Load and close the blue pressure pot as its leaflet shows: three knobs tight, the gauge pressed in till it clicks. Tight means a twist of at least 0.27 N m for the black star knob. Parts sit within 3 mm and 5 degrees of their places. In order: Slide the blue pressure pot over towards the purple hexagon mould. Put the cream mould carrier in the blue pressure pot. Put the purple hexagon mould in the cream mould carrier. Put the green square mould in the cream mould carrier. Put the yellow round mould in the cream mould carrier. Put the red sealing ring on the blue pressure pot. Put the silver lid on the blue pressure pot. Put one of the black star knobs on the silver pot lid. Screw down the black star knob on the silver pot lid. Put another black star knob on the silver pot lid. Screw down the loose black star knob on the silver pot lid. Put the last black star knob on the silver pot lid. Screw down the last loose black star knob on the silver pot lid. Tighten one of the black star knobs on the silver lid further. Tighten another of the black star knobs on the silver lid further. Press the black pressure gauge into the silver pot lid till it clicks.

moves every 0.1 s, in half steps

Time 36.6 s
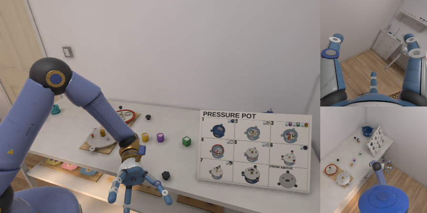C529 R480610321521507403402507479142t500418647i571541647m429541647e431535362

hold
R500494500
R500480500e500482500
R500464500e500464500
R500454500e498454499
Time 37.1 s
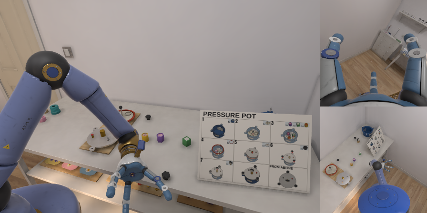C529 R480604321521507403402507479142t500418647i571541647m429541647e430531361

R500452500e498454496
R500452500e498454499
R500466500e504462505
R500482500e506478506
hold
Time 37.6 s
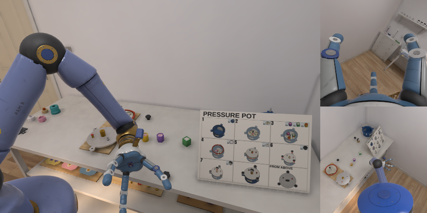C529 R480596321521507403402507479142t500418647i571541647m429541647e431521362

hold
hold
hold
R503496502511500497500t500502500i499499500m501499500
R507492507520498494500t500507500i494497500m506497500
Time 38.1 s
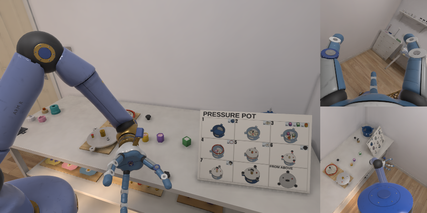C529 R480595322521512403403510480142t500420647i570540647m430540647e430520361

R513488510531498491500t500512500i490494500m510494500
R515486514539498491500t500511500i490495500m510495500
R518484516542498488500t500508499i491495499m509495499
R518484516542498488500t500506500i491495500m509495500
R518484516545500488500t500505500i491494500m509494500
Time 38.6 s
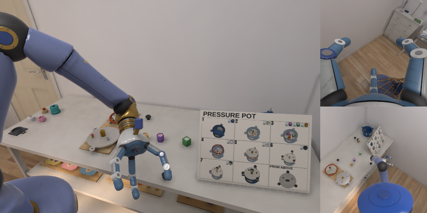C529 R485592326526543413405526484111t500435647i554531647m446531647e422510349

R520484517547502489500t500506500i490494500m510494500
R521484515545502488500t500507500i490494500m510494500
R523484516545502488500t500508500i490494500m510494500
R523482516548504487500t500508500i490494500m510494500
R523482519548506487500t500508500i490494500m510494500
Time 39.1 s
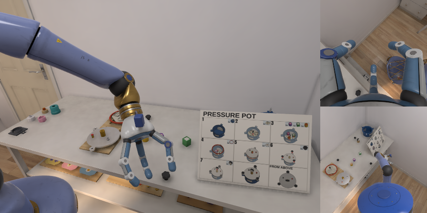C529 R491589331531572437409541502080t500446647i539522647m461522647e413503336

R525484520548508487500t500508500i489494500m511494500
R527484521548510487500t500509500i490495500m510495500
R532480524547514484500t500512500i495497500m505497500
R536480529547518484500t500512500i497498500m503498500
R540480534550520484500
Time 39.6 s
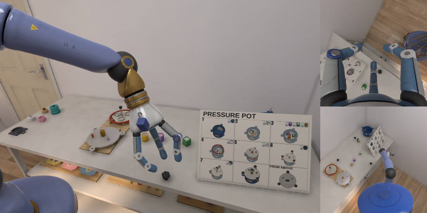C529 R500585339536588468417545533054t500463647i529517647m471517647e408500329

R544482536550520484500t500507498i487493496m513493496
R544484536551522486500t500502500i499500500m501500500
R544484536550522488500t500505499i496498499m504498499
R543486533547522492500t500501501i505503502m495503502
R538488530544520494500i504502501m496502501
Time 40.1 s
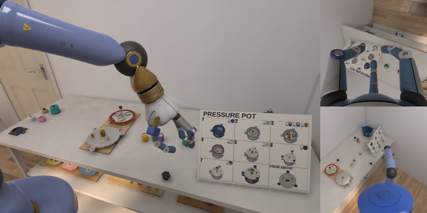C529 R512580349543590500432532566045t500468646i525515646m475515646e410500327

R530492523535516496500
R520494517525510497500
R510498511515504498500
R504500505
hold
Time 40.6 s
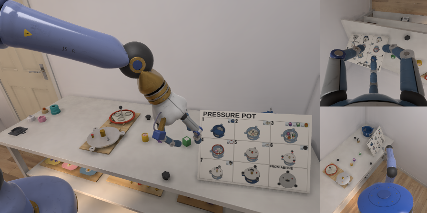C529 R516579353545588512437522574049t500467647i528516647m472516647e412501327

hold
hold
B500500503
B500500511
B500500522
B500500535
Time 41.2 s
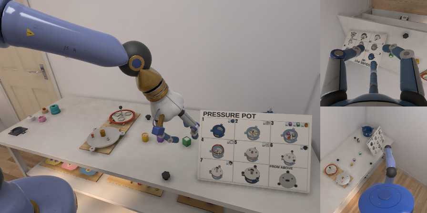C529 R514579359544588514433522571049t500467647i528516647m472516647e411501328

B500500545
B500500555
B500500564
B500500571
B500500575
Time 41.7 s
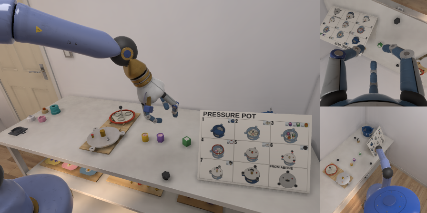C529 R499579389540589524419522554049t500467647i528516647m472516647e407501335

B500500578
B500500579
B500500576
B500500573
B500500569
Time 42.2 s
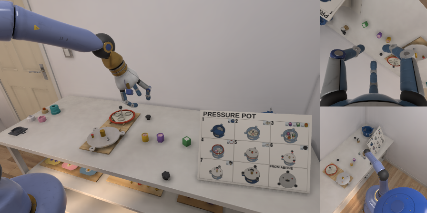C529 R473579420532589534407522529049t500467647i528516647m472516647e399501343

B500500562
B500500553
B500500543
B500500531
B500500520
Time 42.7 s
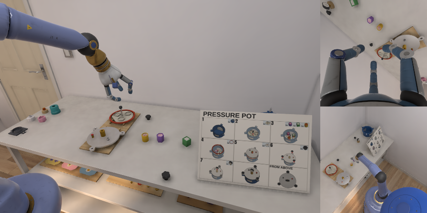C529 R454579435526589539403522514049t500467647i528516647m472516647e394501346

hold
B501496501
B503490499
B505484499
B508478499
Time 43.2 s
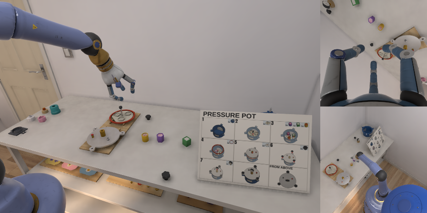C529 R458579435526588539403522513049t500467647i528516647m472516647e397501346

B510471500
B511464500
B513459500
B515454500
B517449500
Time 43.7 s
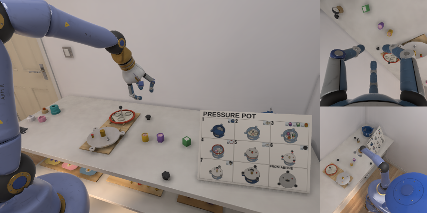C529 R480579434526589539403522513049t500467647i528516647m472516647e418501346

B518444500
B519441500
B520437500
B521434500
B522433500
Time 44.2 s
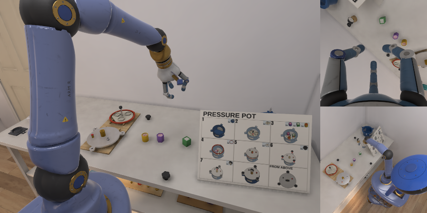C529 R516579433525589539403522513049t500467647i528516647m472516647e452501344

B523431500
B523430500
B522430500
B522430500
B523430500
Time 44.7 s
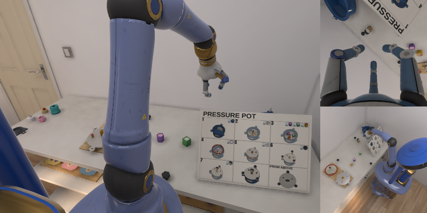C529 R554579431526588539403522513049t500467647i528516647m472516647e491501343

B522432500
B521435500
B520437500
B519441500
B518445500
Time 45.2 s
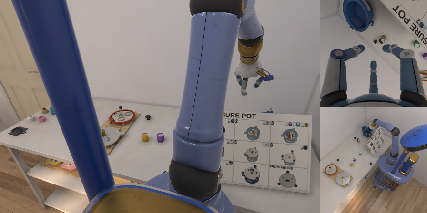C529 R590579430525589539403522513049t500467647i528516647m472516647e527501342

B517449500
B515454500
B513459500
B511465500
B510470500
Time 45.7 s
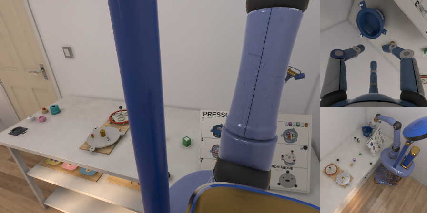C529 R614579430525589539403522513049t500467647i528516647m472516647e552501341

B508478500
B505484500
B503490500
hold
hold
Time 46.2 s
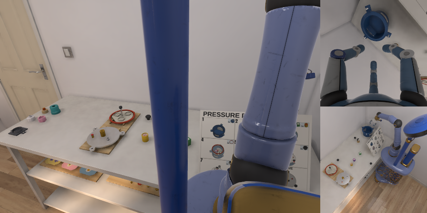C529 R620579429525589539403522513049t500467647i528516647m472516647e560501341

hold
hold
hold
hold
R507520510496500501500
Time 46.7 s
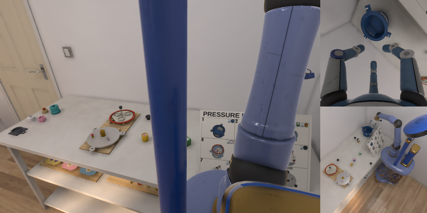C529 R620579430525589539403522513049t500467647i528516647m472516647e560501341

R517544522495500504500
R527566534492500507500
R530576539492500507500
R532588543489502505500
R534590542489502505500
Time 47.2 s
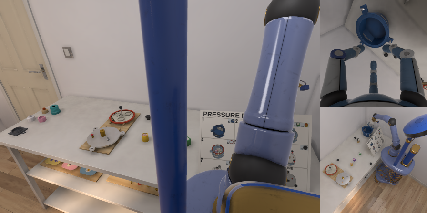C529 R627599439520593530402517512049t500467647i528516647m472516647e569509357

R534590542490500507500
R533590540490500507500
R529588539489500505500
R528582538489500505500
R521564529493500504500
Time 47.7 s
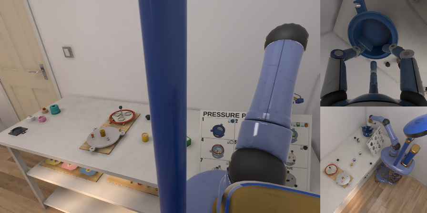C529 R635622449514597520401512510049t500467647i528516647m472516647e582527375

R516546520497500503500
R507522510498500501500
hold
R500500500
hold
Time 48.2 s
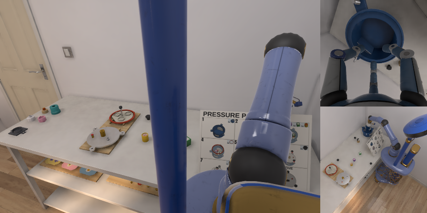C529 R637627451513597518401511510049t500467647i528516647m472516647e585533379

hold
R501518502t500495500i505503500m495503500
R504538505t500489500i510505500m491505500
R507550508t500485500i513508500m487508500
R507550510t500483500i515509500m485509500
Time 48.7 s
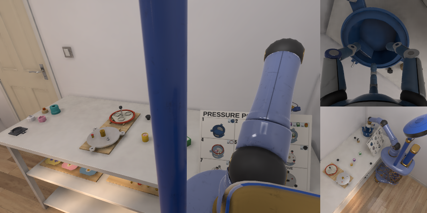C529 R638635452513598518401511510074t500454647i538522647m462522647e586537381

R505552509t500485500i514508500m485508500
R505550509
R507542508e505530515
R503536503i504503499e503524511
R501522502t500499500i505504499e502512506
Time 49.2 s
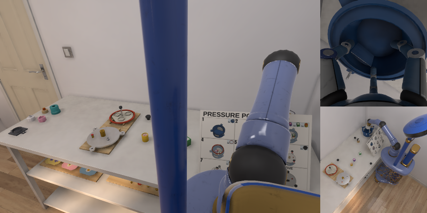C529 R639646455513598518401511510097t500442647i546526647m450529647e589546385

Ri506505499e501502502
Ri507505499
Ri508505499
Rt500498500i509506499m499501500
Rt500493500i515510498m494504500
Rt500488500i522514496m489507500
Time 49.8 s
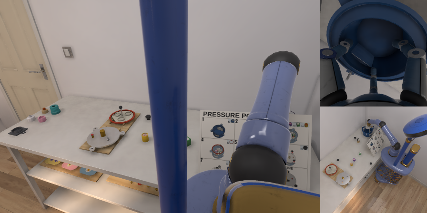C529 R640646455513598518401511510106t500437647i550529648m446531647e589547386

Rt500487500i528518494m486508500
Rt500482500i534520490m482510499
Rt500484499i534519487m480511497
Rt500481496i531518484m478512494
Rt500478492i527517482m475514490
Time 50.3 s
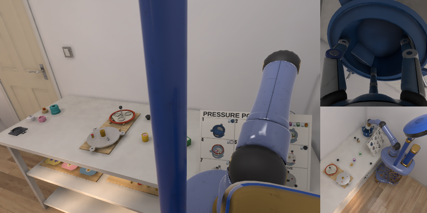C529 R639646455513597519401511510123t500433651i565537651m443532653e589546386

Rt500477491i528517481m473516487
Rt500476491i528518480m470517485
Rt500475490i530519478m468519483
R497502497500500500500t500475490i531519477m466521481
Rt500474490i532520476m464523479
R497502497t500473490i531519476m462524476
Ri529518477m459525474
Ri527517478m457527471
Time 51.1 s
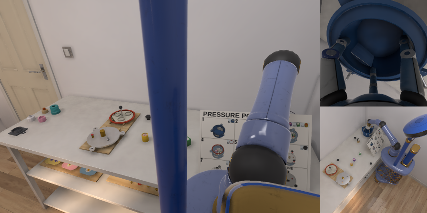C529 R639646455513597519401511509123t500432649i564537651m442532652e589546385

R497502497i525516480m456528469
Ri525515481
Rt500471489
Rt500470489i534519480
Ri537520480m457525469
Ri539521479
Ri541522477m458524470
Rt500469489i540522476m458523471
Ri540522475m458523472
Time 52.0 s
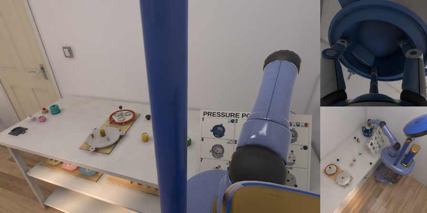C529 R640646455513597519401511511118t500434649i560535651m443535653e589546385

Ri541522474m459522472
Rt500468488i541523473m459521473
Ri541523472m460520473
Rm460520474
Ri539522471m461519474
Rm462518475
Rm463517476
Rm464516476
Ri540524471m465516478
Ri539525471m464517480
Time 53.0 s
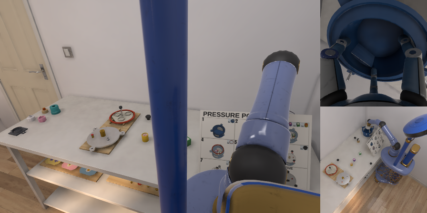C529 R640646455513597518401512511121t500433649i564535650m444533649e589546386

Rm462518481
Ri536523471m460520479
Rm458522477
Ri536523472m456523475
Ri537523472m454524473
Rm453525470
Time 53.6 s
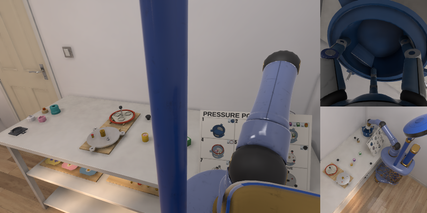C529 R640646455513597519401511510121t500434649i563537651m443533651e589546386

Rt500469489m452525469
hold
Rt500469489
Ri537521473
hold
Ri537520473
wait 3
Ri538520473
hold
R491502497
R474502491498496501500
R456502486498492501500
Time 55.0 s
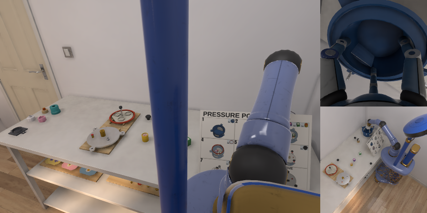C529 R639646455512597519401511509120t500433649i561536651m442532652e589545385

R438502481500490500500t500470489
R428502478500490500500m453529466
R424504477498490501500t500475490i542527471m454530466
R430502482498490499500i542527471m454530466
R432502483500490500500t500475491
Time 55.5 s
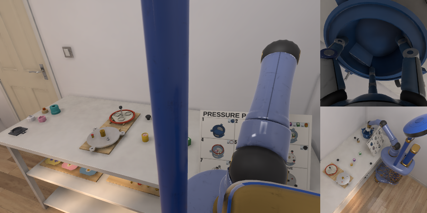C529 R627646451511598519401511501120t500429648i560531652m441529653e584537383

R430502483502490499500t500475491i541527471m454530466
R428502484500490500500t500476491i539527471m454531466
R431502487500490500500i537527471m455530466
R429502488500490500500t500476491i536527472m455531467
R423504486501490502500t500478492i537529472
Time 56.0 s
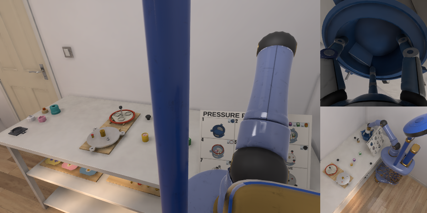C529 R614646449510598520401511491121t500429648i563530652m443529653e579532382

R426502489502492501500i536529472m455532467
R431502494502492501500t500477492i535528472e464482498
R438502496502492499500t500477492i533528473e466486500
R446502495500494500500i533528473e475488499
R463502496500496500500i533528473
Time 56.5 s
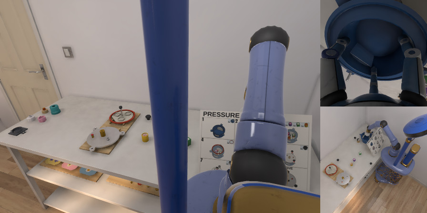C529 R601646447507597521402511485121t500432649i563535651m444534653e573528381

Rm455527468
R483500499t500473491m455526469
Rt500473490i535526473m456525469
Rt500472490
Ri535527473
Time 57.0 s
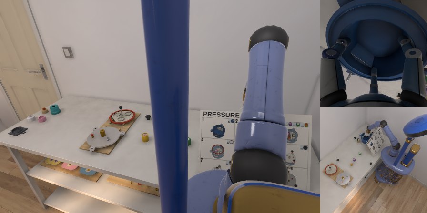C529 R601646447507598521402511484120t500434650i562536651m444535651e573528381

Ri535527473m455524471
Rt500471489i536527472m454525470
Rm453525469
Rm452525468
Rm452525468
R479500498
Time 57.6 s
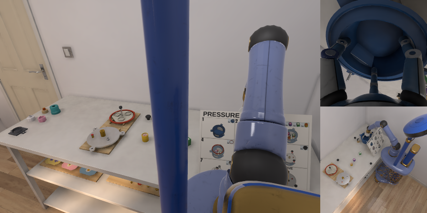C529 R600646447507597521402511484121t500434649i562537650m444535653e573528381

R466500500500496500500m452524466
R452500500500494500500t500471490i536526472
R442500503502494499500m452525466
R440502503502494499500i536528471m452526466
R440502503501492502500m452527467
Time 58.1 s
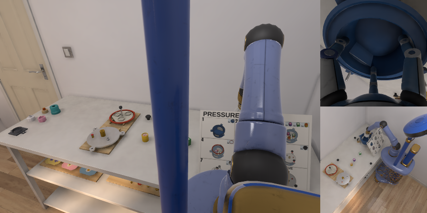C529 R594646448508597521403512480121t500431648i564534651m444531654e569527381

R440502503501492502500
R440502503502494501500t500476491m453529467
R445502504502494501500i535529471
R445502506502494501500t500476491
R445502506502494499500m452528469
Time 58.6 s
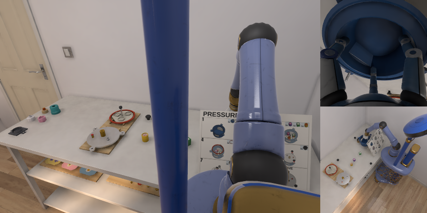C529 R584646449505598521404511474121t500431649i564535650m445531651e565526382

R446500508502492499500t500475492m451529468
R444500508502492501500t500476492i534529471
R445500510502492501500m451529467
R447502512500492500500i536528471m451528466
R448502514500492500500
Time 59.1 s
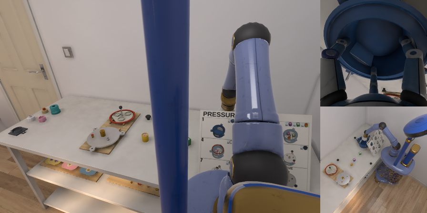C529 R574646451504597522406511468121t500433649i563538650m445533653e561526383

R448502516500492500500t500474491
R447502518502492499500i535526471
R448500520501492498500i535525471
R443502526499490498500t500473491
R441502532500490500500i534525472m451527466
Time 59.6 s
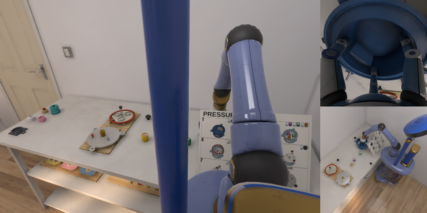C529 R565646455502598522408511462122t500433649i564539650m445533653e557527384

R439502541502490499500i534524473e465518517
R439502548502488499500t500473490i533524473e465522521
R440502551500488500500e471526521
R443502553499488498500m448527465e475528522
R442502551501488498500t500471489e473530523
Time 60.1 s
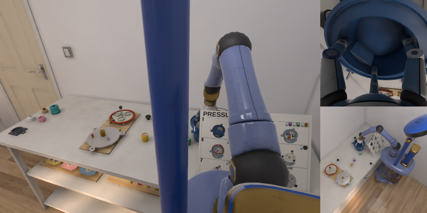C529 R554646464500598521412510454121t500434650i567539649m448533653e552532389

R442504551504490499500t500470489i530523475m447525465
R440506549504490499500
R435506547504490499500t500469488m444525464
R432506544503490497500
R428506538503490497500t500469488m442525464
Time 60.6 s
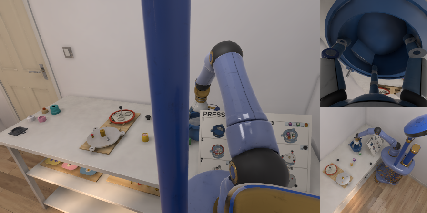C529 R544645474498598521417510445121t500433649i570540647m452531655e548539393

R426508533502490499500
R423508528502492499500i528522476m443525464
R420508520502490499500
R419508514502490499500t500472490i529524475
R417506510502488499500
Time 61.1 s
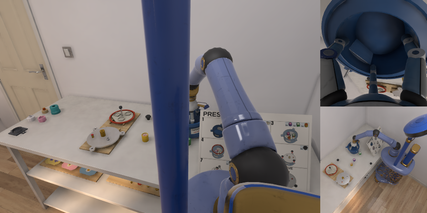C529 R530645479496597522422511439121t500430648i568538648m450527655e542543396

R420506505500488500500t500474491i531525474
R425506502500490500500t500475491i531526473m445530465
R437506500498492501500t500477491m446531465
R454504499t500477492
Rt500478492m447532466
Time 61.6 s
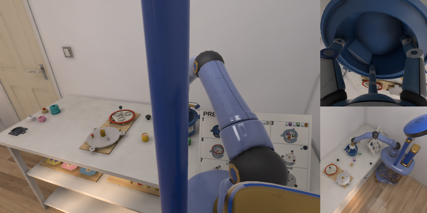C529 R519646480495597523425512435121t500428648i566538649m448524654e537545396

R476504497t500478492m447532466
Rm447533466
Rt500479492
Rm447534465
Ri533526472m447535465
Rt500479493
Rm448535465
Rt500479493
Rm448536465
Ri534525472
Rm449536465
Ri533524472m449537465
hold
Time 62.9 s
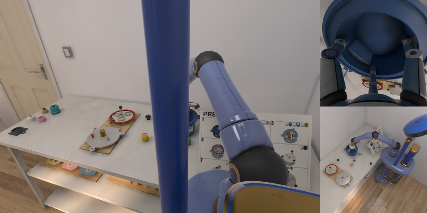C529 R519646480495597524425512435121t500430649i567540649m449526654e537545396

Ri532523472
Ri532523473m449537464
Rt500478492i533523473
Rm449537464
Rt500477492
R477504492496494499500i534523473m449537464
Ri534523472
Rm449538464
Rt500476491
hold
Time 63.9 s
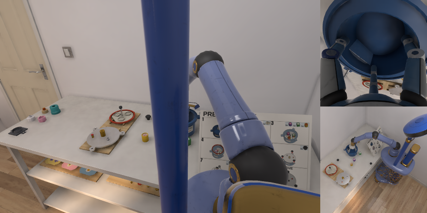C529 R519646480495597524425512435121t500430649i567539649m450529654e537545396

Ri534523472
hold
Rt500475491
hold
Ri535523471
Rt500475490
hold
Rt500475490i534522471
Ri533522472
R479504494t500475490i532521473
Ri531521474
Ri530520475
Rt500475491i528519476
Rt500476491i527518477
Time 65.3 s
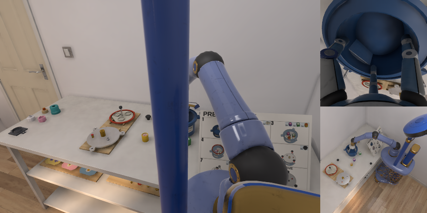C529 R519646480495597523426512434122t500430648i567539650m450528654e537546396

Ri525518478
R475504493498490501500t500477492i523517480
R468504491498482501500i521515481
R464502490498478499500i520515482
R463502488498478499500t500479492
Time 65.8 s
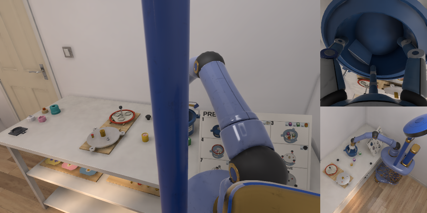C529 R517646480493597522432512427116t500429648i558535649m449528654e538546396

R465502488498484501500i529519482m450538464
Rt500479492i532520481
Rt500479493i534521480
Rt500479493i536522479
Rt500480493i536522477
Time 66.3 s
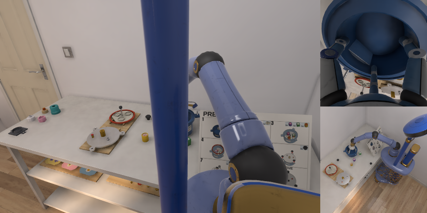C529 R515646480492597522435512425118t500431649i563538648m451531654e538546396

Rt500479493i536521476
R484502490t500496498i508505494m472517487
R491502490498502499500t500506498i497497498m484507492
R500502492498508499500t500509498i495496498m488504493
R502502493498510501500t500510499i494497498m492502494
R503502495500510500500t500509499i494499498m496502496
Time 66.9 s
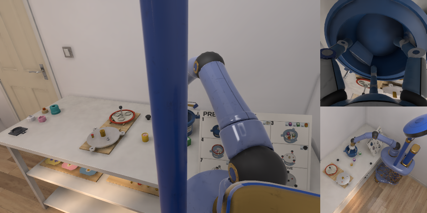C529 R517646480493597521432511427102t500439647i553527648m451529649e538546397

R507502496500510500500t500507500i492498499m502499498
R508502498500510500500t500507500i490497499m507496499
R506500498t500507500i489496499m509495499
Rt500507500i489495500m509494500
Rt500507500i490494500m510494500
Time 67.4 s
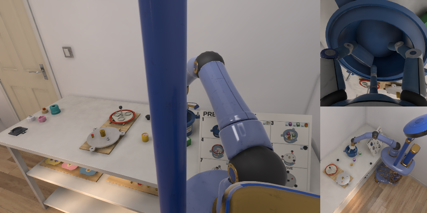C529 R518646479494597522428511431079t500451647i538522646m458524647e538546396

Rt500509500i490494500m510494500
Rt500512500i496497500m511494500
Rt500512500i496498500m505497500
Rt500505500m505497500
Rt500504499i494497498m506496498
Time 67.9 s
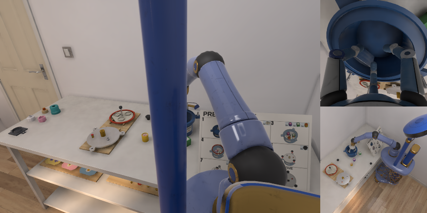C529 R518646479494597522428511432053t500466647i529517647m470517647e538546396

Rt500516494i479488491m522487491
Rt500504499i496497499m505497499
R501490498t500497501i506504502m494504502e490492495
R502470493t500492503e492478488
R503452491i507504502m493504502e501468483
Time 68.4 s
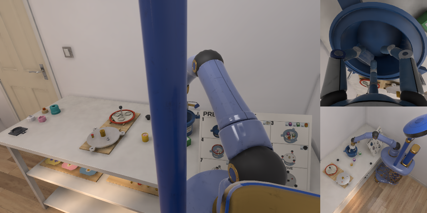C529 R518643479494597522428511431044t500469646i525515646m474515646e537543395

R505442488e506462479
R503442491e504464480
R503448491e505470482
R502462493e504480486
R503480495e502490493
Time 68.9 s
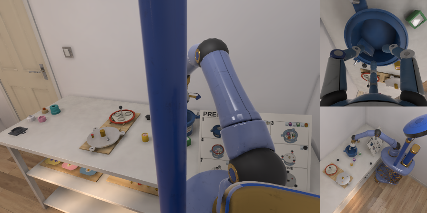C529 R519630476494597522428511432049t500467646i528516646m472516647e538535390

Re500498500
hold
hold
R500500500 B500501500
B500504500
B500510500
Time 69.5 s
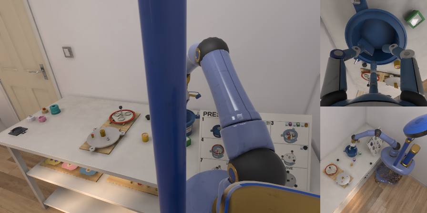C529 R519629476494597522428511431049t500467646i528516646m472516647e538534390

B500517500
B501523500
B501528500
B501532500
B500537500
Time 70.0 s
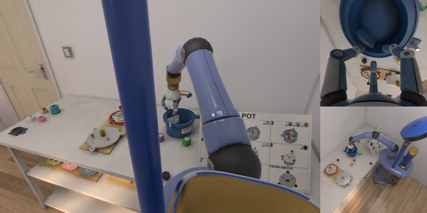C529 R507629481494597522428511431049t500467646i528516646m472516647e526534395

B500542500
B501546500
B501548500
B501549500
B501551500
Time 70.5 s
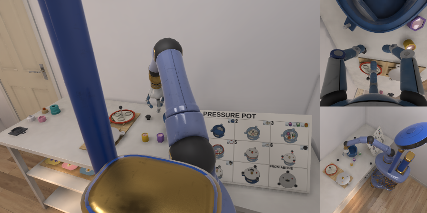C529 R484629489494597522428511431049t500467646i528516646m472516647e503534403

B501554500
B501552500
B501551500
B501550500
B501549500
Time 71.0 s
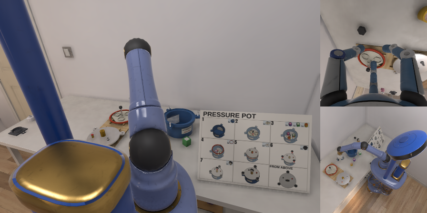C529 R458629500494597522428511431049t500467646i528516646m472516647e477534413

B501546501
B501543500
B500538500
B500534500
B501529500
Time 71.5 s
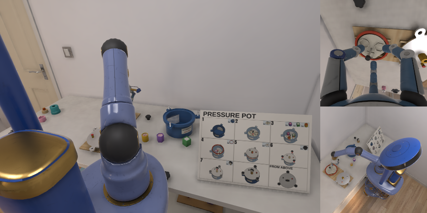C529 R437629507494597522428511431049t500467646i528516646m472516647e456534421

B501523500
B500518500
B500512500
B500506500
hold
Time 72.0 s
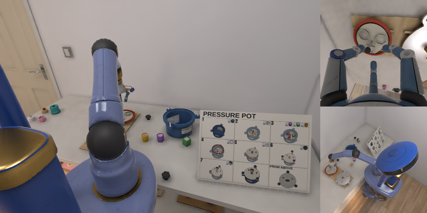C529 R429629510494597522428511431049t500467646i528516646m472516647e449534424

hold
hold
hold
hold
R497500511498516507500
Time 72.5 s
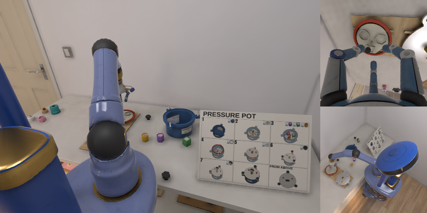C529 R430629510493597522427510432049t500467646i528516646m472516647e449534424

R494502523494532516500
R495506531490542522500
R493508533489546524500
R492508530490542522500
R494506521493532517500
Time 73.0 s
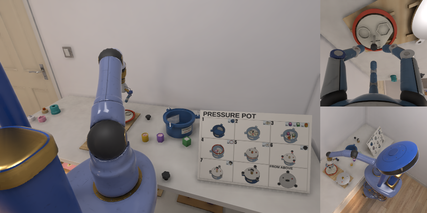C529 R427631518482597517407490464049t500467646i528516646m472516647e450544430

R499502511497518509500
hold
R500500500
hold
hold
R494514500500498500500
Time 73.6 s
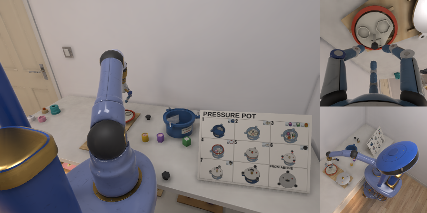C529 R427631519480597517406487469049t500467646i528516646m472516647e451546431

R488532502
R487540504501498498500
R491540505
R493534506
R495528506
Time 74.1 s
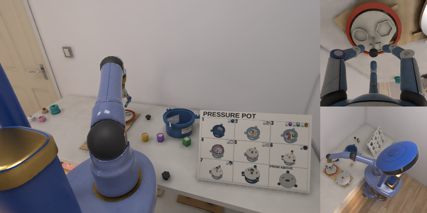C529 R425641520481597517406488468049t500467646i528516646m472516647e449553434

R497514503
hold
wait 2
Rt500502500i498499500m502499500
Rt500504500i496498500m504498500
Rt500504500
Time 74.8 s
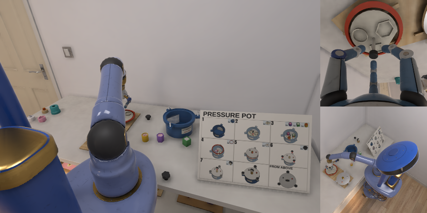C529 R424642520481597518406488468043t500470646i525515646m474515647e449554434

Rt500504500i496498500m504498500
Rt500504500i496498500m504498500
Rt500504500m504498500
Rt500504500i496498500m504498500
Rt500504500i496498500m504497500
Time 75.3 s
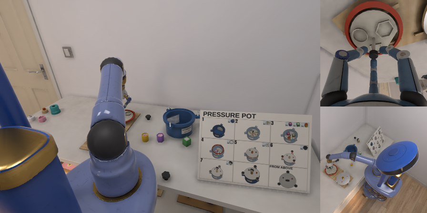C529 R424642520481597518406488468031t500476646i520512646m480512647e449554434

Rt500504500i496498500m504497500
Rt500504500i496498500m504497500
Rt500504500i496498500m504498500
Rt500504500i496498500m505498500
Rt500502500i496497500m505498500
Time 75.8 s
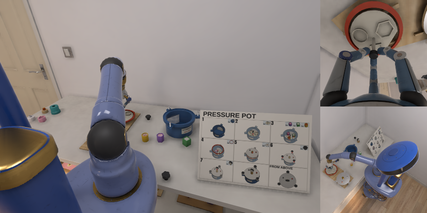C529 R424642520481597518406488468020t500482647i516510647m486508647e449554434

Rt500499500i501500500m505497500
Rt500505498i494496497m506497497
Rt500510495i488493493m511494493
hold
Rt500509496m510494494
R500496500i489493494
R500484500
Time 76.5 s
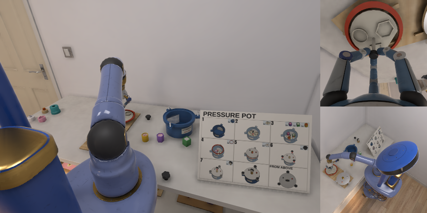C529 R424642520481597517406488468017t500483646i515509646m487507646e449554434

R500470500
R500464500
R500464500
R500476500t500510495i488492493m511493493
Rt500511495i486491492m513492492
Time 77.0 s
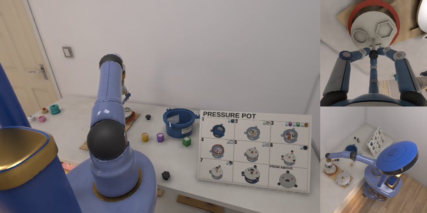C529 R424635520481597518406488468017t500483646i515509646m488507646e449550433

Rt500513494i484490491m514491491
hold
Rm514492492
Ri485490491
hold
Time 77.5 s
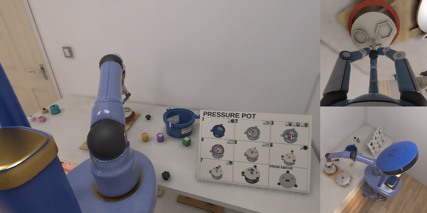C529 R424635521481597518406488468016t500483646i515509646m488507646e449550433

hold
R522488489498510501500
R544476480498520501500
R567464472498530501500
R578460466498536501500
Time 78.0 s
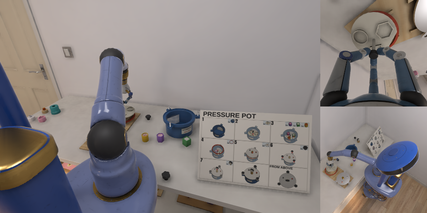C529 R432631517483597519403487480016t500483646i515509646m488507646e452542429

R585458462496540499500
R590458460496542499500e514442462
R590458460496544499500
R590458458496542499500
R592460460496542499500
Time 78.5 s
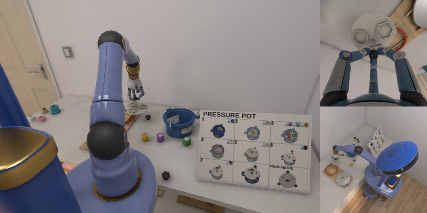C529 R456620507491597522403487519016t500483646i515509646m488507646e457527419

R592462460496542499500
R590464460498542499500
R590466460497542497500
R592466460495544497500
R593470462496544499500m513491492
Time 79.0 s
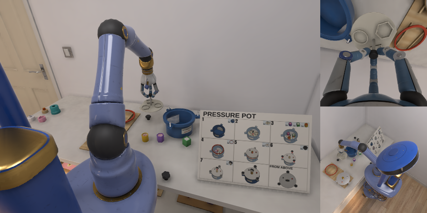C529 R481611496500598521418488555016t500483646i515509646m488507646e462518410

R596474459498544499500
R594480459498544499500
R594490459498548499500e507498496
R592504460497550497500
R581524465497548497500
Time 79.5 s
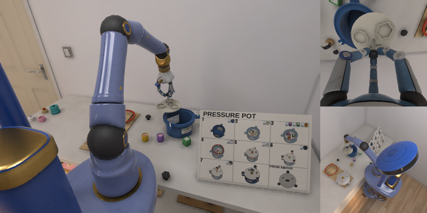C529 R506608485509598517449490585016t500483646i515509646m488507646e465516407

R569540471497544497500
R548544479499534498500
R528538488499524498500
R512520492499512498500
hold
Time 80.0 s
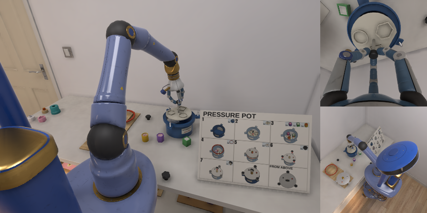C529 R518618480514598513474491596016t500483646i515509646m488507646e468520412

hold
hold
hold
R501514502499502502500
R503530503495502504500
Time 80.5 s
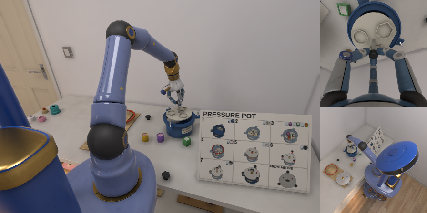C529 R518619480514598512475492596016t500483646i515509646m488507646e468521412

R503544503t501513494i485489491m512492493
R501550502
R499556498
R502556499
R500556500
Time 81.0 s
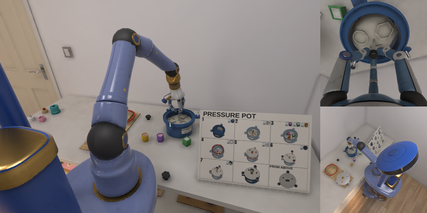C529 R519633480513599510475494597016t500483646i515508646m488507646e471527418

R498554499
R499544498
R501532498
R500520500
R499514498
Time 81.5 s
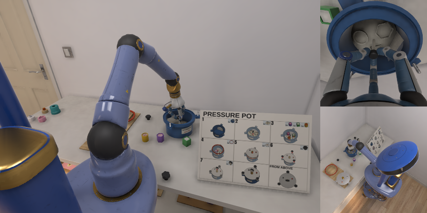C529 R519644480513599510475493597016t500483646i515508646m488507646e472532422

R500508500
hold
hold
hold
hold
R498500501
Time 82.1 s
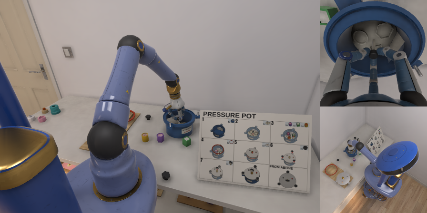C529 R519645480513599510475493597016t500483646i515508646m488507646e473533422

R499500502500502500500
R499500502
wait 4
R500500500t501507497i492494496m506496497
Rt500499500i499500500m501500500
Ri501500500m499500500
Rt500499500i501501500m499501500
Rt500498500i502501500m498501500
Rt500498500i502501500m498501500
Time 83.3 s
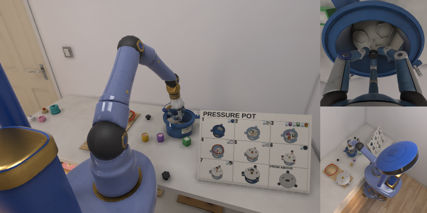C529 R518645481513599510476493597022t500479646i517510646m485508646e472533423

Rt500491500i508504500m491505500
Rt500493500i507504500m491505500
Rm493505500
hold
hold
hold
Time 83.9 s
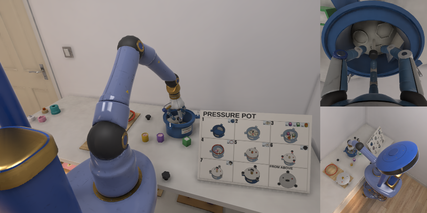C529 R518645481513599510476493597039t500472646i524514646m477514646e472533423

R500478500t500497500i503502500m497502500
R500458500t500495500i504503500m496502500
R499448498499498498500t500496500m496502500
R494448495499490496500i502501500e480472481
R480448487500474492500
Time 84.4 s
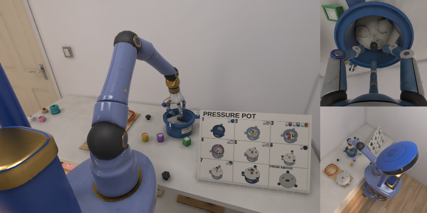C529 R518635480514598510473494596048t500468646i528516647m472516646e470528419

R463452475500456485500
R444468460496438480500
R428486448491426478500
R418502443487422477500
R418510443485424477500
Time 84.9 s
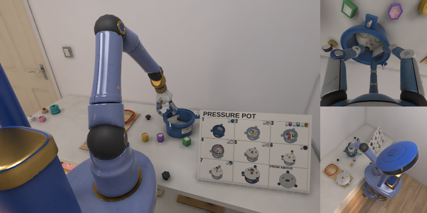C529 R503629469524596517425507566049t500468646i528516647m472516646e460514405

R426520447480428475500
R434530453479430471500
R443544463476432470500
R455552470474436470500
R468556478474446470500
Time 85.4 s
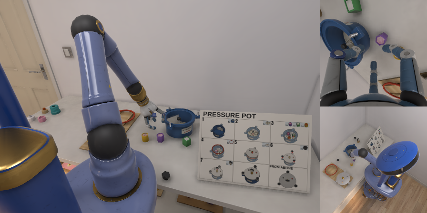C529 R486638458537591518407537504049t500468646i528516647m472516646e442515404

R479556485479454471500
R487548491482464476500
R493534496487476483500
R498518499493488490500
R499506498
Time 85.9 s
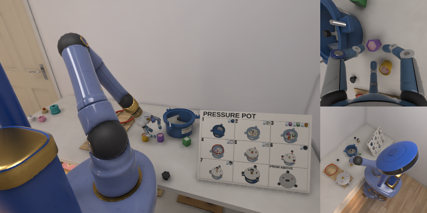C529 R483649456548586517419551472049t500468646i528516647m472516646e426527410

hold
hold
hold
R509514503500496500500
R521530506500490500500
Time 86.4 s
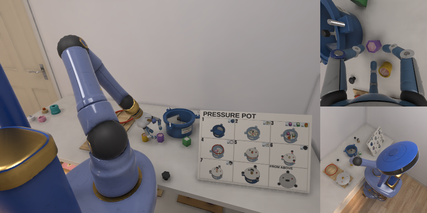C529 R485651456548586518420552470049t500468646i528516647m472516646e425528411

R526538509
R523538508501496502500
R521534506
R514526506
R507514504
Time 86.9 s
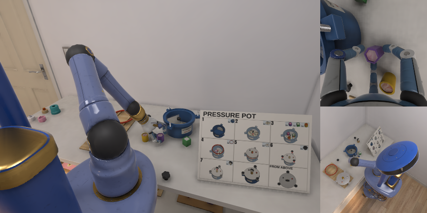C529 R490660458547586520421551467049t500468646i528516647m472516646e426537419

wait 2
Rt500502500i498499500m502499500
Rt500505500i496498500m504498500
Ri496498500
Rt500505500i496498500m504498500
Rt500505500i496498500m504498500
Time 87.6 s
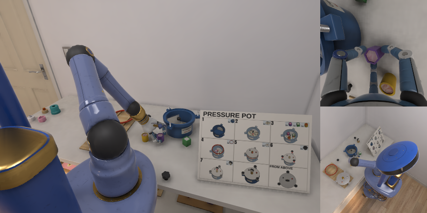C529 R490660458547586520421551467040t500472647i524514647m476514646e426538419

Rt500500501i496498500m504498500
Rt500501500i499499500m500499500
Rt500505498i495497498m504497498
R500498500m505497498
R500486500t500506498i494496498m506497498
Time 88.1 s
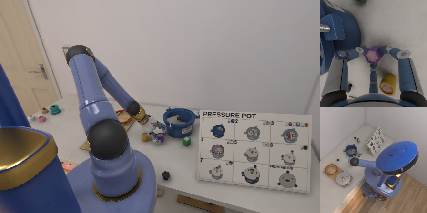C529 R490660458547586520421551467036t500474647i522513647m477513646e426538419

R500472500
R502464499m506496498
R502468499
R500480500
hold
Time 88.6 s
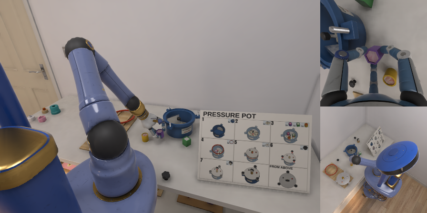C529 R490653458547586520420551468035t500475646i522513647m478513646e429531415

hold
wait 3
Ri493497497
Re515492500
R499500498e525488501
Re530486502
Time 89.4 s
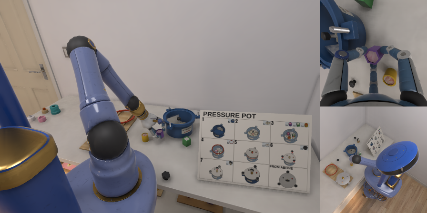C529 R490653458547586520421551467035t500475646i522513646m477513647e431530415

Re536486502
R498500501498500501500e547484503
Re557482504
Re559484503
Ri495496498m507498498
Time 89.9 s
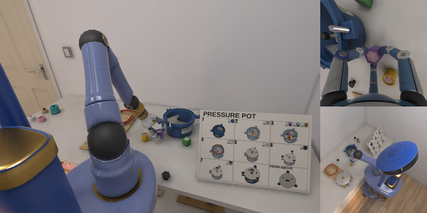C529 R490653458548586519421551467035t500475646i522513646m477513647e444525416

hold
hold
hold
R500496500500502500500
R501480502502516501500
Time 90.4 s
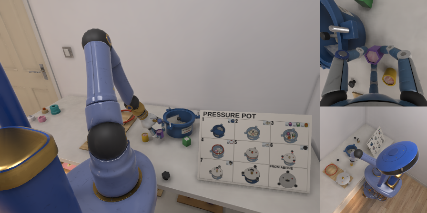C529 R490652458548586519420551468035t500476646i522513647m478514647e445525416

R501460504502532501500
R504438505502548501500t500503499i493497498m506496498
R504424507503558503500
R502416508503566503500
R502414508501568504500
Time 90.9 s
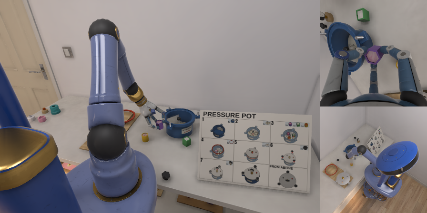C529 R491636459550587500414550507035t500476646i522513647m478513647e455517409

R502414508501570504500
R504416507501570504500
R504420507501570504500
R507426508501570504500
R509432510501570502500
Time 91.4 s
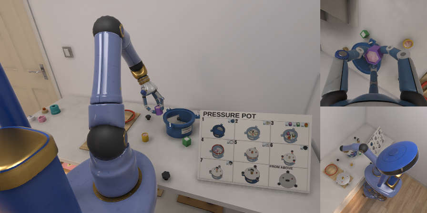C529 R491614460537589473433545559035t500476646i522513647m478513647e460516408

R509440510501570502500
R509448510501570502500
R511456509501570502500
R514466511501570502500
R514476511501570502500
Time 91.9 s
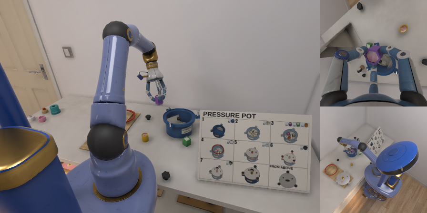C529 R492601462512590458480543588035t500476646i522513647m478513647e465521413

R514488511501570504500
R514498512501568504500
R517514514501568502500
R517530514501568502500
R517548516501568502500
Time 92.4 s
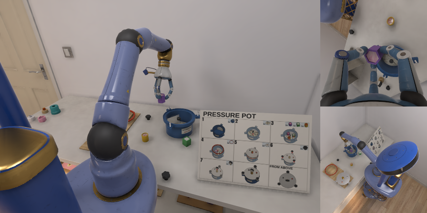C529 R495602466483590461536543583035t500476646i522513647m478513647e474528418

R520564517501568502500
R522576518501570502500
R523580520502572501500
R525578522502570501500
R526572524502570499500
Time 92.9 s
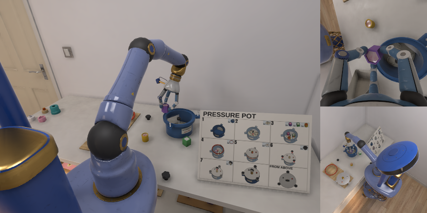C529 R500621472460589479578545545035t500476646i522513647m478513647e483536422

R527562527502566499500
R528550529502560499500
R527530527502548499500
R525516526502536499500m507497497
R515506514502518499500
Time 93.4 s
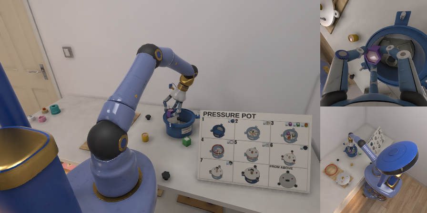C529 R507632480455589500589545503035t500476646i522513647m478513647e489542423

R504502505502506499500
hold
hold
hold
R504510499499500504500
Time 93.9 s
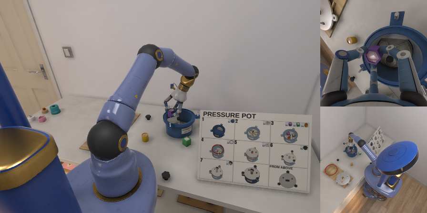C529 R508633481455589502589545501035t500476646i522513647m478513646e489542423

R507522496501498510500
R507532496
R503538497
R500540500
R500538500i493498497
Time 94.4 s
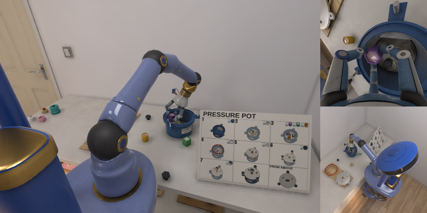C529 R508641480451587502587549502035t500476646i522513647m478513646e493548424

R502538499
R500538500
R498536501
R498532499
R498518499
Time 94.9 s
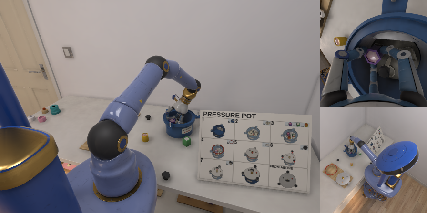C529 R508651480451587502587549502035t500476646i522513646m478513646e495554426

hold
hold
hold
hold
R500504500498498501500
R501510502
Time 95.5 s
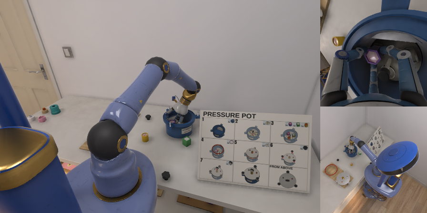C529 R508652480451587501587549502035t500476646i522513646m478513646e495555426

R501512502
R500510500498500501500
hold
R500502500
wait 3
Rt500501500i497498499m503499499
Rt500499500i499500500m501500500
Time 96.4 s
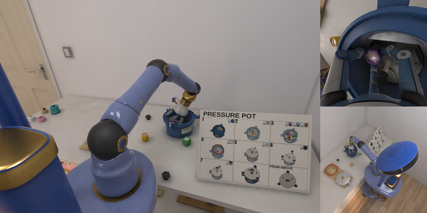C529 R508654480451587500587549502035t500475646i522513646m478514646e495557427

Ri501501500m499500500
Rt500498500i501501500m499501500
Rt500498500i502501500m498501500
Rt500497500i502501500m498501500
Rm499501500
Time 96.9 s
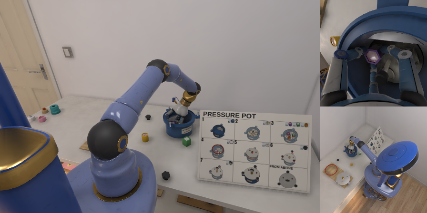C529 R508654480450587500587550502040t500473646i524515647m475515647e495557427

Rt500497500
hold
hold
hold
R504478499
R506454500
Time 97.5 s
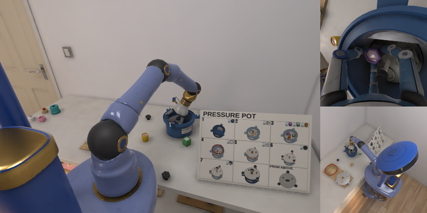C529 R509653480450587500587550502042t500471646i525515647m475515647e495556427

R504442501
R500442500m499500500e486468494
R498442499i501500500
R499444496502498499500
R503458489510484493500
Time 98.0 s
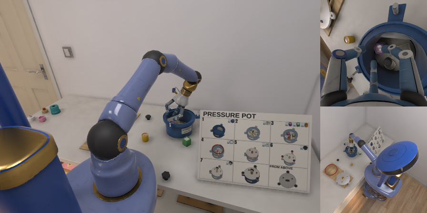C529 R509637480451587501587549502043t500470646i525515647m474515647e492547424

R506472477521468487500
R507478467530452483500
R508478458535438479500
R510478455534432475500
R511478455532430474500
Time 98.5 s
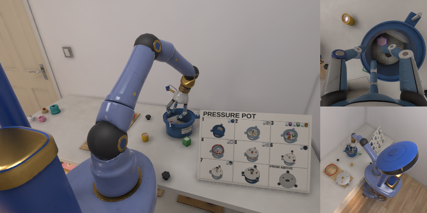C529 R511631471465594507581526552044t500470646i526515647m474515647e488530415

R511476455530426474500
R511476455525426474500
R510476455523426472500
R508478458521426473500
R509482460517424472500
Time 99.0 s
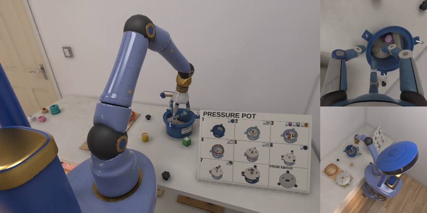C529 R515626460484598514530492595044t500470646i526515647m474515647e484516400

R507488462514424471500
R506494465512424469500
R507500467509424468500
R506506471507424467500
R505510475505424467500
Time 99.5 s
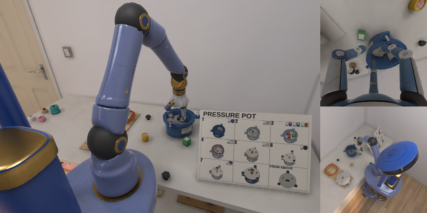C529 R517625451502598519458484589044t500470646i526515647m474515647e482508390

R504516478502424466500
R504522478500424465500
R502528480495424464500
R502532485493426462500
R500536487490428461500
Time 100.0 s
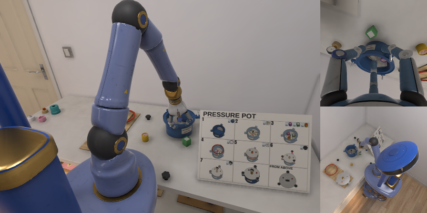C529 R519631445519595524408508540044t500470646i526515647m474515647e480507388

R498540488489426462500
R499546490486428460500
R502550491484430459500
R501546496482436460500e416548588
R503542495482442461500e416558584
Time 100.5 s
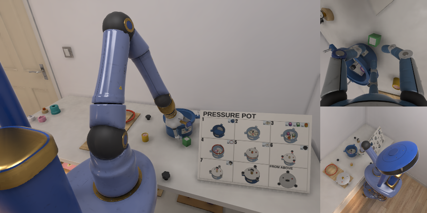C529 R519644443534589529413542473044t500470646i526515647m474515647e467515406

R505532494484454469500e425556569
R501522498487468479500
R502512499494484487500
hold
R500500500499500498500
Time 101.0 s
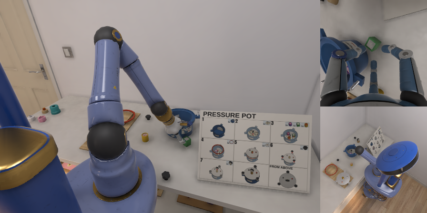C529 R519649443541586531431551448044t500470646i526515647m474515647e455524416

hold
hold
R502500499
hold
hold
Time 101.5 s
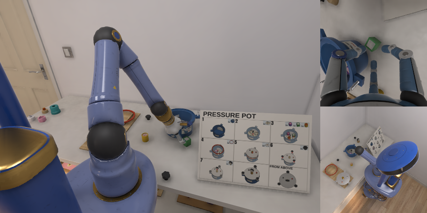C529 R519649443541586531431551448044t500470646i526515647m474515647e455524417

R511514507t500497500i502501500m498501500
R521528515
R525538520
R522540516
R518536511
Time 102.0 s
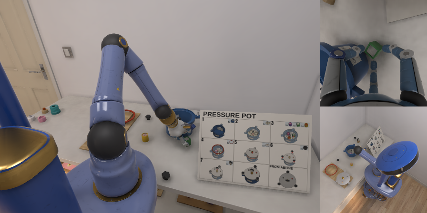C529 R524657446541586530431551448048t500468646i528516647m473516647e459532423

R514528511
R508514506
hold
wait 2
R500500500
Rt500504500i495497500m505497500
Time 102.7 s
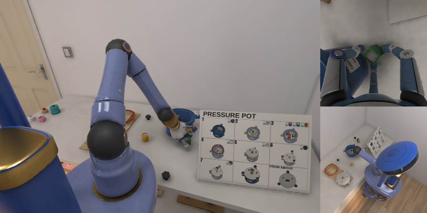C529 R526660448541586531431551448049t500467646i528516647m472516647e460536426

hold
Rt500504500i495497500m505497500
Rt500504501i495497500m505497500
Rt500504501i499500500m501499500
Rt500505500
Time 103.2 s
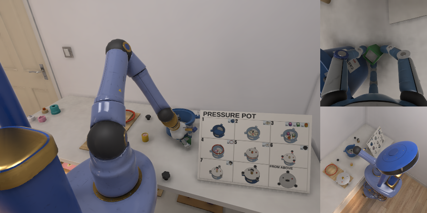C529 R526660448541586531431551448038t500473647i523513647m477513647e460536426

Rt500502499i495497498m505498498
Rt500504498i491495497m509495497
R500492500i491495497
R500478500m508496497
R499468498i492497497
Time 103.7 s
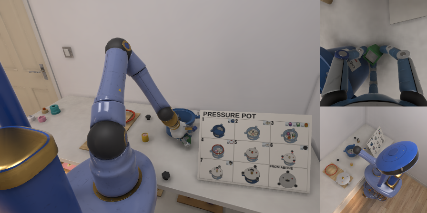C529 R526658448541586531431551449035t500475646i523512647m478512647e460534425

R500464500m508497497
R500472500
R500486500
hold
hold
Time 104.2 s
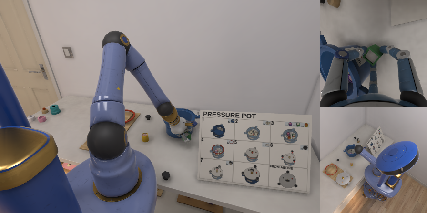C529 R526653448541586531431551448035t500475646i522512647m478512647e460529420

hold
hold
R501476502500496500500
R500450506500492500500m508498498
R499426511500490500500
R499412517498488501500
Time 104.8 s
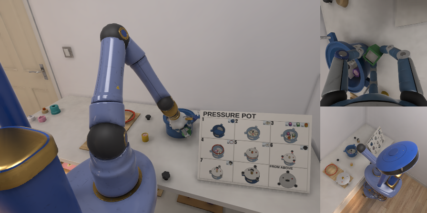C529 R526643449540586533434551445035t500475646i522512647m478513647e462520412

R499406525498486501500
R500404535498484501500
R498408549498484501500
R498412563500484500500
R497438580501484502500e541498477
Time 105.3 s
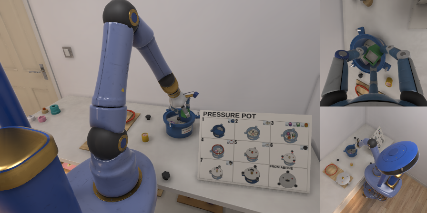C529 R525619460536586536442551436035t500475646i523512647m478513647e475506388

R495472593499484502500t500502499i492498497m508498497e534518521
R493516596499482502500
R495546587500482500500
R496564570502484499500
R494570556502486499500
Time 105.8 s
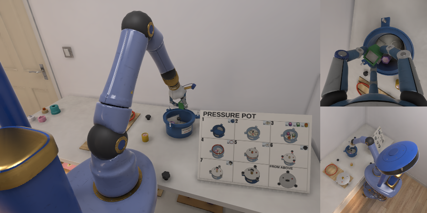C529 R524623483529587539452549427035t500475646i523512647m478513647e484515400

R497560539500490500500
R497546526501492502500
R500524513i492499498m509498497
R501508502
hold
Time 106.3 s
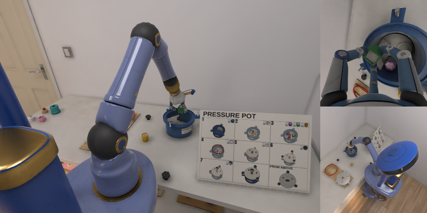C529 R524633489526587541456548424035t500476646i523513647m478513647e488522407

R498500501t500501500i491498497
hold
hold
hold
R503512497504504499500
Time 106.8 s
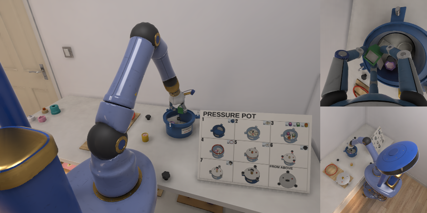C529 R523633489526587541456549424035t500475646i523513647m478513647e488522407

R505526496508508500500
R503534497506506500500
R501536498
R499538498
R498538499
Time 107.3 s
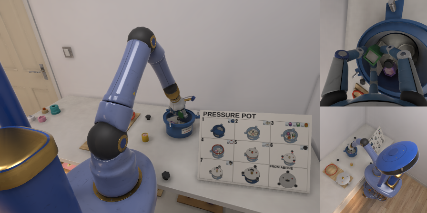C529 R524642489527586544453551428035t500475646i523513647m478513647e484527414

R498538499
R500538500
R502534501
R502530501
R502516501
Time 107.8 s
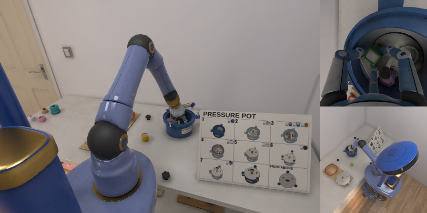C529 R524652489527586544453551428035t500475646i523513647m478513647e482533420

R500504500
hold
hold
R500500500
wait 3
R500504500502498499500
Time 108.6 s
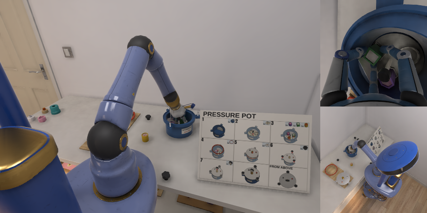C529 R524652489528586544453552428035t500475646i523513647m478513647e482533420

R499510498
R501512498502498501500
R501510498
R501506498500500500500
R500502500
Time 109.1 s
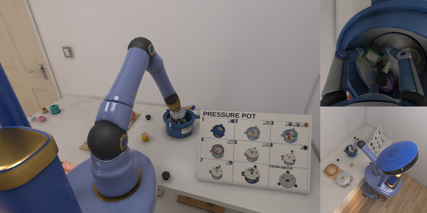C529 R524655489527585545454552428035t500476646i523513647m478513647e481535422

hold
hold
hold
Ri496499499m504499499
Rt500499500i499500500m500500501
Ri501501500m499501500
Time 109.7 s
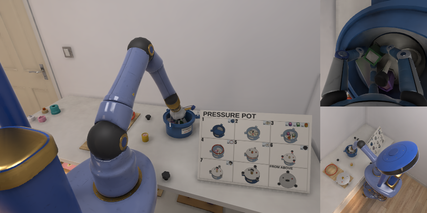C529 R524655489527585545454552428036t500476646i523513647m477513647e481535422

Rt500498500i501501500m499501500
Rt500497500i502501500m499501499
Rt500497500i502502500m498501500
Rm498501500
Rt500498500m498501500
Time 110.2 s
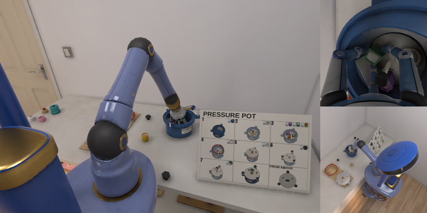C529 R524655489527585545454553428043t500471646i526515647m474515647e481535422

hold
Ri500500499
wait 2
Rt500504500i496497500m506497499
hold
Rt500504500
Rt500504501i500501500m500500499
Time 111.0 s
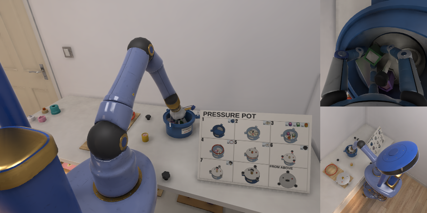C529 R524655489527585545454552428036t500475646i524513647m477513647e481535422

Rt500504501i500501500m500500499
Rt500505500
Rt500501499i499499499
Rt500504498i494496498m505497499
R500498500t500504498i493496497m506497498
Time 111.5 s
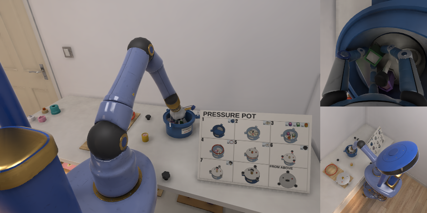C529 R524655489527585545454552428034t500479646i523513646m477513646e481535422

R500492500
R500488500i494497498
R499486498
R499490498
R500494500
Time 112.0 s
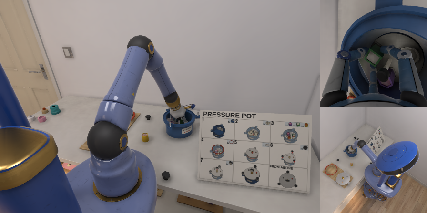C529 R524652489527585545454552428033t500479646i523513646m478513646e482533420

hold
hold
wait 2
R500502500496500501500
R501502502491500505500
R501504502491500505500
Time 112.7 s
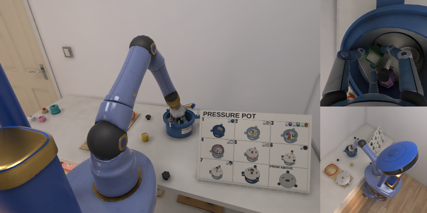C529 R524653489526587542453549427033t500479646i523513646m478513646e485533419

R501504502492498502500
R498508501
R502510499i494498498m506498498
hold
hold
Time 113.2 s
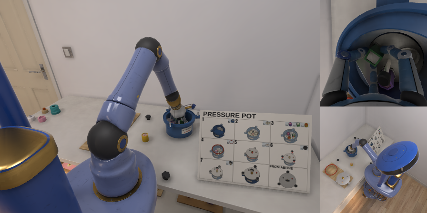C529 R524655489525589539454546425033t500479646i523513646m478513646e489535419

hold
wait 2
R500500500t500501499i497499499m503499499
Rt500499500i499500500m501500500
Ri501500500m499500500
Rt500498500i501501500m499501500
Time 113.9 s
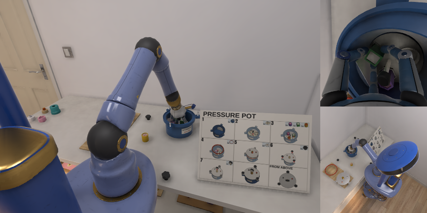C529 R524655489525589540454547425035t500479646i524514647m476513646e489535419

Rt500497500i502501500m498501500
Rt500496500i502502500m498502500
Rt500495501i503502500m498502500
Ri501500500m499500500
Rt500495501i499499500m501499500
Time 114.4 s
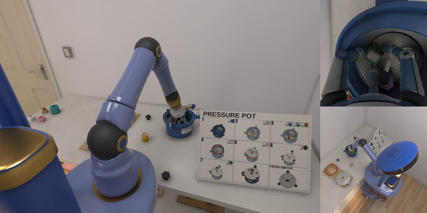C529 R524655489525588540454547425041t500476646i527515647m474515646e488535419

hold
hold
Rt500496500
hold
hold
Rt500496501
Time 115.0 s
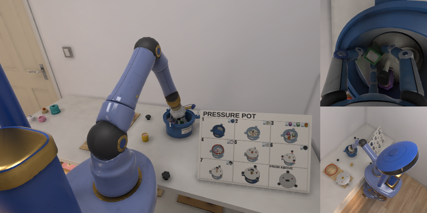C529 R524655489525588540454547425039t500475645i525515647m475514646e488535419

R499488498
R493470490
R493454490
R498446501t500498500m499501500
R502444508t500499500
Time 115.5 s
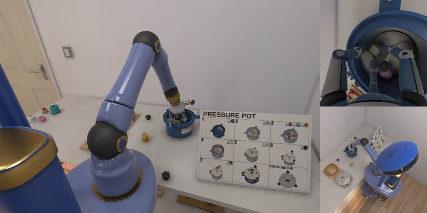C529 R523646488525588540454547425042t500471647i525515647m475514646e488529414

R504442507
R493446504501504502500i501500500
R473458506502508506500
R446466508503514510500
R421472507506522513500
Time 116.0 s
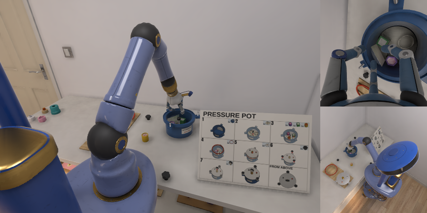C529 R518633489524589540448546428044t500470646i526515647m475515646e487522407

R403476498507528515500
R399480484505530517500
R401488469505530517500e425470485
R403500456502532514500
R407516448496536507500
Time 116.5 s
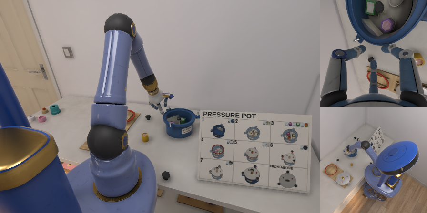C529 R491630484522590538424540449044t500470646i526515647m474515646e467514405

R416530444491538498500
R422542442489538491500
R424550441487538485500
R430554442488538481500
R437554444490536480500
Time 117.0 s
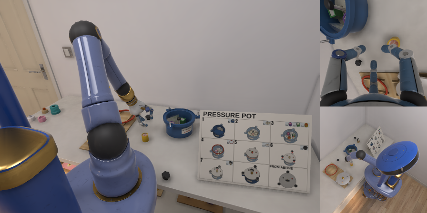C529 R470641468539590521413543474044t500470646i526515647m474515646e437519408

R448546451490530482500
R462536465493522483500
R477524478495514489500
R489512491
hold
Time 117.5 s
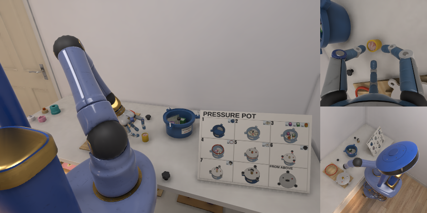C529 R461649459551585508415552487044t500470646i526515647m474515646e423528410

hold
hold
R500500500500502500500
hold
R500498500500500500500
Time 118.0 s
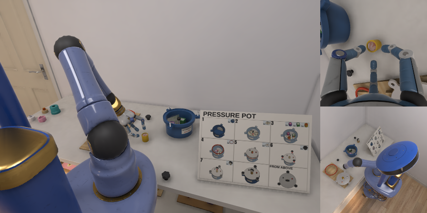C529 R461649459551586507415552488044t500470646i526515647m474515646e423528410

hold
R506508500t500498500i502502500m497501500
R515522502
R522534504t500498500m498501500
R524538503
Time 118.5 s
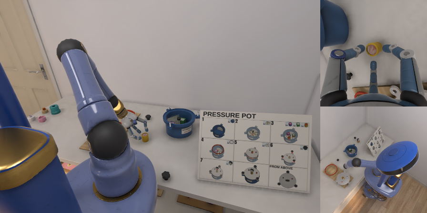C529 R465655460551586507415552488049t500468647i528516647m472516646e423531413

R522536504
R520530502
R513520500
hold
R502500499
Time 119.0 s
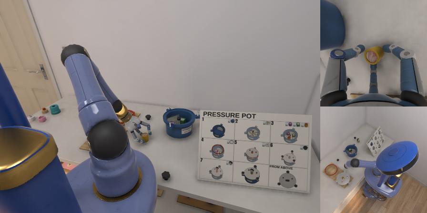C529 R468660461551586508415552488049t500468647i528516647m472516646e423537417

hold
hold
Rt500505500i496497500m504498500
hold
Rt500505500i496497500m504498500
Rt500505500i495498500m504498500
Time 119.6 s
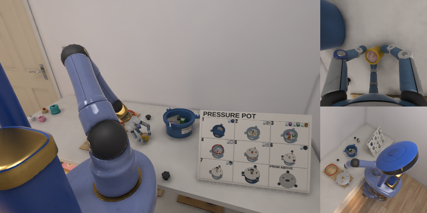C529 R468660461551586508415552488040t500473647i524514647m475514647e423536417

Rt500499500i495498500m501500500
Rt500502499i498499499m502499499
Rt500505498i494497497m506496497
Rt500505499i497498498m505497498
Ri496498499
Rt500503499
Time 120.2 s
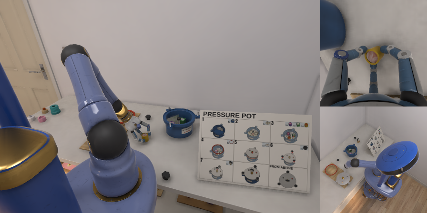C529 R468660460551586508415552488038t500474647i523513646m476514646e423536417

R500492500
R500478500
R500468500
R500464500
R500472500
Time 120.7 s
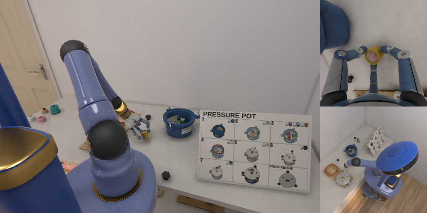C529 R468654460551586508415552487038t500474646i523513647m476514646e425532414

hold
hold
hold
hold
hold
R513482502501510502500e510492497
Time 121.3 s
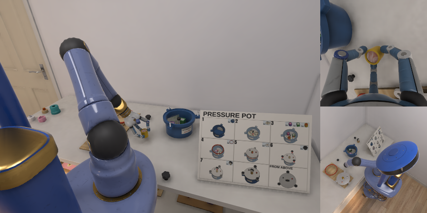C529 R468653460551586508415552488038t500474646i523513647m476514646e425531413

R529462506501522502500e527482498
R543446510501532502500
R552436514501540502500
R561430515501546502500
R567430515501548502500i495498498m505497499
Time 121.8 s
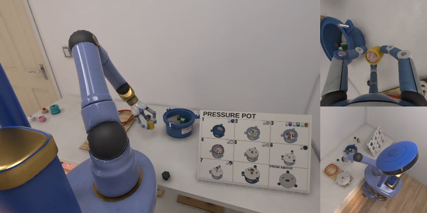C529 R480638463549587493414550514038t500474646i523513647m476514646e436525413

R574434516500548500500i494497497m506497498
R576442517500546500500t500503499
R585456518501548502500
R592474520501550502500
R598496519501550502500
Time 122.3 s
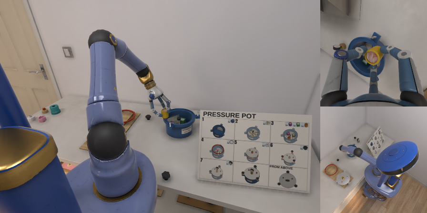C529 R501625467540588473428548551037t500474646i523513646m476514646e451528419

R596516519500548500500i495498499m505497499
R586528516500544500500t500502500i496499499m505498499
R573532514501538502500
R558528512501530502500t500503499i494498498m506497498
R540522509500522500500
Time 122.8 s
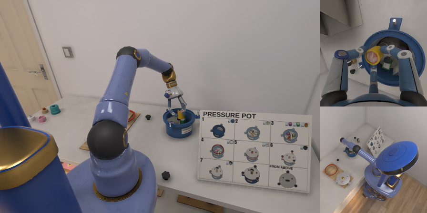C529 R522631470525588459452548573037t500474646i523513646m476514647e469545430

R520512504t500502499i496498498m505498498
R506504500
R501500498502500499500t500501500i496498499
hold
R501498502
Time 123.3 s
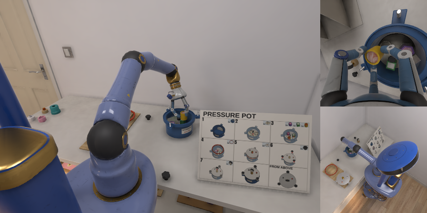C529 R524633471523588458456547576038t500474646i523513646m476514646e472548431

hold
hold
hold
R495512504496500499500
R492524507491500498500i495499498m505497498
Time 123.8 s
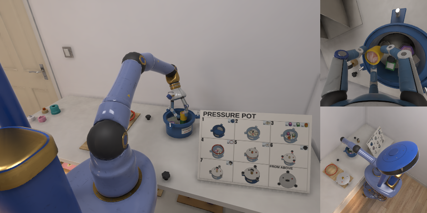C529 R524634471523587457456549575038t500474647i523513646m476514646e472550432

R493534504491500498500
R498538501
R500540500i496499499
R499540502
R497538503
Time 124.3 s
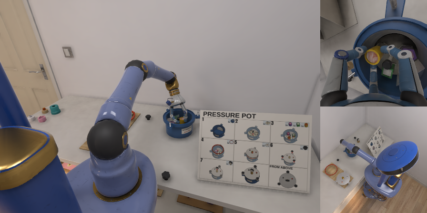C529 R523645472523586454456552574038t500474647i523513646m476514646e473558435

R498538501
R501534498e497520505
R503530495t500502499e495518506
R501518496
R501506498
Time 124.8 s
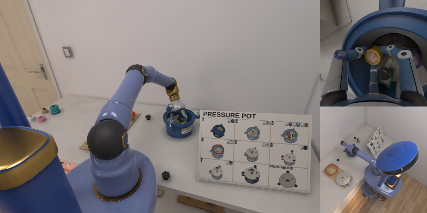C529 R523652471523586454456552574037t500474646i523513646m476514646e473563436

Ri495498498
Rm506498498
hold
hold
R499504498502500499500
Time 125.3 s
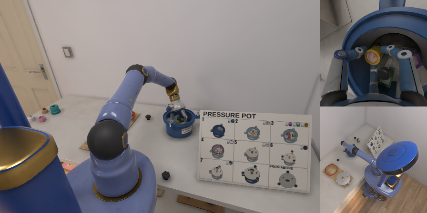C529 R523652471524586454456551574037t500474646i523513646m476514646e473563436

R499510496504500501500
R499512498
R499512498
R500508500i496499499
hold
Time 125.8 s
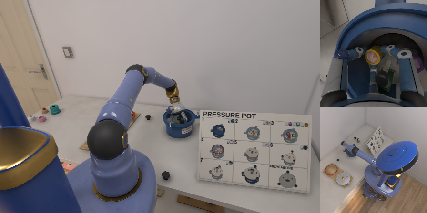C529 R523655471523587456456550575037t500474646i523513646m476514646e473563436

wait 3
Rt500501500i498499499m503499499
Rt500499500i499500500m500499500
Ri501501500m499500500
Rt500498500i501501500m499501500
Ri501501500m499501500
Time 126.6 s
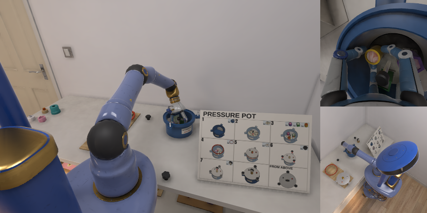C529 R523655471523587456456550575041t500472646i524514646m475515647e473563436

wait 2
Ri501500500
hold
Rm501500500
hold
R499488502
R496468507
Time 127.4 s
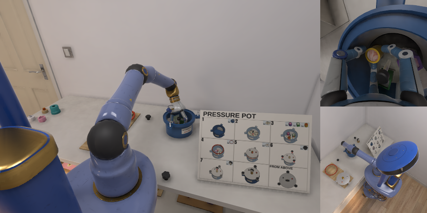C529 R523653471523587456456550575042t500472646i525514647m475515647e473563436

R496450507
R500442500t500499500m499500500
R503440495i500501500
R503438497t500499500
R501440498t500499500
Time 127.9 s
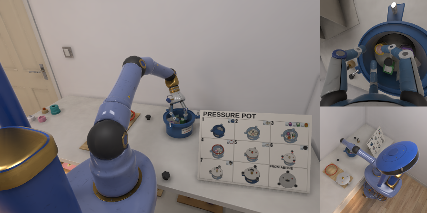C529 R523638472523587456456550575043t500471646i525515647m474515647e472554434

R500446500
R499462498
R500482500
hold
hold
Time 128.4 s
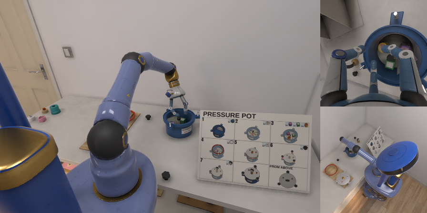C529 R523631471523587456456550575044t500470646i525515647m474515647e471550432

hold
B500503500
B500510500
B500520500
B499530500
B499538500
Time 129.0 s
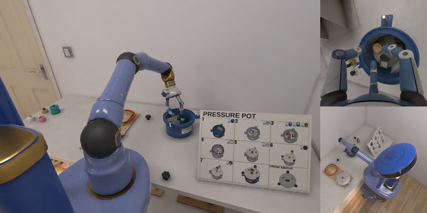C529 R515631474523587456456550575044t500470646i525515647m474515647e464550435

B499543500
B499547500
B499548500
B500548500
B500543500
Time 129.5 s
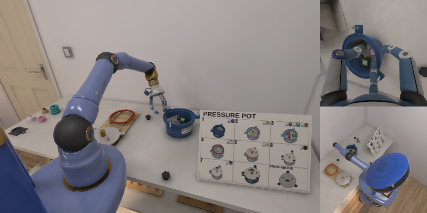C529 R492631482523587456456550575044t500470646i525515647m474515647e441550443

B499537500
B499527501
B500518500
hold
hold
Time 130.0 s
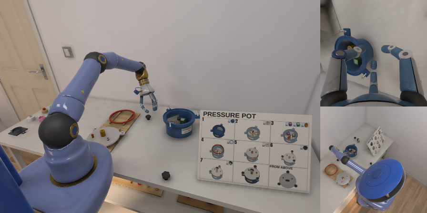C529 R480631486523587456456550575044t500470646i525515647m474515647e429550447

hold
hold
Rt500499500i501500500m499500500
R493500504509496502500t500497500i503501500m498501500
R482500510518492505500m498501500
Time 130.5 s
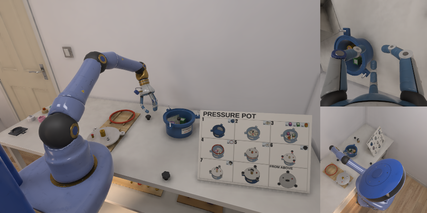C529 R480631487523588458455548575045t500469646i526515647m474515647e428548446

R469500514528488508500
R463502517534484509500
R458502521538482509500
R454504522538480509500
R451506523538478509500
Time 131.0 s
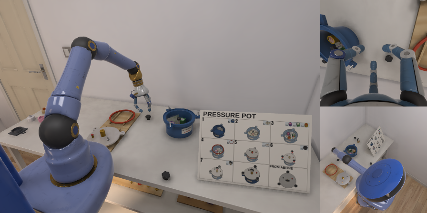C529 R470633493520597490441521578049t500467646i528516647m472516647e423532437

R447506526538476507500
R439510533537474506500
R430514540533470507500
R420518547521468506500
R414522553507466504500
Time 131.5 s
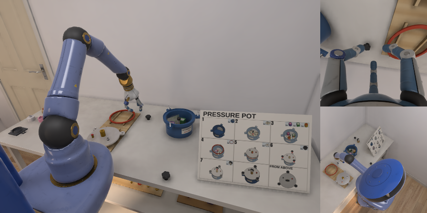C529 R453636503513597522422496563049t500467646i528516647m472516647e422524430

R408528557493466504500
R413530557481466506500e481558547
R420532553475468506500
R425530550473470506500
R441524541477476507500
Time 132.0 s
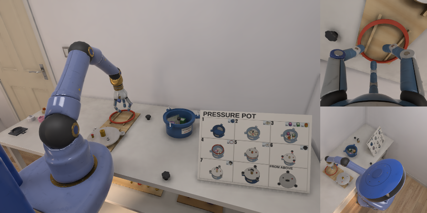C529 R430644517504600508407500537049t500467646i528516647m472516647e418540443

R459518529483484507500
R479508513491492505500
hold
hold
hold
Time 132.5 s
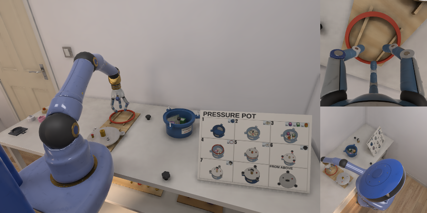C529 R424646521500600500404500530049t500467646i528516647m472516647e418549447

hold
R502518501t500494500i505503500m495503500
R502534501t500489500i510506500m490506500
R502544501t500485500i514508500m486508500
R502544499t500483500i515509500m484509500
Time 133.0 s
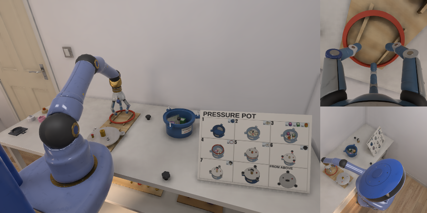C529 R424652521500600500405500530069t500457647i537521647m464521647e418553449

R500536500t500483500i516509500m484509500
R499526498t500483500i515509500m484509500
R499514498
hold
hold
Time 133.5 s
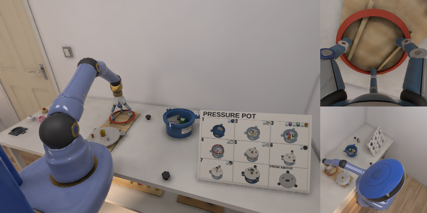C529 R424658521500600500405500530114t500435647i556532647m444532647e418556450

hold
Ri501501500
R500500500t500494500i506503500m495503500
Rt500489500i509506500m491505500
Rt500491500
Ri505503499m495503499
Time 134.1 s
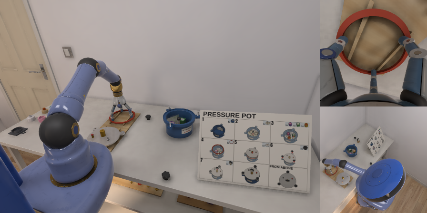C529 R424658521500600500405500530126t500428648i561535648m439535648e418556450

Rt500495499i506503498m494503498
Rt500494499i507504498m493504498
Rt500493498i508505497m492505497
Ri509505497m491505497
Rt500492497i510506497m490506497
Rt500491497m489507496
Ri511507496
Rt500489496i512507495m488507495
Ri513508495m487508495
Rt500487496i514508494m486508494
Ri515509494m485509494
Ri516509494m484509494
Ri517510493m483510493
Rt500488497m482511493
Ri518511492m481511492
Ri519511492
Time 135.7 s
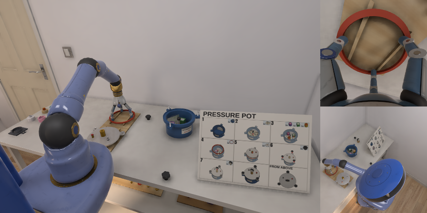C529 R424658521500600500405500530126t500428647i561536648m439536648e418556450

Ri520512491m479512491
Ri521512490m479512490
Ri522512490m478512490
Ri523512489m477513489
Rm476513488
Ri524513489m475513488
Ri525513488m474513487
Ri526514488m474514487
Rt500486496i527514487m473514486
Ri527514486m472514485
Ri528514486m471514485
Ri528515485m470514485
Ri529515484m469514484
Rt500485496m468514484
Rt500485495i530515483m467515483
Rt500484495i531515483m466515482
Ri532515483
Ri533515482m465515481
Ri534516482
Rt500483495i534516481m464516480
Ri535516480m463516479
Rt500483494i536516480
Rt500482494i537516479
Rm462516478
Ri538516478
Rm461516478
Ri539517477m461516477
hold
Ri539517476m460516476
Ri540517476
Ri540517475m459516475
R500498500i541517475
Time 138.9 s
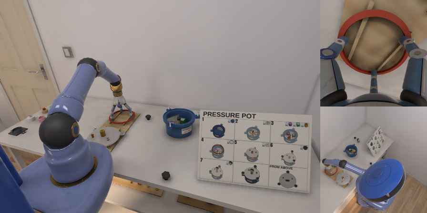C529 R424658521500600500405500530127t500430647i562537648m439537648e418556450

R500486500m458516474
R501472502i541517474
R500464500
R500466500i542516474
R500480500m458515474
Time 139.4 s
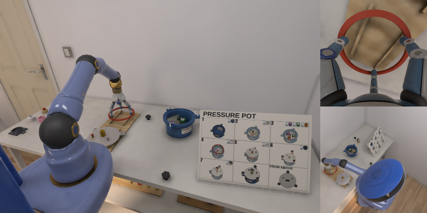C529 R424652521500600500405500530127t500430647i562537647m439537648e418552449

Rt500481494
R502498499
Rm457515474
hold
hold
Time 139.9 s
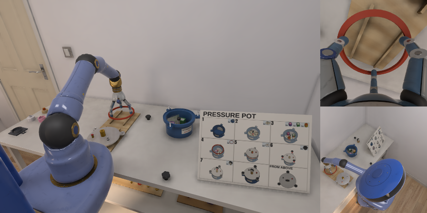C529 R424651521500600500405500530127t500429647i562537647m439537647e418552448

R521490492500502500500i542516474
R542478481500506500500m457515474
R565466472500508500500
R578460466500508500500m457515474
R587458462500508500500i542515474e532456476
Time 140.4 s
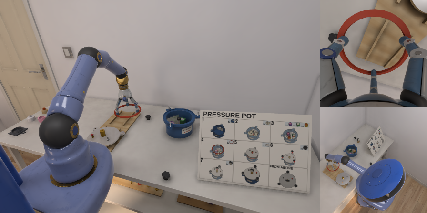C529 R439643515500600501406500535127t500429647i561536647m438536647e424544444

R590458460498508499500m457515474
R590458460498508499500
R591460462498510501500t500495499i509505495m490505494
R592462460498510501500t500509503i480495511m523494513
R594464459498510499500t500511504i474493514m528492515
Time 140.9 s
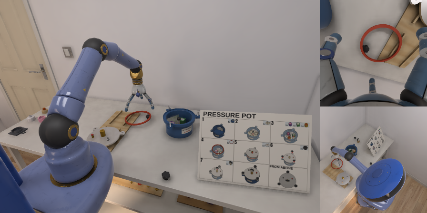C529 R464633504500600500410500543142t500418645i583544639m416544639e435535437

R594464459499508498500t500508503i478493511m524493512
R592466460500508500500i488496505m512496505
R592468460498510501500
R594470459498510499500
R595474461499510498500
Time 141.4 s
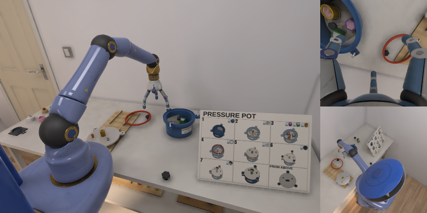C529 R489624493501600499414501550137t500424647i567539646m433538646e446532431

R594480459500510500500
R598490458500510500500
R596504459499510498500
R585524464499510498500e540534501
R572540468499510498500
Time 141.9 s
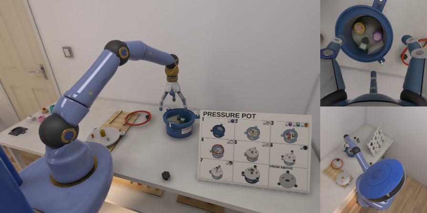C529 R513626482501600499419501558137t500424647i566538646m433538646e458537428

R548544479499508498500
R528538488
R513524496500502500500
hold
hold
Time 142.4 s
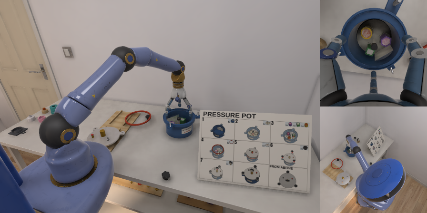C529 R519632480500600498421501561137t500424647i566538646m433538646e463543428

hold
hold
R481496508508498493500t500501499i497498500m503498500
R461492516517496489500t500507499i492495500m508496500
R436486523526492484500t500510500i495497500m505497500
R423486529532490480500t500503500i495497500m505498500
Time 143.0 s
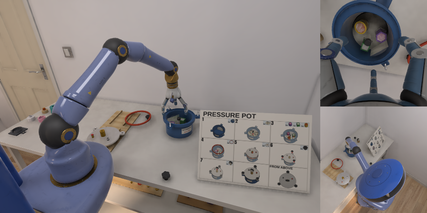C529 R512631483508599510419501559123t500431646i560535646m440535646e456533425

R408488536534490480500t500501500i497498500m504498500
R401492540530490481500m503498500
R400500542523488487500t500502500
R399510545515488493500t500501501i496498501m504498501
R403520546502488499500t500507501i489494501m511494501
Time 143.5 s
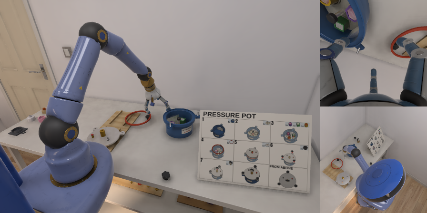C529 R486630495520592534413500550116t500432647i557533647m443533647e441520421

R406528547489490505500t500501500i498499500m502499500
R409536546479490508500t500500499i503502500m496502500
R411542545472490511500e456552561
R415544544467490510500
R423542542467490510500
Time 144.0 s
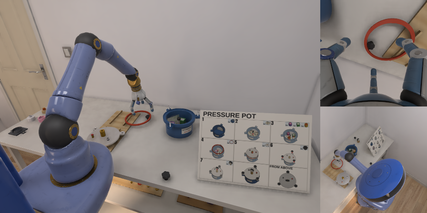C529 R461640507510598517409502541115t500434646i556532647m443533647e429531436

R440534530473492508500
R458526521481496508500
R478512511491498505500
R495504504496498501500
hold
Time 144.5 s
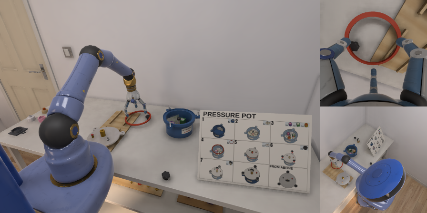C529 R452646512505600502407504537115t500434646i556533647m443533647e427543444

hold
hold
R502516501
R505534503
R505544503
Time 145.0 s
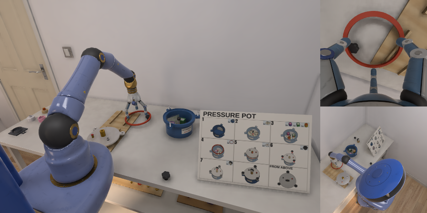C529 R452651512505600502407504537115t500434646i556533647m443533647e428545445

R502542501
R502536499
R502526499
R500516500
hold
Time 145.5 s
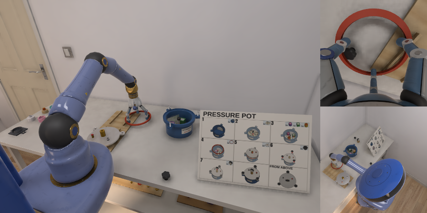C529 R453658512505600502407504537115t500434646i556533647m443533647e429550447

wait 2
Rt500495500i505503499m496503499
Rt500490500i510505499m491505499
hold
Rt500495500
Rt500494499i506504499m493504499
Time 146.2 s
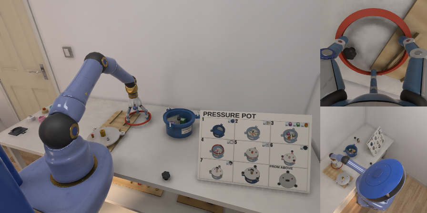C529 R453658512505600502407504537125t500429647i561535648m439535648e429550447

Rt500493499i507505499m492505499
Ri508505498m491505498
Rt500492498i509506497m491506497
Rt500491497i510507496m490506496
Rt500490497i511507496m489507496
Rt500489496i512508495m488508495
Rt500488496i513508495m487508495
R502494499t500487496i514509494m486509494
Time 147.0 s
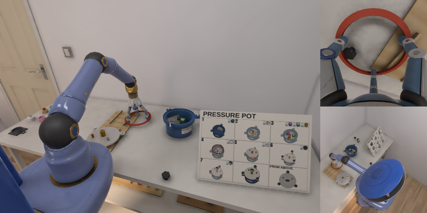C529 R453658512505600502407504537125t500429647i561535648m439535649e429550447

R502478499i515510494m485509493
R500466500i516510493m484510493
R500464500i517511493m483510493
R500474500i518511492m482511492
R500486500t500486496i518512492m481511492
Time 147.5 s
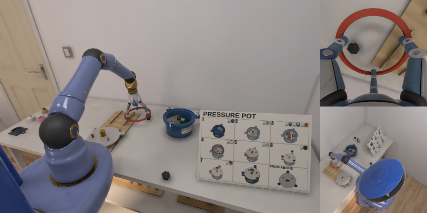C529 R453651512505600502407504537125t500429647i561535648m439535648e429546445

Ri519512491m480512491
Ri520513491m479512491
Ri521513490m478512490
Ri522513489m477512489
Ri523514489m476513489
Rt500484495i524514488m475513488
Rm474513488
R509490495501502502500i525514487m474513487
R524474489t500483495i526514487m473514487
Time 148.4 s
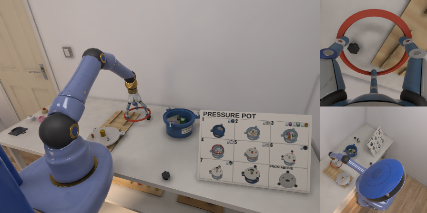C529 R453650512505600502407504537126t500430648i561537648m439536648e429545444

R542456481500504500500t500482494i527514486m472514486
R555444475500506500500i528515486m471514486
R568436469499508502500i529515485m470514485
R573436466499508502500i530515484m470514484
R578440462498508501500t500481494i531515484m469514484e527472473
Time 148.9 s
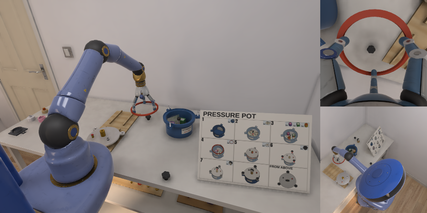C529 R469635505503600502410502543126t500431648i561537648m439537648e436536438

R580444461498508501500t500480493i532515483m468515483e528478475
R584450460498508501500e535484477
R588456459499508502500i533515482m467515482e539490478
R590464458499510502500i534516481m466515481
R592472458498510501500t500479493m465516480
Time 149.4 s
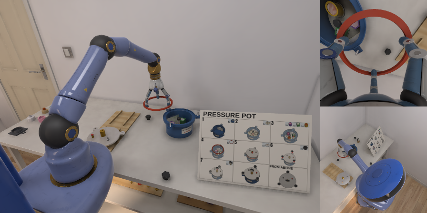C529 R491623494502600501413501550126t500430647i561537648m439537648e446532431

R594486457498508501500i535516480m464516480
R593500455500508500500i536517479m464516479
R586518460500510500500i537517479m463516479
R571540466498510501500i538517478m462516478
R553552476498508501500i538517477m462517477
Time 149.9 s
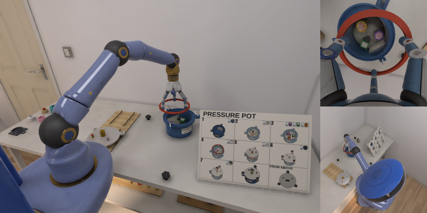C529 R514625483501600499418501557126t500430647i561537648m439537648e459539428

R531548484i539518477m461517477
R514532492i539518476m460517476
R503514497502502499500i540518476m459517475
Ri540518475m459517474
Rm458517474
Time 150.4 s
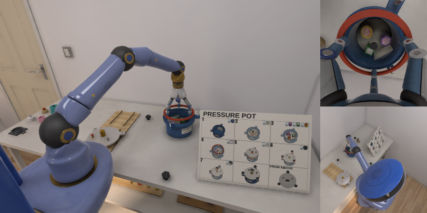C529 R519633480501600500419501559126t500430647i561537648m439537648e462543428

Ri541518474
hold
hold
R502510499m458516474
R501522498t500478492
R501526498
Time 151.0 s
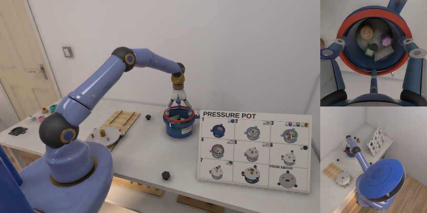C529 R519636480501600500419501559126t500430647i561536648m439537648e463544429

R499520498
R500516500t500479493
R500512500m457516474
R500506500
Ri541518474
hold
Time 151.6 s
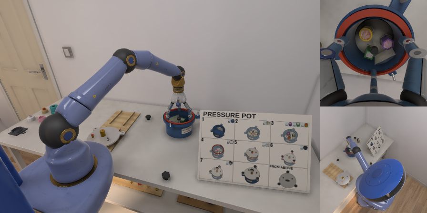C529 R519639480501600500419501559126t500429647i561536648m439536648e463545429

Rt500480494i542518474
hold
Rt500481494m457516474
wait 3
Rt500482494
hold
hold
Rt500482495
hold
Rt500483495
hold
Rt500498499i514505494m486504494
Rt500507499i498498498m502497498
Rt500510500i493496499m507495499
Rt500510500i490494500m510494500
Rt500508501i485492502m515492502
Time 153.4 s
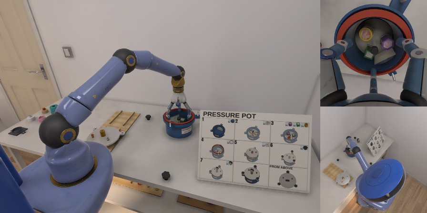C529 R519639480501600500419501559107t500440647i554531647m446531646e463545429

Rt500494500i499499500m502500500
Rt500496500i499499500m501500500
Rt500499499
Rt500505500
R500498500t500510500i489494500m511493500
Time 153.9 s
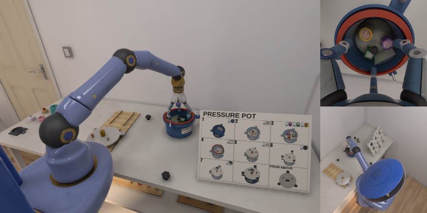C529 R519639480501600500419501559102t500440647i551529647m450529647e463545429

R496482499501500498500t500503500i499500500m501499500
R487462498503500497500t500506500i496498500m504498500
R463458494511500495500t500508500i495497500m505497500
R437466492517500493500t500509500i490494500m510494500
R412480487517500493500t500508500i490494500m510494500e433416470
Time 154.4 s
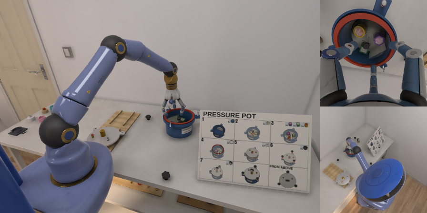C529 R509631479506599509419499559078t500452647i540523647m460523647e456532425

R397494485513500494500t500510500i490494500m510494500
R393502486511502497500t500512500i490494500m510494500
R395506485510502499500t500512500i495497500m505497500
R395508485509500502500t500506500i495497500m505498500
R394510488509500502500t500507498i491495497m509495497
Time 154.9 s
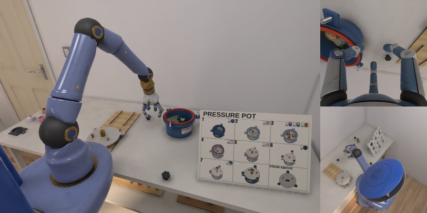C529 R481632476509598520420495559051t500466647i529517647m471517647e440517417

R393510486505500503500t500501500i498499500m502499500
R393510486502500506500
R396512487497498511500i503502501
R398514489494498516500
R399516491489500520500
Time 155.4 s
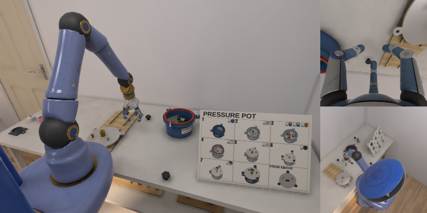C529 R453636473500598519420489559049t500467647i528516647m473516647e431512414

R397516489482498524500
R401516490478498530500e491514526
R408516492476498532500
R412518493473498535500
R419518493473496535500
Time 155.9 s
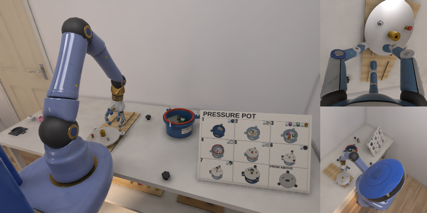C529 R427640470474597498423480561049t500467647i528516647m472516647e429516421

R432516495474496533500
R443514496476498530500
R456512499480498525500
R470508498486498517500
R485502498493500511500
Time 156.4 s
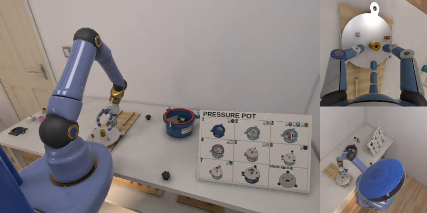C529 R413643469455587481426476563049t500467647i528516647m472516647e432525430

R494500500
hold
hold
hold
R493516498
R484532494500498500500
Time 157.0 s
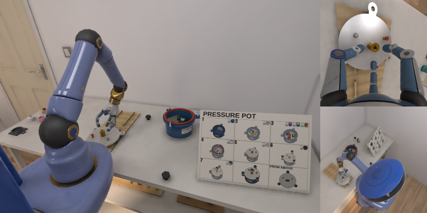C529 R412645468454587481427475563049t500467647i528516647m472516647e433526431

R479540494
R481536491
R483532493
R488524495
R493512496
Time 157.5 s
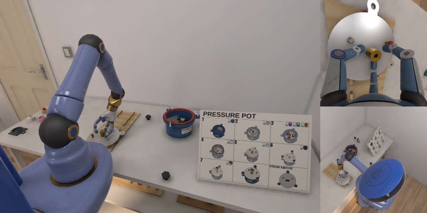C529 R408653467454587480426475563048t500468647i528516647m473516647e433531435

Rm499500500
hold
Rt500499500
Rt500502500i497498500m502498500
Rt500505500i495497500m504497500
hold
Rt500504500i495497500m504497500
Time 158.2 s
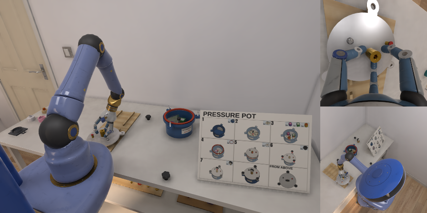C529 R407654467454587481426475563040t500473646i524514647m476514646e432531435

Rt500504500i495497500m504497500
Rt500504500i495497500
R500500500t500504500i495497499m504498500
Rt500504500i495497499m504498500
Rt500499500i495497500m504498500
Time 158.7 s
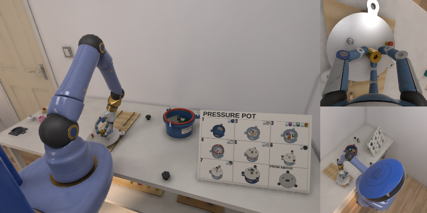C529 R408654467454587481426475563028t500477647i518510647m481511647e433531435

Rt500502499i498499499m502498499
Rt500508497i491494495m510494495
R500498500503500495500t500515494i484491490m516490491
R500492500505500488500t500512495i487492493m513492493
R498488499509500481500t500512494i486491492m514491492
R496482499512498476500t500514494i486491492m516490491
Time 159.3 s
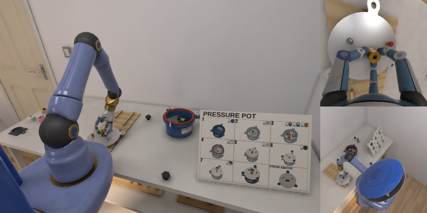C529 R407654467461591484425479562024t500478646i515509645m482510646e429528433

R498476499510498476500t500516493i485490491m519489489
R498472499507500481500
R500468500505500488500t500517492i488492492m517487489
R500458500m516486489e477474473
R502466499i490492493m514486490
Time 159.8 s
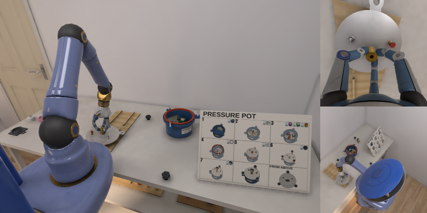C529 R407647467474596489422486561020t500478646i511507644m485511645e419520427

R502482499
Ri491492494m514485490
R500494500
hold
Rt500517492i492492494m513484490
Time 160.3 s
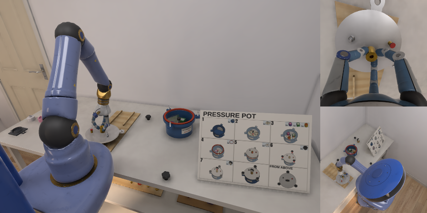C529 R407645467474596489422486561020t500478646i511507644m485510645e419519426

hold
hold
R521484502499514498500
R545474505497528497500
R567464509495540497500i493492495m512484490
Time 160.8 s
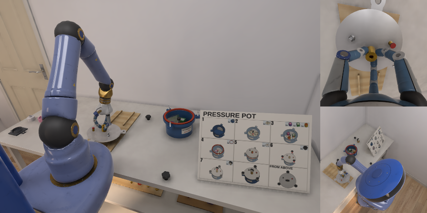C529 R411643467474596491428488568020t500477647i511507644m484509645e420518424

R581456513494550495500
R588452513494554495500
R591452512494556493500i494492496m513484490
R593452512494556493500
R593454512496556495500
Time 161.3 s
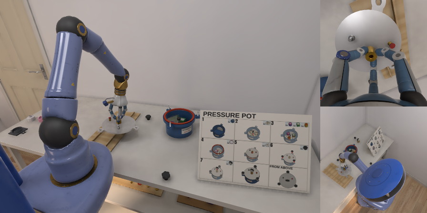C529 R435632471476597498469494595020t500477647i512506644m484509645e425514419

R594454514496558495500
R596454513496558495500t499518491i495493496m512484490
R593454512496556495500
R593456512496556495500
R596460513496556495500e512510511
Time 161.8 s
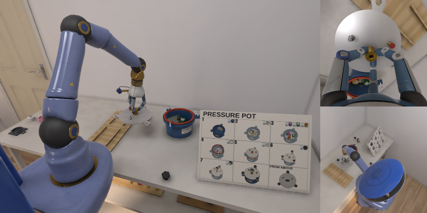C529 R460621474480598506521498598021t500477647i512506645m484508645e430514418

R598466512498558494500t499519491i496493497m512484490
R598474512498558494500
R600482512498560494500
R602492511498560494500
R603500511498560494500
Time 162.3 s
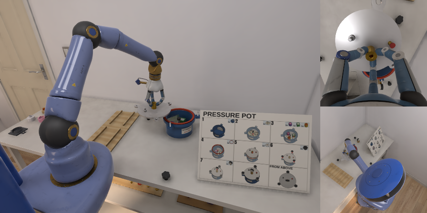C529 R487616478489599512569499572021t500477647i512506645m483507645e436520424

R602506511500558494500
R599510510500556494500t499520490i496492496m513485490
R593512510500554494500
R584514508503550495500
R567512507503538495500t499519490i496492496
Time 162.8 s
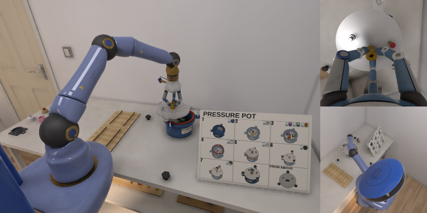C529 R513620481500599514596496529021t500478646i513506645m483507645e448533431

R547506505501526496500
R523500501501514498500
R506496500
hold
hold
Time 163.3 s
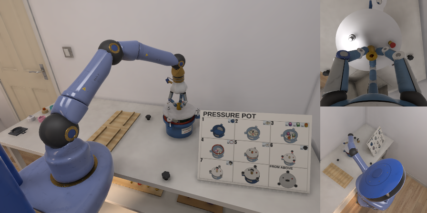C529 R520622481503599515598495517021t500478646i514506645m483507645e451537432

hold
hold
Rt499518491i496491496m514486491
hold
R499492498
hold
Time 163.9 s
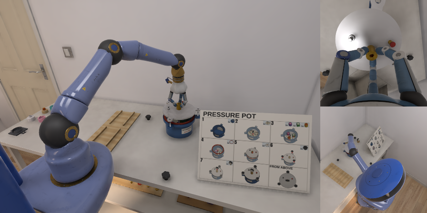C529 R520621481503599515598494517021t500478646i514506645m483507646e451537432

hold
hold
R498508499498500499500
R497520497495498497500t499520489i492497496m515485489
R499526498t500512495i480498490m520493489e496520516
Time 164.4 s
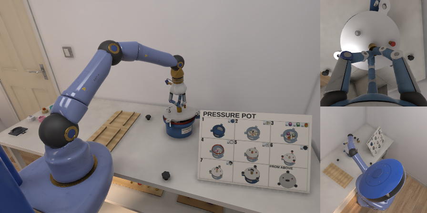C529 R519624481504599513598494518003t500492639i511499642m491498640e450537433

R500534500t500503500i484499492m512500495e500520513
R500530500t500488508i503507505m494509507
R502536499t500490508i503504505m495507507
Rt500491508i501503504
R502538501t500492508i500503503m495507507
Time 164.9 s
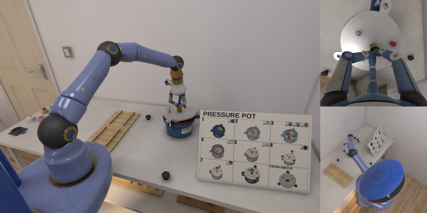C529 R519624481505599513598493518000t500494640i508502644m492501640e450539434

Rt500493507i499502503
R502540501t500494506i498502502m496506506
Rt500494506i498501502
Ri497501502m497505506
Rt500495506
Ri496500501m497504505
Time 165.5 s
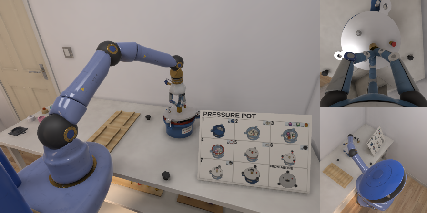C529 R519623481505599514598493518000t500495642i508502646m492502642e450538434

Rt500488505i507506500m493507505
R502520501t500479505i514510499m487511505
R501492502t500469506i520514500m479516506
R500470500t500463505i524517500m471521506
R499454498t500485501i512508501m478515503
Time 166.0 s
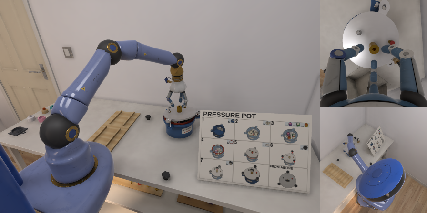C529 R519619481504599512598494518055t500461648i529517646m470518648e449537433

R499456498t500500499i503502500m495502499
R500468500t500507499i498498501m504496499
R500484500t500506499
Rt500503500
R500500500
hold
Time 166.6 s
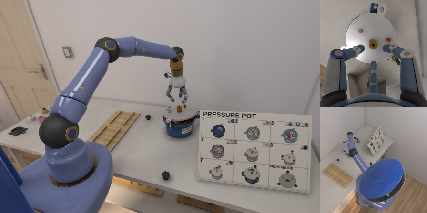C529 R519613481504599512598494518050t500468647i528516647m471517647e449534431

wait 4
R501502502
hold
hold
hold
R501508502491502498500
R500516506483502499500
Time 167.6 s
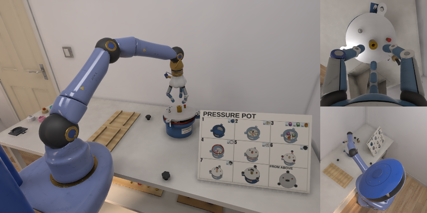C529 R519614481504599510598494518050t500468647i528516647m471517647e449536432

R500524513477500499500
R500526513476500497500
R500532508478502496500
R500534506482502497500
R502538501
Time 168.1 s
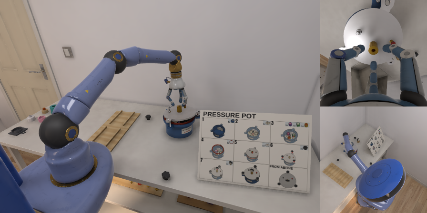C529 R519622483507599490598495518050t500468647i528516647m471516647e452549439

R503540497496500501500
R503534495
R501528496
R499516498
hold
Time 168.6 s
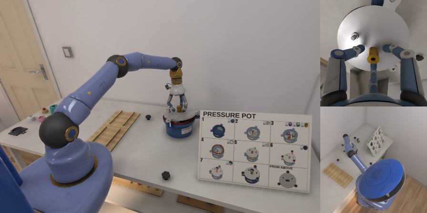C529 R519630482506599489598496518050t500468647i528516647m471516647e453553440

hold
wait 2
Rt500505500i496497500m505497500
hold
Rt500505500i496497500m505497500
Rt500505500i495498500m505497500
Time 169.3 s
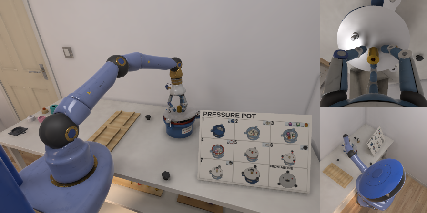C529 R519630482506599489598496518039t500473647i524514647m477514647e453553440

Rt500505500i495498500m505497500
Rt500505500i495498500m505497500
Rt500505500i496497500m505497500
Rt500505500i496497500m505497500
Rt500501500i496497500m501499500
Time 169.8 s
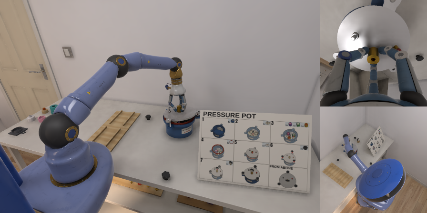C529 R519630482506599489598496518026t500479647i518510647m482510648e453553440

Rt500500499i495497500
Rt500507497i494497497m508495496
Rt500516493i484491491m519489490
Rt500519491i480489487m524487486
Rm522487487
Rt500517492
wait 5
R502496499
R502488499502500499500
R502478499504500501500t500518491i479488487m523487486
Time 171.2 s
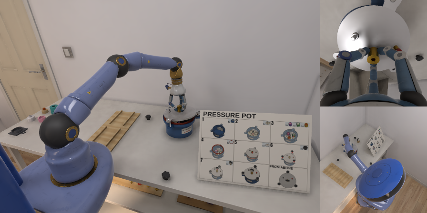C529 R520629482506599489598496518022t500481646i516509646m483509647e453553440

R499474498509500503500t500520490i476487484m526485483
R501478496512498507500t500523488i474485482m528483481
R500478494513492509500i473485480m529483479
R499482490512484507500
R495488489507482504500
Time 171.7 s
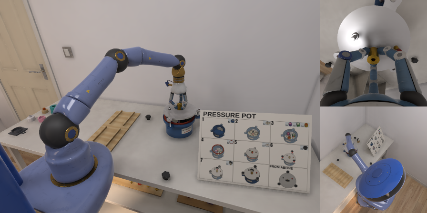C529 R520626481501600500597499525021t500481646i516509646m484509647e454546436

R494494493502482501500
R495494497500488500500
R499494498
hold
hold
hold
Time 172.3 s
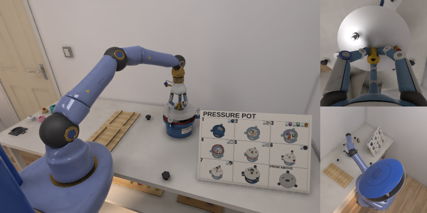C529 R519626481501600500595499532021t500481646i516509646m484509647e454544435

hold
hold
R498494499
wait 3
R499502498498500501500
R498510499494500502500
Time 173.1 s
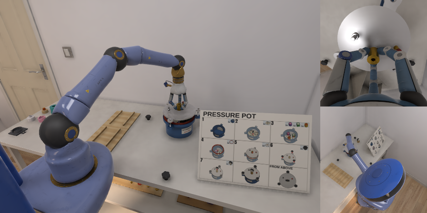C529 R519626480500600500595500532021t500481646i516509646m484509647e454545436

R498514499
R499512498e497512509
R499510498e496510507
R498510501e499506504
R499508498e501504502
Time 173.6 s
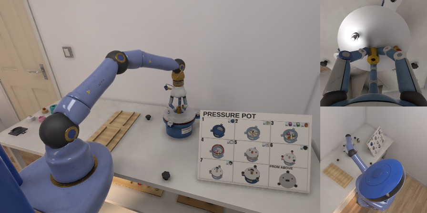C529 R519631480500600498595501532021t500481646i516509646m484509647e454548437

R499506498e500502500
R499502498
hold
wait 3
R499500498t500512495i485492492m516490492
Rt500499500i499500500m501500500
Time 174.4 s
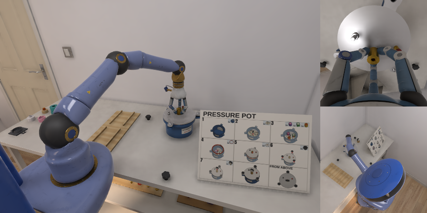C529 R519633480500600498595501532022t500481646i516509646m483509647e454549438

Ri501500500m499500500
R500500500t500499500i501500500m499501500
Rt500499499i501501499m499501499
Rt500498499i501501499m498501499
Rt500491500i507505500m492504500
Rt500489500i510506500m491505500
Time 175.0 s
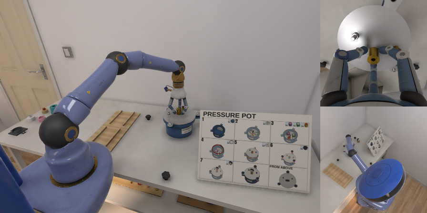C529 R519633480500600498595501532036t500473646i522513646m477513647e454549438

hold
Ri504502500
hold
hold
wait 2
R500478500
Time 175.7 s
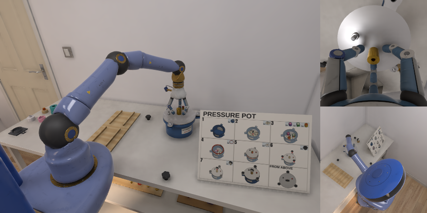C529 R519632480500600498595501532049t500467646i528516646m472516647e454549438

R499456498
R506448492503498497500
R514452485507494494500
R530470468512488486500
R541490448518482478500
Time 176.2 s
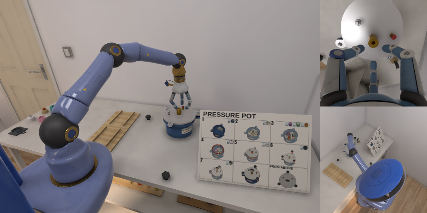C529 R524622475507600505592491537049t500467646i528516646m472516647e452540434

R530506424515476479500
R510518407507472483500
R493526400501470489500
R481526401496472495500
R475528403493472498500
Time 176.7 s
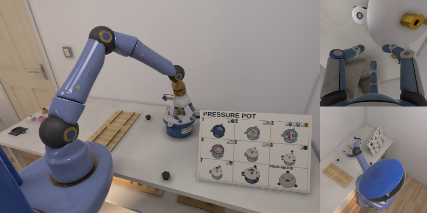C529 R524628451516598513578479559049t500467646i528516646m472516647e449524421

R469530405489472499500e500470466
R468530407490474501500e502476470
R466530408490476503500
R464532406489474505500
R464530408489474505500
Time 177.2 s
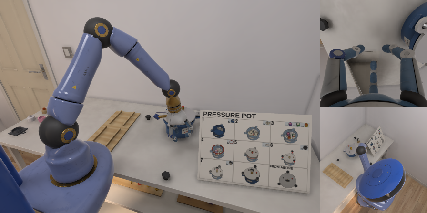C529 R515636426513599509561485578049t500467646i528516646m472516647e451517411

R463530411489474505500
R460532410489474505500
R457532411492474507500
R455534413492474509500
R456532421493476511500
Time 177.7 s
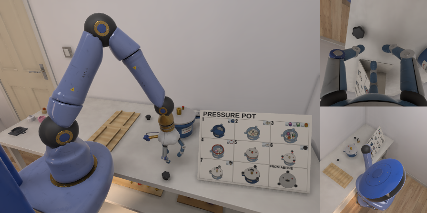C529 R504645402506600503541494591049t500467646i528516646m472516647e456514399

R457530432493478511500
R462524449494482508500
R471518467496486507500
R484510482
R494502493
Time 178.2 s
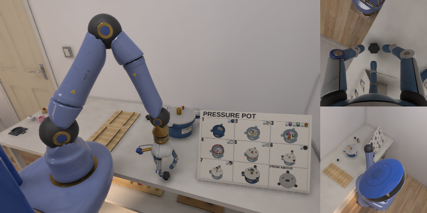C529 R496650392500600500529500596049t500467646i528516646m472516647e461514394

hold
hold
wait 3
R501500502
hold
hold
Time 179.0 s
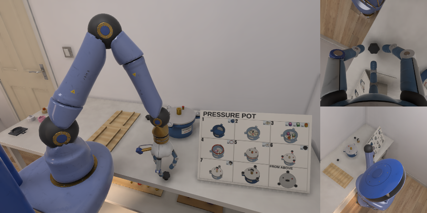C529 R496650392500600500530500595049t500467646i528516646m472516647e461514394

R500500500
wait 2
R507514502500498500500
R514528504
R511536503e533528511
R504536501500498500500e529526508
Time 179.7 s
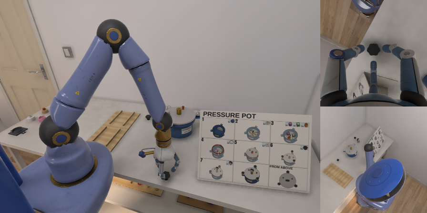C529 R498656392500600500529500596049t500467646i528516646m472516647e465518395

R500530500
R502524499
R500512500
R500504500
hold
hold
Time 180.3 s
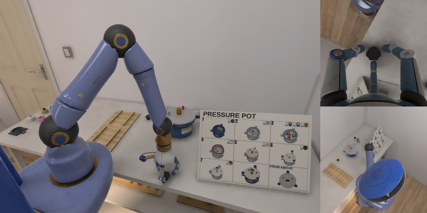C529 R498661392500600500528500596049t500467646i528516646m472516647e470522395

Rt500502501i498499501m503499500
Rt500507501i493496501m508496500
Rt500511500i491495500m509495500
Rt500509497i489494496m511493496
Rt500502499i497498499m502498499
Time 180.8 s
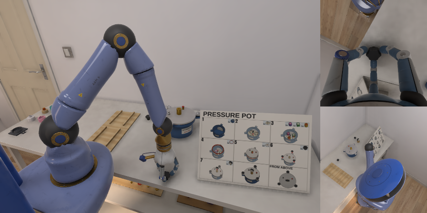C529 R498661392500600500528500596034t500474646i522512647m479512647e470522395

Rt500513495i483490492m517490492
Rt500525488i470483481m530483481
Rt500534480i461477468m539478468
Rm539478469
Rt500532481i463477470m538479470
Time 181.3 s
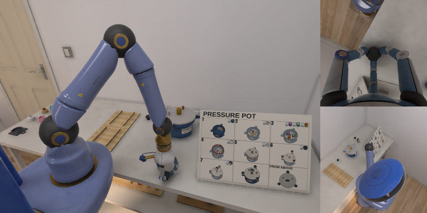C529 R498661392500600500528500596031t500477645i520512646m480511646e470522395

hold
Ri462477469m539478469
R500496500
R500484500
R500472500
R500466500
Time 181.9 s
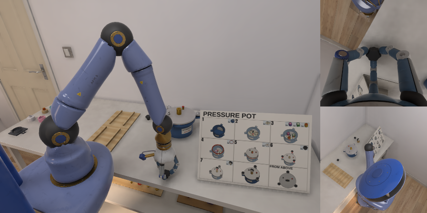C529 R498657392500600500528500596031t500477645i520512646m480511646e467520395

R500468500
R500480500
hold
hold
hold
hold
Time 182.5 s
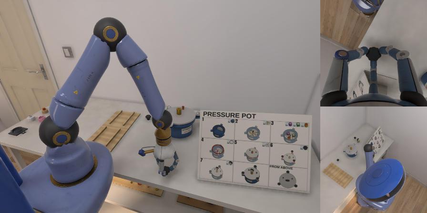C529 R498653392500600500528500596031t500477645i520512646m480511646e463517396

R502488522500480500500
R505476544500458500500
R507464565500436500500
R511456578500422500500
R512452588500414500500
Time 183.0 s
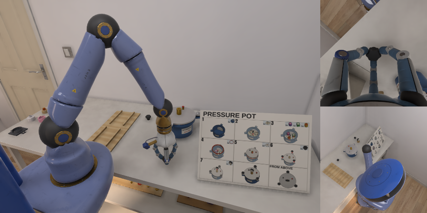C529 R500646405500600500485500599031t500477645i520512646m480511646e457514398

R511450593501410502500
R510450591501410502500i463476470m539479469
R513450592502408499500
R511450591502410499500e490500509
R510450591500410500500
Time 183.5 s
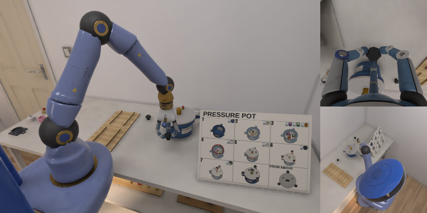C529 R503632430500600500416500554031t500477645i520512646m480512646e453512400

R510456589501412502500
R511462586501412502500
R510476581500416500500
R507492571500422500500
R506508555502438501500
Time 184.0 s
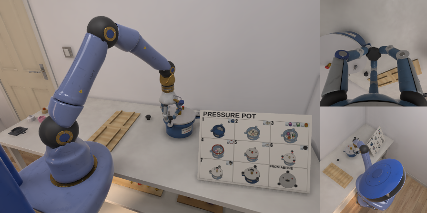C529 R505624452500600499403500478030t500477645i520511646m481512646e457517405

R504516534502458501500
R503512516502478499500
hold
R500500500
hold
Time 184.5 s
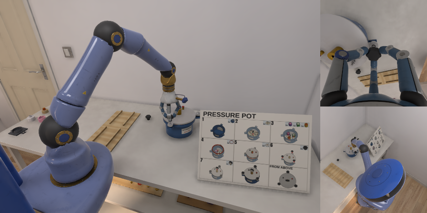C529 R506626456500600500409500459030t500477645i520511646m481512646e459520407

hold
R500506500
R499512498
R499510498
R500504500
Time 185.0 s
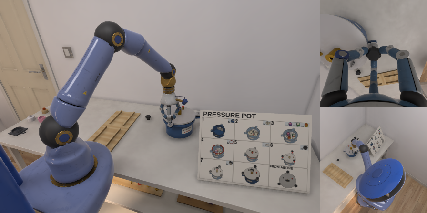C529 R506628456500600500409500459030t500477645i520511646m481512646e460520407

hold
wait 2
R500504500
R500508500i462478470
R500510500
R500510500500506500500
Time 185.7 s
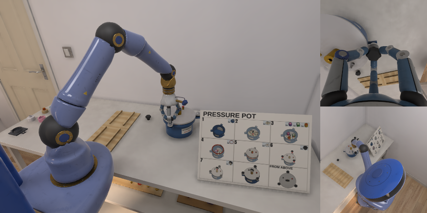C529 R506630457500600500409500459030t500477645i520512646m480512646e460521407

R500506500500534500500
R500502500500566500500
R500502500499592498500
R500502500499610498500
R500502500500616500500e473502529
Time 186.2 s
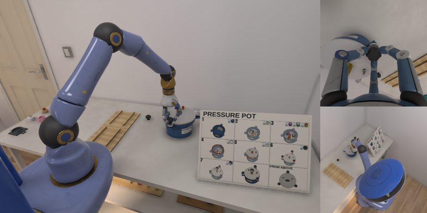C529 R506630457500600500402500522030t500477645i521511646m481512646e457521411

R502500499500618500500
R502500499499620498500
R502500499499618498500
R502500499500616500500
R502500499500616500500
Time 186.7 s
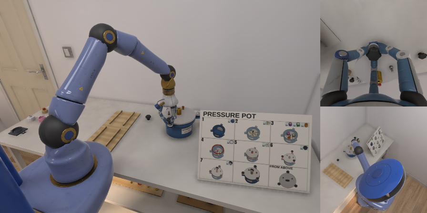C529 R506631457500600500473500596030t500477645i521511646m481513646e451522418

R502500499500618500500t500531482i461478469m537477469
R502500499499616498500
R502500499499614498500
R502500499500618500500e474516531
R502500499500618500500
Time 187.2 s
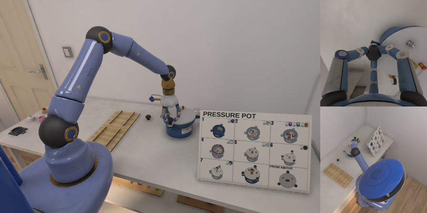C529 R505631457500600500573500569030t500477645i521511646m481512645e445525424

R502500499499618498500
R504500499499616498500
R504500499499614498500
R504500499499618498500
R504500499499618498500
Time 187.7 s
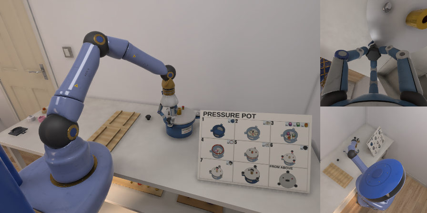C529 R505631457500600500595500468030t500477645i520511646m480512646e439529431

R503500497499616498500e477524528
R503500497499616498500
R503500497499618498500
R503498497499618498500
R503498497499616498500
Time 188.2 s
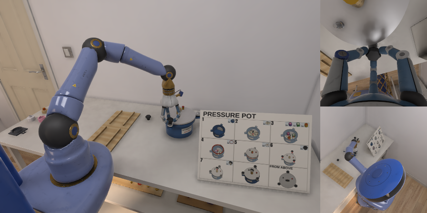C529 R505631457500600500516500401030t500477645i520511646m480511646e434535438

R503498497499616498500e480532525
R503498497499616498500
R504498499499614498500
R503498497499602498500
R503498497499586498500
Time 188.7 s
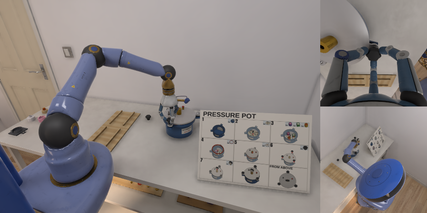C529 R505631457500600500424500435030t500477645i520512646m480512646e430543443

R503498497500550500500
R503498497500518500500
hold
hold
hold
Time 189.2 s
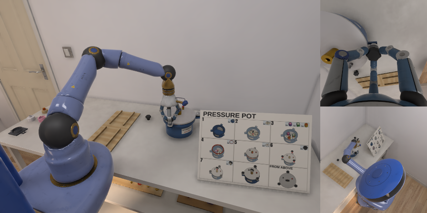C529 R505631457500600500411500454030t500477645i520512646m480512646e429544444

R503498497500502500500t500517493i478487488m522487488
R503498497500504500500t500499500i499500500m501500500
R503498497499504498500i501500500m499500500
R504500499499498498500t500499500i501500500
R501500498498468501500t500498499i501500499m500500499e504500499
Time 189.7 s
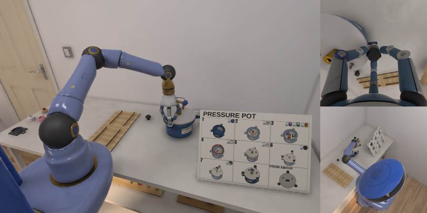C529 R505631457500600500411501453036t500475646i522513646m477514646e429544444

R501500498498434501500t500497500i502501500m500500499
R502500499500406500500t500497500i503501500m499501500
R499500498501390502500t500499500m500501499
R499500498499382502500e516474483
R500500500498380501500i502501500m499501500
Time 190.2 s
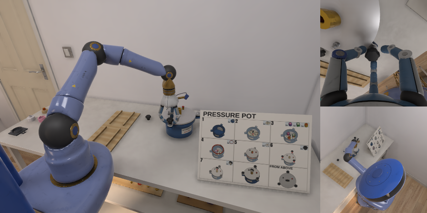C529 R506631456500600500485500401040t500472645i524514646m476515645e432538440

R499500502500384500500
R500500500501384502500
R500500500501382502500t500499501e518478478
R500498500501382502500t500499501
R498498499498382501500
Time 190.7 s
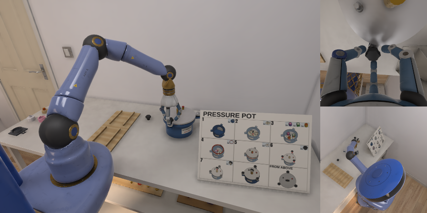C529 R506631457500600500581500441043t500471646i526515646m475515646e437532434

R500500500500382500500t500499500
R500500500501382502500t500499500i501501500m499500500
R500500500499382502500t500498500e522484477
R500500500499382502500
R498500501501384502500
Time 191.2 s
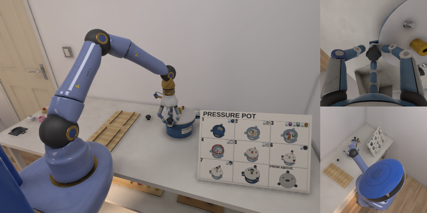C529 R506631457500600500589500545045t500469646i527516646m474515646e443526427

R500498500501382502500
R500498500501382502500e521488479
R500500500500384500500
R500500500500382500500
R500500500499382502500
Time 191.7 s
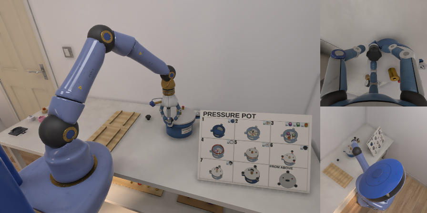C529 R506631456500600500501500600046t500469646i527516646m474515646e449523421

R500500500501382502500
R500500500501382502500
R500498500500384500500
R500500500500382500500e517498480
R498500501501382502500
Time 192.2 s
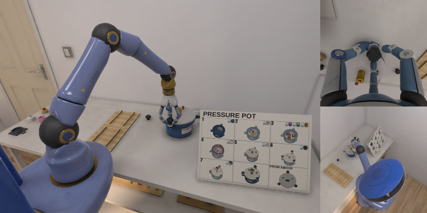C529 R506631456500600500411500546046t500469646i527516646m474515646e455521414

R498500501501382502500
R500498500500386500500
R500500500500396500500
R500500500500416500500
R500500500500450500500
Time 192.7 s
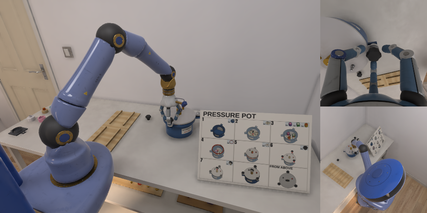C529 R506631457501600500409500458046t500469646i527516646m474515646e460521408

hold
hold
hold
R500500500501502502500t500505500i496497500m504498500
R500500500501504502500t500510500i491495500m508495500
R500498500500506500500t500507498i490494497m509495497
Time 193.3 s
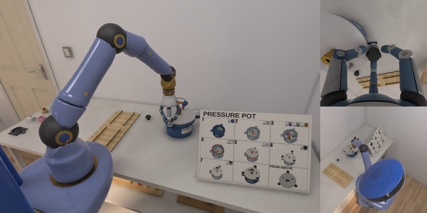C529 R506631457500600500410500457037t500474646i523514647m477513646e461521408

R500498500500512500500t500500501i499500500m500500501
R500500500500538500500t500510496i487493494m512493494
R500498500499568498500t500523489i472485483m527484484
R500498500499594498500t500529484i465480475m534479475
R500498500500608500500t500531482i463479471m536478472e475500526
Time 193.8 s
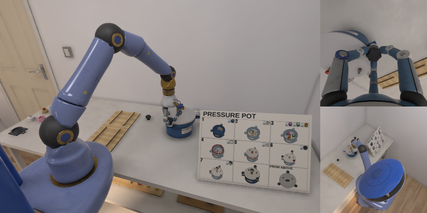C529 R506631457500600500400500502031t500477646i521511646m480512645e458521410

R500498500500614500500t500532481i462479470m537478471
R500498500499616498500
R500496500499616498500t500531481
R502496499499618498500
R502496499499618498500
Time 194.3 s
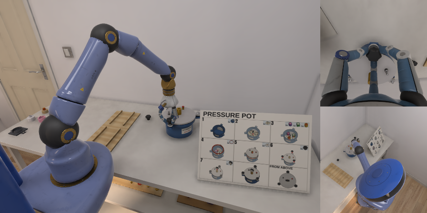C529 R506631457500600500454500589030t500477645i521511646m480512645e452522417

R502496499499618498500
R502496499500618500500
R502496499500616500500
R502496499499616498500e471512529
R502496499499616498500
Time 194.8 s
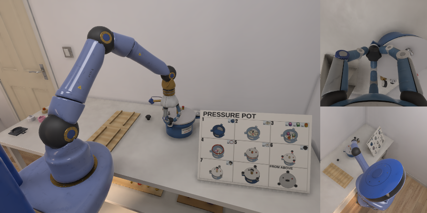C529 R505631457499600500556500583030t500477645i521511646m480512645e446524423

R502496499499618498500
R502496499499618498500
R502496499499616498500
R504496499499618498500i461480470m536477471
R503496497499616498500
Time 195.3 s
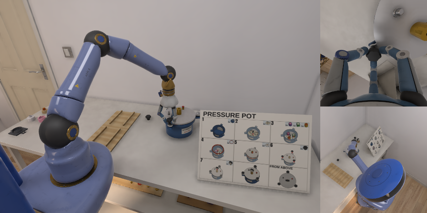C529 R505632457500600500599500489030t500477645i520511646m480511645e440528430

R503496497499618498500e475522528
R503496497499618498500
R503496497499616498500
R503496497499618498500i464479471m538479470
R501494498499618498500
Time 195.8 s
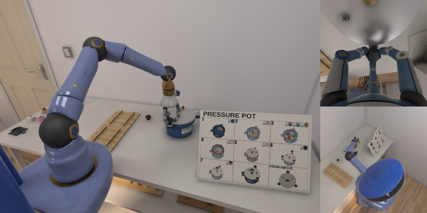C529 R505632457500600500537500407030t500477645i518512645m478510646e435534437

R501494498499618498500e478530523
R503494497499616498500
R501494498499616498500i466478472m539480470
R501494498501614498500
R501494498501604498500
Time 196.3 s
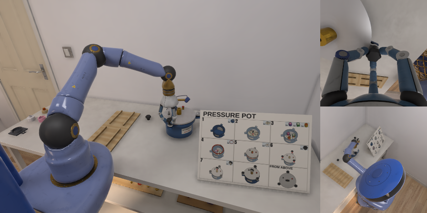C529 R505632457500600500435500424030t500477645i519512645m479511646e430542442

R503494497500584500500e490524516
R503494497500548500500
R504494499499518498500
hold
hold
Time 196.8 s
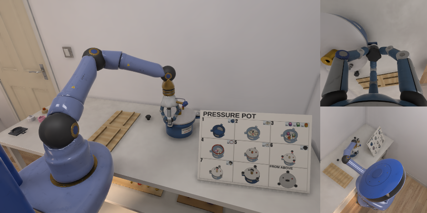C529 R505632457500600500410500455030t500478645i519512646m479511646e429545445

R503494497500500500500t500523488i472482481m531483480
R503494497500502500500t500508497i489493495m512494495
R503494497500504500500t500499500i500500501m500500501
R501494498499498498500t500499500i501500500m499500500
R501496498498468501500t500498499i501500499m499500499
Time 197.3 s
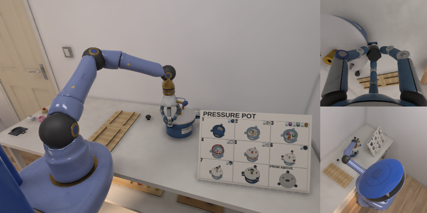C529 R505631457500600500411500454035t500476646i521513647m476513647e429545445

R500500500498434501500t500498500i501500499m500500499
R502502499500406500500t500496500i503502499m498501499
R499500498500390500500t500498500
R499500498499382502500i502501500m499501499e513474481
R498500501499384502500t500499500i502501500
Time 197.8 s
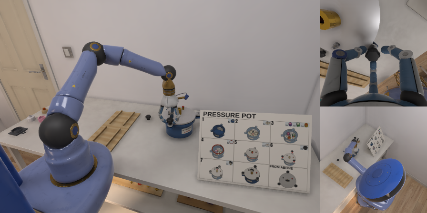C529 R506631457500600500484500401041t500473645i524515646m474514646e432539441

R499500502501382502500t500498501i502500501m500501501
R500498500500382500500t500498501e516474478
R500498500500382500500t500498501i502500501m500501501
R498500501501382502500
R499500498501384502500t500499500
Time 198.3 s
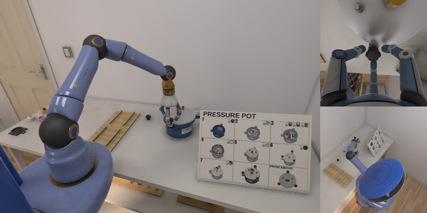C529 R505631457500600500580500441045t500470646i526515647m474515647e437532434

R499500498501382502500t500499500e518480478
R500498500500382500500
R501500502498384501500
R500500500499382502500
R500500500501380502500
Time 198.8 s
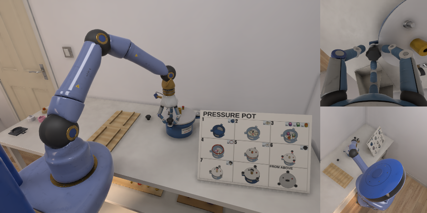C529 R505631457500600500590500544045t500469646i526515647m474515647e443527428

R500498500501382502500
R500498500501382502500
R500500500501384502500e519490480
R500500500500382500500
R498500501500382500500
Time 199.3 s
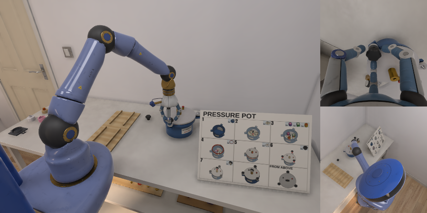C529 R505631457500600500501500600045t500469646i526515647m474515647e448523421

R500500500500382500500
R500498500501384502500
R498500501499382502500
R498500501500380500500
R500500500500384500500
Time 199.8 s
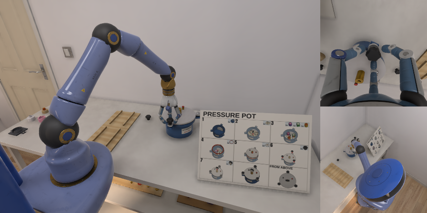C529 R505631457500600500412500547045t500469646i526515647m474515647e455521414

R500498500500384500500e517498480
R500500500501384502500
R500500500501398502500
R500498500500416500500
R500498500500452500500
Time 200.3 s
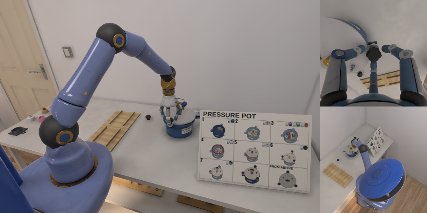C529 R505631457500600500409500459045t500469646i526515647m474515647e460521409

R498500501500482500500
hold
R500500500
Rt500502500i497499500m503498500
R500500500500502500500t500508500i495497500m505497500
R500500500500504500500t500505500
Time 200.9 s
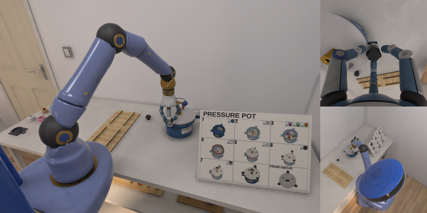C529 R505631457500600500410500457040t500472646i524514647m476514647e461521408

R500498500500506500500t500505500i495497500m505497500
R500498500500512500500t500501499i498499499m502499499
R500500500500538500500t500511496i486492494m513492494
R500500500500568500500t500520491i475486486m523486486
R500498500500592500500t500525488i469483480m530482480
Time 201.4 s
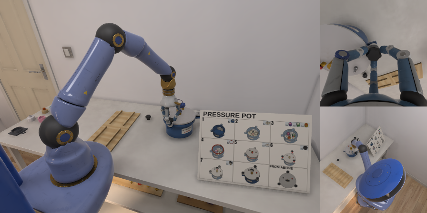C529 R506631457500600500401500484032t500476646i521512646m480512646e459521410

R500498500499608498500m528483481e474500525
R500498500499616498500t500526486i468482478m531482478
R500498500499618498500t500527484i466481475m533480475
R500498500500616500500t500528484i465480474
R499498498500618500500
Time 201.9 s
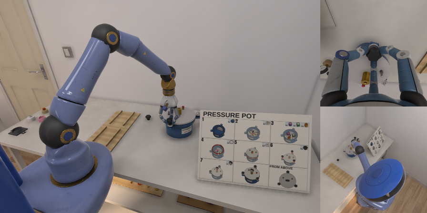C529 R506632457500600500437500577030t500477646i521512646m481512646e453522416

R500498500499616498500
R500498500499616498500e471506528
R500496500499618498500
R500496500499618498500
R500496500499616498500
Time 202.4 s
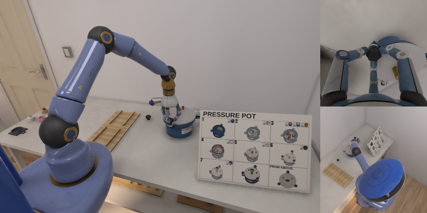C529 R505632457500600500538500592030t500477646i521512646m480512646e447524423

R500496500501618498500
R500496500501618498500
R502496499499616498500e475516528
R502496499500616500500
R502496499499614498500
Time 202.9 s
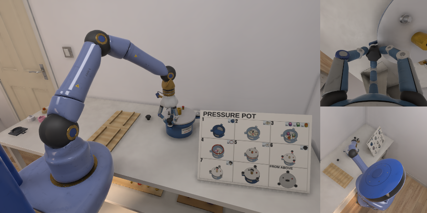C529 R505632457499600500600501509030t500477646i520512646m480511646e441528429

R502496499499614498500m534480474
R502496499499618498500e475524526
R502496499499618498500
R502496499499616498500
R504496499499616498500
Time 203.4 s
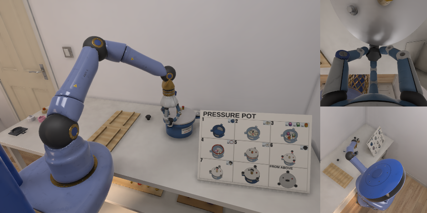C529 R505632457499600500556501417030t500477646i520512646m480511646e436534436

R504496499499618498500
R504494499499618498500e478528525
R503494497499616498500
R503496497499618498500
R503494497499614498500
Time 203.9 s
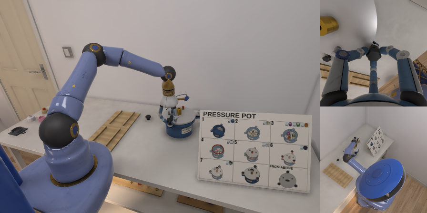C529 R505632457500600500452500412030t500477646i520512646m480511646e431541442

R503494497499602498500
R503494497499584498500e489524514
R503494497500550500500
R503494497500518500500
hold
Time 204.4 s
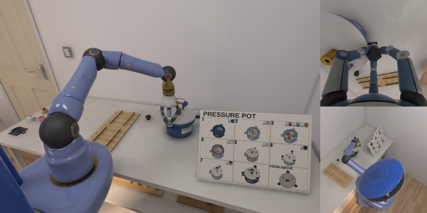C529 R505632457500600500410500455030t500478646i520512646m480512646e429546445

hold
R503494497500502500500t500515493i481488490m519489490
R503494497500504500500t500501500i499500500m501500500
R503494497500504500500t500499500i501500500m499500500
R501496498498498501500t500498500i501500500m499500500
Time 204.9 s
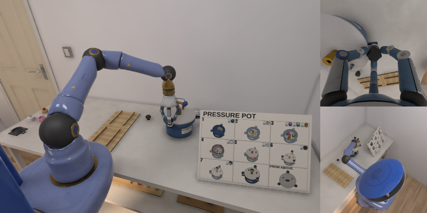C529 R505632457500600501409500458035t500476646i522514647m478514647e429545445

R499498498498468501500t500498499i501500499m499499499
R499500498500434500500t500497500i501501499m499500499
R499500498500408500500t500496500i504502499m497502499
R499500498498390501500t500496501i504502500m496503500e510476484
R500500500498382501500t500497501i503501501
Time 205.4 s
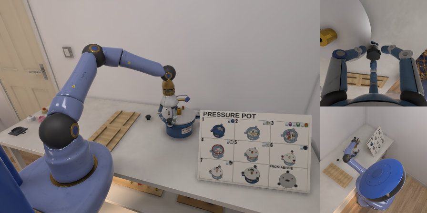C529 R505631457500600500452500412042t500472646i525515646m474515646e431541442

R500500500501382502500t500498501m499501501
R499500498501382502500e516472478
R499500498500382500500t500499500
R498500501500382500500
R500498500499380502500
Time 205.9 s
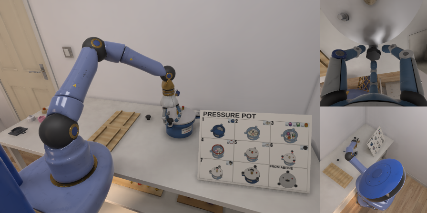C529 R505632457501600500556500417046t500469647i526515647m473516647e435533436

R500498500499382502500e521480479
R500500500501384502500
R498500501501384502500
R499500498500382500500
R500500500500380500500
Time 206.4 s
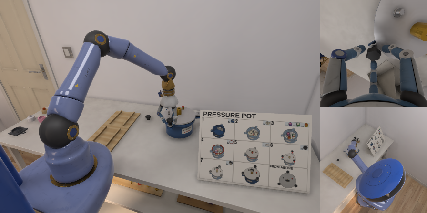C529 R505632457500600500599500512046t500469647i526515647m473516647e441527429

R500500500499382502500e521488479
R500500500499382502500
R500498500501384502500
R500498500501382502500
R500500500501380502500
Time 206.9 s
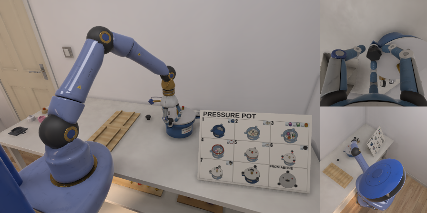C529 R505632457500600500534500594046t500469647i526515647m473516647e447524422

R500500500500382500500
R500500500500384500500e517494480
R498498501501382502500
R498500501499382502500
R500500500500382500500
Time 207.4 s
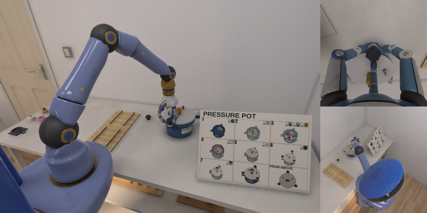C529 R505632457500600500432500574046t500469647i526515647m473516647e453522416

R500500500500382500500
R500498500501384502500
R500498500501386502500
R500500500500396500500e516498485
R498500501500416500500
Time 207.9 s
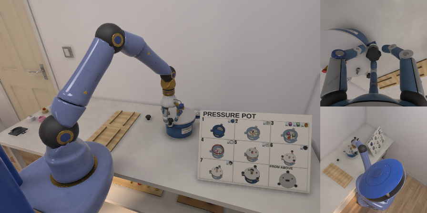C529 R505631456500600500402500478046t500469647i526515647m473516647e459521410

R499500502500450500500
hold
hold
hold
R499500498500502500500t500505500i495497500m505497500
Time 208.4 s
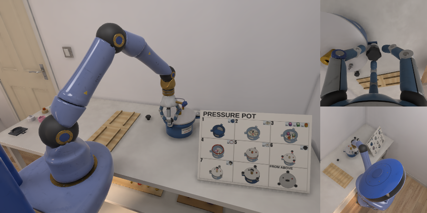C529 R505632457500600500410500457046t500469647i526515647m473516647e460521409

R499500498500504500500
R500498500500506500500t500505500i495497500m505497500
R500498500500512500500t500505500i495497500m505497500
R500500500500538500500t500506498i493496497m507496497
R500500500500568500500t500514493i481489490m518489490
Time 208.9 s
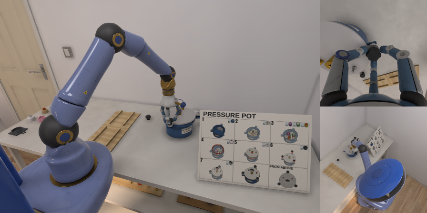C529 R505632457500600500403500477033t500475647i522512647m480512647e460521409

R500500500500592500500t500522489i472484482m526484483
R500498500500608500500t500523488i471484481m527484482
R500498500499616498500t500527485i467482476m532481477
R500498500499616498500t500530482i463479471m536479472e473504527
R499498498499616498500t500531482m536479471
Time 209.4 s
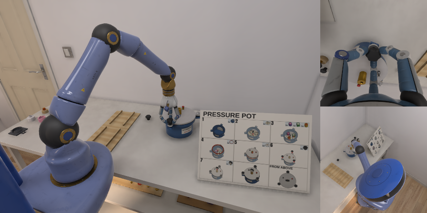C529 R505632457500600500429500571030t500477645i520512646m480511646e454522415

R499496498499618498500i463478470m537479470
R499496498500616500500t500531482
R499496498500618500500
R499496498499618498500
R500496500499616498500e471510529
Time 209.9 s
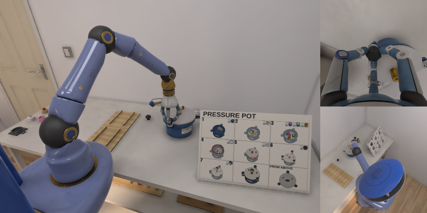C529 R505632457500600500530500596030t500477645i520512646m481512646e449523421

R499496498499616498500
R499496498499616498500
R499496498499618498500
R499496498499618498500
R499496498500616500500
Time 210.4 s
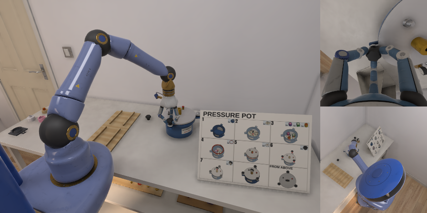C529 R505632457500600500598500519030t500477645i520512646m481512646e442527428

R501496498500616500500
R502496499499616498500e473522527
R500496500499616498500
R500496500499618498500
R501494498499618498500
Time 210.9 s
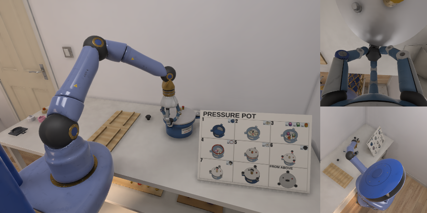C529 R505632457499600500563500422030t500477645i520512646m481512646e437533435

R501494498499618498500
R502494499499616498500e478528525
R502494499499616498500
R501494498499618498500
R501494498499616498500
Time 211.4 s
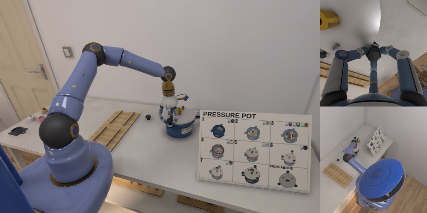C529 R505632457500600500461500408030t500477645i520512646m480512646e432540441

R501494498499614498500e483530520
R503494497499600498500
R503494497499584498500
R501494498500550500500
R501494498500520500500
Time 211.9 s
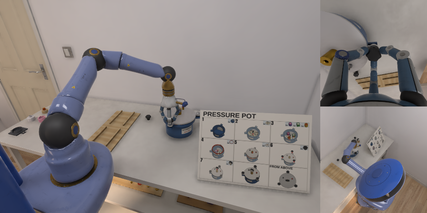C529 R505633457500600500410500456030t500477645i520512646m481512646e429546445

hold
hold
R503494497500500500500t500523488i470483480m529482480
R503494497500502500500t500508497i489493495m511493495
R501494498499504498500t500499500i501500500m500500501
R501494498499500498500t500499500i501500500m500501500
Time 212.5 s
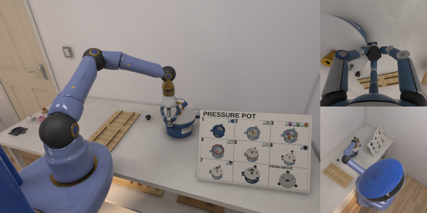C529 R505632457500600500409500459033t500476646i521513646m479513647e429546445

R501496498500478500500t500498499i501500499m499500499
R501500498501454502500t500498500i501501500m499500499
R499500498498432501500t500496500i503502500m498501499e506488492
R499500498498420501500t500498500
R498500501500416500500i502501500m500501499
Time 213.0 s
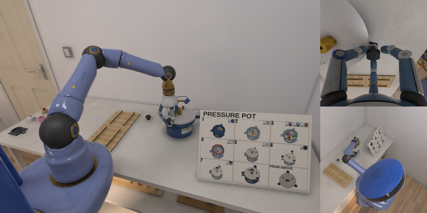C529 R505632457500600500437500422040t500472646i524514646m476514646e430543443

R502498499500418500500t500499500i502501500m499501500
R499500498500426500500t500498501m498501500e508486491
R500500500501440502500t500498501i502500500
R500500500500464500500t500498501
R500498500500488500500i501500500
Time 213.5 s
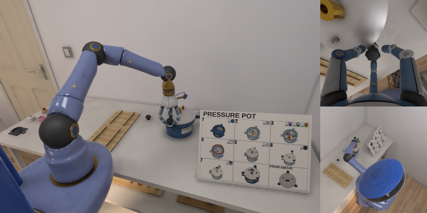C529 R506632456500600500491500400045t500470646i526515646m474516646e432538440

hold
hold
R500500500500502500500t500503500i498499501m501499501
R500500500500504500500t500505500i493496501m506496501
R500500500500506500500t500505500i496498500m508495500
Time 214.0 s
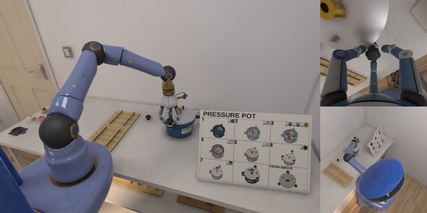C529 R505632457500600500490500401041t500472647i525514647m475515647e432539440

R500500500500510500500t500505500i495497500m505497500
R500500500500526500500t500501499i498499499m502499499
R502500499500544500500t500514494i482490491m517490491
R501500498500560500500t500523488i471484482m528482482
R499498498500570500500t500524488i472484482m529481481
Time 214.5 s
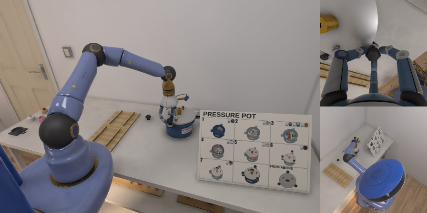C529 R505632457500600500460500408032t500475646i519510646m479513646e431540442

R500498500499566498500m529481481
R500498500499554498500t500527486i469484478m532479476
R500496500500532500500t500523489i472486483m528480481
Ri472486482
Rt500525488i470485481m529479479
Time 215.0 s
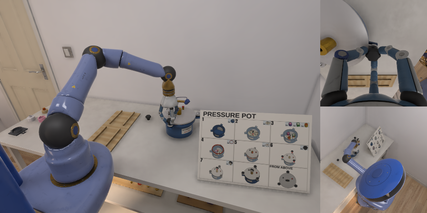C529 R505632456500600500428500431031t500476646i519510646m480513646e430543443

Rt500528485i467483476m533477474
Rt500531482i464481472m536475470
Rt500532481i462480470m537474468
hold
R502494499t500530483i465482473m535475471
Rt500524488i471486481m529478479
Rm529477479
Rt500527485i467484477m533475474
R500494500t500530483i464482473m536474470
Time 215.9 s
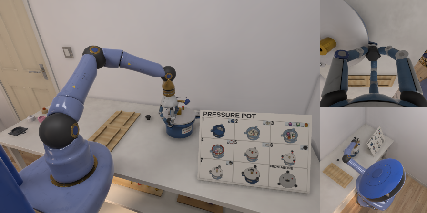C529 R505632456500600500428500430031t500476646i518510646m479513646e430543443

Rt500516493i480490489m520485488
Rt500499500i500500501m501500500
Ri501500500m499500500
Rt500499500i501501500m499501500
Rt500499500i501501499m499500500
Rt500498499i502501499m499500499
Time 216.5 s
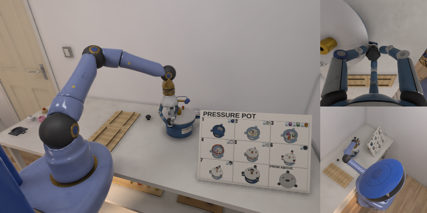C529 R505631456500600500428500430037t500473646i521512646m477515647e430543443

Rt500493500i507504500m495502499
hold
Rt500497501m496501500
hold
Ri501501500
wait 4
R500502500
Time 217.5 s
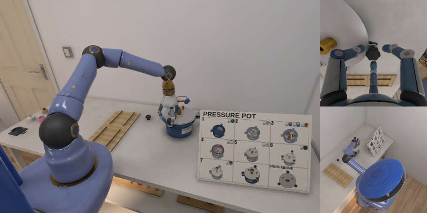C529 R505631456500600500428500430049t500468646i528516646m472516646e430543443

hold
hold
hold
R500478500e493494498
R499458502501492498500e488484493
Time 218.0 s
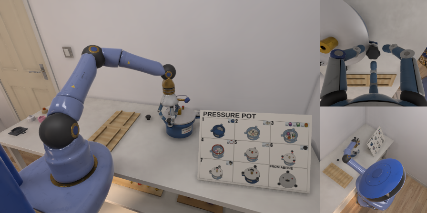C529 R505629457500600500429500430049t500468646i528516646m472516646e429542443

R493460511505472496500
R487476519507448494500
R482490524508430491500
R479496529509418487500
R479498529507414483500e479466479
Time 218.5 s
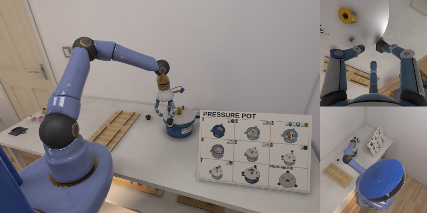C529 R502624463507599509479510403049t500468646i528516646m472516646e425534438

R478500532505414482500e481470479
R478502532504414480500e487470477
R480502531502414480500e491470476
R480502531500412479500e496472478
R480504531496412478500
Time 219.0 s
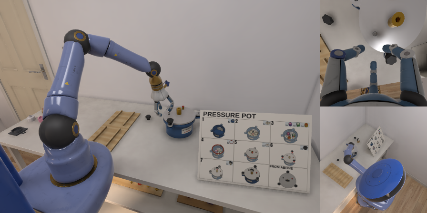C529 R496625472514597520557508418049t500468646i528516646m472516646e422526433

R478506532493410477500
R479508529491412478500
R480508531489410478500
R480510531489412478500
R481512533487410479500e510500497
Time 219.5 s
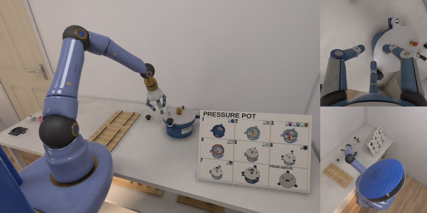C529 R491627480517596524598486487049t500468646i528516646m472516646e423522429

R480514531486410481500e509506503
R480516531484410482500e514508504
R482516530482412482500e516506506
R481518533482410482500e517510507
R480518531483410484500e517512509
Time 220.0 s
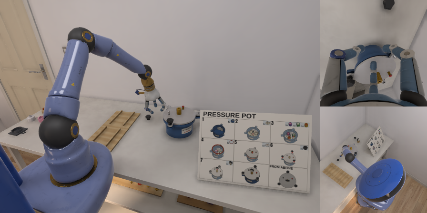C529 R486632489515597522571475566049t500468646i528516646m472516646e427524430

R482518530483410486500
R482518530483410486500
R482518530485410486500
R482518530486410488500
R480518531486410488500
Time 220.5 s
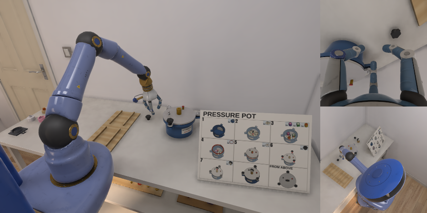C529 R481637496511598518495483598049t500468646i528516646m472516646e432528433

R482518530486410489500
R480518531486408489500e519524513
R482518530489408491500e517526516
R480520531489410491500e519526513
R482518530489412493500e521528515
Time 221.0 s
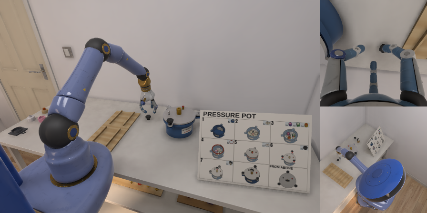C529 R476642505507599513421497561049t500468646i528516646m472516646e437535436

R482520530488410493500e523532514
R482520530488408495500e523536514
R484520530489410497500
R483520528489412497500
R485520527489416499500
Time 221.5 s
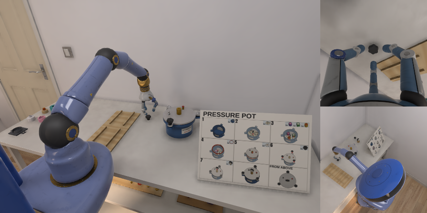C529 R471647512503600506402504482049t500468646i528516646m472516646e443546441

R485520525490424501500
R491516517490442503500
R493512512492458502500
R495506506496478501500
hold
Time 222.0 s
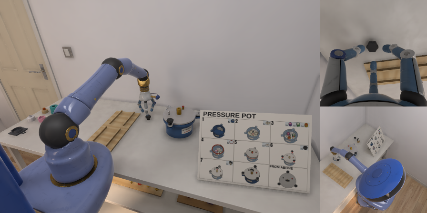C529 R469650516500600499417500445049t500468646i528516646m472516646e446557445

hold
hold
hold
R503520503500502500500
R504542505500504500500
R504546505
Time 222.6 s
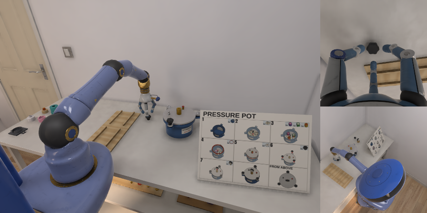C529 R469655516500600499416500446049t500468646i528516646m472516646e446560446

R501536502502502499500
R499520498
R499508498
hold
hold
Rt500505500i496497500m504498500
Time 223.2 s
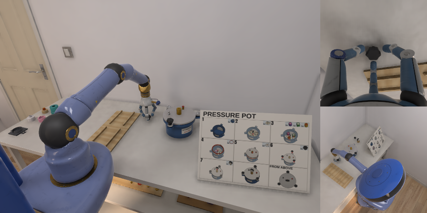C529 R469660516500600500415500447049t500468646i528516646m472516646e447563446

Rt500511500i491495500m509495500
Rt500503499i496498499m504498499
Rt500513495i482490493m517490493
Rt500508497i490494496m510494496
Rt500520492i476486487m524487487
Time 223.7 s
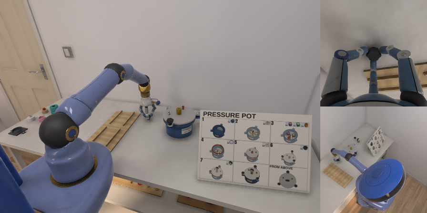C529 R469660516500600500415500447033t500476645i521512646m478512645e447563446

Rt500531483i464479473m537480473
Rt500532481i462478470m538479470
Rm538479471
Rt500530482
hold
hold
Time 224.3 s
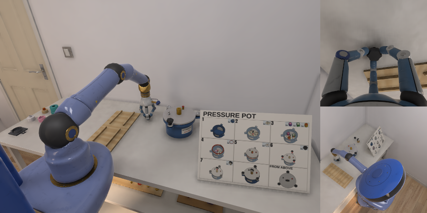C529 R469660516500600500415500447031t500479645i521512645m479511645e447563446

R500492500
R500476500
R500466500
R500464500
R500474500
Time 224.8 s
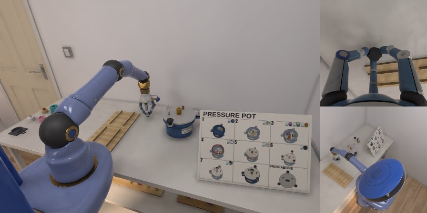C529 R469653517500600500415501447031t500479645i521512645m479511645e446559445

R502486499m538480471
hold
hold
hold
hold
R500480500
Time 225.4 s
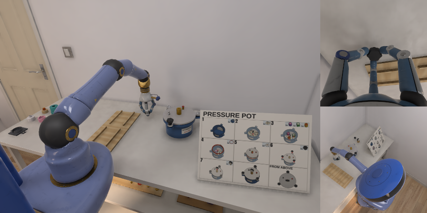C529 R470652517500600500415500447031t500479645i521512645m479511645e446558445

R500460500
R499448498i461478469m539481471
R500444500
R500444500
R500444500
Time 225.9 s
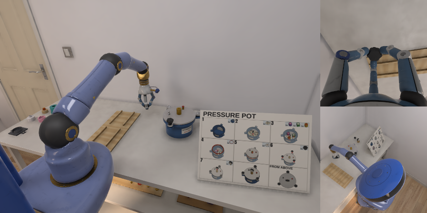C529 R469638516500600500415501447031t500479645i521512645m479512645e446551443

R500442500
R501444502
R500444500
R500444500
R500448500
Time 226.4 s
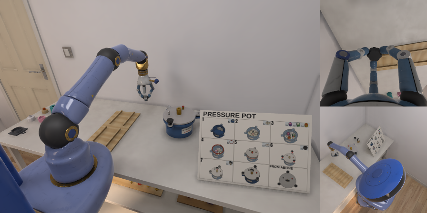C529 R469623517500600500415501447031t500479645i521512645m479512645e445546440

R500458500
R500476500
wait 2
R500500500
hold
Rt500529483i460479469m539482471 B500495500
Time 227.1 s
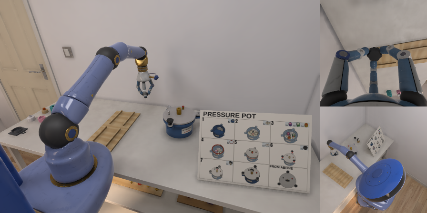C529 R469619516500600500415500447031t500479645i521512645m479512645e444544440

B500487500
B500478500
B501469500
B501460500
B501454500
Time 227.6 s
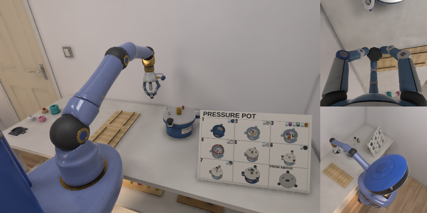C529 R482619512500600500415500447031t500479645i521513645m479512645e457544436

B501447500
B501444500
B501440500
B501439500
B501439500
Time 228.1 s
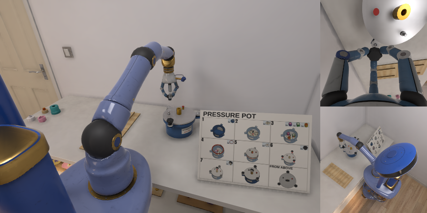C529 R510619503500600500415500447031t500479645i521513645m479512645e486544426

B501441500
B501445500
B501451500
B500457500
B500465500
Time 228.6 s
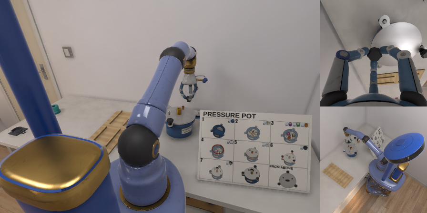C529 R537619493500600500415500447031t500479645i521513645m479512645e512544417

B501473500
B501483500
B500492500
Rt500528484i460479469m540483471
hold
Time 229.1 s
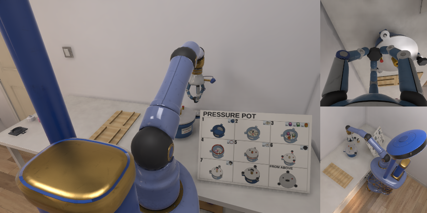C529 R544619491500600500415500447031t500479645i521513645m479512645e520544414

hold
hold
hold
R500508487500486500500
R503520474500472500500
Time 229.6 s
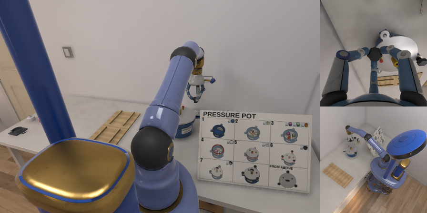C529 R544619490500600500417500444031t500479645i521513646m480513645e520543413

R505526467500462500500
R504528465500460500500
R503526470498464501500
R504520478498472501500
R503510489501486502500
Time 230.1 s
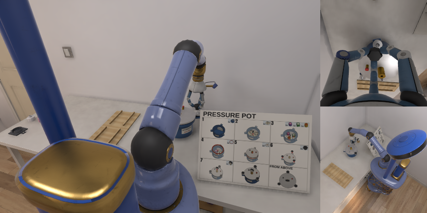C529 R545626482500600500439500420031t500480645i521513646m480513645e522538409

R501504496
R499500498500500500500
hold
R500498500
Rt500527485i459480469
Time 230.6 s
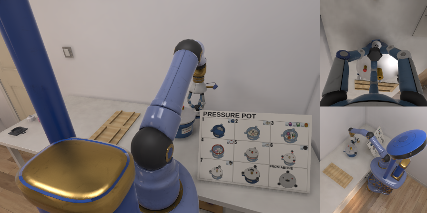C529 R546627482500600500441500419030t500480645i521513646m480513645e523537408

hold
hold
R502502493
R505506488
R503504491
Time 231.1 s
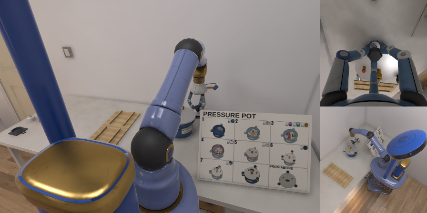C529 R546628480500600500441500419030t500480645i521513646m480513645e523537408

hold
hold
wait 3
R502504499
R502510499
R502512499t500526485i459480468m540482470
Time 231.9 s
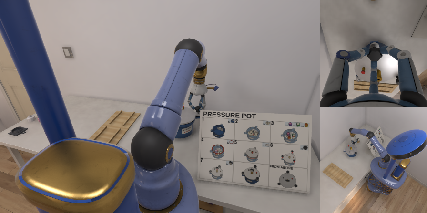C529 R546629480500600500441500419030t500480645i521513646m480513645e523537408

R500510500500506500500
R500504500500534500500
R501502498500566500500
R501500498502594499500
R501500498501610498500
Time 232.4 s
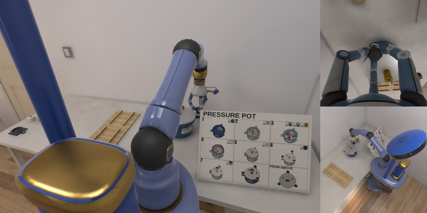C529 R546630480500600500412500452031t500480645i521513646m480513645e521537409

R501500496499614498500
R501500496500616500500
R501500496500618500500t500525486m540483471
R501500496499616498500e470500511
R501500496499616498500
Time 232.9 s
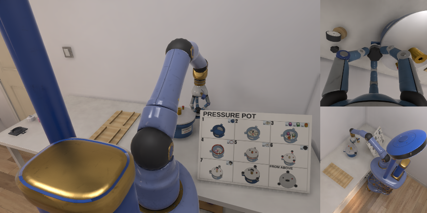C529 R546630479500600500416500554031t500480645i521513646m480513645e515537411

R499500496499616498500
R499500496499616498500m541483470
R499498498501618498500
R499498498501618498500
R499498498499616498500
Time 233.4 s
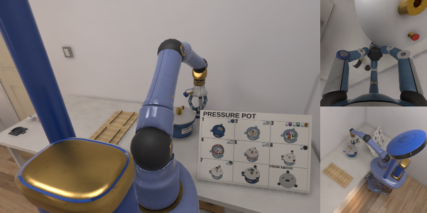C529 R546630479500600500508500600031t500480645i522513646m480513645e508537414

R500498500499618498500e470512513
R500498500501616498500
R500498500501616498500
R501498502500616500500i458482468m540482470
R501498502500618500500
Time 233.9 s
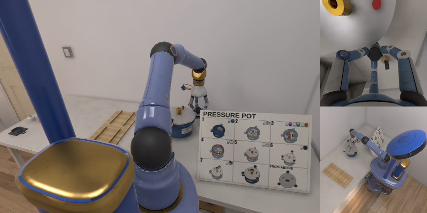C529 R545630479499600500592500540031t500480645i522513646m480513645e502540416

R503498503499618498500
R503498503499618498500e475520514
R505498503499618498500
R505498503499616498500
R507498502501618498500t501524487i457482467
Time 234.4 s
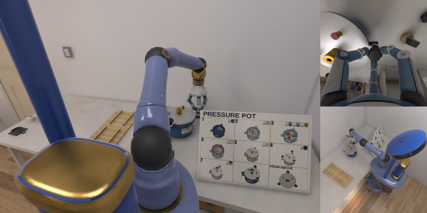C529 R545631480500600500578500438031t500480645i521513646m480513645e496545420

R506498500501616498500
R508498500499616498500t501524487i457481466m540483471
R508496500500618500500
R508496500502614499500e486522508
R508496498501600498500
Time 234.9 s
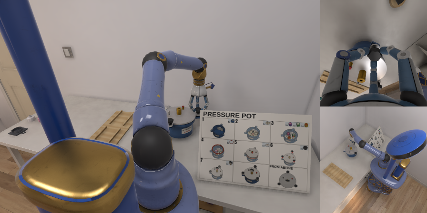C529 R545631481499600500483500402031t500480645i521514646m479512645e493549422

R508496498499584498500
R506496498500550500500
R506496498500518500500
Ri459480467m541484470
hold
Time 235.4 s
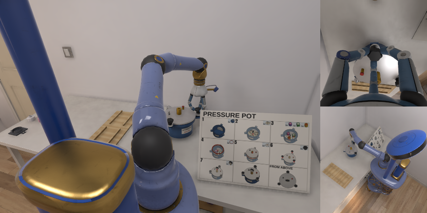C529 R546631481499600500445500417031t500480645i521514646m479513645e492551423

hold
R504496499499500498500t500512495i476489488m523490489
R504496499499502498500t500499500i499500500m501500500
R504498499500504500500i501500500m499500500
R504498499500498500500t500499500i501500500m500501500
R501500498500468500500t500499499i501501499m500500499
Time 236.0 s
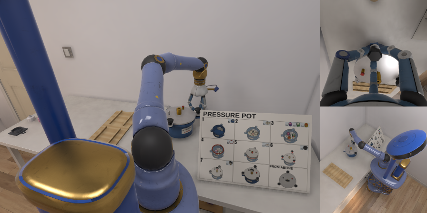C529 R546630480500600500446500416036t500478645i522515646m475514647e492551423

R499500498500434500500t500497500i502501500
R499500498500406500500t500496500i503502500m500501499
R499500498500390500500i501501500
R499500498498382501500t500499500m500502500e508486493
R499500498498380501500m500501500
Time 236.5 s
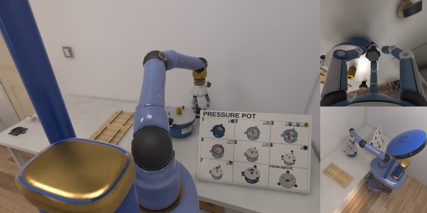C529 R546631480500600500536500407041t500474645i524516646m475516646e494547421

R498500499500382500500t500498500i501499500
R499498498501382502500t500497500m500499500
R499498498499384502500i501500500
R502500499498384501500
R500500500500384500500t500500501m500500501e515490493
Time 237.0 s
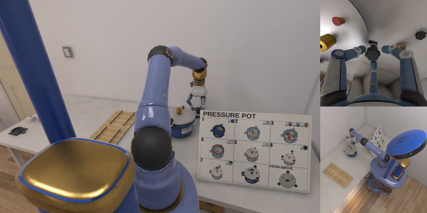C529 R546631480500600500599500488043t500471645i525516646m475515646e499543418

R500498500501382502500t500499501i501500501m499500501
R500500500499380502500
R502500499498380501500m499500500
R500500500500384500500t500499500i501499500
R498500499501382502500
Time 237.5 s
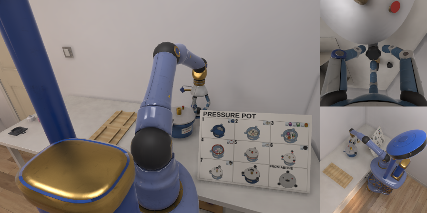C529 R546631480500600500556500583045t500470646i526516647m473515647e505540416

R500500500499382502500
R500498500498382501500e519494494
R498500501498382501500
R498500501501382502500
R502500499501384502500
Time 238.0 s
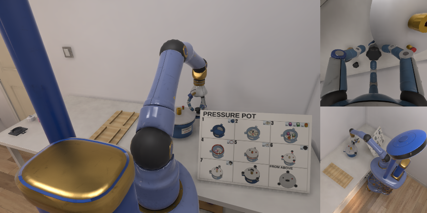C529 R546631480500600500452500588046t500470646i527515647m473515647e511538413

R500498500500380500500
R498498501500380500500
R498500501498382501500
R499500498498384501500e519500492
R499500498501382502500
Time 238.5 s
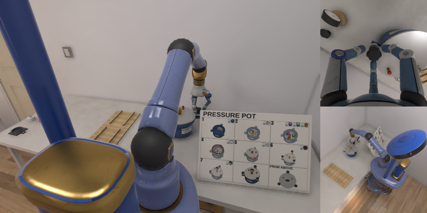C529 R546630480500600500400500498046t500470646i527515647m473515647e517537410

R500500500501380502500
R500500500500384500500
R500500500500398500500
R498500501500416500500
R500500500500450500500
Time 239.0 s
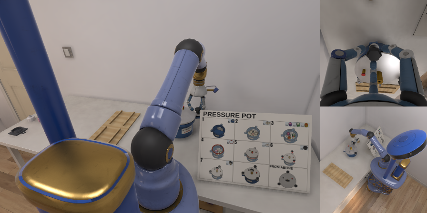C529 R546631480500600500441500419046t500470646i527515647m473515647e523537408

hold
hold
hold
R500500500500502500500t500505500i495498500m504498500
R500500500500504500500t500509500
R500500500500506500500t500504500i495498500m504498500
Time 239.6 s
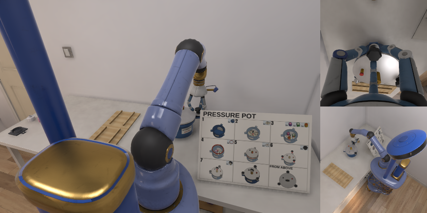C529 R546631480500600500443500418038t500474646i524514647m476514647e524537408

R500498500500512500500t500504500i495497500m504498500
R499498498500536500500t500499500i499499500m504498500
R499500498500568500500t500507498i491495496m508495497e480498508
R500500500500594500500t500520491i474487485m523486486
R500500500500608500500t500530483i464480474m534479474
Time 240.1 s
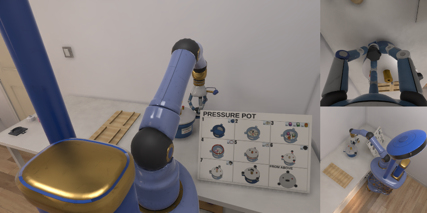C529 R546631480500600500412500453032t500477646i521511646m480513646e520537409

R500498500500614500500t500530482i464480473m534479474
R500498500499616498500t500528483i465481474m532479475
R500498500499616498500t500528484
R500496500502618499500i464481474m532478475
R500496500502618499500t500529483i463481473m533477474
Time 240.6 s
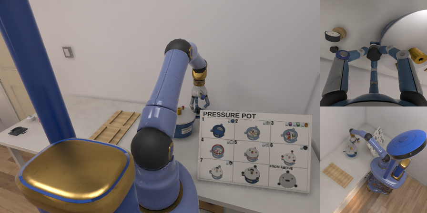C529 R546631480500600500416500555030t500478645i521511646m481513645e515537411

R501496502499616498500
R502496501499618498500
R502496501501616498500e470506513
R502496501501616498500
R502496501501616498500
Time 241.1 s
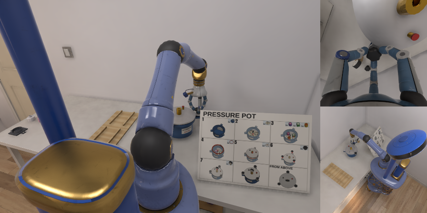C529 R546631480500600500509500600030t500478645i520511646m480512645e508539415

R504496501502616499500
R504496501501618498500
R504496501499618498500
R504496501499616498500m532477474
R506496500501616498500
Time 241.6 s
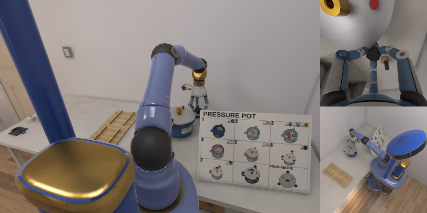C529 R545631480499600500592501539030t500478646i520511646m480512645e502541417

R506496498501618498500e474514510
R506496498501618498500
R504496499499618498500
R506496498499618498500t500530482m535478473
R504496499499618498500
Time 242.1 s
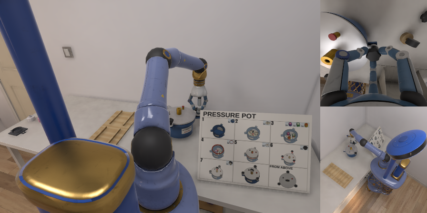C529 R546631480499600500578501437030t500477646i519512646m478510646e497545420

R504494499499616498500
R504494499499616498500i466480474
R503494497501616498500e478518511
R504494499501614498500
R504494499499602498500i467479474m535479473
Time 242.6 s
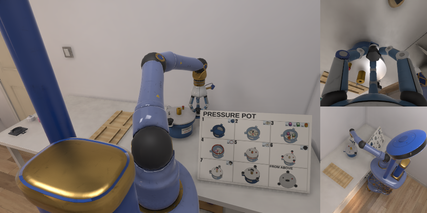C529 R546631480500600500481500402030t500478645i519512646m478511646e492550422

R504494499499584498500
R504494499499548498500
R504494499502518499500
hold
hold
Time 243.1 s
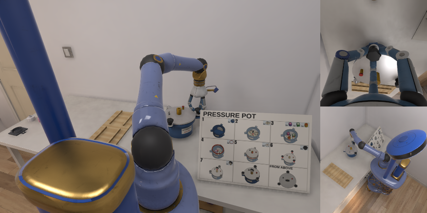C529 R546631480500600500444500417030t500478645i519512646m479511646e491551423

R504494501499502498500t500523488i474483482m528482481
R504494499499504498500t500508497i490493496m511493496
R504494499500504500500t500499500i500500501m500500501
R504494499500498500500t500499500i501500500m499500500
R502496499500468500500t500498500i501500499m499500499
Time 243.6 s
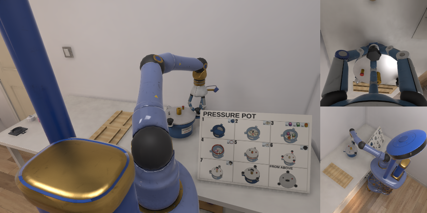C529 R546631480500600500443500418035t500476646i521513647m476513647e491551423

R502500499500434500500t500498500i501501499m500500499
R502500499498406501500t500496500i503501499m498501499
R500500500498390501500e511488495
R500500500500382500500t500499500i502501500m499501499
R498500499500380500500
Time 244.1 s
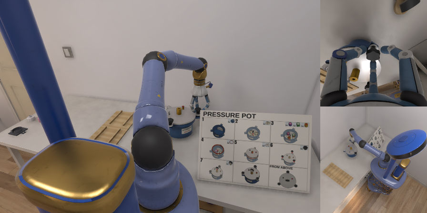C529 R546631480500600500523500403041t500472646i523514646m474514646e494548421

R499500498498380501500t500499500i502501500
R500500500499380502500t500498501i502501501m500501501
R500500500499382502500t500498501i502501501e517490493
R500498500500384500500t500498500
R498500501500384500500t500499500i501500500
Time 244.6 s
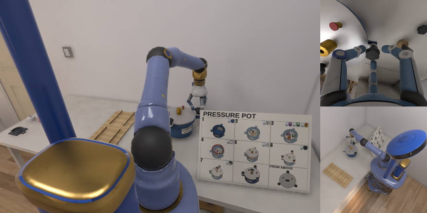C529 R546631480500600500597500477045t500470647i526516647m473515647e498543419

R499500498499382502500t500499500
R501498498499380502500
R500500500500380500500
R498500501500384500500
R500500500498382501500e519494492
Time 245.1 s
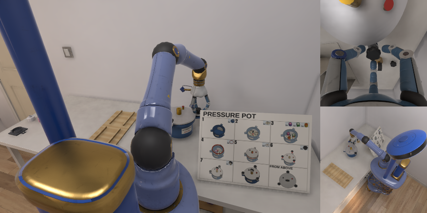C529 R546631480501600500565499576045t500470646i526516647m473515647e504539416

R500498500499382502500
R498500501499382502500
R500500500498382501500
R500500500500382500500
R500498500501382502500
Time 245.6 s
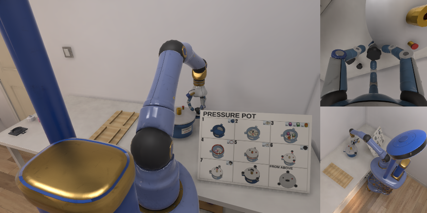C529 R546631480500600500462500593045t500470646i526516647m473515647e511538413

R499498498499382502500e520496492
R500500500498384501500
R498500501500382500500
R500500500501382502500
R500500500501382502500
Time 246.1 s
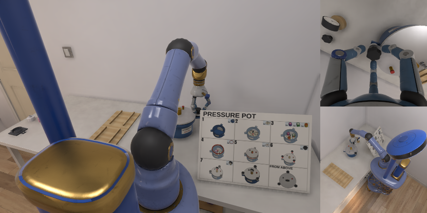C529 R546631480500600500400500509045t500470646i526516647m473515647e517537411

R500500500500382500500
R500498500500386500500
R498500501500398500500
R498500501500416500500
R499500498500450500500e504500499
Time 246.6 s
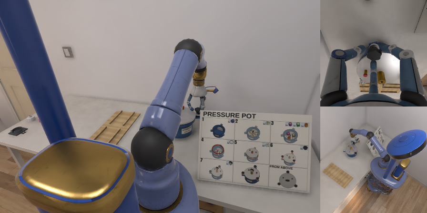C529 R546631480500600500437500422045t500470646i526516647m473515647e523537408

hold
R500500500500498500500
hold
Rt500502500i498498500m503499500
R500498500500502500500t500505500i496497500m505498500
R500498500500504500500m505498500
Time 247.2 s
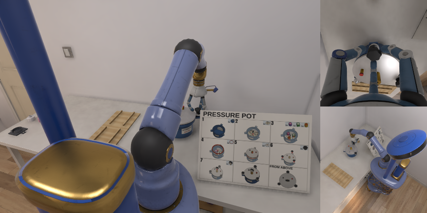C529 R546631480500600500443500418041t500472646i525514647m476514647e523537408

R500500500500506500500t500505500i496498500m504497500
R500500500500512500500t500505500i496498500m504497500
R500500500500538500500t500501500i499499500m501499500
R500500500500568500500t500512495i483491492m517490492
R499500498500592500500t500523487i469483480m530482480
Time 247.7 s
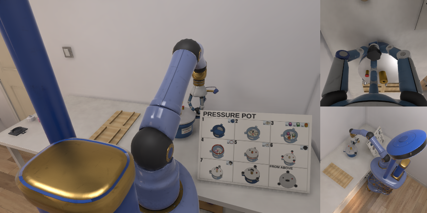C529 R546631480500600500422500437033t500476646i522512647m480512647e521537409

R502498499500608500500t500528484i464481475m534480475
R502498499500614500500t500526486i466483477m532481477
R499498498499618498500
R499496498499618498500t500525486i466482476m532480476
R500496500499618498500
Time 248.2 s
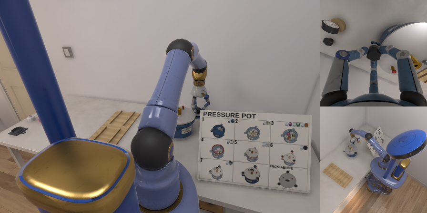C529 R546631480500600500407500536030t500478646i521511646m481512646e516537411

R500496500501618498500
R500496500501616498500e470502511
R500496500500616500500t500526485i465483476
R500496500500616500500
R502496499501618498500t500527485m533480475
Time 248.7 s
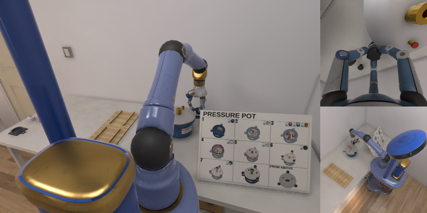C529 R546631480499600500487500599030t500477646i521511646m481512646e509538414

R502496499501618498500
R502496501499618498500
R502496501500616500500e472514512
R502496501501616498500
R502496501501618498500
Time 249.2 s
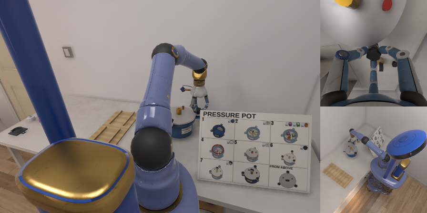C529 R545631480500600500582500557030t500477646i521511646m480511646e502541417

R502496501499618498500
R504496501499616498500
R504496501501616498500
R504496499501618498500
R504496499501618498500
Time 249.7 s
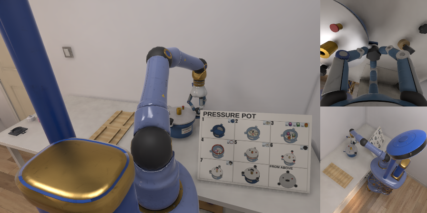C529 R545632480500600500589500454030t500477646i520512646m480511646e497544419

R504494499499616498500
R504494499499616498500e480520510
R504494499501618498500i467482477
R506494498501618498500
R506494498502616499500
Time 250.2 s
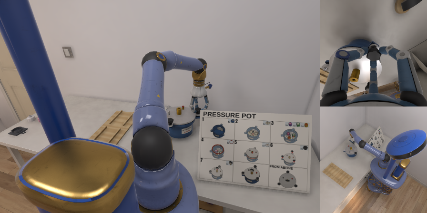C529 R545632480500600500502500400030t500478646i520512646m480511646e493549422

R504494499500602500500
R504494499499584498500
R504494499499550498500t500526486i468481477m534481475
hold
hold
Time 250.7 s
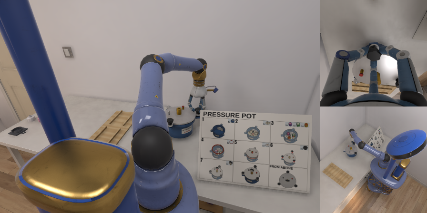C529 R545632480500600500444500417030t500478645i520512646m480512646e491551423

hold
R504494499500502500500t500513494i482490491m519489490
R504494499500504500500t500501500i499500500m501500500
R504494499499504498500t500499500i501500500m499500500
R503496497499498498500t500498500i501500500m499500500
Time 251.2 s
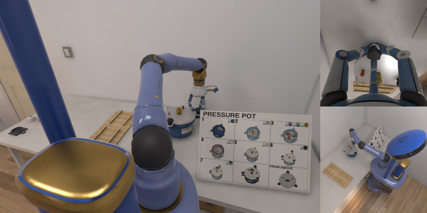C529 R546631480500600500442500419035t500476646i522513647m477514647e491551423

R503498497500468500500t500498499i501500499m499500499e500500500
R501500498500434500500t500498499i502501499
R499500498498406501500t500495500i504502500m497502499
R500500500498390501500t500495501m497502499
R500500500499382502500m497502500
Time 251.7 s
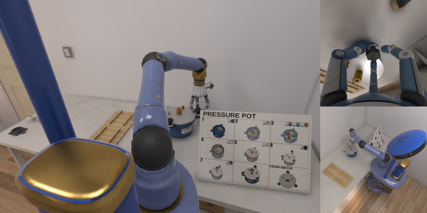C529 R546631480500600500512500401044t500471646i526514646m474515646e493549422

R500500500501382502500t500498501m499501500
R499500498500380500500i501501500e512484492
R499498498500382500500
R498500501498382501500
R500500500499382502500
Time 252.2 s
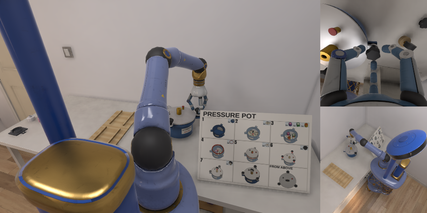C529 R546631480500600500594500465046t500469647i527515646m473516646e497544419

R502500499499382502500
R500498500501380502500e516486491
R498498501500380500500
R499500498498382501500
R500500500498382501500
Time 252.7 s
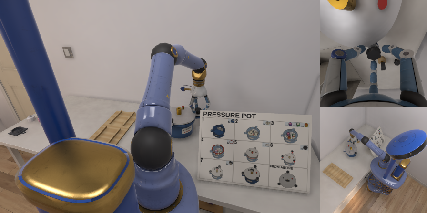C529 R546631480500600500573500568046t500469647i527515646m473516646e503541417

R500500500501382502500
R498500501499384502500
R500498500498382501500
R500500500500382500500e519494492
R499500498501382502500
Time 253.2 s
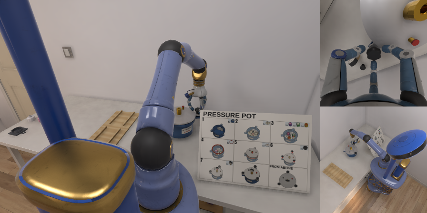C529 R546631480500600500473500596046t500469647i527516646m473516646e509538414

R498500499499384502500
R500498500498382501500
R500500500500382500500
R500500500501384502500
R500500500499382502500
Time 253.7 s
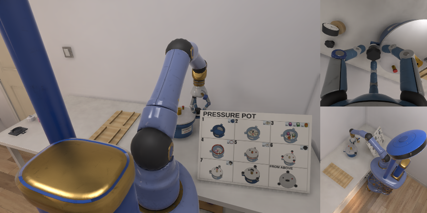C529 R546631480500600500402500521046t500469647i527516646m473516646e516537411

R500500500500382500500e519498492
R498500501500382500500
R498498501500386500500
R500500500501398502500
R500500500501414502500
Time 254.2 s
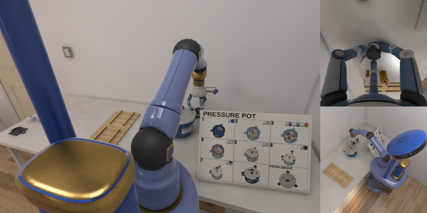C529 R546631480500600500431500428046t500469647i527516646m473516646e522537409

R499500498500450500500
R500500500500482500500
hold
hold
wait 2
R500498500500502500500t500505500i496497500m504497500
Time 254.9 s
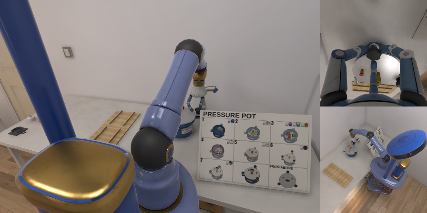C529 R546631480500600500442500418046t500469647i527516646m473516646e523537408

R500498500500504500500i492495500m509495500
R499500498500506500500t500505500i496498500
R499500498500512500500t500505500m504498500
R500500500500536500500t500503500i499500500m500499500
R500500500500566500500t500513495i483490492m516491492
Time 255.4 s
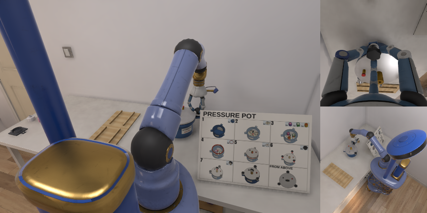C529 R546631480500600500432500427035t500475647i523513647m479513647e523537408

R500500500499594498500t500524487i468482480m530482480
R500500500499608498500t500530482i463479472m536479472
R501498498500614500500t500528484i465481475m533480475
R501498498500618500500t500527485i466481476m532480476e470500511
R499498498499618498500m533480476
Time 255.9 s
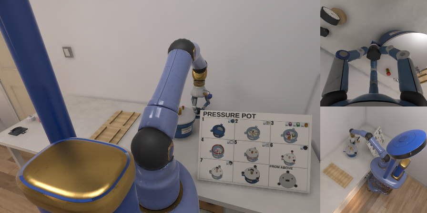C529 R546631480499600500401499516030t500477646i520512646m481512646e517537411

R499498498499616498500t500526485
R499498498499616498500
R499498498499616498500
R499498498501616498500
R499498498502618499500t500527485i465480475m534480475
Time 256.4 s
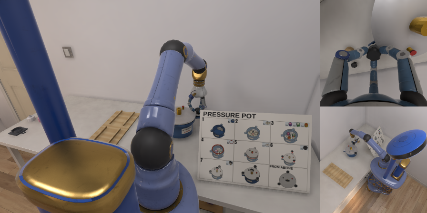C529 R546632480500600500467500594030t500477646i520512646m481512646e510538413

R499496498500618500500
R500496500500616500500
R500496500499616498500e470512513
R500496500499616498500
R500496500499616498500
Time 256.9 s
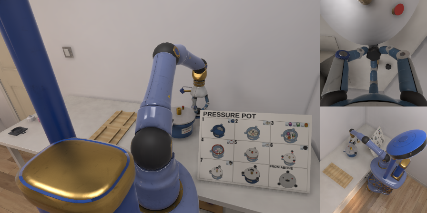C529 R546632480500600500568500573030t500477646i520512646m481512646e504540416

R502496499501618498500
R502496499501616498500
R502496499502616499500
R502496499500616500500
R502496499499616498500
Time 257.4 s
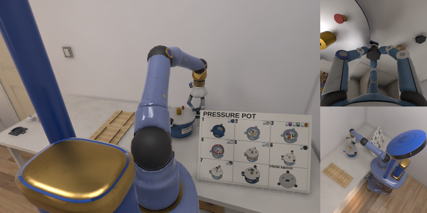C529 R545632480499600500597501474030t500477646i520512646m481511646e499543419

R502496499499618498500e476518511
R502496499501616498500
R504496499501618498500
R504496499501618498500
R504496501500618500500
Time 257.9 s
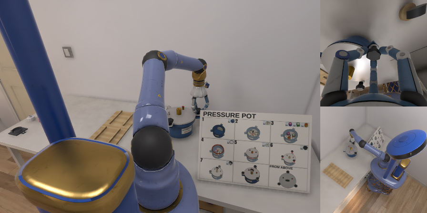C529 R545632480500600500522500402030t500477646i520512646m480511646e493548421

R504496499500614500500
R504494499501602498500i467480476m534481475e486518508
R504494499501584498500
R504494499499550498500
hold
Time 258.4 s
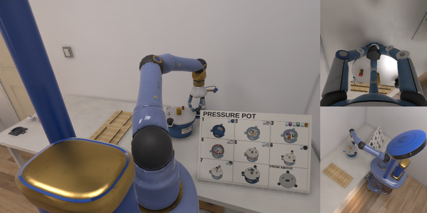C529 R545632480500600500444500417030t500477646i520512646m481512646e490552423

R504494499500502500500
hold
hold
R506494498500500500500t500520490i474484484m527485483
R506494498500504500500t500507497i490494496m510494496
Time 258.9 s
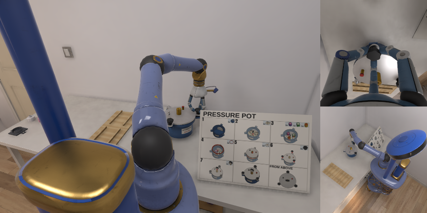C529 R545632480499600500442499418031t500477646i520512646m480512646e491552423

Rt500499500i501500500m500500501
Rt500499500i501500500m499500500
R503498497499478498500t500498500i501500499m499500499
R501500498500452500500t500498500i502501500m500500499
R501500498500432500500t500495500i504502500m498502499
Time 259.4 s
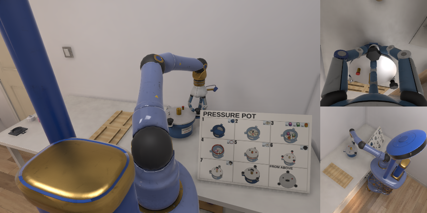C529 R546631480500600500461500408038t500474646i523513646m476514647e491551422

R502500499500420500500i504502500m497502499
R500500500498416501500m497502499e508494498
R500500500498418501500t500498500i502501500m498501500
R499500498500426500500
R499498498501440502500
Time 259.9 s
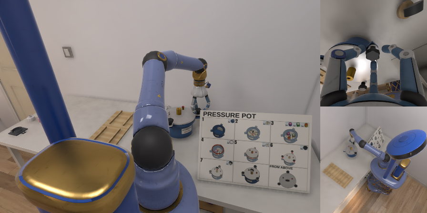C529 R546631480500600500531500405046t500469646i526515646m473516646e494548421

R500498500500464500500
Rm501500500
hold
hold
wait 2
R500500500500502500500t500504500i496498500m504497500
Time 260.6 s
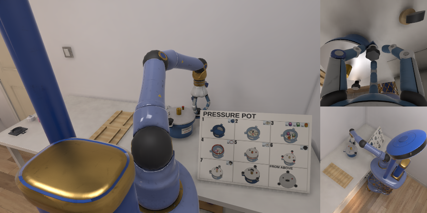C529 R546631480500600500541500409045t500469646i526515646m474516646e494547421

R500500500500504500500t500510500i492495500m508495500
R499500498500506500500t500507498i490494497m509494497
R499500498500508500500t500518492i477486487m523486487
R502500499500524500500t500528483i467481475m534479474
R502498499500544500500t500525487i472485481m529482480
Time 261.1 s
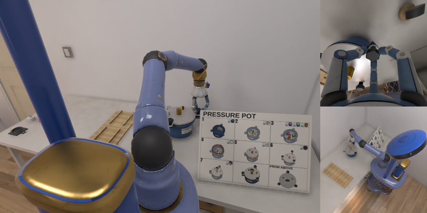C529 R546632480500600500527500404031t500476645i518510644m479512645e494548421

R502496499500562500500t500523489i474486484m528483482
R502496499502570499500t500525486i471484480m531481478
R502496499502564499500t500522489i475485484m528482482
R502496499500554500500t500525487i472483480m531480478
R502496501499532498500t500528484i468482476m534479474
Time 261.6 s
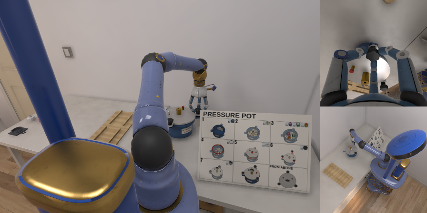C529 R546632480500600500474500404030t500476645i518511644m479513645e492550422

Rt500530483i467481474m536478472
R502496499500502500500t500529483
Rm535477472
hold
Rt500523489i474484483m528481481
Rt500508497i490494496m511493496
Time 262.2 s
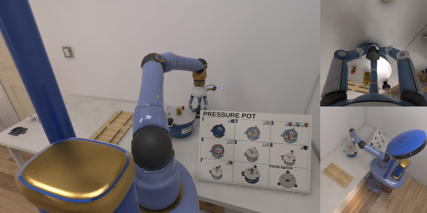C529 R546632480500600500471499404031t500476645i518511644m479513645e492550422

Rt500499500i501500500m500501500
Rt500499500i501500500m499501500
Rt500499499i501501499
Rt500498499i501501499m499500499
Rt500497500i503502500m499501499
Rm499501499
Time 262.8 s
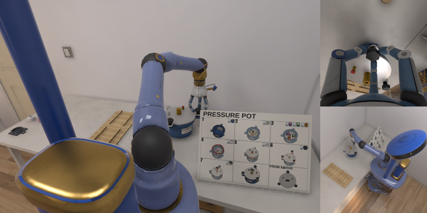C529 R546631480500600500471500404038t500472645i521513644m476515646e492550422

Rt500499500
Rt500501500
Rt500499501i503501501m498500501
Rt500498501i504502501m498501501
Rt500497501i504502501m498501501
R500496500t500497501m498501501
R502478501502498499500i502501501e495494497
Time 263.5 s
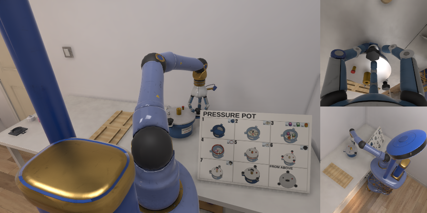C529 R546631480500600500472500404046t500469646i527516646m473516646e492550422

R507458502504496499500
R518452503507484496500
R536456508512468492500
R556462512517454487500
R571468514520444482500
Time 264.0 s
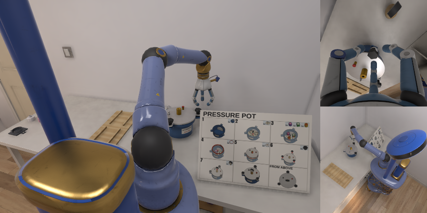C529 R554620482505599509494510401048t500468647i528516647m472517647e494543419

R580480518518436478500
R590492521515430475500
R595508524510428472500
R594522522507426469500e559524503
R583544519505422467500
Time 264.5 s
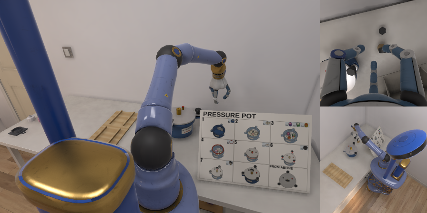C529 R577619488516595528557514419049t500468647i528516647m472517647e508544417

R565566516503422468500
R550582512500422466500
R536592508498424465500
R524598503496430466500
R515590502497438470500
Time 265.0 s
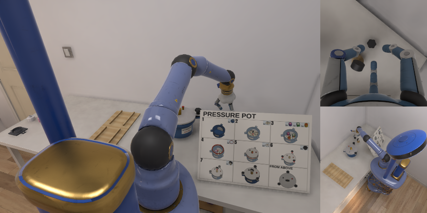C529 R590641491521590539596489475049t500468647i528516647m472516647e521553417

R509574502498452478500
R506552500499466484500
R502530499499482490500
hold
hold
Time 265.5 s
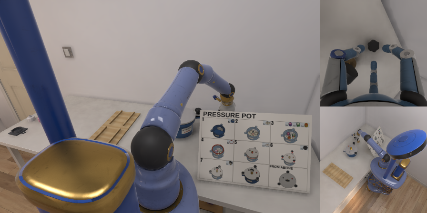C529 R592652491522588543597475502049t500468647i528516647m472516647e526557417

hold
hold
R502518512t500501500i499500500m501499500
R504536522501504502500
R507542523
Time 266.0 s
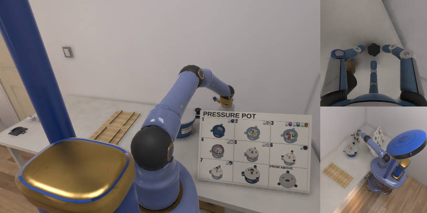C529 R592657494521588543597477500047t500469647i527516647m473516647e527562418

R508532519
R505518509
R501506504
hold
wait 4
R502498499
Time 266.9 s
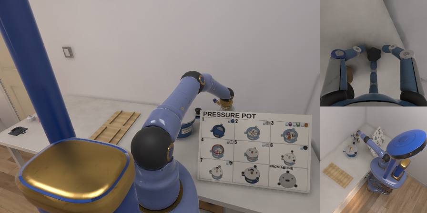C529 R593661496522588543597476500047t500469647i527516647m473516647e528568419

hold
hold
hold
Rt500505500i496497500m504497500
hold
Rt500505500i496497500m504497500
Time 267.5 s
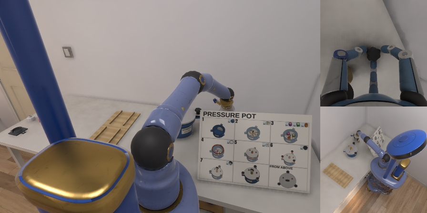C529 R594661496522588543597476500039t500473647i524514647m476513647e528568419

Rt500505500i496497500m505498500
Rt500505500i496498500m505498500
Rt500501500i499500500m501499500
Rt500503499i495497498m505496498
Rt500505497i492495496m508495496
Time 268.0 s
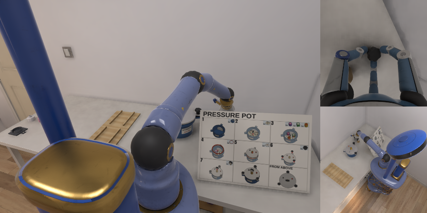C529 R594661496522588543597476500034t500475647i522513647m478513647e528568419

hold
Ri493496497m507496497
Rt500504499
Rt500502500
Rt500502500i498499500m502499500
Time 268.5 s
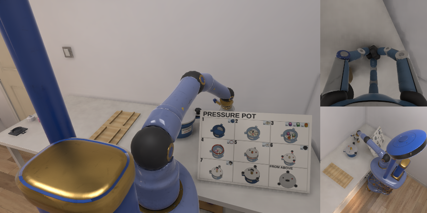C529 R594661496522588543597476500022t500480645i517509644m484509644e528568419

Rt500501500i499500500m501500500
hold
R500492500i498499500
R500478500
R500466500t500501500
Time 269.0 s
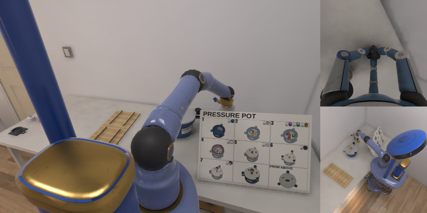C529 R594658496522588543597476500022t500480645i516509645m484509645e528567419

R500464500m502499500
R500472500t500502500
hold
Ri497498499
Rt500502499m503499499
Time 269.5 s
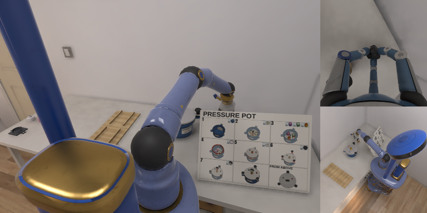C529 R594653496522588543597476500021t500481646i516509645m484509645e527563418

hold
hold
R498476499502500499500
R493452498t500502500e480464498
R487428498503500497500i496498499
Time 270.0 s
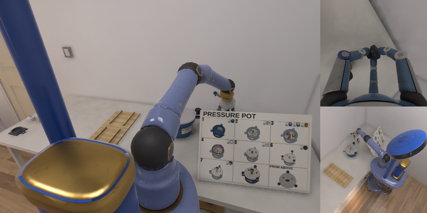C529 R593647496522587544597476499021t500481646i516509645m485509645e526559418

R480418498505498496500
R476404497505498496500i496498498m504499499
R470400497505498496500t500503499i495497498
R461400497507498496500t500504498i495497497m505499498
R451404496508498498500
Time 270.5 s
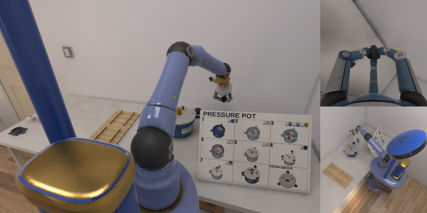C529 R584621495525583550596472499020t500482646i516509645m485509645e516540413

R435418492508498498500
R420432491508498498500t500503499
R407450490506498500500
R401464490506498500500
R395474490506498500500
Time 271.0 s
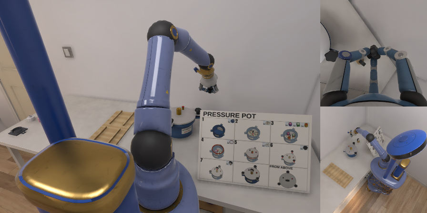C529 R561606493525578557596471499020t500482646i516509645m486509645e502522402

R392482488506496500500
R392490488504496501500
R392494488504496501500
R392498488506498500500
R392502488507498502500
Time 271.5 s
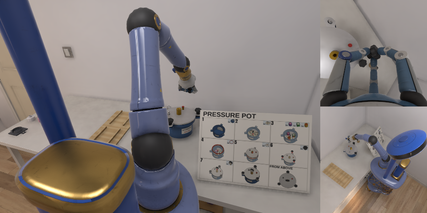C529 R532604490523575562596471500020t500482646i516509645m486509645e489512392

R395506490506496500500
R397512489506496500500
R394518488508498500500
R394526488508498500500
R398532489510498497500
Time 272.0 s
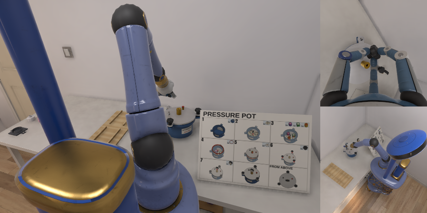C529 R504609487522570568595470500020t500482646i516509645m486509645e480510386

R403542489513498496500
R405552491517498493500
R412560491517496493500i493497498m504500499
R420570491519498492500
R428580490520498490500
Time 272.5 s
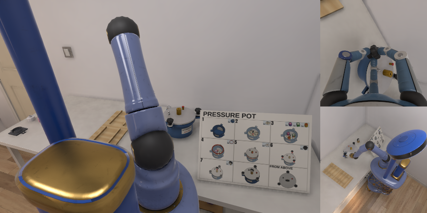C529 R480625485525557578593464496020t500482646i516510646m485509645e473517395

R439592493522498489500
R448596495524500489500
R461596495521500487500
R474590495519500488500
R484574496518500490500
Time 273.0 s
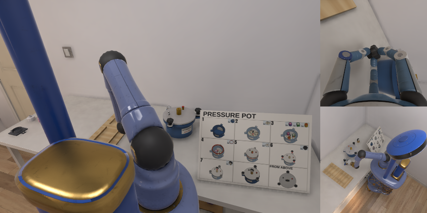C529 R469649484531539587589456488020t500483646i516510646m485509645e457543411

R489552497512500492500
R495528497507500496500
hold
hold
hold
hold
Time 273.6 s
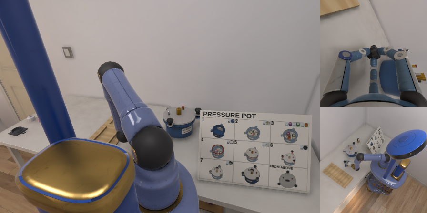C529 R469654484532534588588454486020t500483646i516510646m485509645e453553414

R500512500
R500522500t500501499i493496496m505500498
R499526498
R499524498502500499500
R499520498i494497497
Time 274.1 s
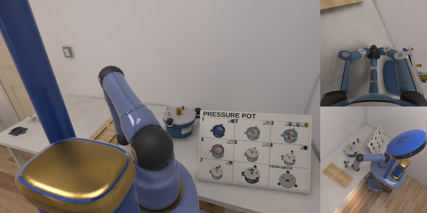C529 R468659484532533589588454485020t500482645i516509645m486509645e452558415

R500516500
R500512500
R500508500i493497497
R500506500
Rm504500499
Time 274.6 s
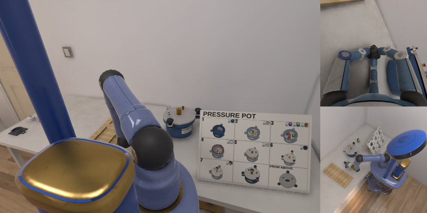C529 R468662484532533589588454485020t500482645i516509645m486509645e451561416

Ri494497497
hold
hold
R500502500i493497497
hold
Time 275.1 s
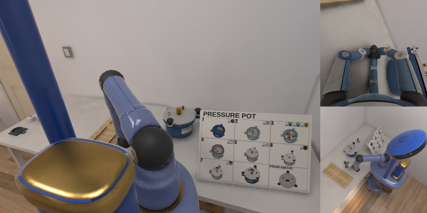C529 R468662484532533589588454485020t500482645i516510645m486509645e451561416

R500502500t500501500i494497497
hold
hold
Ri493497497
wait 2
Ri496499499m502500500
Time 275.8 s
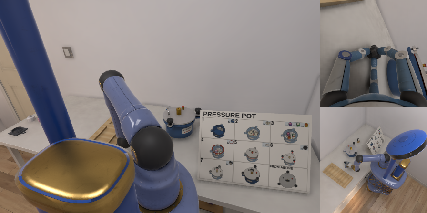C529 R468663484532533589588454485020t500482645i517510645m486509645e451562416

Rt500499500i499500500m501500500
Ri501500500m499500500
Rt500498500i501501500m498501500
Rt500497500i501501499m497501500
Ri501501499m497502500
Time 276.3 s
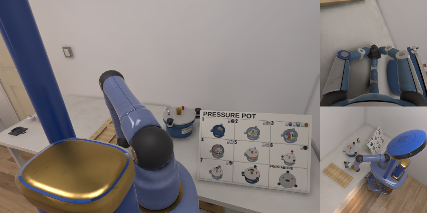C529 R468663484532533589588454485024t500479645i519511645m486510645e451562416

Rm496501500
Rm496501501
Ri499500500m495501501
hold
Rm495501501
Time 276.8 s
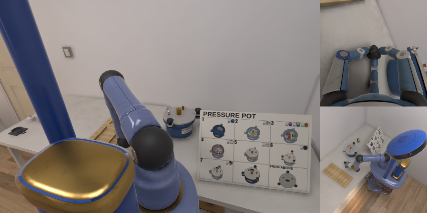C529 R468663484532533589588454485026t500479645i519511645m485512645e451562416

hold
R502498499m495500501
hold
R500500500m495500501
Rm496500501
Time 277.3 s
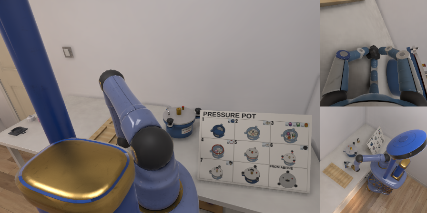C529 R468662484532533589588454485027t500479645i518511645m483512645e452561416

hold
Rm496499501
hold
Rm496498501
hold
R499500498t500493501i506503501m489502502
R499498496t500490501i509505501m484504502
R498498492m482504502
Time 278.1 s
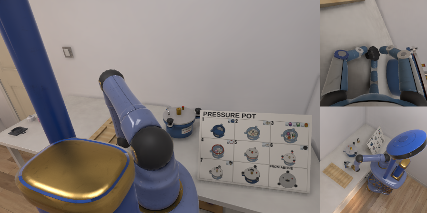C529 R468662484532533589588454485037t500473646i523513646m479514646e451561416

R497498490t500495500i505503501m483503501
R496498487m485502501
R495498483m487500500
R494496479
R491492476m491497500
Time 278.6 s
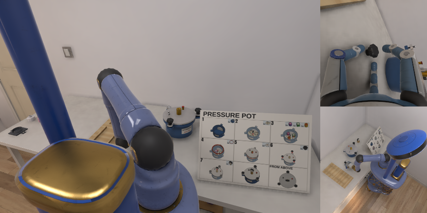C529 R467661480532533589587454486052t500468646i527516647m468519647e450559414

R492492480m493496500
Rm497497500
Rm500498500
Rm502498500
Rm503497500
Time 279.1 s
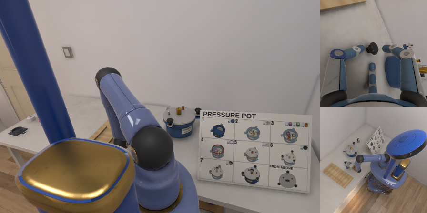C529 R466660477532533589588454485053t500468646i528516647m465516647e449558414

Rm504498500
Rm505498500
Rm505501500
Rm504502500
R498488494
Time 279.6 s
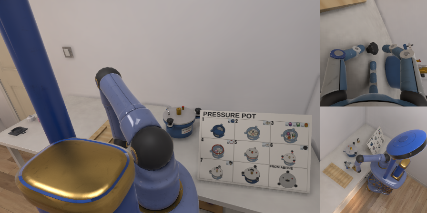C529 R466659477532533589588454485049t500468646i528516647m471516647e449558414

R496468487
R494456487498504509500
R494456493498510521500
R497464503496516537500
R496474516493522552500
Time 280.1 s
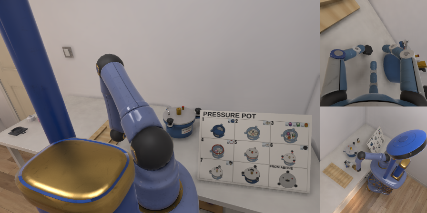C529 R464650476532542585594472478049t500468646i528516647m472516647e454546411

R499480523491528561500
R499482525490532564500
R497482526490536564500
R499484525489540562500
R499486525489544560500
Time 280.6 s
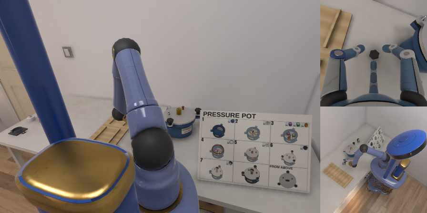C529 R464646482527565571582522448049t500468646i528516647m472516647e470533410

R501490525488546556500
R503496524487548554500
R505500524486550552500
R507504523485552548500
R509508522482556545500
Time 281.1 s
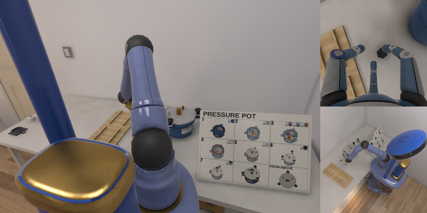C529 R465646488519584551532543416049t500468646i528516647m472516647e482532411

R508512519481556541500
R511514516482558539500
R511514509481562535500
R509512503479564534500
R510508497478564530500
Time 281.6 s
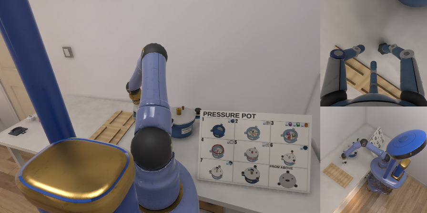C529 R467649491510596526468528409049t500468646i528516647m472516647e493540417

R510506493478564525500
R507506488477562521500
R506504484476560518500
R506502484479552513500
R506500486483538507500
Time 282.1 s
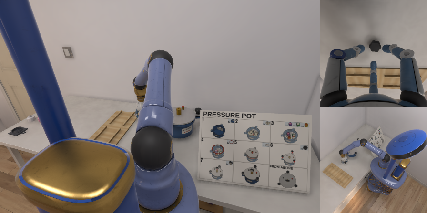C529 R469651486501600503423503436049t500468646i528516647m472516647e499547421

R503500491489524505500e512514505
R501500496e511510503
hold
hold
hold
hold
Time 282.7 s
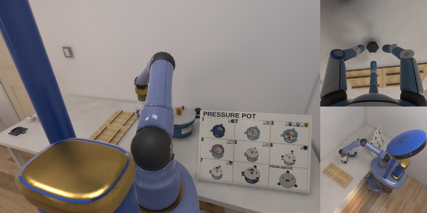C529 R469651485500600500419500442049t500468646i528516647m472516647e500549421

R501520502
R499542504
R499546504
R501534502
R500518500
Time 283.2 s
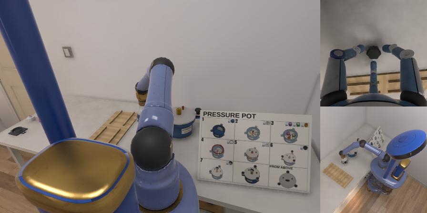C529 R469660486500600500419499442049t500468646i528516647m472516647e500555423

R500508500
hold
hold
Rt500502500i498498500m503499500
Rt500508500i493496500m508496500
Rt500506500i496497500m505497500
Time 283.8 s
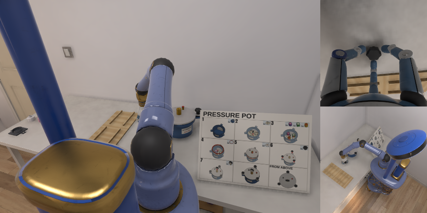C529 R469660486500600500419500442040t500472646i524514647m476514647e500555424

Rt500509497i488493495m512493495
Rt500501500i498499500m502499500
Rt500504499i494497498m506496498
Rt500518493i478488489m522488489
Rt500529484i465480475m535480475
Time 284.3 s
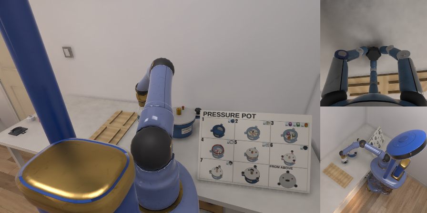C529 R469660486500600500419500442032t500476646i521513646m480512646e500555424

Rt500532481i462478470m538478470
Rt500529483i465478473m535480473
Rt500526486i468479477m533481477
Rm533482476
R500496500
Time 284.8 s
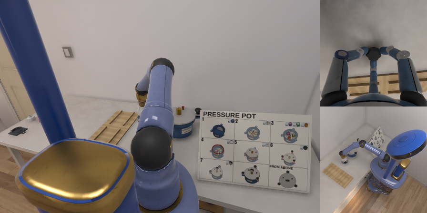C529 R469660486500600500419500442031t500477645i520513645m480511646e500555424

R500484500
R500470500
R499466498
R500466500
R502480499
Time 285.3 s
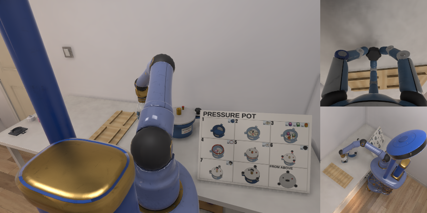C529 R469653486500600500419500442031t500477645i520513645m480511646e500551422

hold
Ri469478477
hold
hold
B500502500
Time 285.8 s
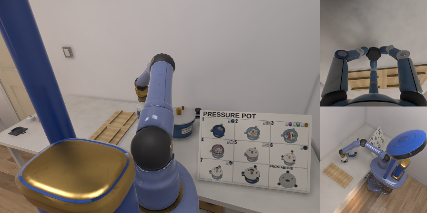C529 R469653486500600500419500442031t500477645i520512645m480512645e500551422

B500510500
B499521500
R496500501 B499530500
B499537500
R500498500499500498500 B498541500
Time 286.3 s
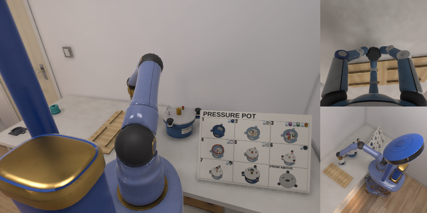C529 R456653491500600500419500442031t500477645i520512645m480512645e489551426

B498543500
B498541501
B499535500
B499525500
B500515500
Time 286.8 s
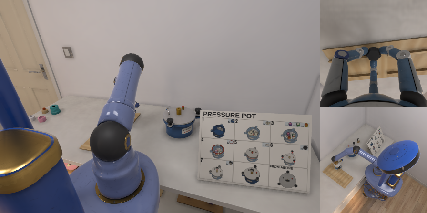C529 R438653496500600500419500442031t500477645i520512645m480512645e470551431

R502500499
hold
hold
hold
hold
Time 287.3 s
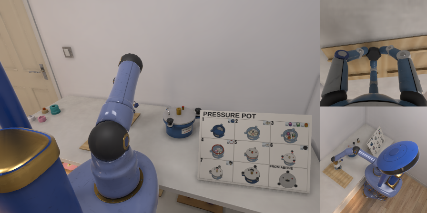C529 R438653496500600500419500442031t500477645i520512645m480512645e469551432

hold
R511494501500480500500
R524486503500458500500
R537480504498438501500t500528485i467477475m535481475
R545476503498422501500t500531482i464476470m537479470
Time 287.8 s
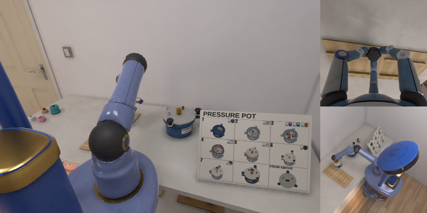C529 R444650497501600499444500417031t500477645i521512645m480512645e473550431

R547474505499416502500
R550472506499412502500
R550470506498410501500m537479471
R550470506498408501500
R550472506499410502500
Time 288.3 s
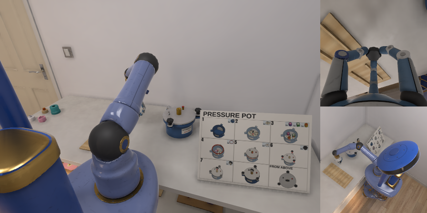C529 R457642498501600500523499403031t500477645i521512645m480512645e485550428

R552472505499410502500
R551470504498410501500
R549470504500410500500
R547470505498410501500
R547470505498410501500
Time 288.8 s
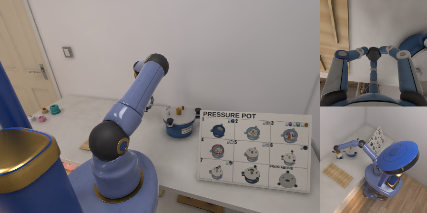C529 R470634499501600500587499451031t500477645i521512645m480512645e495551425

R550472506499410502500
R552474505499410502500
R552478507498410501500
R552482505498410501500
R552486505498410501500
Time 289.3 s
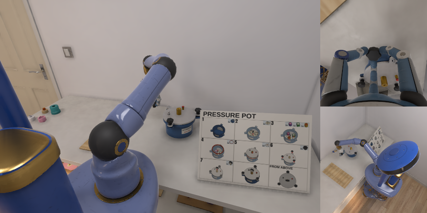C529 R484628501501600500595499532031t500477645i521511645m481512645e502554422

R556488506499410502500
R554492507499410502500
R554494507500410500500
R552496505500414500500
R549498504498424501500
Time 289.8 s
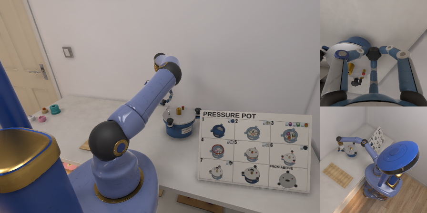C529 R499626502500600500542500591031t500477645i521511645m481512645e506559421

R539500503498440501500
R528500504500456500500
R515500502500476500500
hold
hold
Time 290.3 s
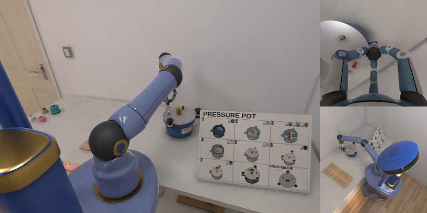C529 R504626502500600500516500599031t500477645i521511645m481512645e507561421

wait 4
R498500501
hold
hold
hold
R502504501
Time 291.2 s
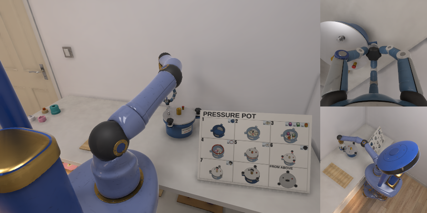C529 R504626503500600500517500599031t500477645i521511645m481512645e507561421

R507508502i463478470m536478471
R507510504
R507508504
hold
hold
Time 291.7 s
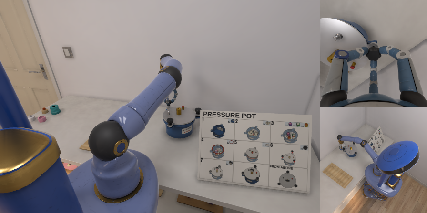C529 R505629503500600500517500599031t500477645i520512645m480512645e507563422

hold
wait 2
R501504498
R501508498
R502510499
R500510500500506500500
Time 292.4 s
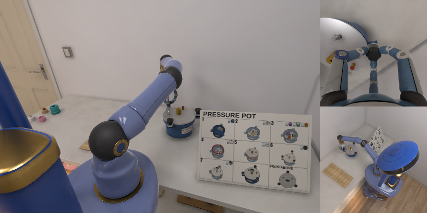C529 R505630503500600500517500599030t500477645i520512645m480512645e507563422

R499510498500532500500
R499504498500564500500
R499502498499590498500
R499502498499606498500
R499502496499612498500
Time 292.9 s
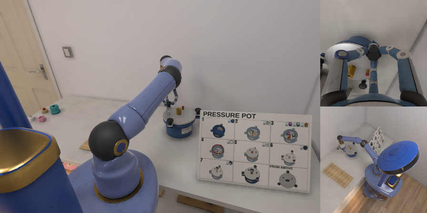C529 R506631503500600500577500563030t500477645i520512645m480512645e506563422

R499502496501614498500
R499502496501614498500
R499502496500614500500
R499502498500614500500
R499502498499614498500
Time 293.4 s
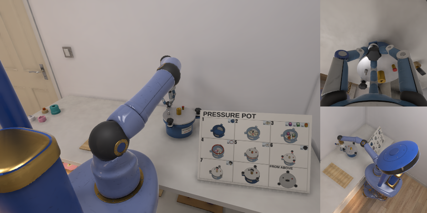C529 R505631503500600501593501464030t500477645i521511645m481512645e505560422

R499502498499614498500
R499502498499614498500
R499502498499614498500
R499502498499616498500
R499504498499616498500
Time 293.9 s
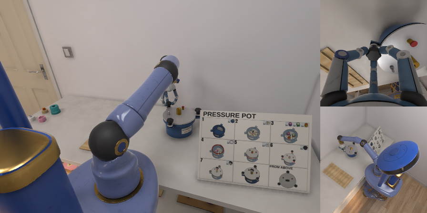C529 R505631504500600501516501401030t500477645i521511645m480511645e503557422

R501504498499616498500
R501502498498614499500
R501504498498614499500
R501504496499614498500i464478472m536478471
R501504496499614498500
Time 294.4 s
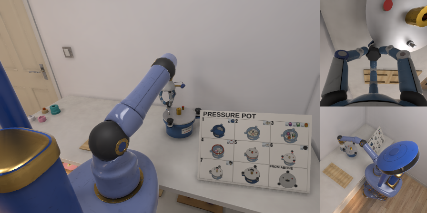C529 R505631504500600501423501436030t500477645i520511645m480511645e501555423

R501504498499614498500e483488505
R501504496498614499500
R501504496498616499500e494500502
R503504495499614498500
R503504495499614498500e502500499
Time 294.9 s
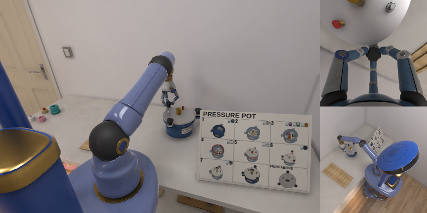C529 R505631504500600501406500535030t500477645i519512645m479511645e498553423

R501504496499616498500
R503504495499616498500
R501504496499614498500
R503504495498602501500
R503504495498582501500
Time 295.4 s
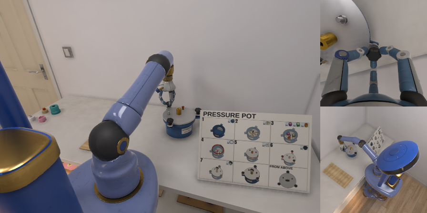C529 R505631504500600501476499597030t500478645i520512645m480512645e496551424

R503504495499550498500
hold
hold
R503504495498500501500
hold
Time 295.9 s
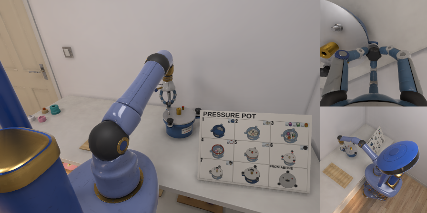C529 R505631504500600501490499600030t500478645i520512645m480512645e495551424

hold
R501504496498504501500t500516493i480487489m521487489
Rt500499500i499500500m501500500
R501504496498506499500i501500500m499500500
R501504496499500498500t500498500m499500500
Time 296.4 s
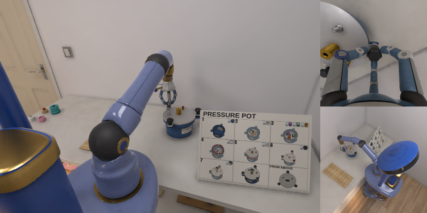C529 R505631503500600500493500600035t500476645i523514646m478514646e495551424

R501502498500470500500t500498500i500500499m499499500
R502500499501436502500t500497500i501500500m499500500
R500500500499410502500i501500500m499500500
R500500500499394502500
R500500500501388502500m500500499
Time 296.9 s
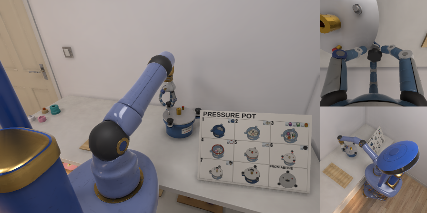C529 R506631503500600500429500570039t500473645i524514646m475514646e498552424

R498500501501386502500
R498498501501386502500
R500500500501384502500
R500500500500386500500
R500500500500386500500
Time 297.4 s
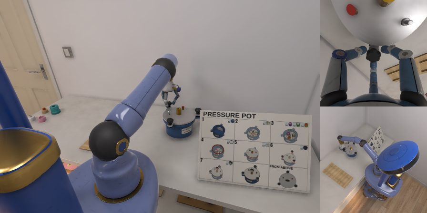C529 R506631503500600500404500472039t500473645i524514646m476514645e501555423

R500498500501386502500m501500500
R500500500499386502500t500499501i501501500m499501501
R500500500498386501500
R498500501501386502500
R500500500501388502500t500498500i501500500m499501500
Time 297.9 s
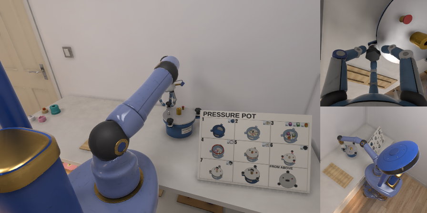C529 R506631503500600500478500403042t500472646i525515646m475515646e503558423

R500498500501386502500t500498500
R500498500501386502500
R500500500501384502500i501501500m499500500
R500500500501386502500t500499501i501501501
R500500500501386502500
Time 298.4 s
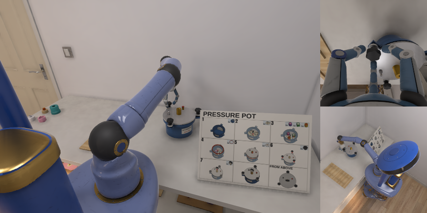C529 R506631503500600500574500432045t500470646i526516646m474515646e506561422

R500500500500386500500
R500500500498386501500
R500500500498386501500
R500500500499386502500
R500498500501400502500
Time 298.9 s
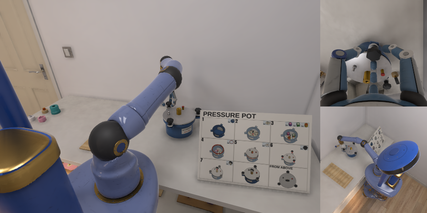C529 R506631503500600500596500530046t500469647i527516647m474515646e507563422

R500498500501418502500
R500500500500452500500
R500500500500484500500
hold
hold
R500500500500502500500t500504500i497498500m502499501
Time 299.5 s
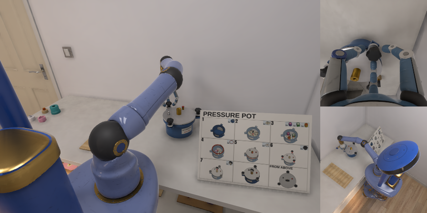C529 R506631503500600500583500556046t500469647i527516647m474515646e508564422

R500500500500504500500t500506500i495497500m507496501
R500500500500506500500t500506500i495497500m504498500
R499500498500512500500t500506500i495497500m505497500
R499500498500536500500t500501499i498499499m502499499
R500500500499564498500t500513494i483490491m517489491
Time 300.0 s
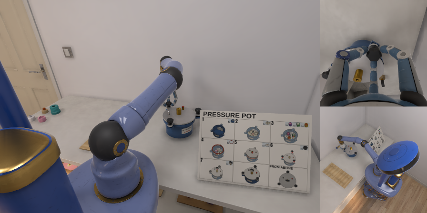C529 R506631503500600500589500545035t500475647i523513648m478513647e508564421

R500500500499590498500t500524488i469483481m530482481
R500498500500606500500t500529484i464480475m534480475
R502498499502612499500t500530483i463480473m536480473
R502498499501610498500t500529483m535481474
R502498499499612498500t500528484i464481474
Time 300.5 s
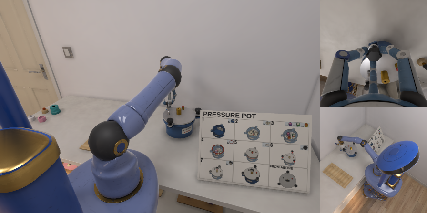C529 R505632503500600500589500454031t500477646i522512646m480510646e506562422

R502498499499612498500m535482475
R501498498499614498500
R503498497501610498500
R503498497501610498500
R503498497499612498500
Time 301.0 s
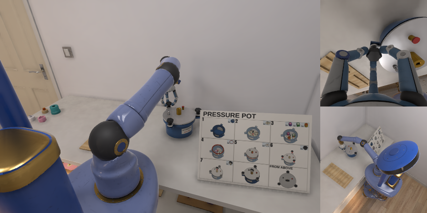C529 R505632504500600501506501400031t500477646i522512646m480510646e504559422

R503498497499612498500
R503498495499612498500
R503498495499612498500
R503498495498614499500
R502498493498614499500
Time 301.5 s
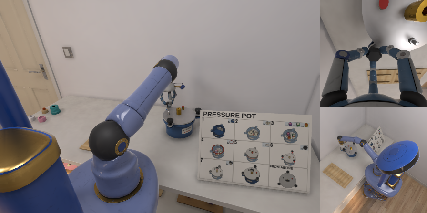C529 R505632504499600501417500445031t500477646i521512646m479510646e502557423

R500498494499612498500m537484474
R500498494499610496500
R500498494498612499500
R500498494498612499500
R500498494499612498500
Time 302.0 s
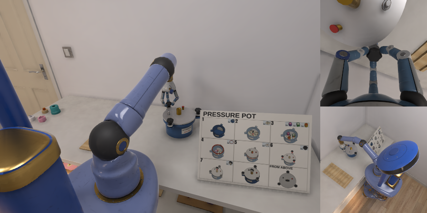C529 R506632504500600501410499544031t500478645i521513646m479511646e499554423

R498498494499612498500
R499498496498610499500
R499498496498598499500
R499498496499580498500
R499498496499548498500
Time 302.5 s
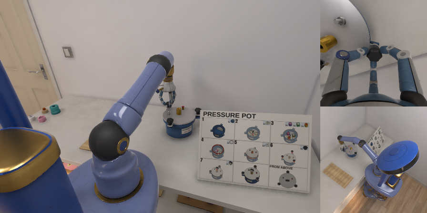C529 R506632503500600501481499598031t500478645i522512646m480511646e496552424

Rt500526485m537484475
R499498498498502501500
hold
hold
R499498498500500500500t500520490i471485483m529487483
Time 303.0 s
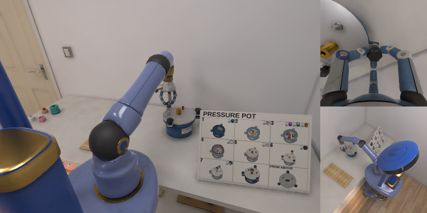C529 R506632503500600500488500599031t500478645i522512646m480511646e496552424

R499498498500504500500t500507497i489494496m511495496
R499498498500506500500t500499500i500500501m500500501
R499498498498500501500t500499500i501500500m499500500
R499500498498470501500t500499500i501501500m499500500
R498502501498436501500t500498500m499500499
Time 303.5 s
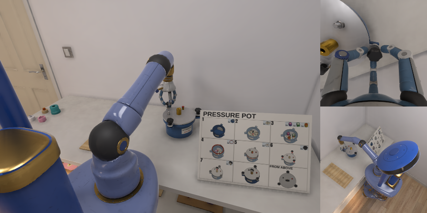C529 R506631503500600500476500597036t500476646i524514647m477512647e496552424

R498500501500408500500t500495500i503502499m497503499
R498500501501392502500t500495500m496504499
R500498500501388502500t500496501i502501500m496503500
R500498500499386502500t500497500m498501500
R500500500499388502500t500498500
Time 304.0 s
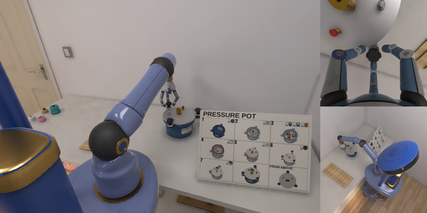C529 R505631503500600500405500532046t500470646i527515647m473516646e499554423

R498500501501386502500t500499500
R498500501501384502500
R500500500501388502500
R500500500501386502500
R500498500501386502500
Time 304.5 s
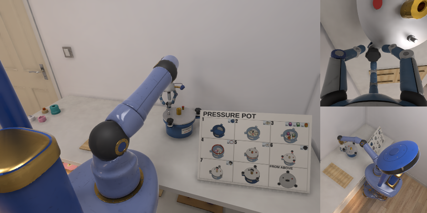C529 R505631503500600500425500433046t500469646i527515647m473516646e502557423

R500498500500384500500
R500500500500384500500
R500500500501388502500
R500500500501386502500
R500500500501386502500
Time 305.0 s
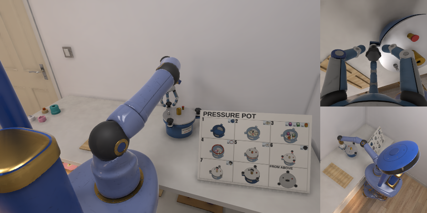C529 R505631503500600500522500402046t500469646i527515647m473516646e505560422

R500500500499386502500
R500498500498384501500
R500498500501386502500
R500500500501384502500
R500500500501386502500
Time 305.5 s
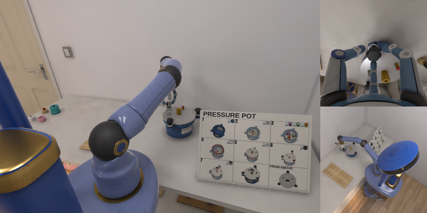C529 R505631503500600500596500472046t500469646i527515647m473515646e506562422

R498500501499386502500
R500498500498388501500
R500500500500400500500
R500500500501418502500
R500500500501450502500
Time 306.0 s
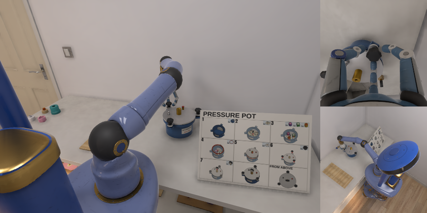C529 R505631503500600500583500556046t500469646i527515647m473516646e507564422

hold
hold
R500498500
Rt500502500i497499500m502499500
R500500500500502500500t500507500i495498500m506496500
R500500500500504500500t500509500m509495500
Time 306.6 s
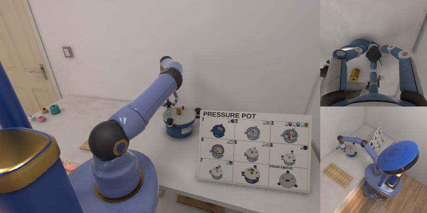C529 R505631503500600500582500558038t500474646i524514647m476514646e507564422

R500500500500506500500t500504500i496497500m503498500
R500498500500512500500t500499500i496497500m499501500
R500500500499536498500t500506498i493496497m508495497
R500500500499564498500t500519492i478488488m523486488
R502500499499590498500t500527487i468483479m533481479
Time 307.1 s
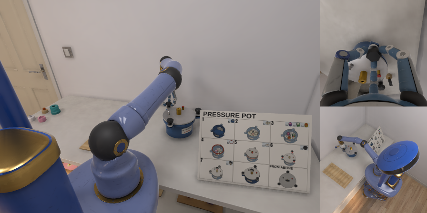C529 R505632504500600500596500527031t500477646i521511646m479513646e507564422

R500498500502604499500t500528485i466482476m534479476
R499498498501612498500t500529483i464482474m535478474
R499498498501612498500m534478474
R502498499499612498500t500527485i465484476m532478476
R502498499500612500500t500526485i465484477m531478477
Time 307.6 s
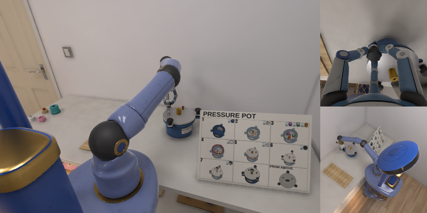C529 R505632504500600500573500431030t500478646i522510646m481513646e505562422

R501498498501612498500
R501498498501612498500
R501498498499612498500t500526486i465485477m530479478
R501498498499612498500
R499498498499612498500
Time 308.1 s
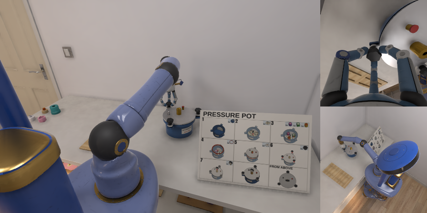C529 R505632504500600500477500403030t500478646i521510646m481513646e504559423

R499498496499612498500
R499498496499610498500
R499498496499612498500
R499500496499612498500
R499500496499614498500i465486478m531479478
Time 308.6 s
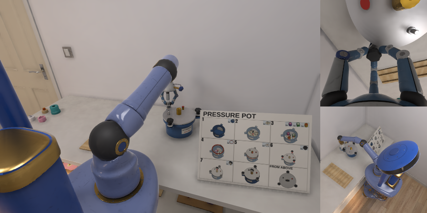C529 R506632504500600501405500470030t500478646i521510646m480513646e502556423

R499500496498612499500
R499500498498612499500
R498500499499612498500
R498500499499612498500
R499500498499612498500
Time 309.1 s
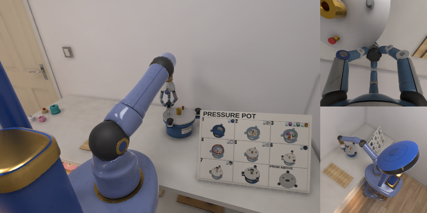C529 R506632504500600501426499567030t500478646i521511646m480513646e499554423

R499500498499610498500
R499500498499598498500
R499500498498580501500
R499500498498546501500
hold
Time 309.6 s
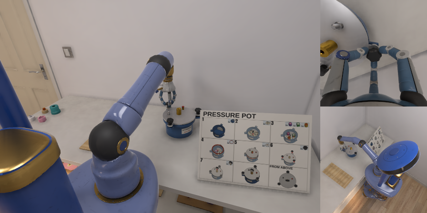C529 R505632504500600500485500599030t500478646i521511646m480513646e497552424

R500500500500502500500
R500500500500500500500
Rt501523488i469488481m528480481
Rt501515493i479491489m519486489
R499500498500502500500t500505498i492497497m507495497
R499500498500504500500t500499500i500500501m501500500
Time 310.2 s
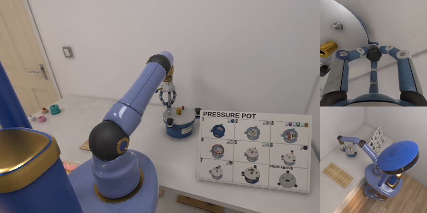C529 R505632503500600501486499599032t500477646i522511646m479513646e496552424

R502500499498506501500t500499500i501500500m499500500
R500500500498500501500t500498500i501501500m499500500
R500500500500470500500t500498500i501501499m499500500
R500500500500436500500t500495500i503503500m496502500
R500500500501408502500t500495500i504503500m496502500
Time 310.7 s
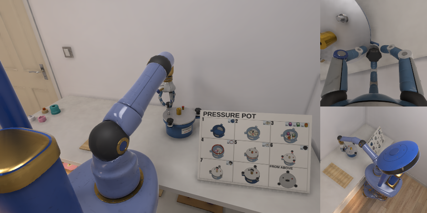C529 R505632503500600500457500590041t500472646i525514646m476515647e497553424

R500500500499394502500i503502500m496502500
R500498500499388502500i501501500m498500500
R501498502501386502500
R500500500501386502500
R500500500501388502500t500499500
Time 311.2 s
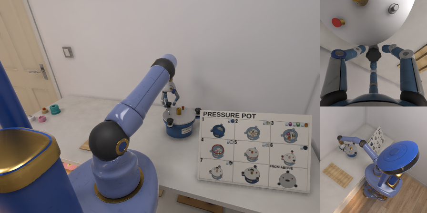C529 R505632504500600500400500509046t500470646i527515647m473515647e500555423

R498500501501386502500
R500500500500384500500
R500498500500384500500
R500498500501384502500
R500500500501386502500
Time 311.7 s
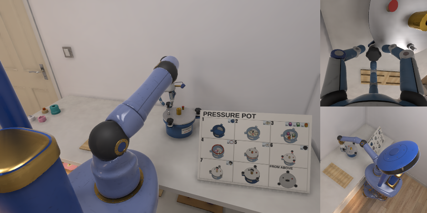C529 R505632504500600500444500417046t500469646i527515647m473515647e503558423

R500500500499386502500
R500500500499386502500
R500500500501386502500
R500500500501384502500
R500498500501386502500
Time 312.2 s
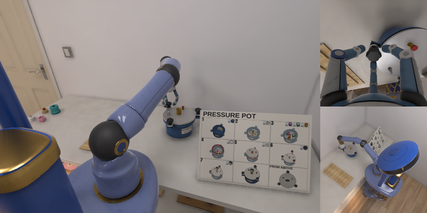C529 R505632504500600500545500411046t500469646i527515647m473515647e505561423

R500500500501388502500
R500500500501386502500
R500500500500386500500
R500498500500386500500
R500498500499388502500
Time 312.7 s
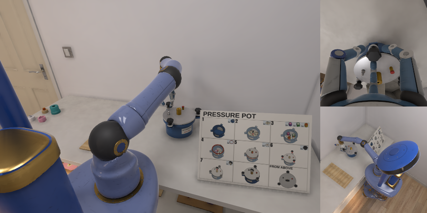C529 R505631504500600500600500496046t500469646i527515647m473515647e506563422

R500500500499390502500
R500500500501402502500
R500500500500418500500
R500500500500450500500
hold
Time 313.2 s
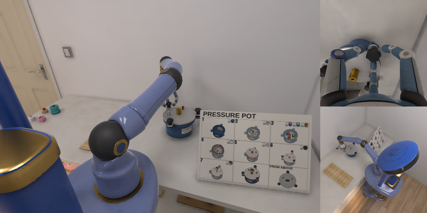C529 R505632504500600500579500561046t500469646i527515647m473515647e507565422

hold
hold
R500498500500502500500t500504500i495497500m505497500
R500498500500504500500t500510500i491495500m509495500
R500500500500506500500t500507498i490494496m510494496
R500500500500512500500t500500501i499499500m501500500
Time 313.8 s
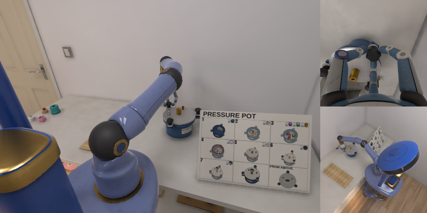C529 R505632504500600500581500559034t500475646i521512646m478513647e507565422

R500500500500536500500t500507498i490495496m511494496
R499498498500564500500t500521491i475487486m526485486
R499500498499590498500t500532482i463480472m537477471
R500498500499604498500t500532481i462479470m538476469
R500498500501610498500t500530482i462480471m536476470
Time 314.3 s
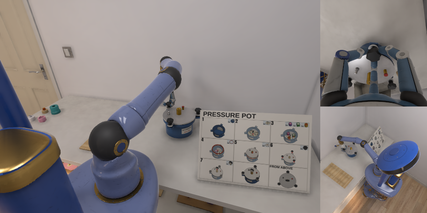C529 R505632504500600500600500499030t500477646i520510645m480513646e506564423

R499498498501612498500i463480472m536476471
R499498498501612498500t500529483i464481473m535476472
R499498498499612498500
R499498498500612500500
R499498498501612498500
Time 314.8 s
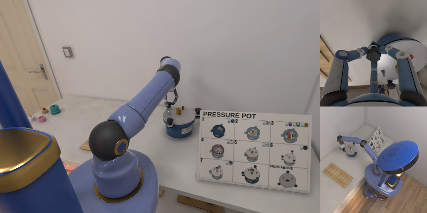C529 R506632504500600500551500414030t500477645i520511645m480513646e505561423

R499498498501614498500
R498498499499612498500
R498498499499612498500
R498498499499610498500
R498498499501610498500
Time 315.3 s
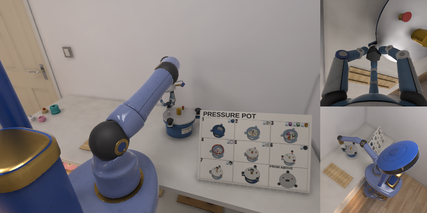C529 R506632504500600500451500413030t500477645i520511645m480513646e503559423

R498498499499612498500
R498498499499612498500i463482473m534475472
R498500501499612498500
R500498500499612498500
R500498500499614498500
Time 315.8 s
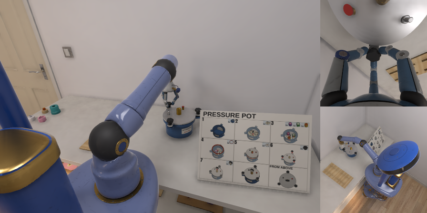C529 R505632503500600500400500497030t500477645i519511645m480512646e501556423

R500500500499614498500
R500500500499612498500
R500500500499612498500
R500500500499610498500
R502500499499598498500
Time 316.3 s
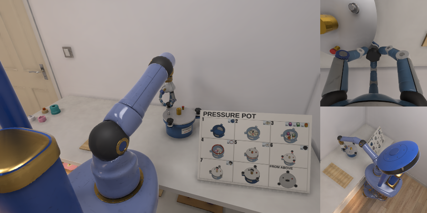C529 R505632504500600501446499584030t500477645i519511645m479512646e498553424

R502500499499582498500
R502500499499548498500
hold
R502500499498502501500
hold
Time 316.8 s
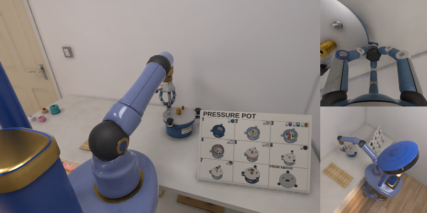C529 R505632504500600500483500599030t500477645i519511645m480512646e497553424

hold
R502498499500502500500t500523488i471485482m528481481
R502500499500504500500t500508497i489494496m510492496
R501500498500504500500t500499500i500500501m500500501
R501500498500498500500t500499500i501501500m499500500
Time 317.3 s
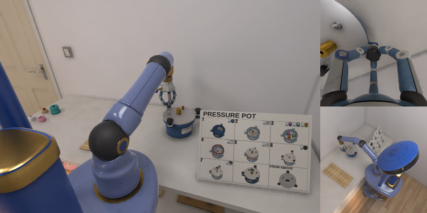C529 R505632504500600501485499599032t500476646i520511646m479513647e497552424

R501500498498470501500t500499499i501501499m499500499
R502502499498436501500t500498500i501501499m499500499
R500500500499410502500t500496500i502501499m497502499
R500498500501394502500t500497500i502500499m497502500
R500500500501386502500t500499500
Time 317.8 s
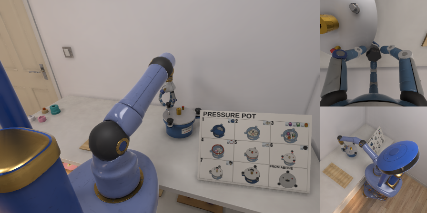C529 R506632504500600500430500572040t500472646i523514645m475514646e499554424

R500500500501386502500t500499501i503501501
R500498500501386502500t500498500
R498498501500386500500t500498500
R498500501500386500500t500498500
R500500500499386502500m499501501
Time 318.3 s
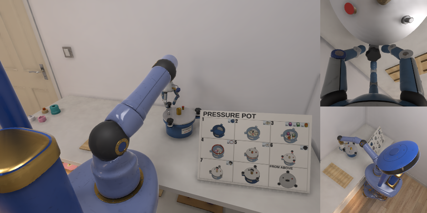C529 R505632504500600500403500474044t500470646i526515646m474515646e502557423

R500500500499386502500i501501500
R498500501501386502500
R499500498501386502500
R502498499501388502500
R500498500501386502500
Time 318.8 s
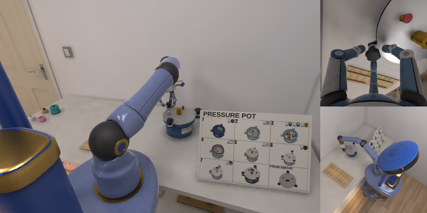C529 R506632503500600500474500403046t500469646i527515646m473516647e504559423

R498500501501384502500
R500500500500386500500
R500500500500386500500
R500500500499386502500
R500500500499386502500
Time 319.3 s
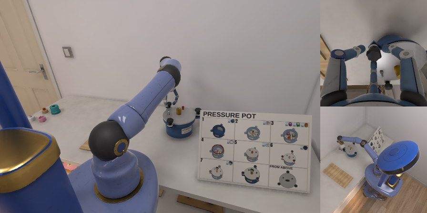C529 R505632503500600500572500431046t500469646i527516646m473516647e506562422

R500500500501386502500
R500498500501384502500
R500498500501386502500
R500500500498388501500
R500500500498400501500
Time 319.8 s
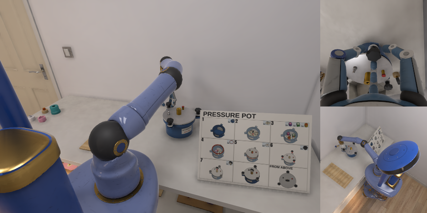C529 R505632503500600500596500528046t500469646i527516646m473516647e507564422

R500500500501416502500
R500500500501452502500
R500498500500484500500
hold
R500500500
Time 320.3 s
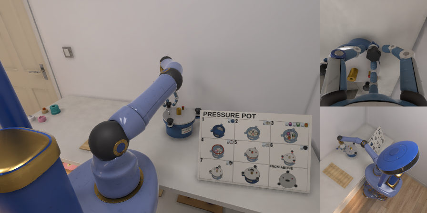C529 R505632504500600500578500563046t500469646i527516646m473516647e507565422

Rt500502500i498499500m503498499
R500500500500502500500t500507500i493496500m505497499
R500500500500504500500t500510501i492495501m505497500
R500500500500506500500t500504500i496498500
R500500500500512500500t500499500m504498500
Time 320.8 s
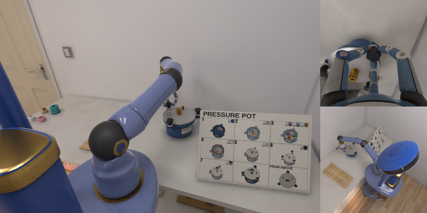C529 R505632504500600500580500560035t500475647i522512647m477514647e507565422

R502500499500538500500t500512495i484491492m515491493
R500500500500568500500t500524488i471483482m527483483
R500498500499594498500t500525488i470484481m527483482
R499498498499610498500t500524488i471484481m527483482
R499498498501616498500t500526486i468482478m529481479
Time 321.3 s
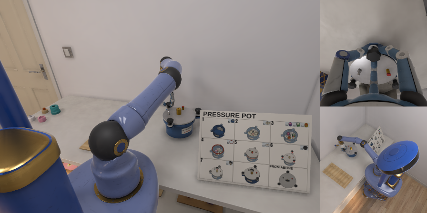C529 R505632504500600500599500488031t500477646i520511646m480513646e506564422

R499498498501620498500t500528485i466480476m532480477
R499498498499618498500t500527485i466481476m531480478
R499498498499620498500
R499498498499620498500
R499498498501618498500
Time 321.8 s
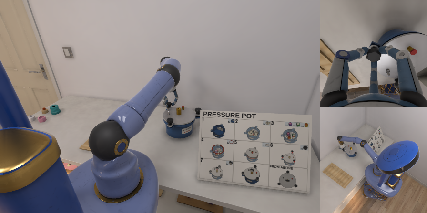C529 R506632504500600500534500406030t500478646i520511646m480513646e505561423

R499498498501618498500
R499498498499618498500
R499498498499618498500
R498498499499620498500
R498498499499620498500
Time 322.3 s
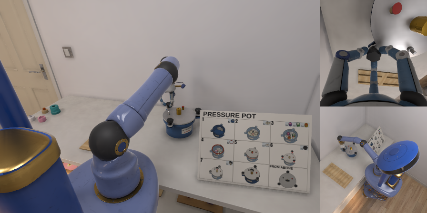C529 R506632504500600500432500427030t500477646i520511646m480513646e503558423

R499498498499618498500
R499498498499618498500m530479477
R498498499499616498500
R498498499499604498500
R500498500499586498500
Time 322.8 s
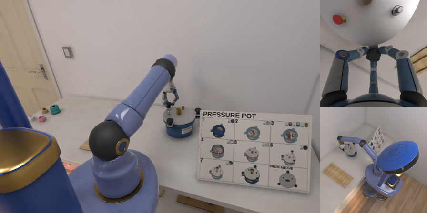C529 R505632504500600500402500520030t500477646i519511646m480512646e501556423

R500498500500550500500
hold
R500498500500502500500
Rt500528484i466481475m531479477
R500498500500504500500t500530483i464479472m534478474
R500498500500528500500t500532481i462478469m536477471
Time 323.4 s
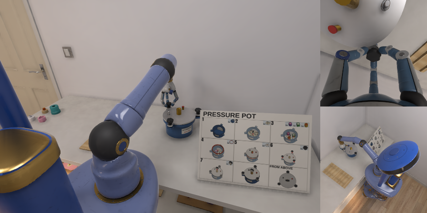C529 R505632504500600500406500535030t500477646i520511646m480512645e500555423

R500498500499554498500
R500498500499576498500
R500498500499588498500
R499498498499584498500
R499498498500568500500
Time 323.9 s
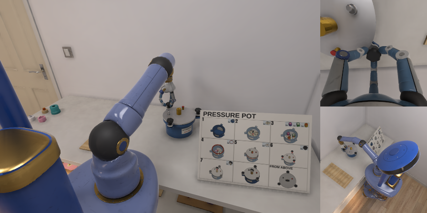C529 R505632504500600500448500585030t500477646i520511646m480513645e498554424

R502498499500540500500
R502498499500514500500
hold
Rm535475471
hold
hold
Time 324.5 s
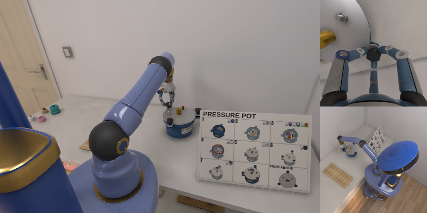C529 R505632504500600500463500593030t500477646i520511646m480513645e498553424

R499498498499502498500t500518492i478488488m520486489
R499498498499506498500t500501500i499500500m501500500
R499498498500506500500t500499500i501500500m499500500
R502500499500500500500t500499500i501500500m499500500
R502500499500474500500t500498499i501500499m499500499
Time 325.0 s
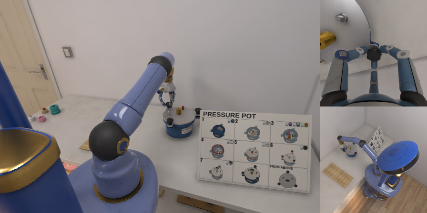C529 R506632504500600500463500593035t500475646i523512647m478514646e498553424

R500500500498442501500t500498499i501501499m498500499
R500500500499416502500t500495500i504503500m495502500
R500500500501402502500i504503500m495502501
R500500500501396502500m497501501
R500500500501396502500i501501500
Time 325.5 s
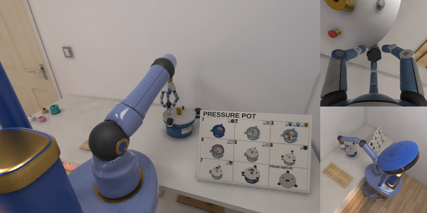C529 R506632504500600500407500536045t500470646i527515646m473516646e500555423

R498500501501396502500t500499500
R498500501501394502500
R500498500500394500500
R500498500500396500500
R500500500498408501500
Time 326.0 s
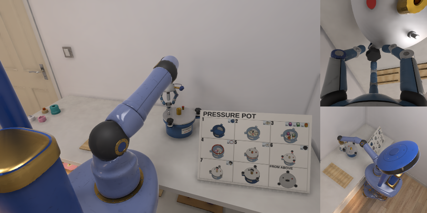C529 R505632504500600500417500444046t500469646i527515646m473516646e502557423

R500500500499426502500
R500500500501456502500
hold
hold
R500498500500500500500
hold
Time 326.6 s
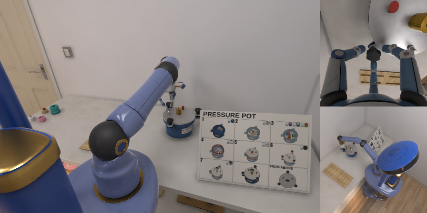C529 R506632504500600500436500423046t500469646i527515646m473516646e503559423

hold
R500500500500502500500t500501500i498499500m502498500
R500500500500504500500t500507500i493496500m507496500
R500500500500506500500t500511500i490494500m510494500
R500500500500512500500t500511500i490494500m510494500
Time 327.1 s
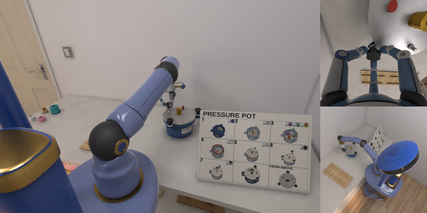C529 R506632504500600500433500426034t500476647i522512647m478513647e503559423

R500500500499538498500t500503499i495497498m506496498
R499502498499564498500t500514493i480489489m520487488
R499502498499578498500t500526485i466483476m532478475
R500500500500578500500t500530482i462484472m534475471
R500498500500550500500t500531480i460485469m535472468
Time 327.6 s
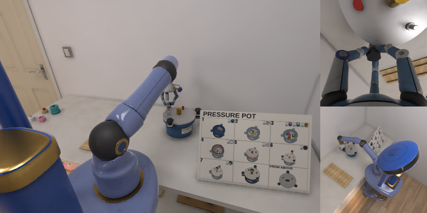C529 R506632504500600500403500474031t500477646i522507646m483516646e502557423

Rt500531481i459486470
R500498500500504500500i459487470m533470469
Rt500530482m533469469
hold
Ri458488470m532468469
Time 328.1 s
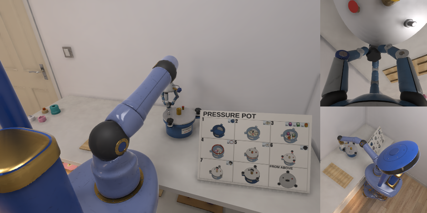C529 R506632504499600500403499477030t500478645i522507646m483516646e502557423

hold
hold
R500498500499536498500i458489470m532467468
R500498500499570498500
R500498500501584498500
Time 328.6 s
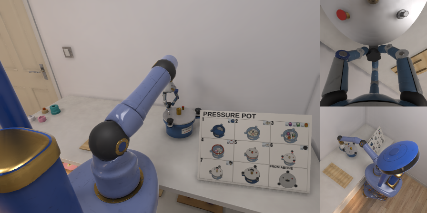C529 R505632504500600500400500509030t500477645i521508646m482516646e501557423

R500498500501578498500i457490470
R500498500499550498500i457491470m531466468
hold
hold
Ri457492471m531465468
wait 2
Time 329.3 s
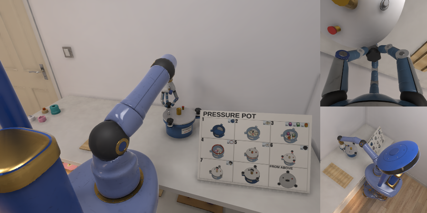C529 R505632504500600500407500536030t500477645i522508646m481515646e500555423

R502498499500516500500t501530482i456493471m531465468
R502498499500530500500
R502498499499536498500t501530482i456494471m531464467
R500498500499534498500
R500498500500522500500t501530482i458489470m534470467
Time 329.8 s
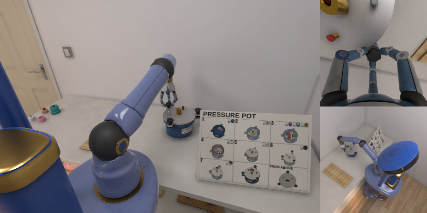C529 R505632504500600500416500555030t500477645i518515646m478509646e500555424

R500498500500510500500t501530482i461485471
hold
Rt501530482i461484471m535472468
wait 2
Rt500516492i478490488m521485487
Rt500501500i499500500m501500500
Rt500499500i500501500m499500500
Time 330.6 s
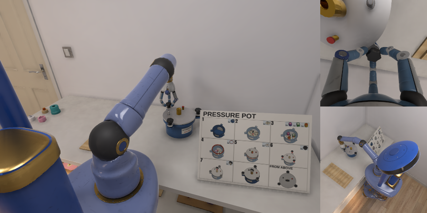C529 R505632504500600500418500557033t500476646i520514646m478511647e500555424

Rt500499500i500501500
Rt500499499i500501499m499499499
Rt500498499i501501499m498500499
Rt500493500i506503500m494504500
Rt500493501i508502500m494505500
Rt500496501i506500501m497504501
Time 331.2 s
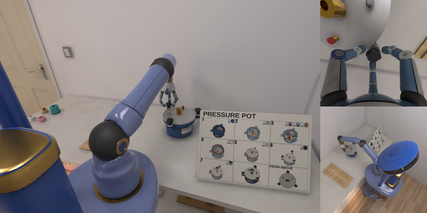C529 R505632504500600500419500558046t500469646i525517646m472514646e499555424

hold
Rm501501500
hold
hold
R501476498
R502454491502504499500e495462485
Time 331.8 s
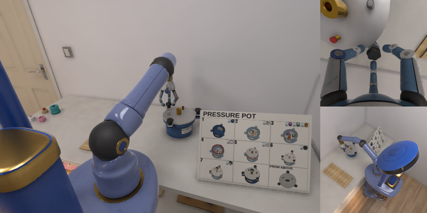C529 R506629503500600500419500559048t500468646i528516647m472516646e499554423

R501452468508514498500e511428459
R499464440510526497500
R500476410506538500500
R501488393502546501500
R502494387499550502500
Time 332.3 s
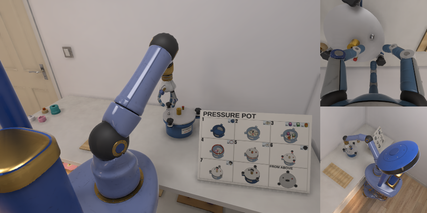C529 R506622483503600506441497581048t500468646i528516647m472516646e503531406

R502496389497550503500
R501498393495548506500
R499500400495544506500
R499504421493536504500
R500508446490526503500
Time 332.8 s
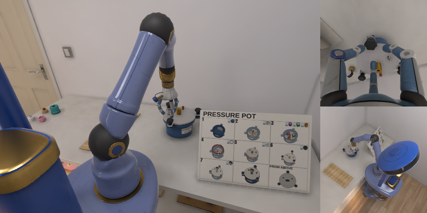C529 R505623459501600502476498597048t500468646i528516647m472516646e498516390

R500506473492514502500
hold
hold
R500500500
hold
hold
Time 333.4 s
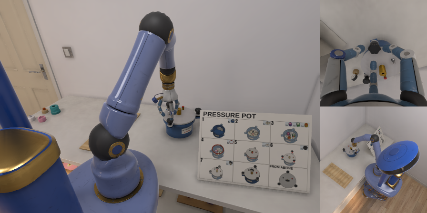C529 R506623456500600500479500598048t500468646i528516647m472516646e498515389

R501518502
R500536506501498502500
R499538504
R499530502
R498518499
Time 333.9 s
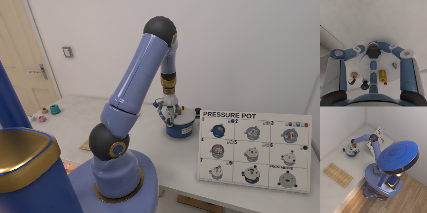C529 R505630457499600500478500598048t500468646i528516647m472516646e500519392

hold
hold
hold
R500498500499502498500t500501500i497498499m502499500
R500500500499504498500t500506499i492495498m508496498
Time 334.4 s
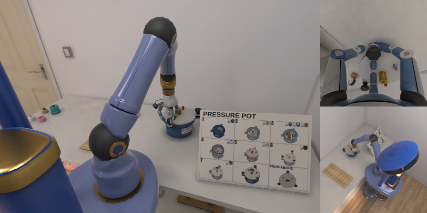C529 R505631457500600500479500598046t500469646i527516646m473515646e500519393

R500500500500506500500t500502500i497498499m503499499
R500500500501500502500t500499501i502501501m499501501
R502498499500470500500t500497501m496502501
R500498500500436500500
R500500500501408502500
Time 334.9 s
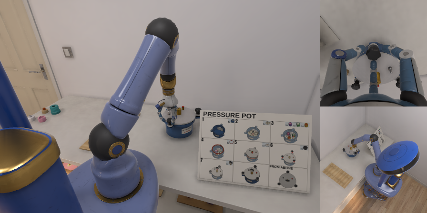C529 R505631457500600500452500588046t500469647i527515647m473515646e502519392

R500500500501392502500e538520487
R500500500501386502500
R500500500501386502500
R500500500501384502500
R500500500500384500500
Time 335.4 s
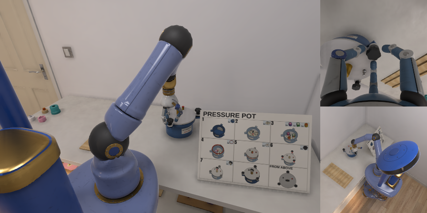C529 R506631457500600500400500500046t500469647i527515647m473515646e511525388

R501500502500386500500
R500500500499386502500e538532489
R500500500499386502500
R500500500501386502500
R500500500501384502500
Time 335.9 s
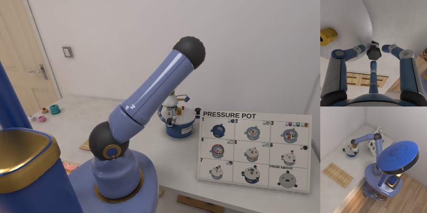C529 R505631457500600500452500413046t500469647i527515647m473515646e520532386

R500500500501388502500
R500500500500400500500e527530492
R500500500500418500500
R500500500500452500500
hold
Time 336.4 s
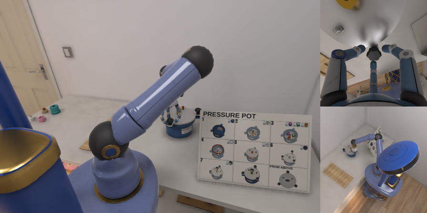C529 R506631457500600500519500402046t500469647i527515647m473515646e526539384

R498500501500498500500
R500500500
Rt500503500i497498500m502499500
R500500500500502500500t500509500i492496500m507496500
R500500500500504500500t500512500i489494500m510494500
R500500500500506500500t500512500i489494500m510494500
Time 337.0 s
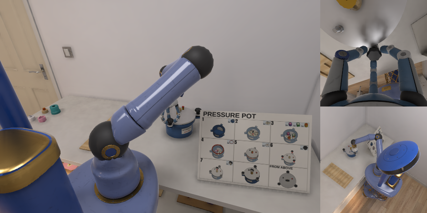C529 R506631457500600500518500402035t500476647i522513648m477513647e526539384

R500500500500510500500t500501499i497498498m502499499
R500500500500530500500t500513493i481489489m518490490
R500502500500556500500t500526485i466482476m532481478
R498500501500576500500t500533479i458478466m540476467
R500498500499588498500i457481466m537474468
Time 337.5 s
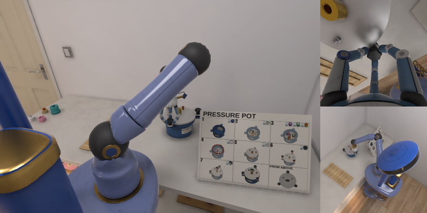C529 R505632457500600500481500402030t500479646i523508647m482515646e523536385

R500498500499596498500i456483466m534473470e479476506
R501498498502594499500i455485467m532471470
R501498498502584499500
R499498498499570498500
R499498498500542500500i454487466m531469470
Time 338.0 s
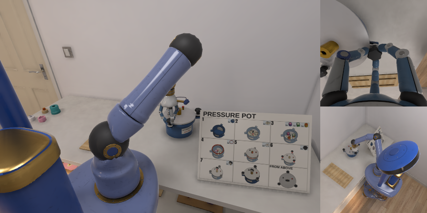C529 R506632457500600500418500443030t500479646i524507647m484516645e517530387

hold
R499498498500504500500i453489466m529468470
hold
Rt501531480i452490466m529467470
hold
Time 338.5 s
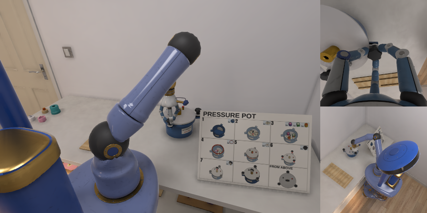C529 R506632457500600500414500448030t500479646i524507647m484516645e517529387

Rt501531481i452490466m529466470
hold
R499498498500506500500t501531480i452491465m529466469
R499498498500518500500
R498498499500532500500t501531480i451491465m529465469
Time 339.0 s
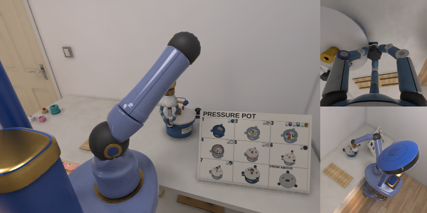C529 R506632457500600500412500452030t500479646i523508646m482515645e517529387

R498498499500540500500t501531480
R498498501500540500500t501532481i452492466
R498498501500526500500t501532481m529465469
R498498501500512500500t501532481
Rt502532480i452492465
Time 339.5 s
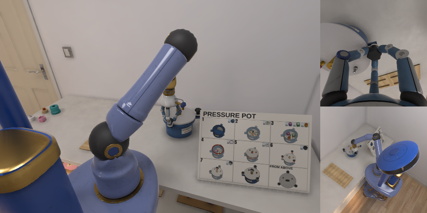C529 R506632457500600500404500473030t500479646i522509646m482514646e514527388

Rt502532480m529464468
Rt502532480
Rt502532480
R498498501t502532480i452491465
Rt502532480m529464468
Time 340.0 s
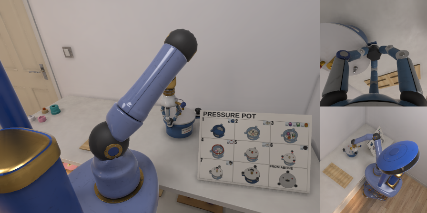C529 R506632457500600500404500473030t500478646i520512646m481513646e514527388

Rt501525486i460488473m527472476
Rt500509496i487495495m510491495
Rt500499500i502497500m502502500
Ri502499500m501503500
Rt500499500i502500500m500502500
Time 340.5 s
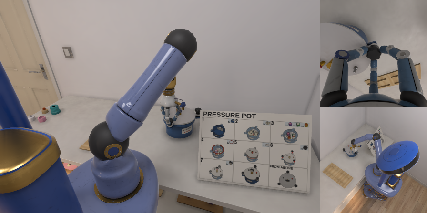C529 R505631457500600500403500474034t500475646i523512647m479513646e514527388

Rt500499500m499502500
Rt500495500i504502500m495503500
Rt500492500i506504499m493503500
Rt500494500i505503499
Ri502502500
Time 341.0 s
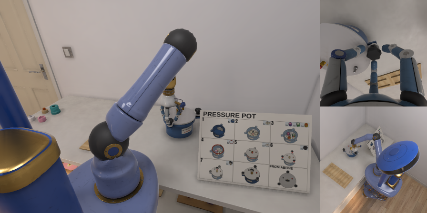C529 R505631457500600500403500475048t500468646i528515646m473516646e514527388

Rm499500500
hold
hold
R502478499500502500500
R504458501502506499500
R515456508506522498500
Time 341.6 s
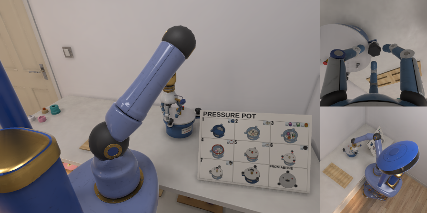C529 R506626457500600501402501479049t500467646i528516647m472517646e513525386

R530466518508540498500
R546480528510560497500e494494500
R558490535511574497500e496500507
R565496537512582498500e496504514
R565498537513584500500e497508518
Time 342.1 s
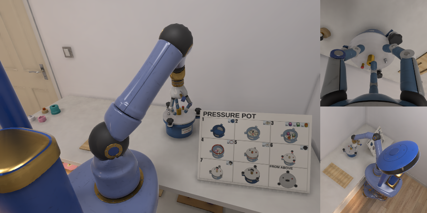C529 R521622466504600509408501540049t500467646i528516647m472517646e511523387

R566500539511586501500e501516525
R568502540507586504500
R568504540502586508500
R566504539498582509500
R559504537494574508500
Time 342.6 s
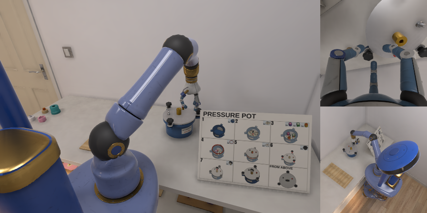C529 R539622476504600507464495593049t500467646i528516647m472517646e513532396

R551506533490564509500
R540506523492550507500
R528504517493536504500
R515500508496518501500
hold
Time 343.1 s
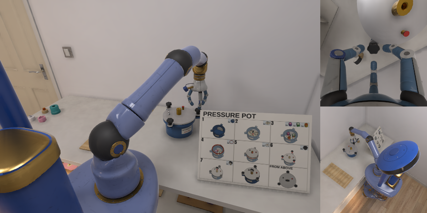C529 R546623480499600500497500600049t500467646i528516647m472517646e514545407

hold
hold
hold
R500518500500496500500
R500534500500492500500
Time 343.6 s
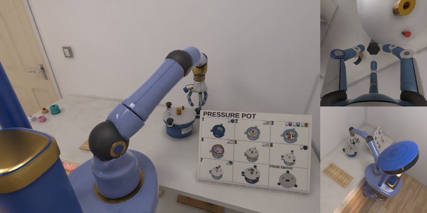C529 R546626480499600500495500600049t500467646i528516647m472517646e514545407

R502538499
R502530499
R500516500
hold
R500500500
hold
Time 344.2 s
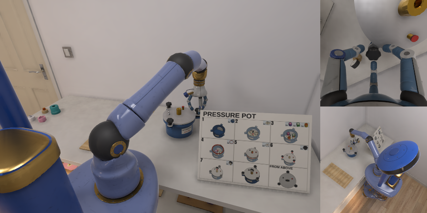C529 R547631480500600500494500600049t500467646i528516647m472517646e515548408

Rt500502500i498499500m501499500
R500498500500502500500t500504499i494497498m504497499
R500498500500504500500t500501500i499499500m501499500
R500500500499504498500
R500500500500500500500i502501501
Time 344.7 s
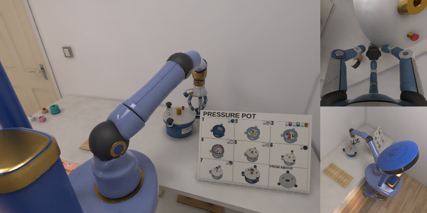C529 R547631480500600500496500600045t500469646i526515647m474515646e515548408

R500500500500474500500
R500500500500442500500
R500500500501414502500
R500498500501402502500
R500498500501396502500
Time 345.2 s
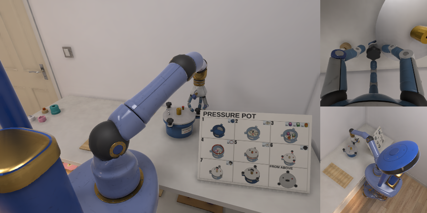C529 R547631480500600500435500576046t500469646i527515647m474515646e517549407

R500500500501396502500
R500500500501394502500
R500500500500392500500
R500500500500394500500
R500500500501396502500
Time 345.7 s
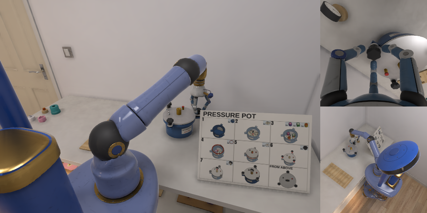C529 R547631480500600500401500488046t500469646i527515647m474515646e520552405

R500500500501408502500
R500500500500426500500
R498500501500456500500
R500498500500484500500
hold
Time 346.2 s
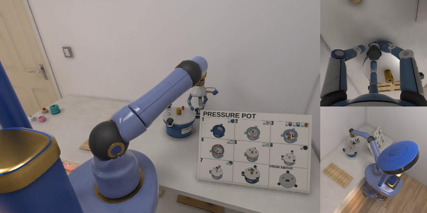C529 R547631480500600500416500446046t500469646i527515647m474515646e522554404

hold
R500500500500502500500t500502500i497499500m501499500
R498500501500504500500t500508500i492496500m506496500
R498500501500506500500t500512500i489494500m509494500
R500500500500510500500t500512500i489494499m510495500
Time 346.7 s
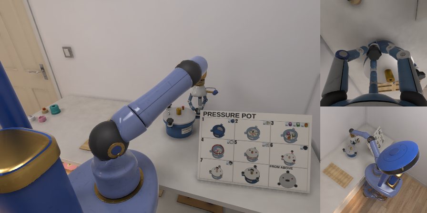C529 R547631480500600500414500449034t500476647i522513648m479512647e522554404

R500500500500526500500t500505498i491495496m506497498
R500502500500542500500t500518490i475485484m521488487
R500502500500552500500t500529481i462478470m534479473
R500500500500550500500t500526485i465482475m530481478
R500498500500532500500t500523488i468484480m526483483
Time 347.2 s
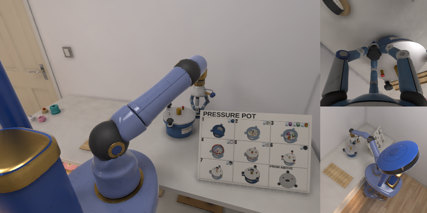C529 R547631480500600500401500485031t500477646i522511647m481512646e521553405

Rm525483483
Ri468485480
Rt500526486i464483476m529480479
Rt500529483i461481471m532479475
Rt500531481i459479467m535477471
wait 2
R498498501499534498500t500526485i464483475m529480478
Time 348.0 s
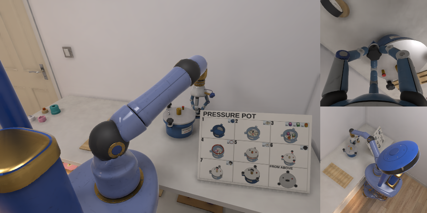C529 R547631480500600500401500489030t500478646i521511647m481512645e521553405

R498498501499568498500t500522489i468485480m525482483
R498498501499582498500
R498498501501578498500t500526486i464484476m528480479
R500498500499550498500t500529483i461482471m532478475
R500498500500518500500t500532480i458481467m534477471
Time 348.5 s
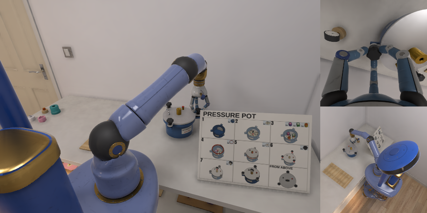C529 R547631480500600500411500546030t500477646i522510646m481512645e519551406

hold
hold
Rm533476472
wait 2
R498498501500530500500
R498498501499560498500
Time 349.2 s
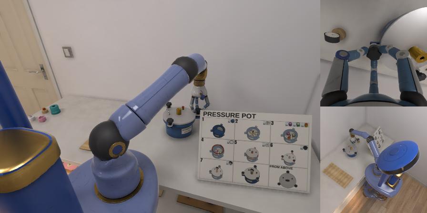C529 R547631480500600500415500553030t500477646i522510646m481512645e519551406

R498498501499572498500i457482468m533475472
R498498501499568498500
R498498501499546498500
Ri456484467
hold
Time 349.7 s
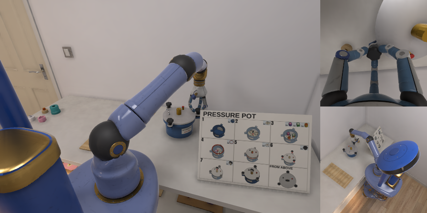C529 R547631480500600500446500584030t500478646i523509646m483513645e517550407

Rt501531481m531472472
hold
Rt501531481i455486467
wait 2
R498498501500522500500t501531481i455487467m530471472
R498498501500540500500
R498498501499548498500
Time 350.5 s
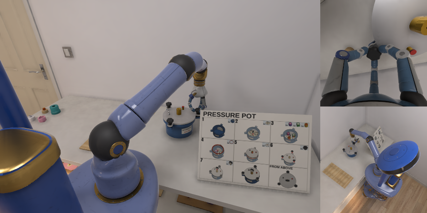C529 R547631480500600500461500592030t500477646i522509646m482513645e517549407

R498498501499546498500
R498498501500532500500t501531481i454488467m530470471
hold
hold
Rt501531481i454489467m529469471
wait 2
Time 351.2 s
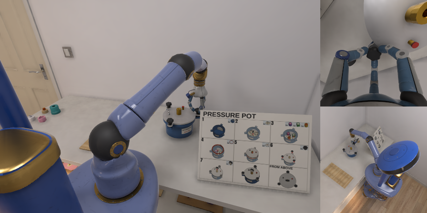C529 R547631480500600500477500597030t500478646i522509646m482513645e516549408

R498498501499516498500t501531481i454490467m529468471
R498498501499528498500
R498498501500532500500t501531481i453491467m528467471
R498498501500530500500t501531481
R498498501500520500500t501531481m528466470
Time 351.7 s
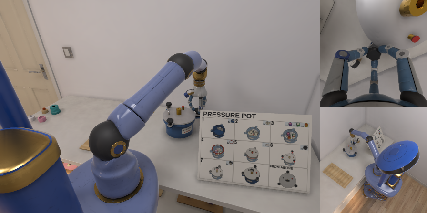C529 R547631480500600500494500600030t500477646i522509646m482513645e515548408

Rt501531481i453492467
Rt501531481
Rt501531481
Rt501531481m528465470
Rt501531481
Rt501531481
Rt501531481i455490468
Rt501525487i462489476m526472477
Rt500509496i487496495m509491495
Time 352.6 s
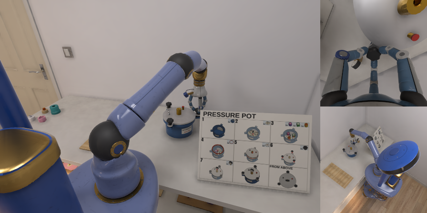C529 R547631480500600500497500600030t500477646i520511646m481513645e515548408

Rt500499500i500501500m500500501
Rt500499500i500501500m499500500
Rt500499500i501502500m499500500
R500500500t500499499m499500499
Rt500495500i505504500m495501500
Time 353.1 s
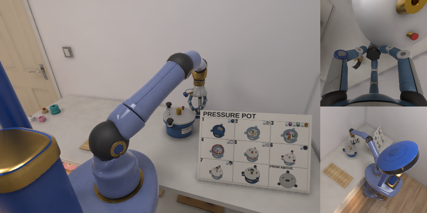C529 R546631480500600500498500600036t500474646i523512647m479515646e515548408

Rt500493500i505504500m493502500
hold
Rt500498500
Ri501501500
Rm499500501
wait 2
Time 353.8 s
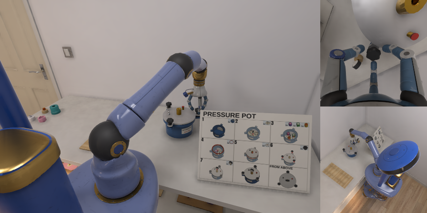C529 R547631480500600500499500600049t500468646i528516647m472517647e515548408

R502478499501500498500t500494501i506503500m495502500
R508458500501498498500
R527452494504488493500t500495500m495502500
R549458490506476486500
R571464485506466479500
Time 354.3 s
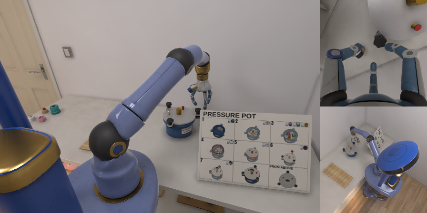C529 R554621479508600504486497599061t500461646i533519647m466519647e515543405

R585472485503458476500
R583510486499452475500
R574550488494448475500
R560574490490452474500
R544578493489460478500
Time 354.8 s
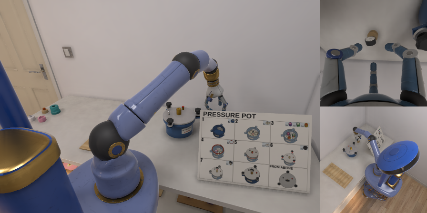C529 R574630475527596507447509584062t500461646i534519647m466519647e520546402

R530564495490470482500
R520548496492478488500
R510526497496488493500
hold
hold
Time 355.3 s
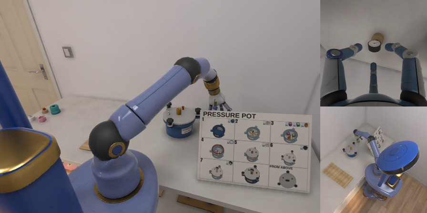C529 R578638475534594506437517576062t500461646i534519647m466519647e521551404

hold
hold
R503520503
R508538506500502500500
R514548504
R518548503
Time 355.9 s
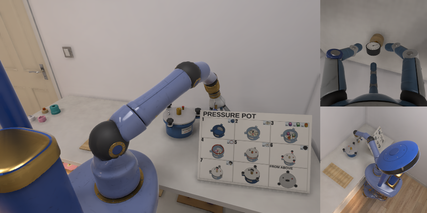C529 R580645476533594506438517576062t500461646i534519647m466519647e522556406

R515540502
R511532501
R504518501
hold
hold
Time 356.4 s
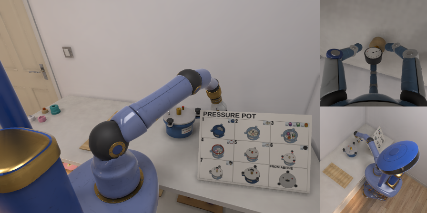C529 R583652476534594506438517576062t500461646i534519647m466519647e523563407

hold
Rt500502500i497499500m503499500
Rt500505500i496498500m505498500
Ri496497500m505497500
Rt500505500i496497500m505497500
Rt500504500i496497500m505497500
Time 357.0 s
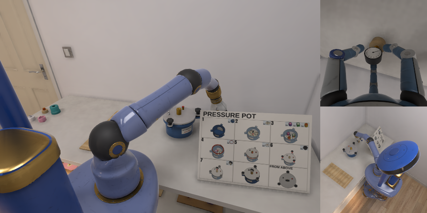C529 R583652476534594506438517576050t500467646i529516647m472516647e523563407

Rt500504500i495498500m505497500
Rt500504500i495498500m505497500
Rt500504500i495498500m505497500
Rt500504500i496497500m505497500
Rt500504500i496497500m505497500
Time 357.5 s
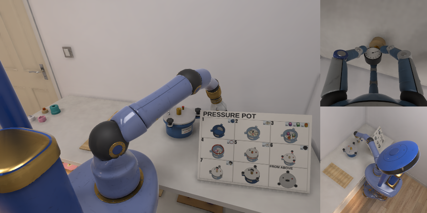C529 R583652476534594506438517576035t500474646i522513647m479512647e523562407

Rt500504500i496497500m505497500
Rt500504500i495497500m505497500
Rt500505500i499500499m501500499
Rt500505500i500501499
Rt500503500
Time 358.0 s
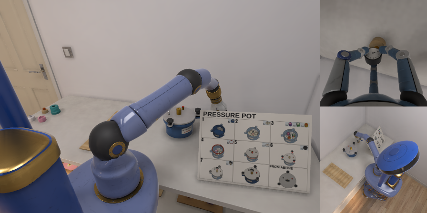C529 R583652476534594506438517576029t500479647i521511646m480512647e523562407

Rt500502499i493497498m508495497
Rt500504497i489494496m512492495
Rt500505497m512492495
Ri492498498
Ri493502499m510494496
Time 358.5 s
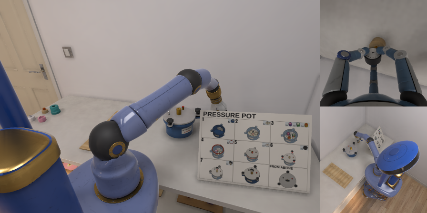C529 R583652476534594506438517576023t500480646i517506645m482511647e523563407

Rm510493496
hold
hold
hold
R500496500
R500484500
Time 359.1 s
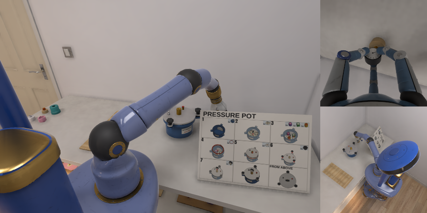C529 R583651476534594506438517576024t500480645i516507646m481511647e523562407

R500470500i494503498m511492495
R500464500
R500466500i494498497m511494495
R500480500
R502492499
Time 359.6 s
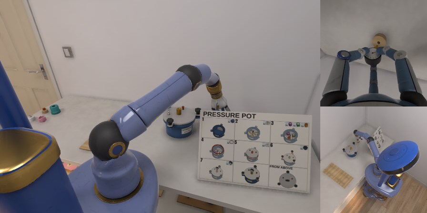C529 R582644476534594506438517576023t500480645i516506645m481511647e522558406

hold
hold
hold
R485478498500492500500i493501498m510493496
R468456499500484500500
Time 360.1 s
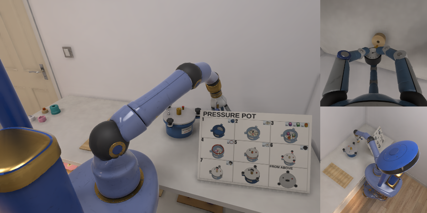C529 R581641476534594507435517574023t500480645i516506645m481511647e522556405

R452436500500478500500
R442426501499472502500
R433418499499468502500
R430418498499468502500
R427422501497468503500
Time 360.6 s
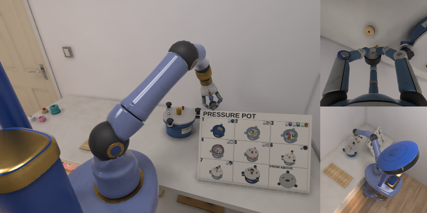C529 R564621476531594516418518554023t500480645i516506645m481511648e517536396

R421426503497466503500
R413436501497466503500
R404450501499466502500
R399472503499464504500
R396490502497464505500i494502498m511493494
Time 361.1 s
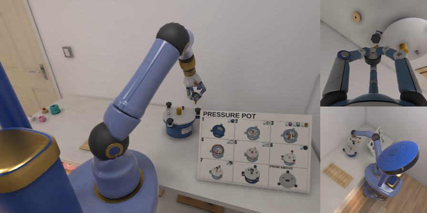C529 R539609477523594523405517525023t500480645i516506645m481511648e509523388

R399504503497466503500
R407514503499470502500
R428518503499478502500
R452514500499484502500
R475508499501490502500
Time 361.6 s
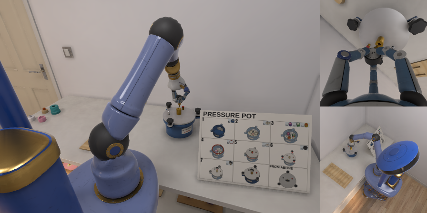C529 R520612478517595526401517504023t500480645i515506645m481510647e505519388

R492502500
R498500501
hold
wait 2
R500504500
R498510501499498498500m510492495
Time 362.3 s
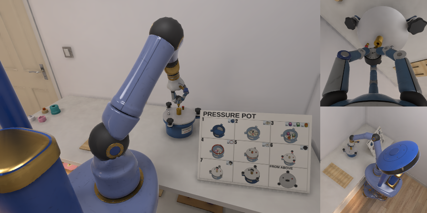C529 R519613478517595526401517503023t500480645i515506645m481510647e505519388

R498510501
R498508501501498498500
R499506498i495499498m512494495
R499502498499500498500
hold
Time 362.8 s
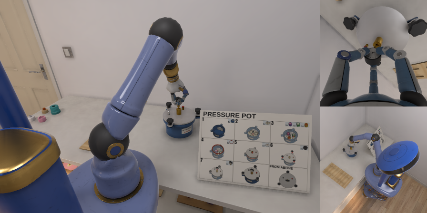C529 R519615478518595527402518502023t500480645i516505645m482511647e504519389

hold
Ri494501498m510493496
hold
hold
R502504501500502500500
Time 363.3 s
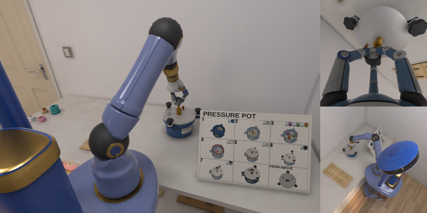C529 R519615478518595527402518502023t500480645i516506645m481511647e504519389

R502508501501506502500
R501510502
R500510500
hold
Ri493502498m510492495
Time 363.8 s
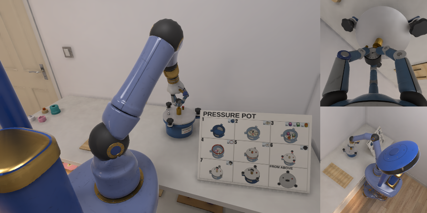C529 R519617478518595526402518504023t500480645i516506645m481511647e505520390

hold
R500500500
hold
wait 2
R499504498502498499500
R499510498502496499500
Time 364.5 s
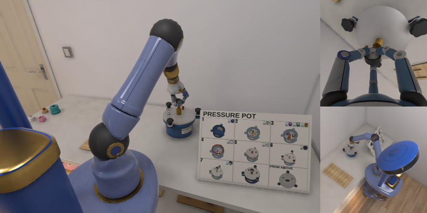C529 R519618478518595527402518504023t500480645i515506645m481510647e505520390

R499514498502496499500
R500512500502496499500
R500510500i495500498m512495495
hold
R501508502500500500500
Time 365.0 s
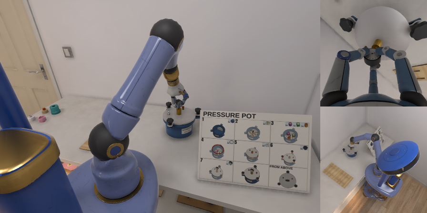C529 R519619478518594529402518502022t500481645i515505644m481510647e505520389

hold
hold
R501500502
R501494502
hold
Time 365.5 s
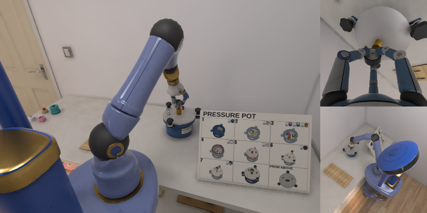C529 R519619478518594528402518502022t500481645i515505644m481511647e505520389

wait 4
Rt500501500i498502500m509495496
Rt500493501i506507502m500501498
Rt500483501i516512502m489507499
Rt500481501i518513502m486509499
Rt500486500i515510501m486508500
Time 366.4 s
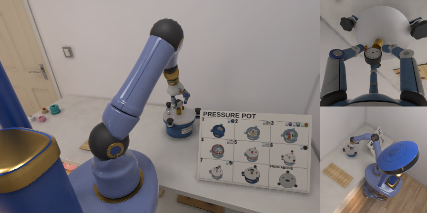C529 R519619478518594529402518502054t500464646i530517646m471517646e505520389

Rt500494500i507505500m493504500
Rt500499500
hold
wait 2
R500480500
R500458500
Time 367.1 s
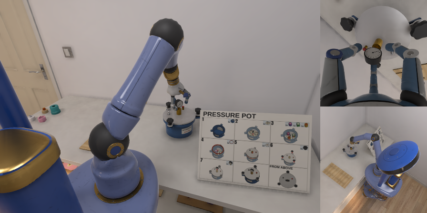C529 R519617478518594529402518502063t500461646i534520646m467520646e505520389

R499448496
R496448495e495484476
R494444487502500499500e490478467
R488440474502500501500
R481432458504498501500
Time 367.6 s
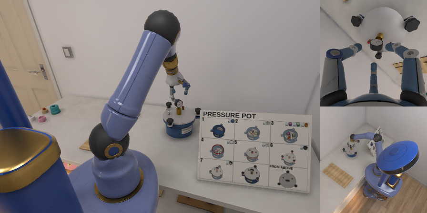C529 R518603475518594530402518502063t500461646i534520646m467520646e501513381

R476428447507498502500
R475432445505500503500
R476440449503500503500e462470434
R482456460503500503500e481484443
R489468470502500501500e491492457
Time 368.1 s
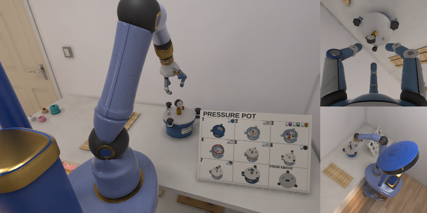C529 R511586462517592535402518502063t500461646i534520646m466520646e489504363

R493482483
hold
hold
hold
hold
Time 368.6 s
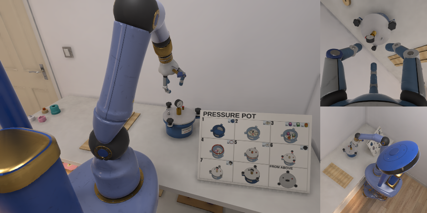C529 R510584460517592535402517502063t500461646i534520646m466520646e489503360

hold
hold
hold
hold
hold
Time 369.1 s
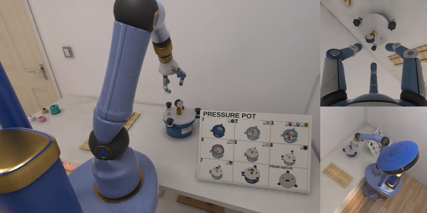C529 R510584460517592535402517502063t500461646i534520646m466520646e489503361

hold
hold
hold
hold
hold
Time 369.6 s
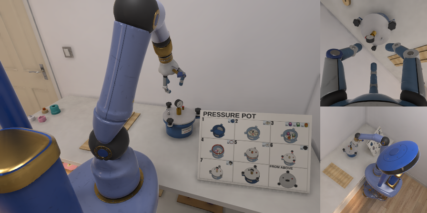C529 R510584460517592535402517502063t500461646i534520646m466520646e489503361

done
